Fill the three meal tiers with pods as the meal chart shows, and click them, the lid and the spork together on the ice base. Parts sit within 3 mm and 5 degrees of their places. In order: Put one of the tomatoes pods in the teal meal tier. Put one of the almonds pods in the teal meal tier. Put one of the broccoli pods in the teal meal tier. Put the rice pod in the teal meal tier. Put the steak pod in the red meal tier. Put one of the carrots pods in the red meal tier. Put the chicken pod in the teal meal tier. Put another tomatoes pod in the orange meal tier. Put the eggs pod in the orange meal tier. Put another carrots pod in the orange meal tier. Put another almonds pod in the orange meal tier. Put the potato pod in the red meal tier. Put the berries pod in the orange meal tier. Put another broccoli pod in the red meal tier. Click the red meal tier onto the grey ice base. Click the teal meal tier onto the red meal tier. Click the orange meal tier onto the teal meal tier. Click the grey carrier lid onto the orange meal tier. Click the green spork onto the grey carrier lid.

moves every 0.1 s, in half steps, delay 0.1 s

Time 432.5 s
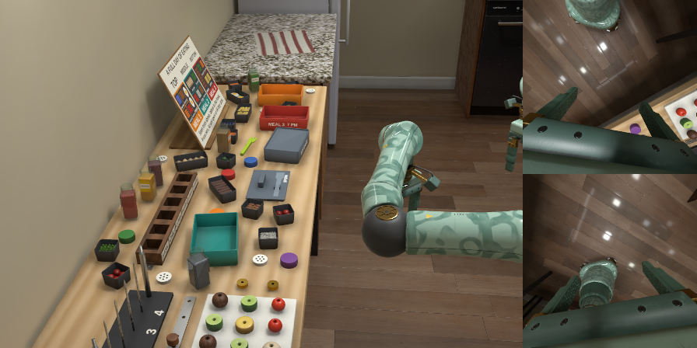C530 R670700606501600500583499556110e741655598 L569701539501600500417500444110e550655470

hold
R516498499
R540496497
R572496496 L501498498
R599494493
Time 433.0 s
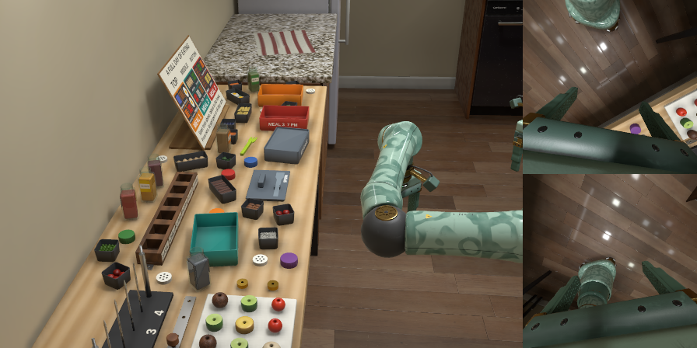C530 R676700606501600500583499556110e744655597 L569701539501600500417500444110e550655470

R612492493
R616494491500500500500
R615494492
R616494491
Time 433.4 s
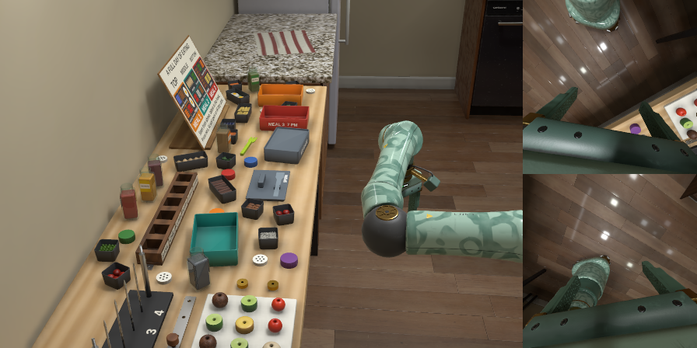C530 R699699605500600500583500556110e765653589 L569701539501600500417500444110e550655470

R616494491
R618494492
R601494495
R580494496
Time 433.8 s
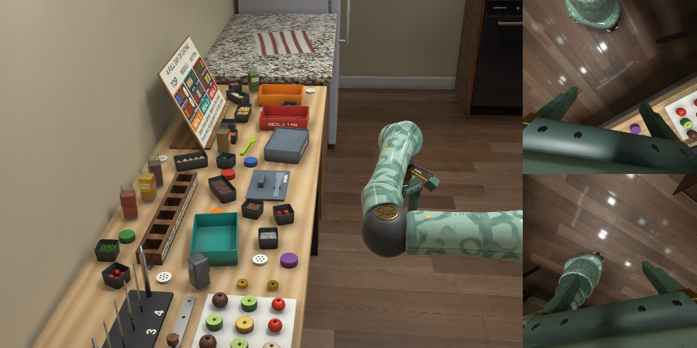C530 R723697603500600500583500556110e785648573 L569700539501600500417500444110e550655470

R550496497 L500500500
R521498498
hold
R500500500
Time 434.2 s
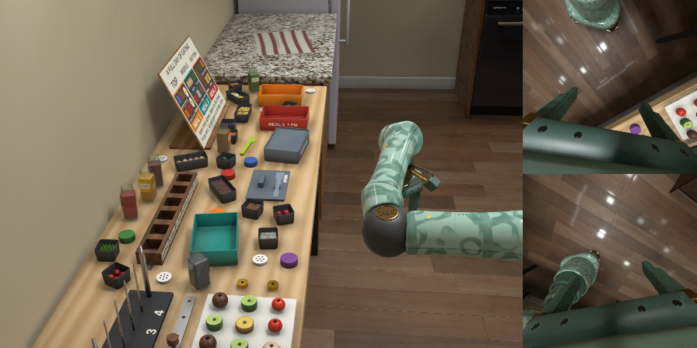C530 R732697603500600500583500556110e792645564 L569701539501600500417500444110e550655470

hold
hold
B502500501
B503500502
B505501503
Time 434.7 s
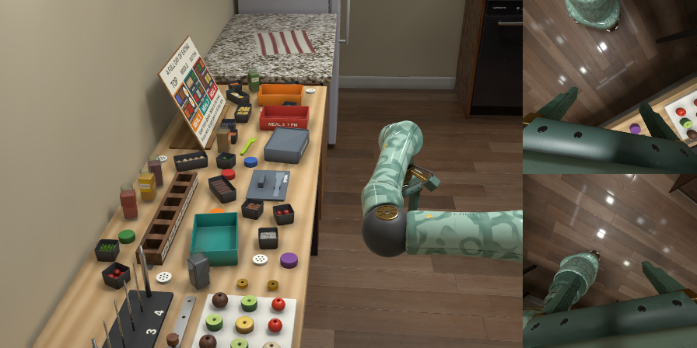C530 R731697603500600500583500556110e792645564 L569700539500600500417500444110e550655470

B507501503
B508501504
B509501505
B511501506
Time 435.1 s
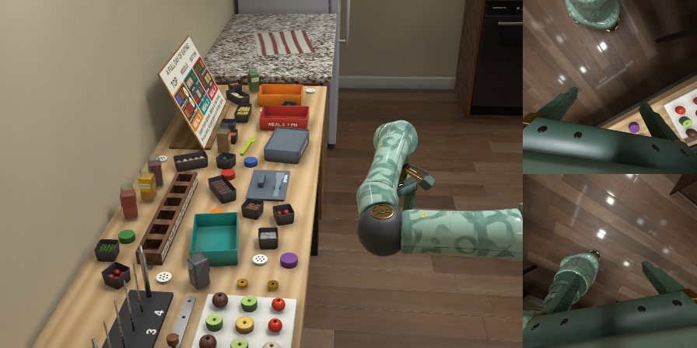C530 R728697606500600500582500557110e789645567 L566701540501600500418500443110e548655471

B513501507
B515501508
B516502509
B518502509
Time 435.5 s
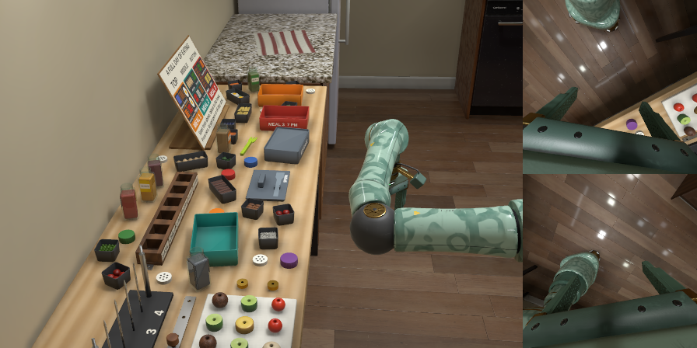C530 R722697611500600500581500559110e784645573 L562700542501600500419500441110e545655472

B519502510
B520502511
B521502512
B522502512
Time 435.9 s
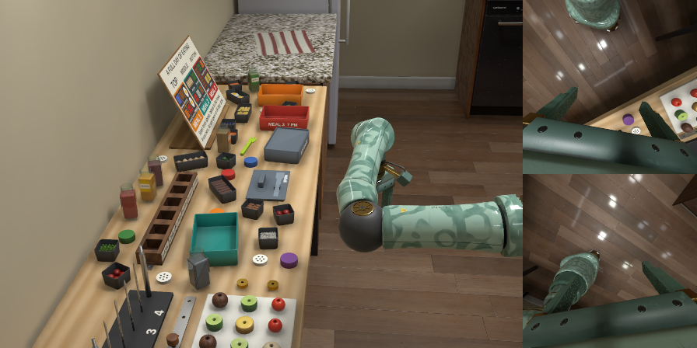C530 R712697618500600500579500561110e776645582 L554701544501600500421500439110e540655474

B524502512
B525503513
B526503514
B527503515
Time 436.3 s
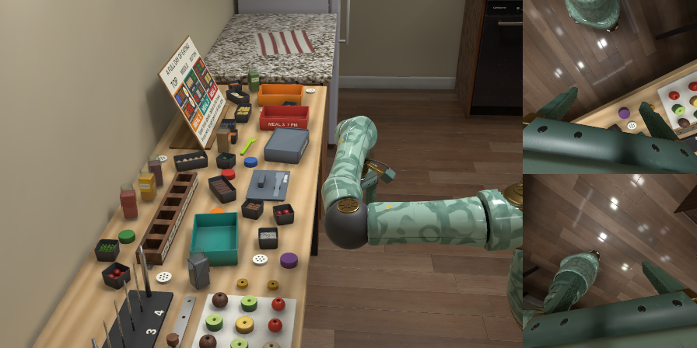C530 R702697626500600500577500564110e766645593 L546700547501600500423500436110e534655476

B528503515
B529503515
B530503516
B531503517
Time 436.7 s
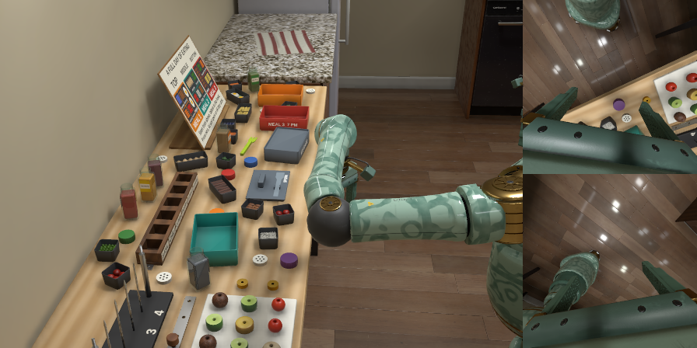C530 R687697636500600500574500567110e753645606 L536700550501600500426500433110e526655479

B531503517
B531503517
B533504517
B533504517
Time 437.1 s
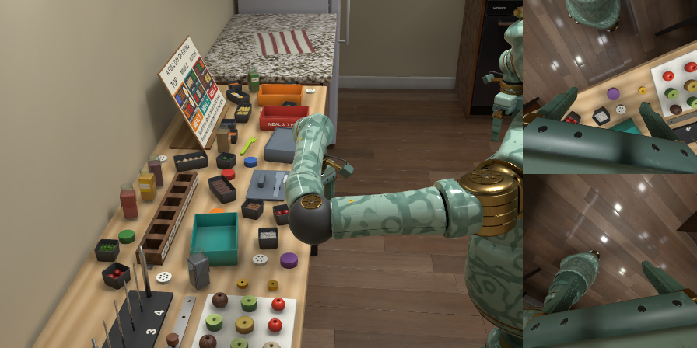C530 R671697646500600500571500571110e738645619 L524701552501600500429500429110e518655481

B533504518
B533503518
B534503518
B534503518
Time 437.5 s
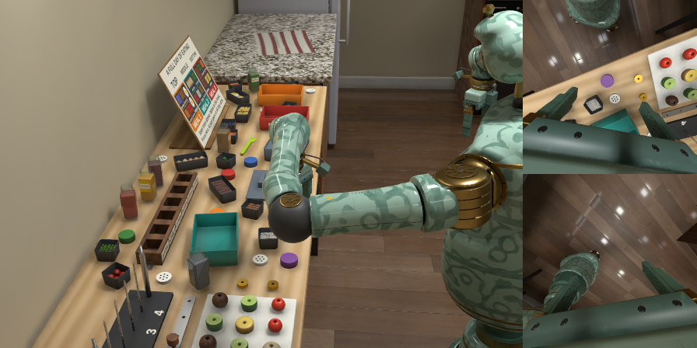C530 R652697655500600500567500574110e721645633 L510701554501600500433500426110e508655483

B534504518
B534504518
B533504518
B533504518
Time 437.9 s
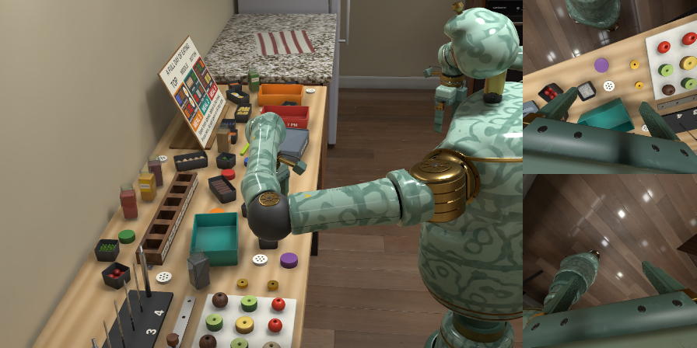C530 R631697666500600500562500578110e703645645 L495701556501600500438500422110e499655484

B533503518
B533503518
B532503517
B532504517
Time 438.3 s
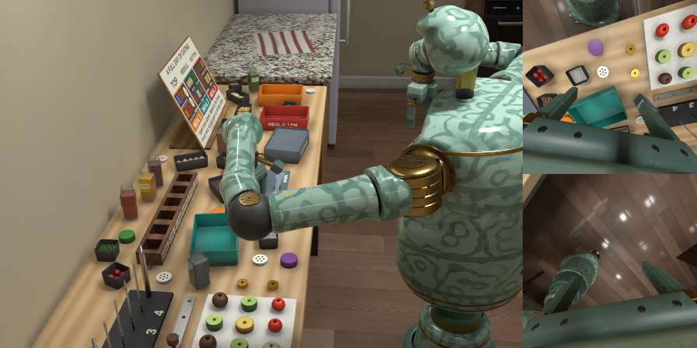C530 R614697673500600500559500581110e685645657 L484701557501600500441500419110e490655485

B531504517
B531503516
B530503516
B529503515
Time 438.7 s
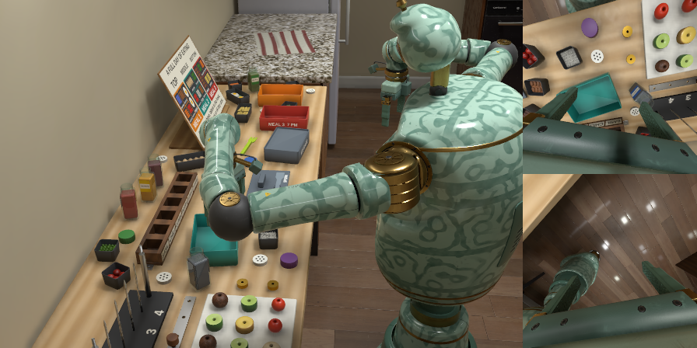C530 R594697680500600500554500584110e667645667 L470701557501600500446500416110e481655486

B528503515
B527503514
B526503514
B525503514
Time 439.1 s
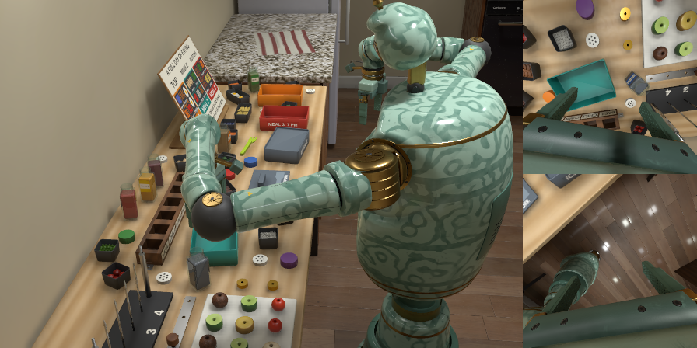C530 R577697684500600500550500586110e651645675 L459701557501600500450500414110e472655486

B524502513
B523502512
B521502511
B520502511
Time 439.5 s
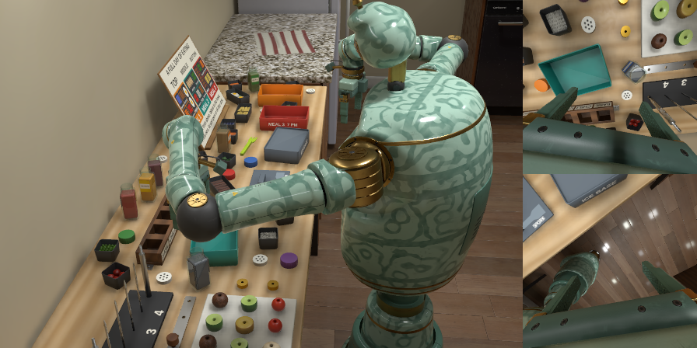C530 R563697688500600500547500588110e636645682 L449701556501600500453500412110e466655486

B519502510
B517502509
B516502509
B514501508
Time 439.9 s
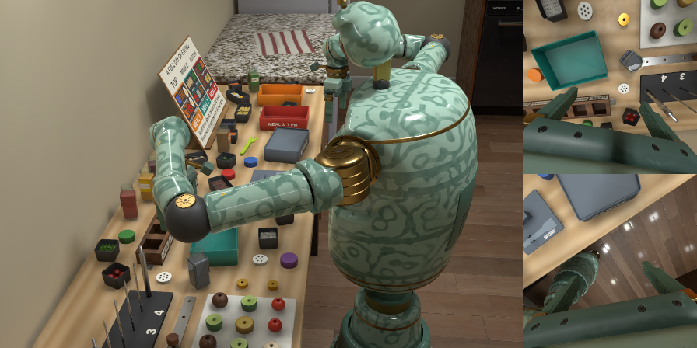C530 R552697690500600500545500590110e625645686 L442701555501600500456500410110e460655485

B513501507
B511501506
B510501505
B509501504
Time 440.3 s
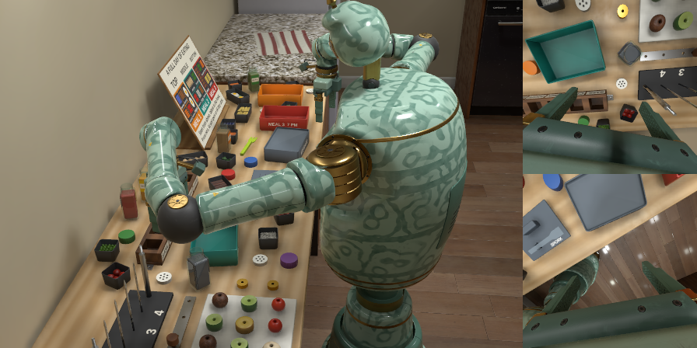C530 R544697692500600500543500590110e617645689 L437701554501600500457500410110e456655485

B507501504
B505501503
B503500502
hold
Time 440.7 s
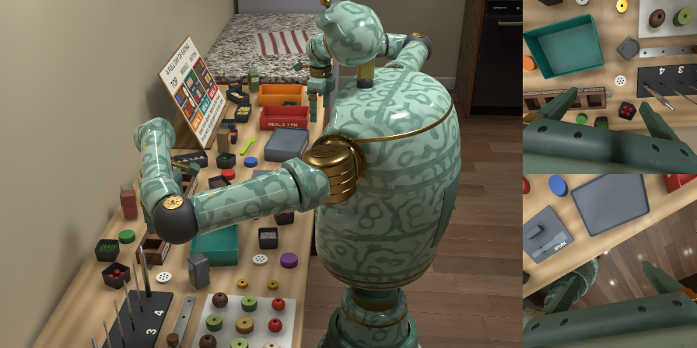C530 R540697692500600500542500591110e612645691 L435701554501600500458500409110e454655485

hold
hold
hold
L498500499500502500460
L490504497500514500460
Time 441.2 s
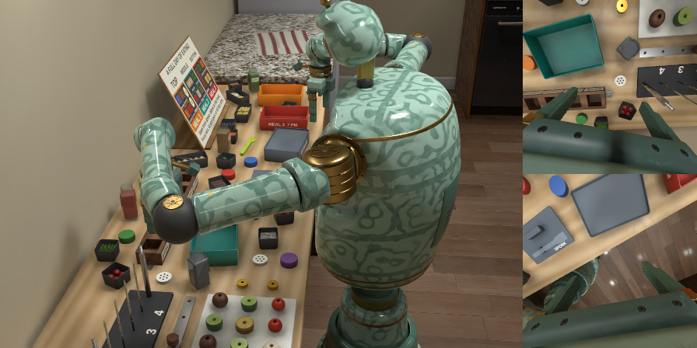C530 R540697693500600500542500591110e612645691 L435701554501600500458500409110e454655485

L479510495500530500460
L467518491500548500500
L459522488500560500500
L455524487500566500500
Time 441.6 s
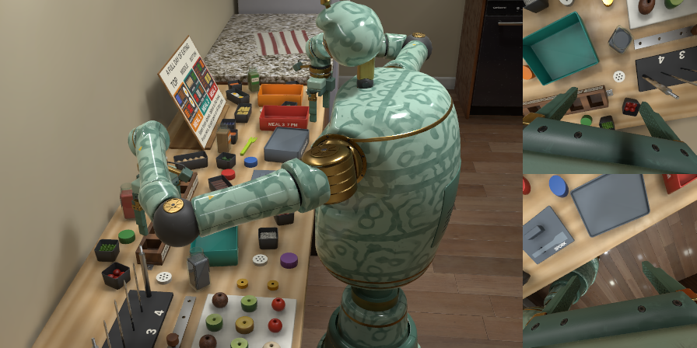C530 R540697693500600500542500591110e612645691 L431703553501600500441501420110e454657485

L455524487500566503460
L455526487500566503460
L455526487499568502460
L452524487500568500486
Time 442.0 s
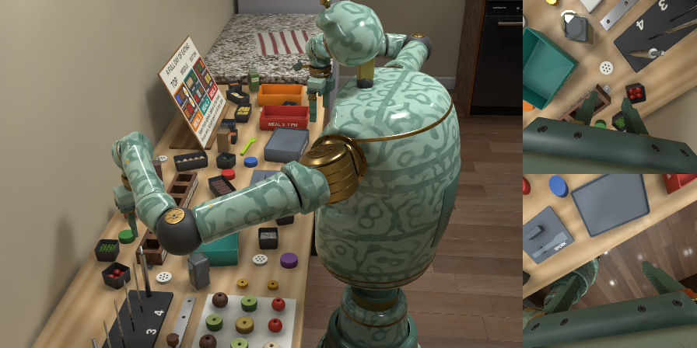C530 R540697693500600500542500591110e612645691 L421708550501600500410501456030e455664487

L452524487502568501500e503534520
L455524487500568503500
L455524487500568503500
L455522487500564503500
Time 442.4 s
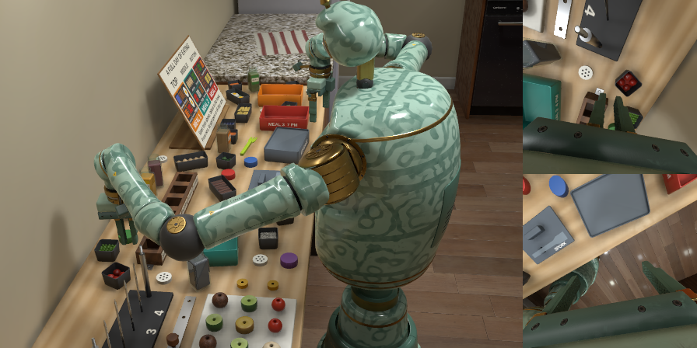C530 R540697693500600500542500591110e612645691 L412713548501600500400501499016e455670491

L458524489499562502500
L466526492499550502500
L475530494500536503500
L487530498500520503500
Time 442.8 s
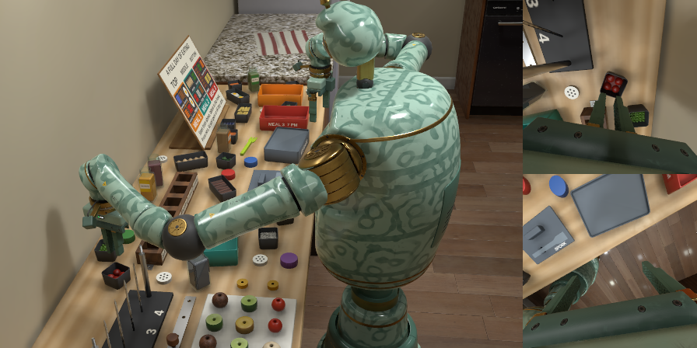C530 R540697693500600500542500591110e612645691 L402719545501600500412501547016e455674497

L496530499
L500522500
L500510500
L500502500
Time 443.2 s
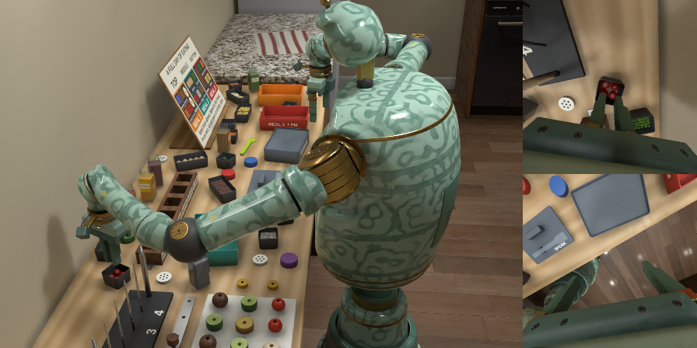C530 R540697693500600500542500591110e612645691 L401726544500600500416500554016e456677498

hold
hold
hold
L503518500500498500500
L504538501500496500500
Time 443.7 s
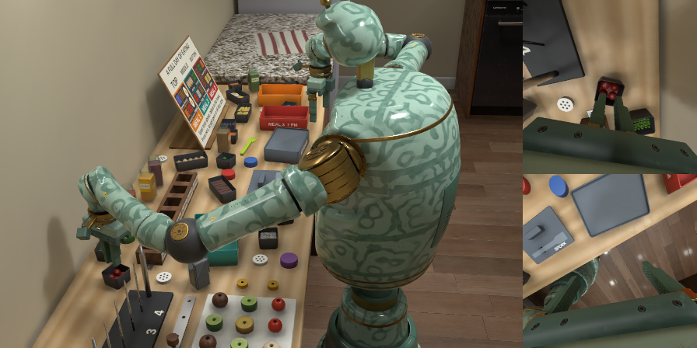C530 R540697693500600500542500591110e612645691 L401726544500600500416500554016e456677498

L504540501
L500528500
L501514498
hold
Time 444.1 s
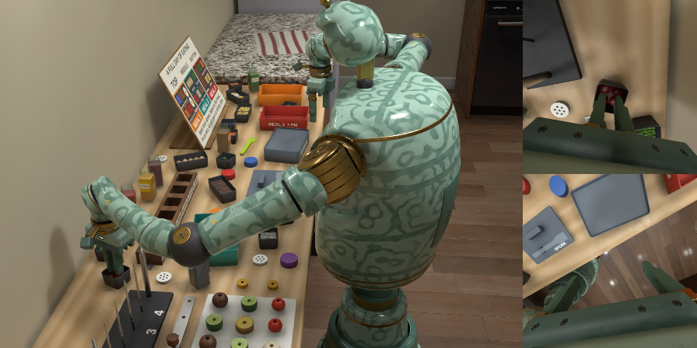C530 R540697693500600500542500591110e612645691 L401733545500600500415500553016e457680499

hold
hold
hold
L500500500500500500518
hold
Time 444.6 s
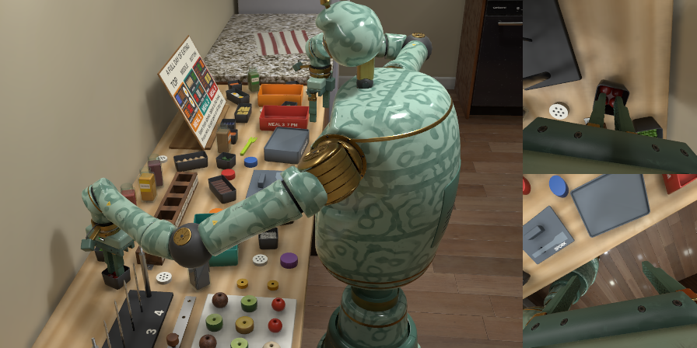C530 R540697693500600500542500591110e612645691 L401734545500600500415500553016e457680499

hold
L500494500
L502480501
L506460505500504500500
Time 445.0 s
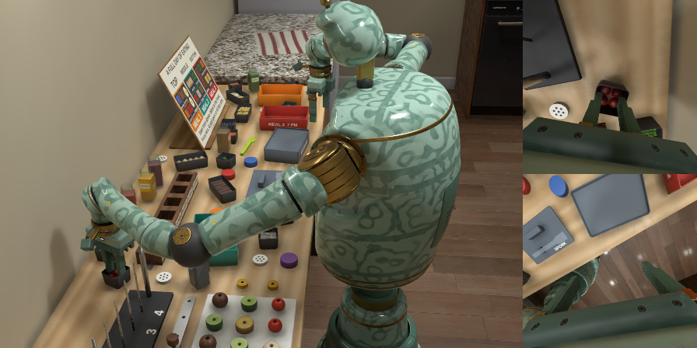C530 R540697693500600500542500591110e612645691 L401733545500600500415500553028e457680499

L518436516500510500500
L534422528500518500500
L553428546500528500500
L568448560500536500500
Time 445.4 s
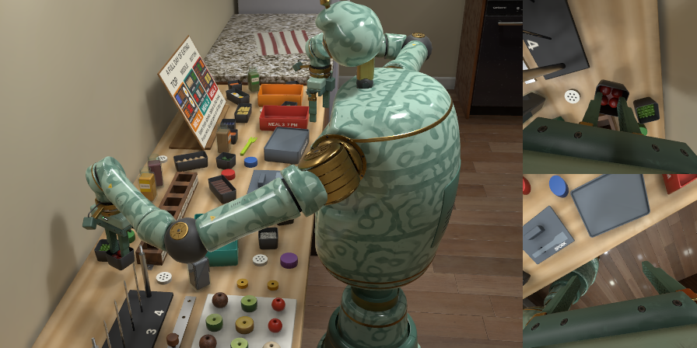C530 R540697693500600500542500591110e612645691 L405722548500600500419500559028e456676497

L580470571500542497500
L586484576500546497500
L588492579501548498500
L588494579500548500500e500512544
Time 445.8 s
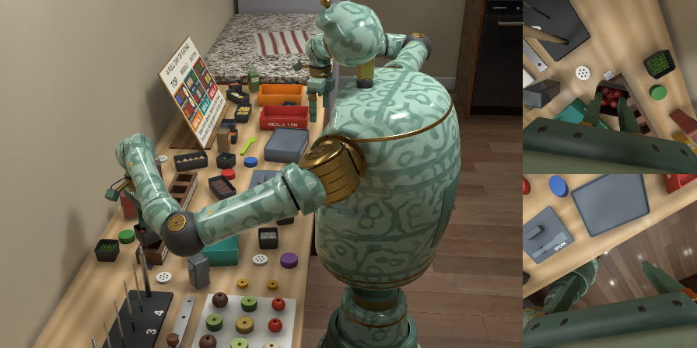C530 R540697693500600500542500591110e612645691 L423714564500600500443500582028e455674500

L589494578500548500500e501510553
L589494578498546499500e500506557
L586492576500544500500e502504561
L581494572501542498500
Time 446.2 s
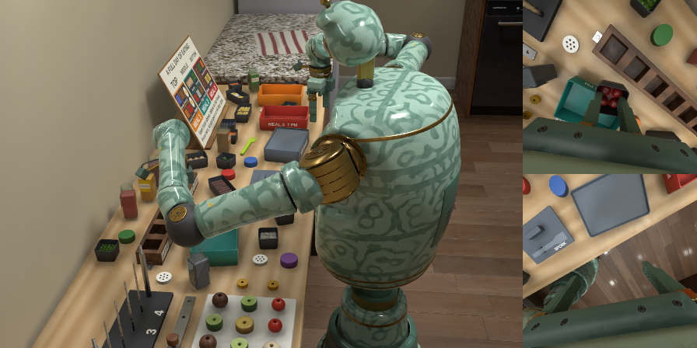C530 R540697693500600500542500591110e612645691 L439713578499600500470500595028e455676510

L565502557501536498500
L545514540501524498500
L523524519500512500500
L508528506500504500500
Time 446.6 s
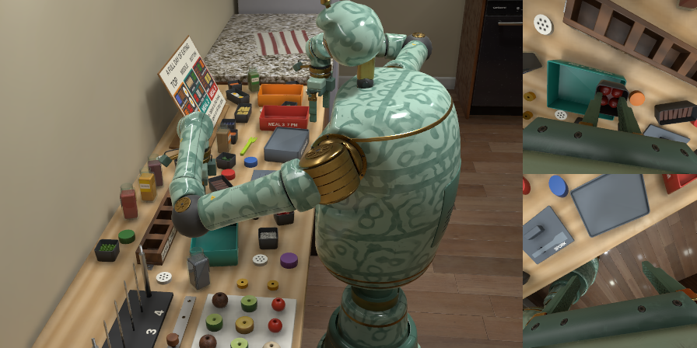C530 R540697693500600500542500591110e612645691 L453713591500600500495500600028e456677521

L501522498
L501510498
L500502500
L500500500
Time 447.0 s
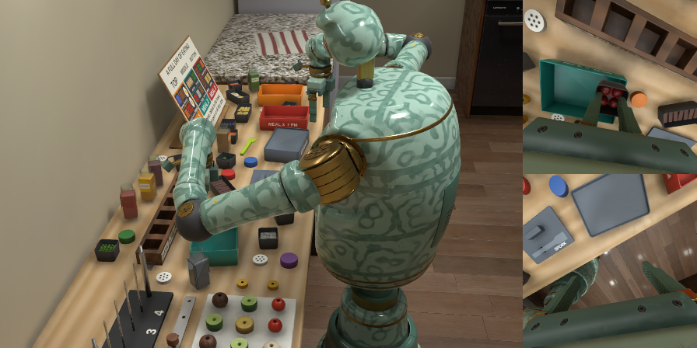C530 R540697693500600500542500591110e612645691 L454718592500600500497500600028e458681522

hold
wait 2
L502520497
L502542497e520538497
L502554497e526548499
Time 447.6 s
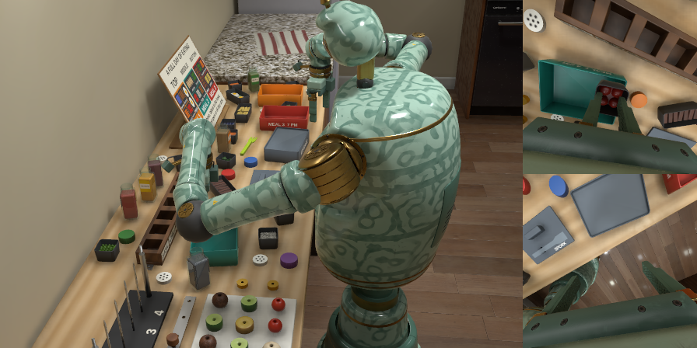C530 R540697693500600500542500591110e612645691 L454720592500600500497500600028e458682522

L501552498
L500540500
L500524500
L500510500
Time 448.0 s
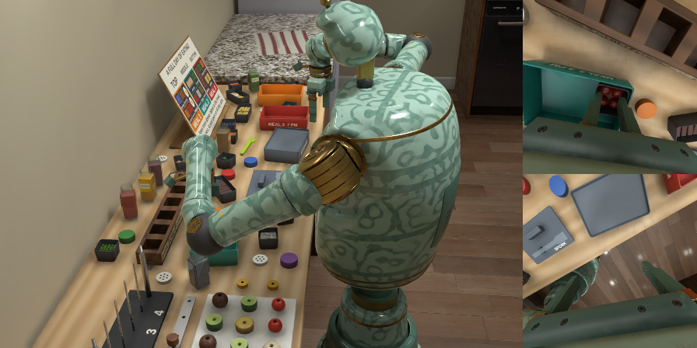C530 R540697693500600500542500591110e612645691 L454730591500600500497500600028e463691521

hold
L501502498
hold
L501502498500500500490
L501502498500500500490
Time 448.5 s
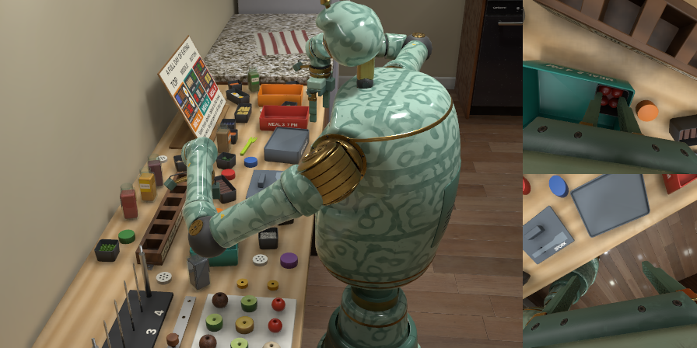C530 R540697693500600500542500591110e612645691 L454731591500600500497500600028e464691521

L500502500500500500496
L500498500
L500494500
L502472501500498500500
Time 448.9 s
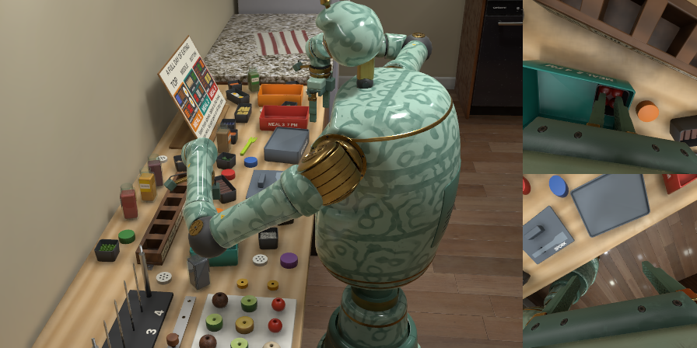C530 R540697693500600500542500591110e612645691 L454732591500600500497500600016e464692522

L508448506500492500500
L531448522500470500500
L553464539500446500500e488464536
L566478549500434500500e496472546
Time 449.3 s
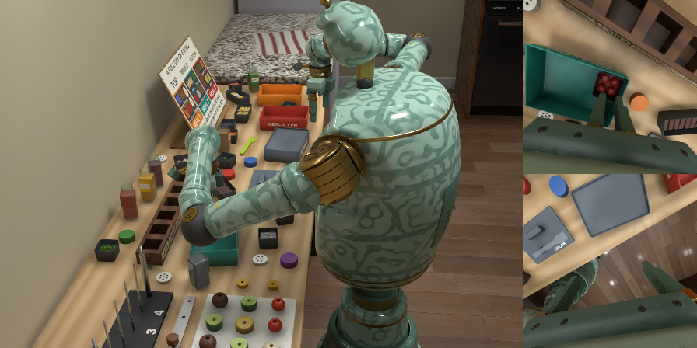C530 R540697693500600500542500591110e612645691 L456724594500600500487500599016e460685523

L568486552501430498500e501474553
L568490552501428498500e504472555
L567490551500430500500e507472558
L568490550500430500500e512472558
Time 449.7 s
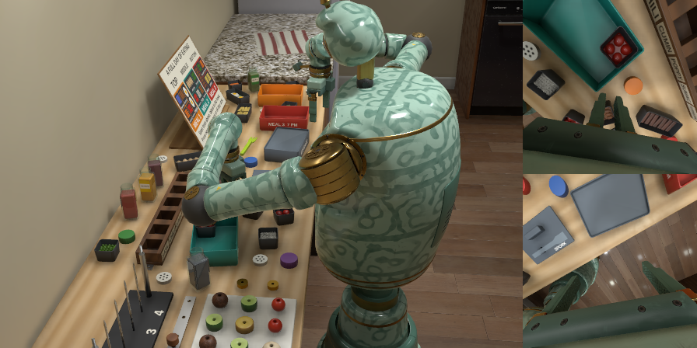C530 R540697693500600500542500591110e612645691 L472720606500600500436500577016e460679534

L564492547501434498500
L550502539503448500500
L535514526502462501500
L518522513500480500500
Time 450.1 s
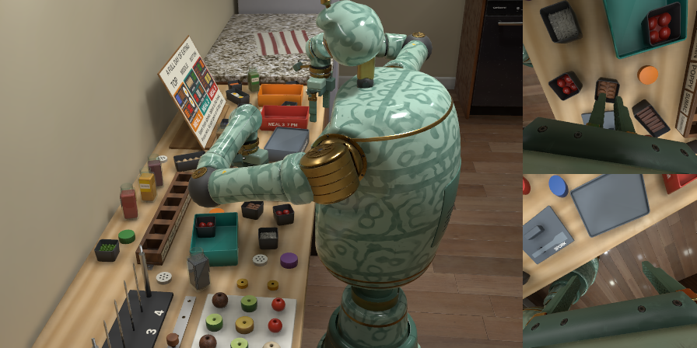C530 R540697693500600500542500591110e612645691 L483720614500600500411500546016e463674546

L506526505
L501522498
L501512498
hold
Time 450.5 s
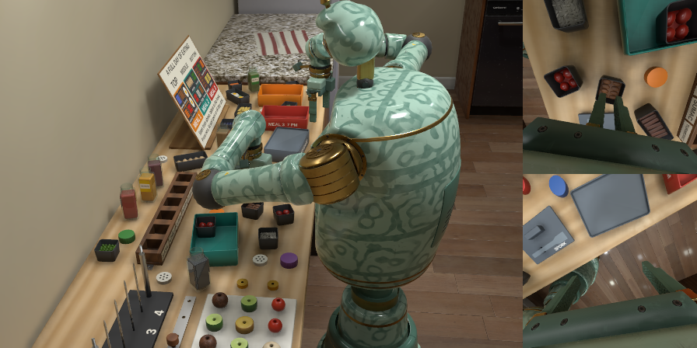C530 R540697693500600500542500591110e612645691 L486725616500600500408500538016e465677547

L500500500
hold
hold
L501520498
L500542497500502500500
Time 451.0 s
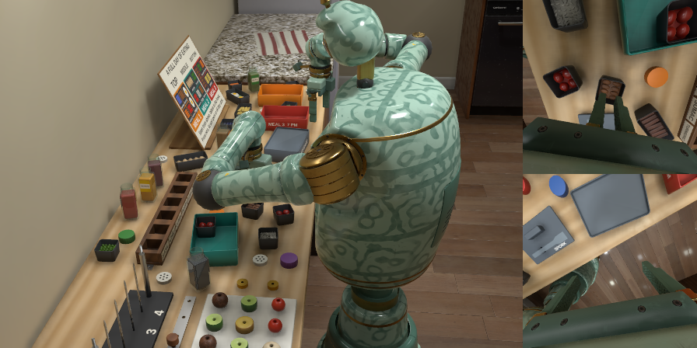C530 R540697693500600500542500591110e612645691 L485725616500600500408500539016e465677547

L500542497
L500530500e512528494
L500516500
hold
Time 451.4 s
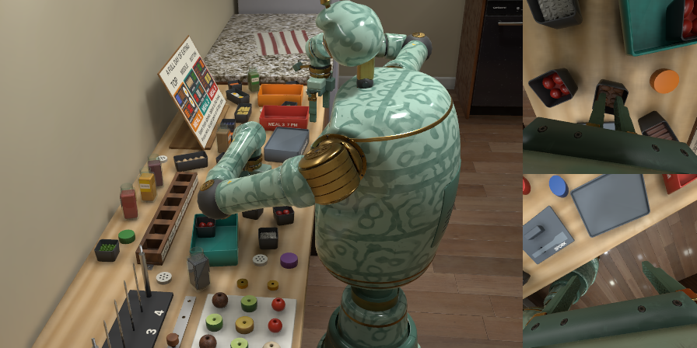C530 R540697693500600500542500591110e612645691 L485733616500600500408500539016e467683546

hold
L501500498500500500518
hold
hold
L500494500
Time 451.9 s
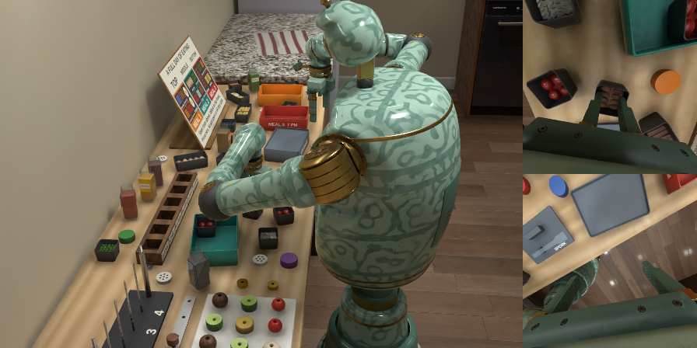C530 R540697693500600500542500591110e612645691 L485734616500600500408500539028e468684546

L500478497500502500500
L498458493500504500500
L488432479500512500500
L478416462500524500500
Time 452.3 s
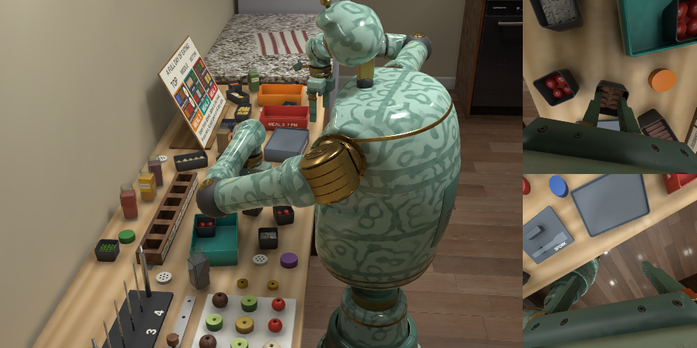C530 R540697693500600500542500591110e612645691 L485729615500600500409500541028e466681546

L463422438500538500500
L450442416500550500500e459478420
L443468401498560499500e469504403
L438486395498566499500e478514395
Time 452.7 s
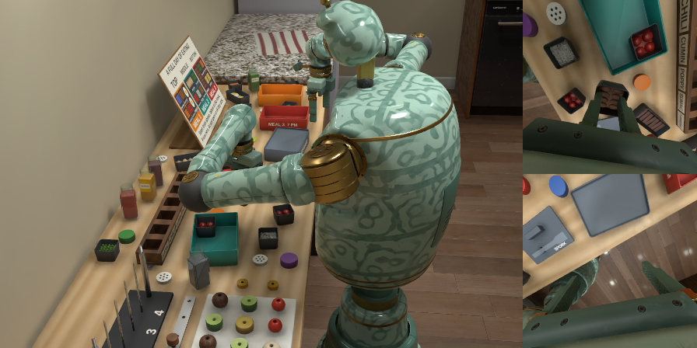C530 R540697693500600500542500591110e612645691 L478714603500600501422499562028e457672535

L436492394497566500500e488516392
L438494392497566500500e498518392
L439494393499566502500
L442496400499562502500
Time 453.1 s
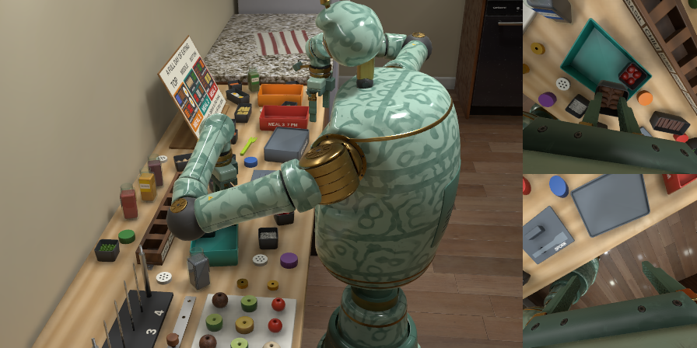C530 R540697693500600500542500591110e612645691 L465712582500600501459500591028e455676512

L452504420497550500500
L465514442497536500500e513508442
L482524470498518499500e512512467
L494528488
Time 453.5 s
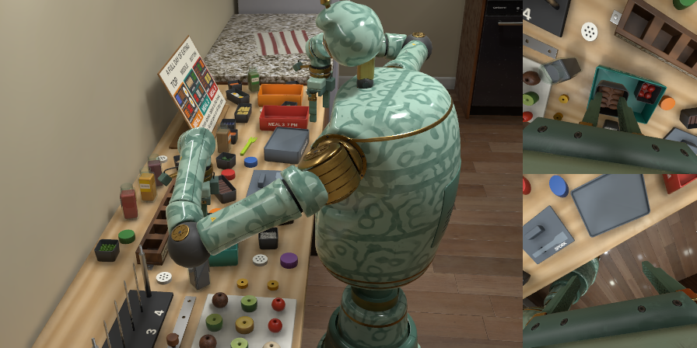C530 R540697693500600500542500591110e612645691 L455713565500600501495500600028e457678495

L500522497
L500510500
L500504500
hold
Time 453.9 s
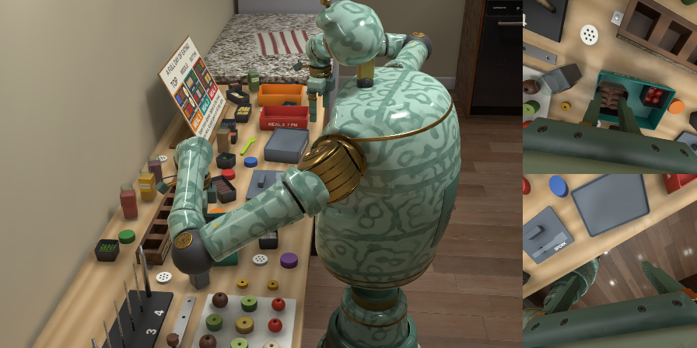C530 R540697693500600500542500591110e612645691 L454717563501600500497500600028e459681494

hold
hold
hold
L500520500500502500500
L502544501
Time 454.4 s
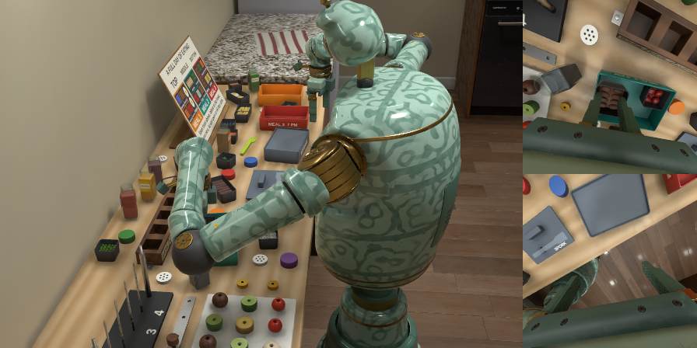C530 R540697693500600500542500591110e612645691 L454718563500600500497500600028e459681494

L502558501500502500500
L500556500
L501542498
L501526498
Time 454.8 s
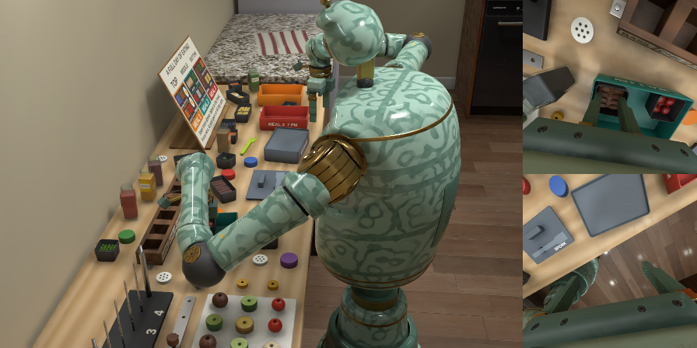C530 R540697693500600500542500591110e612645691 L454728564501600500498500600028e464689494

L501512498
hold
hold
L500500500500500500490
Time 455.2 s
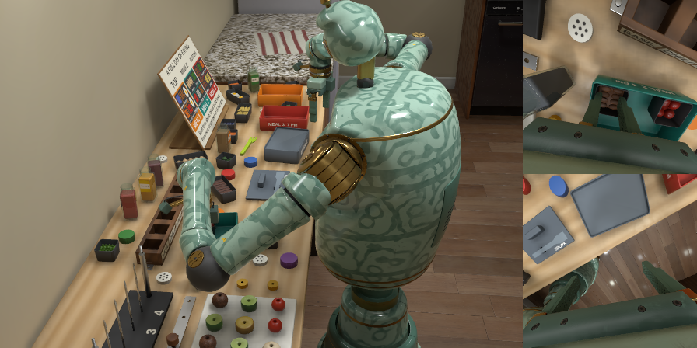C530 R540697693500600500542500591110e612645691 L454731564500600500498500600028e465692494

L500500500500500500490
L500500500500500500497
hold
L501484498
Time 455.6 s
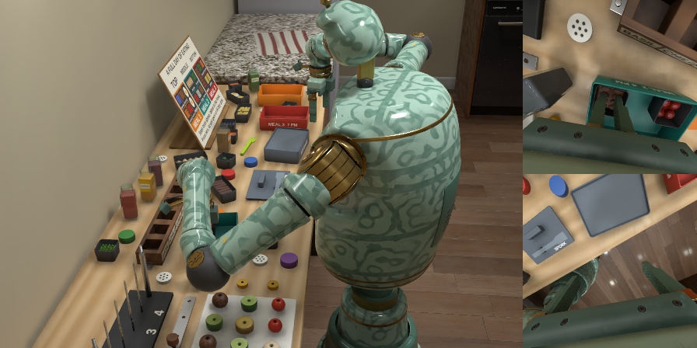C530 R540697693500600500542500591110e612645691 L454732564500600500498500600015e465692494

L502456497e481474499
L500426480e472450484
L496404455e470426460
L494410424
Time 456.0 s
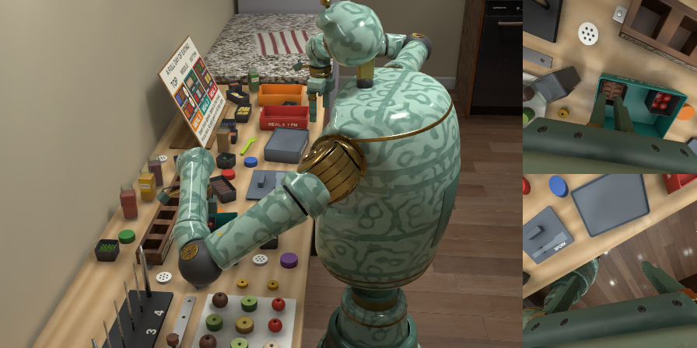C530 R540697693500600500542500591110e612645691 L454721561500600501498499600015e462687492

L493438395
L493466378
L491482370
L491490367e573464387
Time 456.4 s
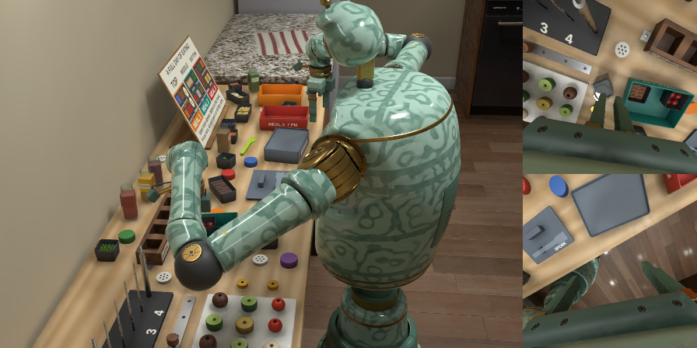C530 R540697693500600500542500591110e612645691 L453709542500600501498499600015e464673473

L491492367
L491492364498500499500
L489492366
L489490383
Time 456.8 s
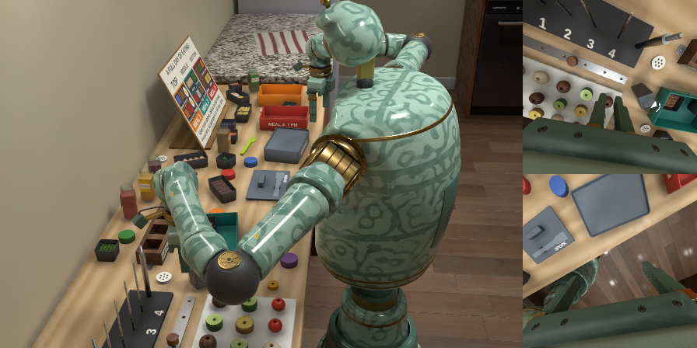C530 R540697693500600500542500591110e612645691 L451708514500600501498499600015e481661449

L491490407
L494494441
L497496473
L500500493
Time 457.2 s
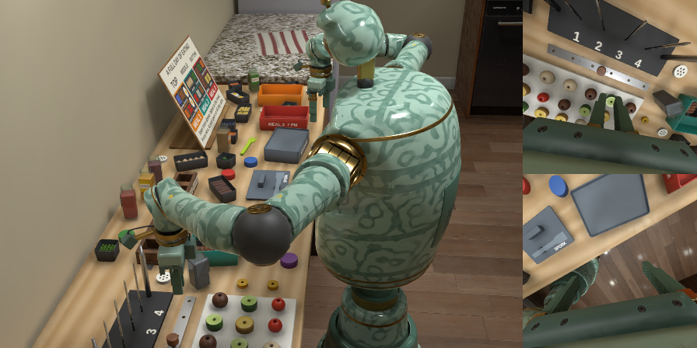C530 R540697693500600500542500591110e612645691 L449706495500600500498500600015e495634441

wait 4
L502500501
hold
hold
hold
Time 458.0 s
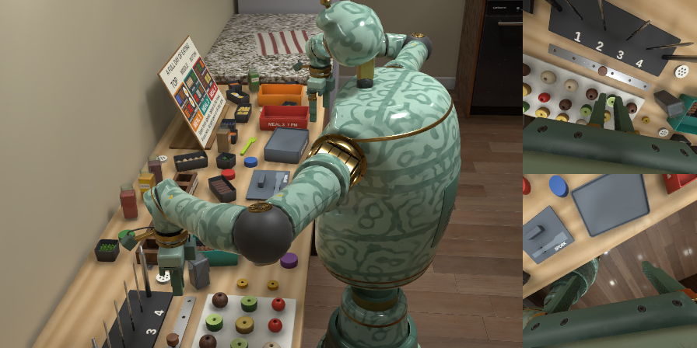C530 R540697693500600500542500591110e612645691 L449706494500600500498500600015e495634441

B500498503
B498494512
L502498501 B497487526
B495481540
B494474553
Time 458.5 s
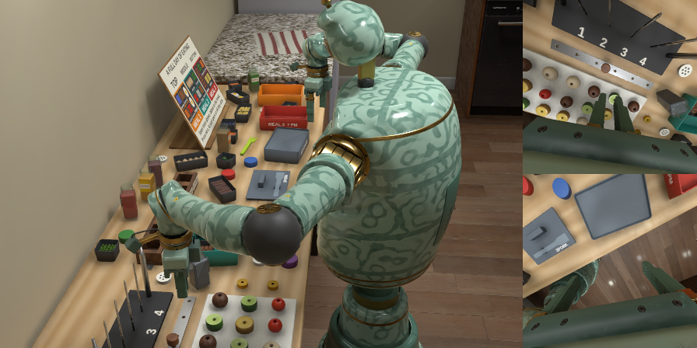C530 R537697693500600500538500592110e609645695 L453706492500600500495500600015e501634440

B493470562
B493466569
B492464574
B492462576
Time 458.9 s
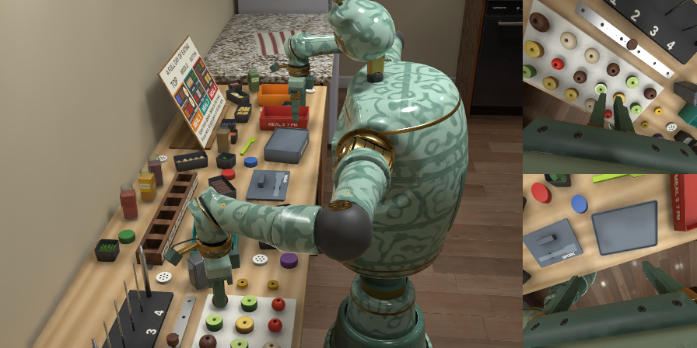C530 R524697696500600500524500597110e592645711 L471706484500600500480500598015e531633441

B492463576
B492464573
B493468566
B494471558
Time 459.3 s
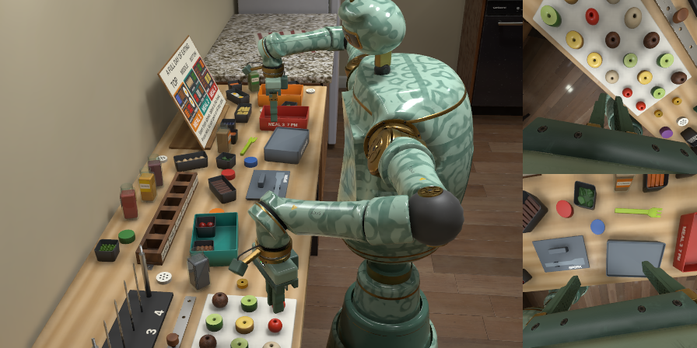C530 R501697697500600500500500600110e567645726 L502706479500600500456500590015e567633450

B494477547
B495483535
B497490521
hold
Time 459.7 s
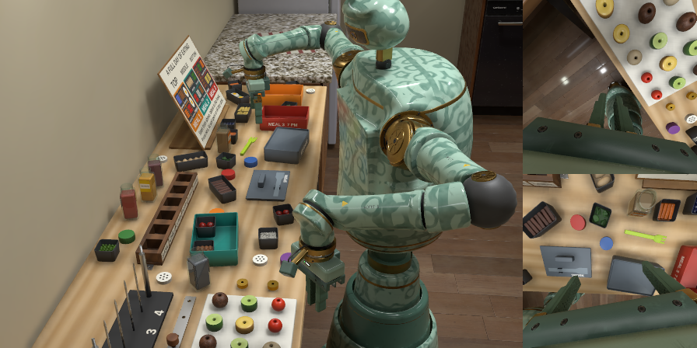C530 R489697695500600500485500599110e549645733 L521706479500600500444500583015e589633460

hold
hold
hold
hold
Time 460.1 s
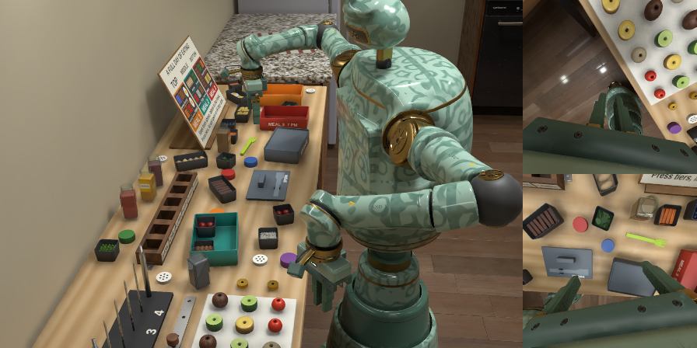C530 R487697694500600500484500599110e548645733 L523706479500600500443500582015e591633461

hold
hold
R487510498500486500460
R474524495500470500460
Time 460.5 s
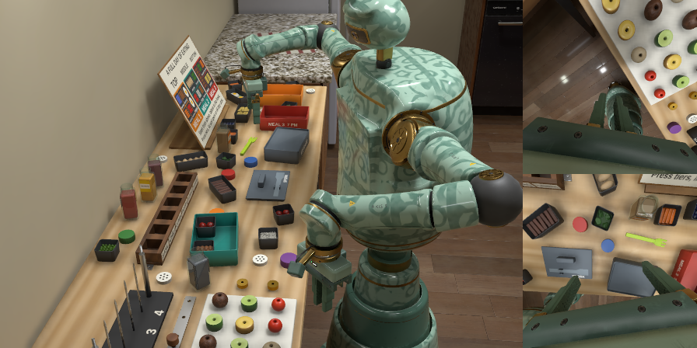C530 R487697694500600500484500599110e548645733 L523706479500600500443500582015e591633461

R458538494500452500460
R447548491500440500460
R441552489500436500460
R441552489500434503480
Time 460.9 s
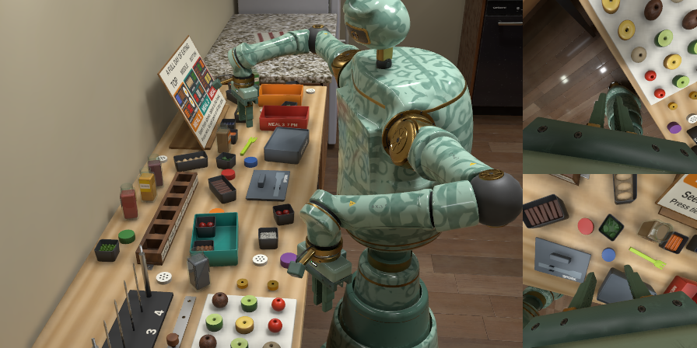C530 R479704693501600500454500589035e539648732 L523706479500600500443500582015e591633461

R443550490500434503500
R446548493500438503500
R456546492500452503500
R469544495502466501500
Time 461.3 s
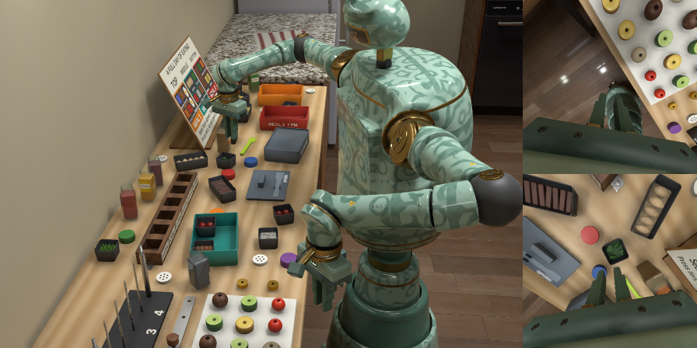C530 R467715691501600500418500558015e528654728 L523706479500600500443500582015e591633461

R485540497500482500500
R496534499499494502500
R500522500
R500510500
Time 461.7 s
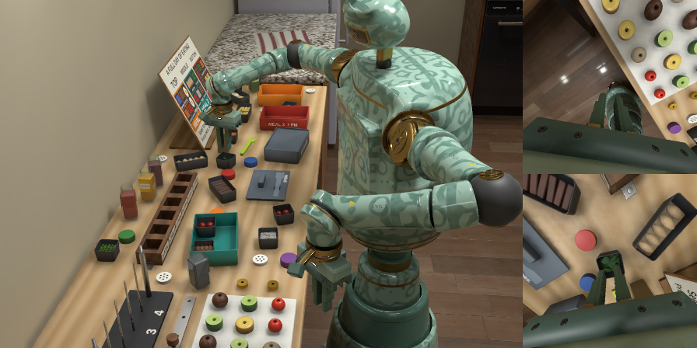C530 R463724690500600500410501544015e524657725 L523706479500600500443500582015e591633461

R500502500
hold
hold
hold
R500518503
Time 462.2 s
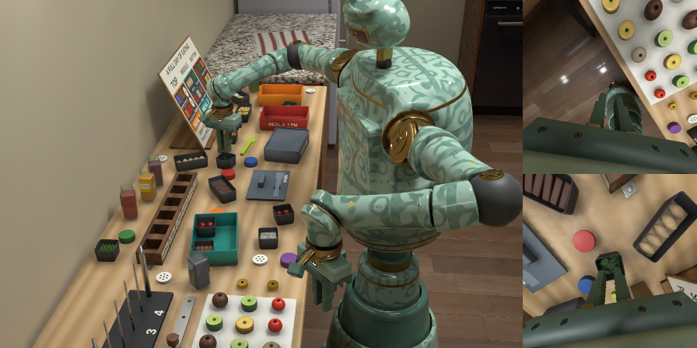C530 R463725690500600500410500544015e525658725 L523706479500600500443500582015e591633461

R501536506
R500540503
R500528500
R503516500
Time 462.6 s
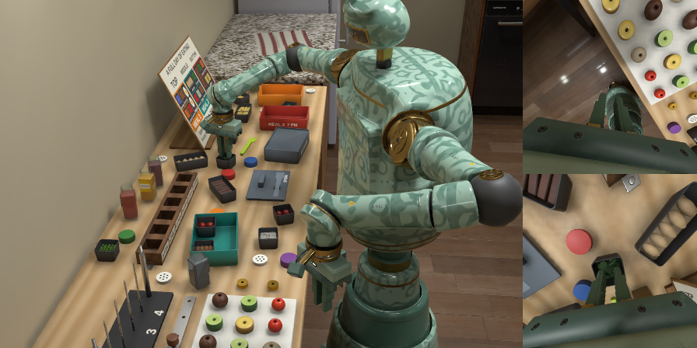C530 R463732691500600500410500544015e524659725 L523706479500600500443500582015e591634461

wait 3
R500500500500500500518
hold
hold
R500496500
R500478497
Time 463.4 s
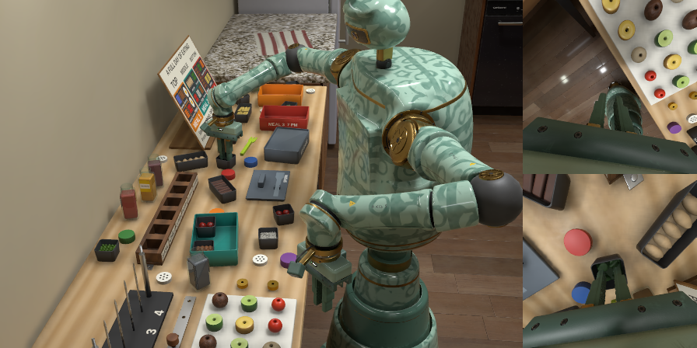C530 R463733691500600500410500544015e524660725 L523706479500600500443500582015e591633461

R500458490500502500500
R502432474500506500500
R503418452500512500500
R504428424500518500500e469486485
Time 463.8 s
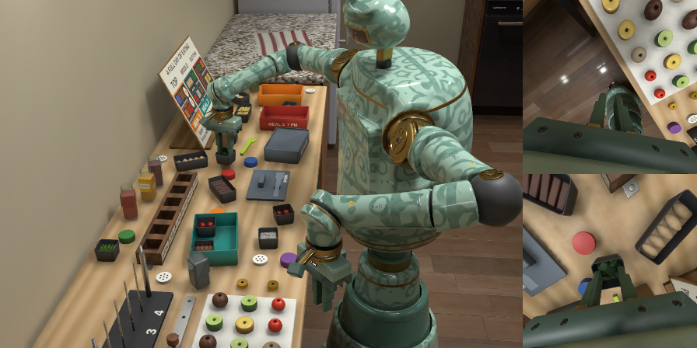C530 R463727690500600500411500545028e524658725 L523706479500600500443500582015e591634461

R505450399501524498500e450490473
R505472385501528498500e436504458
R506488380498530499500e434510451
R507496379498530499500
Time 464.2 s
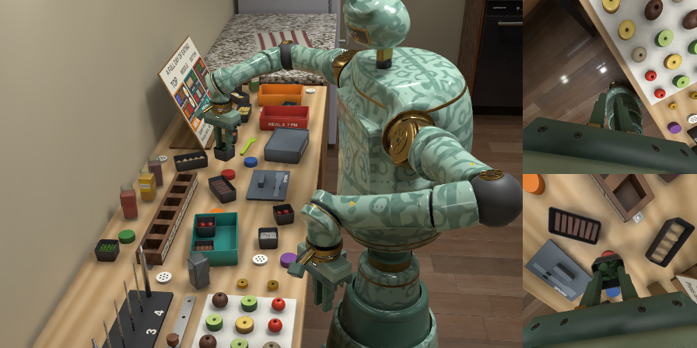C530 R463714669500600501420499560028e515657720 L523706479500600500443500582015e591634461

R507496376498530499500
R507494376500530500500
R507494376500532500500
R507496379497532500500
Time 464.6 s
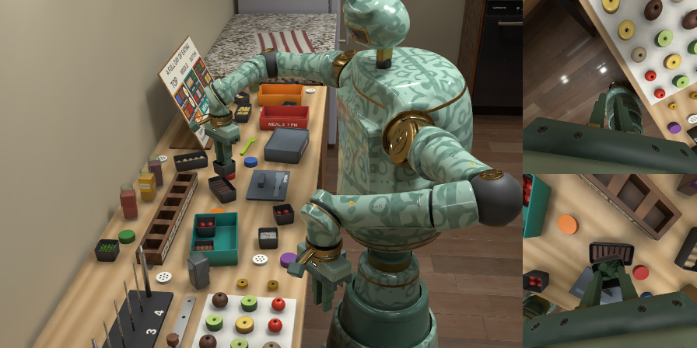C530 R465713647500600500433500574028e500658706 L523706479500600500443500582015e591634461

R507496379497530500500
R506494378498530499500
R506494378498530499500
R507494376499530502500
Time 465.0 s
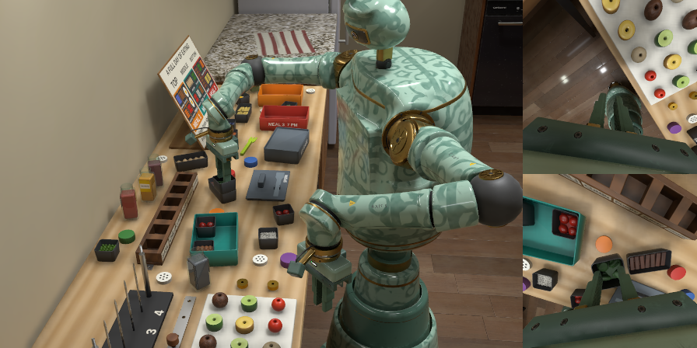C530 R466712617500600501453500589028e487656686 L523706479500600500443500582015e591634461

R507496379499530502500
R507496379497530500500e484496387
R504496379497530500500e492498385
R506494380497530500500e501494384
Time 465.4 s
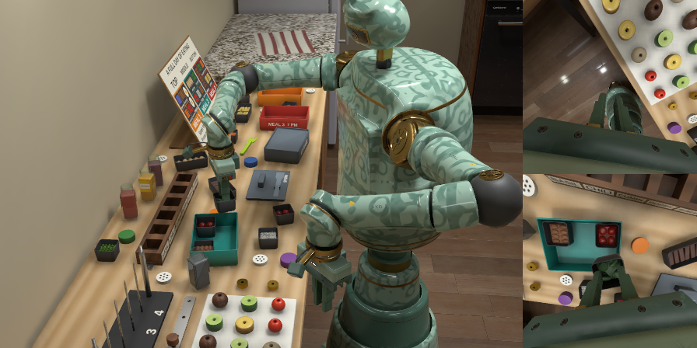C530 R467712591500600501474499597028e481653662 L523706479500600500443500582015e591634461

R506496388499528502500e510494388
R505504409499524502500
R503514435497516500500
R501524468497508500500
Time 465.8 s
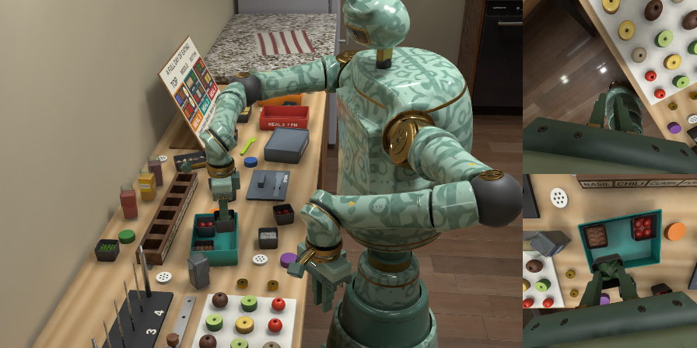C530 R468712568500600501494499600028e483652638 L523706479500600500443500582015e591633461

R499530492
R497522500
R499510502
hold
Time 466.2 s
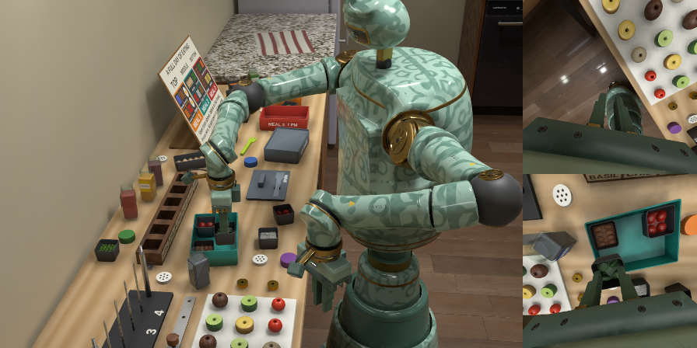C530 R468717564500600500497500600028e485656634 L523706479500600500443500582015e591634461

R500500503
hold
hold
hold
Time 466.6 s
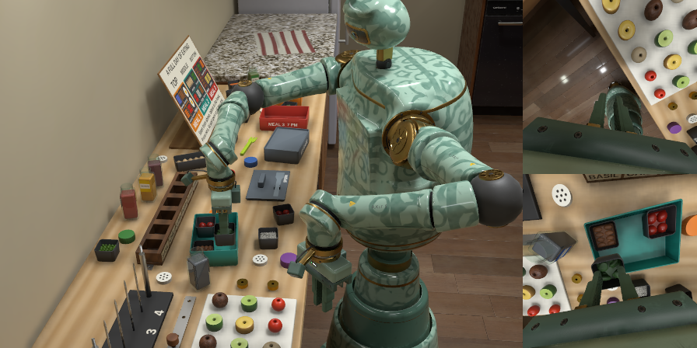C530 R468717564500600500497500600028e484656634 L523706479500600500443500582015e591633461

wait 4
R499518502
R498540503
R499552502
R499552502500502500500
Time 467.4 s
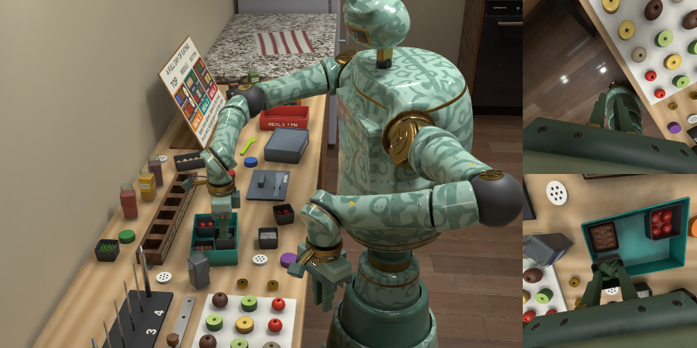C530 R468723565500600500497500600028e485659634 L523706479500600500443500582015e591633461

R502538501
R502524501
R502510501
hold
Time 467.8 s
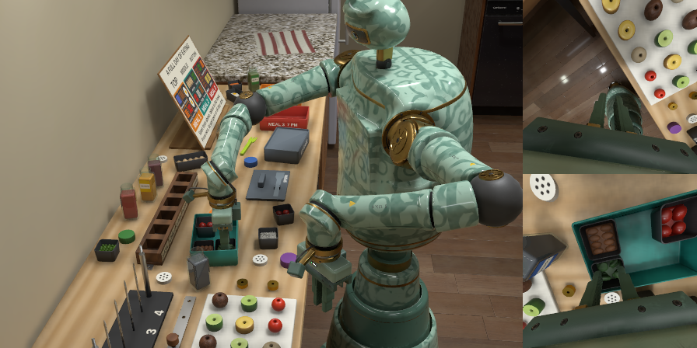C530 R468730565500600500498500600028e486664633 L523706479500600500443500582015e591633461

hold
R500500500
R500500500500500500490
R500498500500500500490
R500498500500500500497
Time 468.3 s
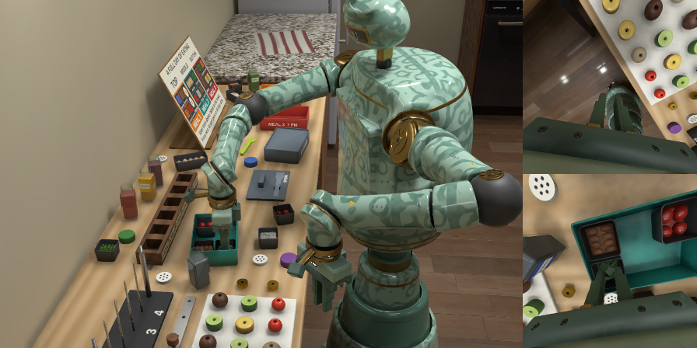C530 R468730565500600500498500600018e486664633 L523706479500600500443500582015e591633461

hold
R502496501
R508474503
R517452510
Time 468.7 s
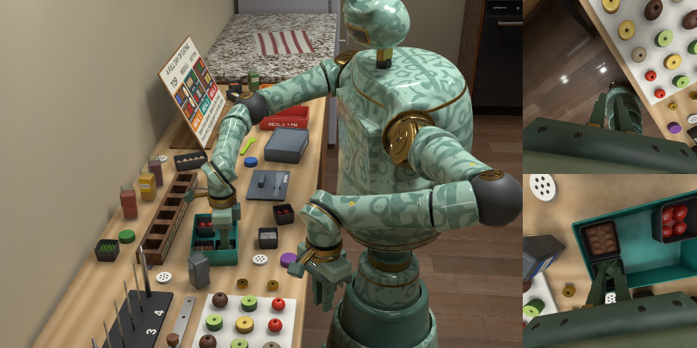C530 R468730565500600500498500600015e486664633 L523706479500600500443500582015e591633461

R550452527
R583464546500502500500
R601476555501504498500
R601482555501504498500
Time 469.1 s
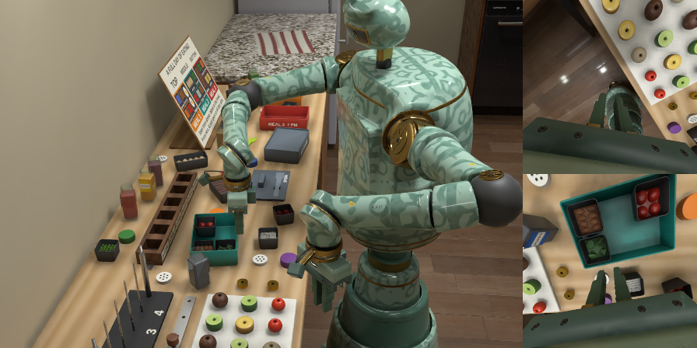C530 R480721571499600500499500600015e483657641 L523706479500600501443500582015e591634461

R581496545501504498500
R559508531
R533522516
R511528505
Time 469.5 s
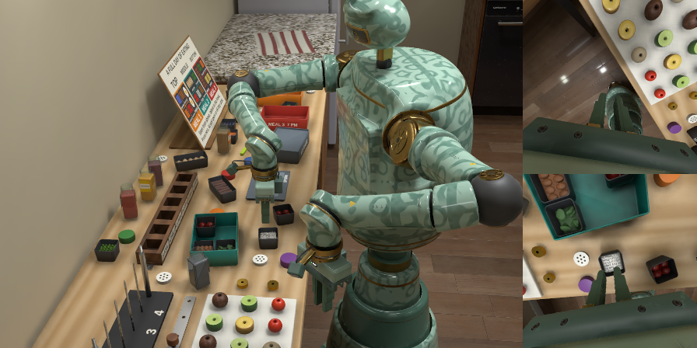C530 R495720579499600500501500600015e481654649 L523706479500600500443500582015e591634461

R502522501
R500510500e502516501
R502504501
hold
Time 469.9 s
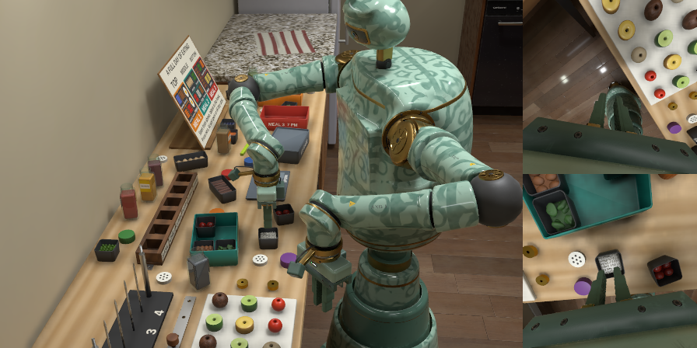C530 R496724579500600500501500600015e482657649 L523706479500600500443500582015e591633461

hold
hold
R499522502500498500500
R499542502
R500544503500498500500
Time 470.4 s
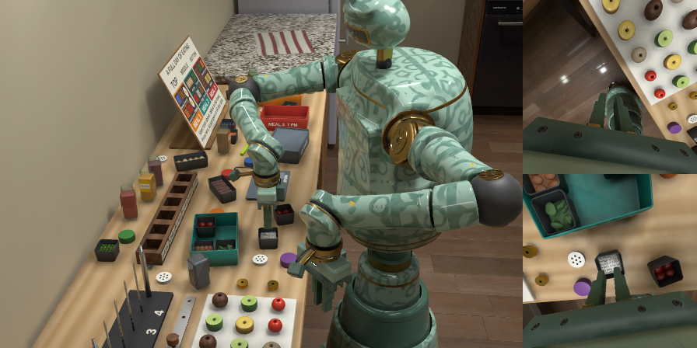C530 R496726580500600500501500600015e482659649 L523706479500600500443500582015e591633461

R502530501
R502516501
hold
hold
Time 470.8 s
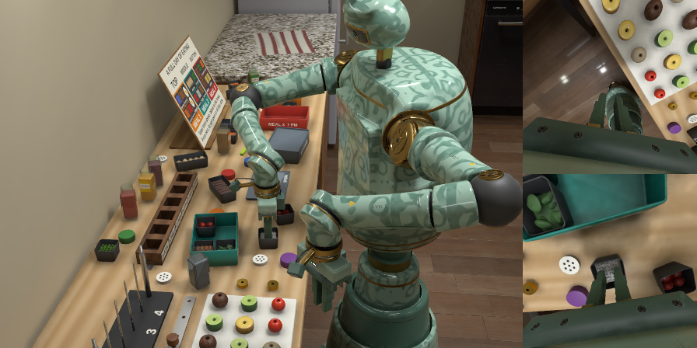C530 R496733580500600500500500600015e483664649 L523706479500600500443500582015e591633461

hold
R500500500500500500518
hold
hold
R500494500
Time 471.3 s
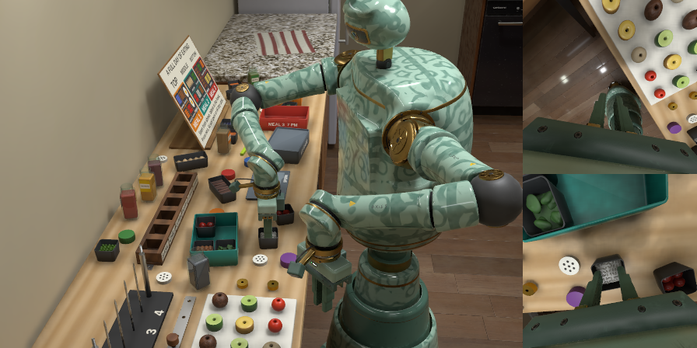C530 R496733580500600500500500600028e483664649 L523706479500600500443500582015e591633461

R498480499
R494462501
R482438501
R463422500
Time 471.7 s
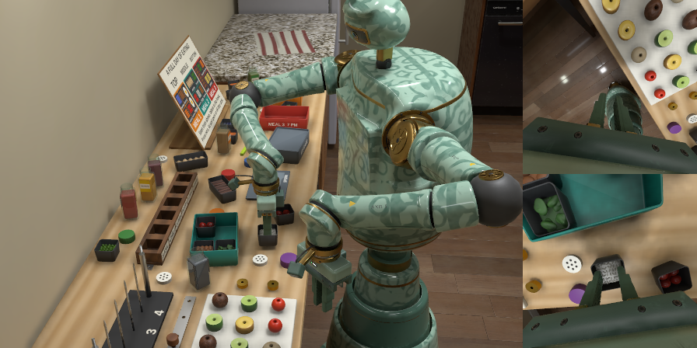C530 R495730580500600500500500600028e482661649 L523706479500600500443500582015e591634461

R440426498
R421440496500498500500e498474506
R404462496
R396480496500498500500
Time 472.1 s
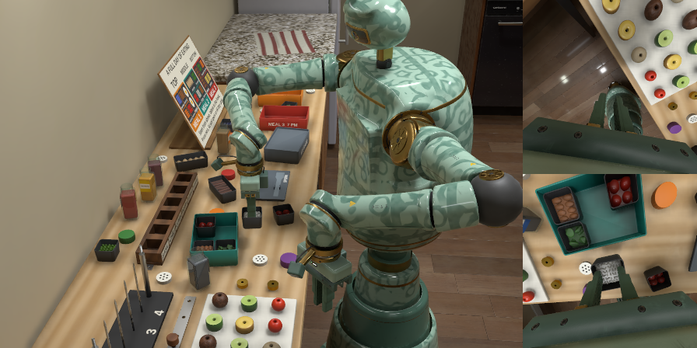C530 R483715579500600500499500600028e481652651 L523706479500600500443500582015e591633461

R394488496500498500500
R399490495
R420500498499498502500
R444512499
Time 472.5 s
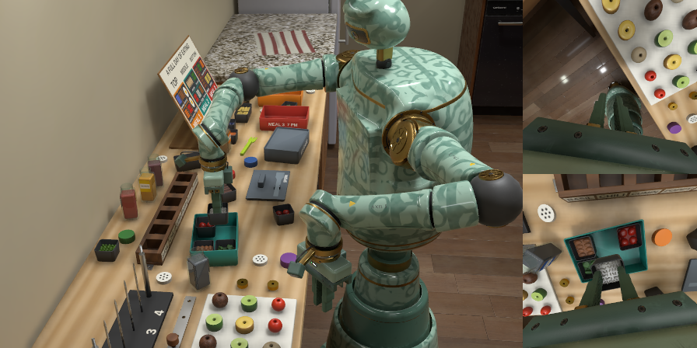C530 R461711578501600500498500600028e482652647 L523706479500600500443500582015e591633461

R470524500
R490528500
R500522500
R501512498
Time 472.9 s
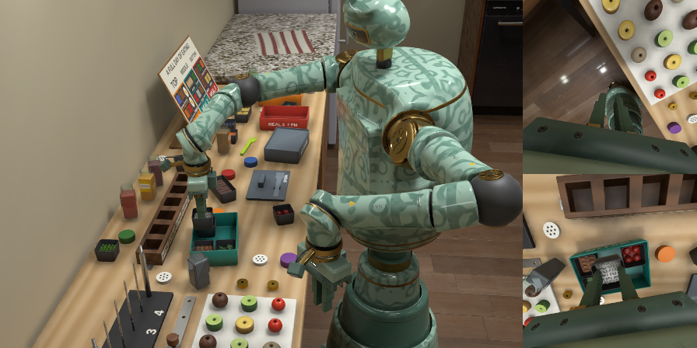C530 R453715578501600500497500600028e482655644 L523706479500600500443500582015e591633461

hold
hold
hold
R502522501
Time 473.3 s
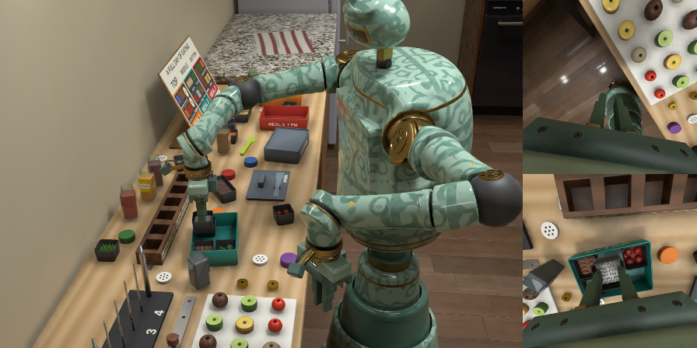C530 R453717578500600500497500600028e482656644 L523706479500600500443500582015e591633461

R502546501500502500500
R502558501
R500556500
R503544500
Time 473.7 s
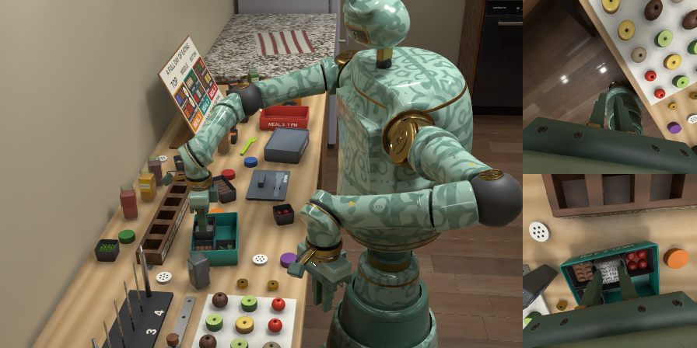C530 R453725578500600500498500600028e483661643 L523706479500600500443500582015e591633461

R502528501
hold
hold
hold
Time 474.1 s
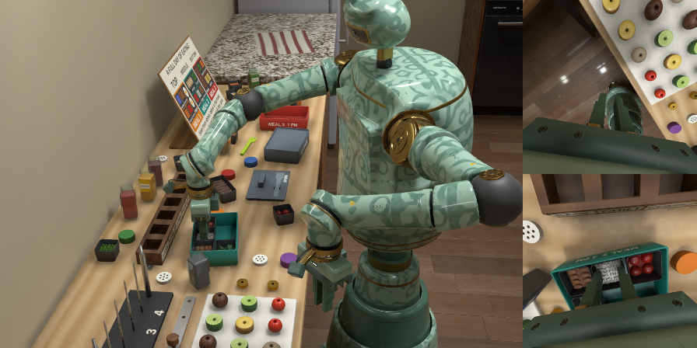C530 R454731578500600500498500600028e484665642 L523706479500600500443500582015e591633461

R500504500500500500490
R502504501500500500490
R502502501
hold
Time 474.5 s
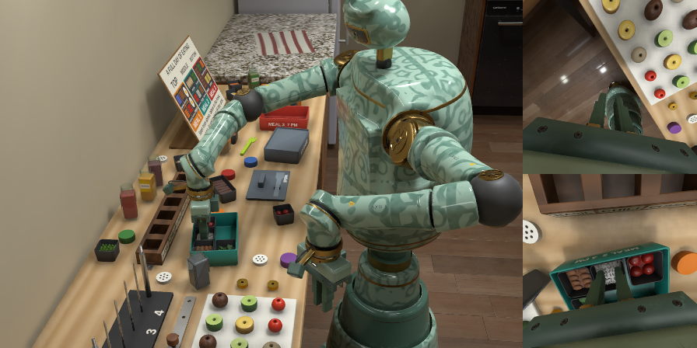C530 R454732578500600500498500600018e484665642 L523706479500600500443500582015e591634461

R500494500
R500472503500498500500
R501452508500494500497
R504448532500474500500
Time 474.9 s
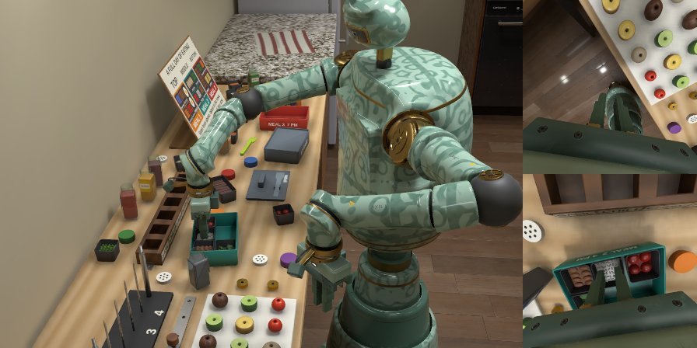C530 R454728578500600500497500600016e484664643 L523706479500600500443500582015e591633461

R509460556500452500500
R508476570500440500500
R509490576501436498500
R510496577501434498500
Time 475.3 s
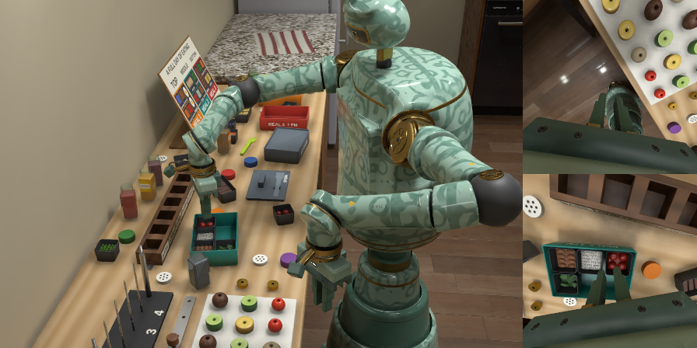C530 R455721590500600500463500593015e482660655 L523706479500600500443500582015e591633461

R509496579500434500500
R509496579500434500500
R511496580501434498500
R510496577503434500500
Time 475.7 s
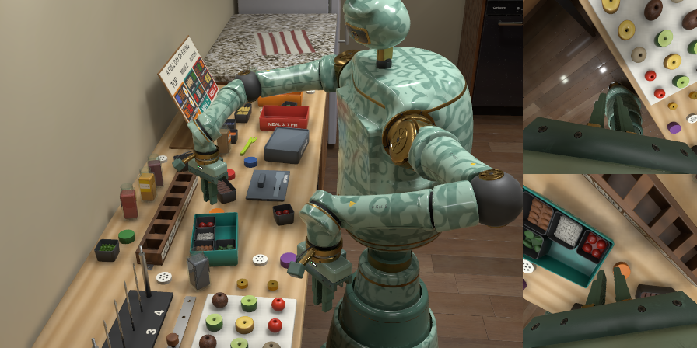C530 R457720606500600499424500565015e484662671 L523706479500600501443500582015e591633461

R510496577502434501500
R510496577500436500500
R509496579501434498500e531514565
R509496576501434498500
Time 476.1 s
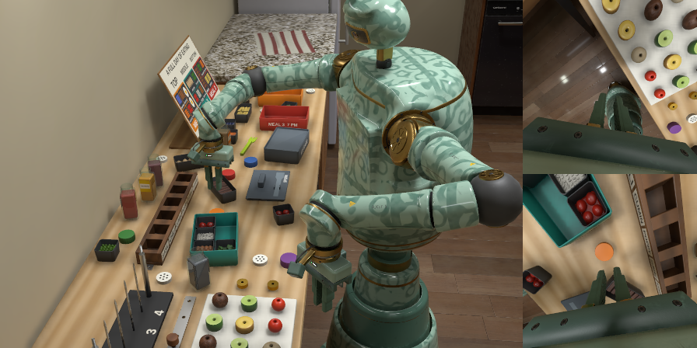C530 R459720623500600500403500523015e489664686 L523706479500600501443500582015e591633461

R509496576502434501500
R509494576502436501500
R510496572500440500500
R507506558500452500500
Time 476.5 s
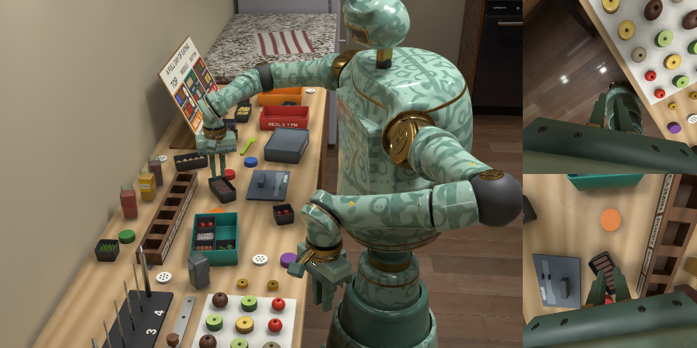C530 R461719639500600500403500475015e496666699 L523706479500600500443500582015e591633461

R505516541500466500500
R503524520500482500500
R501528506
R500520500
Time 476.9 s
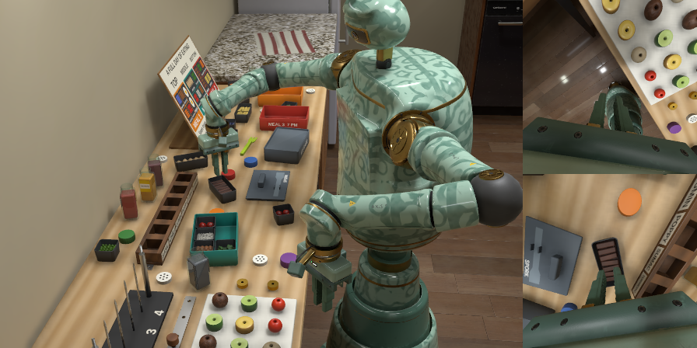C530 R462722646500600499411500455015e502668706 L523706479500600500443500582015e591633461

R500512500
R500504500502500501500
hold
hold
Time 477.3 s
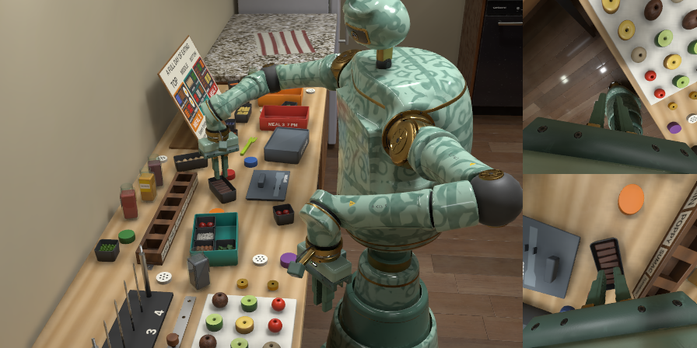C530 R461725646500600500411500455015e502669705 L523706479500600500443500582015e591634461

hold
R502522501
R502542501500502500500
R502544501
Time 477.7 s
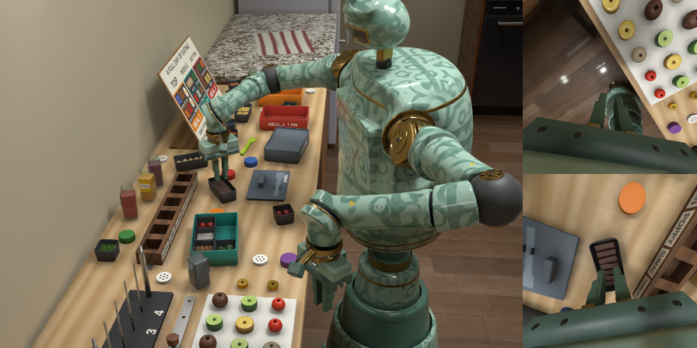C530 R462728646500600500411500455015e502670705 L523706479500600500443500582015e591633461

R500530500
R501514498
hold
R502500501
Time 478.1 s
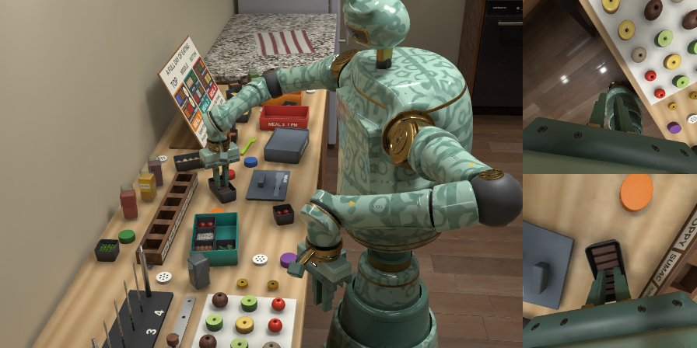C530 R462733646500600500410500456015e503673704 L523706479500600500443500582015e591634461

hold
R500500500500500500519
R500500500
hold
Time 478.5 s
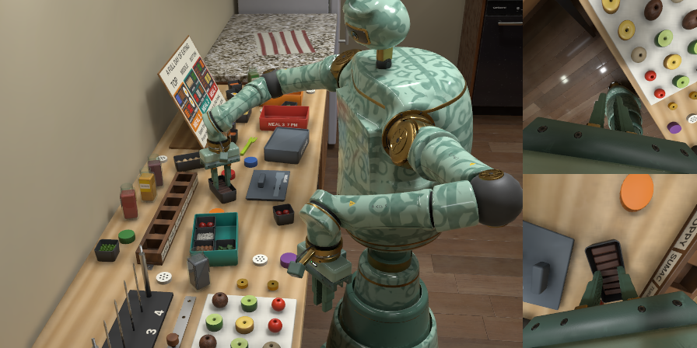C530 R462733646500600500410500456028e503673704 L523706479500600500443500582015e591634461

hold
R502496501
R502478504
R503456510500502500500
R508430526500504500500
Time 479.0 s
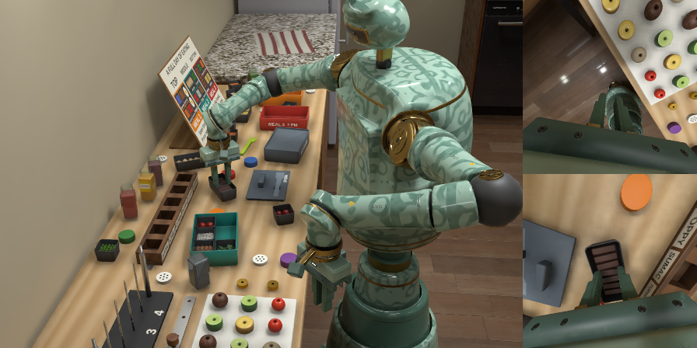C530 R462731647500600500410500456028e503673705 L523706479500600500443500582015e591634461

R516414546500506500500
R524420575500510500500
R531436600500514500500
R534452612498516499500
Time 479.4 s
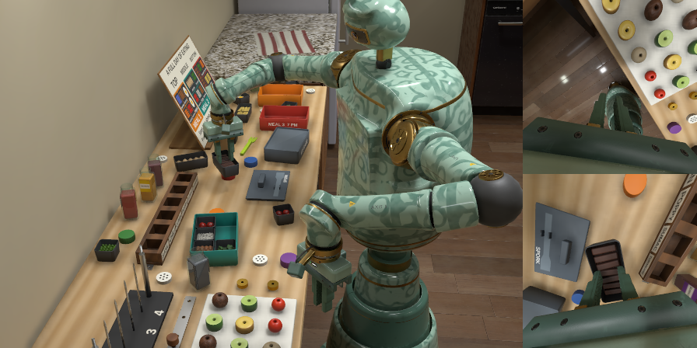C530 R465715658500600500408500462028e508663713 L523706479500600500443500582015e591633461

R538462617498516499500
R538466620501516498500
R538468620501516498500
R537470622501516498500
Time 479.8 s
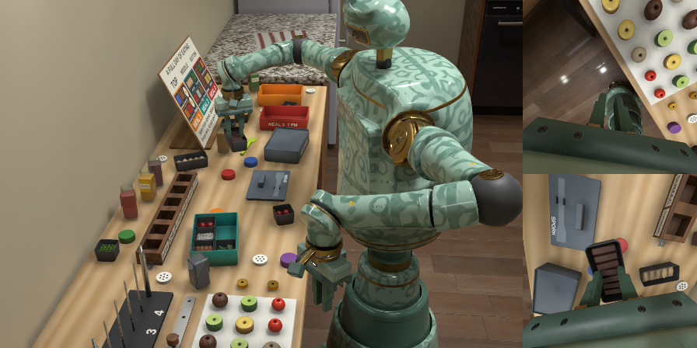C530 R473707683500600500404500473028e527654727 L523706479500600500443500582015e591634461

R537476622500516500500
R538490620502516501500
R540502621503516500500
R539510623501516498500
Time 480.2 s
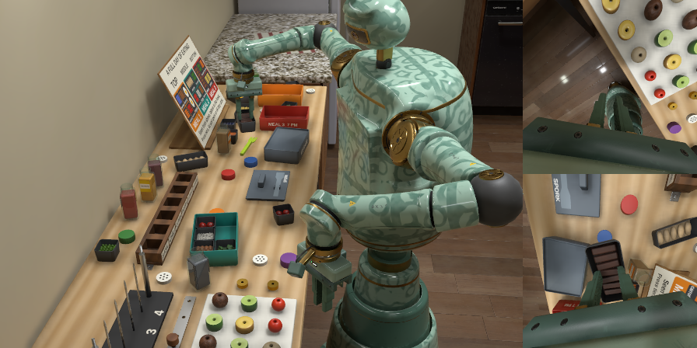C530 R481703708500600500401500484028e547645733 L523706479500600500443500582015e591633461

R538514620500516500500
R537514622502516501500e547486500
R538514620502516501500e537498500
R538514620501518498500
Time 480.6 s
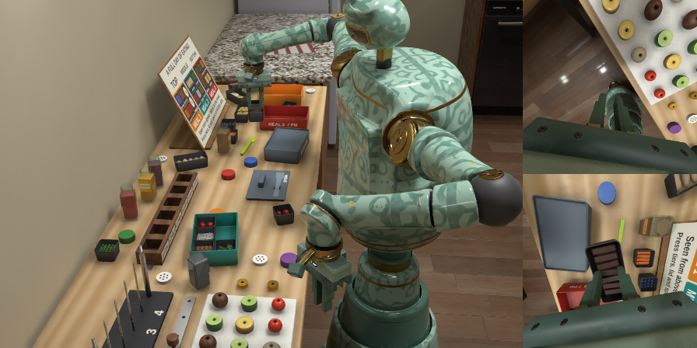C530 R488706731500600500400500494028e559639734 L523706479500600500443500582015e591633461

R538514620501518498500
R536514616502516501500
R536514610502514501500
R529518588503512500500
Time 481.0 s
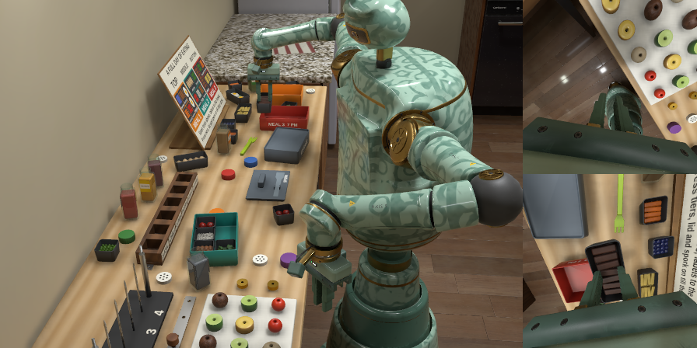C530 R497710759500600499400500508028e563639734 L523706479500600500443500582015e591633461

R519526561503508500500
R506530532
R500530510500502500500
R498520499
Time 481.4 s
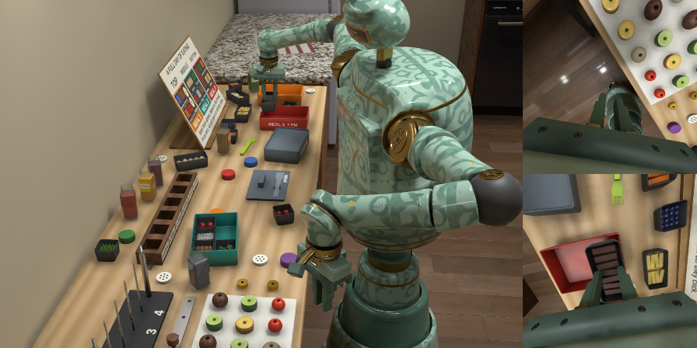C530 R501715771500600500401500513028e560641734 L523706479500600500443500582015e591633461

R500510497
hold
hold
hold
hold
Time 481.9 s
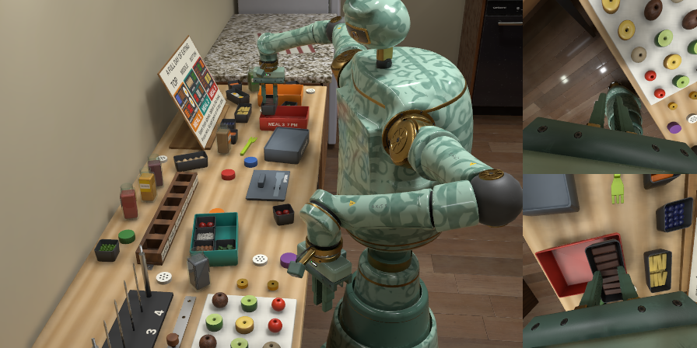C530 R501718770500600500401500514028e559642734 L523706479500600500443500582015e591633461

R500520500
R499540502500502500500
R499552502
R500552500
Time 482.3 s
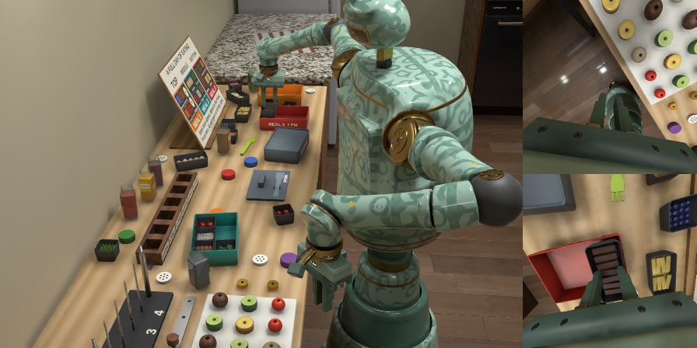C530 R501723770500600500401500514028e558643734 L523706479500600500443500582015e591633461

R501540498
R501522498
R502508501
R502502501
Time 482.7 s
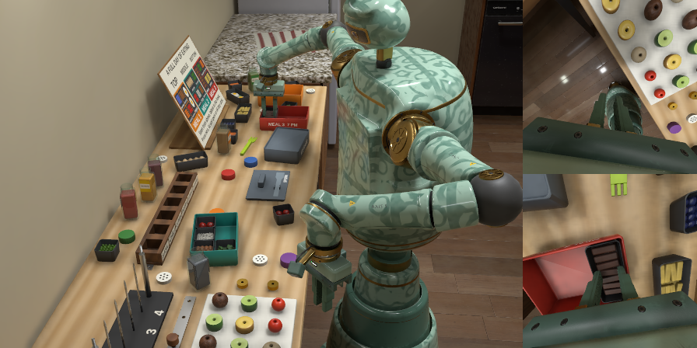C530 R501731770500600500401500514028e555645734 L523706479500600500443500582015e591633461

hold
hold
hold
R500500500500500500490
R500500500500500500490
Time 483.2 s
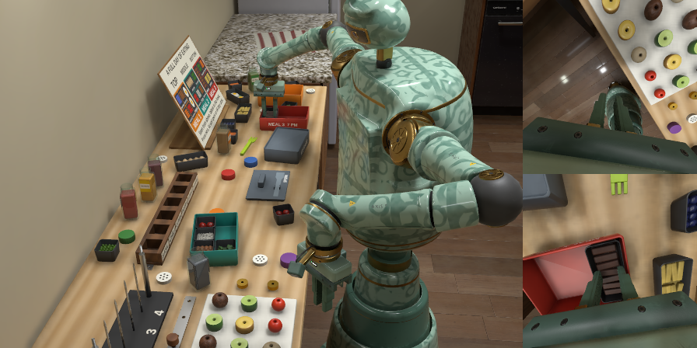C530 R501731771500600500401500514023e554645734 L523706479500600500443500582015e591633461

hold
hold
R501494498
R500474497
R492456491500500500497
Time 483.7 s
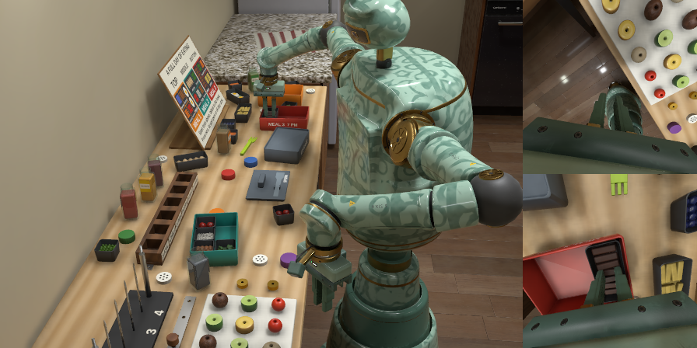C530 R501731770500600500401500514018e555645734 L523706479500600500443500582015e591633461

R467454471
R442464447
R425476433
R422486428
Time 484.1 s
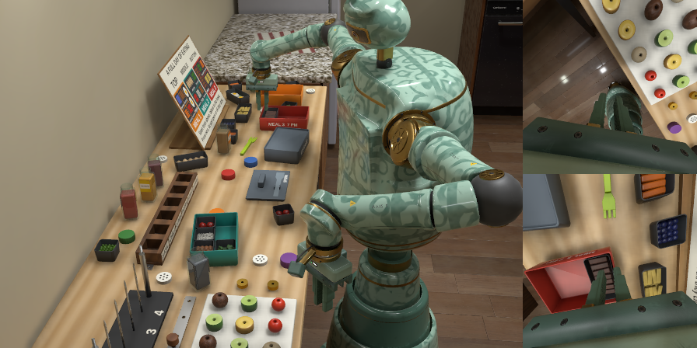C530 R494722765500600500401500514015e555643734 L523706479500600500443500582015e591633461

R422490428
R423492429
R423490429
R427492434
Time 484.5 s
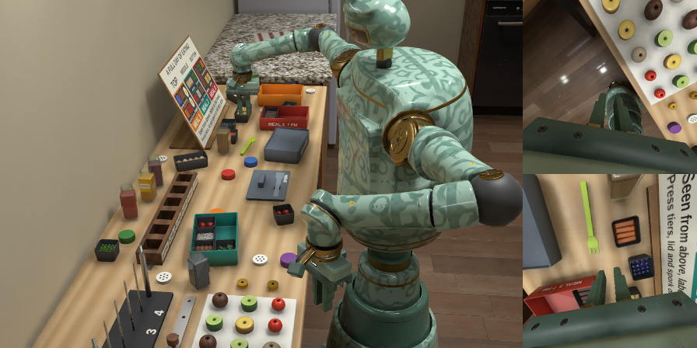C530 R476719748501600500401501514015e545647733 L523706479500600500443500582015e591633461

R442500447
R460512460
R480524480
R495528494
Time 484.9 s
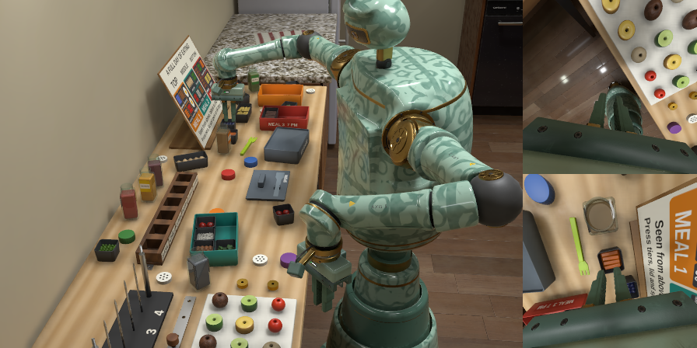C530 R464720737500600500401500514015e535651730 L523706479500600500443500582015e591633461

R500522500
R502512501
hold
hold
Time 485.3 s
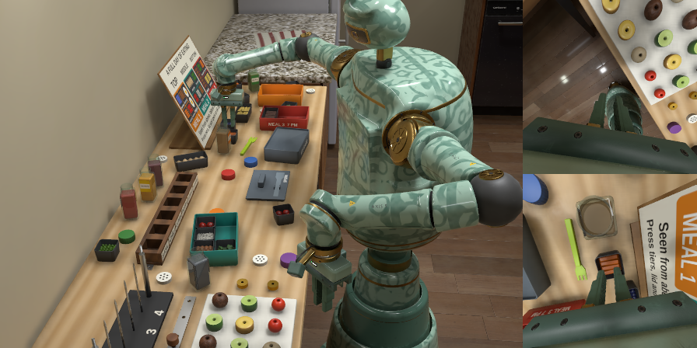C530 R464725737500600500401500514015e534653730 L523706479500600500443500582015e591633461

hold
R500522500
R499542502
R499544502500502500500
R502530501
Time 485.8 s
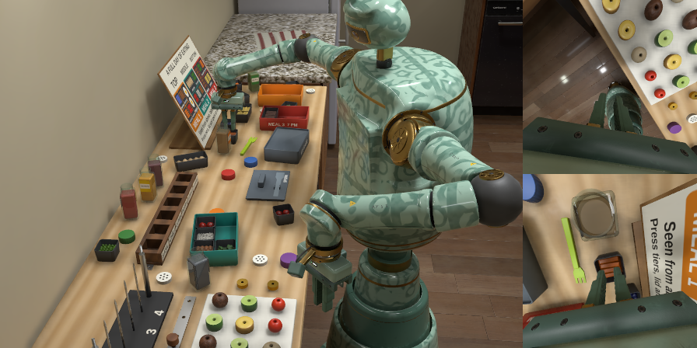C530 R464729737500600500401500514015e533654729 L523706479500600500443500582015e591633461

R502516501
hold
R500500500
hold
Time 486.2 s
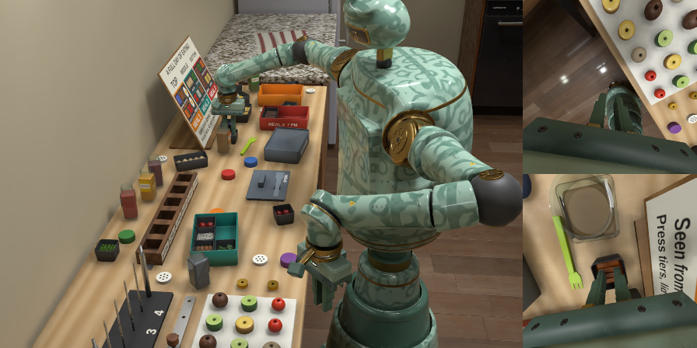C530 R464733738500600500401500515015e532655729 L523706479500600500443500582015e591633461

hold
hold
R500500500500500500518
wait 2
R502494501
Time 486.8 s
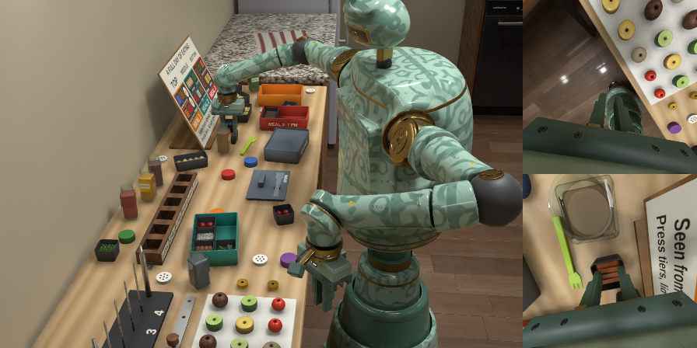C530 R464733738501600500401500515028e531655729 L523706479500600500443500582015e591633461

R504478501
R509458504
R525436513
R542420524
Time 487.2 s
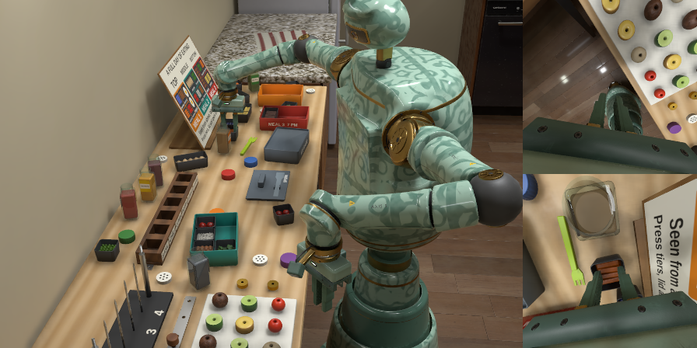C530 R465729738500600500401500515028e533654730 L523706479500600500443500582015e591633461

R567430537
R589452548e586464518
R603472556500498500500e592472513
R606486558e590476506
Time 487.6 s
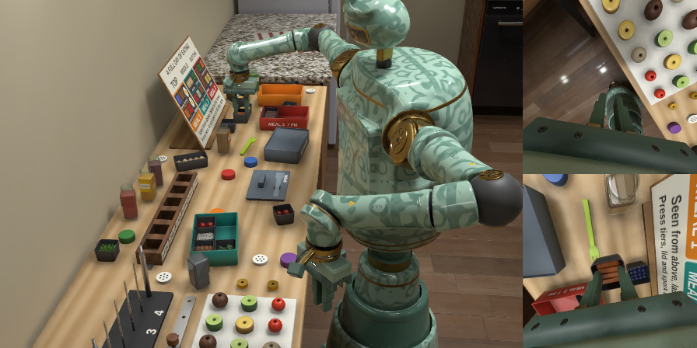C530 R478716745500600501401500515028e547646733 L523706479500600500443500582015e591634461

R608492559e584472500
R606494558e578476495
R606494558
R606492558
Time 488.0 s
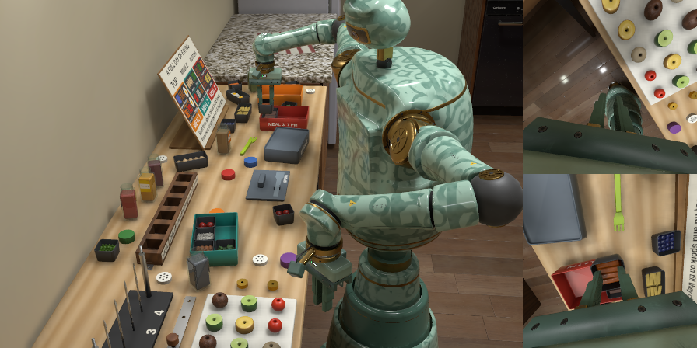C530 R500713758500600500401500514028e566640734 L523706479500600500443500582015e591633461

R605492557
R597494554
R578502545e540506490
R555514530
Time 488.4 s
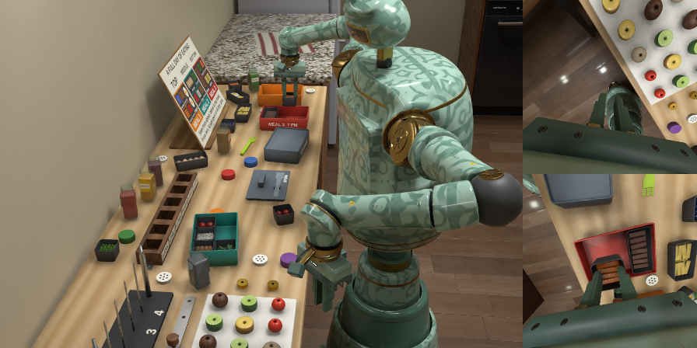C530 R522712769500600500401500514028e580637731 L523706479500600500443500582015e591633461

R528524516
R508526506
R500520500
R500512500
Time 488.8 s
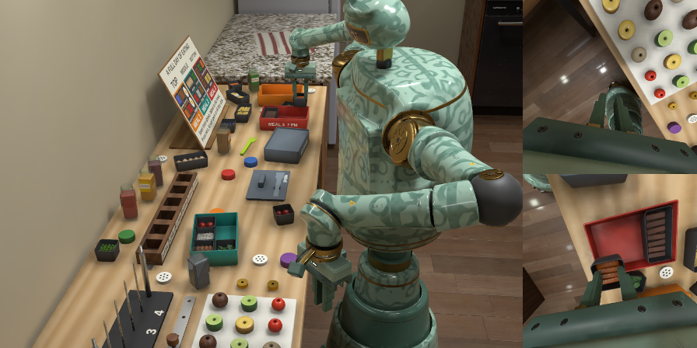C530 R529716774500600500401500514028e583640730 L523706479500600500443500582015e591633461

hold
hold
hold
R500520497500498500500
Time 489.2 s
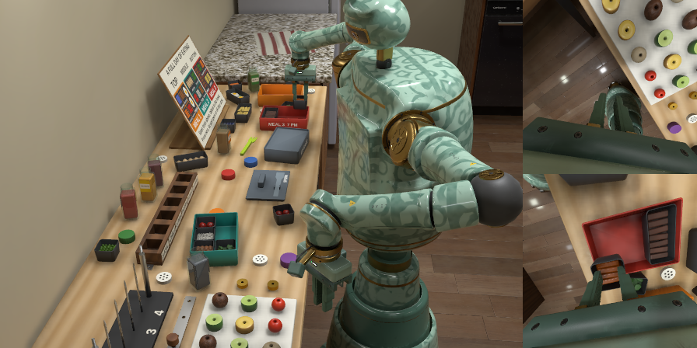C530 R530718774500600500401500515028e582640730 L523706479500600500443500582015e591633461

R500542497
R500554497
R500552500
R500538500
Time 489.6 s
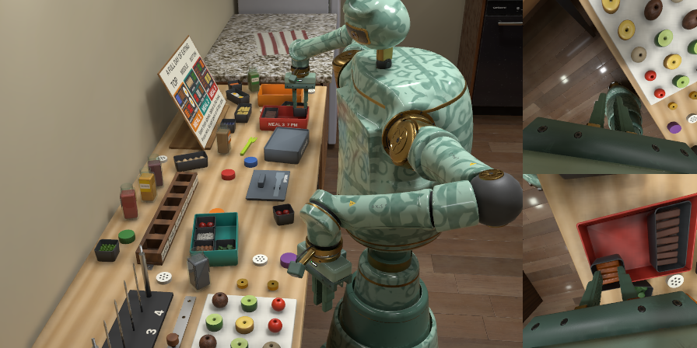C530 R530727773500600500401500514028e581643731 L523706479500600500443500582015e591634461

R502524501
R503510500
hold
R500502500
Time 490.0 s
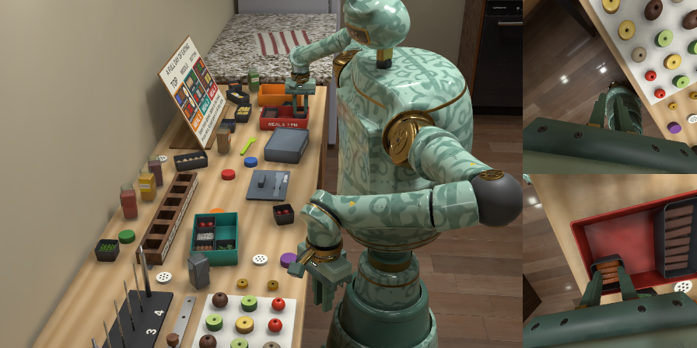C530 R530731773500600500401500514028e579645732 L523706479500600500443500582015e591633461

hold
R500502500500500500490
R500502500500500500490
R500502500500500500490
hold
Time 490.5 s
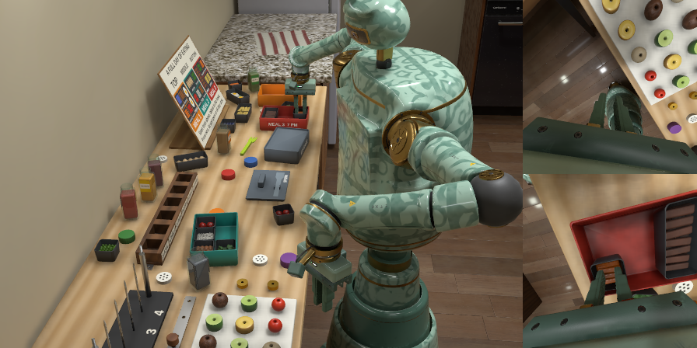C530 R530732773500600500401500514018e579645732 L523706479500600500443500582015e591634461

R498494499
R497470498
R490448490500504500500
R460446463500514500497e501478498
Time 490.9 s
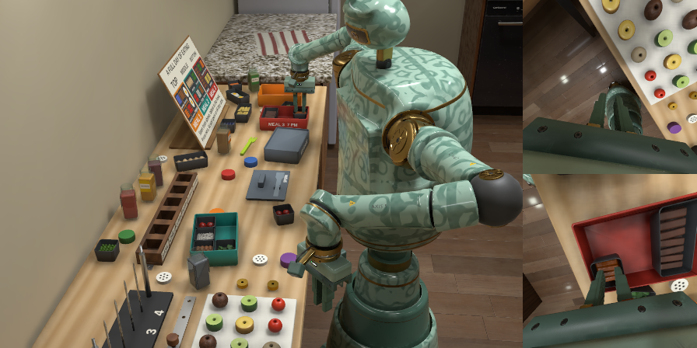C530 R529728773500600500401500514018e579644732 L523706479500600500443500582015e591634461

R426456436500526500500e483480503
R406468421500530500500
R402476418498532499500
R402478418497534500500
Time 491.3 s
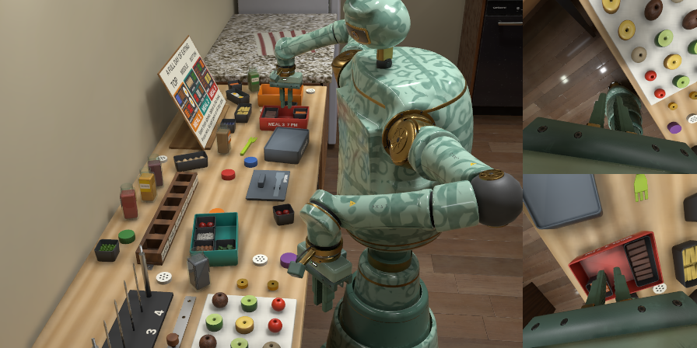C530 R516720762500600501404500529015e576639732 L523706479500600500443500582015e591633461

R402478418499534502500
R403478416499534502500
R403478416497534500500
R403478419498534499500
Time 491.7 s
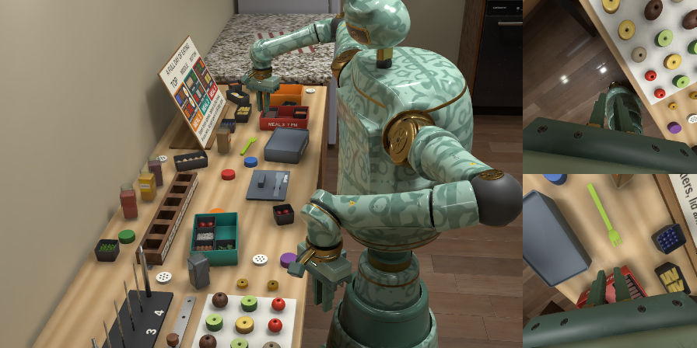C530 R492714742500600500416500554015e563639734 L523706479500600500443500582015e591633461

R403478419500534500500
R404480417499534502500
R403484416499534502500
R402488418500534500500
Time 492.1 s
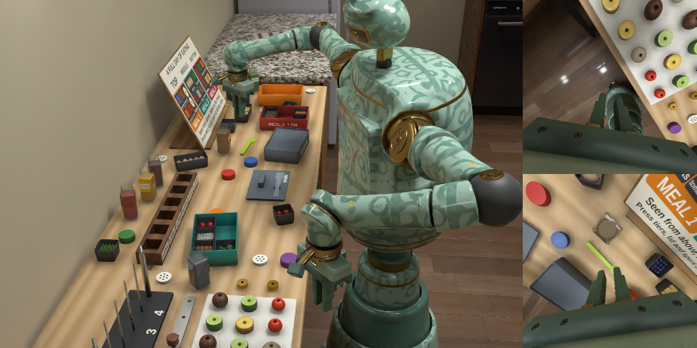C530 R472710725500600500431500573015e545645733 L523706479500600500443500582015e591633461

R400490417500534500500e396538463
R402494418500534500500
R403500419500534500500
R411524422500532500500
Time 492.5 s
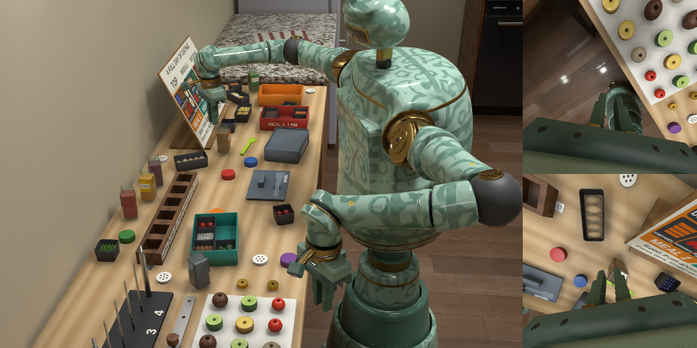C530 R450709707501600500451500587015e523654725 L523706479500600500443500582015e591634461

R419546431500528503500
R437556447500522503500
R459556465500514503500
R479548485499508502500
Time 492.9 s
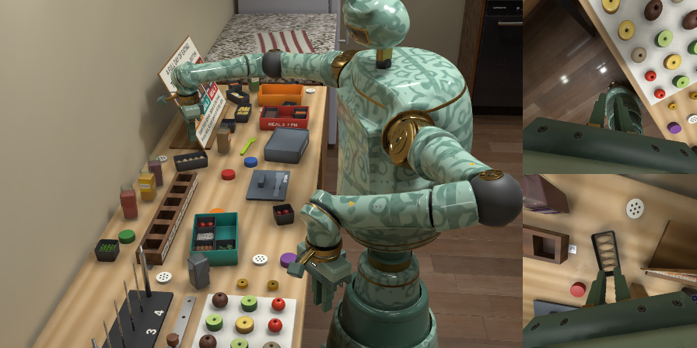C530 R436716695501600500467500594015e506660712 L523706479500600500443500582015e591633461

R494538498
R502524504
R503512502
hold
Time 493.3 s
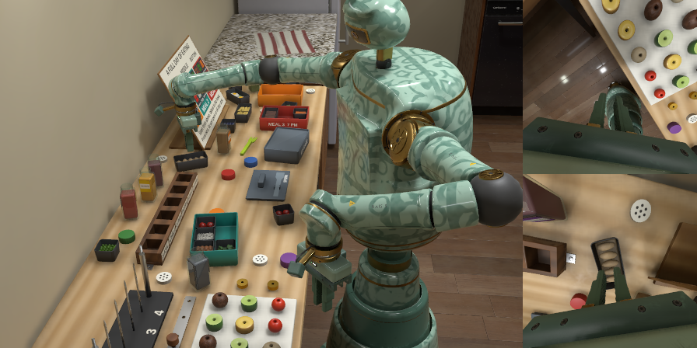C530 R433724693500600500470500596015e503663708 L523706479500600500443500582015e591633461

hold
R500500500
hold
R500504500
R502520501
R502538501
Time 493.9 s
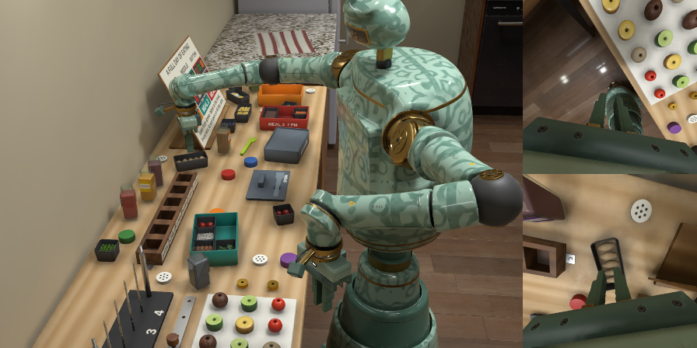C530 R433725693500600500470500595015e503664708 L523706479500600500443500582015e591633461

R500540500
R500530500
R500514500
hold
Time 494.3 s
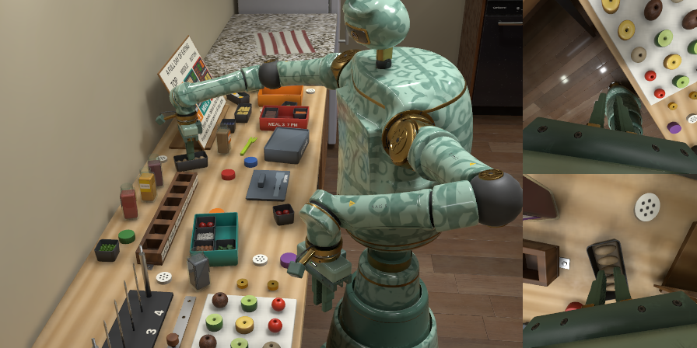C530 R433732693500600499470501595015e503667707 L523706479500600500443500582015e591633461

hold
R502500501500500500519
R502502501
R500500500
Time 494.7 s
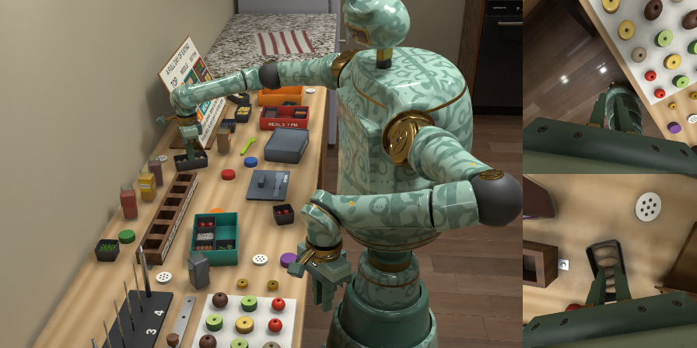C530 R433733693500600500470500595027e503667707 L523706479500600500443500582015e591633461

R500496500
R501480498
R503458492502498501500
R507430478502492501500
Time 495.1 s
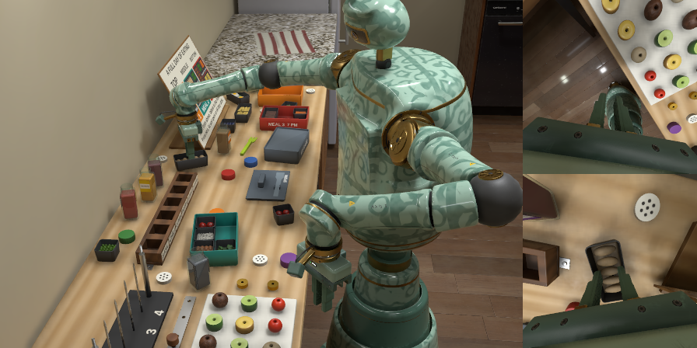C530 R433731693500600500470500595028e503667707 L523706479500600500443500582015e591634461

R514414458500486500500
R524426431500476500500
R531448406500468500500
R535474392500462497500
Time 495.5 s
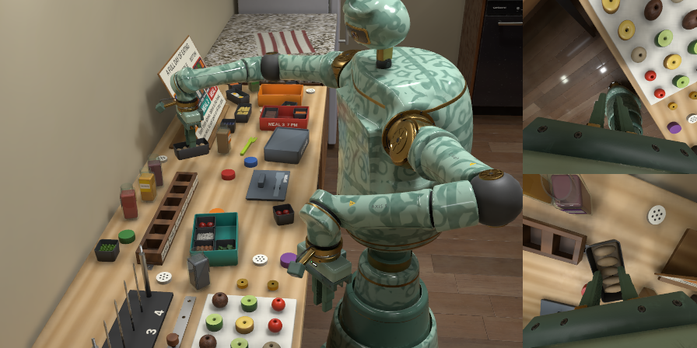C530 R436717684499600500461500592028e504661709 L523706479500600500443500582015e591633461

R535488384500460497500
R536496383500460500500
R538496384500460500500
R539494382498460499500
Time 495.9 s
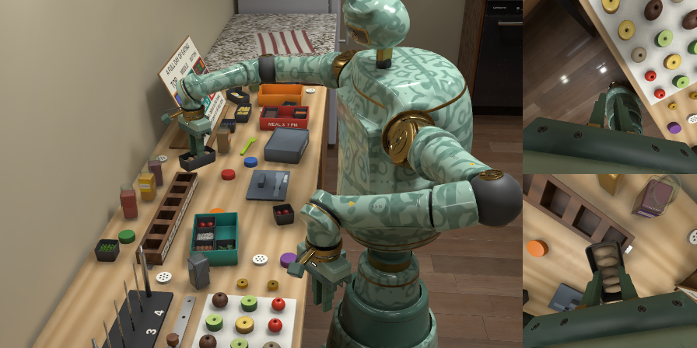C530 R444714658499600501434499575028e500661705 L523706479500600500443500582015e591634461

R539494382498458499500
R538496384500460500500
R538496384500460500500
R537494386500460500500
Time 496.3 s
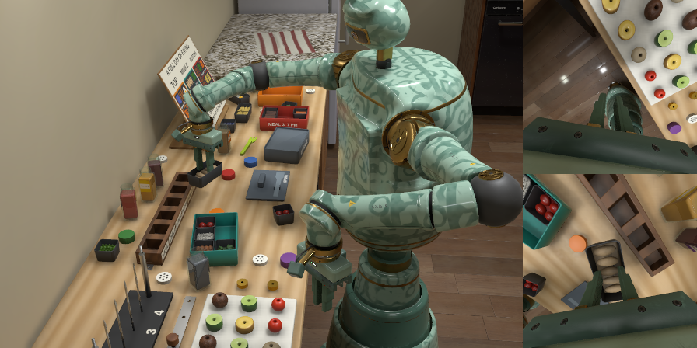C530 R452713633500600501415499552028e493662694 L523706479500600500443500582015e591634461

R537494386498460499500
R538494384498460499500
R538494384500460500500
R537494388500460500500
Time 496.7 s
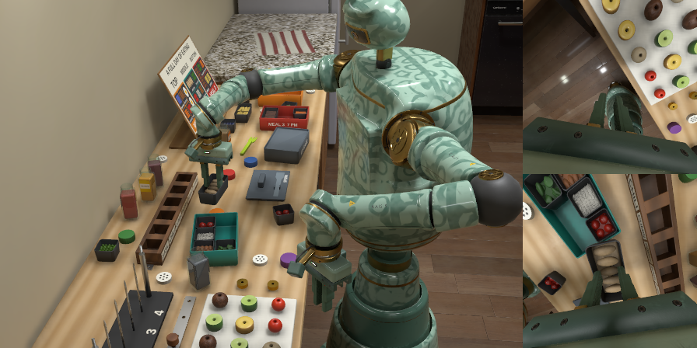C530 R460712608500600500403500525028e486663678 L523706479500600500443500582015e591634461

R535496394500462500500
R528506414497470500500
R519514440497480500500
R510524470
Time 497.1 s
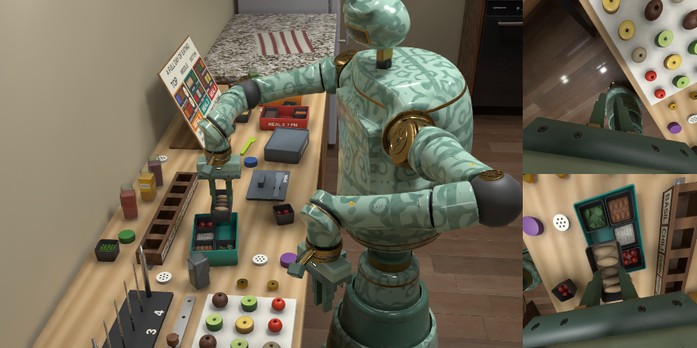C530 R466712589500600501400500502028e483663659 L523706479500600500443500582015e591634461

R503528492500496500500
R502522501e506522499
R502510501e504516501
hold
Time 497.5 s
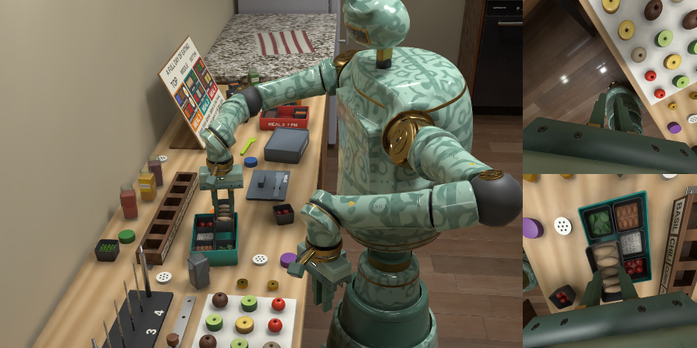C530 R467718585500600500400501497028e483668655 L523706479500600500443500582015e591633461

hold
hold
R502520501
R502542501
R502554501
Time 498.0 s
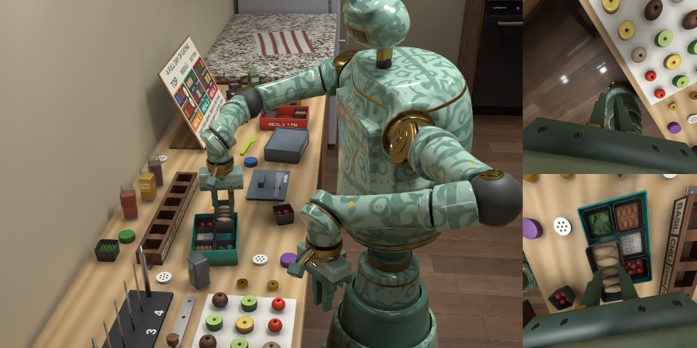C530 R467719585500600500400500497028e484669655 L523706479500600500443500582015e591633461

R502554501
R502542501
R500524500
R500508500
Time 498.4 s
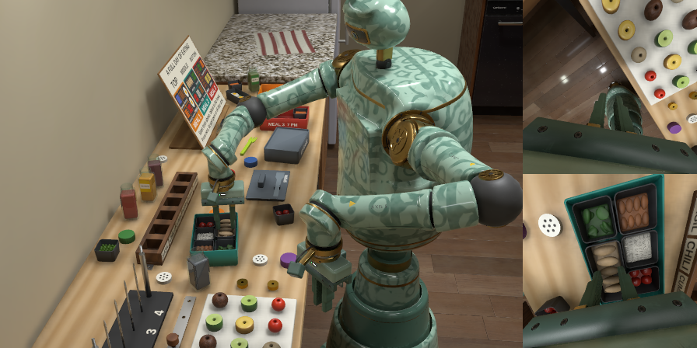C530 R467730586501600500400501497028e486676655 L523706479500600500443500582015e591633461

hold
hold
R502502501500502500490
R502502501502502501490
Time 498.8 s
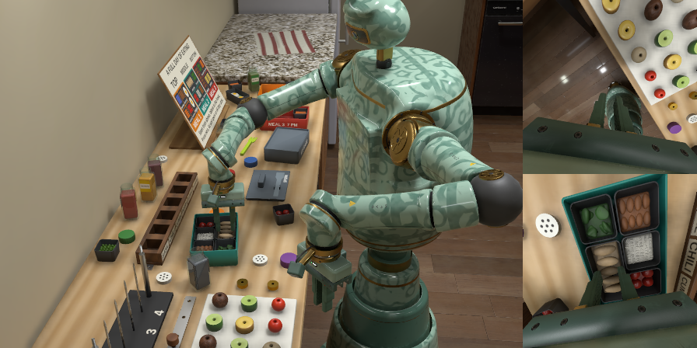C530 R467731585501600500400501497027e487677655 L523706479500600500443500582015e591633461

hold
hold
R502494501
R504472501
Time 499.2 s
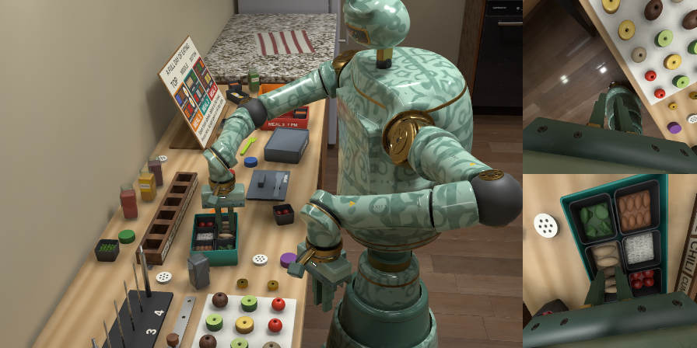C530 R467731586500600501400500498018e487677655 L523706479500600500443500582015e591634461

R514450508500498500497
R547450527500492500500
R584464547498486499500
R605476560498482499500e505492568
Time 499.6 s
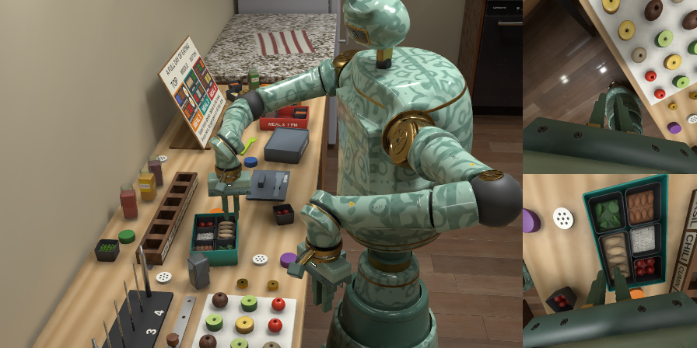C530 R474723589500600500400500494015e485672658 L523706479500600501443500582015e591633461

R610484563501482498500e507494562
R611490562501484498500e508494553
R603492559501484498500e508494543
R584500547501486498500
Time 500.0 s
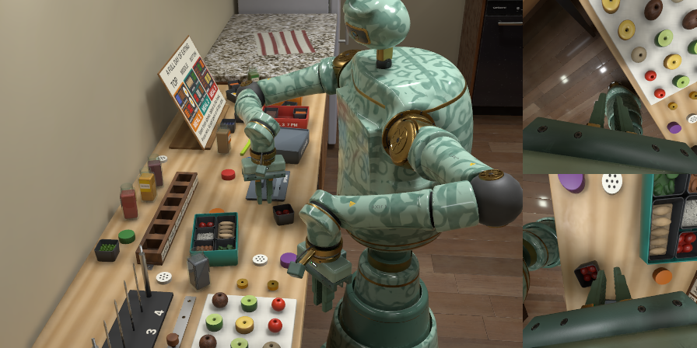C530 R496720602499600499402499482015e486670672 L523706479500600501443500582015e591634461

R561512535501490498500
R531522518
R511528505
R502522501
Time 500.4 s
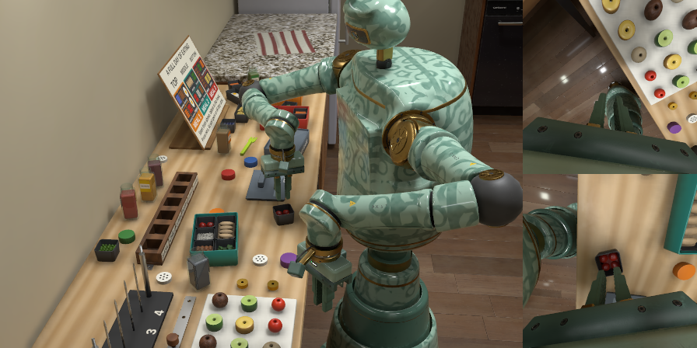C530 R507723608499600500403499476015e488672677 L523706479500600500443500582015e591633461

R500512500
hold
hold
hold
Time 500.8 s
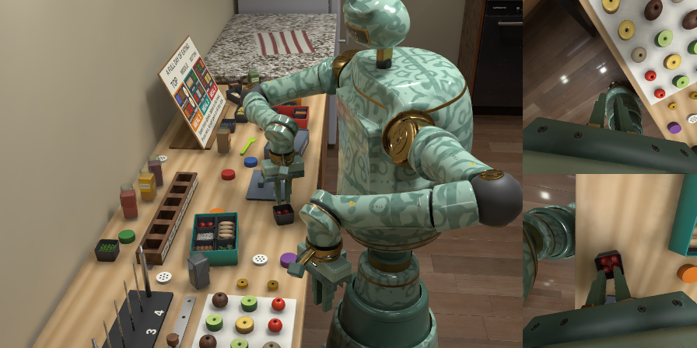C530 R507725608500600500403500476015e489674677 L523706479500600500443500582015e591633461

R500522500
R502542501
R502544501e519540504
R500532500
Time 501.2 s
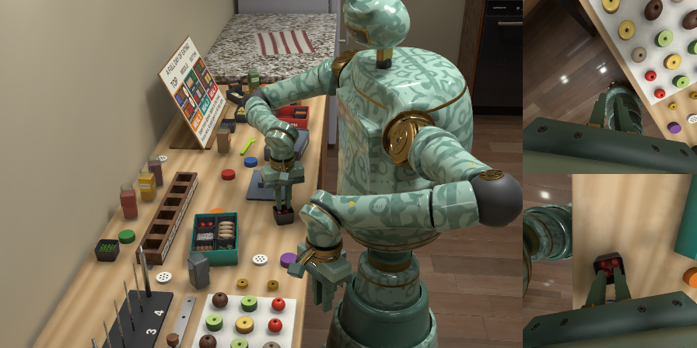C530 R507731608500600500403500476015e490678678 L523706479500600500443500582015e591633461

R500516500
hold
hold
R502500501500500500518
hold
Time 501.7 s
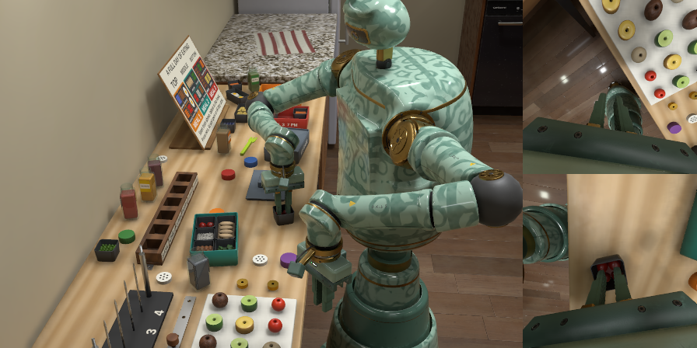C530 R507734608500600500403500476015e492682678 L523706479500600500443500582015e591633461

R501500498
R500496500
R499478502
R497458508500498500500
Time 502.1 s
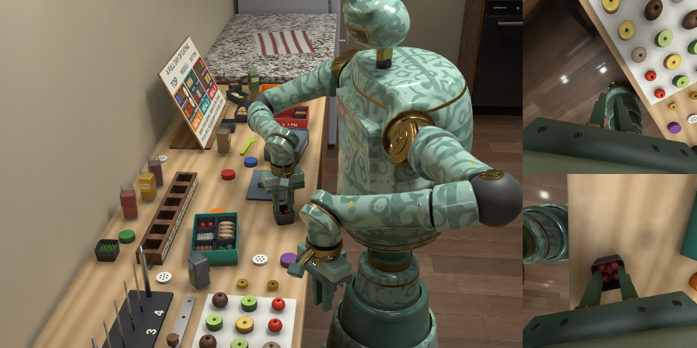C530 R507734608500600500403500476028e492682678 L523706479500600500443500582015e591633461

R491432523500494500500
R481416543500488500500
R468426571500478500500e514446572
R459452594501470498500e541470600
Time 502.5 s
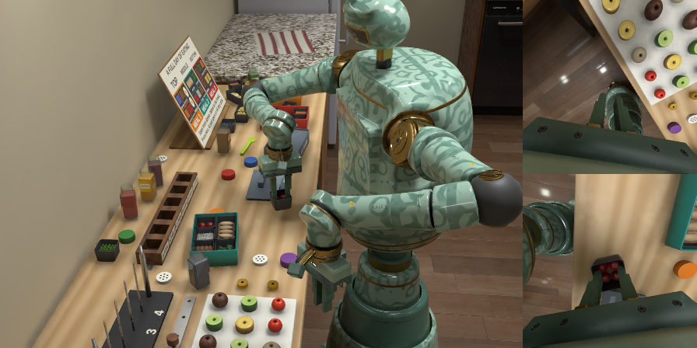C530 R505721612500600500404499472028e489671683 L523706479500600500443500582015e591633461

R457478610501466498500
R461492618502466501500
R464498623502464501500
R469498624502464501500
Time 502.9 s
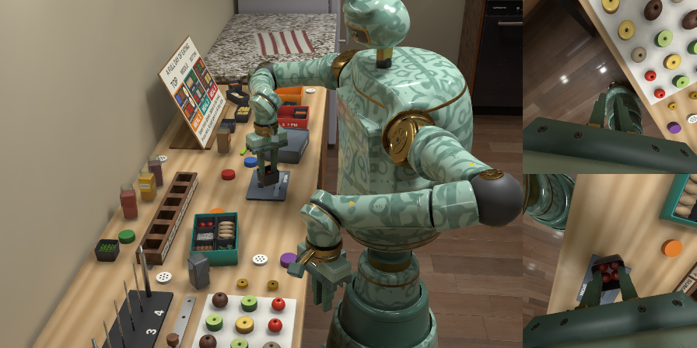C530 R496714634500600500413500450028e502666706 L523706479500600501443500582015e591633461

R477498627502464501500
R484498627502464501500
R489498626502464501500
R494498627502464501500
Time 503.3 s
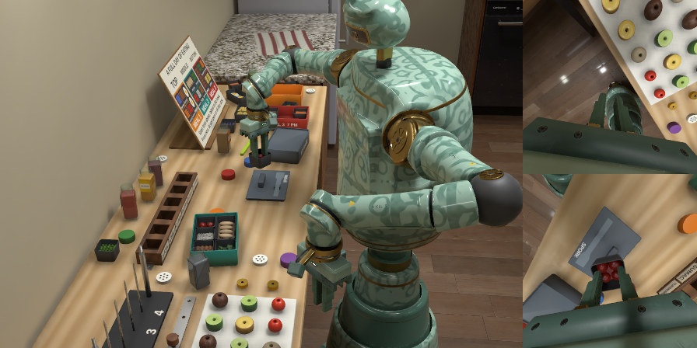C530 R491714660500600500429500430028e523659724 L523706479500600501443500582015e591633461

R500498624502464501500
R504496622502466501500
R509496603502470501500
R509498576500478500500
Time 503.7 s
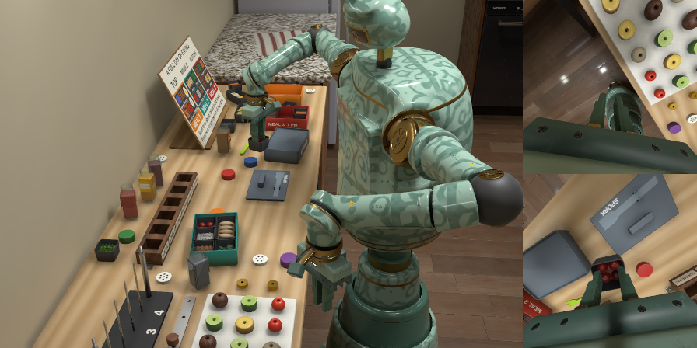C530 R491714686500600500449500414028e544645733 L523706479500600500443500582015e591633461

R505500541500488500500
hold
hold
hold
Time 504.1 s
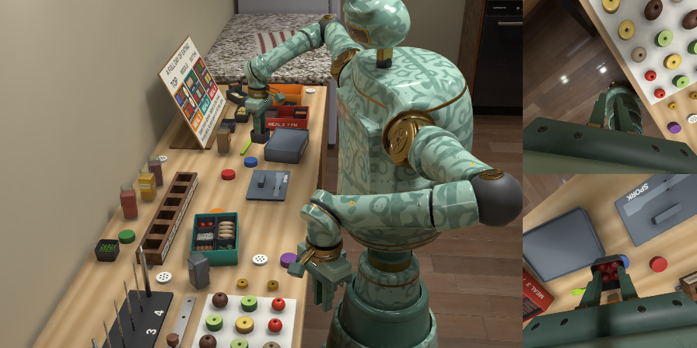C530 R492714697500600500458500409028e551640733 L523706479500600500443500582015e591633461

hold
hold
hold
R501500498
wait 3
B500498499
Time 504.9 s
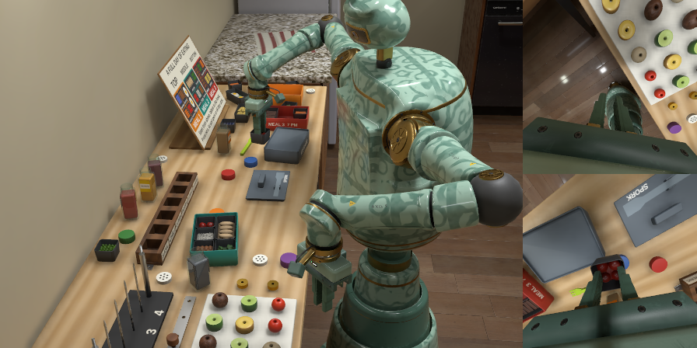C530 R492714696500600500458500409028e551640733 L523706479500600500443500582015e591633461

B500493497
R499500502500498500500 B499486493
R499500504 B499479489
R501500506500500500500 B498472485
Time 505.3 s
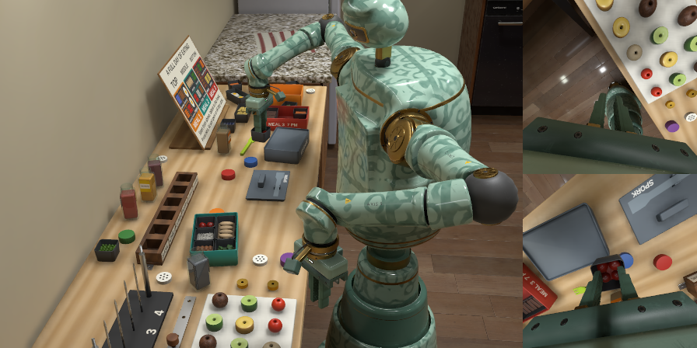C530 R492713699500600500457500410028e552640737 L521706482500600501443499582015e589633463

B498465481
B497459478
B497455477
B496451475
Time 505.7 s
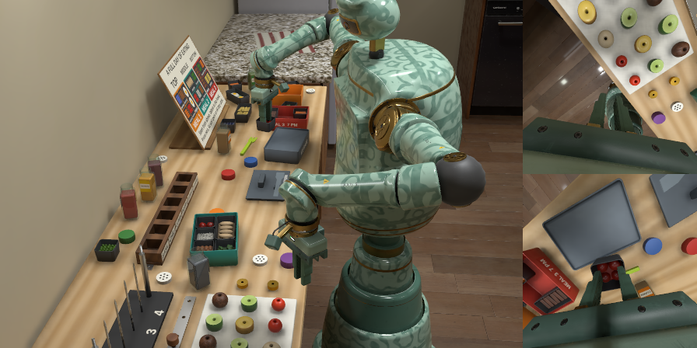C530 R497714722500600500452500412028e558640752 L513706503500600501449500586015e581633477

B496447473
R502500501 B496446472
B496446472
B496447471
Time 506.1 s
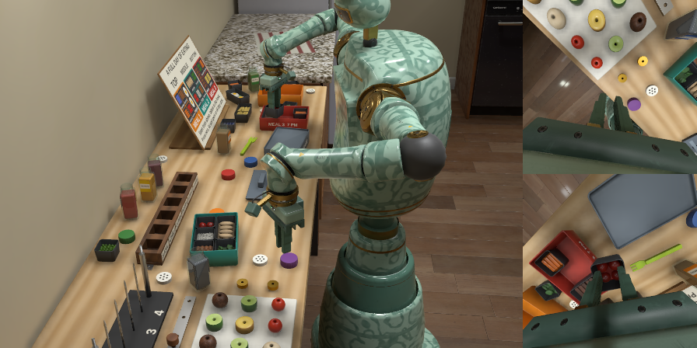C530 R505714747500600500446500416028e568640775 L505706527500600500455500589015e570633500

B496448472
B497450474
B497453476
B497458478
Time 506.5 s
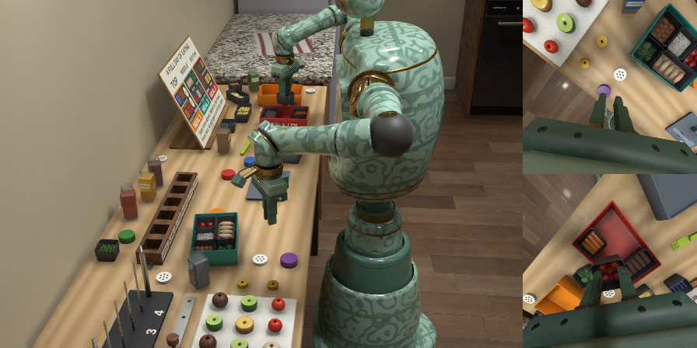C530 R517714778500600500438500421028e581640798 L497706559500600500463500593015e560633523

B497463481
B498470484
B499476487
B499484491
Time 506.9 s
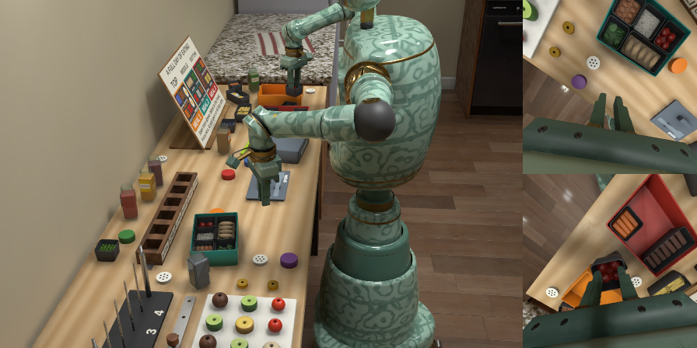C530 R526714796500600500434500425028e592640814 L494706579500600500468500595015e554633541

B500492496
hold
hold
hold
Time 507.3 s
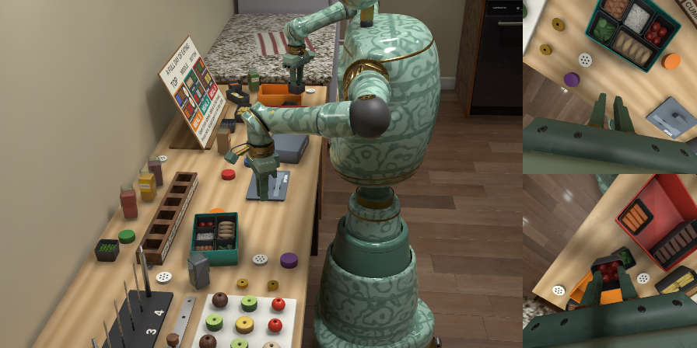C530 R527714800500600500433500425028e594640818 L493706583500600500469500595015e553633546

hold
hold
hold
hold
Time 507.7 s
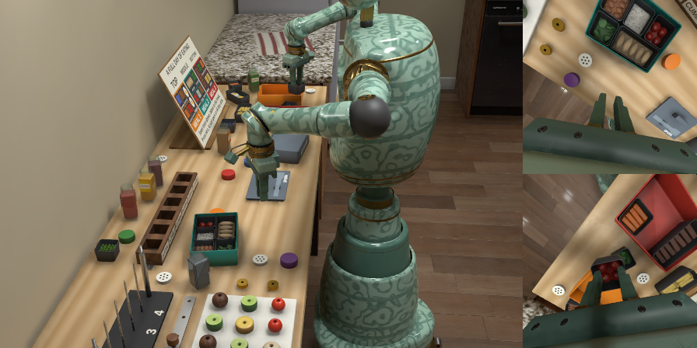C530 R527714800500600500433500425028e594640818 L493706583500600500469500595015e553633545

R505500526500512500500
R512502558500526500500
R520502591500540500500
R524502612500548500500
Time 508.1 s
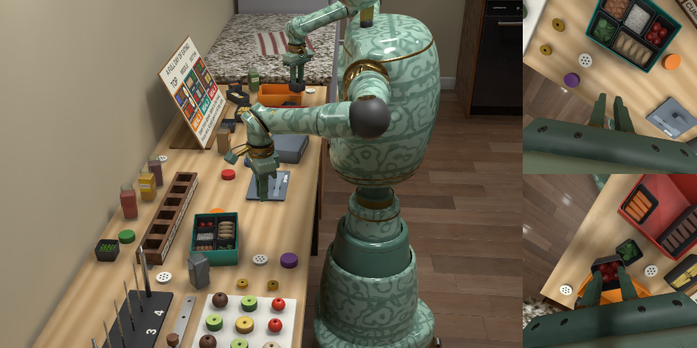C530 R529714808500600500424500434028e596639818 L493706583500600500469500595015e553633545

R525502615500550500500
R522504608500548500500
R519502586500538500500
R512502558502526501500
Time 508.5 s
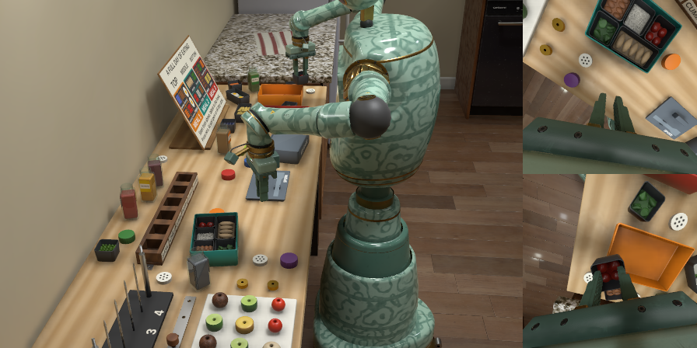C530 R533715831500600499406500465028e600636816 L493706583500600500469500595015e553633545

R506500529
R501498508501504498500
R500498500
hold
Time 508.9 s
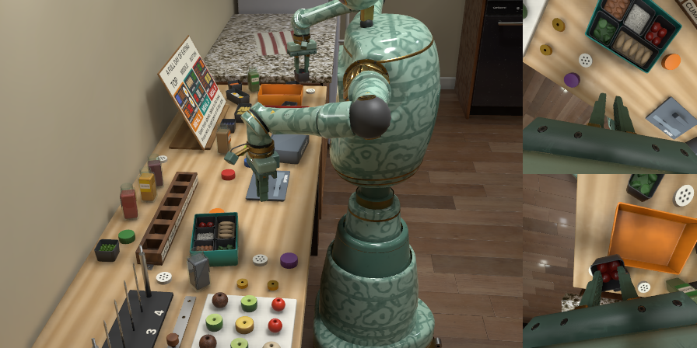C530 R535715836500600500404500473028e599636816 L493706583500600500469500595015e553633545

hold
R479494492502512501500
R452490487500526500500
R427486481500540500500
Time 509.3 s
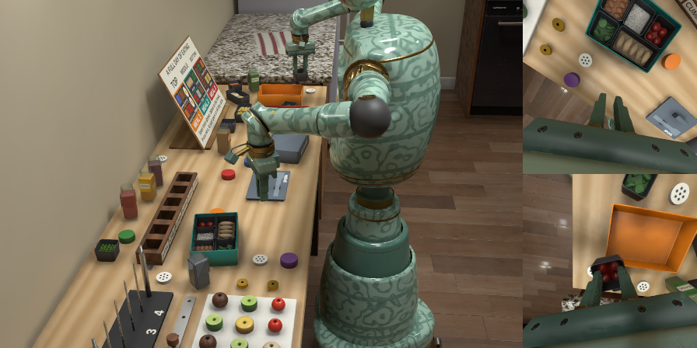C530 R532714835500600500402500479028e598636817 L493706583500600500469500595015e553633545

R417486478499546502500
R427494481499542502500
R448506487500530500500
R473518493500516500500
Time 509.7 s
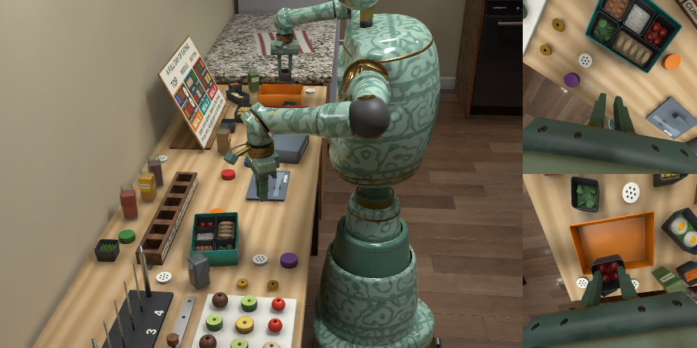C530 R516713832500600500400500508028e587645819 L493706583500600500469500595015e553633545

R490524497
R500522500
R503512500
hold
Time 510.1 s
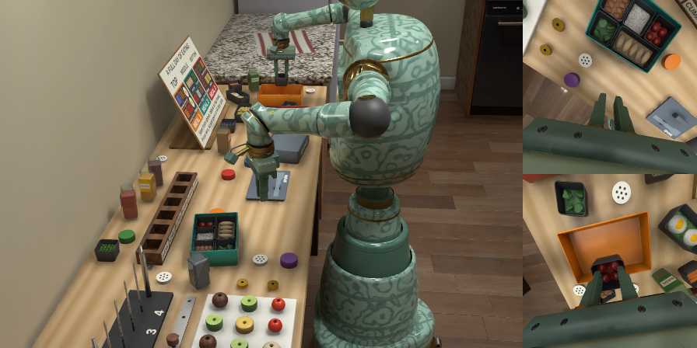C530 R514717831500600500401500512028e584649820 L493706583500600500469500595015e553633545

R500500500
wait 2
R500506503
R499516504500502500500
R498528503
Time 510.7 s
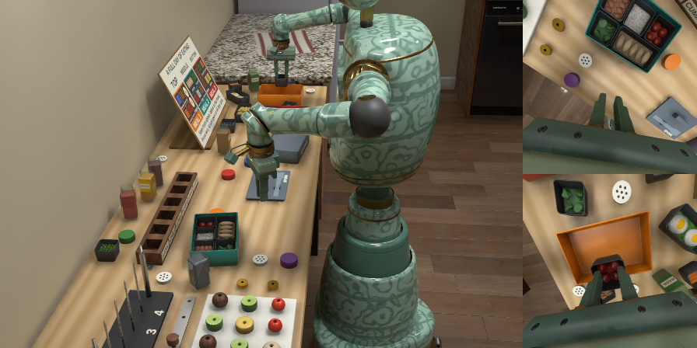C530 R514718831500600500401500512028e584649820 L493706583500600500469500595015e553633545

R500540500
R500546500
R502548501
R500536500
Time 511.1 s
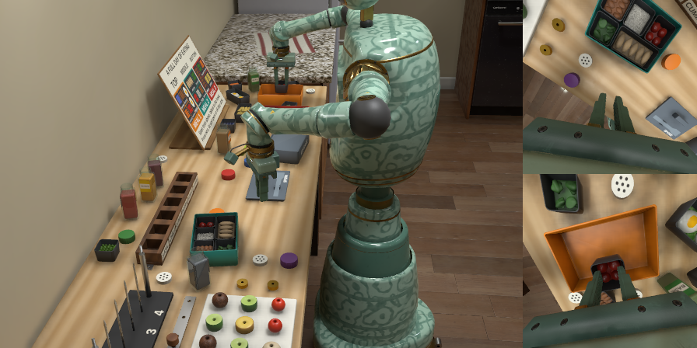C530 R514725832500600500401500513028e582651820 L493706583500600500469500595015e553633545

R501522498
R500508500
hold
hold
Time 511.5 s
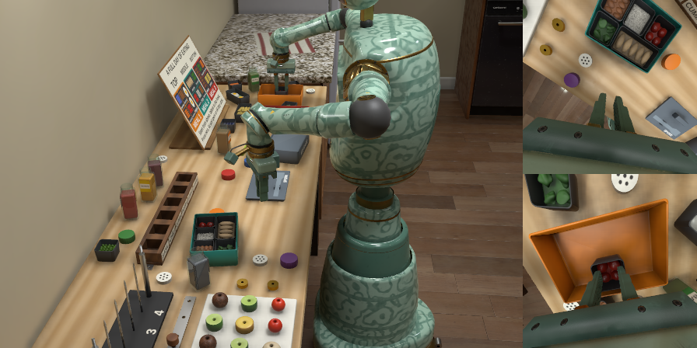C530 R513731832500600500401500513028e581653820 L493706583500600500469500595015e553633545

hold
R500500500502500501490
R500500500502500501490
R501500498500500500497
hold
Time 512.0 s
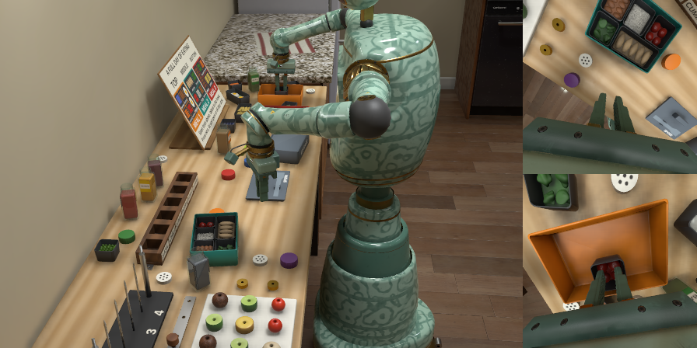C530 R513731832500600500401500513018e581653820 L493706583500600500469500595015e553633545

R500488500
R499468502
R498452503
R494448505
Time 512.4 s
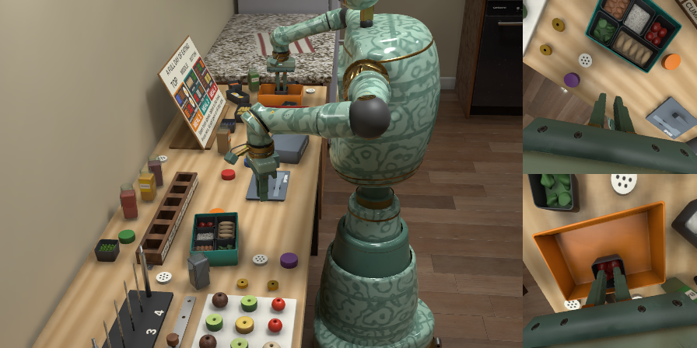C530 R513729832500600500401500513015e581652820 L493706583500600500469500595015e553633545

R493458502
hold
hold
R500500500
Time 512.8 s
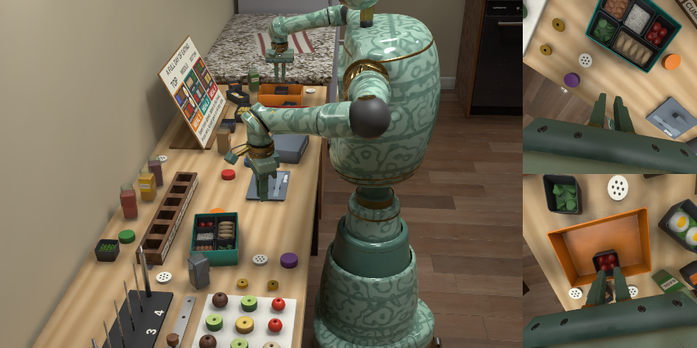C530 R512721832500600500401500513015e582651820 L493706583500600500469500595015e553633545

hold
B500497504
B499489517
B498479536
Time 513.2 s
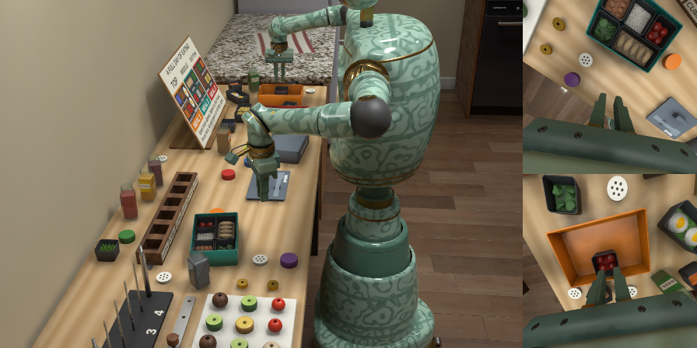C530 R511720832500600500401500512015e581651820 L494706582500600501468500595015e553633546

B497469552
B497462561
B497460565
B497463561
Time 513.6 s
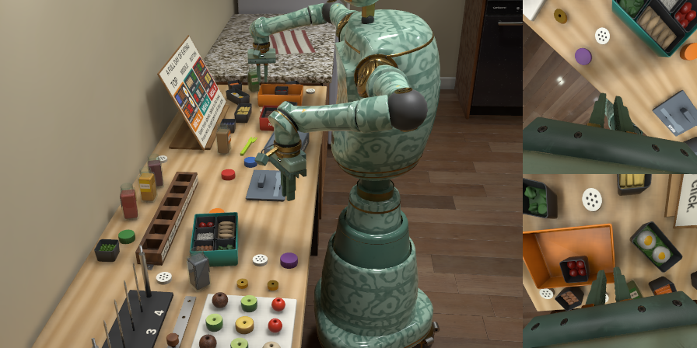C530 R494720833500600500400500499015e565651830 L510706583500600501456500590015e574633554

B497468552
B498478536
B499489518
hold
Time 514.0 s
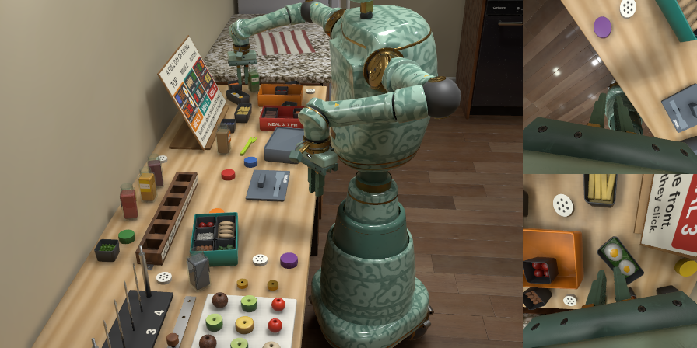C530 R474721831500600500401500484015e544651838 L528706586500600500443500582015e596633567

hold
hold
hold
hold
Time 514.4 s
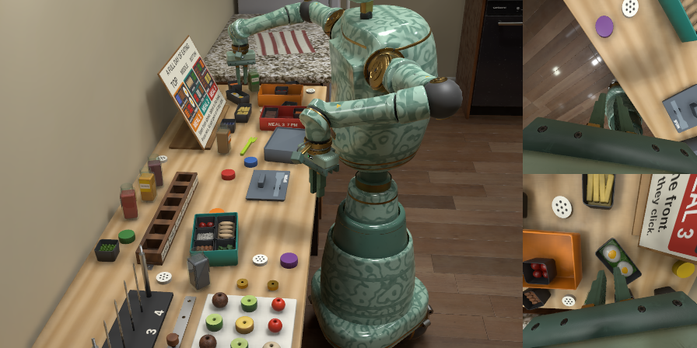C530 R473720830500600500401500483015e543651839 L529706586500600500442500582015e597633568

hold
hold
R496496499500486500500
R490494500500470500500
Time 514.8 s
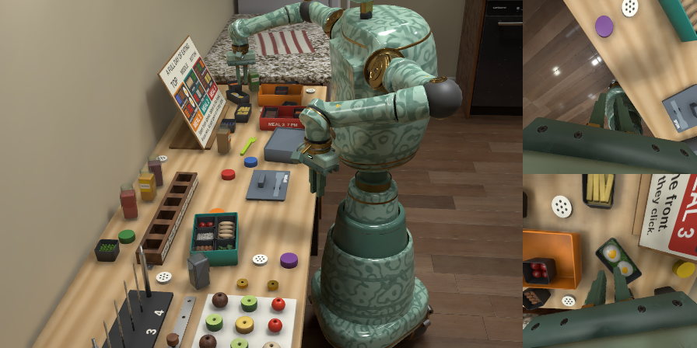C530 R473721830500600500402500482015e543651839 L529706586500600500442500582015e597633568

R484490498500456500500
R481488499500448500500
R482496497500452500500
R487510498502466501500
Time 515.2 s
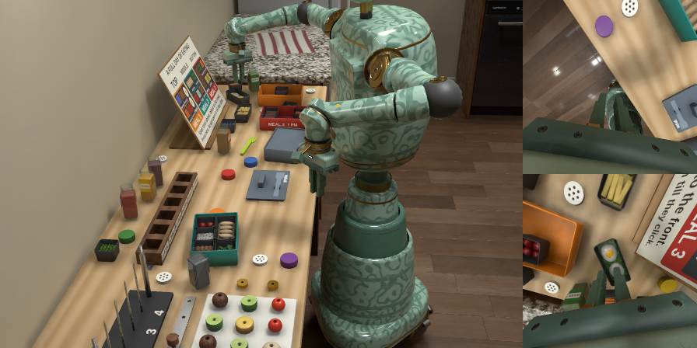C530 R470719830500600500411500455015e541653838 L529706586500600500442500582015e597633568

R494522498502482501500
R500528500
R502522501
R502512501
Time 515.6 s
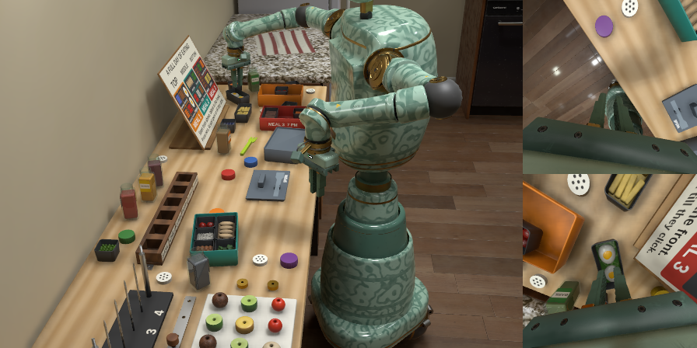C530 R468723830500600500419500441015e539655837 L529706586500600500442500582015e597633568

hold
hold
hold
R498518503500502500500
R496536505
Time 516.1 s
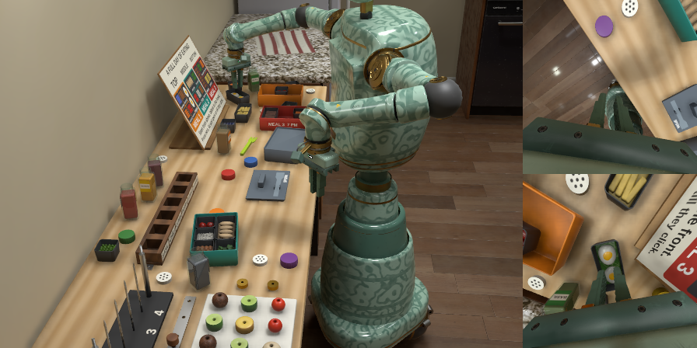C530 R469724830500600500419500441015e539656837 L529706586500600500442500582015e597633568

R498538503
R500528503
R500520500
R500514500
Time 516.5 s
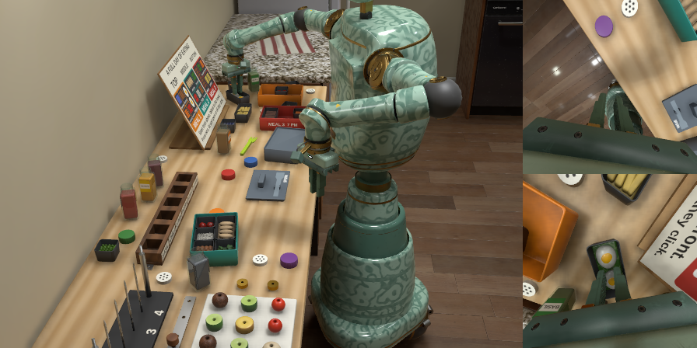C530 R468731831500600500419500442015e538659836 L529706586500600500442500582015e597633568

hold
hold
hold
hold
hold
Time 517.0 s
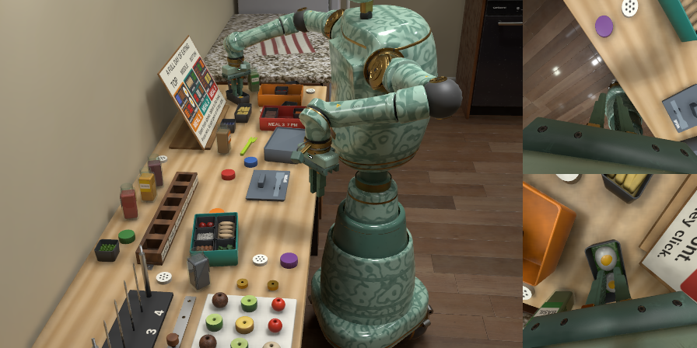C530 R468733830500600500419500442015e537659836 L529706586500600500442500582015e597633568

R500500500500502500519
hold
hold
R501496498
R503478500
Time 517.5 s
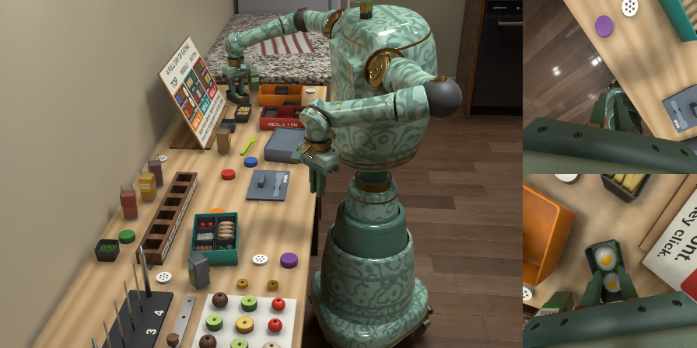C530 R468733830500600500418500443028e537659836 L529706586500600500442500582015e597633568

R507456500500504500500
R524428498499516502500
R541412495499528502500
R566424491498546499500
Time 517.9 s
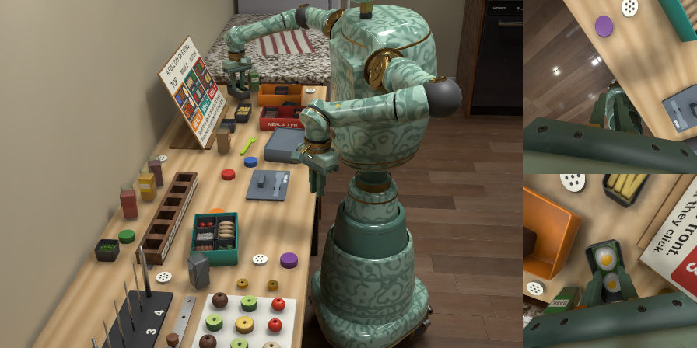C530 R470725830500600500415500447028e540655837 L529706586500600500442500582015e597633568

R587450489498560499500
R597472489498566499500
R595482488498566499500e573426499
R577498490497554498500
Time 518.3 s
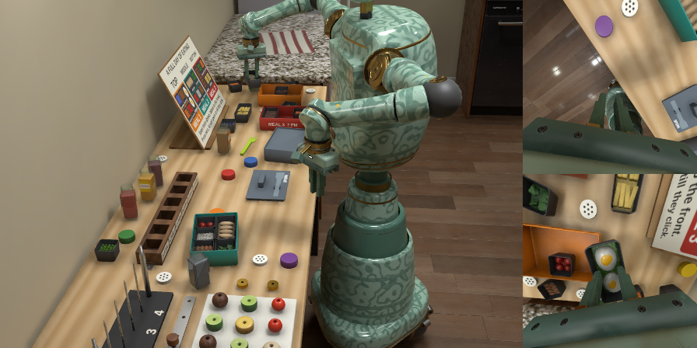C530 R486713828499600501401499483028e555638840 L529706586500600500442500582015e597633568

R556510491498538499500
R528522496498520499500
R511526498
R501520498
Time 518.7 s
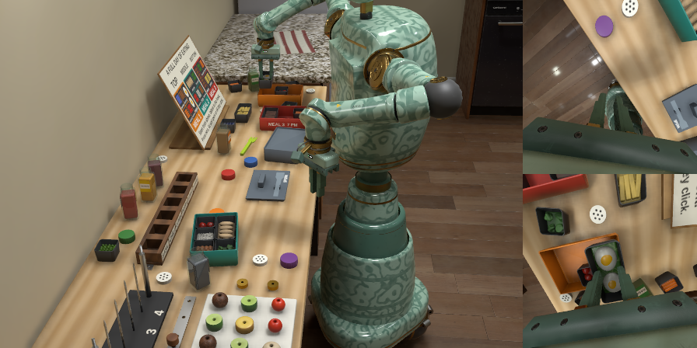C530 R498715827499600500401499513028e563630840 L529706586500600500442500582015e597633568

R500512500
hold
hold
hold
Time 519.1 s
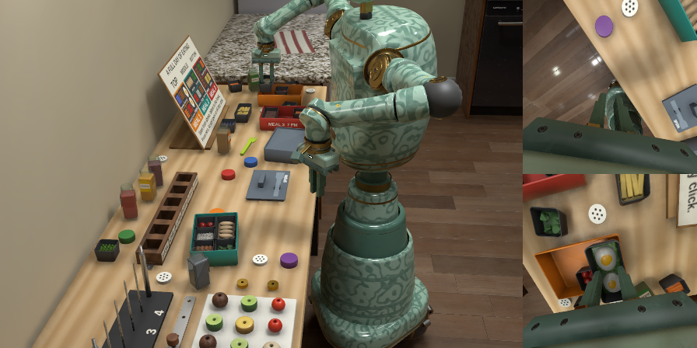C530 R498718826500600500401500513028e562631840 L529706586500600500442500582015e597633568

hold
R502518501
R502538501500502500500
R502550501
R502548501
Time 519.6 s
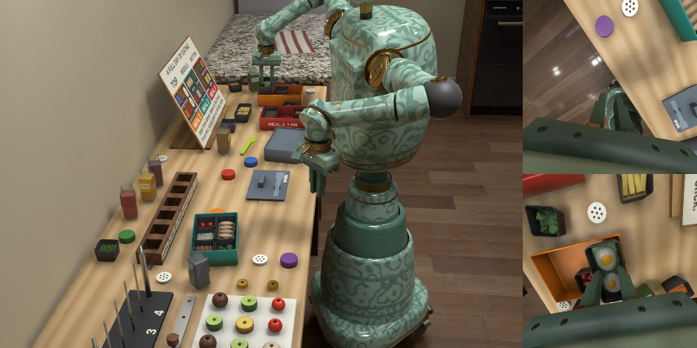C530 R499722827500600500401500514028e561633840 L529706586500600500442500582015e597634568

R503536500
R501522498
R500510500
hold
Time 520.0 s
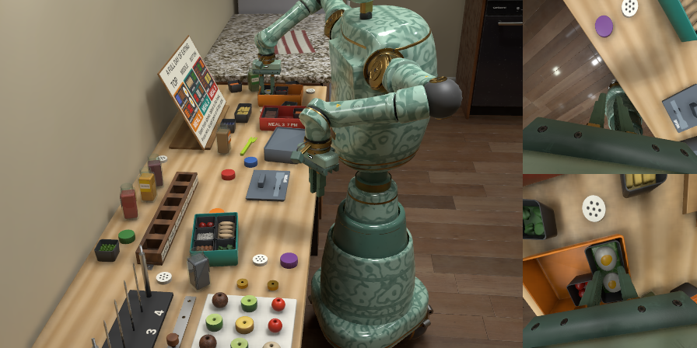C530 R499730827500600499401500514028e558636840 L529706586500600500442500582015e597633568

hold
R500498500500500500490
R500498500500500500490
R500498500500500500490
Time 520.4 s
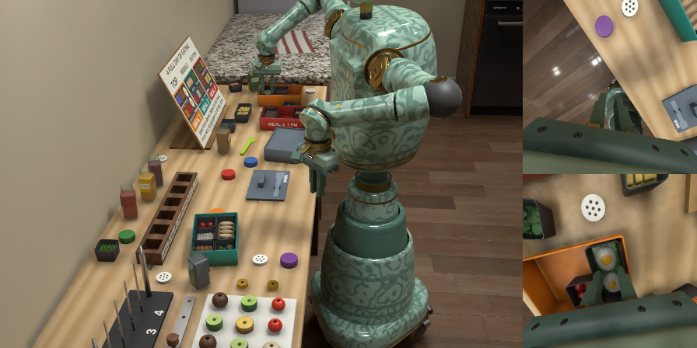C530 R499731827500600500401500514026e558636840 L529706586500600500442500582015e597633568

hold
R500494500
R499474502
R494450508500496500500
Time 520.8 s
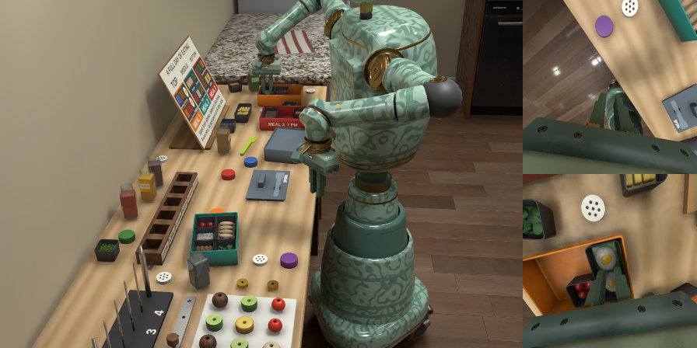C530 R499730827500600500401500514016e558636840 L529706586500600500442500582015e597634568

R471436529500488500500
R448432551500480500500
R433438565500476500500
R427446573500472500500
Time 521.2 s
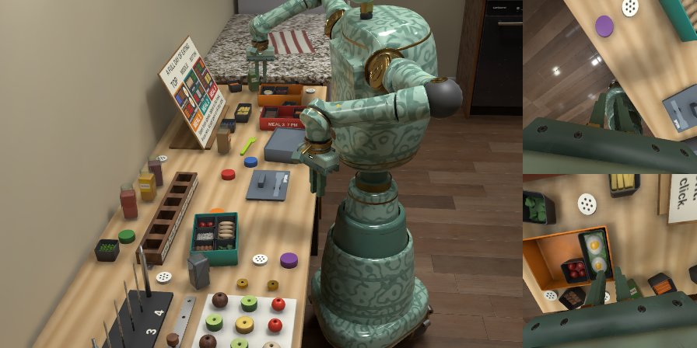C530 R491716834500600499400500503016e559634840 L529706586500600500442500582015e597634568

R424464576502470501500
R420484578503470500500
R422508576503472500500
R429532570502474501500
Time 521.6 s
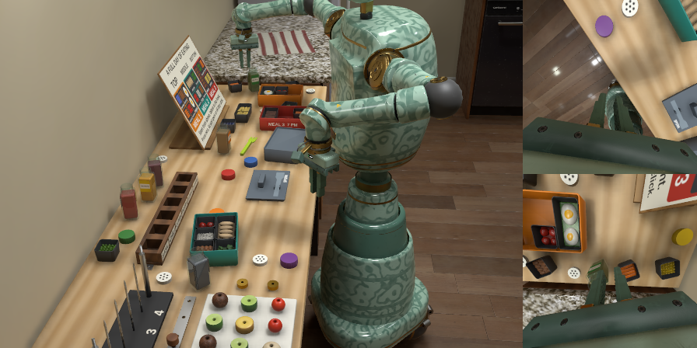C530 R475710850500600499402500482016e548646840 L529706586500600500442500582015e597633568

R448550551502480501500
R466556532503488500500e447538471
R484548518504494501500
R494536508
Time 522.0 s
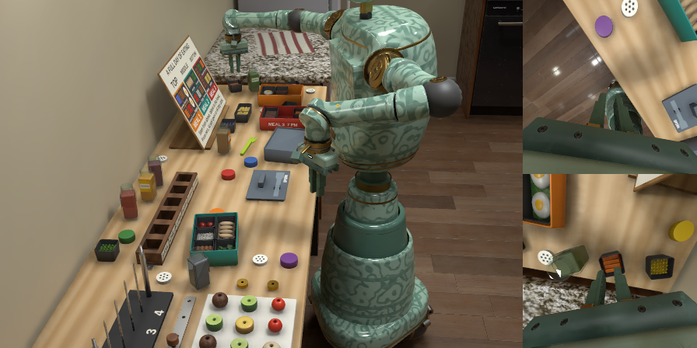C530 R465720860501600498405500470016e532659833 L529706586500600500442500582015e597633568

R500526503
R500512500
R500504500
hold
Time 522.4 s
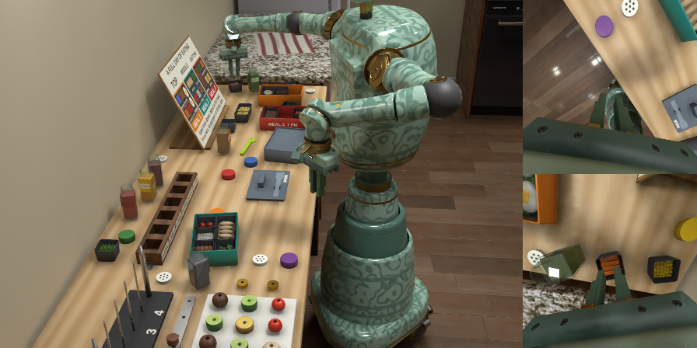C530 R464724860500600500405500469016e531661832 L529706586500600500442500582015e597633568

hold
hold
R499518502
R498536503500498500500
R498538503
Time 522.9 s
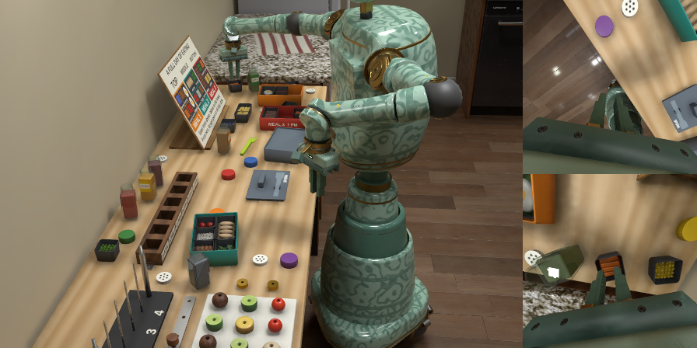C530 R464727860500600500405500469016e530662832 L529706586500600500442500582015e597633568

R499526502
R500516500
R501512498
hold
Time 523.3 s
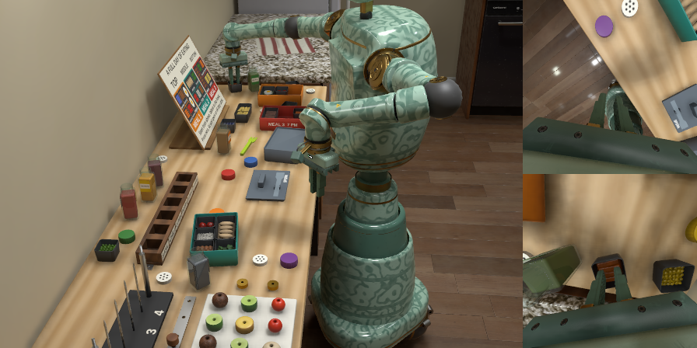C530 R464732861500600500405500468016e528665831 L529706586500600500442500582015e597633568

hold
hold
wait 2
R500500500500500500517
hold
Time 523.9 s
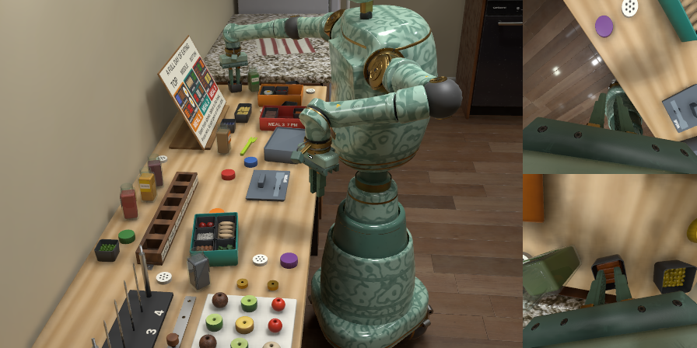C530 R464733861500600500405500468016e528665830 L529706586500600500442500582015e597633568

hold
R502496501
R502480501
R503458500
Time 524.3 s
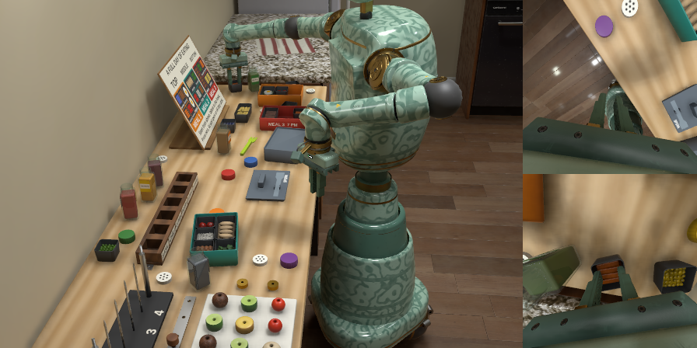C530 R464732861500600500405500468028e528665830 L529706586500600500442500582015e597633568

R508430496500502500500
R515406493500504500500
R519392491500504500500
R529392487500506500500
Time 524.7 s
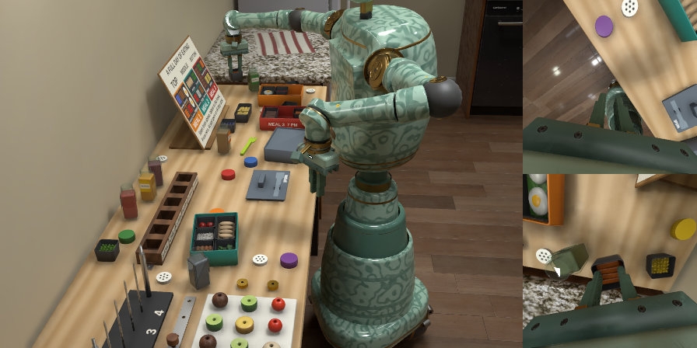C530 R466716860500600500405500470028e533659834 L529706586500600500442500582015e597633568

R556422474499512502500
R584456460497518500500
R601482450498520499500
R608494448498522499500e602412506
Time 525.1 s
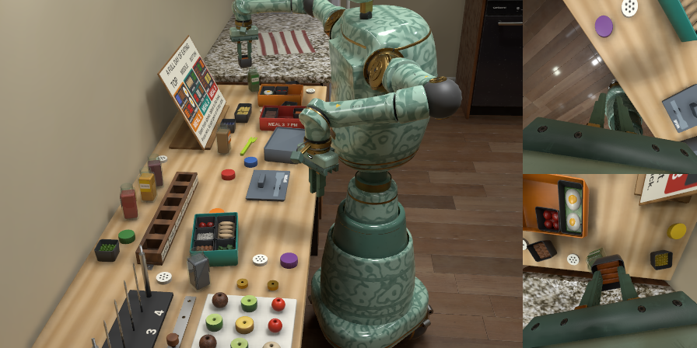C530 R479703854499600501402499479028e548645840 L529706586500600500442500582015e597634568

R609502446497522498500
R608508448497522498500
R607518449498522499500
R605524448497522500500
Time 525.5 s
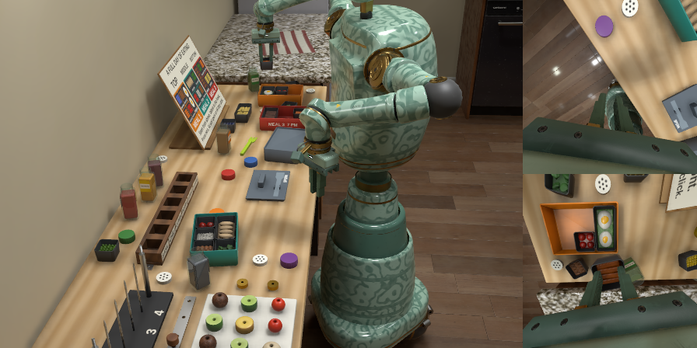C530 R499703844500600501400500493028e568628839 L529706586500600500442500582015e597633568

R602526449498520499500
R596528454498518499500e566472474
R577530462498516499500
R556534471498512499500
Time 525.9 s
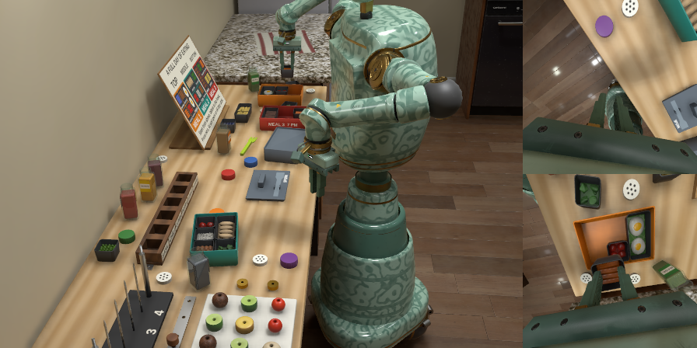C530 R520709834500600501400500508028e583619834 L529706586500600500442500582015e597633568

R529534487498506499500
R511532495
R501522498
R500510500
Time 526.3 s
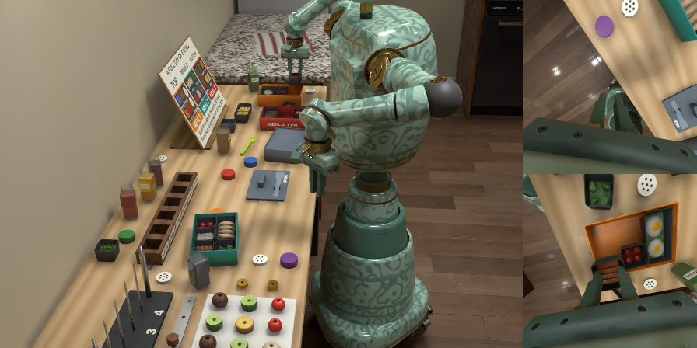C530 R527716830500600500401500513028e586619833 L529706586500600500442500582015e597633568

hold
R500500500
hold
hold
hold
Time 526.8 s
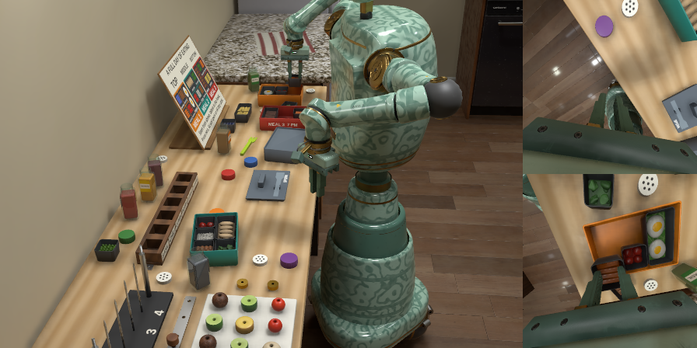C530 R527717830500600500401500513028e586620834 L529706586500600500442500582015e597633568

R503520500
R503542500
R501554498
R500552500e481530516
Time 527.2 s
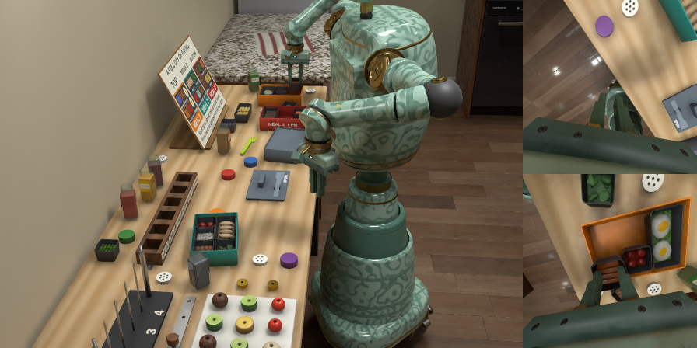C530 R528723830500600500401500513028e584622835 L529706586500600500442500582015e597633568

R500538500
R500522500
R501510498
hold
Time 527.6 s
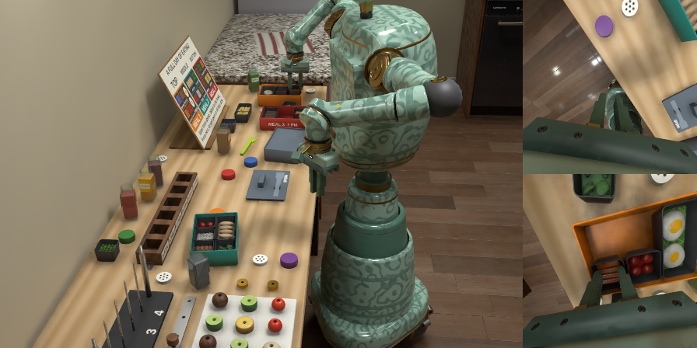C530 R528731830500600500401500513028e580626837 L529706586500600500442500582015e597633568

hold
hold
R500500500500500500490
R500500500500500500490
R500500500500500500490
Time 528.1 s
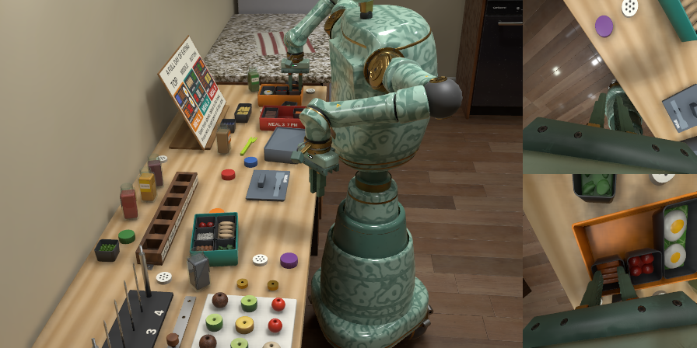C530 R528731830500600500401500513018e580627837 L529706586500600500442500582015e597633568

hold
R500494500
R497476500
R490458500
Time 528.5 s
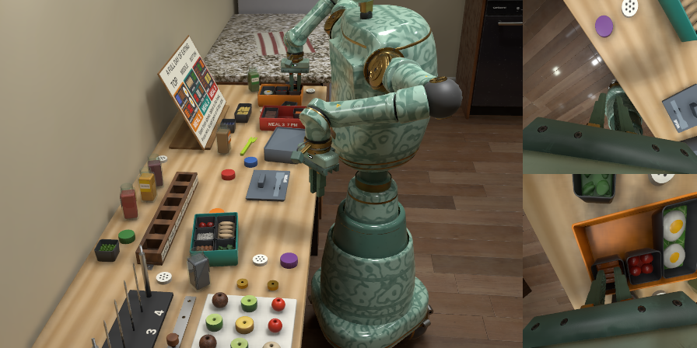C530 R527730830500600500401500513016e580627837 L529706586500600500442500582015e597633568

R460456498
R426466496
R405480495e441536519
R399492495
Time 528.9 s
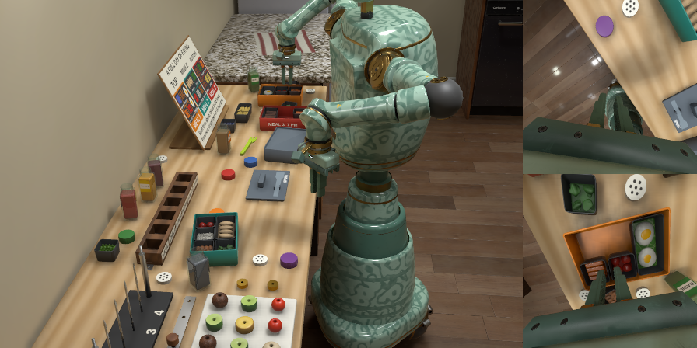C530 R517722829500600500401500513016e577625837 L529706586500600500442500582015e597633568

R398496494
R402496495
R419496495
R438498497
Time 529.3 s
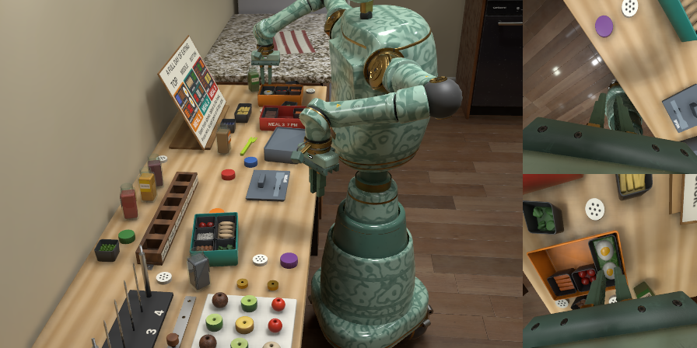C530 R496721828501600500401501513016e562636841 L529706586500600500442500582015e597633568

R467498498
hold
hold
hold
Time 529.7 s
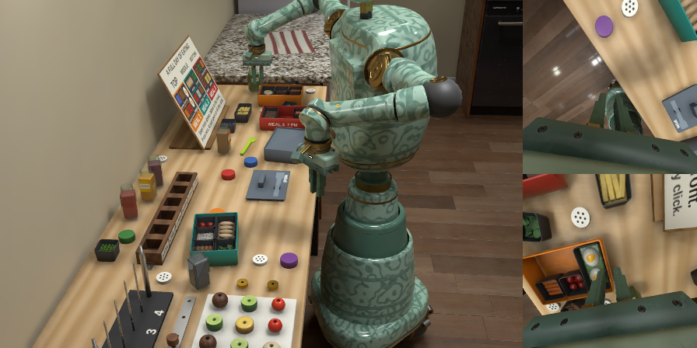C530 R490721828500600500401500513016e556640841 L529706586500600500442500582015e597633568

hold
hold
R500500503
hold
hold
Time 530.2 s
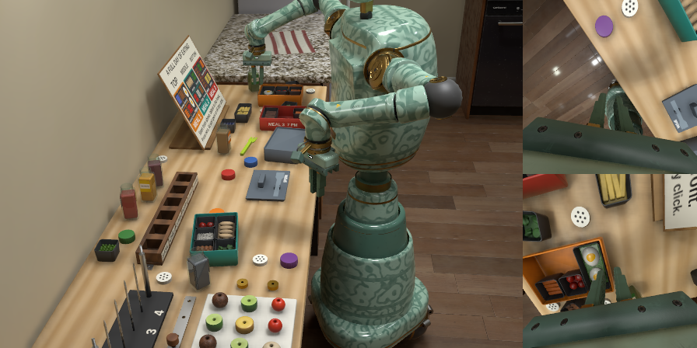C530 R490721828500600500401500513016e556640841 L529706586500600500442500582015e597633568

hold
B499500495
B496501483
B493502465
B489503449
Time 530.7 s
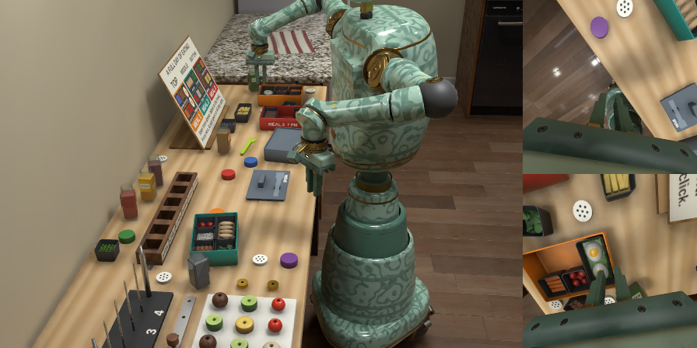C530 R493721830500600500401500515016e559640841 L527706587500600500444500583015e595633568

B487504439
B486504436
B487504439
B489503450
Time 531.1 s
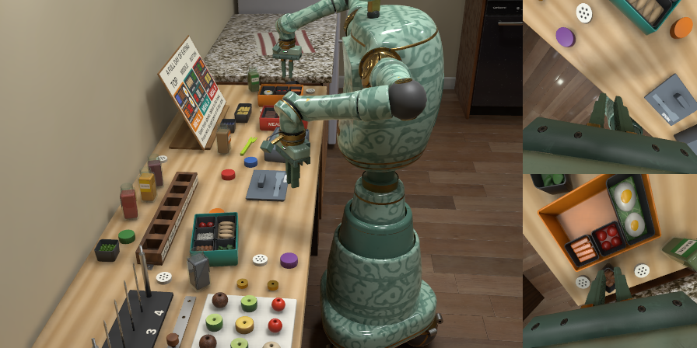C530 R524721845500600500406500534016e587640844 L512706600500600500461500592015e577633568

B493502466
B497501484
hold
hold
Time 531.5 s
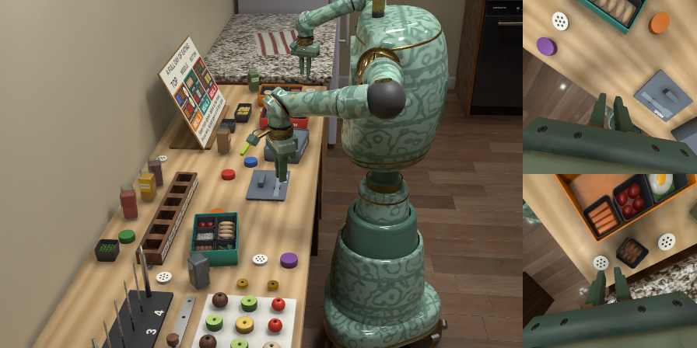C530 R539721849500600500409500541016e606640842 L506706607500600500469500595015e566634569

hold
hold
hold
hold
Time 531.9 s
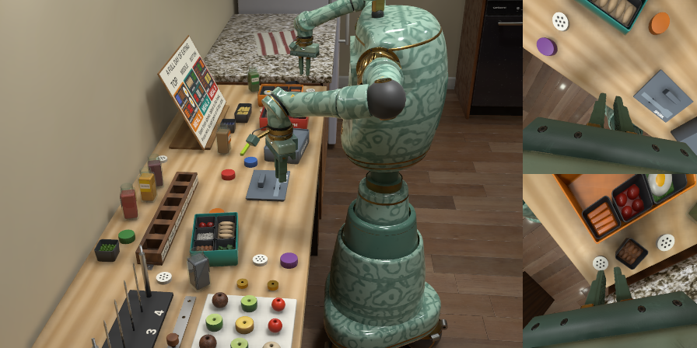C530 R538721849500600500409500541016e605640842 L506706606500600500468500595015e566633569

R492498501500486500500
R482494504500468500500
R471492506500452500500
R465490507500440500500
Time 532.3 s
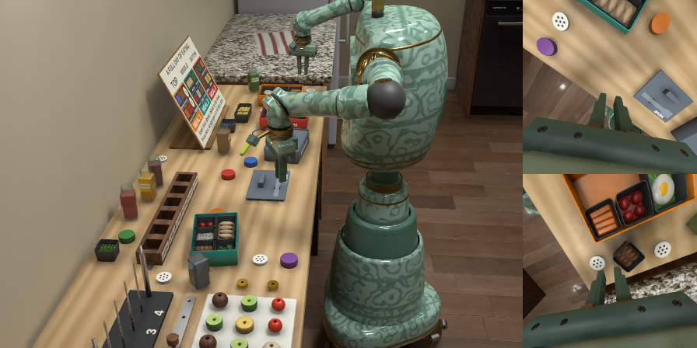C530 R537720850500600500405500531016e604641843 L506706606500600500468500595015e566633569

R462490507500436500500
R464492506502440501500
R470500503502450501500
R480512503500464500500
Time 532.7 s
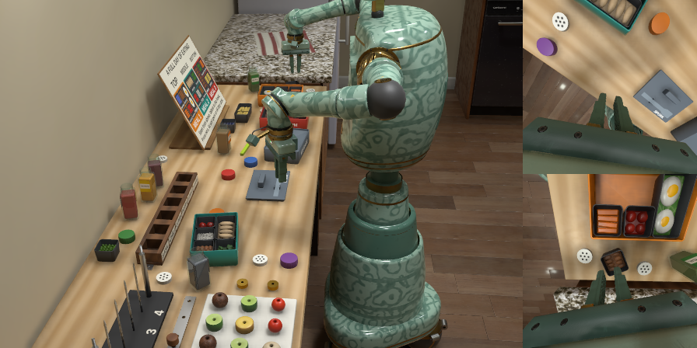C530 R528719851500600500401500483016e598646844 L506706606500600500468500595015e566633569

R490522503500482500500
R497528500
R502522501
R502512501
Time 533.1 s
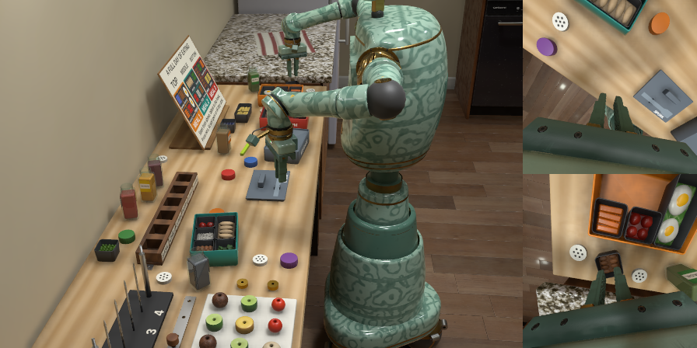C530 R526723852500600500404500471016e595649844 L506706606500600500468500595015e566633569

R500504500
hold
hold
hold
R502520501
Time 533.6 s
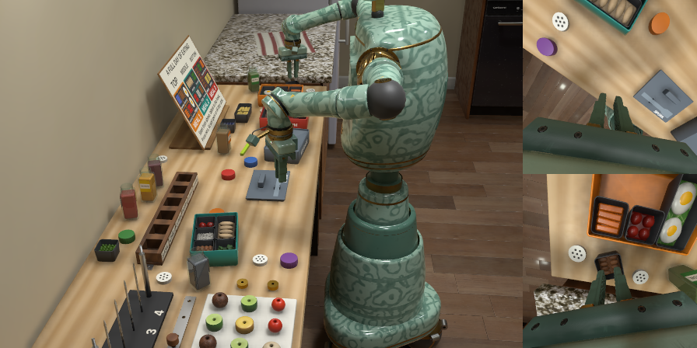C530 R526724852500600500404500471016e595649844 L506706606500600500468500595015e566633569

R500542503
R499544502500502500500
R500532500
R501516498
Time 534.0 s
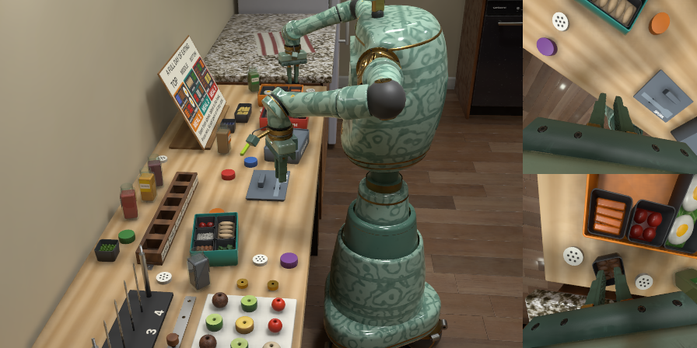C530 R526731852500600500404500472016e593652844 L506706606500600500468500595015e566633569

hold
hold
R502500501500500500517
hold
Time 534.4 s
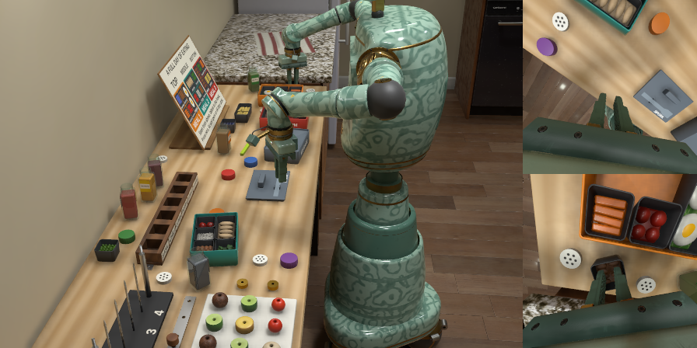C530 R526733852500600500404500472016e593652844 L506706606500600500468500595015e566633569

R500498500
R500494500
R498476499
R499454494500502500500
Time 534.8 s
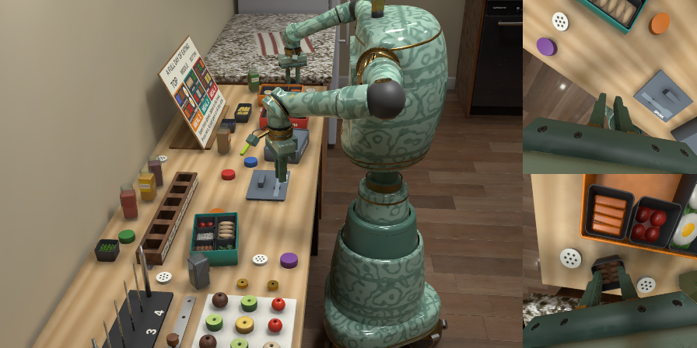C530 R526733852500600500404500472028e593652844 L506706606500600500468500595015e566633569

R493424482500506500500
R486406465500512500500
R472422433500522500500
R461452402500534500500
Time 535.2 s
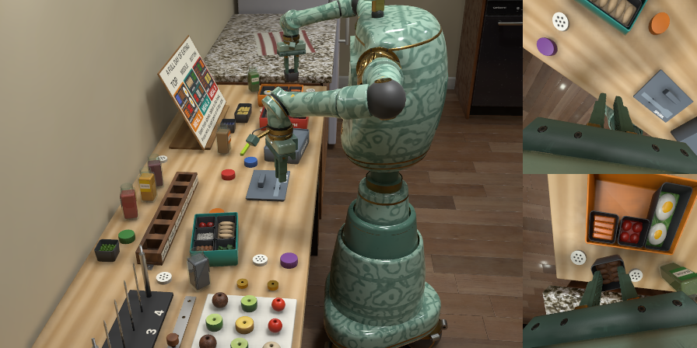C530 R525719848500600500403500477028e595649844 L506706606500600500468500595015e566633569

R451472385498540499500
R451482387498538499500
R462494410497532500500
R475506437499524502500e462516494
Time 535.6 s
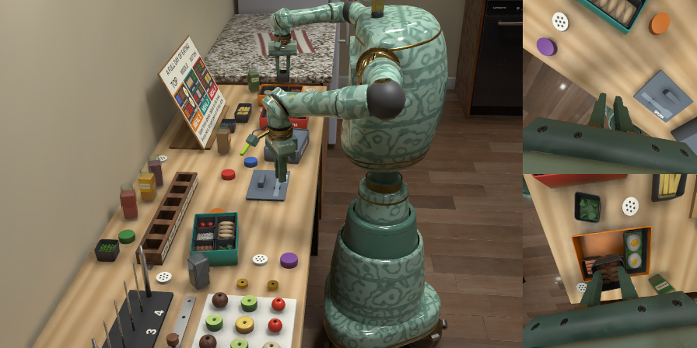C530 R514711824500600501400500505028e585655843 L506706606500600500468500595015e566633569

R488520466
R497526488
R501522498498500499500
R502512501
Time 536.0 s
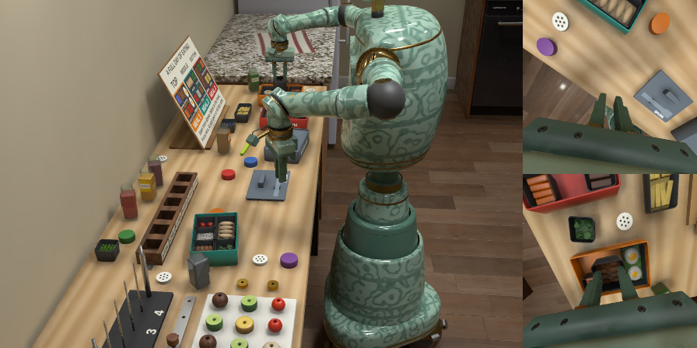C530 R512715818500600500401500513028e579658842 L506706606500600500468500595015e566633569

hold
hold
hold
R500514500
R500532500
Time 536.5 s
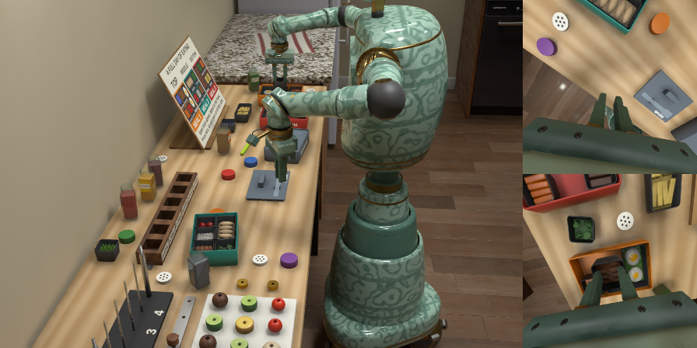C530 R512716818500600500401500513028e580658842 L506706606500600500468500595015e566633569

R500544500
R500546500
R500544500
R501540498
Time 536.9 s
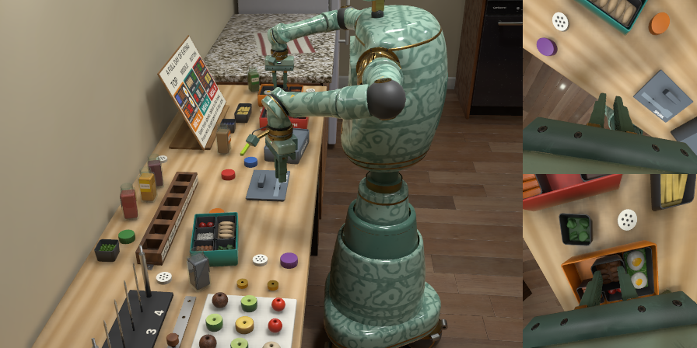C530 R512723818500600500401500513028e579661842 L506706606500600500468500595015e566633569

R500530500
R502518501
R500508500
hold
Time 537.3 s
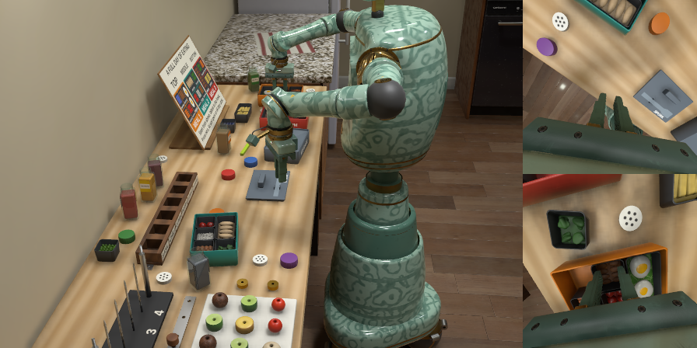C530 R512731818500600500401500513028e579663841 L506706606500600500468500595015e566633569

hold
R502504501500500500490
R502504501500500500490
R502504501500500500490
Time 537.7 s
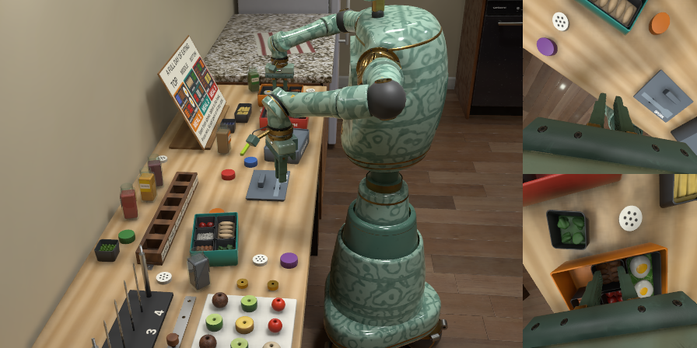C530 R512731818500600500401500513028e578663841 L506706606500600500468500595015e566633569

R501500498
R501494498
R498470496
R489448492
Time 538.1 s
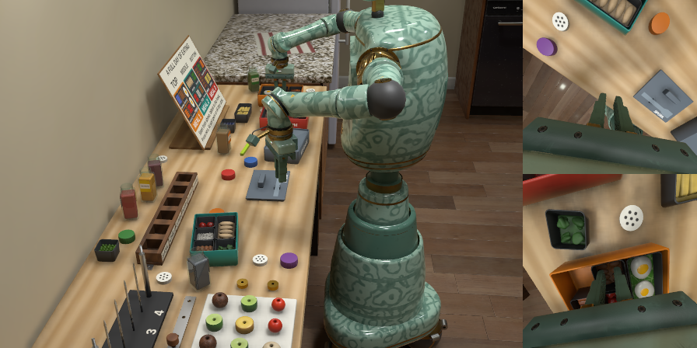C530 R512732818500600500401500513016e578663841 L506706606500600500468500595015e566633569

R456448465500502500500
R423460439
R402474423
R399482421
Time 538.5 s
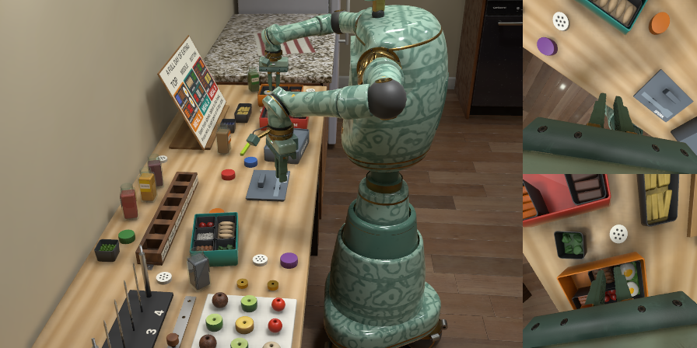C530 R503722811500600500401500514016e569665839 L506706606500600500468500595015e566633569

R401486422
R406490426499502502500
R425500440
R448510457
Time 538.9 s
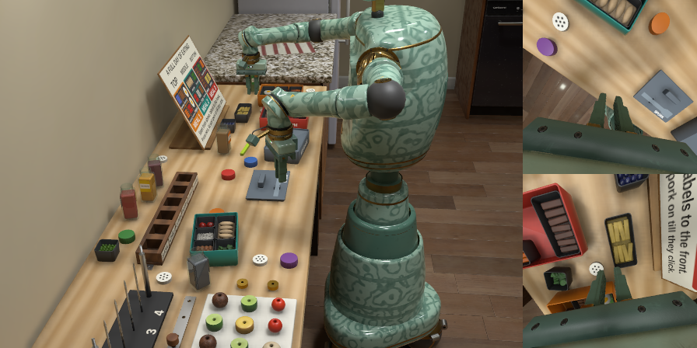C530 R484719797500600500401500514016e547668826 L506706606500600500468500595015e566633569

R473522480
R492528494
R500522500
R502512501
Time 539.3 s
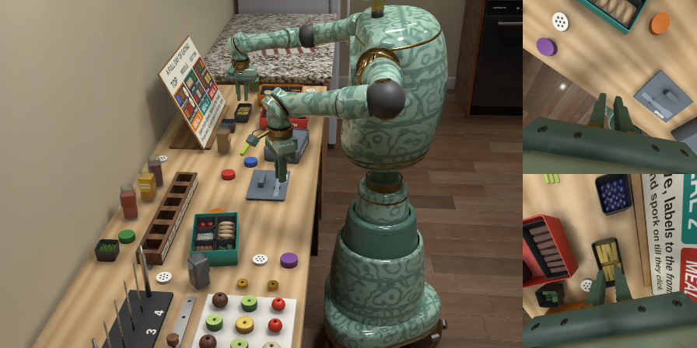C530 R475723789500600500401500515016e540671820 L506706606500600500468500595015e566633569

hold
hold
hold
R500512500
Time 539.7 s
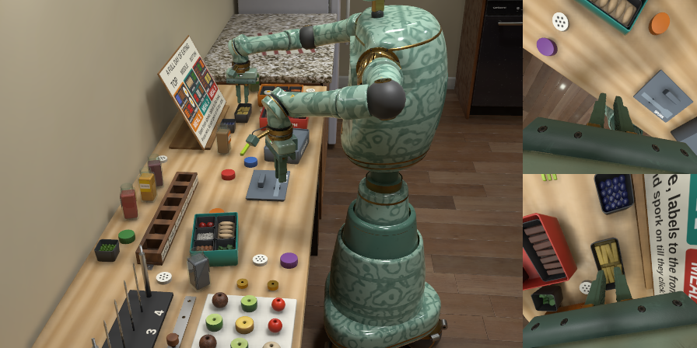C530 R475724789500600500401500514016e540672820 L506706606500600500468500595015e566633569

R500526500
R500536500
R500536500
R500528500
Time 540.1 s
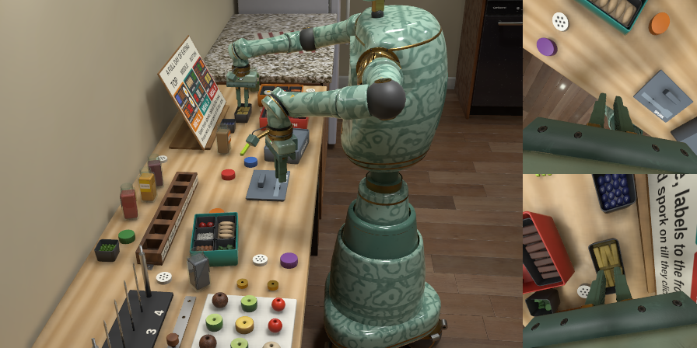C530 R475729789500600500401500515016e540674819 L506706606500600500468500595015e566633569

R500518500
hold
R502502501
hold
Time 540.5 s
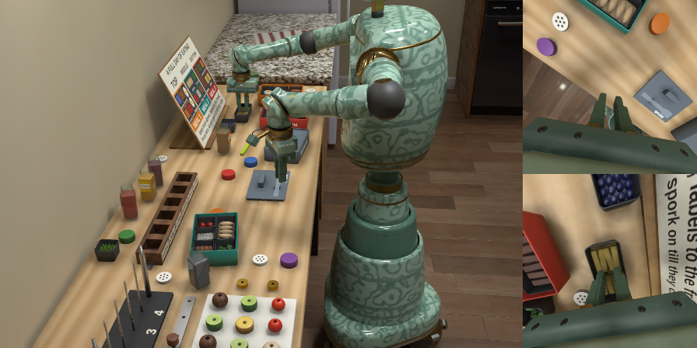C530 R474734789500600500401500515016e541676818 L506706606500600500468500595015e566633569

hold
R500500500500500500517
hold
hold
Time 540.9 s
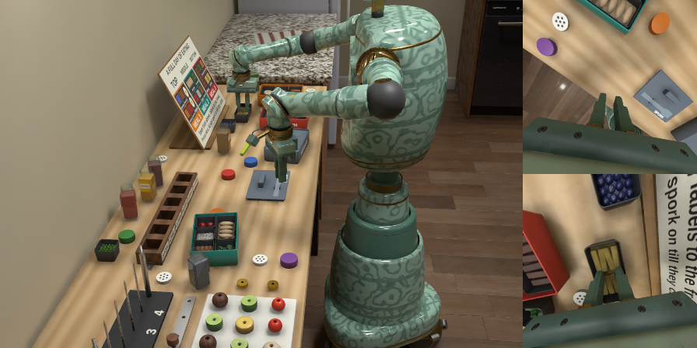C530 R475734789500600500401500515021e541676818 L506706606500600500468500595015e566633569

R501494498
R504478498500502500500
R507454498500506500500
R517428490500516500500
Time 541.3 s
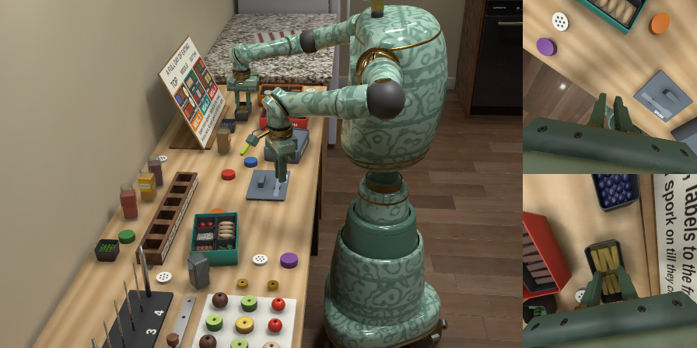C530 R475732789500600500401500515028e541676818 L506706606500600500468500595015e566633569

R530414480500528500500
R550428469500546500500
R564454460498562499500
R572478456500570497500
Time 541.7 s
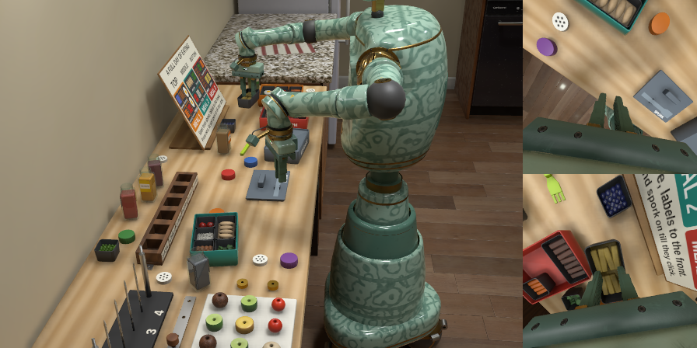C530 R481717785499600500406499535028e542667823 L506706606500600500468500595015e566633569

R573490454500572497500
R576494454498574499500
R577494452497574498500
R577492452497574498500
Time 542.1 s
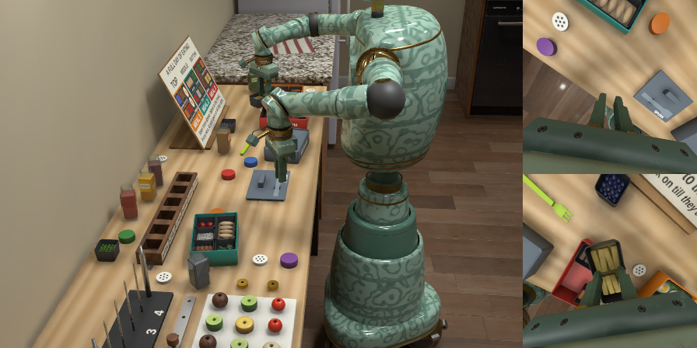C530 R498714775499600501441499581028e546662828 L506706606500600500468500595015e566633569

R575492451498574499500
R574494453498572499500
R569496456500568497500
R556504464500554497500
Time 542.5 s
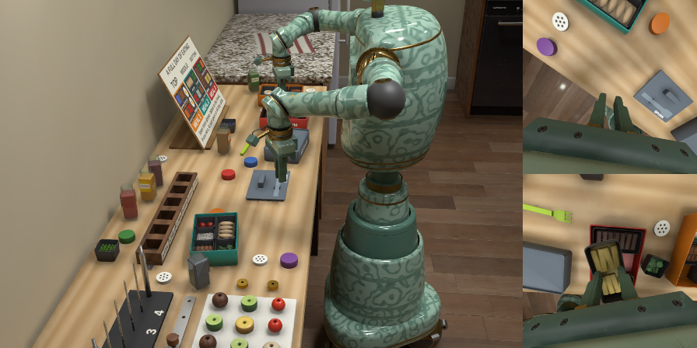C530 R511713766499600500484499599028e547658829 L506706606500600500468500595015e566633569

R542514474498538499500
R522522487498520499500
R508526496498508499500
R501522498
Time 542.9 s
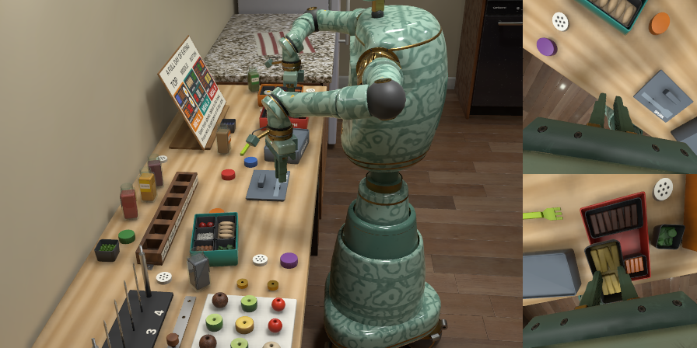C530 R520716761500600500514500599028e545657828 L506706606500600500468500595015e566633569

R500512500
hold
hold
hold
R502520501
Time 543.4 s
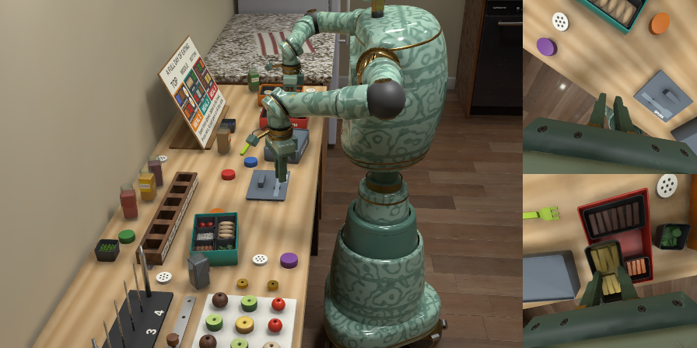C530 R520718760500600500515500599028e545659828 L506706606500600500468500595015e566633569

R499542502500498500500
R499554502
R500552500
R503540500
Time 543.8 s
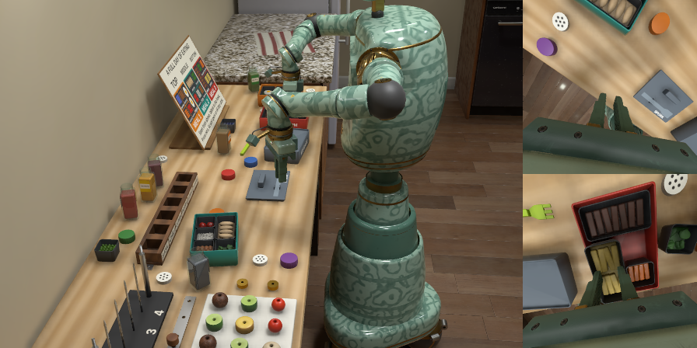C530 R520726761500600500514500599028e546664827 L506706606500600500468500595015e566633569

R500522500
R500510500
hold
hold
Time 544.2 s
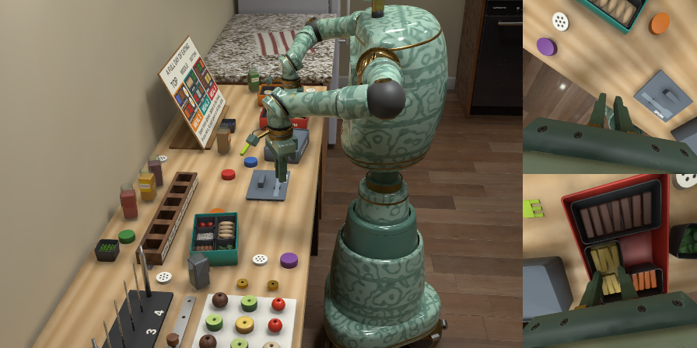C530 R520731761500600500514500599028e547667827 L506706606500600500468500595015e566633569

R502502501500500500490
R502502501500500500490
hold
hold
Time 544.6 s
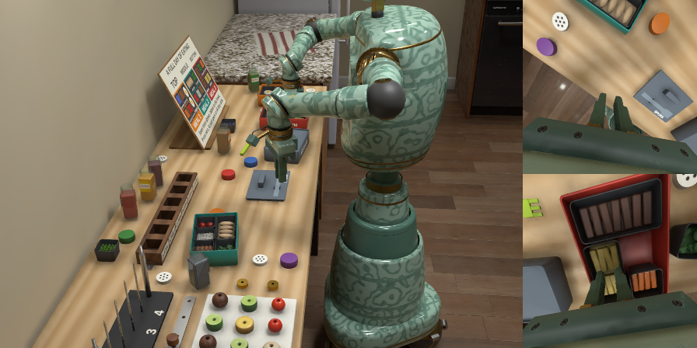C530 R520732761500600500514500599018e547668827 L506706606500600500468500595015e566633569

R500494500
R496472499
R486448499500500500497
R448448499
R407462499e463486476
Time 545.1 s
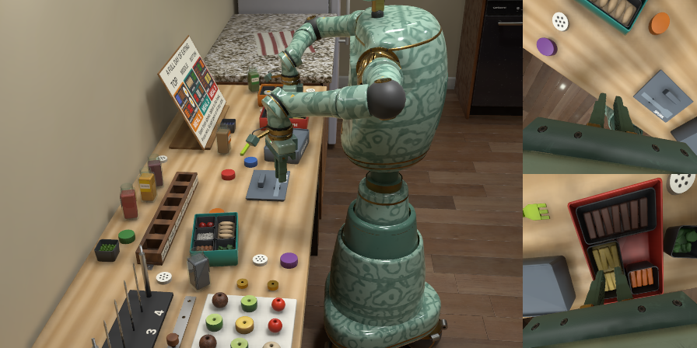C530 R519726761500600500514500599015e546664827 L506706606500600500468500595015e566633569

R381476500
R376486500
R374490499
R372490498500498503500
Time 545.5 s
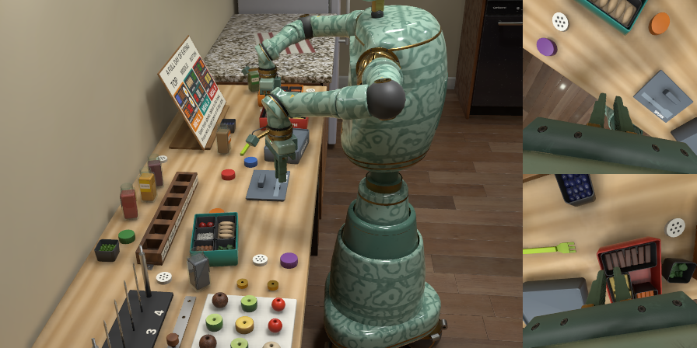C530 R496721761501600500514500599015e537662820 L506706606500600500468500595015e566633569

R374490499
R381494500
R406502500
R436512500
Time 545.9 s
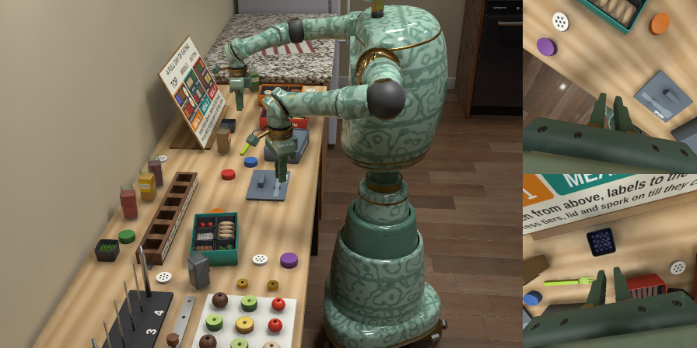C530 R470719760501600500513500599015e526661806 L506706606500600500468500595015e566633569

R466524502
R489528502
R499524502
R500512500
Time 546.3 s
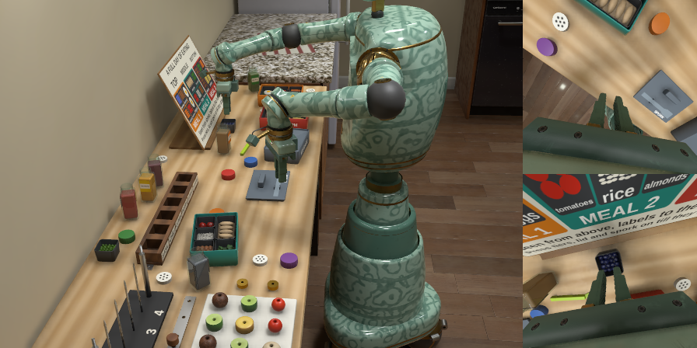C530 R461723760500600500513500599015e522664798 L506706606500600500468500595015e566633569

R500504500500500500500
hold
hold
R502522501
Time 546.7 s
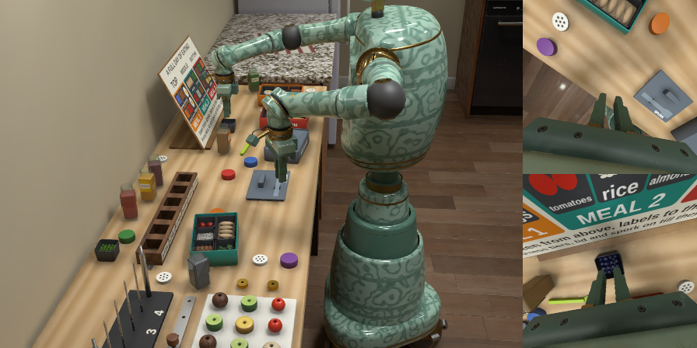C530 R461725760500600500513500599015e522665798 L506706606500600500468500595015e566633569

R502542501500498500500
R501542498
R501528498
R501514498
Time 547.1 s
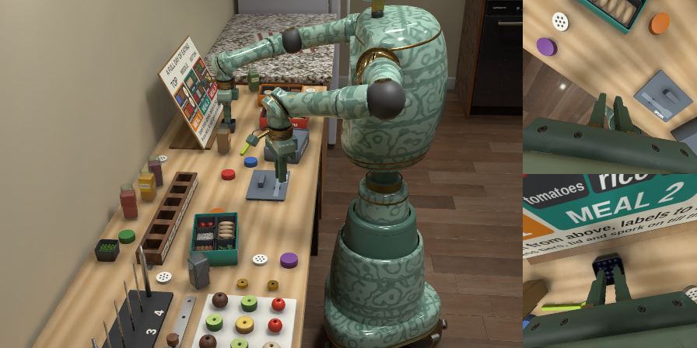C530 R461730761500600500512500599015e523668797 L506706606500600500468500595015e566633569

hold
hold
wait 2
R502500501500500500519
hold
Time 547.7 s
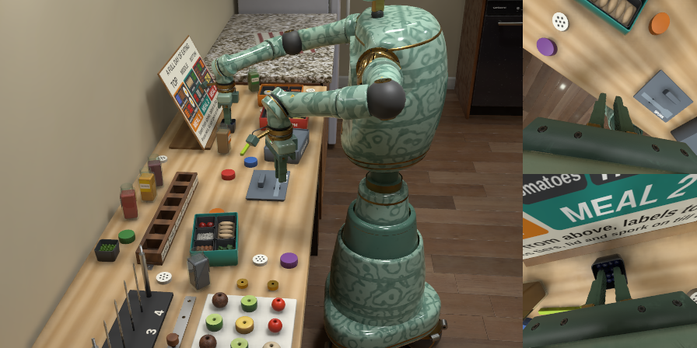C530 R461733760500600500512500599015e523669796 L506706606500600500468500595015e566633569

R500500500
R500496500
R503480502
R508460506
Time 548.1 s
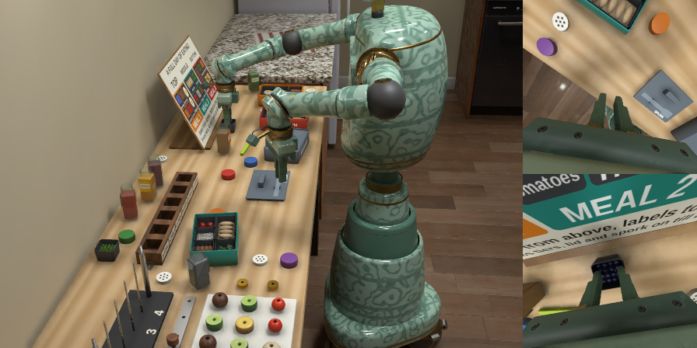C530 R461733760500600500512500599028e523669796 L506706606500600500468500595015e566633569

R520434517
R536422532
R558430550
R574452564
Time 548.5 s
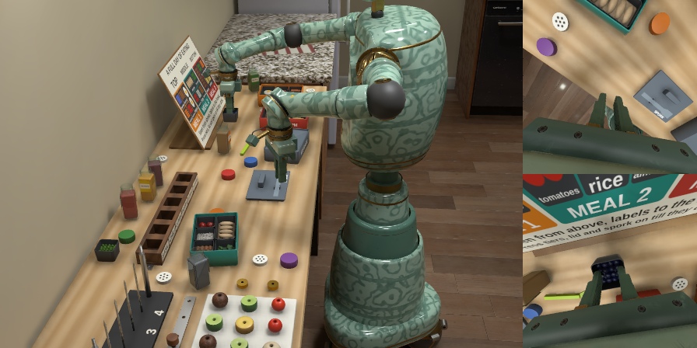C530 R465721764500600500512500599028e525663804 L506706606500600500468500595015e566633569

R584472574
R589486578
R592494577498502499500
R592496577
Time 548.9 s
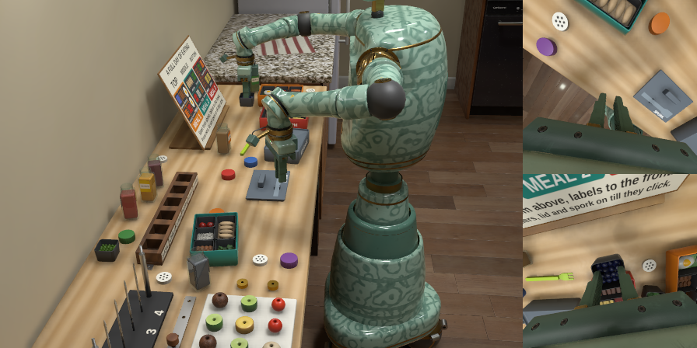C530 R482714778499600500512500599028e539658822 L506706606500600501468500595015e566633569

R591496579
R592496580
R592496580501500498500
R591494579
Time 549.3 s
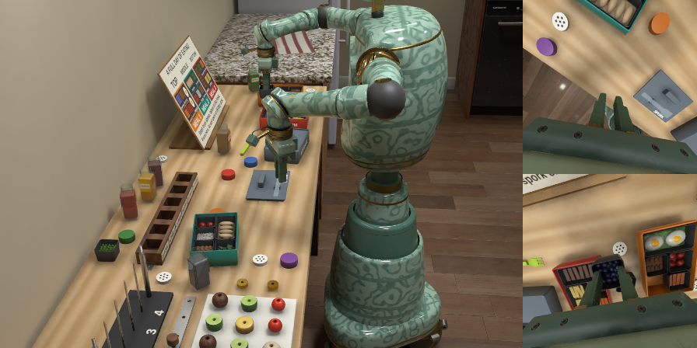C530 R501713795499600500513501599028e560656837 L506706606500600501468500595015e566633569

R590494576
R586496573
R571506559
R548516543
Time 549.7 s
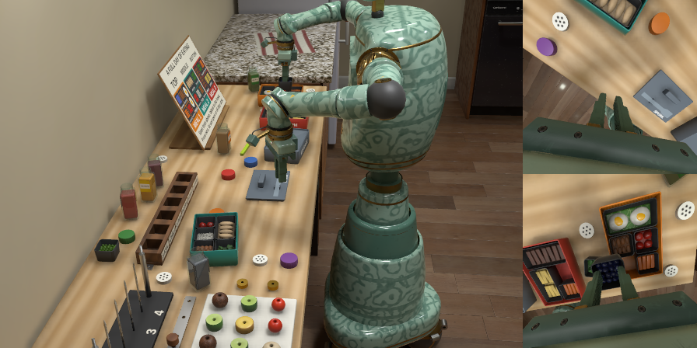C530 R519712810499600500512500599028e583652843 L506706606500600500468500595015e566633569

R523524522
R508528509
R502522501
R501510498500502500500
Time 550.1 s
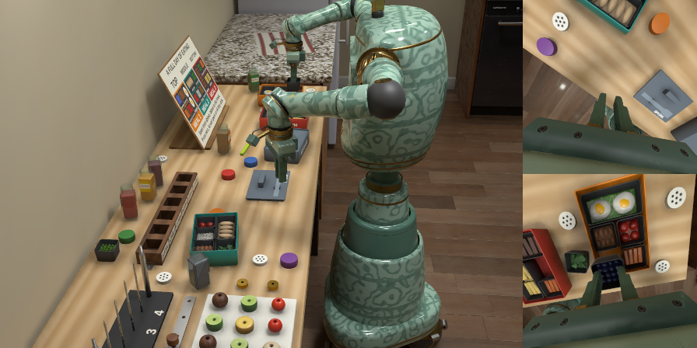C530 R525716816500600500512500599028e591650844 L506706606500600500468500595015e566633569

R500502500
hold
hold
hold
R500520500
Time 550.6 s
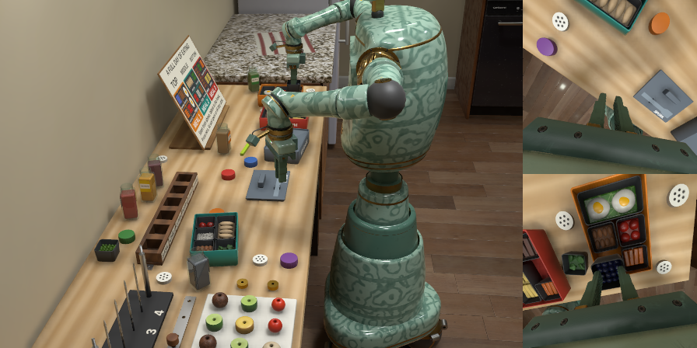C530 R526718816500600500513500599028e591650844 L506706606500600500468500595015e566633569

R500540500500498500500
R500552500
R500552500
R500540500
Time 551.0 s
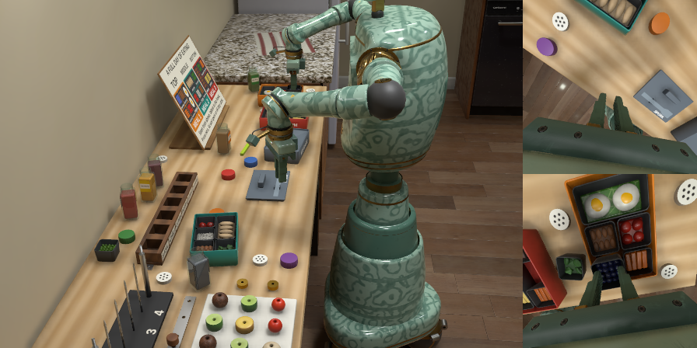C530 R525725816500600500513500599028e590652844 L506706606500600500468500595015e566633569

R501522498
R500510500
hold
hold
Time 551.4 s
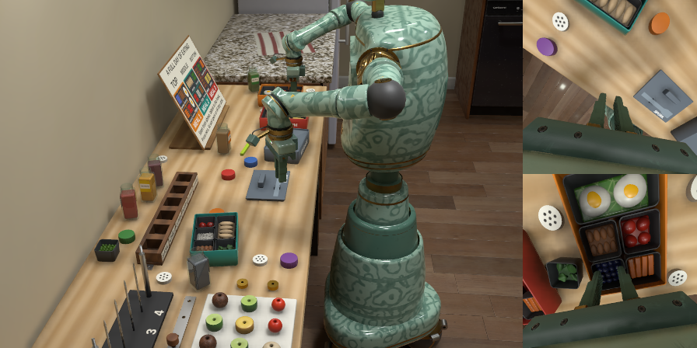C530 R525731816500600500512500599028e588654844 L506706606500600500468500595015e566633569

hold
R501504498500500500490
R501504498500500500490
R501504498500500500490
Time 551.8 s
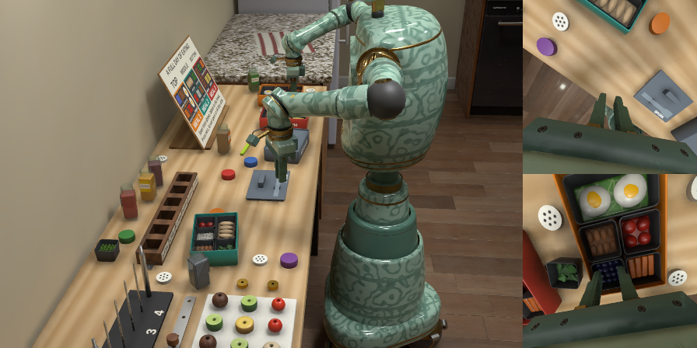C530 R525731816500600500512500599018e588654844 L506706606500600500468500595015e566633569

hold
R500486500
R501468498500502503500
R495456484500508500500
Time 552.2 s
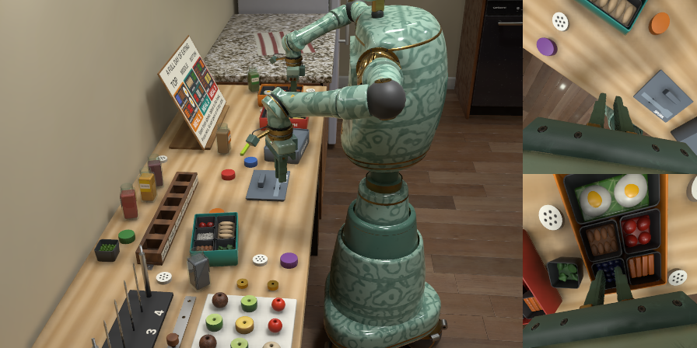C530 R525730816500600500513500599018e588654844 L506706606500600500468500595015e566633569

R489452457500518500497
R480458436500526500500
R478470425500530500500
R479486430498526499500
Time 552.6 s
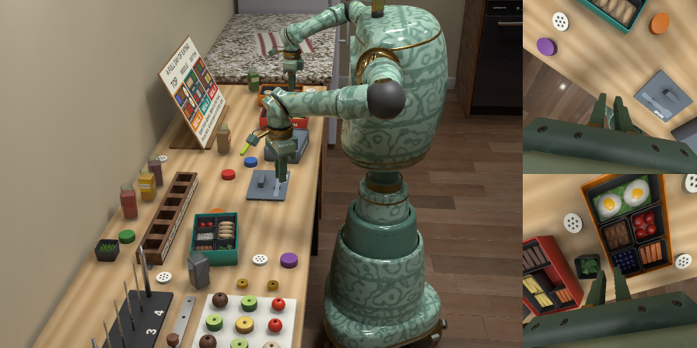C530 R522721806500600500527500596015e585653843 L506706606500600500468500595015e566633569

R485500447498520499500
R492514467500514500500
R496526485
R500526497
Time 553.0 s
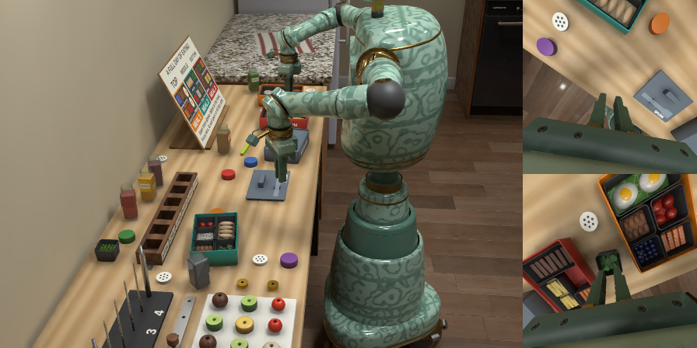C530 R520721796500600501539500592015e575657842 L506706606500600500468500595015e566633569

R502516501
R502506501
R500502500
hold
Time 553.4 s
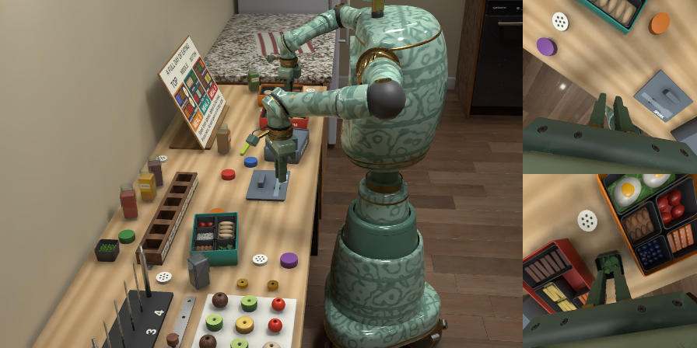C530 R519725796500600500540500592015e575658841 L506706606500600500468500595015e566633569

hold
hold
R503520500
R503540500
R500542500
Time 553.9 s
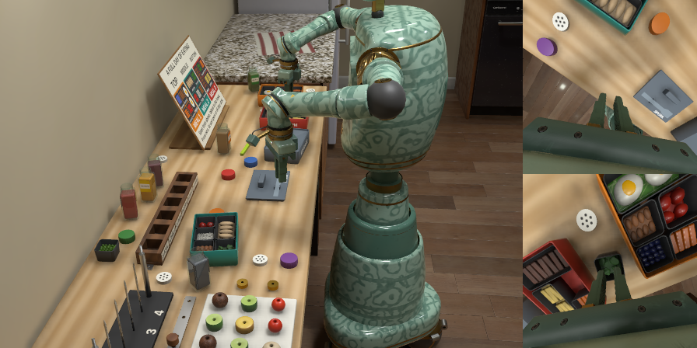C530 R520726796500600500539500592015e574659841 L506706606500600500468500595015e566633569

R500530500
R500514500
hold
hold
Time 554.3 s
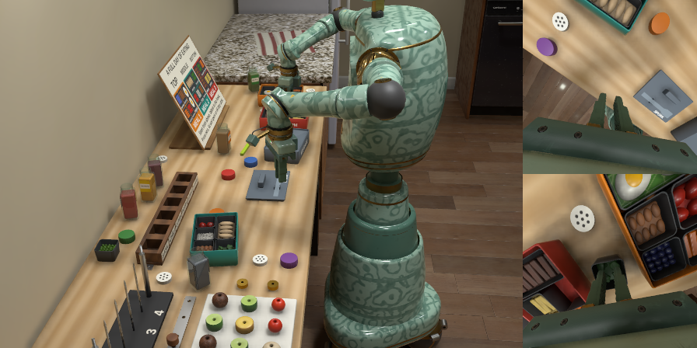C530 R520733796500600500539500592015e574661841 L506706606500600500468500595015e566633569

R500500500500500500518
hold
hold
R502494501
R501478498
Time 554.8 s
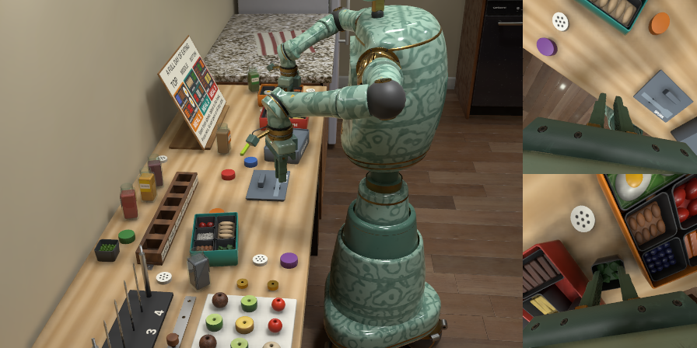C530 R519733796500600500539500592028e574661841 L506706606500600500468500595015e566633569

R499456494500498500500
R497430483500494500500
R495410466500488500500e477470498
R487422436500476500500
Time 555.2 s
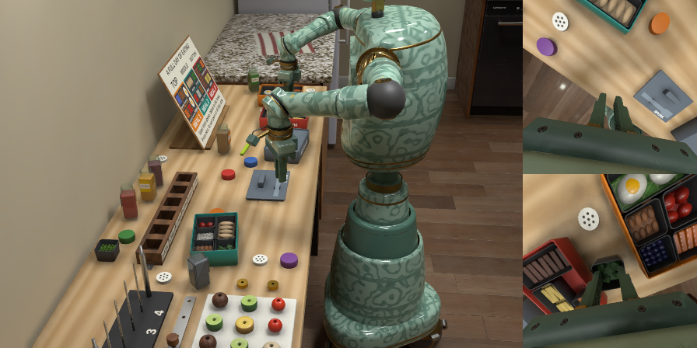C530 R519724795500600500538500593028e573659841 L506706606500600500468500595015e566633569

R481446414498468499500
R482474417500470497500
R486496438500478500500
R494516468500488500500
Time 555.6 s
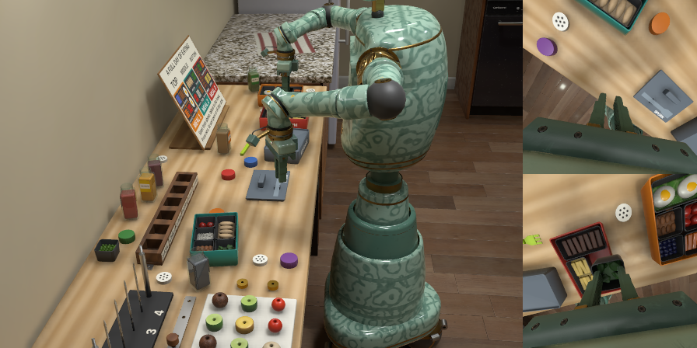C530 R516712780500600500519500598028e560656837 L506706606500600500468500595015e566633569

R500526490
R500522500
R500512500
hold
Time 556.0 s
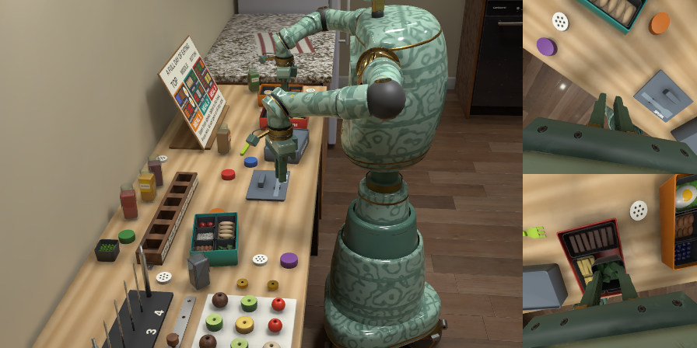C530 R515717776500600500514500599028e556659834 L506706606500600500468500595015e566633569

hold
hold
R503522500
R503544500
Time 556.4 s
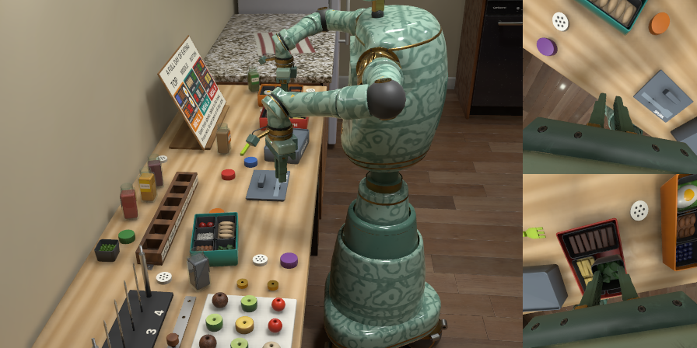C530 R515717776500600500514500599028e556659834 L506706606500600500468500595015e566633569

R503558500
R500556500
R500542500
R502526501
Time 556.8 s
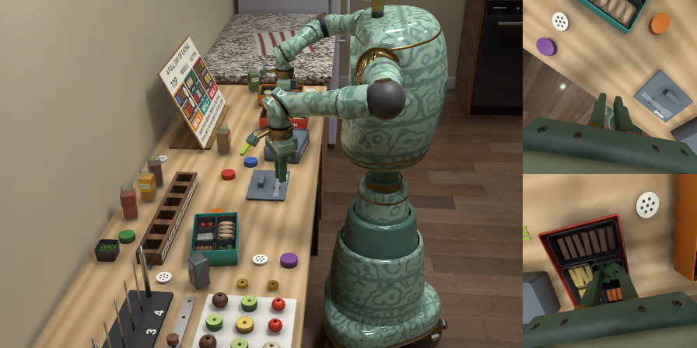C530 R515729775501600500514500599028e557665834 L506706606500600500468500595015e566633569

R502512501
hold
hold
R502504501500500500490
R502504501500500500490
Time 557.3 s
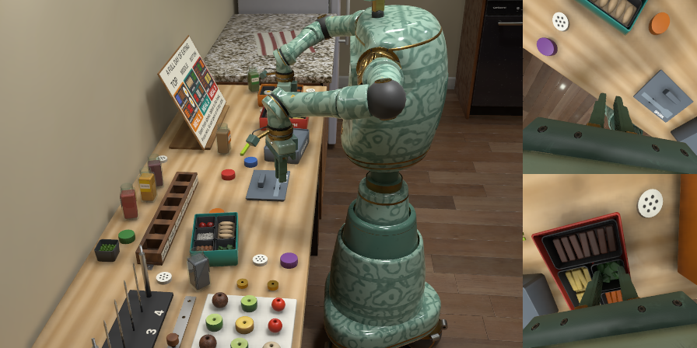C530 R515731775500600500514500599028e557666833 L506706606500600500468500595015e566633569

hold
hold
R501494498
R502472497
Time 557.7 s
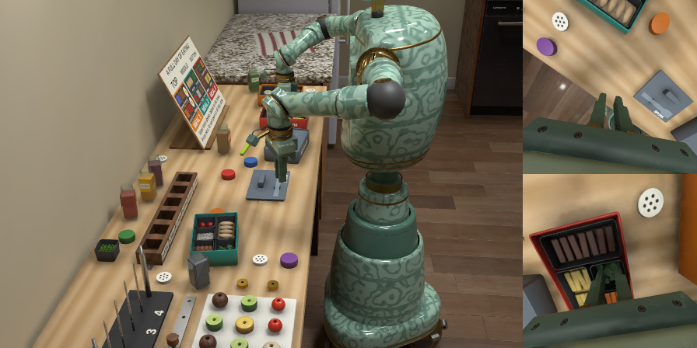C530 R515732776500600500514500599018e557667833 L506706606500600500468500595015e566633569

R508450493
R531442478500500500497
R551444461500500500497
R551458461
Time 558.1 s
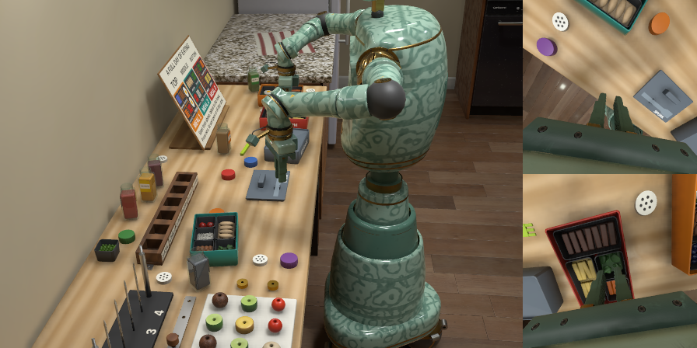C530 R516725774500600500514500599016e557663834 L506706606500600500468500595015e566633569

R540476470
R522490484
hold
hold
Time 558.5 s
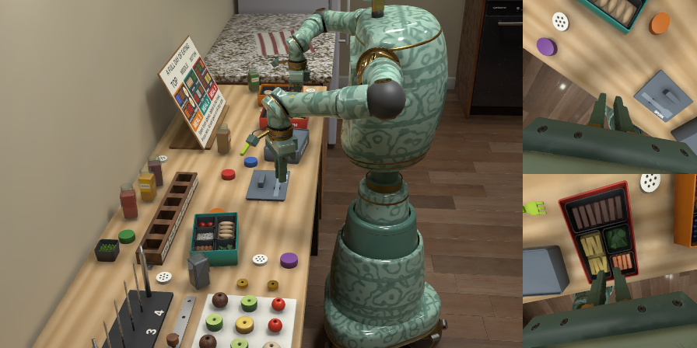C530 R526717767499600500514500599015e554660833 L506706606500600500468500595015e566633569

hold
R500500500500500500540
R500500500500500500540
R500500500500500500540
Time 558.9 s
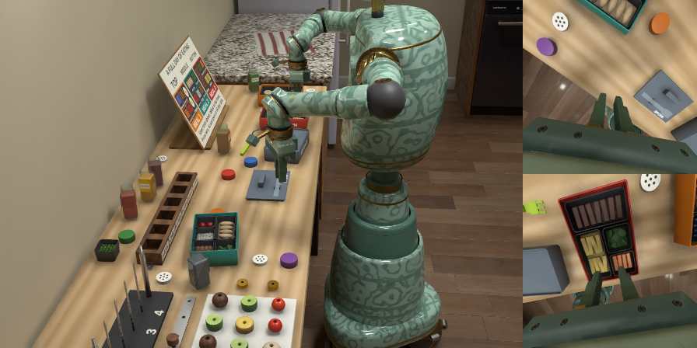C530 R526717767500600500514500599029e554660833 L506706606500600500468500595015e566633569

R500500500500500500531
hold
hold
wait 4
R500516500
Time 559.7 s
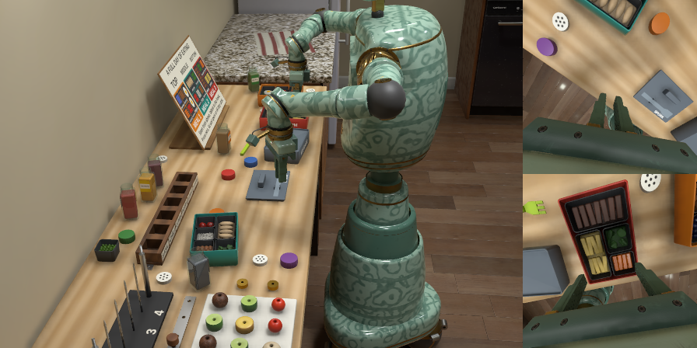C530 R526717767500600500514500599086e554660833 L506706606500600500468500595015e566633569

R500534500
R500544500
R500542500
R501532498
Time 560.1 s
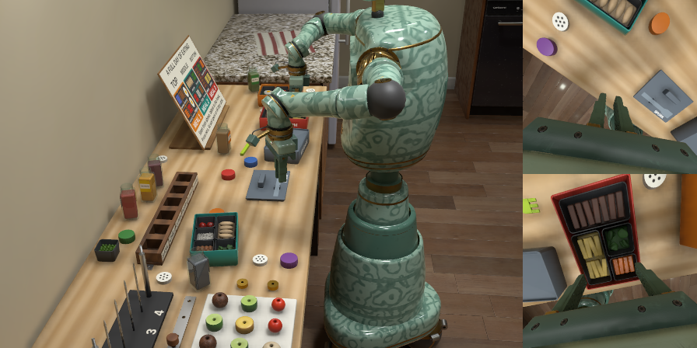C530 R526722767500600500514500599086e555663833 L506706606500600500468500595015e566633569

R500520500
R502510501
hold
hold
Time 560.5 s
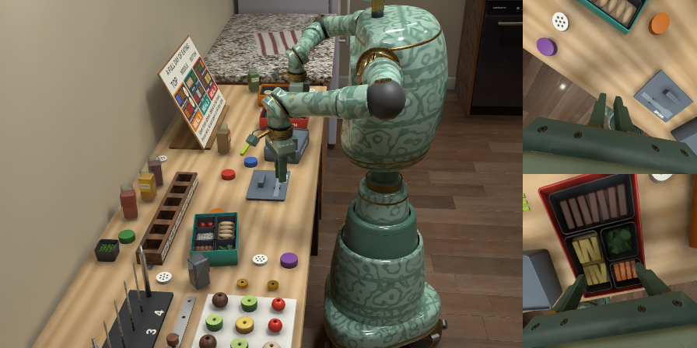C530 R526728767500600500514500599086e555666832 L506706606500600500468500595015e566633569

hold
R501498498500500500518
hold
hold
hold
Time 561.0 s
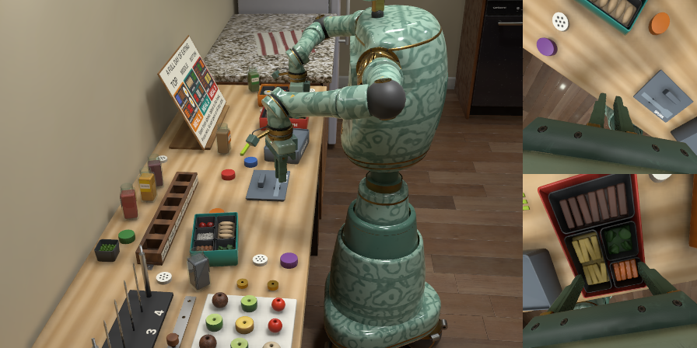C530 R526728767500600500514500599096e555666833 L506706606500600500468500595015e566633569

R500494500
R500486500
R498474499500498500500
R498466496500496500500
R499458492500494503500
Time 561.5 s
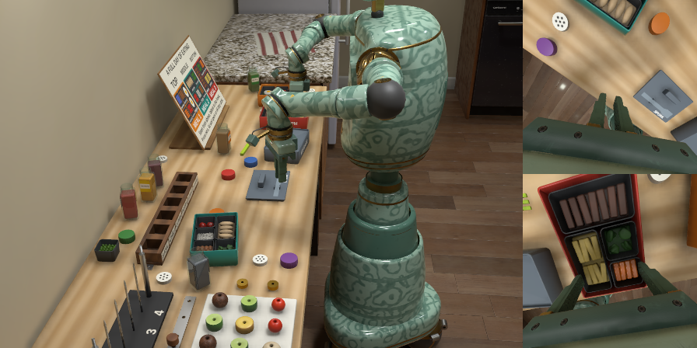C530 R526727767501600500514500599097e555665833 L506706606500600500468500595015e566633569

R498452489500490503500
R498448486502486501500
R496450485504484501500
R496452482506482502500
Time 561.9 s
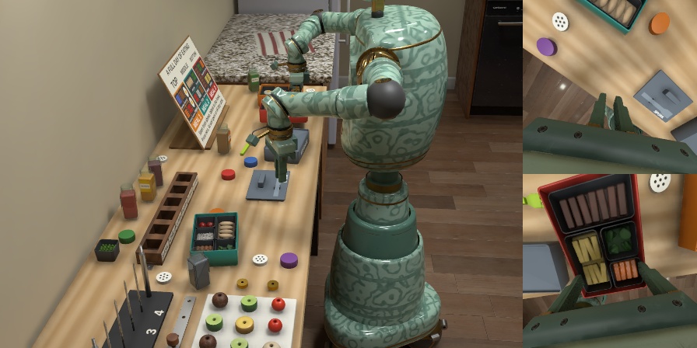C530 R526718765501600500508500600097e551660832 L506706606500600500468500595015e566633569

R494458478506480502500
R493470472508474503500
R492484467508468503500
R493492462508466503500
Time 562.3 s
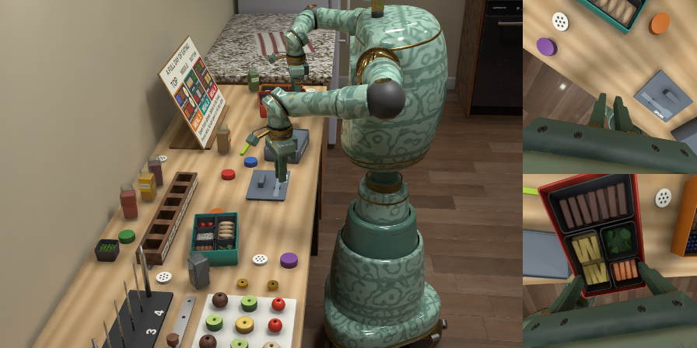C530 R524709760500600505491495599097e543654827 L506706606500600500468500595015e566633569

R493494462505466504500e462508464
R492496464502466501500
R492498464499468502500
R492496464499468502500
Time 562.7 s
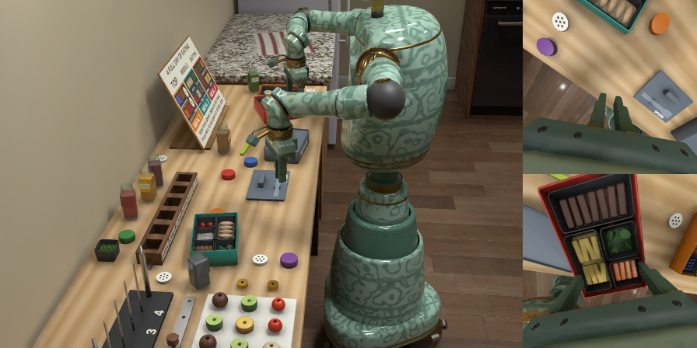C530 R523708752498600509466491594097e535655819 L506706606500600500468500595015e566633569

R493496462500468503500
R492496464500470503500
R493496465499470502500
R495496466499470502500
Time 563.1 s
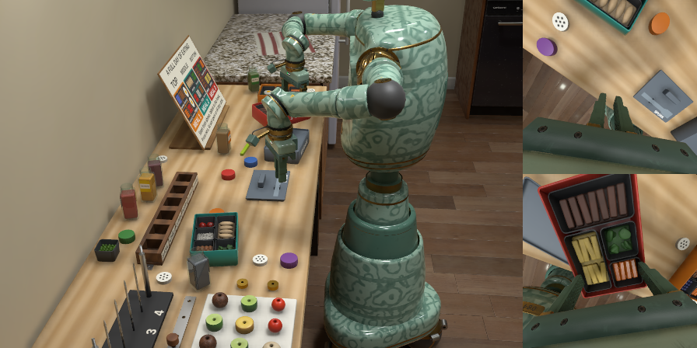C530 R521708745496600508445491583097e529657812 L506706606500600500468500595015e566633569

R495496466499470502500
R492496467499470502500e484516471
R492496467499470502500e486518472
R494498468499472502500
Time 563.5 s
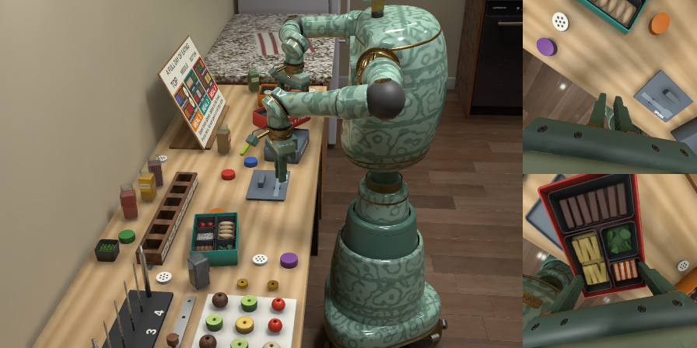C530 R519708738495600507430491571097e525659806 L506706606500600500468500595015e566633569

R495498466499472502500
R495502466497472500500
R496506468495472496500
R495510469495474494500
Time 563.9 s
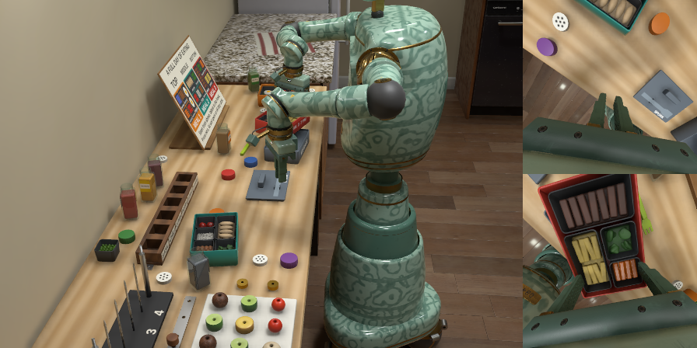C530 R518709731494600505416492554097e522662799 L506706606500600500468500595015e566633569

R497512470495474494500
R497512473495478494500e500532480
R498510479496482495500e501528481
R499506484497486498500
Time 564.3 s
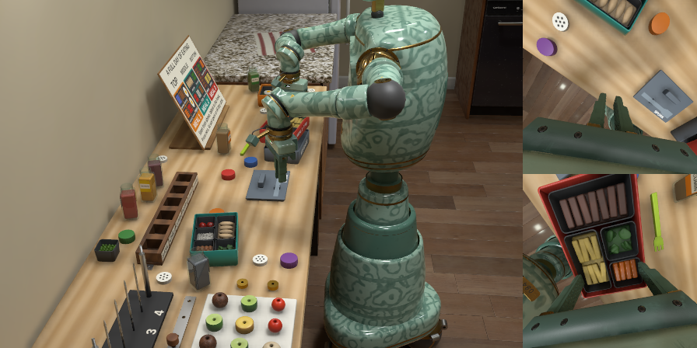C530 R517712725498600501407498536097e522669795 L506706606500600500468500595015e566633569

R500502490497490500500
hold
R500496497
hold
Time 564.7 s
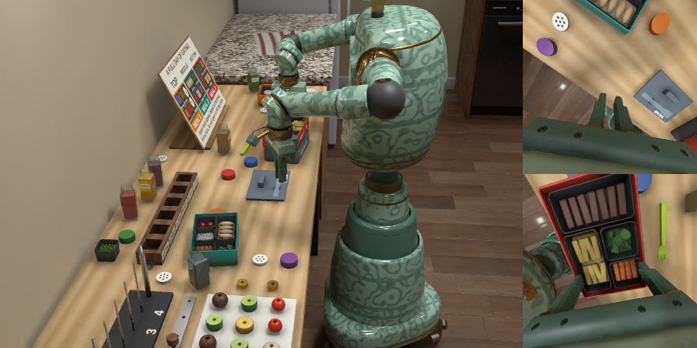C530 R516714722501600500404500527097e522671792 L506706606500600500468500595015e566633569

hold
hold
R502496501
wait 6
R503498510
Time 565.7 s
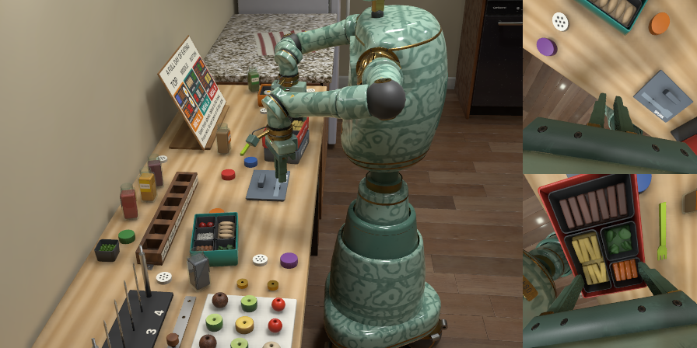C530 R516713722500600500404500528097e522671792 L506706606500600500468500595015e566633569

R506500519496500502500
R506502522
R504504518
R503506510497500500500
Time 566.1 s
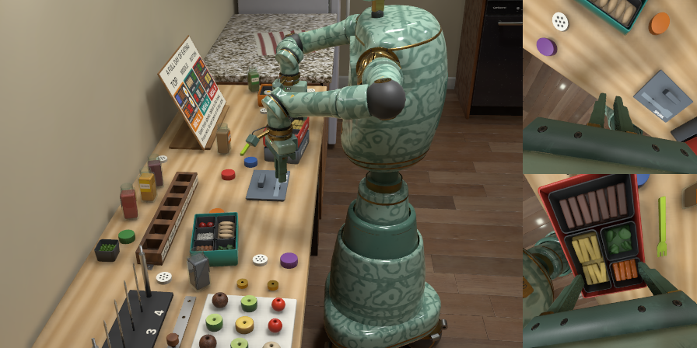C530 R517714726500600499404500528097e524672796 L506706606500600500468500595015e566633569

R502506501
R501506498
R501508498
hold
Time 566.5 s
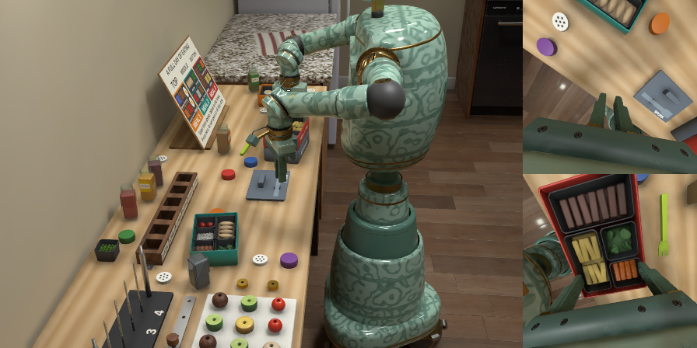C530 R517716726500600499404500528097e525674797 L506706606500600500468500595015e566633569

R500498500
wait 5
R500506500
R503514500500500500500
R503520500e508522496
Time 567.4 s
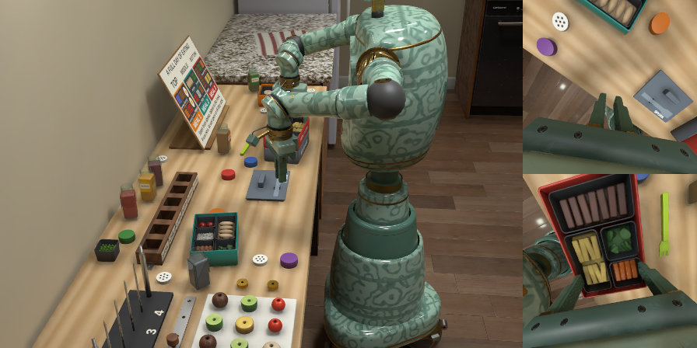C530 R517717726500600499404500528097e525675797 L506706606500600500468500595015e566633569

R502524501
R502526501
R502524501
R502518501
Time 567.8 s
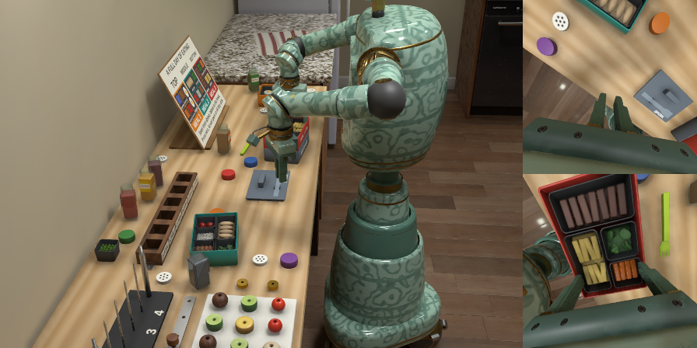C530 R517717726500600498404501528097e526676797 L506706606500600500468500595015e566633569

R503508500
R503500500499500502500
R501494498
hold
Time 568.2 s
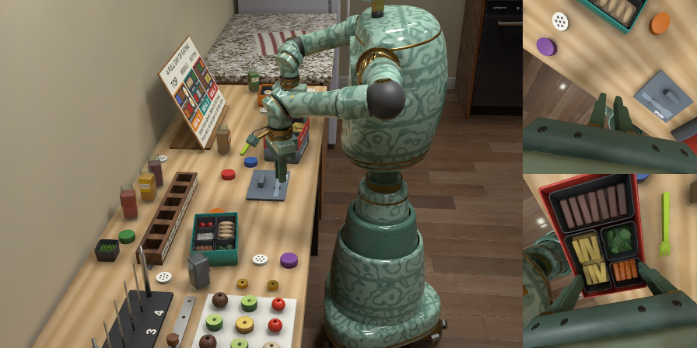C530 R517717726500600499404501528097e525675797 L506706606500600500468500595015e566634569

hold
hold
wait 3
R503494500499500502489 L500500497500498500540
R503496500 L483504483500484500540
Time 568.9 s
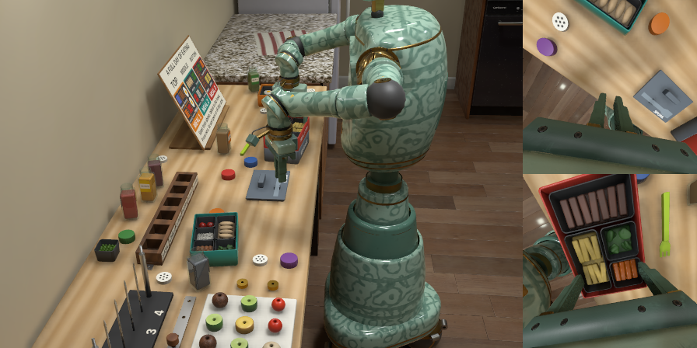C530 R517717726500600499404501528092e525675797 L506706606500600500468500595017e566633569

R500502500 L462510464500468500540
L437516444500450500531
R500498503 L420520429500436500500
R504478515 L415522420500428500500
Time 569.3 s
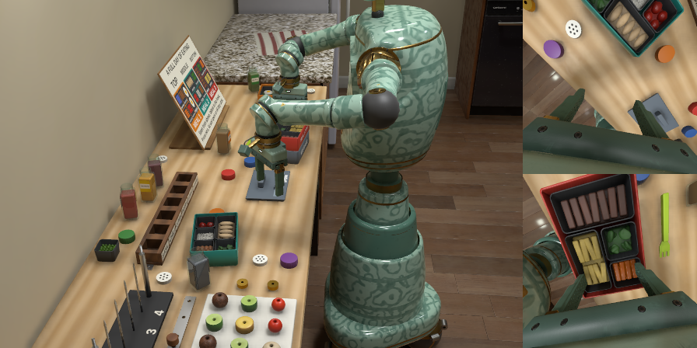C530 R517717726500600498404500528086e525675797 L496709597500600501444500583086e562639569

R507462535 L413522419499426502500
R512466571e529476566 L412520421497426500500
R517480605e557490594 L411520422497428500500
R520492621e581494606 L416520426497432500500
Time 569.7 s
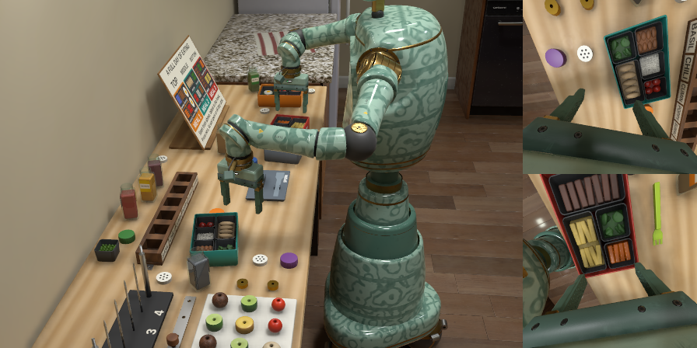C530 R519711736499600498404500528086e528671805 L478713580501600502409500542086e551662573

R520494624e594490601 L422518430496436502500
R522494623503500500500e605488594 L439514445496450502500
R522494623e612484584 L458508462496464502500
R520494624 L478502479
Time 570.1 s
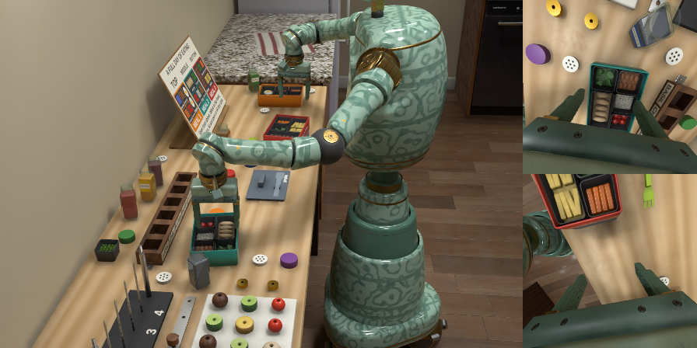C530 R523709762499600498404500528086e547669826 L463718567501600501400501503086e534670584

R520494624 L493498492496494502500
R522494623
R523494621503500500500
R521494620
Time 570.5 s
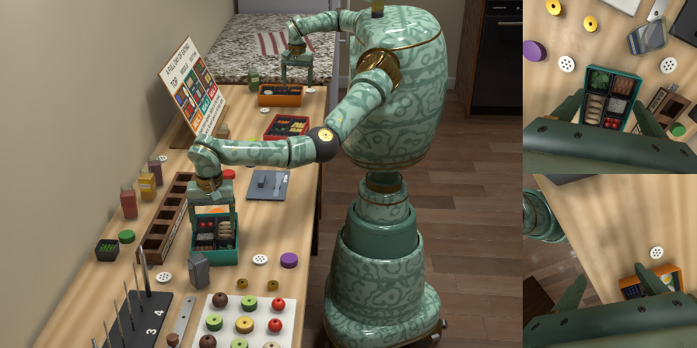C530 R527708788500600498404500528086e573662840 L462718566500600500400500497086e530670586

R520494621
R518492617503500500500
R517492609
R516494583
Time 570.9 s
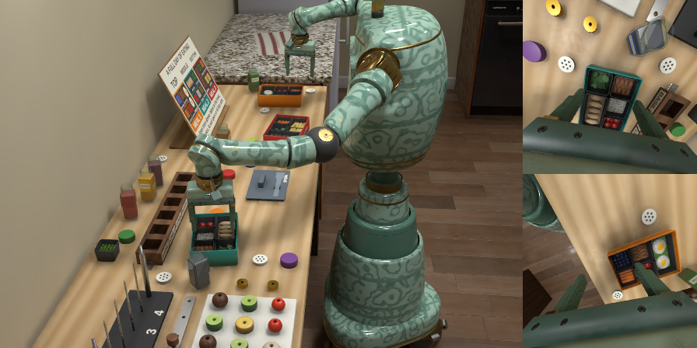C530 R531706813500600499404500528086e595648844 L461718566500600499400500497086e531670586

R510496557
R506498529
hold
hold
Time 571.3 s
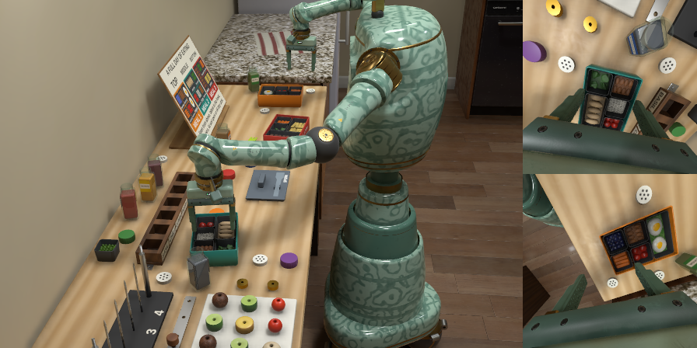C530 R533706823500600499404500528086e602642843 L461718566500600499400500497086e531670586

hold
hold
hold
L500498497
hold
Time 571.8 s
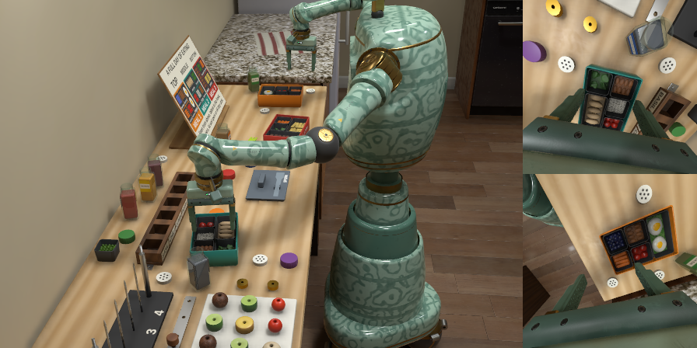C530 R533706823500600500404500528086e602641843 L461718566500600499400500497086e531670586

hold
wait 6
L499518502
L498536503
L499546502
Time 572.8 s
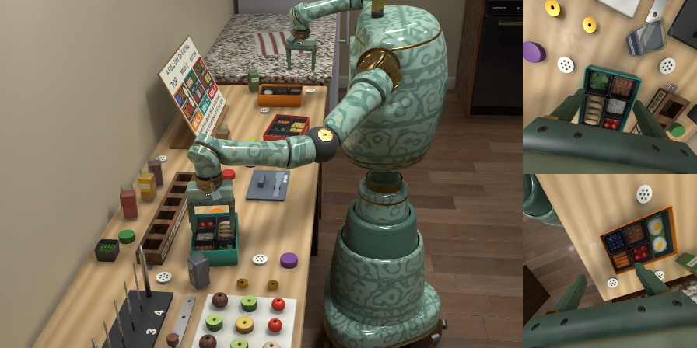C530 R533706823500600500404500528086e602641843 L461719565500600499400500497086e530670586

L500544500
L500534500
L500522500
hold
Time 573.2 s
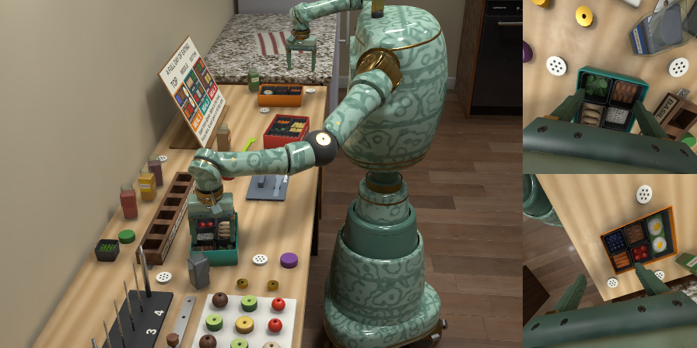C530 R533706823500600500404500528086e602642843 L461728566500600500400500497086e530673588

hold
hold
L501500498500500500518
hold
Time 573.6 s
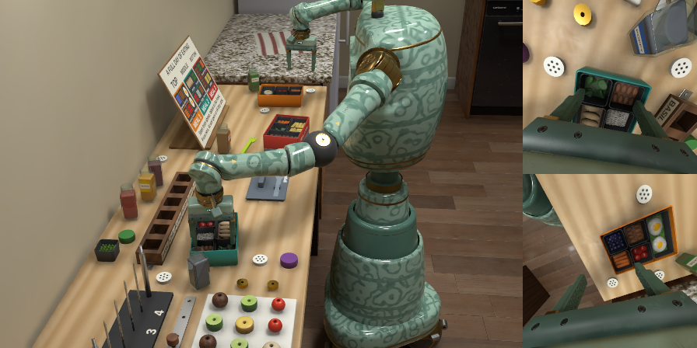C530 R533706823500600500404500528086e602642843 L461729566500600499400500497086e530674588

hold
L500498500
L500492500
L502482501500502500500
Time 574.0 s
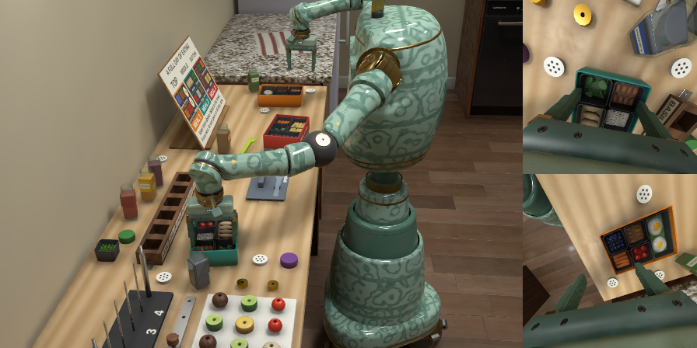C530 R533706823500600500404500528086e602642843 L461729566500600499400500497097e530674588

L502468504
L504456508503504500500
L507446515503510500500
L509442524501514498500
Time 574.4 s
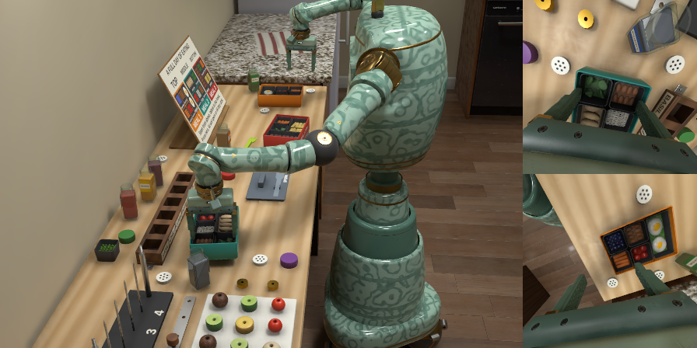C530 R533706823500600500404500528086e602642843 L461723567501600500400501500097e530672587

L511438528500518500500
L512440534502520501500
L517448547502530501500
L523460564503540502500
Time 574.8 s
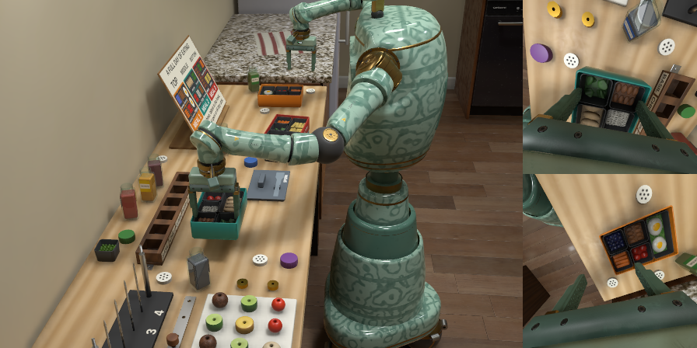C530 R533706823500600500404500528086e602642843 L463712572500600499401500512097e533669583

L528474577502548504500
L531484582504552505500
L530488584505552504500
L530488584505552504500
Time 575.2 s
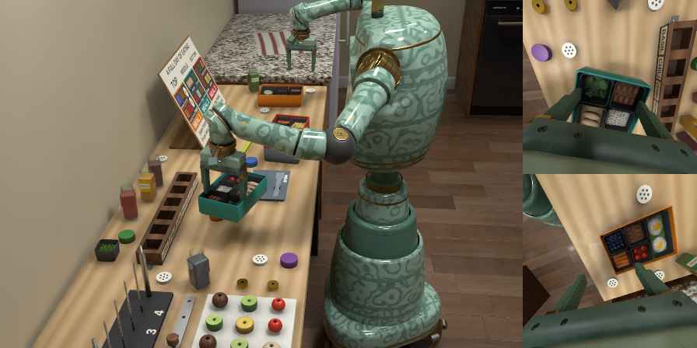C530 R533706823500600500404500528086e602642843 L469706589497600500412497548097e540667579

L528490583504552501500
L531490582503550500500
L530490581503550500500
L530490581503550500500
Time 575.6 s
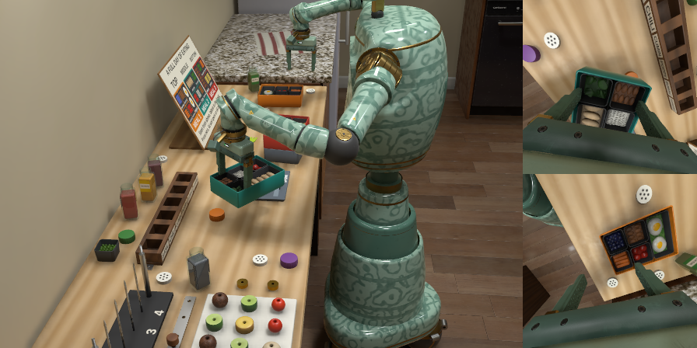C530 R533706823500600500404500528086e602642843 L475704606496600502435496576097e542667578

L530488581503550500500
L529488578503550500500
L529490578503550500500
L529490578501548498500
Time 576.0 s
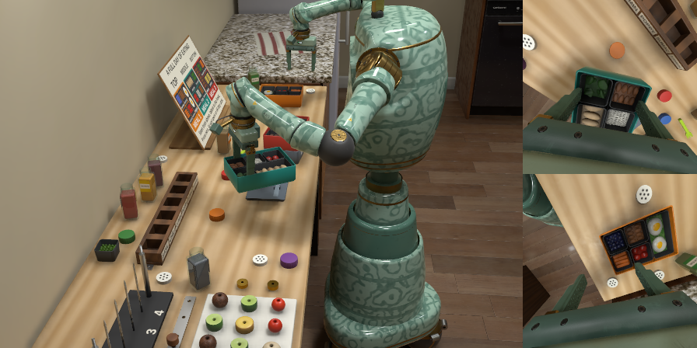C530 R533706823500600500404500528086e602642843 L481703622497600504467495594097e539669580

L530488577501548498500
L528488577501548498500
L529490576501546498500
L528490573501546498500e464496526
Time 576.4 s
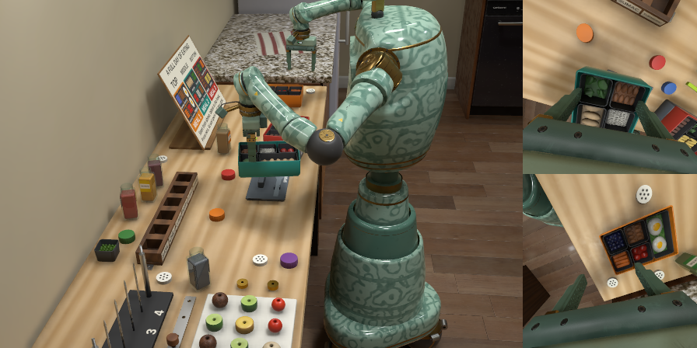C530 R533706823500600500404500528086e602642843 L487701639499600505502495600097e533670584

L528488573502546497500e461484526
L527488572502544497500e460486530
L527488572501544498500e458490536
L528490570501544498500e458488536
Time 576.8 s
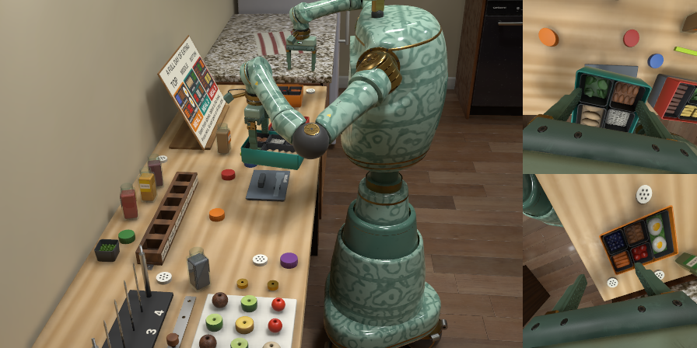C530 R533706823500600500404500528086e602641843 L492699652501600505531494595097e525669590

L528490570501544498500e458482536
L528490567501542498500e459486542
L524490565501542498500
L525492563501542498500e462494552
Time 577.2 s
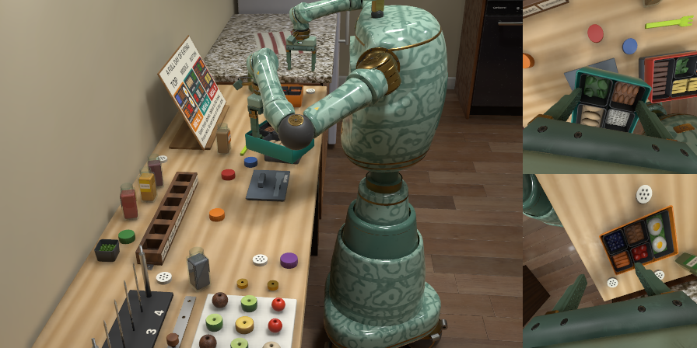C530 R533706823500600500404500528086e602641843 L498698669503600505563494578097e516666599

L525494563501540498500e465488551
L525496561500538497500
L523496559500538497500
L523496559500538497500e471490556
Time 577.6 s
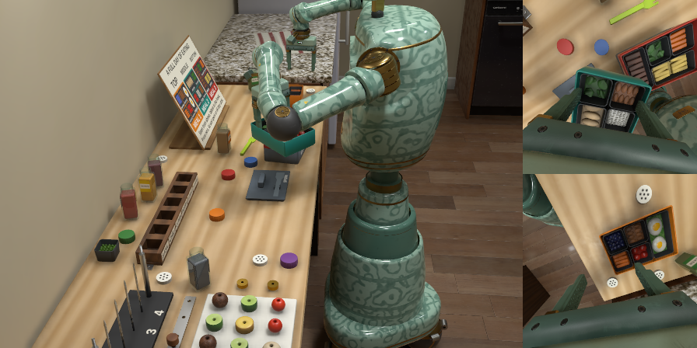C530 R533706823500600500404500528086e602641843 L503697682506600504583493555097e509665610

L523496559500538497500e473488557
L523496557501536498500
L521496555501536498500
L520496554498534499500
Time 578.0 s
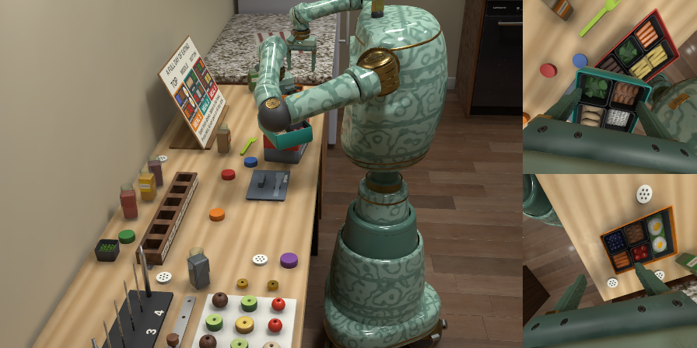C530 R533706823500600500404500528086e602642843 L507697693507600503594492534097e503665622

L521496553498534499500e485484558
L522498551498534499500e487486555
L521500550499532502500
L518502550499532504500
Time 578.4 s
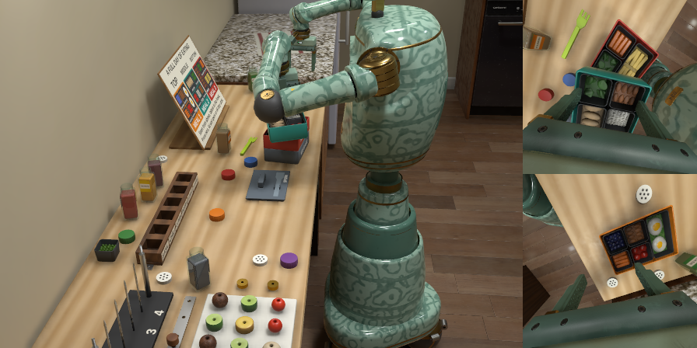C530 R533706823500600500404500528086e602641843 L511697705508600501599491508097e500664635

L516504549501532508500e497496555
L517506547500530510500e498492550
L515506541498524509500e500496544
L511504533500520507500e503502537
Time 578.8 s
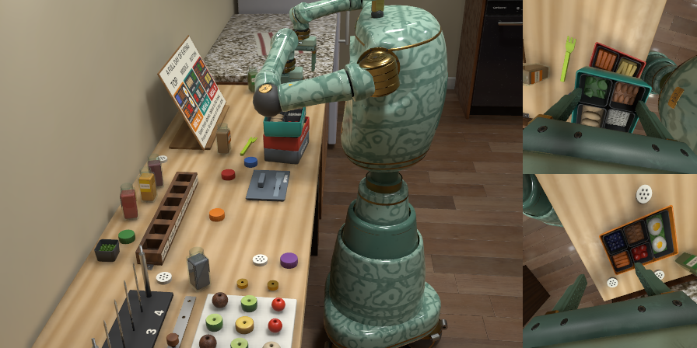C530 R533706823500600500404500528086e602641843 L515699715503600500599497485097e499664647

L508504523500516503500
L507502515500510500500
hold
L502496501499502502500
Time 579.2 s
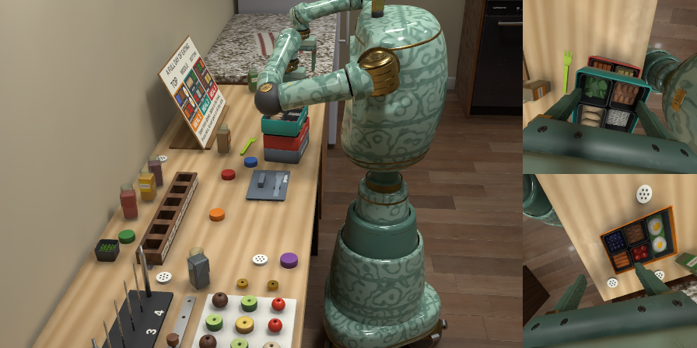C530 R533706823500600500404500528086e602641843 L516701721501600501596500473097e500666653

hold
hold
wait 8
L503500510
L506506519497498500500
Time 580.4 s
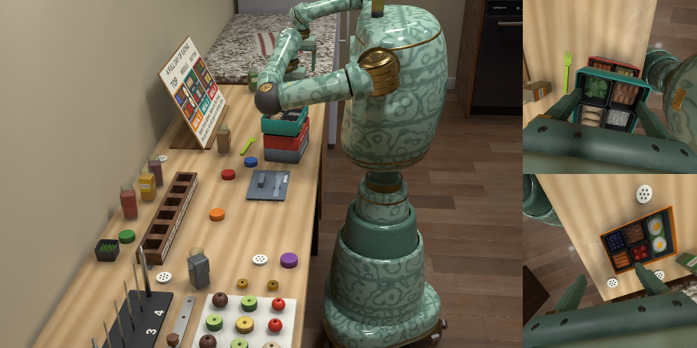C530 R533706823500600500404500528086e602641843 L516701721500600501596500472097e500666653

L507508520
L507508515
L504508505
L502506501
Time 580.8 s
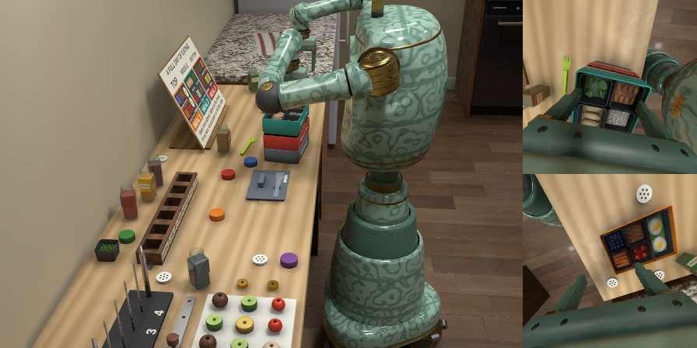C530 R533706823500600500404500528086e602641843 L517703725500600500596500473097e501667657

L501508498
L501508498
hold
L501500498
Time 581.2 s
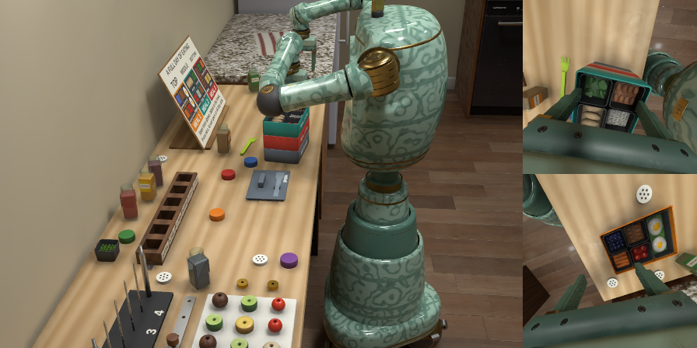C530 R533706823500600500404500528086e602641843 L518705725500600500596500473097e502669657

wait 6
L501506498
L501512498
L501518498502500501500
L500524500
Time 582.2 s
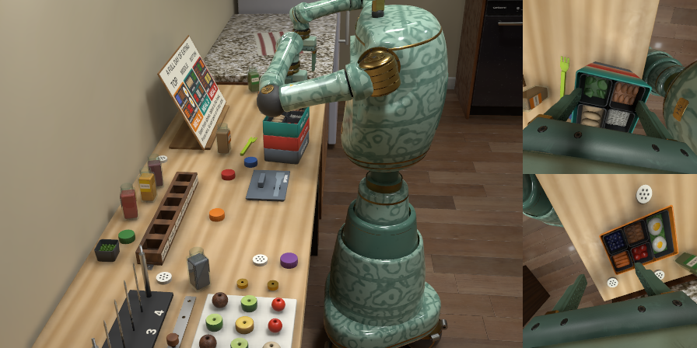C530 R533706823500600500404500528086e602641843 L518705725501600500596499473097e502669657

L501524498
L501522498
L501514498
L501506498
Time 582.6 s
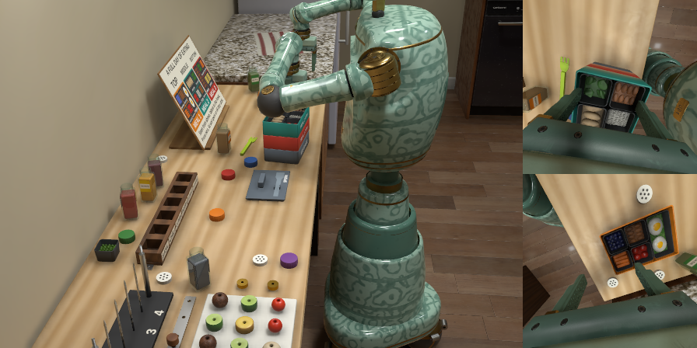C530 R533706823500600500404500528086e602641843 L518705725501600500596499473097e502669657

L501500498499500502500
L501494498
L501492498
hold
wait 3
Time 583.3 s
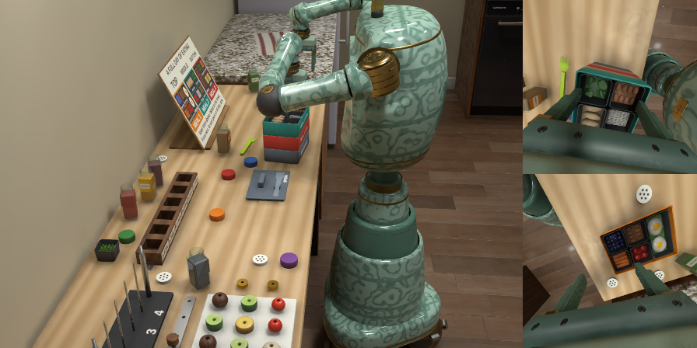C530 R533706823500600500404500528086e602641843 L518705725501600500596499473097e502669657

L501494498498500503490
L501498498
L501500498499500502500
L500498497
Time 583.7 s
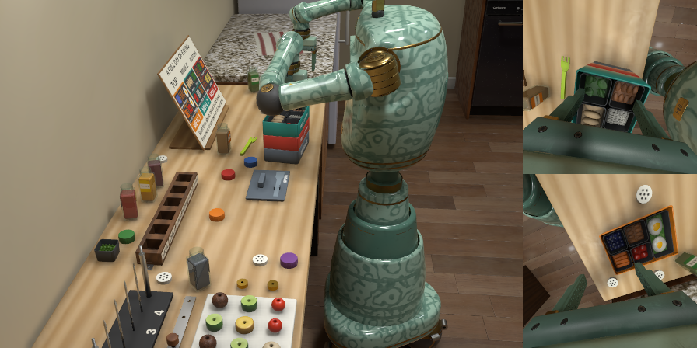C530 R533706823500600500404500528086e602641843 L518705725500600499596500473087e501668658

L497472490
L496444482
L494432468e486444475
L491436458
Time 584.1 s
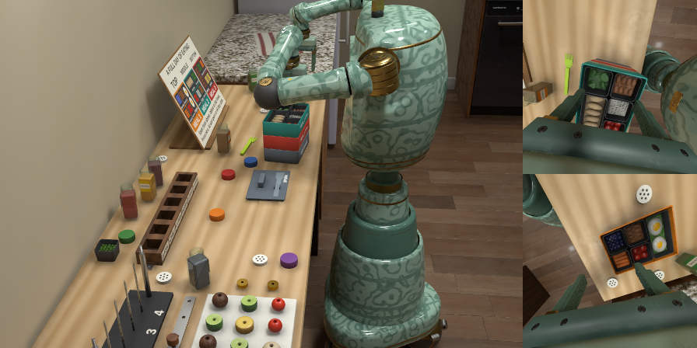C530 R533706823500600500404500528086e602641843 L517697723500600500596500473087e500663656

L490456466
L495476479
hold
L501498498
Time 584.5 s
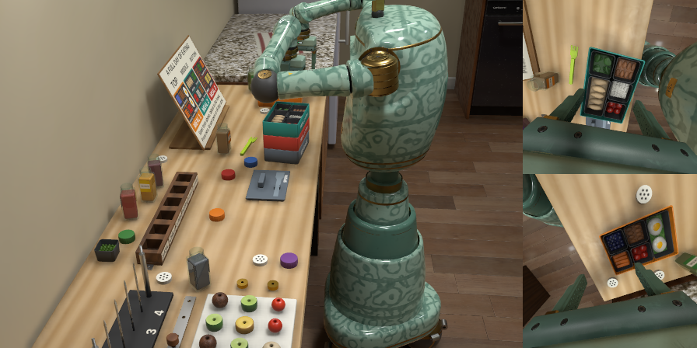C530 R533706823500600500404500528086e602641843 L515689717500600500596500473087e498655650

hold
hold
L501500498500484500460
L505502496500466500460
L508504493500448500460
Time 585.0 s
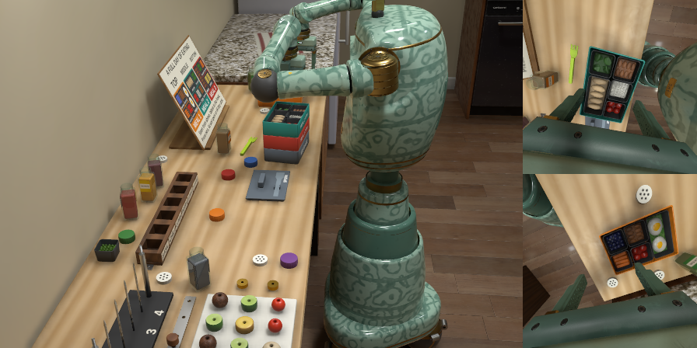C530 R533706823500600500404500528086e602641843 L515689717500600499596500474087e498654650

L509504492502436501465
L509504492502430501500
L512504491500428500500e498478489
L510504493500428500500
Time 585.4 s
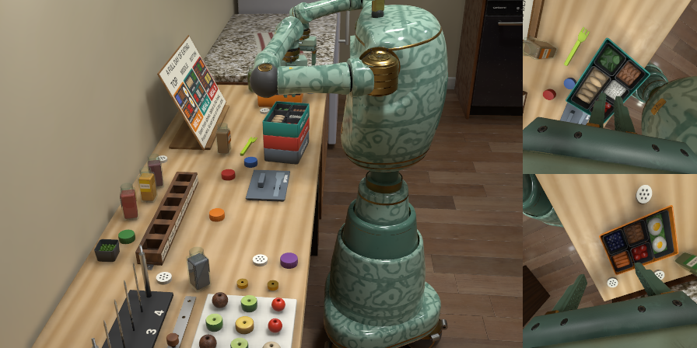C530 R533706823500600500404500528086e602641843 L517690715500600500599500514016e498648647

L509504492500428500500
L509504492502428501500
L512504491502428501500
L512504491502430501500
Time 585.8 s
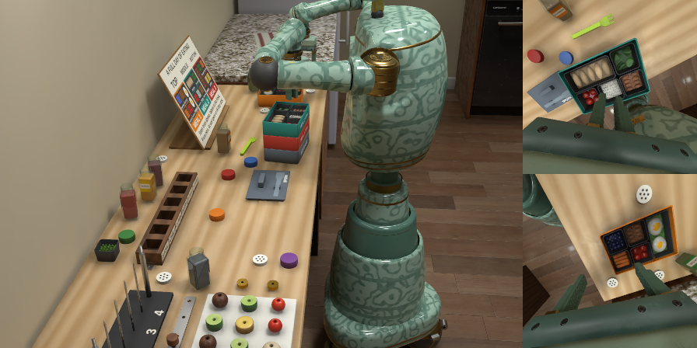C530 R533706823500600500404500528086e602642843 L519691714500600499574500567016e498643645

L509506492501434498500
L506512495501446498500
L505518496500464500500
L504526498500482500500e497520498
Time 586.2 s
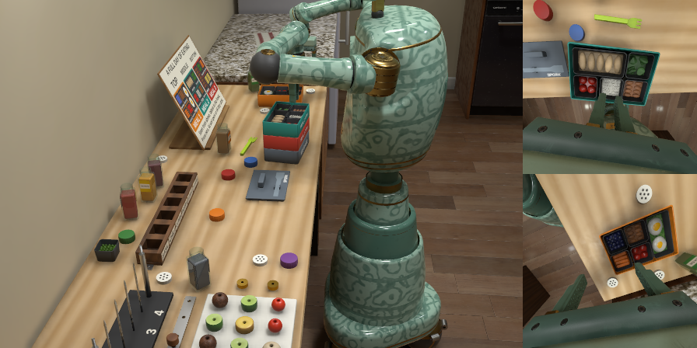C530 R533706823500600500404500528086e602642843 L520693712500600500539500592016e498637643

L501530498500494500500
L498522499
L501510498
hold
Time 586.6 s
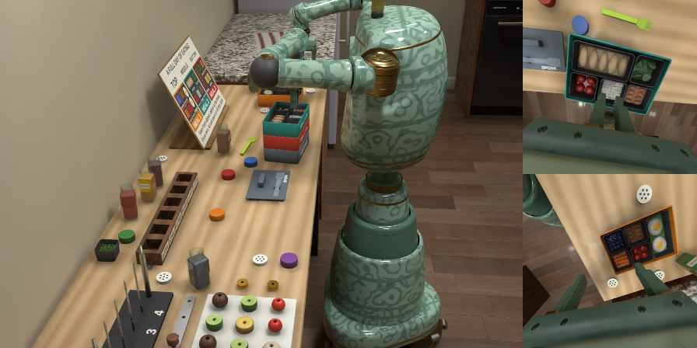C530 R533706823500600500404500528086e602642843 L521698712500600500527500596016e498641643

hold
L500500500
hold
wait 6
L500522500
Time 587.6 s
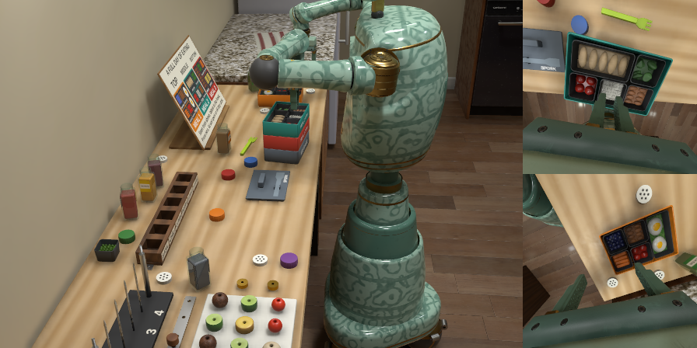C530 R533706823500600500404500528086e602642843 L521699712500600500528500596016e498642643

L500542500
L502542501
L500530500
L500516500
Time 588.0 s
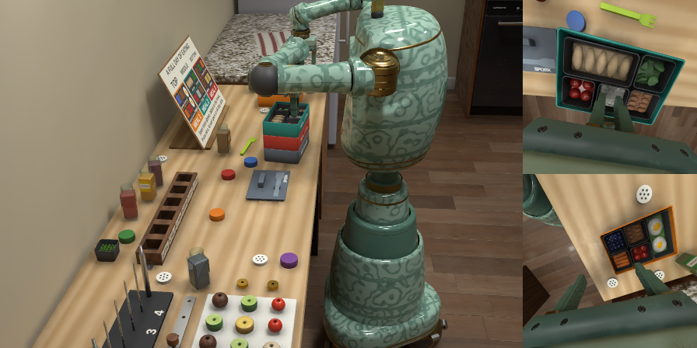C530 R533706823500600500404500528086e602642843 L521706712500600500528500596016e498647644

hold
hold
hold
L500498500500500500518
hold
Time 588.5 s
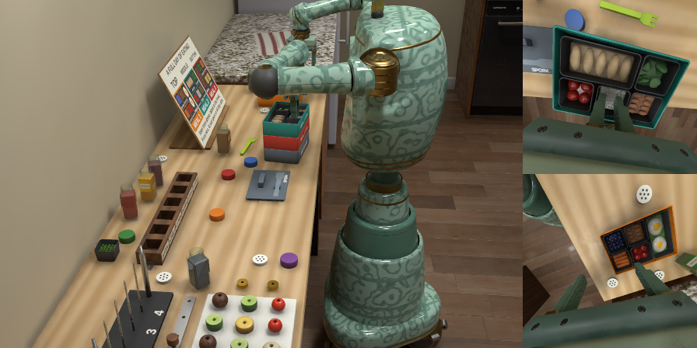C530 R533706823500600500404500528086e602642843 L521708712500600500528500596016e498649643

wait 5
L503502500
hold
hold
L500500500
hold
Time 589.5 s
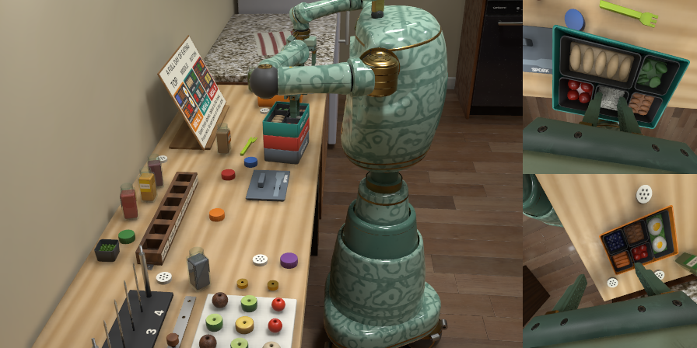C530 R533706823500600500404500528086e602642843 L521708712500600500528500596028e498648644

L500500500502500501490
L500500500502500501490
L500502500500500500490
hold
hold
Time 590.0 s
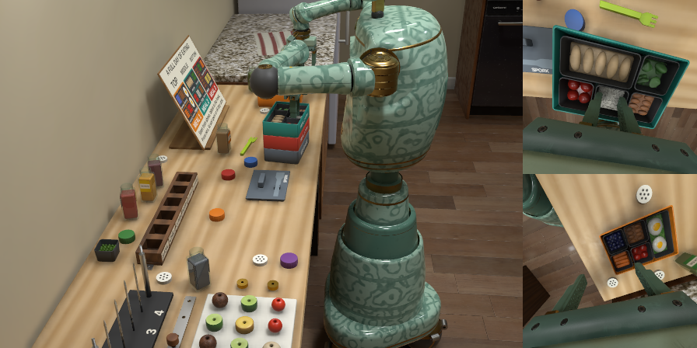C530 R533706823500600500404500528086e602642843 L521708712500600500528500596028e498648644

L501500498
L501494498
L501472498500502500500
L498452499500508500500
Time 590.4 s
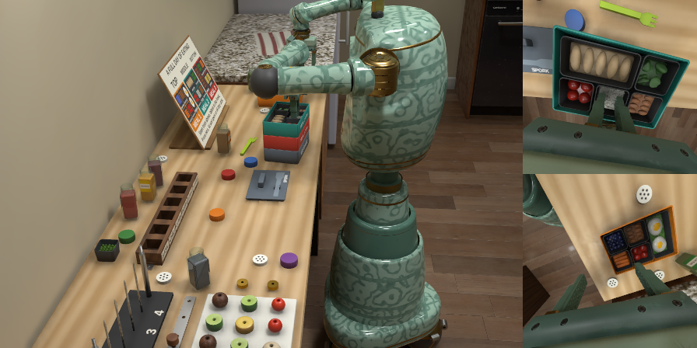C530 R533706823500600500404500528086e602642843 L521708712500600500528500596018e498648644

L491452498500528500497
L484466495500550500500
L479478495500562500500
L478486496500566500500e500526493
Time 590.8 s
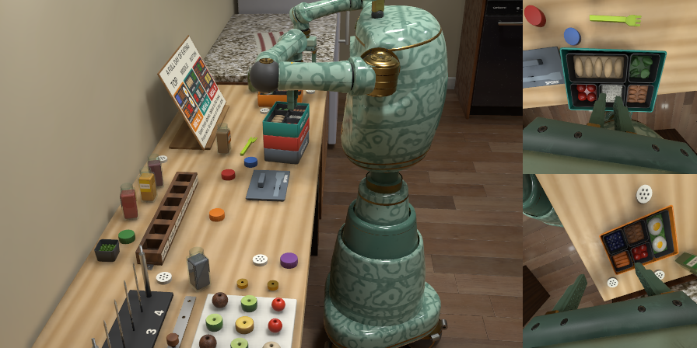C530 R533706823500600500404500528086e602642843 L518698711500600500552500586015e498644642

L478490496498566499500e500530493
L479490495498566499500e500528493
L479490495500566500500
L478490496500566500500
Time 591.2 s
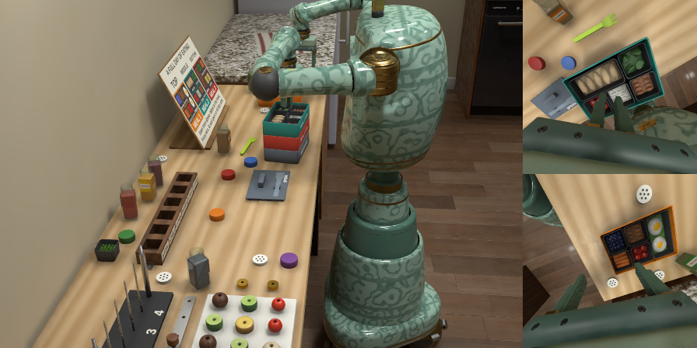C530 R533706823500600500404500528086e602641843 L514696711501600500585499552015e498649640

L476490495499568502500
L479490495499566502500
L479490495500564500500
L481492496500560500500
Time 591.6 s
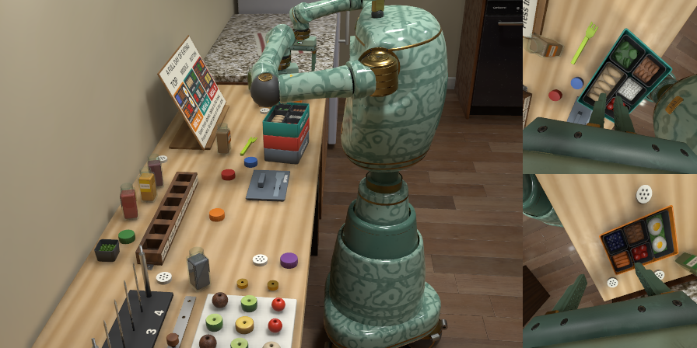C530 R533706823500600500404500528086e602641843 L509694710500600500600500505015e498653640

L482502497500550500500
L490514497500536500500
L496522499500518500500
L498526499
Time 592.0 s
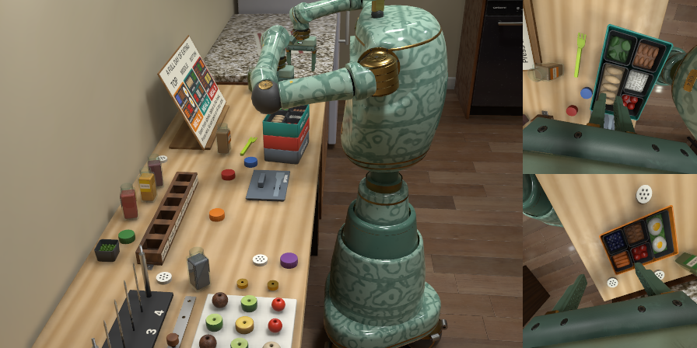C530 R533706823500600500404500528086e602641843 L506695709500600500597500475015e499659639

L500522500
L500512500
hold
hold
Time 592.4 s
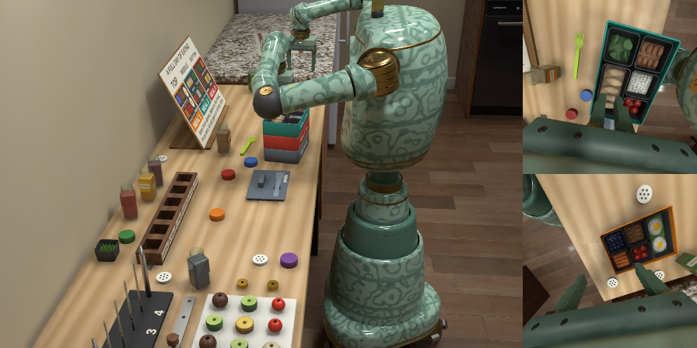C530 R533706823500600500404500528086e602641843 L505699709500600500596500473015e499663639

L501500498
Le502508501
hold
hold
hold
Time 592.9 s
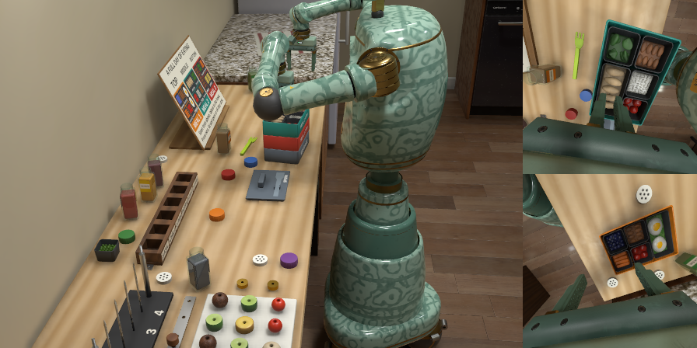C530 R533706823500600500404500528086e602641843 L505699709500600500596500473015e500664639

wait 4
L502520501
L502540501500502500500
L502542501
L500530500
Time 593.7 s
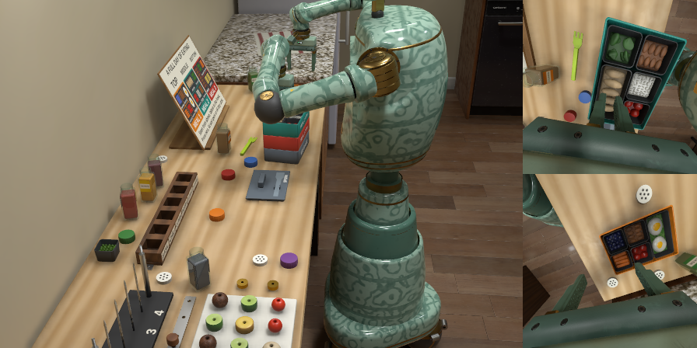C530 R533706823500600500404500528086e602641843 L506703709500600500596500472015e500667639

L500516500
hold
hold
hold
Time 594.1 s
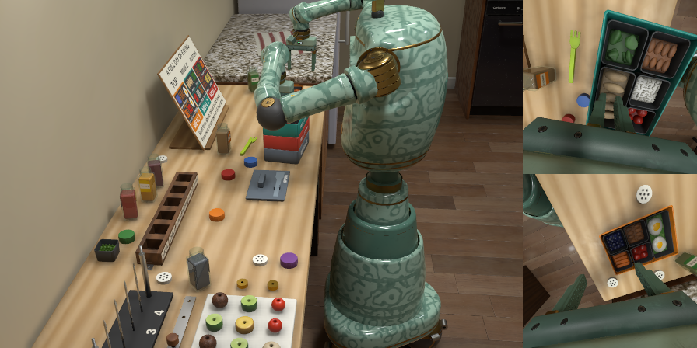C530 R533706823500600500404500528086e602641843 L506708709500600500596500472015e502671639

L503498500499500502518
hold
hold
L500500500
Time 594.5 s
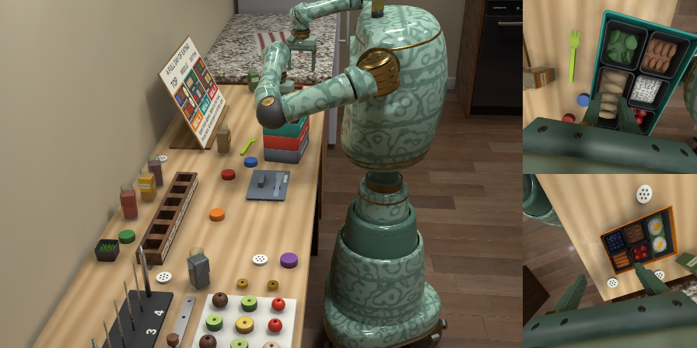C530 R533706823500600500404500528086e602641843 L506708709500600500596500472028e501671640

hold
L500498500
hold
L500500500
hold
L501500498
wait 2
R490502500500486500500 L501500498500500500490
R479506502500468500500 L501496498500500500490
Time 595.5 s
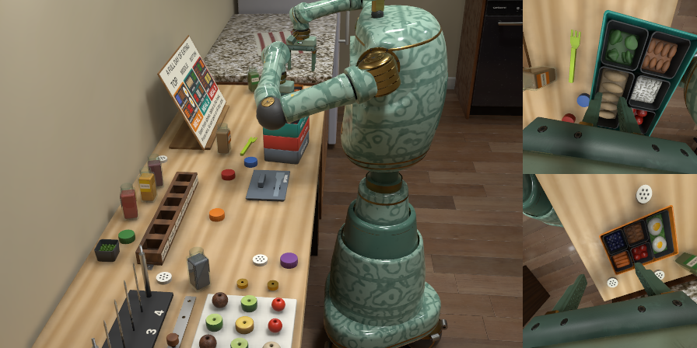C530 R533706823500600500404500528086e602641843 L506708709500600500596500472028e501671640

R468512504500450500500 L501474496500498500490
R459514505502438501500 L501454486500494500500
R458514504502432501500 L501456448500480500500
R456514502502432501500 L500474408500466500500
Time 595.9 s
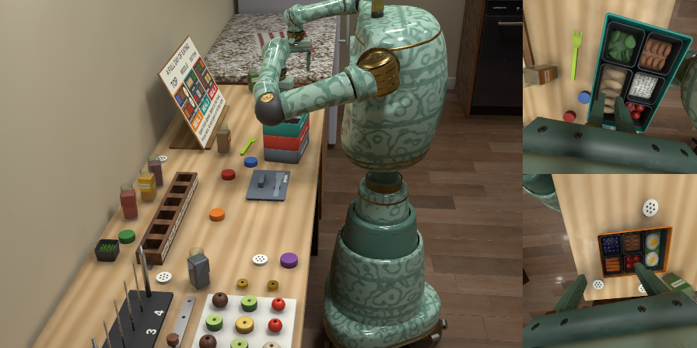C530 R527708824500600500400500494086e596647844 L506703708499600500597501474018e500666638

R456514502502432501500 L499488383501456498500e525484385
R456512502502432501500 L500498378501454498497
R456514505502432501500 L502506380498454499500
R456514505500432500500 L502508380498454499500
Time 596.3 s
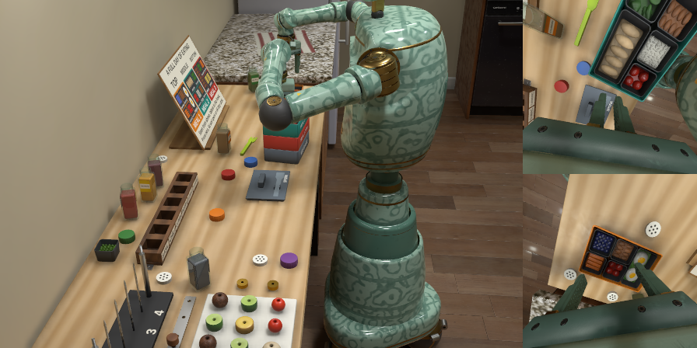C530 R517711825500600500415500447086e587655843 L505699686500600501600500502015e505662616

R456514505499432502500 L502508380498454499500
R456514502500432503500e463524490 L502510380498454499500
R458514504502436501500e461522489 L500510378498454499500
R462512504502440501500 L500510378500454500500
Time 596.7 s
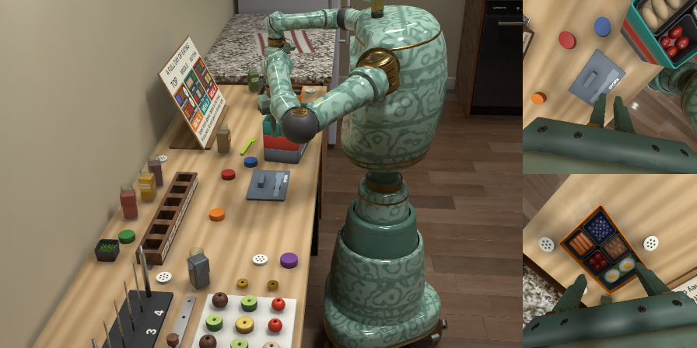C530 R508715826500600499451499413086e578662842 L506701661500600501594500535015e521660592

R470510503502454501500 L500510381500454500500
R480506503502468501500 L500510381498454499500
R492502501502484501500 L502510382498454499500
R497500500 L502508382500456500500
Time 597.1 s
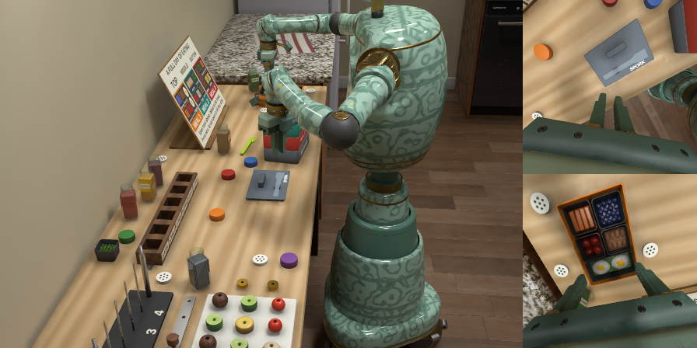C530 R501717826500600500484500401086e572666839 L505703636500600501577499564015e544655575

L501508387499458502500
L501508394497460500500
L499506417498468499500
L499504444500478500500
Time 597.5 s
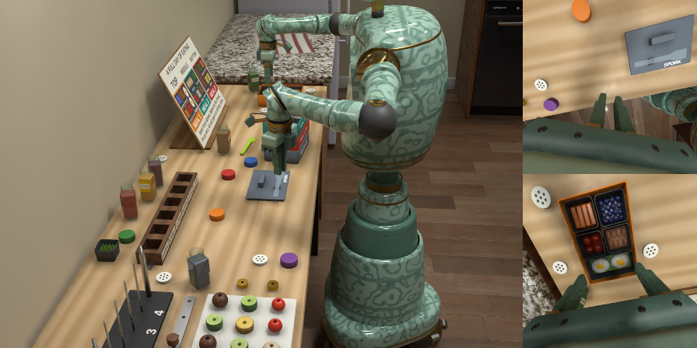C530 R501717827500600500487500401086e571666839 L506705615499600500556500583015e563645568

L500502473
L502500491499496502500
hold
hold
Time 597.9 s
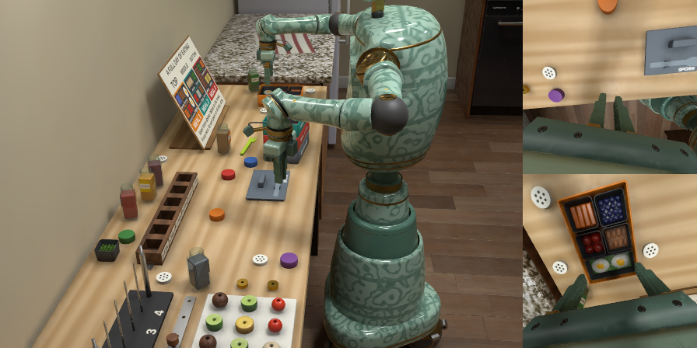C530 R501717827500600500486500401086e572666839 L505706605499600500544500590015e568643568

hold
hold
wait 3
R500518500500498500500
R500536500
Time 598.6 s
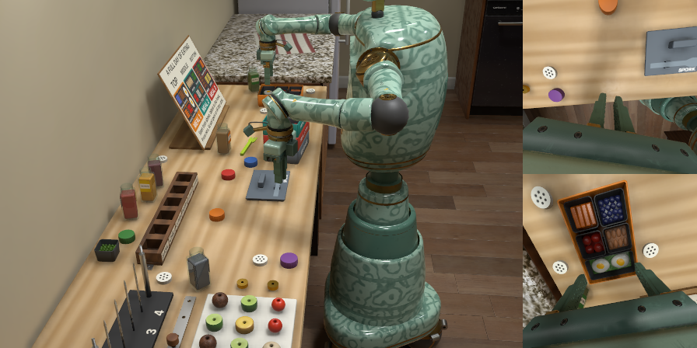C530 R501717827500600500487500401086e572666839 L505706605499600500544500590015e568643568

R502546501
R502546501
R501534498
R501520498
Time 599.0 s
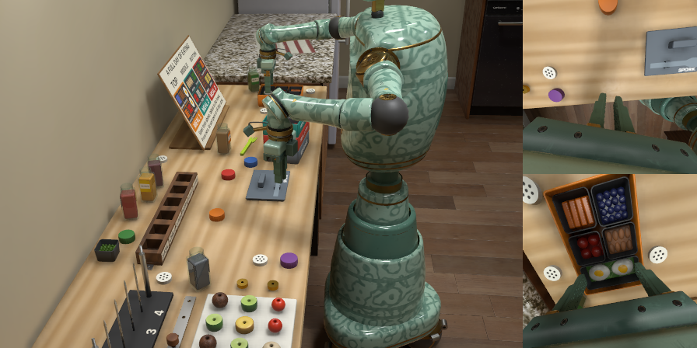C530 R501727827500600500487500401086e572669838 L505706605499600500544500590015e568643568

R500508500
R500502500
R500500500
hold
R500500500500500500518
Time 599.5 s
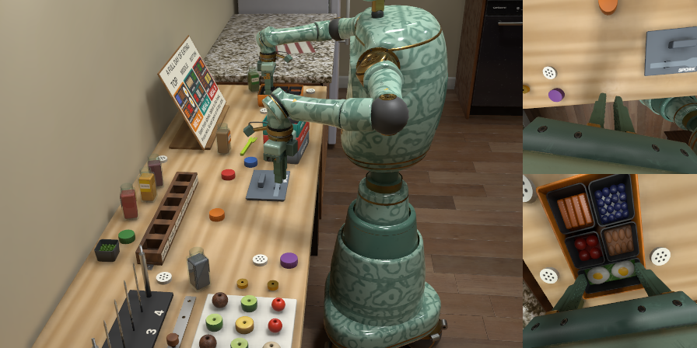C530 R501729827500600500487500401086e572670838 L505706605499600500544500590015e568643568

hold
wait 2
R500498500
R501494498
R501486498
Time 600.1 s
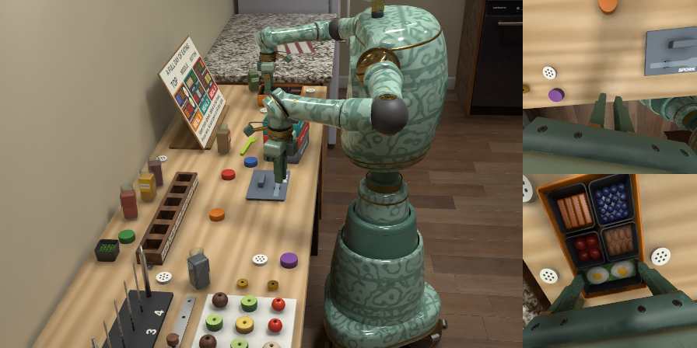C530 R501729827500600500487500401096e572670838 L505706605499600500544500590015e568643568

R502474497500502500500
R502466494
R502460491504504498500
R504458488508508499500
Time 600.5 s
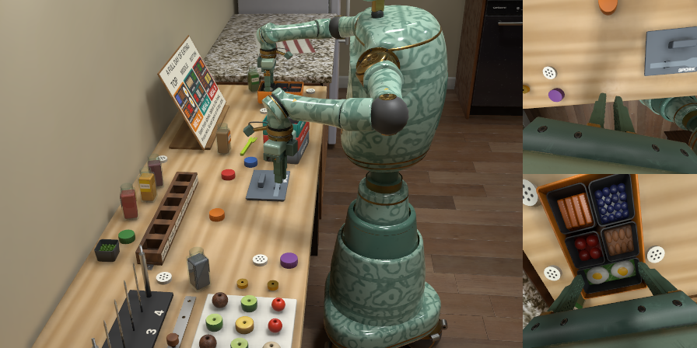C530 R501724826500600501486501401096e572669838 L505706605499600500544500590015e568643568

R503458485511508498500
R505462484510508497500
R504464481505510496500
R505464479502510497500
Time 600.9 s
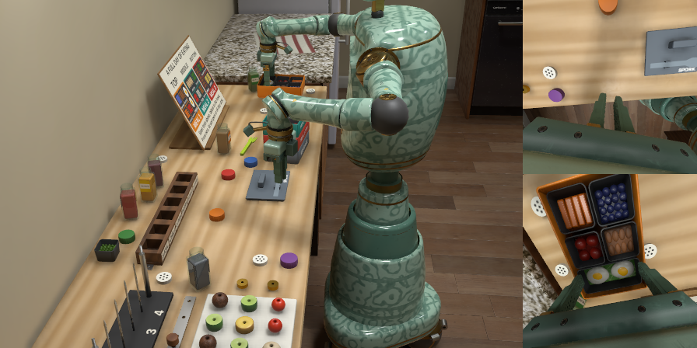C530 R501717823501600507481507402096e570666839 L505706605499600500544500590015e568643568

R505466479501510498500
R504468478500510500500
R505472476500510500500
R505474474501510498500
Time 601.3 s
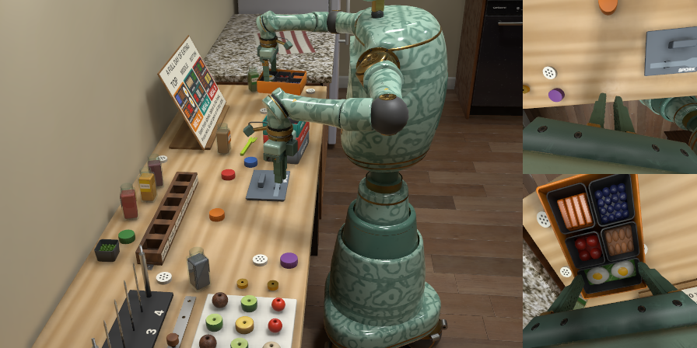C530 R502709818502600508472509404096e568663839 L505706605499600500544500590015e568643568

R506476472500512497500
R506480472498514499500
R506480472498514499500
R507480470500512500500
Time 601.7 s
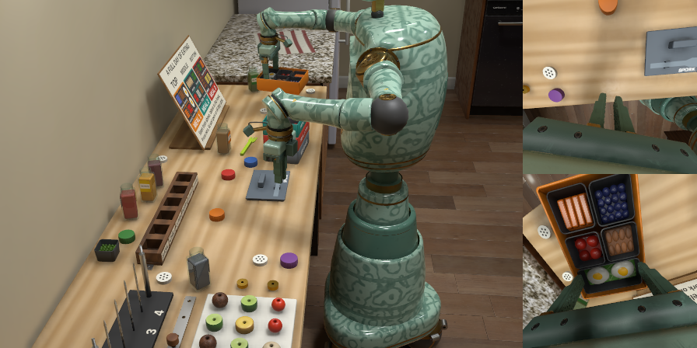C530 R503705812503600508463509407096e566661838 L505706605499600500544500590015e568643568

R505480469501512498500
R504482471500512497500
R506482472498512499500
R507482470498514499500
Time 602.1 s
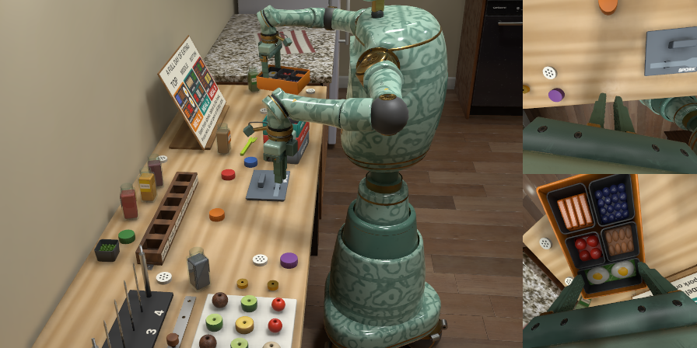C530 R504702806504600508455509411096e563659838 L505706605499600500544500590015e568643568

R507480470498514499500
R506480472498514499500
R506480472501512498500
R507480470501512498500
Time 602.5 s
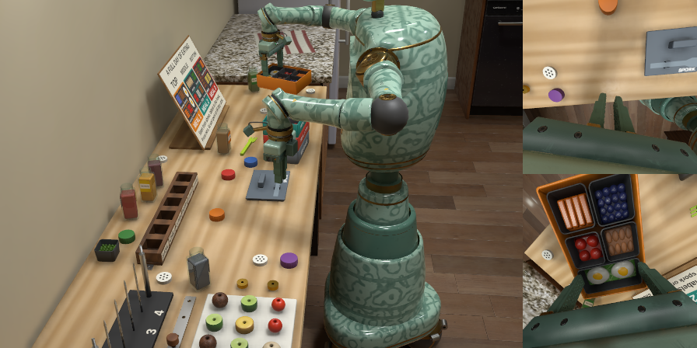C530 R505699800504600507446508417096e561657837 L505706605499600500544500590015e568643568

R505480469498514499500
R505480469498514499500
R505480469498514499500
R505480469498514499500
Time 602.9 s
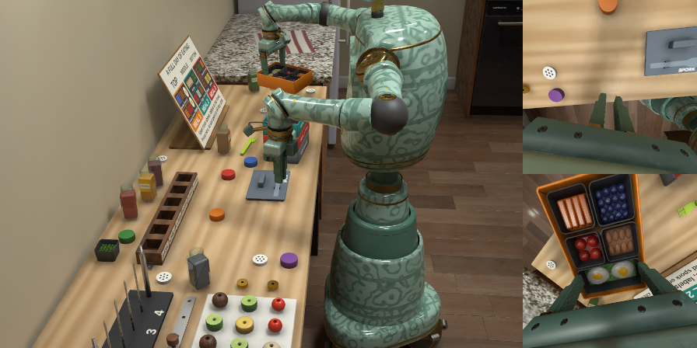C530 R506695794505600507438509422096e558654836 L505706605499600500544500590015e568643568

R507480470498514499500
R507480470501512498500
R506480468501514498500
R506478468498514499500
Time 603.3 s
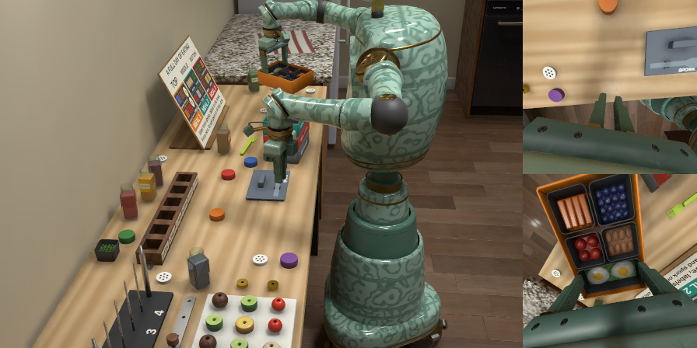C530 R507692787506600507430509429096e554651834 L505706605499600500544500590015e568643568

R506478468498514499500
R506480468498514499500
R506484468498514499500
R506486465498516499500
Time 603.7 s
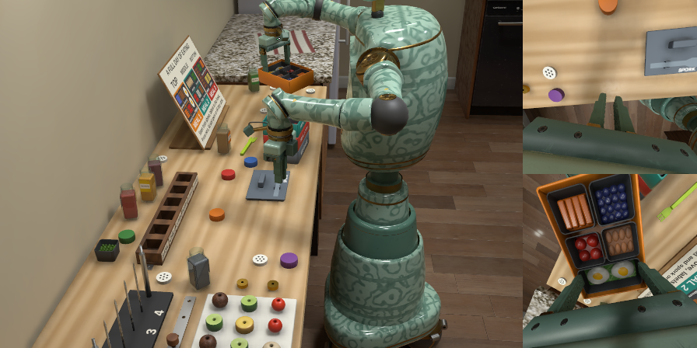C530 R508688781506600506423509436096e550647832 L505706605499600500544500590015e568643568

R506488465498516499500
R506490465498516499500
R508494466498516499500
R508496466500516500500
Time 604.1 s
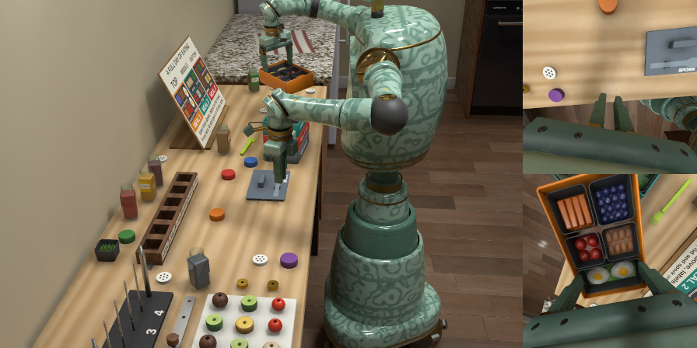C530 R509686773507600505415509447096e546644829 L505706605499600500544500590015e568643568

R506496465500516500500
R506496465498514499500
R507496463498514499500
R507496463498516499500
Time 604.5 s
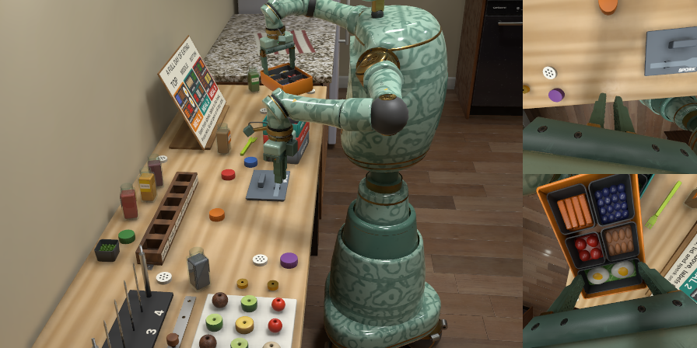C530 R510686766508600504410509457096e542642826 L505706605499600500544500590015e568643568

R507496463498516499500
R507496463498516499500
R507496463498516499500
R506496465498516499500e481496481
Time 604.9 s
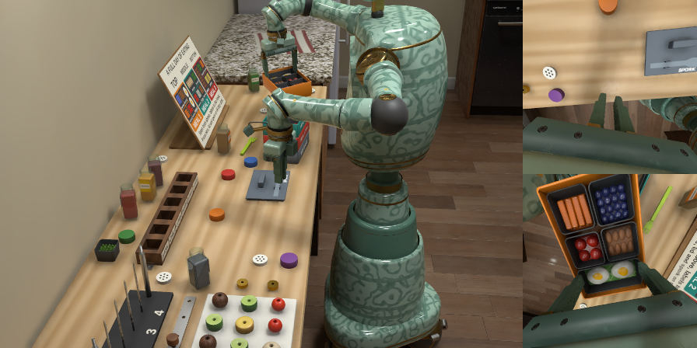C530 R511686759508600504406509467096e537640822 L505706605499600500544500590015e568643568

R507496463498516499500e479498477
R507496463498518499500
R507496463498518499500
R507496463497516500500
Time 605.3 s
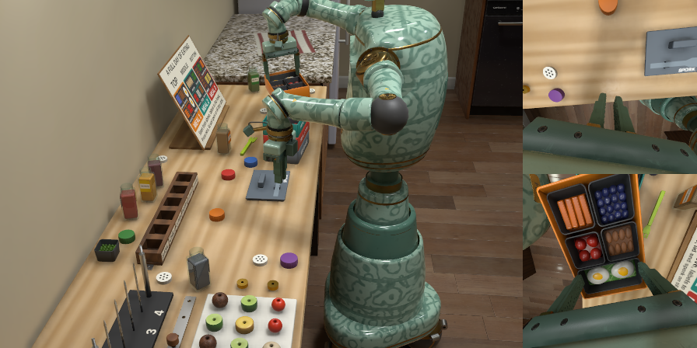C530 R513686750509600502402509482096e533638817 L505706605499600500544500590015e568642568

R507496460497516500500
R506496462498518499500
R507496460498518499500
R508498462498518499500
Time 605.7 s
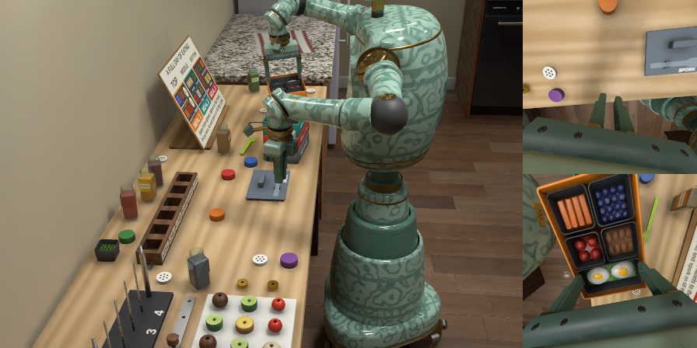C530 R514686742509600501401509495096e529636812 L505706605499600500544500590015e568642568

R508498462497518500500
R507498460499518502500
R505500459499518504500
R504502461498516506500
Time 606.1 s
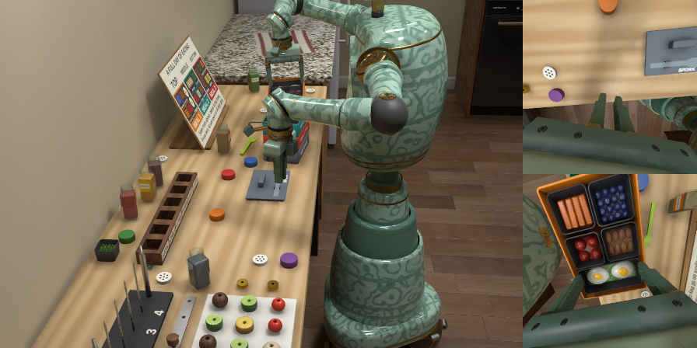C530 R515687734508600500401508508096e525634805 L505706605499600500544500590015e568642568

R506504462500516507500
R506504462500518507500
R505504466500516507500
R504502471500512507500
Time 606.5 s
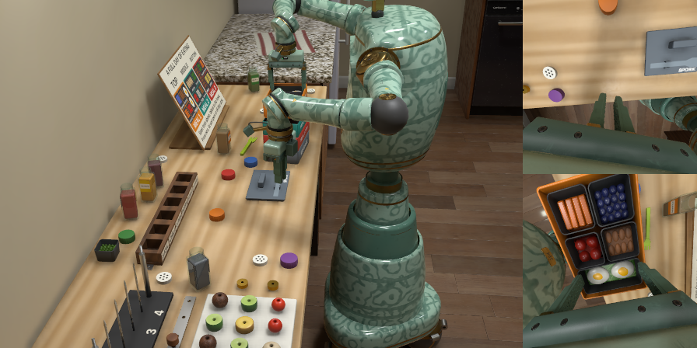C530 R516688726503600500402502521096e522631798 L505706605499600500544500590015e568642568

R504500481499508504500
R502500487499506502500
R502498494497504500500
hold
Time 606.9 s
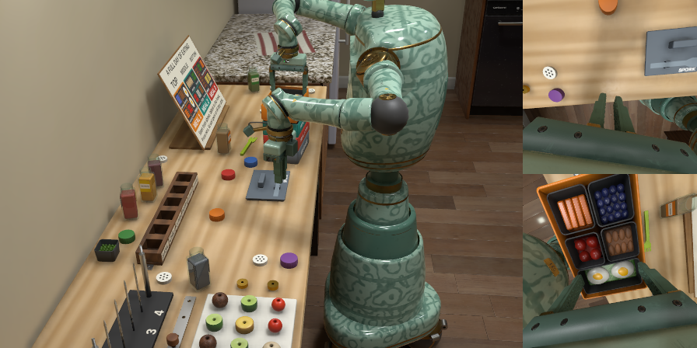C530 R516689722500600501404500527096e521630793 L505706605499600500544500590015e568642568

hold
hold
R501496498
hold
hold
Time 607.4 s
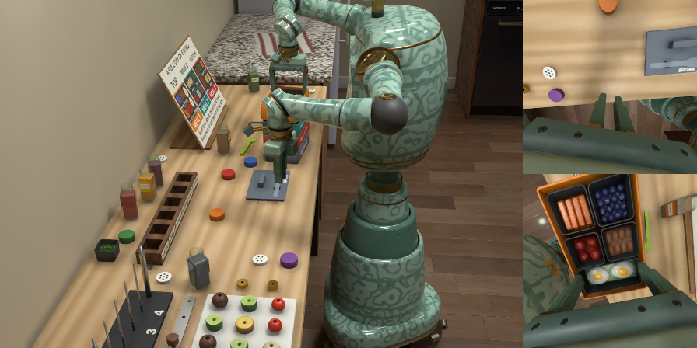C530 R516689722500600500404500528096e521630793 L505706605499600500544500590015e568642568

hold
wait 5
R502500511e503508512
R505502521e507514525
R506502522
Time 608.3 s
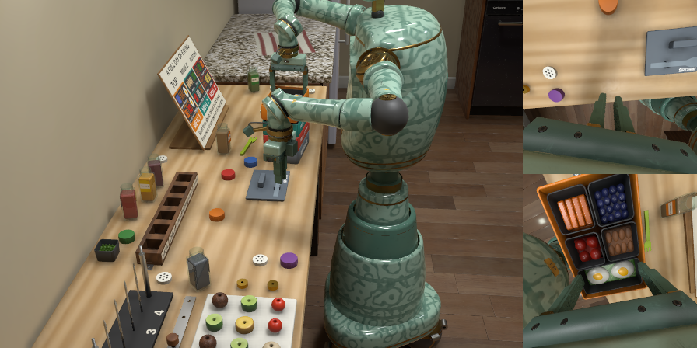C530 R516690723500600500404500527096e521631794 L505706604499600500544500590015e568643568

R504502515
R502506507
R502506501
R500508500
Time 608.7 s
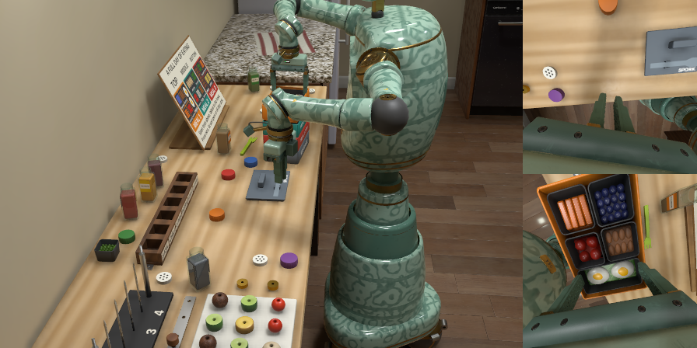C530 R517691726500600500404500527096e522633798 L505706605499600500544500590015e568643568

R502508501
hold
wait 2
R500500500
hold
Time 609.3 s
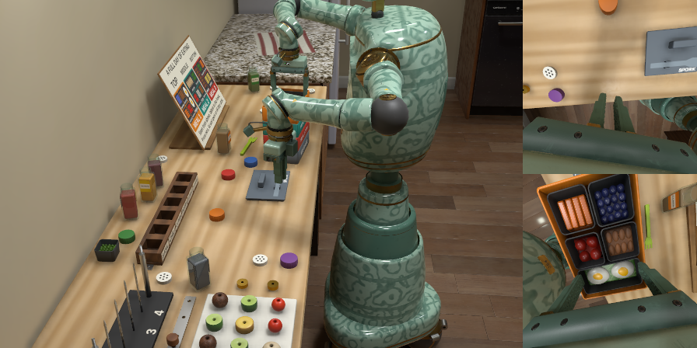C530 R517693726500600500404500527096e521634798 L505706605499600500544500590015e568643568

hold
R500506500
R503512500
R503518500500500500500
R502524501
R502526501
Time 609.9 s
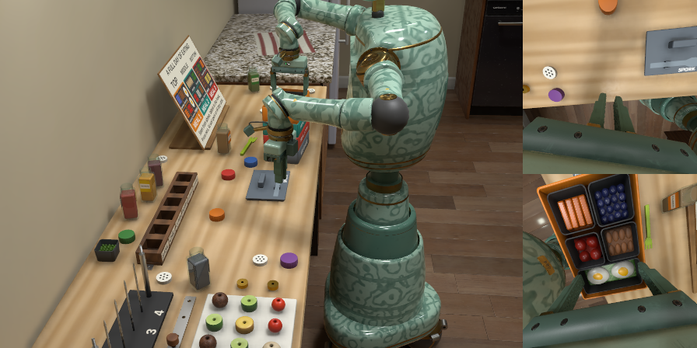C530 R517693726500600500404500527096e521634798 L506706605499600500544500590015e568643568

R502524501
R502518501
R502510501
R502502501
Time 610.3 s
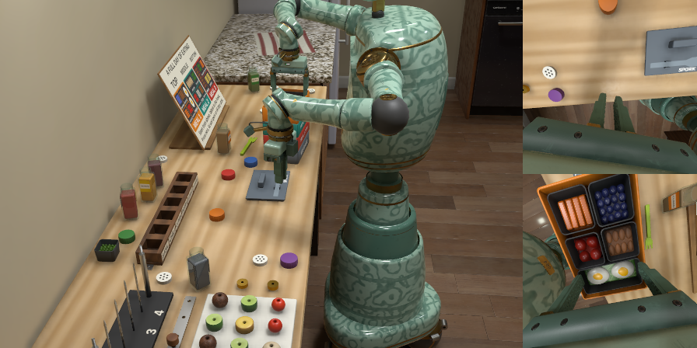C530 R517693726500600500404500527096e521634798 L506706605499600500544500590015e568643568

R502496501499500502500
R502494501
hold
hold
hold
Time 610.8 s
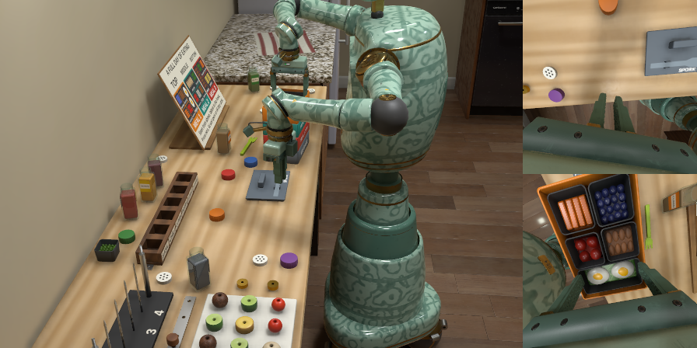C530 R517693726500600500404500527096e521634798 L505706605499600500544500590015e568643568

hold
R502496501497500500490
R502498501
R502500501
R501496498
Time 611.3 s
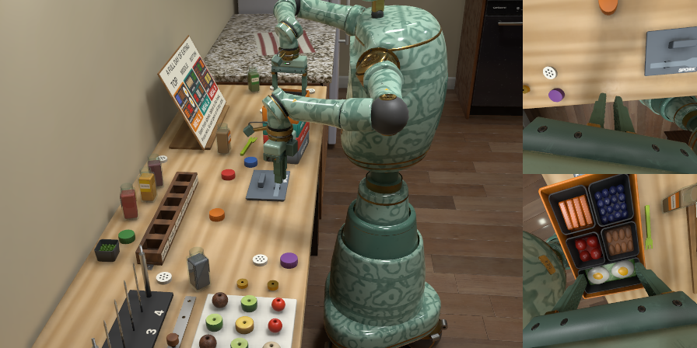C530 R517693726500600499404500528086e522634798 L505706605499600500544500590015e568643568

R499472492
R497444483
R492432470
R490438460
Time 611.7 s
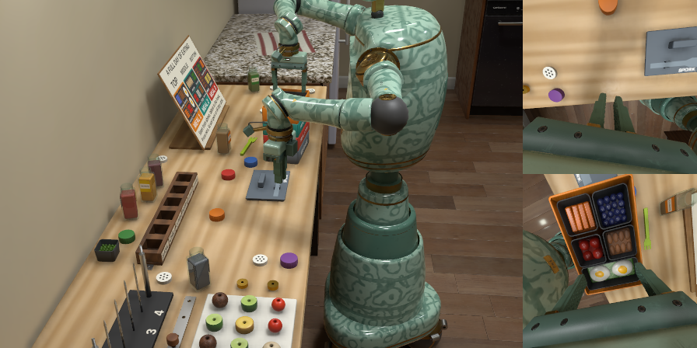C530 R517687724500600499404500528086e522629797 L505706605499600500544500590015e568643568

R490458466
R495476479
hold
R500496500
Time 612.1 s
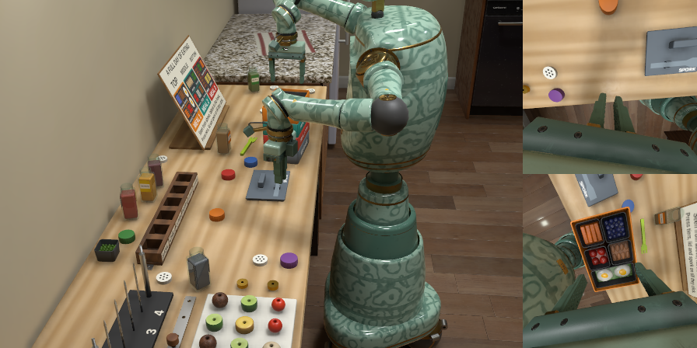C530 R515677717500600499404500527086e522622790 L505706604499600500544500590015e568643568

hold
hold
R504508525 L497502510500486500525
R510514554e513520547 L493506527500470500500
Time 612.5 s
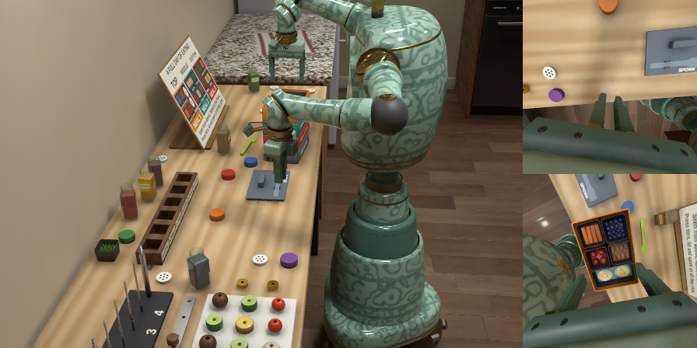C530 R515677718500600499404500527086e522622790 L505706605499600500543500590015e568643568

R514522585e528526580 L488510543500454500500
R519528603e541532592 L485512554500442500500
R520530614503500500500e555538605 L484514555500436500500
R520530614 L483516557500434500500
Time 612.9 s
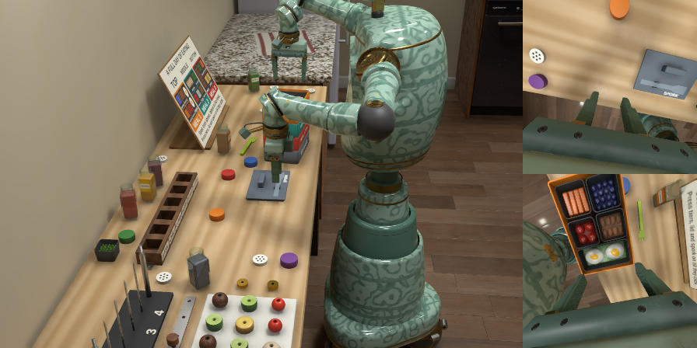C530 R517681733499600498404500527086e527627805 L503708612500600500514500599040e561647569

R520530614 L483516557500434500500
R520530614 L484516555500436500500
R522530615 L484514555502434501500
R520530614 L484514555502434501500
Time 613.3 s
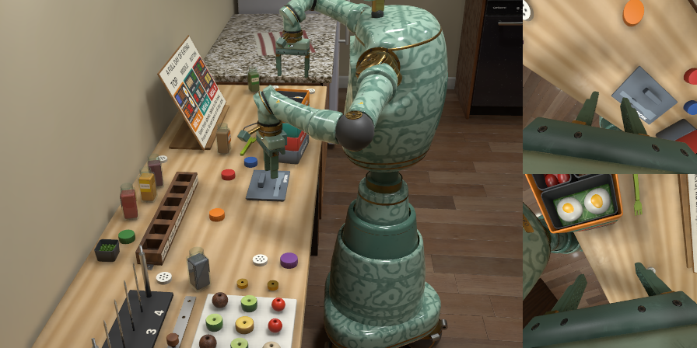C530 R522689760500600499404500527086e544636826 L499712626500600500462500592040e550654572

R520530614 L484514555500434500500
R519530616 L484514555500436500500
R519530616 L483514557500436500500
R519530616 L483516557500434500500
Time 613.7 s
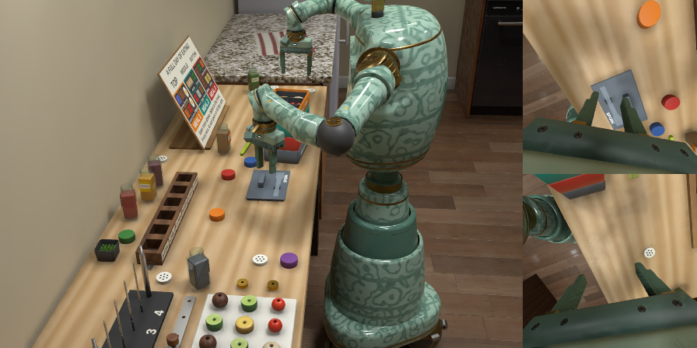C530 R526695784500600499404500527086e568644840 L495715638500600500424500565040e539660578

R519532616 L484516555502436501500
R520530614 L486514549502440501500
R520528611 L489518542500450500500
R518526600 L491524528500466500500
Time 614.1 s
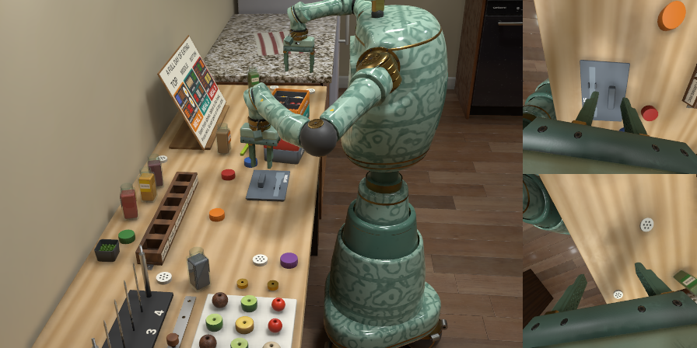C530 R531702808500600499404501527086e591647844 L492719649500600500403500525040e529664585

R514520579 L497530515502482501500e492512511
R508514553 L499530504e499508504
R505506526 L500522500
L501512498
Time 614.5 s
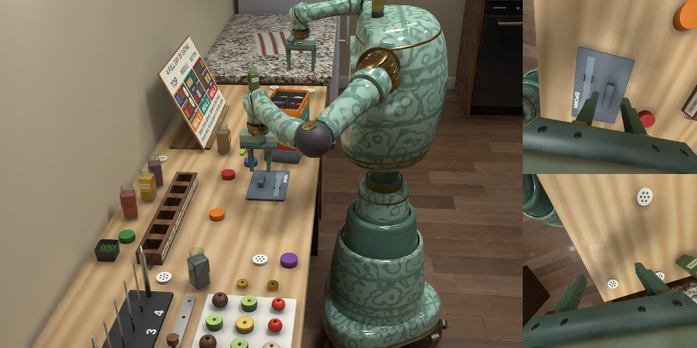C530 R533706823500600499404501527086e602647843 L491725652500600500401500513040e526667588

R500500500502500501500
R500500500
hold
hold
hold
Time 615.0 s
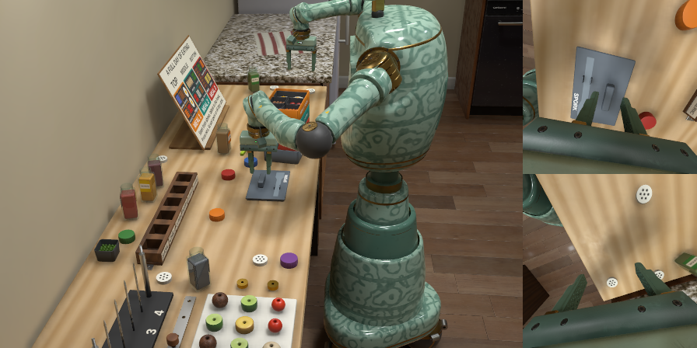C530 R533706823500600500404500527086e603647843 L491726652500600500401500514040e527668588

L500500500
R498498499
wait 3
L502516501
L502534501
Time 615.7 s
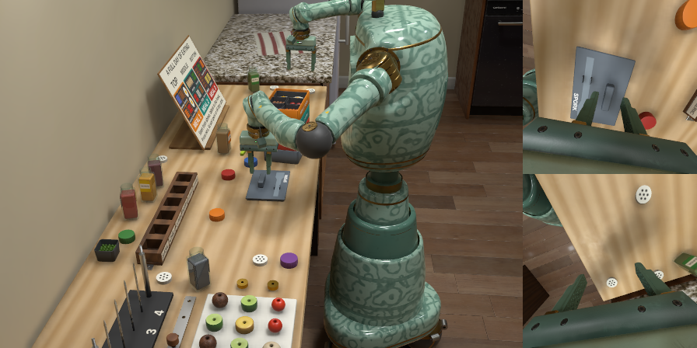C530 R533706823500600500404500527086e602647843 L491726652500600500401500514040e527668588

R501500498 L502544501
L501542498
L501532498
L500520500
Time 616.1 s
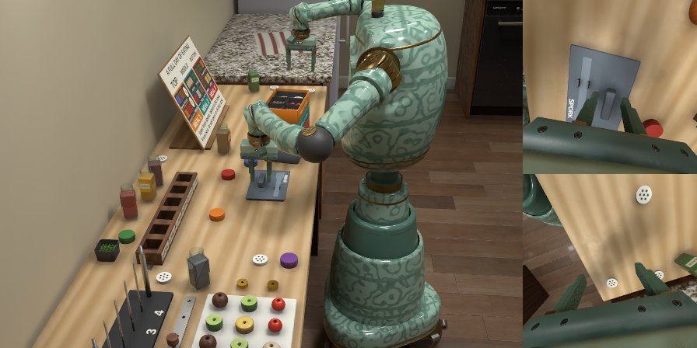C530 R533706823500600500404500527086e602647843 L491734652500600500401500514040e527672589

hold
hold
hold
L500500500500500500460
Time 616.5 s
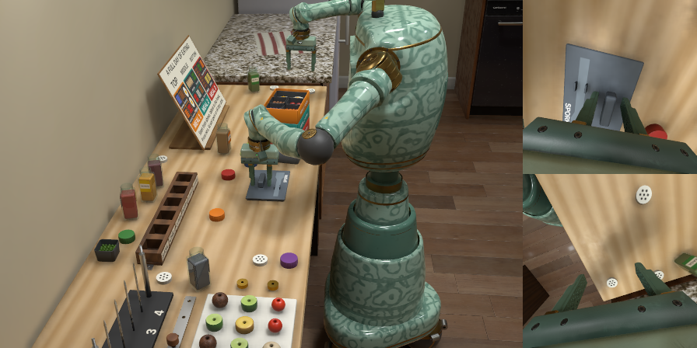C530 R533706823500600500404500527086e602647843 L491737652500600500401500514040e528673589

hold
hold
hold
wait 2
L503488500
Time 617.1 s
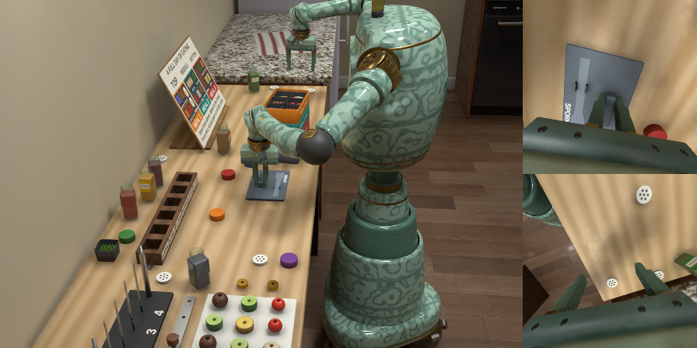C530 R533706823500600500404500527086e602647843 L491737652500600500401500514017e528673590

L502468501
L504438505
L509410514
L512388521
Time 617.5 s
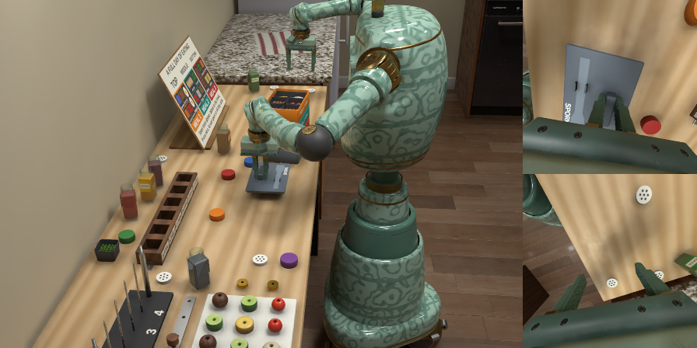C530 R533706823500600500404500527086e602647843 L492728653500600501401500514017e527670589

L512378524498502499500
L512374524
L514372525500502500500
L518378533500504500500
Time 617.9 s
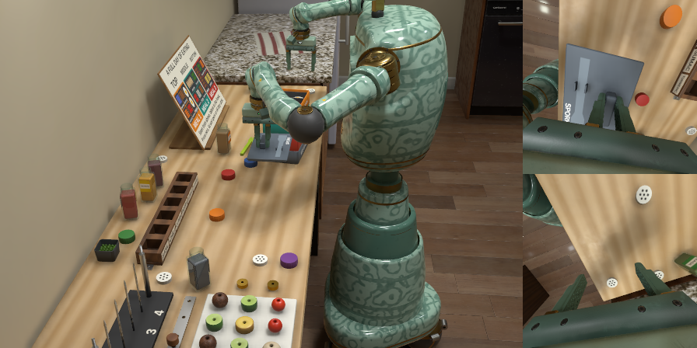C530 R533706823500600500404500527086e602647843 L494706657500600500401500514017e522658590

L524390545
L534418569498506499500
L547458594500508500500
L556488610501508498500
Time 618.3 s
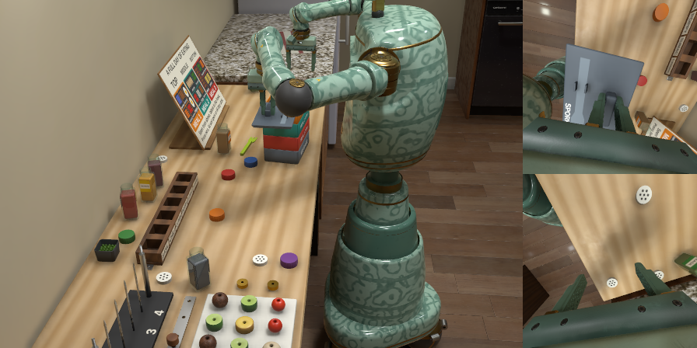C530 R533706823500600500404500527086e602647843 L499684667499600500402500517017e515642598

L558498617501508498500e442488609
L558500614501510498500e450488615
L554504609503508500500e463488612
L547504592503506500500e475494598
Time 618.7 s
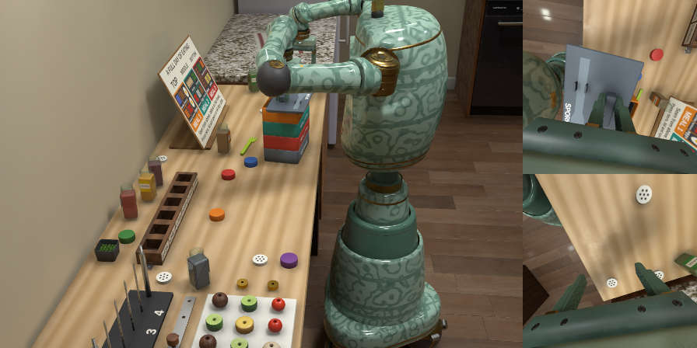C530 R533706823500600500404500527086e602648843 L512682693500600499403500524017e503638619

L536506569503506500500
L522506541
L510504517
L502500504500500500500
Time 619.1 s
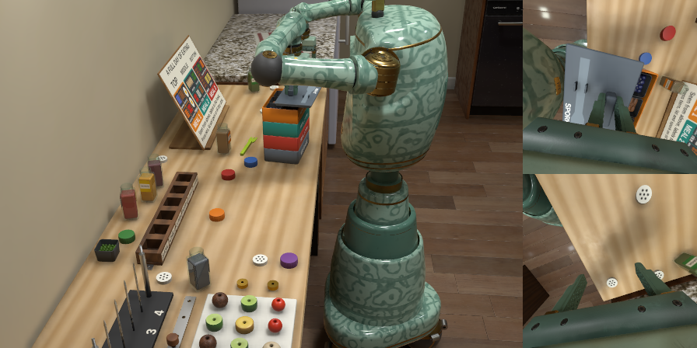C530 R533706823500600500404500527086e602647843 L518684705500600500404500527017e499637636

hold
hold
hold
hold
hold
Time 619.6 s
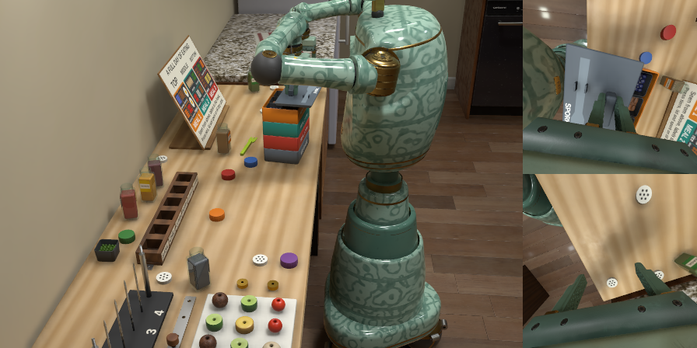C530 R533706823500600500404500527086e602647843 L518684706500600500404500527017e499636637

hold
L501498498
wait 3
L487502508
L474504515501500498500
L462506522
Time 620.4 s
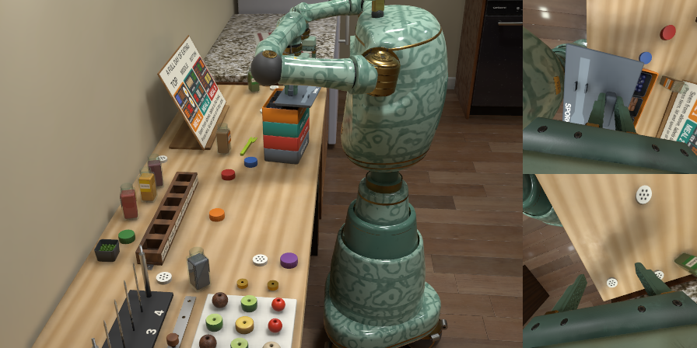C530 R533706823500600500404500527086e602647843 L517684706500600500404500527017e499637637

L459506522
L467506518
L478506513
L491506506502500501500
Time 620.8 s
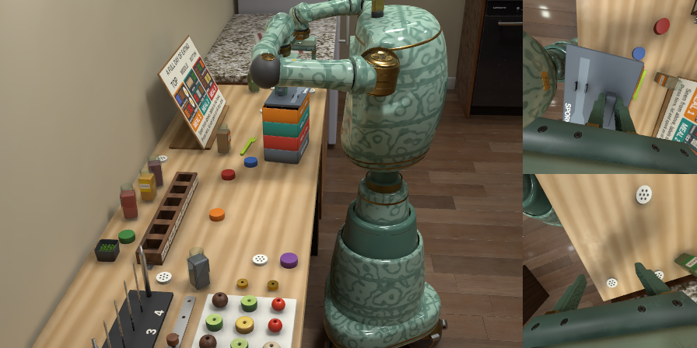C530 R533706823500600500404500527086e602647843 L510685710501600500404501527017e498639639

L499508502
L500510500
L500510500
L501506498
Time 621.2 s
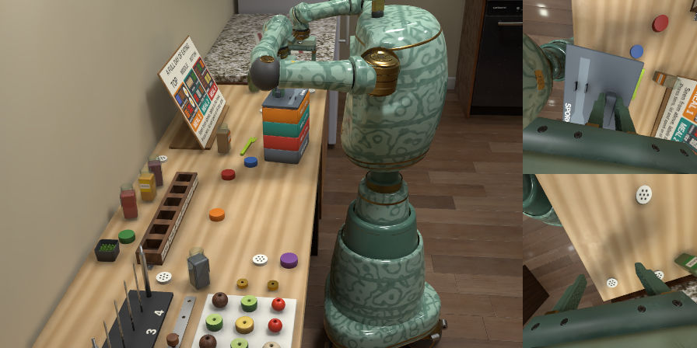C530 R533706823500600500404500527086e602647843 L508687711500600501404500527017e498641640

hold
hold
L500508500
L500514500
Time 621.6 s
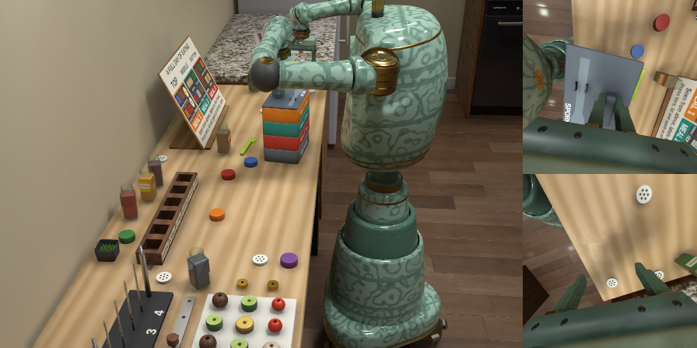C530 R533706823500600500404500527086e602647843 L508688712500600501404500527017e498642640

L500522500
L500526500
hold
hold
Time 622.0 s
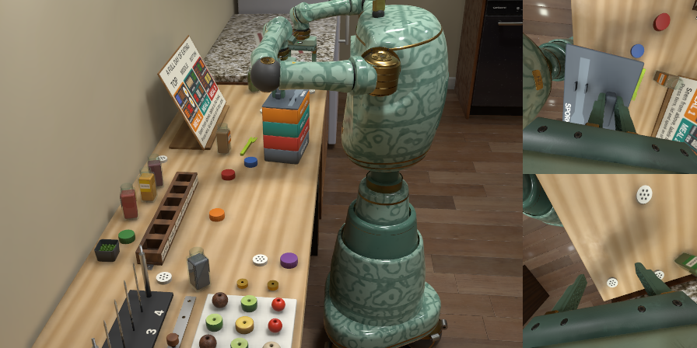C530 R533706823500600500404500527086e602647843 L508689712500600501404500527017e498642640

L501518498
L501510498e499516502
L501502498e499510502
L501496498e500498500
hold
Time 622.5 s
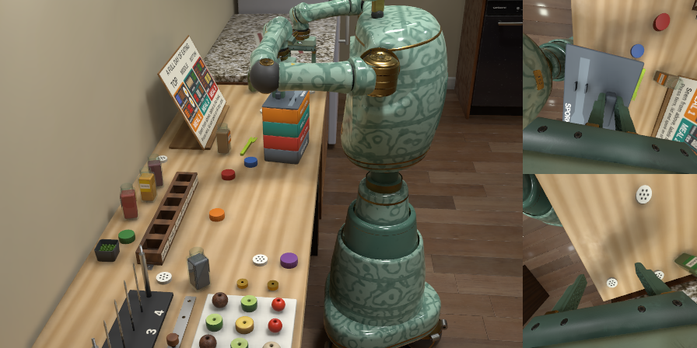C530 R533706823500600500404500527086e602648843 L508689712500600501404500527017e498643640

L501494498
hold
hold
R488498476500500500460 L500498500500500500523
R473498448500500500460 L500500500
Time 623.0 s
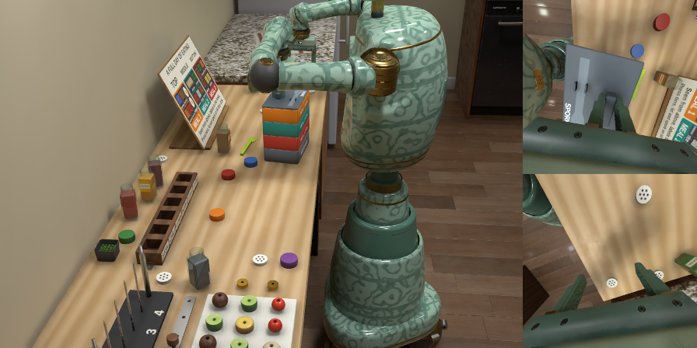C530 R533706823500600500404500527086e602648843 L508689712500600501404500527017e498643640

R458500419500500500460
R448502402500500500473 L500498497
R443500396e384498492 L499474487
R442498393e381496482 L501452471
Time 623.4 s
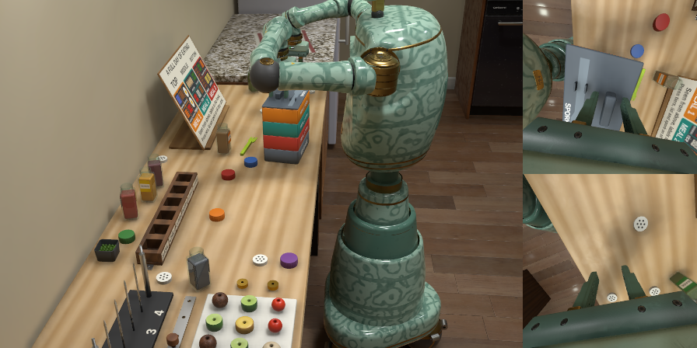C530 R523706805500600500404500527030e587649844 L508688711500600501404500527040e498643640

R442496393 L500458436
R444500390 L499482400
R443502391 L498508382e528518384
R442500390 L498524377e539532380
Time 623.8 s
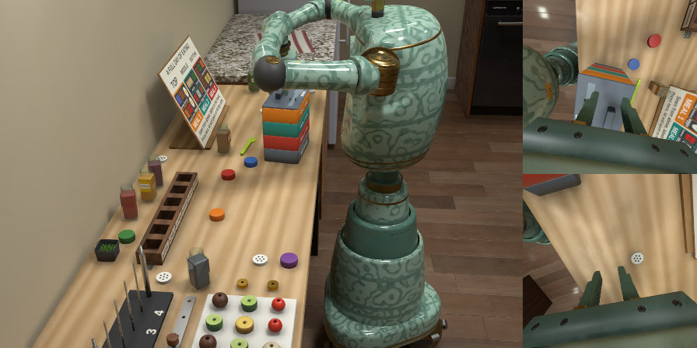C530 R511706783500600500404500527030e562648838 L507681696500600501404499527040e501637627

R442500393 L497532379e550538381
R444500394 L499532380e562540385
R444498394499502502500 L499534380
R444498394 L499534380
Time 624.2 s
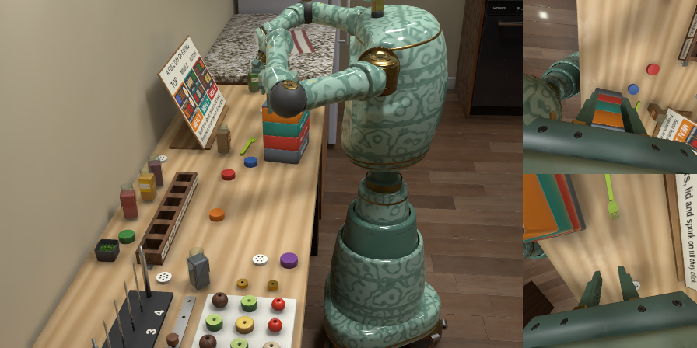C530 R500706763500600501404500527030e539647823 L507687674500600502404500527040e511645602

R442500393 L499534380
R444506397 L499532380
R449530411 L499532380497500500500
R457560426 L500532381
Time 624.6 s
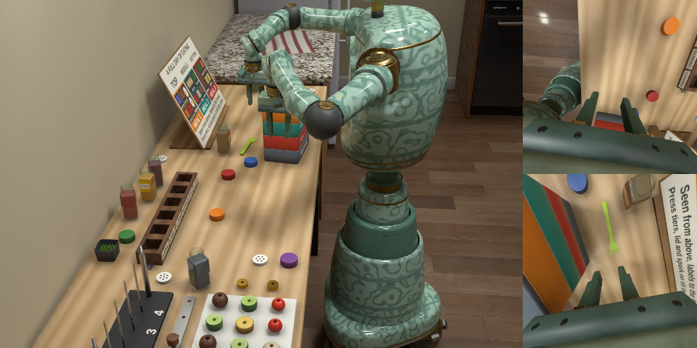C530 R488707740500600501404500528030e523647803 L506694649500600501404500527040e532651581

R469586445 L499532383
R477594461 L498530382
R483578475 L497530386
R489554485 L500526396
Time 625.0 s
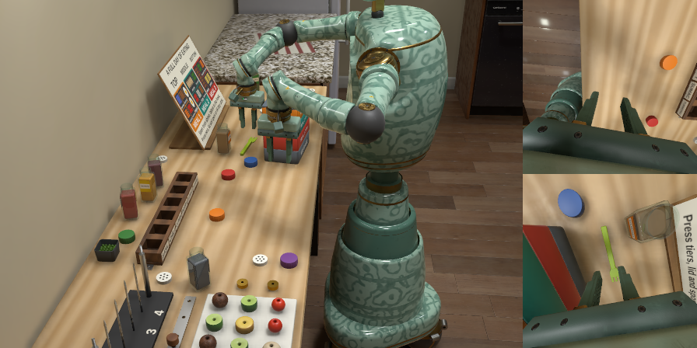C530 R481725727500600501404500528030e517658789 L506702620500600501404500527040e555649570

R495528494 L499520420
L500514446
L500506473
L502502491498500499500
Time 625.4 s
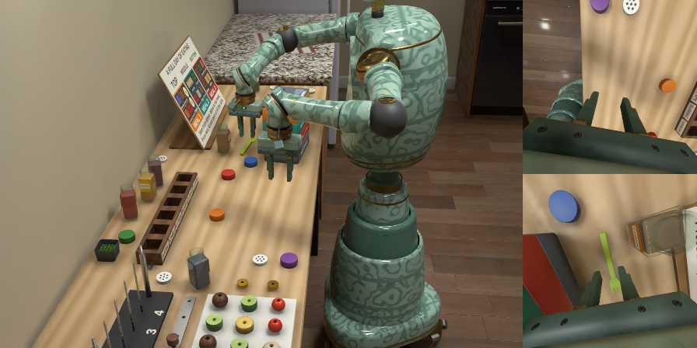C530 R480730725500600500404499528030e517662785 L505706605500600501404500527040e567644568

L500500500
hold
hold
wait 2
R500500503 L500498503
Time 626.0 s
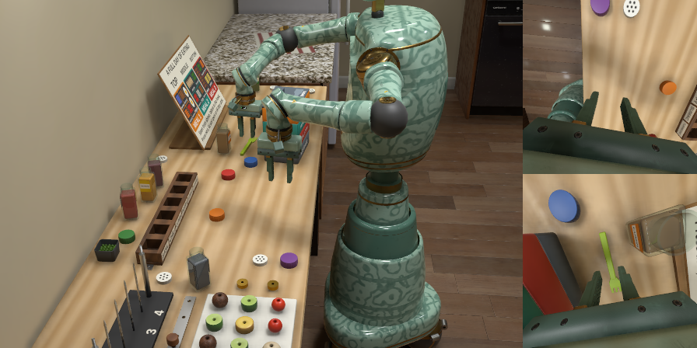C530 R480730725499600500404499528030e517663785 L505706605500600500404500527040e568644568

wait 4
R500498500
hold
hold
hold
R501516498498502499500
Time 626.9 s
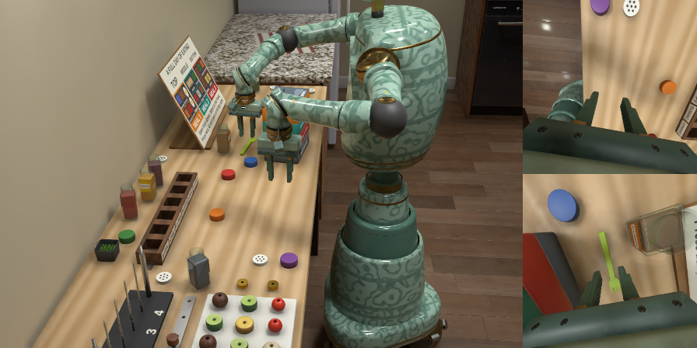C530 R479730726499600500404499528030e517663786 L505706605500600500404500528040e567644568

R501532498
R500540500
R499538502
R500532500
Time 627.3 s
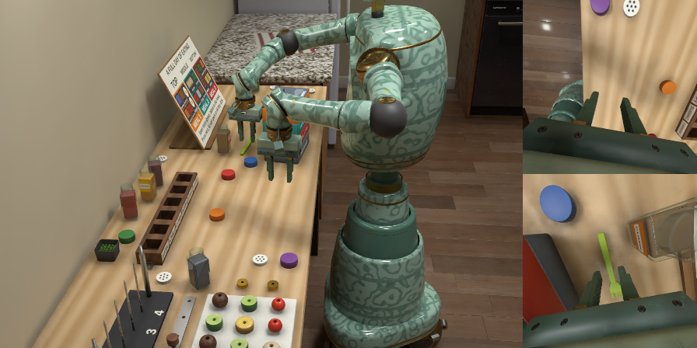C530 R479735725500600500404500529030e518666785 L505706605500600500404500528040e567644568

R500520500
hold
hold
hold
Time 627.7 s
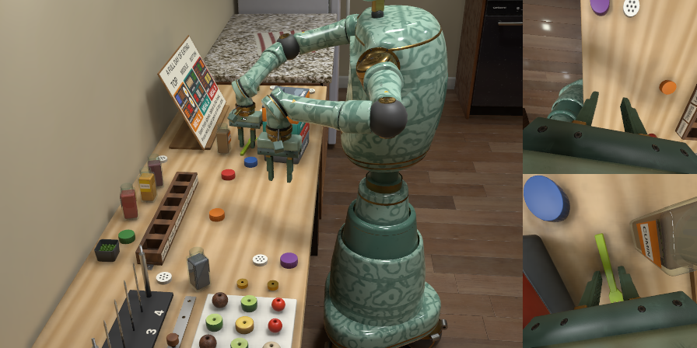C530 R479740725500600500404500529030e518669784 L505706605500600500404500528040e567644568

R502500501502500501470
hold
R500498500500500500500
R500498500
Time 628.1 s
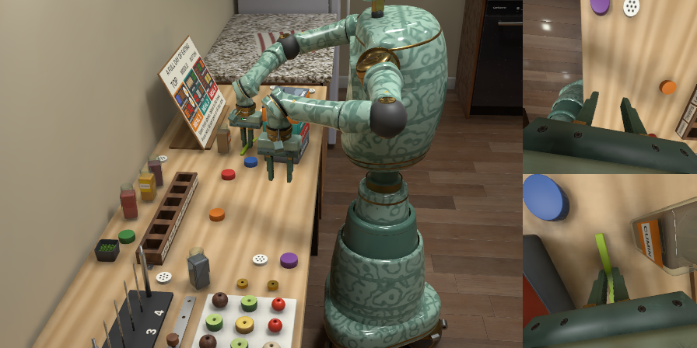C530 R479740725500600500404500529011e518669784 L505706605500600500404500528040e567644568

hold
hold
R502488501
R502470501
R500442500
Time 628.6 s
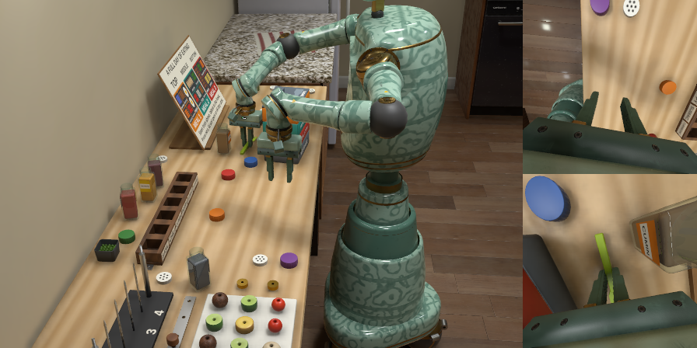C530 R479739725500600500404500529011e518668784 L505706605500600500404500528040e567644568

R501414498
R501392498
R502380501
R502378501
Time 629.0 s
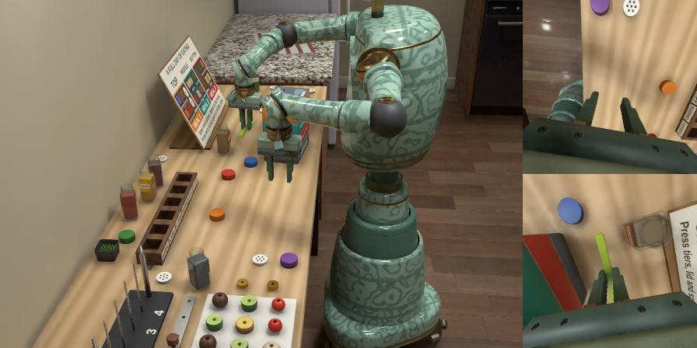C530 R479723725499600500404499529011e517658786 L505706605500600500404500528040e567644568

R502378501
R510380497
R523384492
R550402482
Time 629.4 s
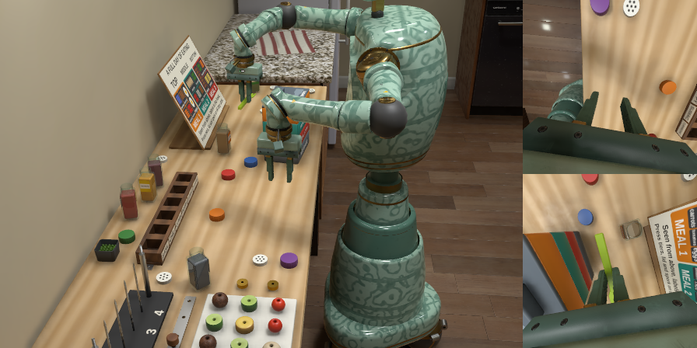C530 R480697725499600500404499529011e517642788 L505706605500600500404500528040e567644568

R582426473501498498500
R604450467
R614468462
R613488461
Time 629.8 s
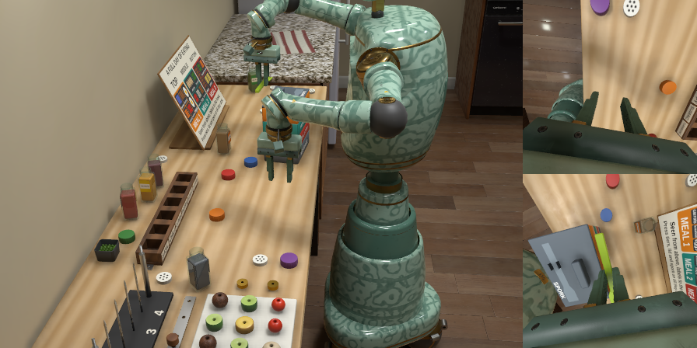C530 R495681720499600500404499528011e519627788 L505706605500600500404500528040e567644568

R609508463500498497500
R591522470
R564528480
R537524487
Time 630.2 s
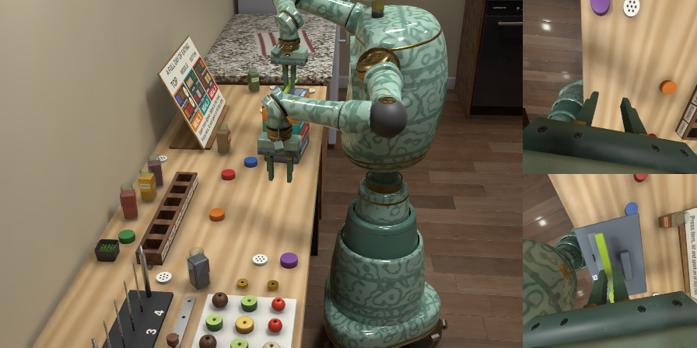C530 R518682712499600501404499528011e520621785 L505706605500600500404500528040e567644568

hold
R503502500
R502500501
hold
hold
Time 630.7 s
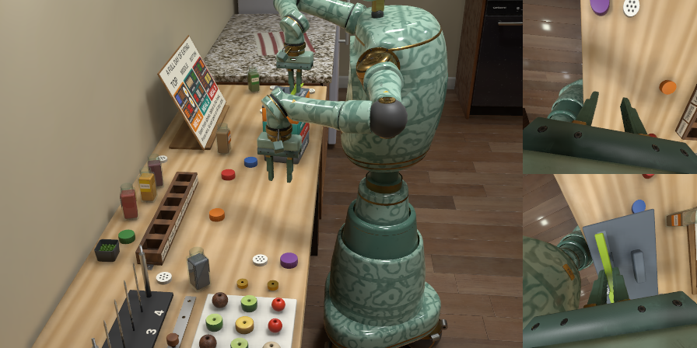C530 R521684711500600500404500528011e520622783 L505706605500600500404500528040e567644568

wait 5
R498506499
R497512498e494516498
R498512499
R500510500
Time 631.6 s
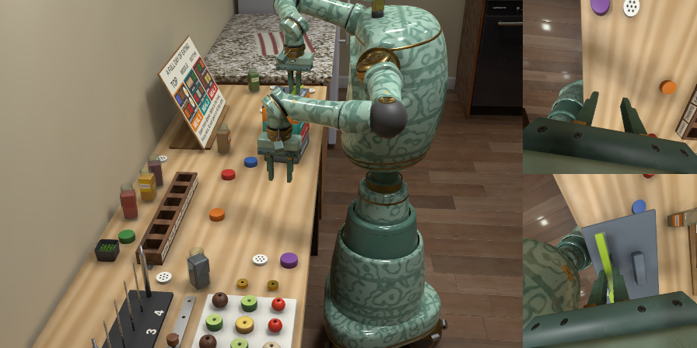C530 R520686711500600500404500528011e519624783 L505706605500600500404500528040e567644568

R502514501
R502516501
R500510500
hold
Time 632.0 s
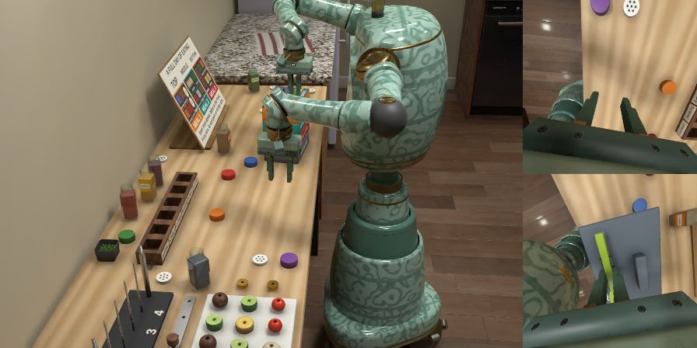C530 R520689711500600500404500528011e518626783 L505706605500600500404500528040e567644568

hold
R501508498
R501514498
R500520500
R500524500
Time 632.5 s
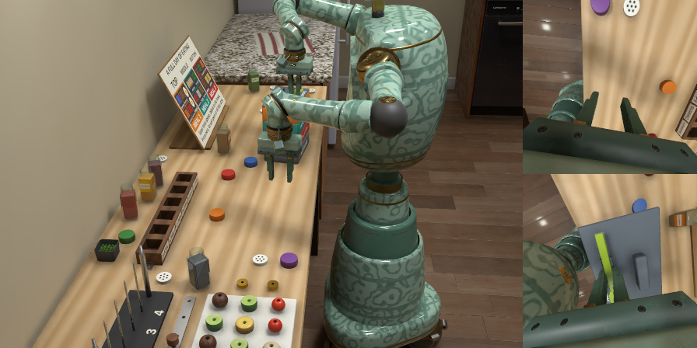C530 R521689711500600500404499528011e518626783 L505706605500600500404500528040e567644568

R500524500
hold
R501516498
R501508498
R501502498
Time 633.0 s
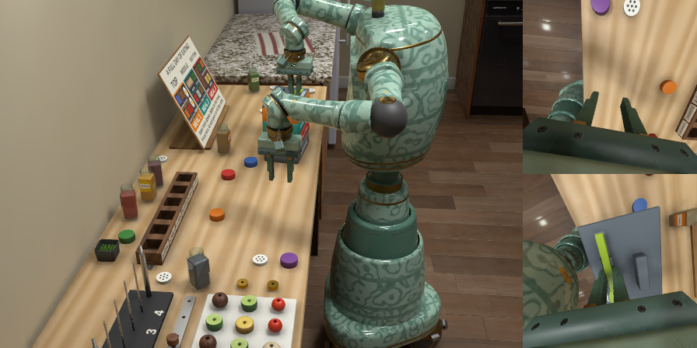C530 R521689711500600500404499528011e518626783 L506706605500600500404500528040e567644568

R501496498
R501494498
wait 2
R501498498500500500539
R501500498
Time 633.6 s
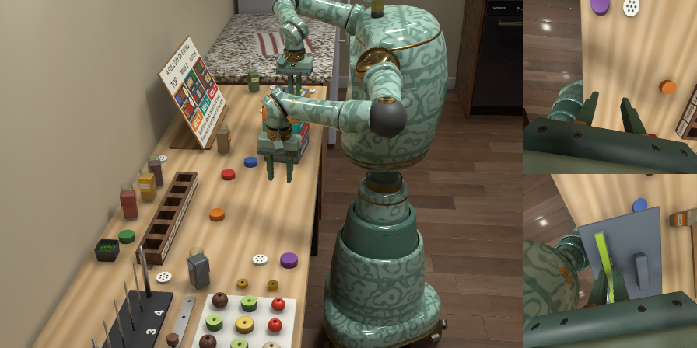C530 R521689712500600500404500528011e518626783 L505706605500600500404500528040e567644568

hold
R500496500
R500476503
R502452511
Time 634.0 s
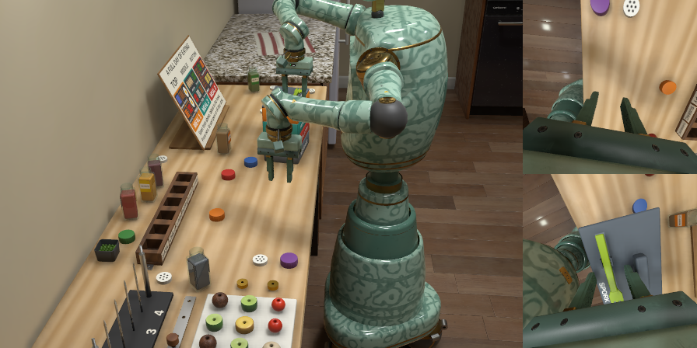C530 R520689711500600500404500528050e518626783 L505706605500600500404500527040e567644568

R504446542
R507454575e532482575
R507466595
R507476602
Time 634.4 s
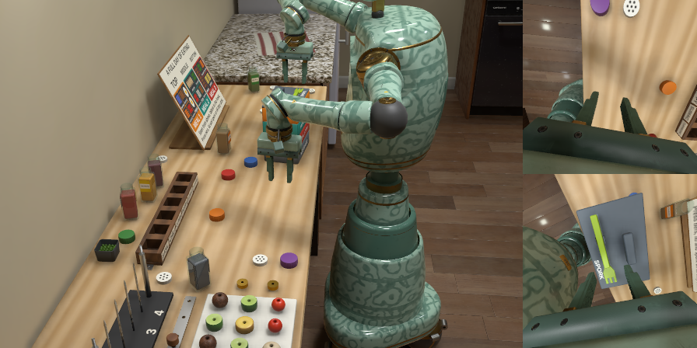C530 R521678722500600500404500528050e523620791 L505706605500600500404500528040e567644568

R507482599
R508484590
R507486572
R505490551
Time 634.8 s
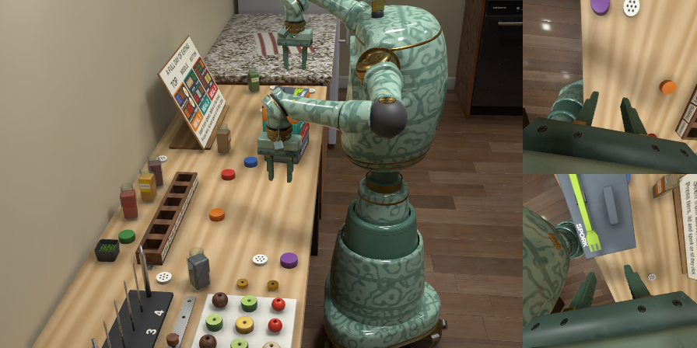C530 R523674741500600499404500528050e534620811 L505706605500600500404500528040e567644568

R503496527
hold
hold
R500500500
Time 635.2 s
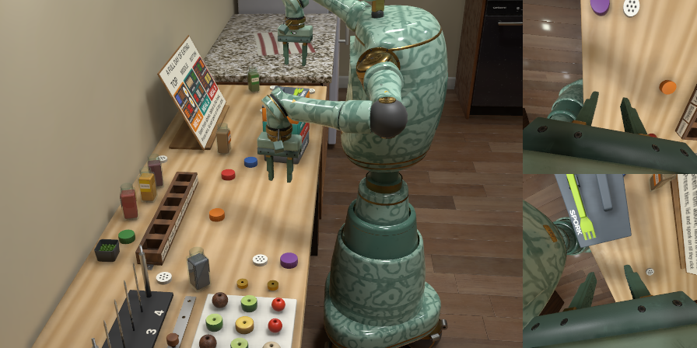C530 R523673746500600500404500528050e539621817 L505706605500600500404500528040e567644568

hold
hold
hold
hold
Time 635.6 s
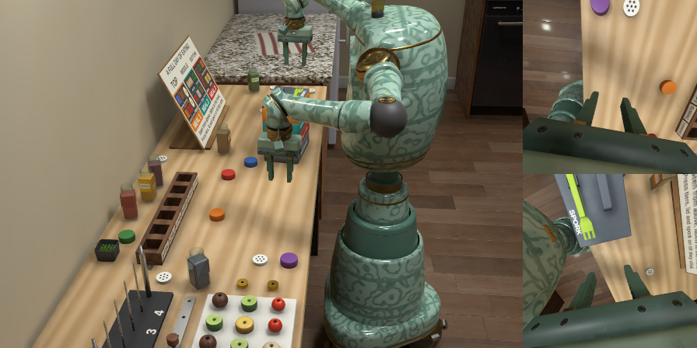C530 R523673746500600500404500528050e538621817 L505706605500600500404500528040e567644568

hold
hold
hold
hold
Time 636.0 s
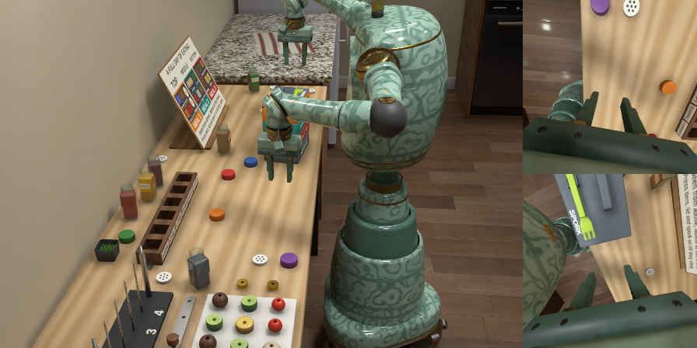C530 R523673746500600500404500528050e538621817 L505706605500600500404500528040e567644568

done
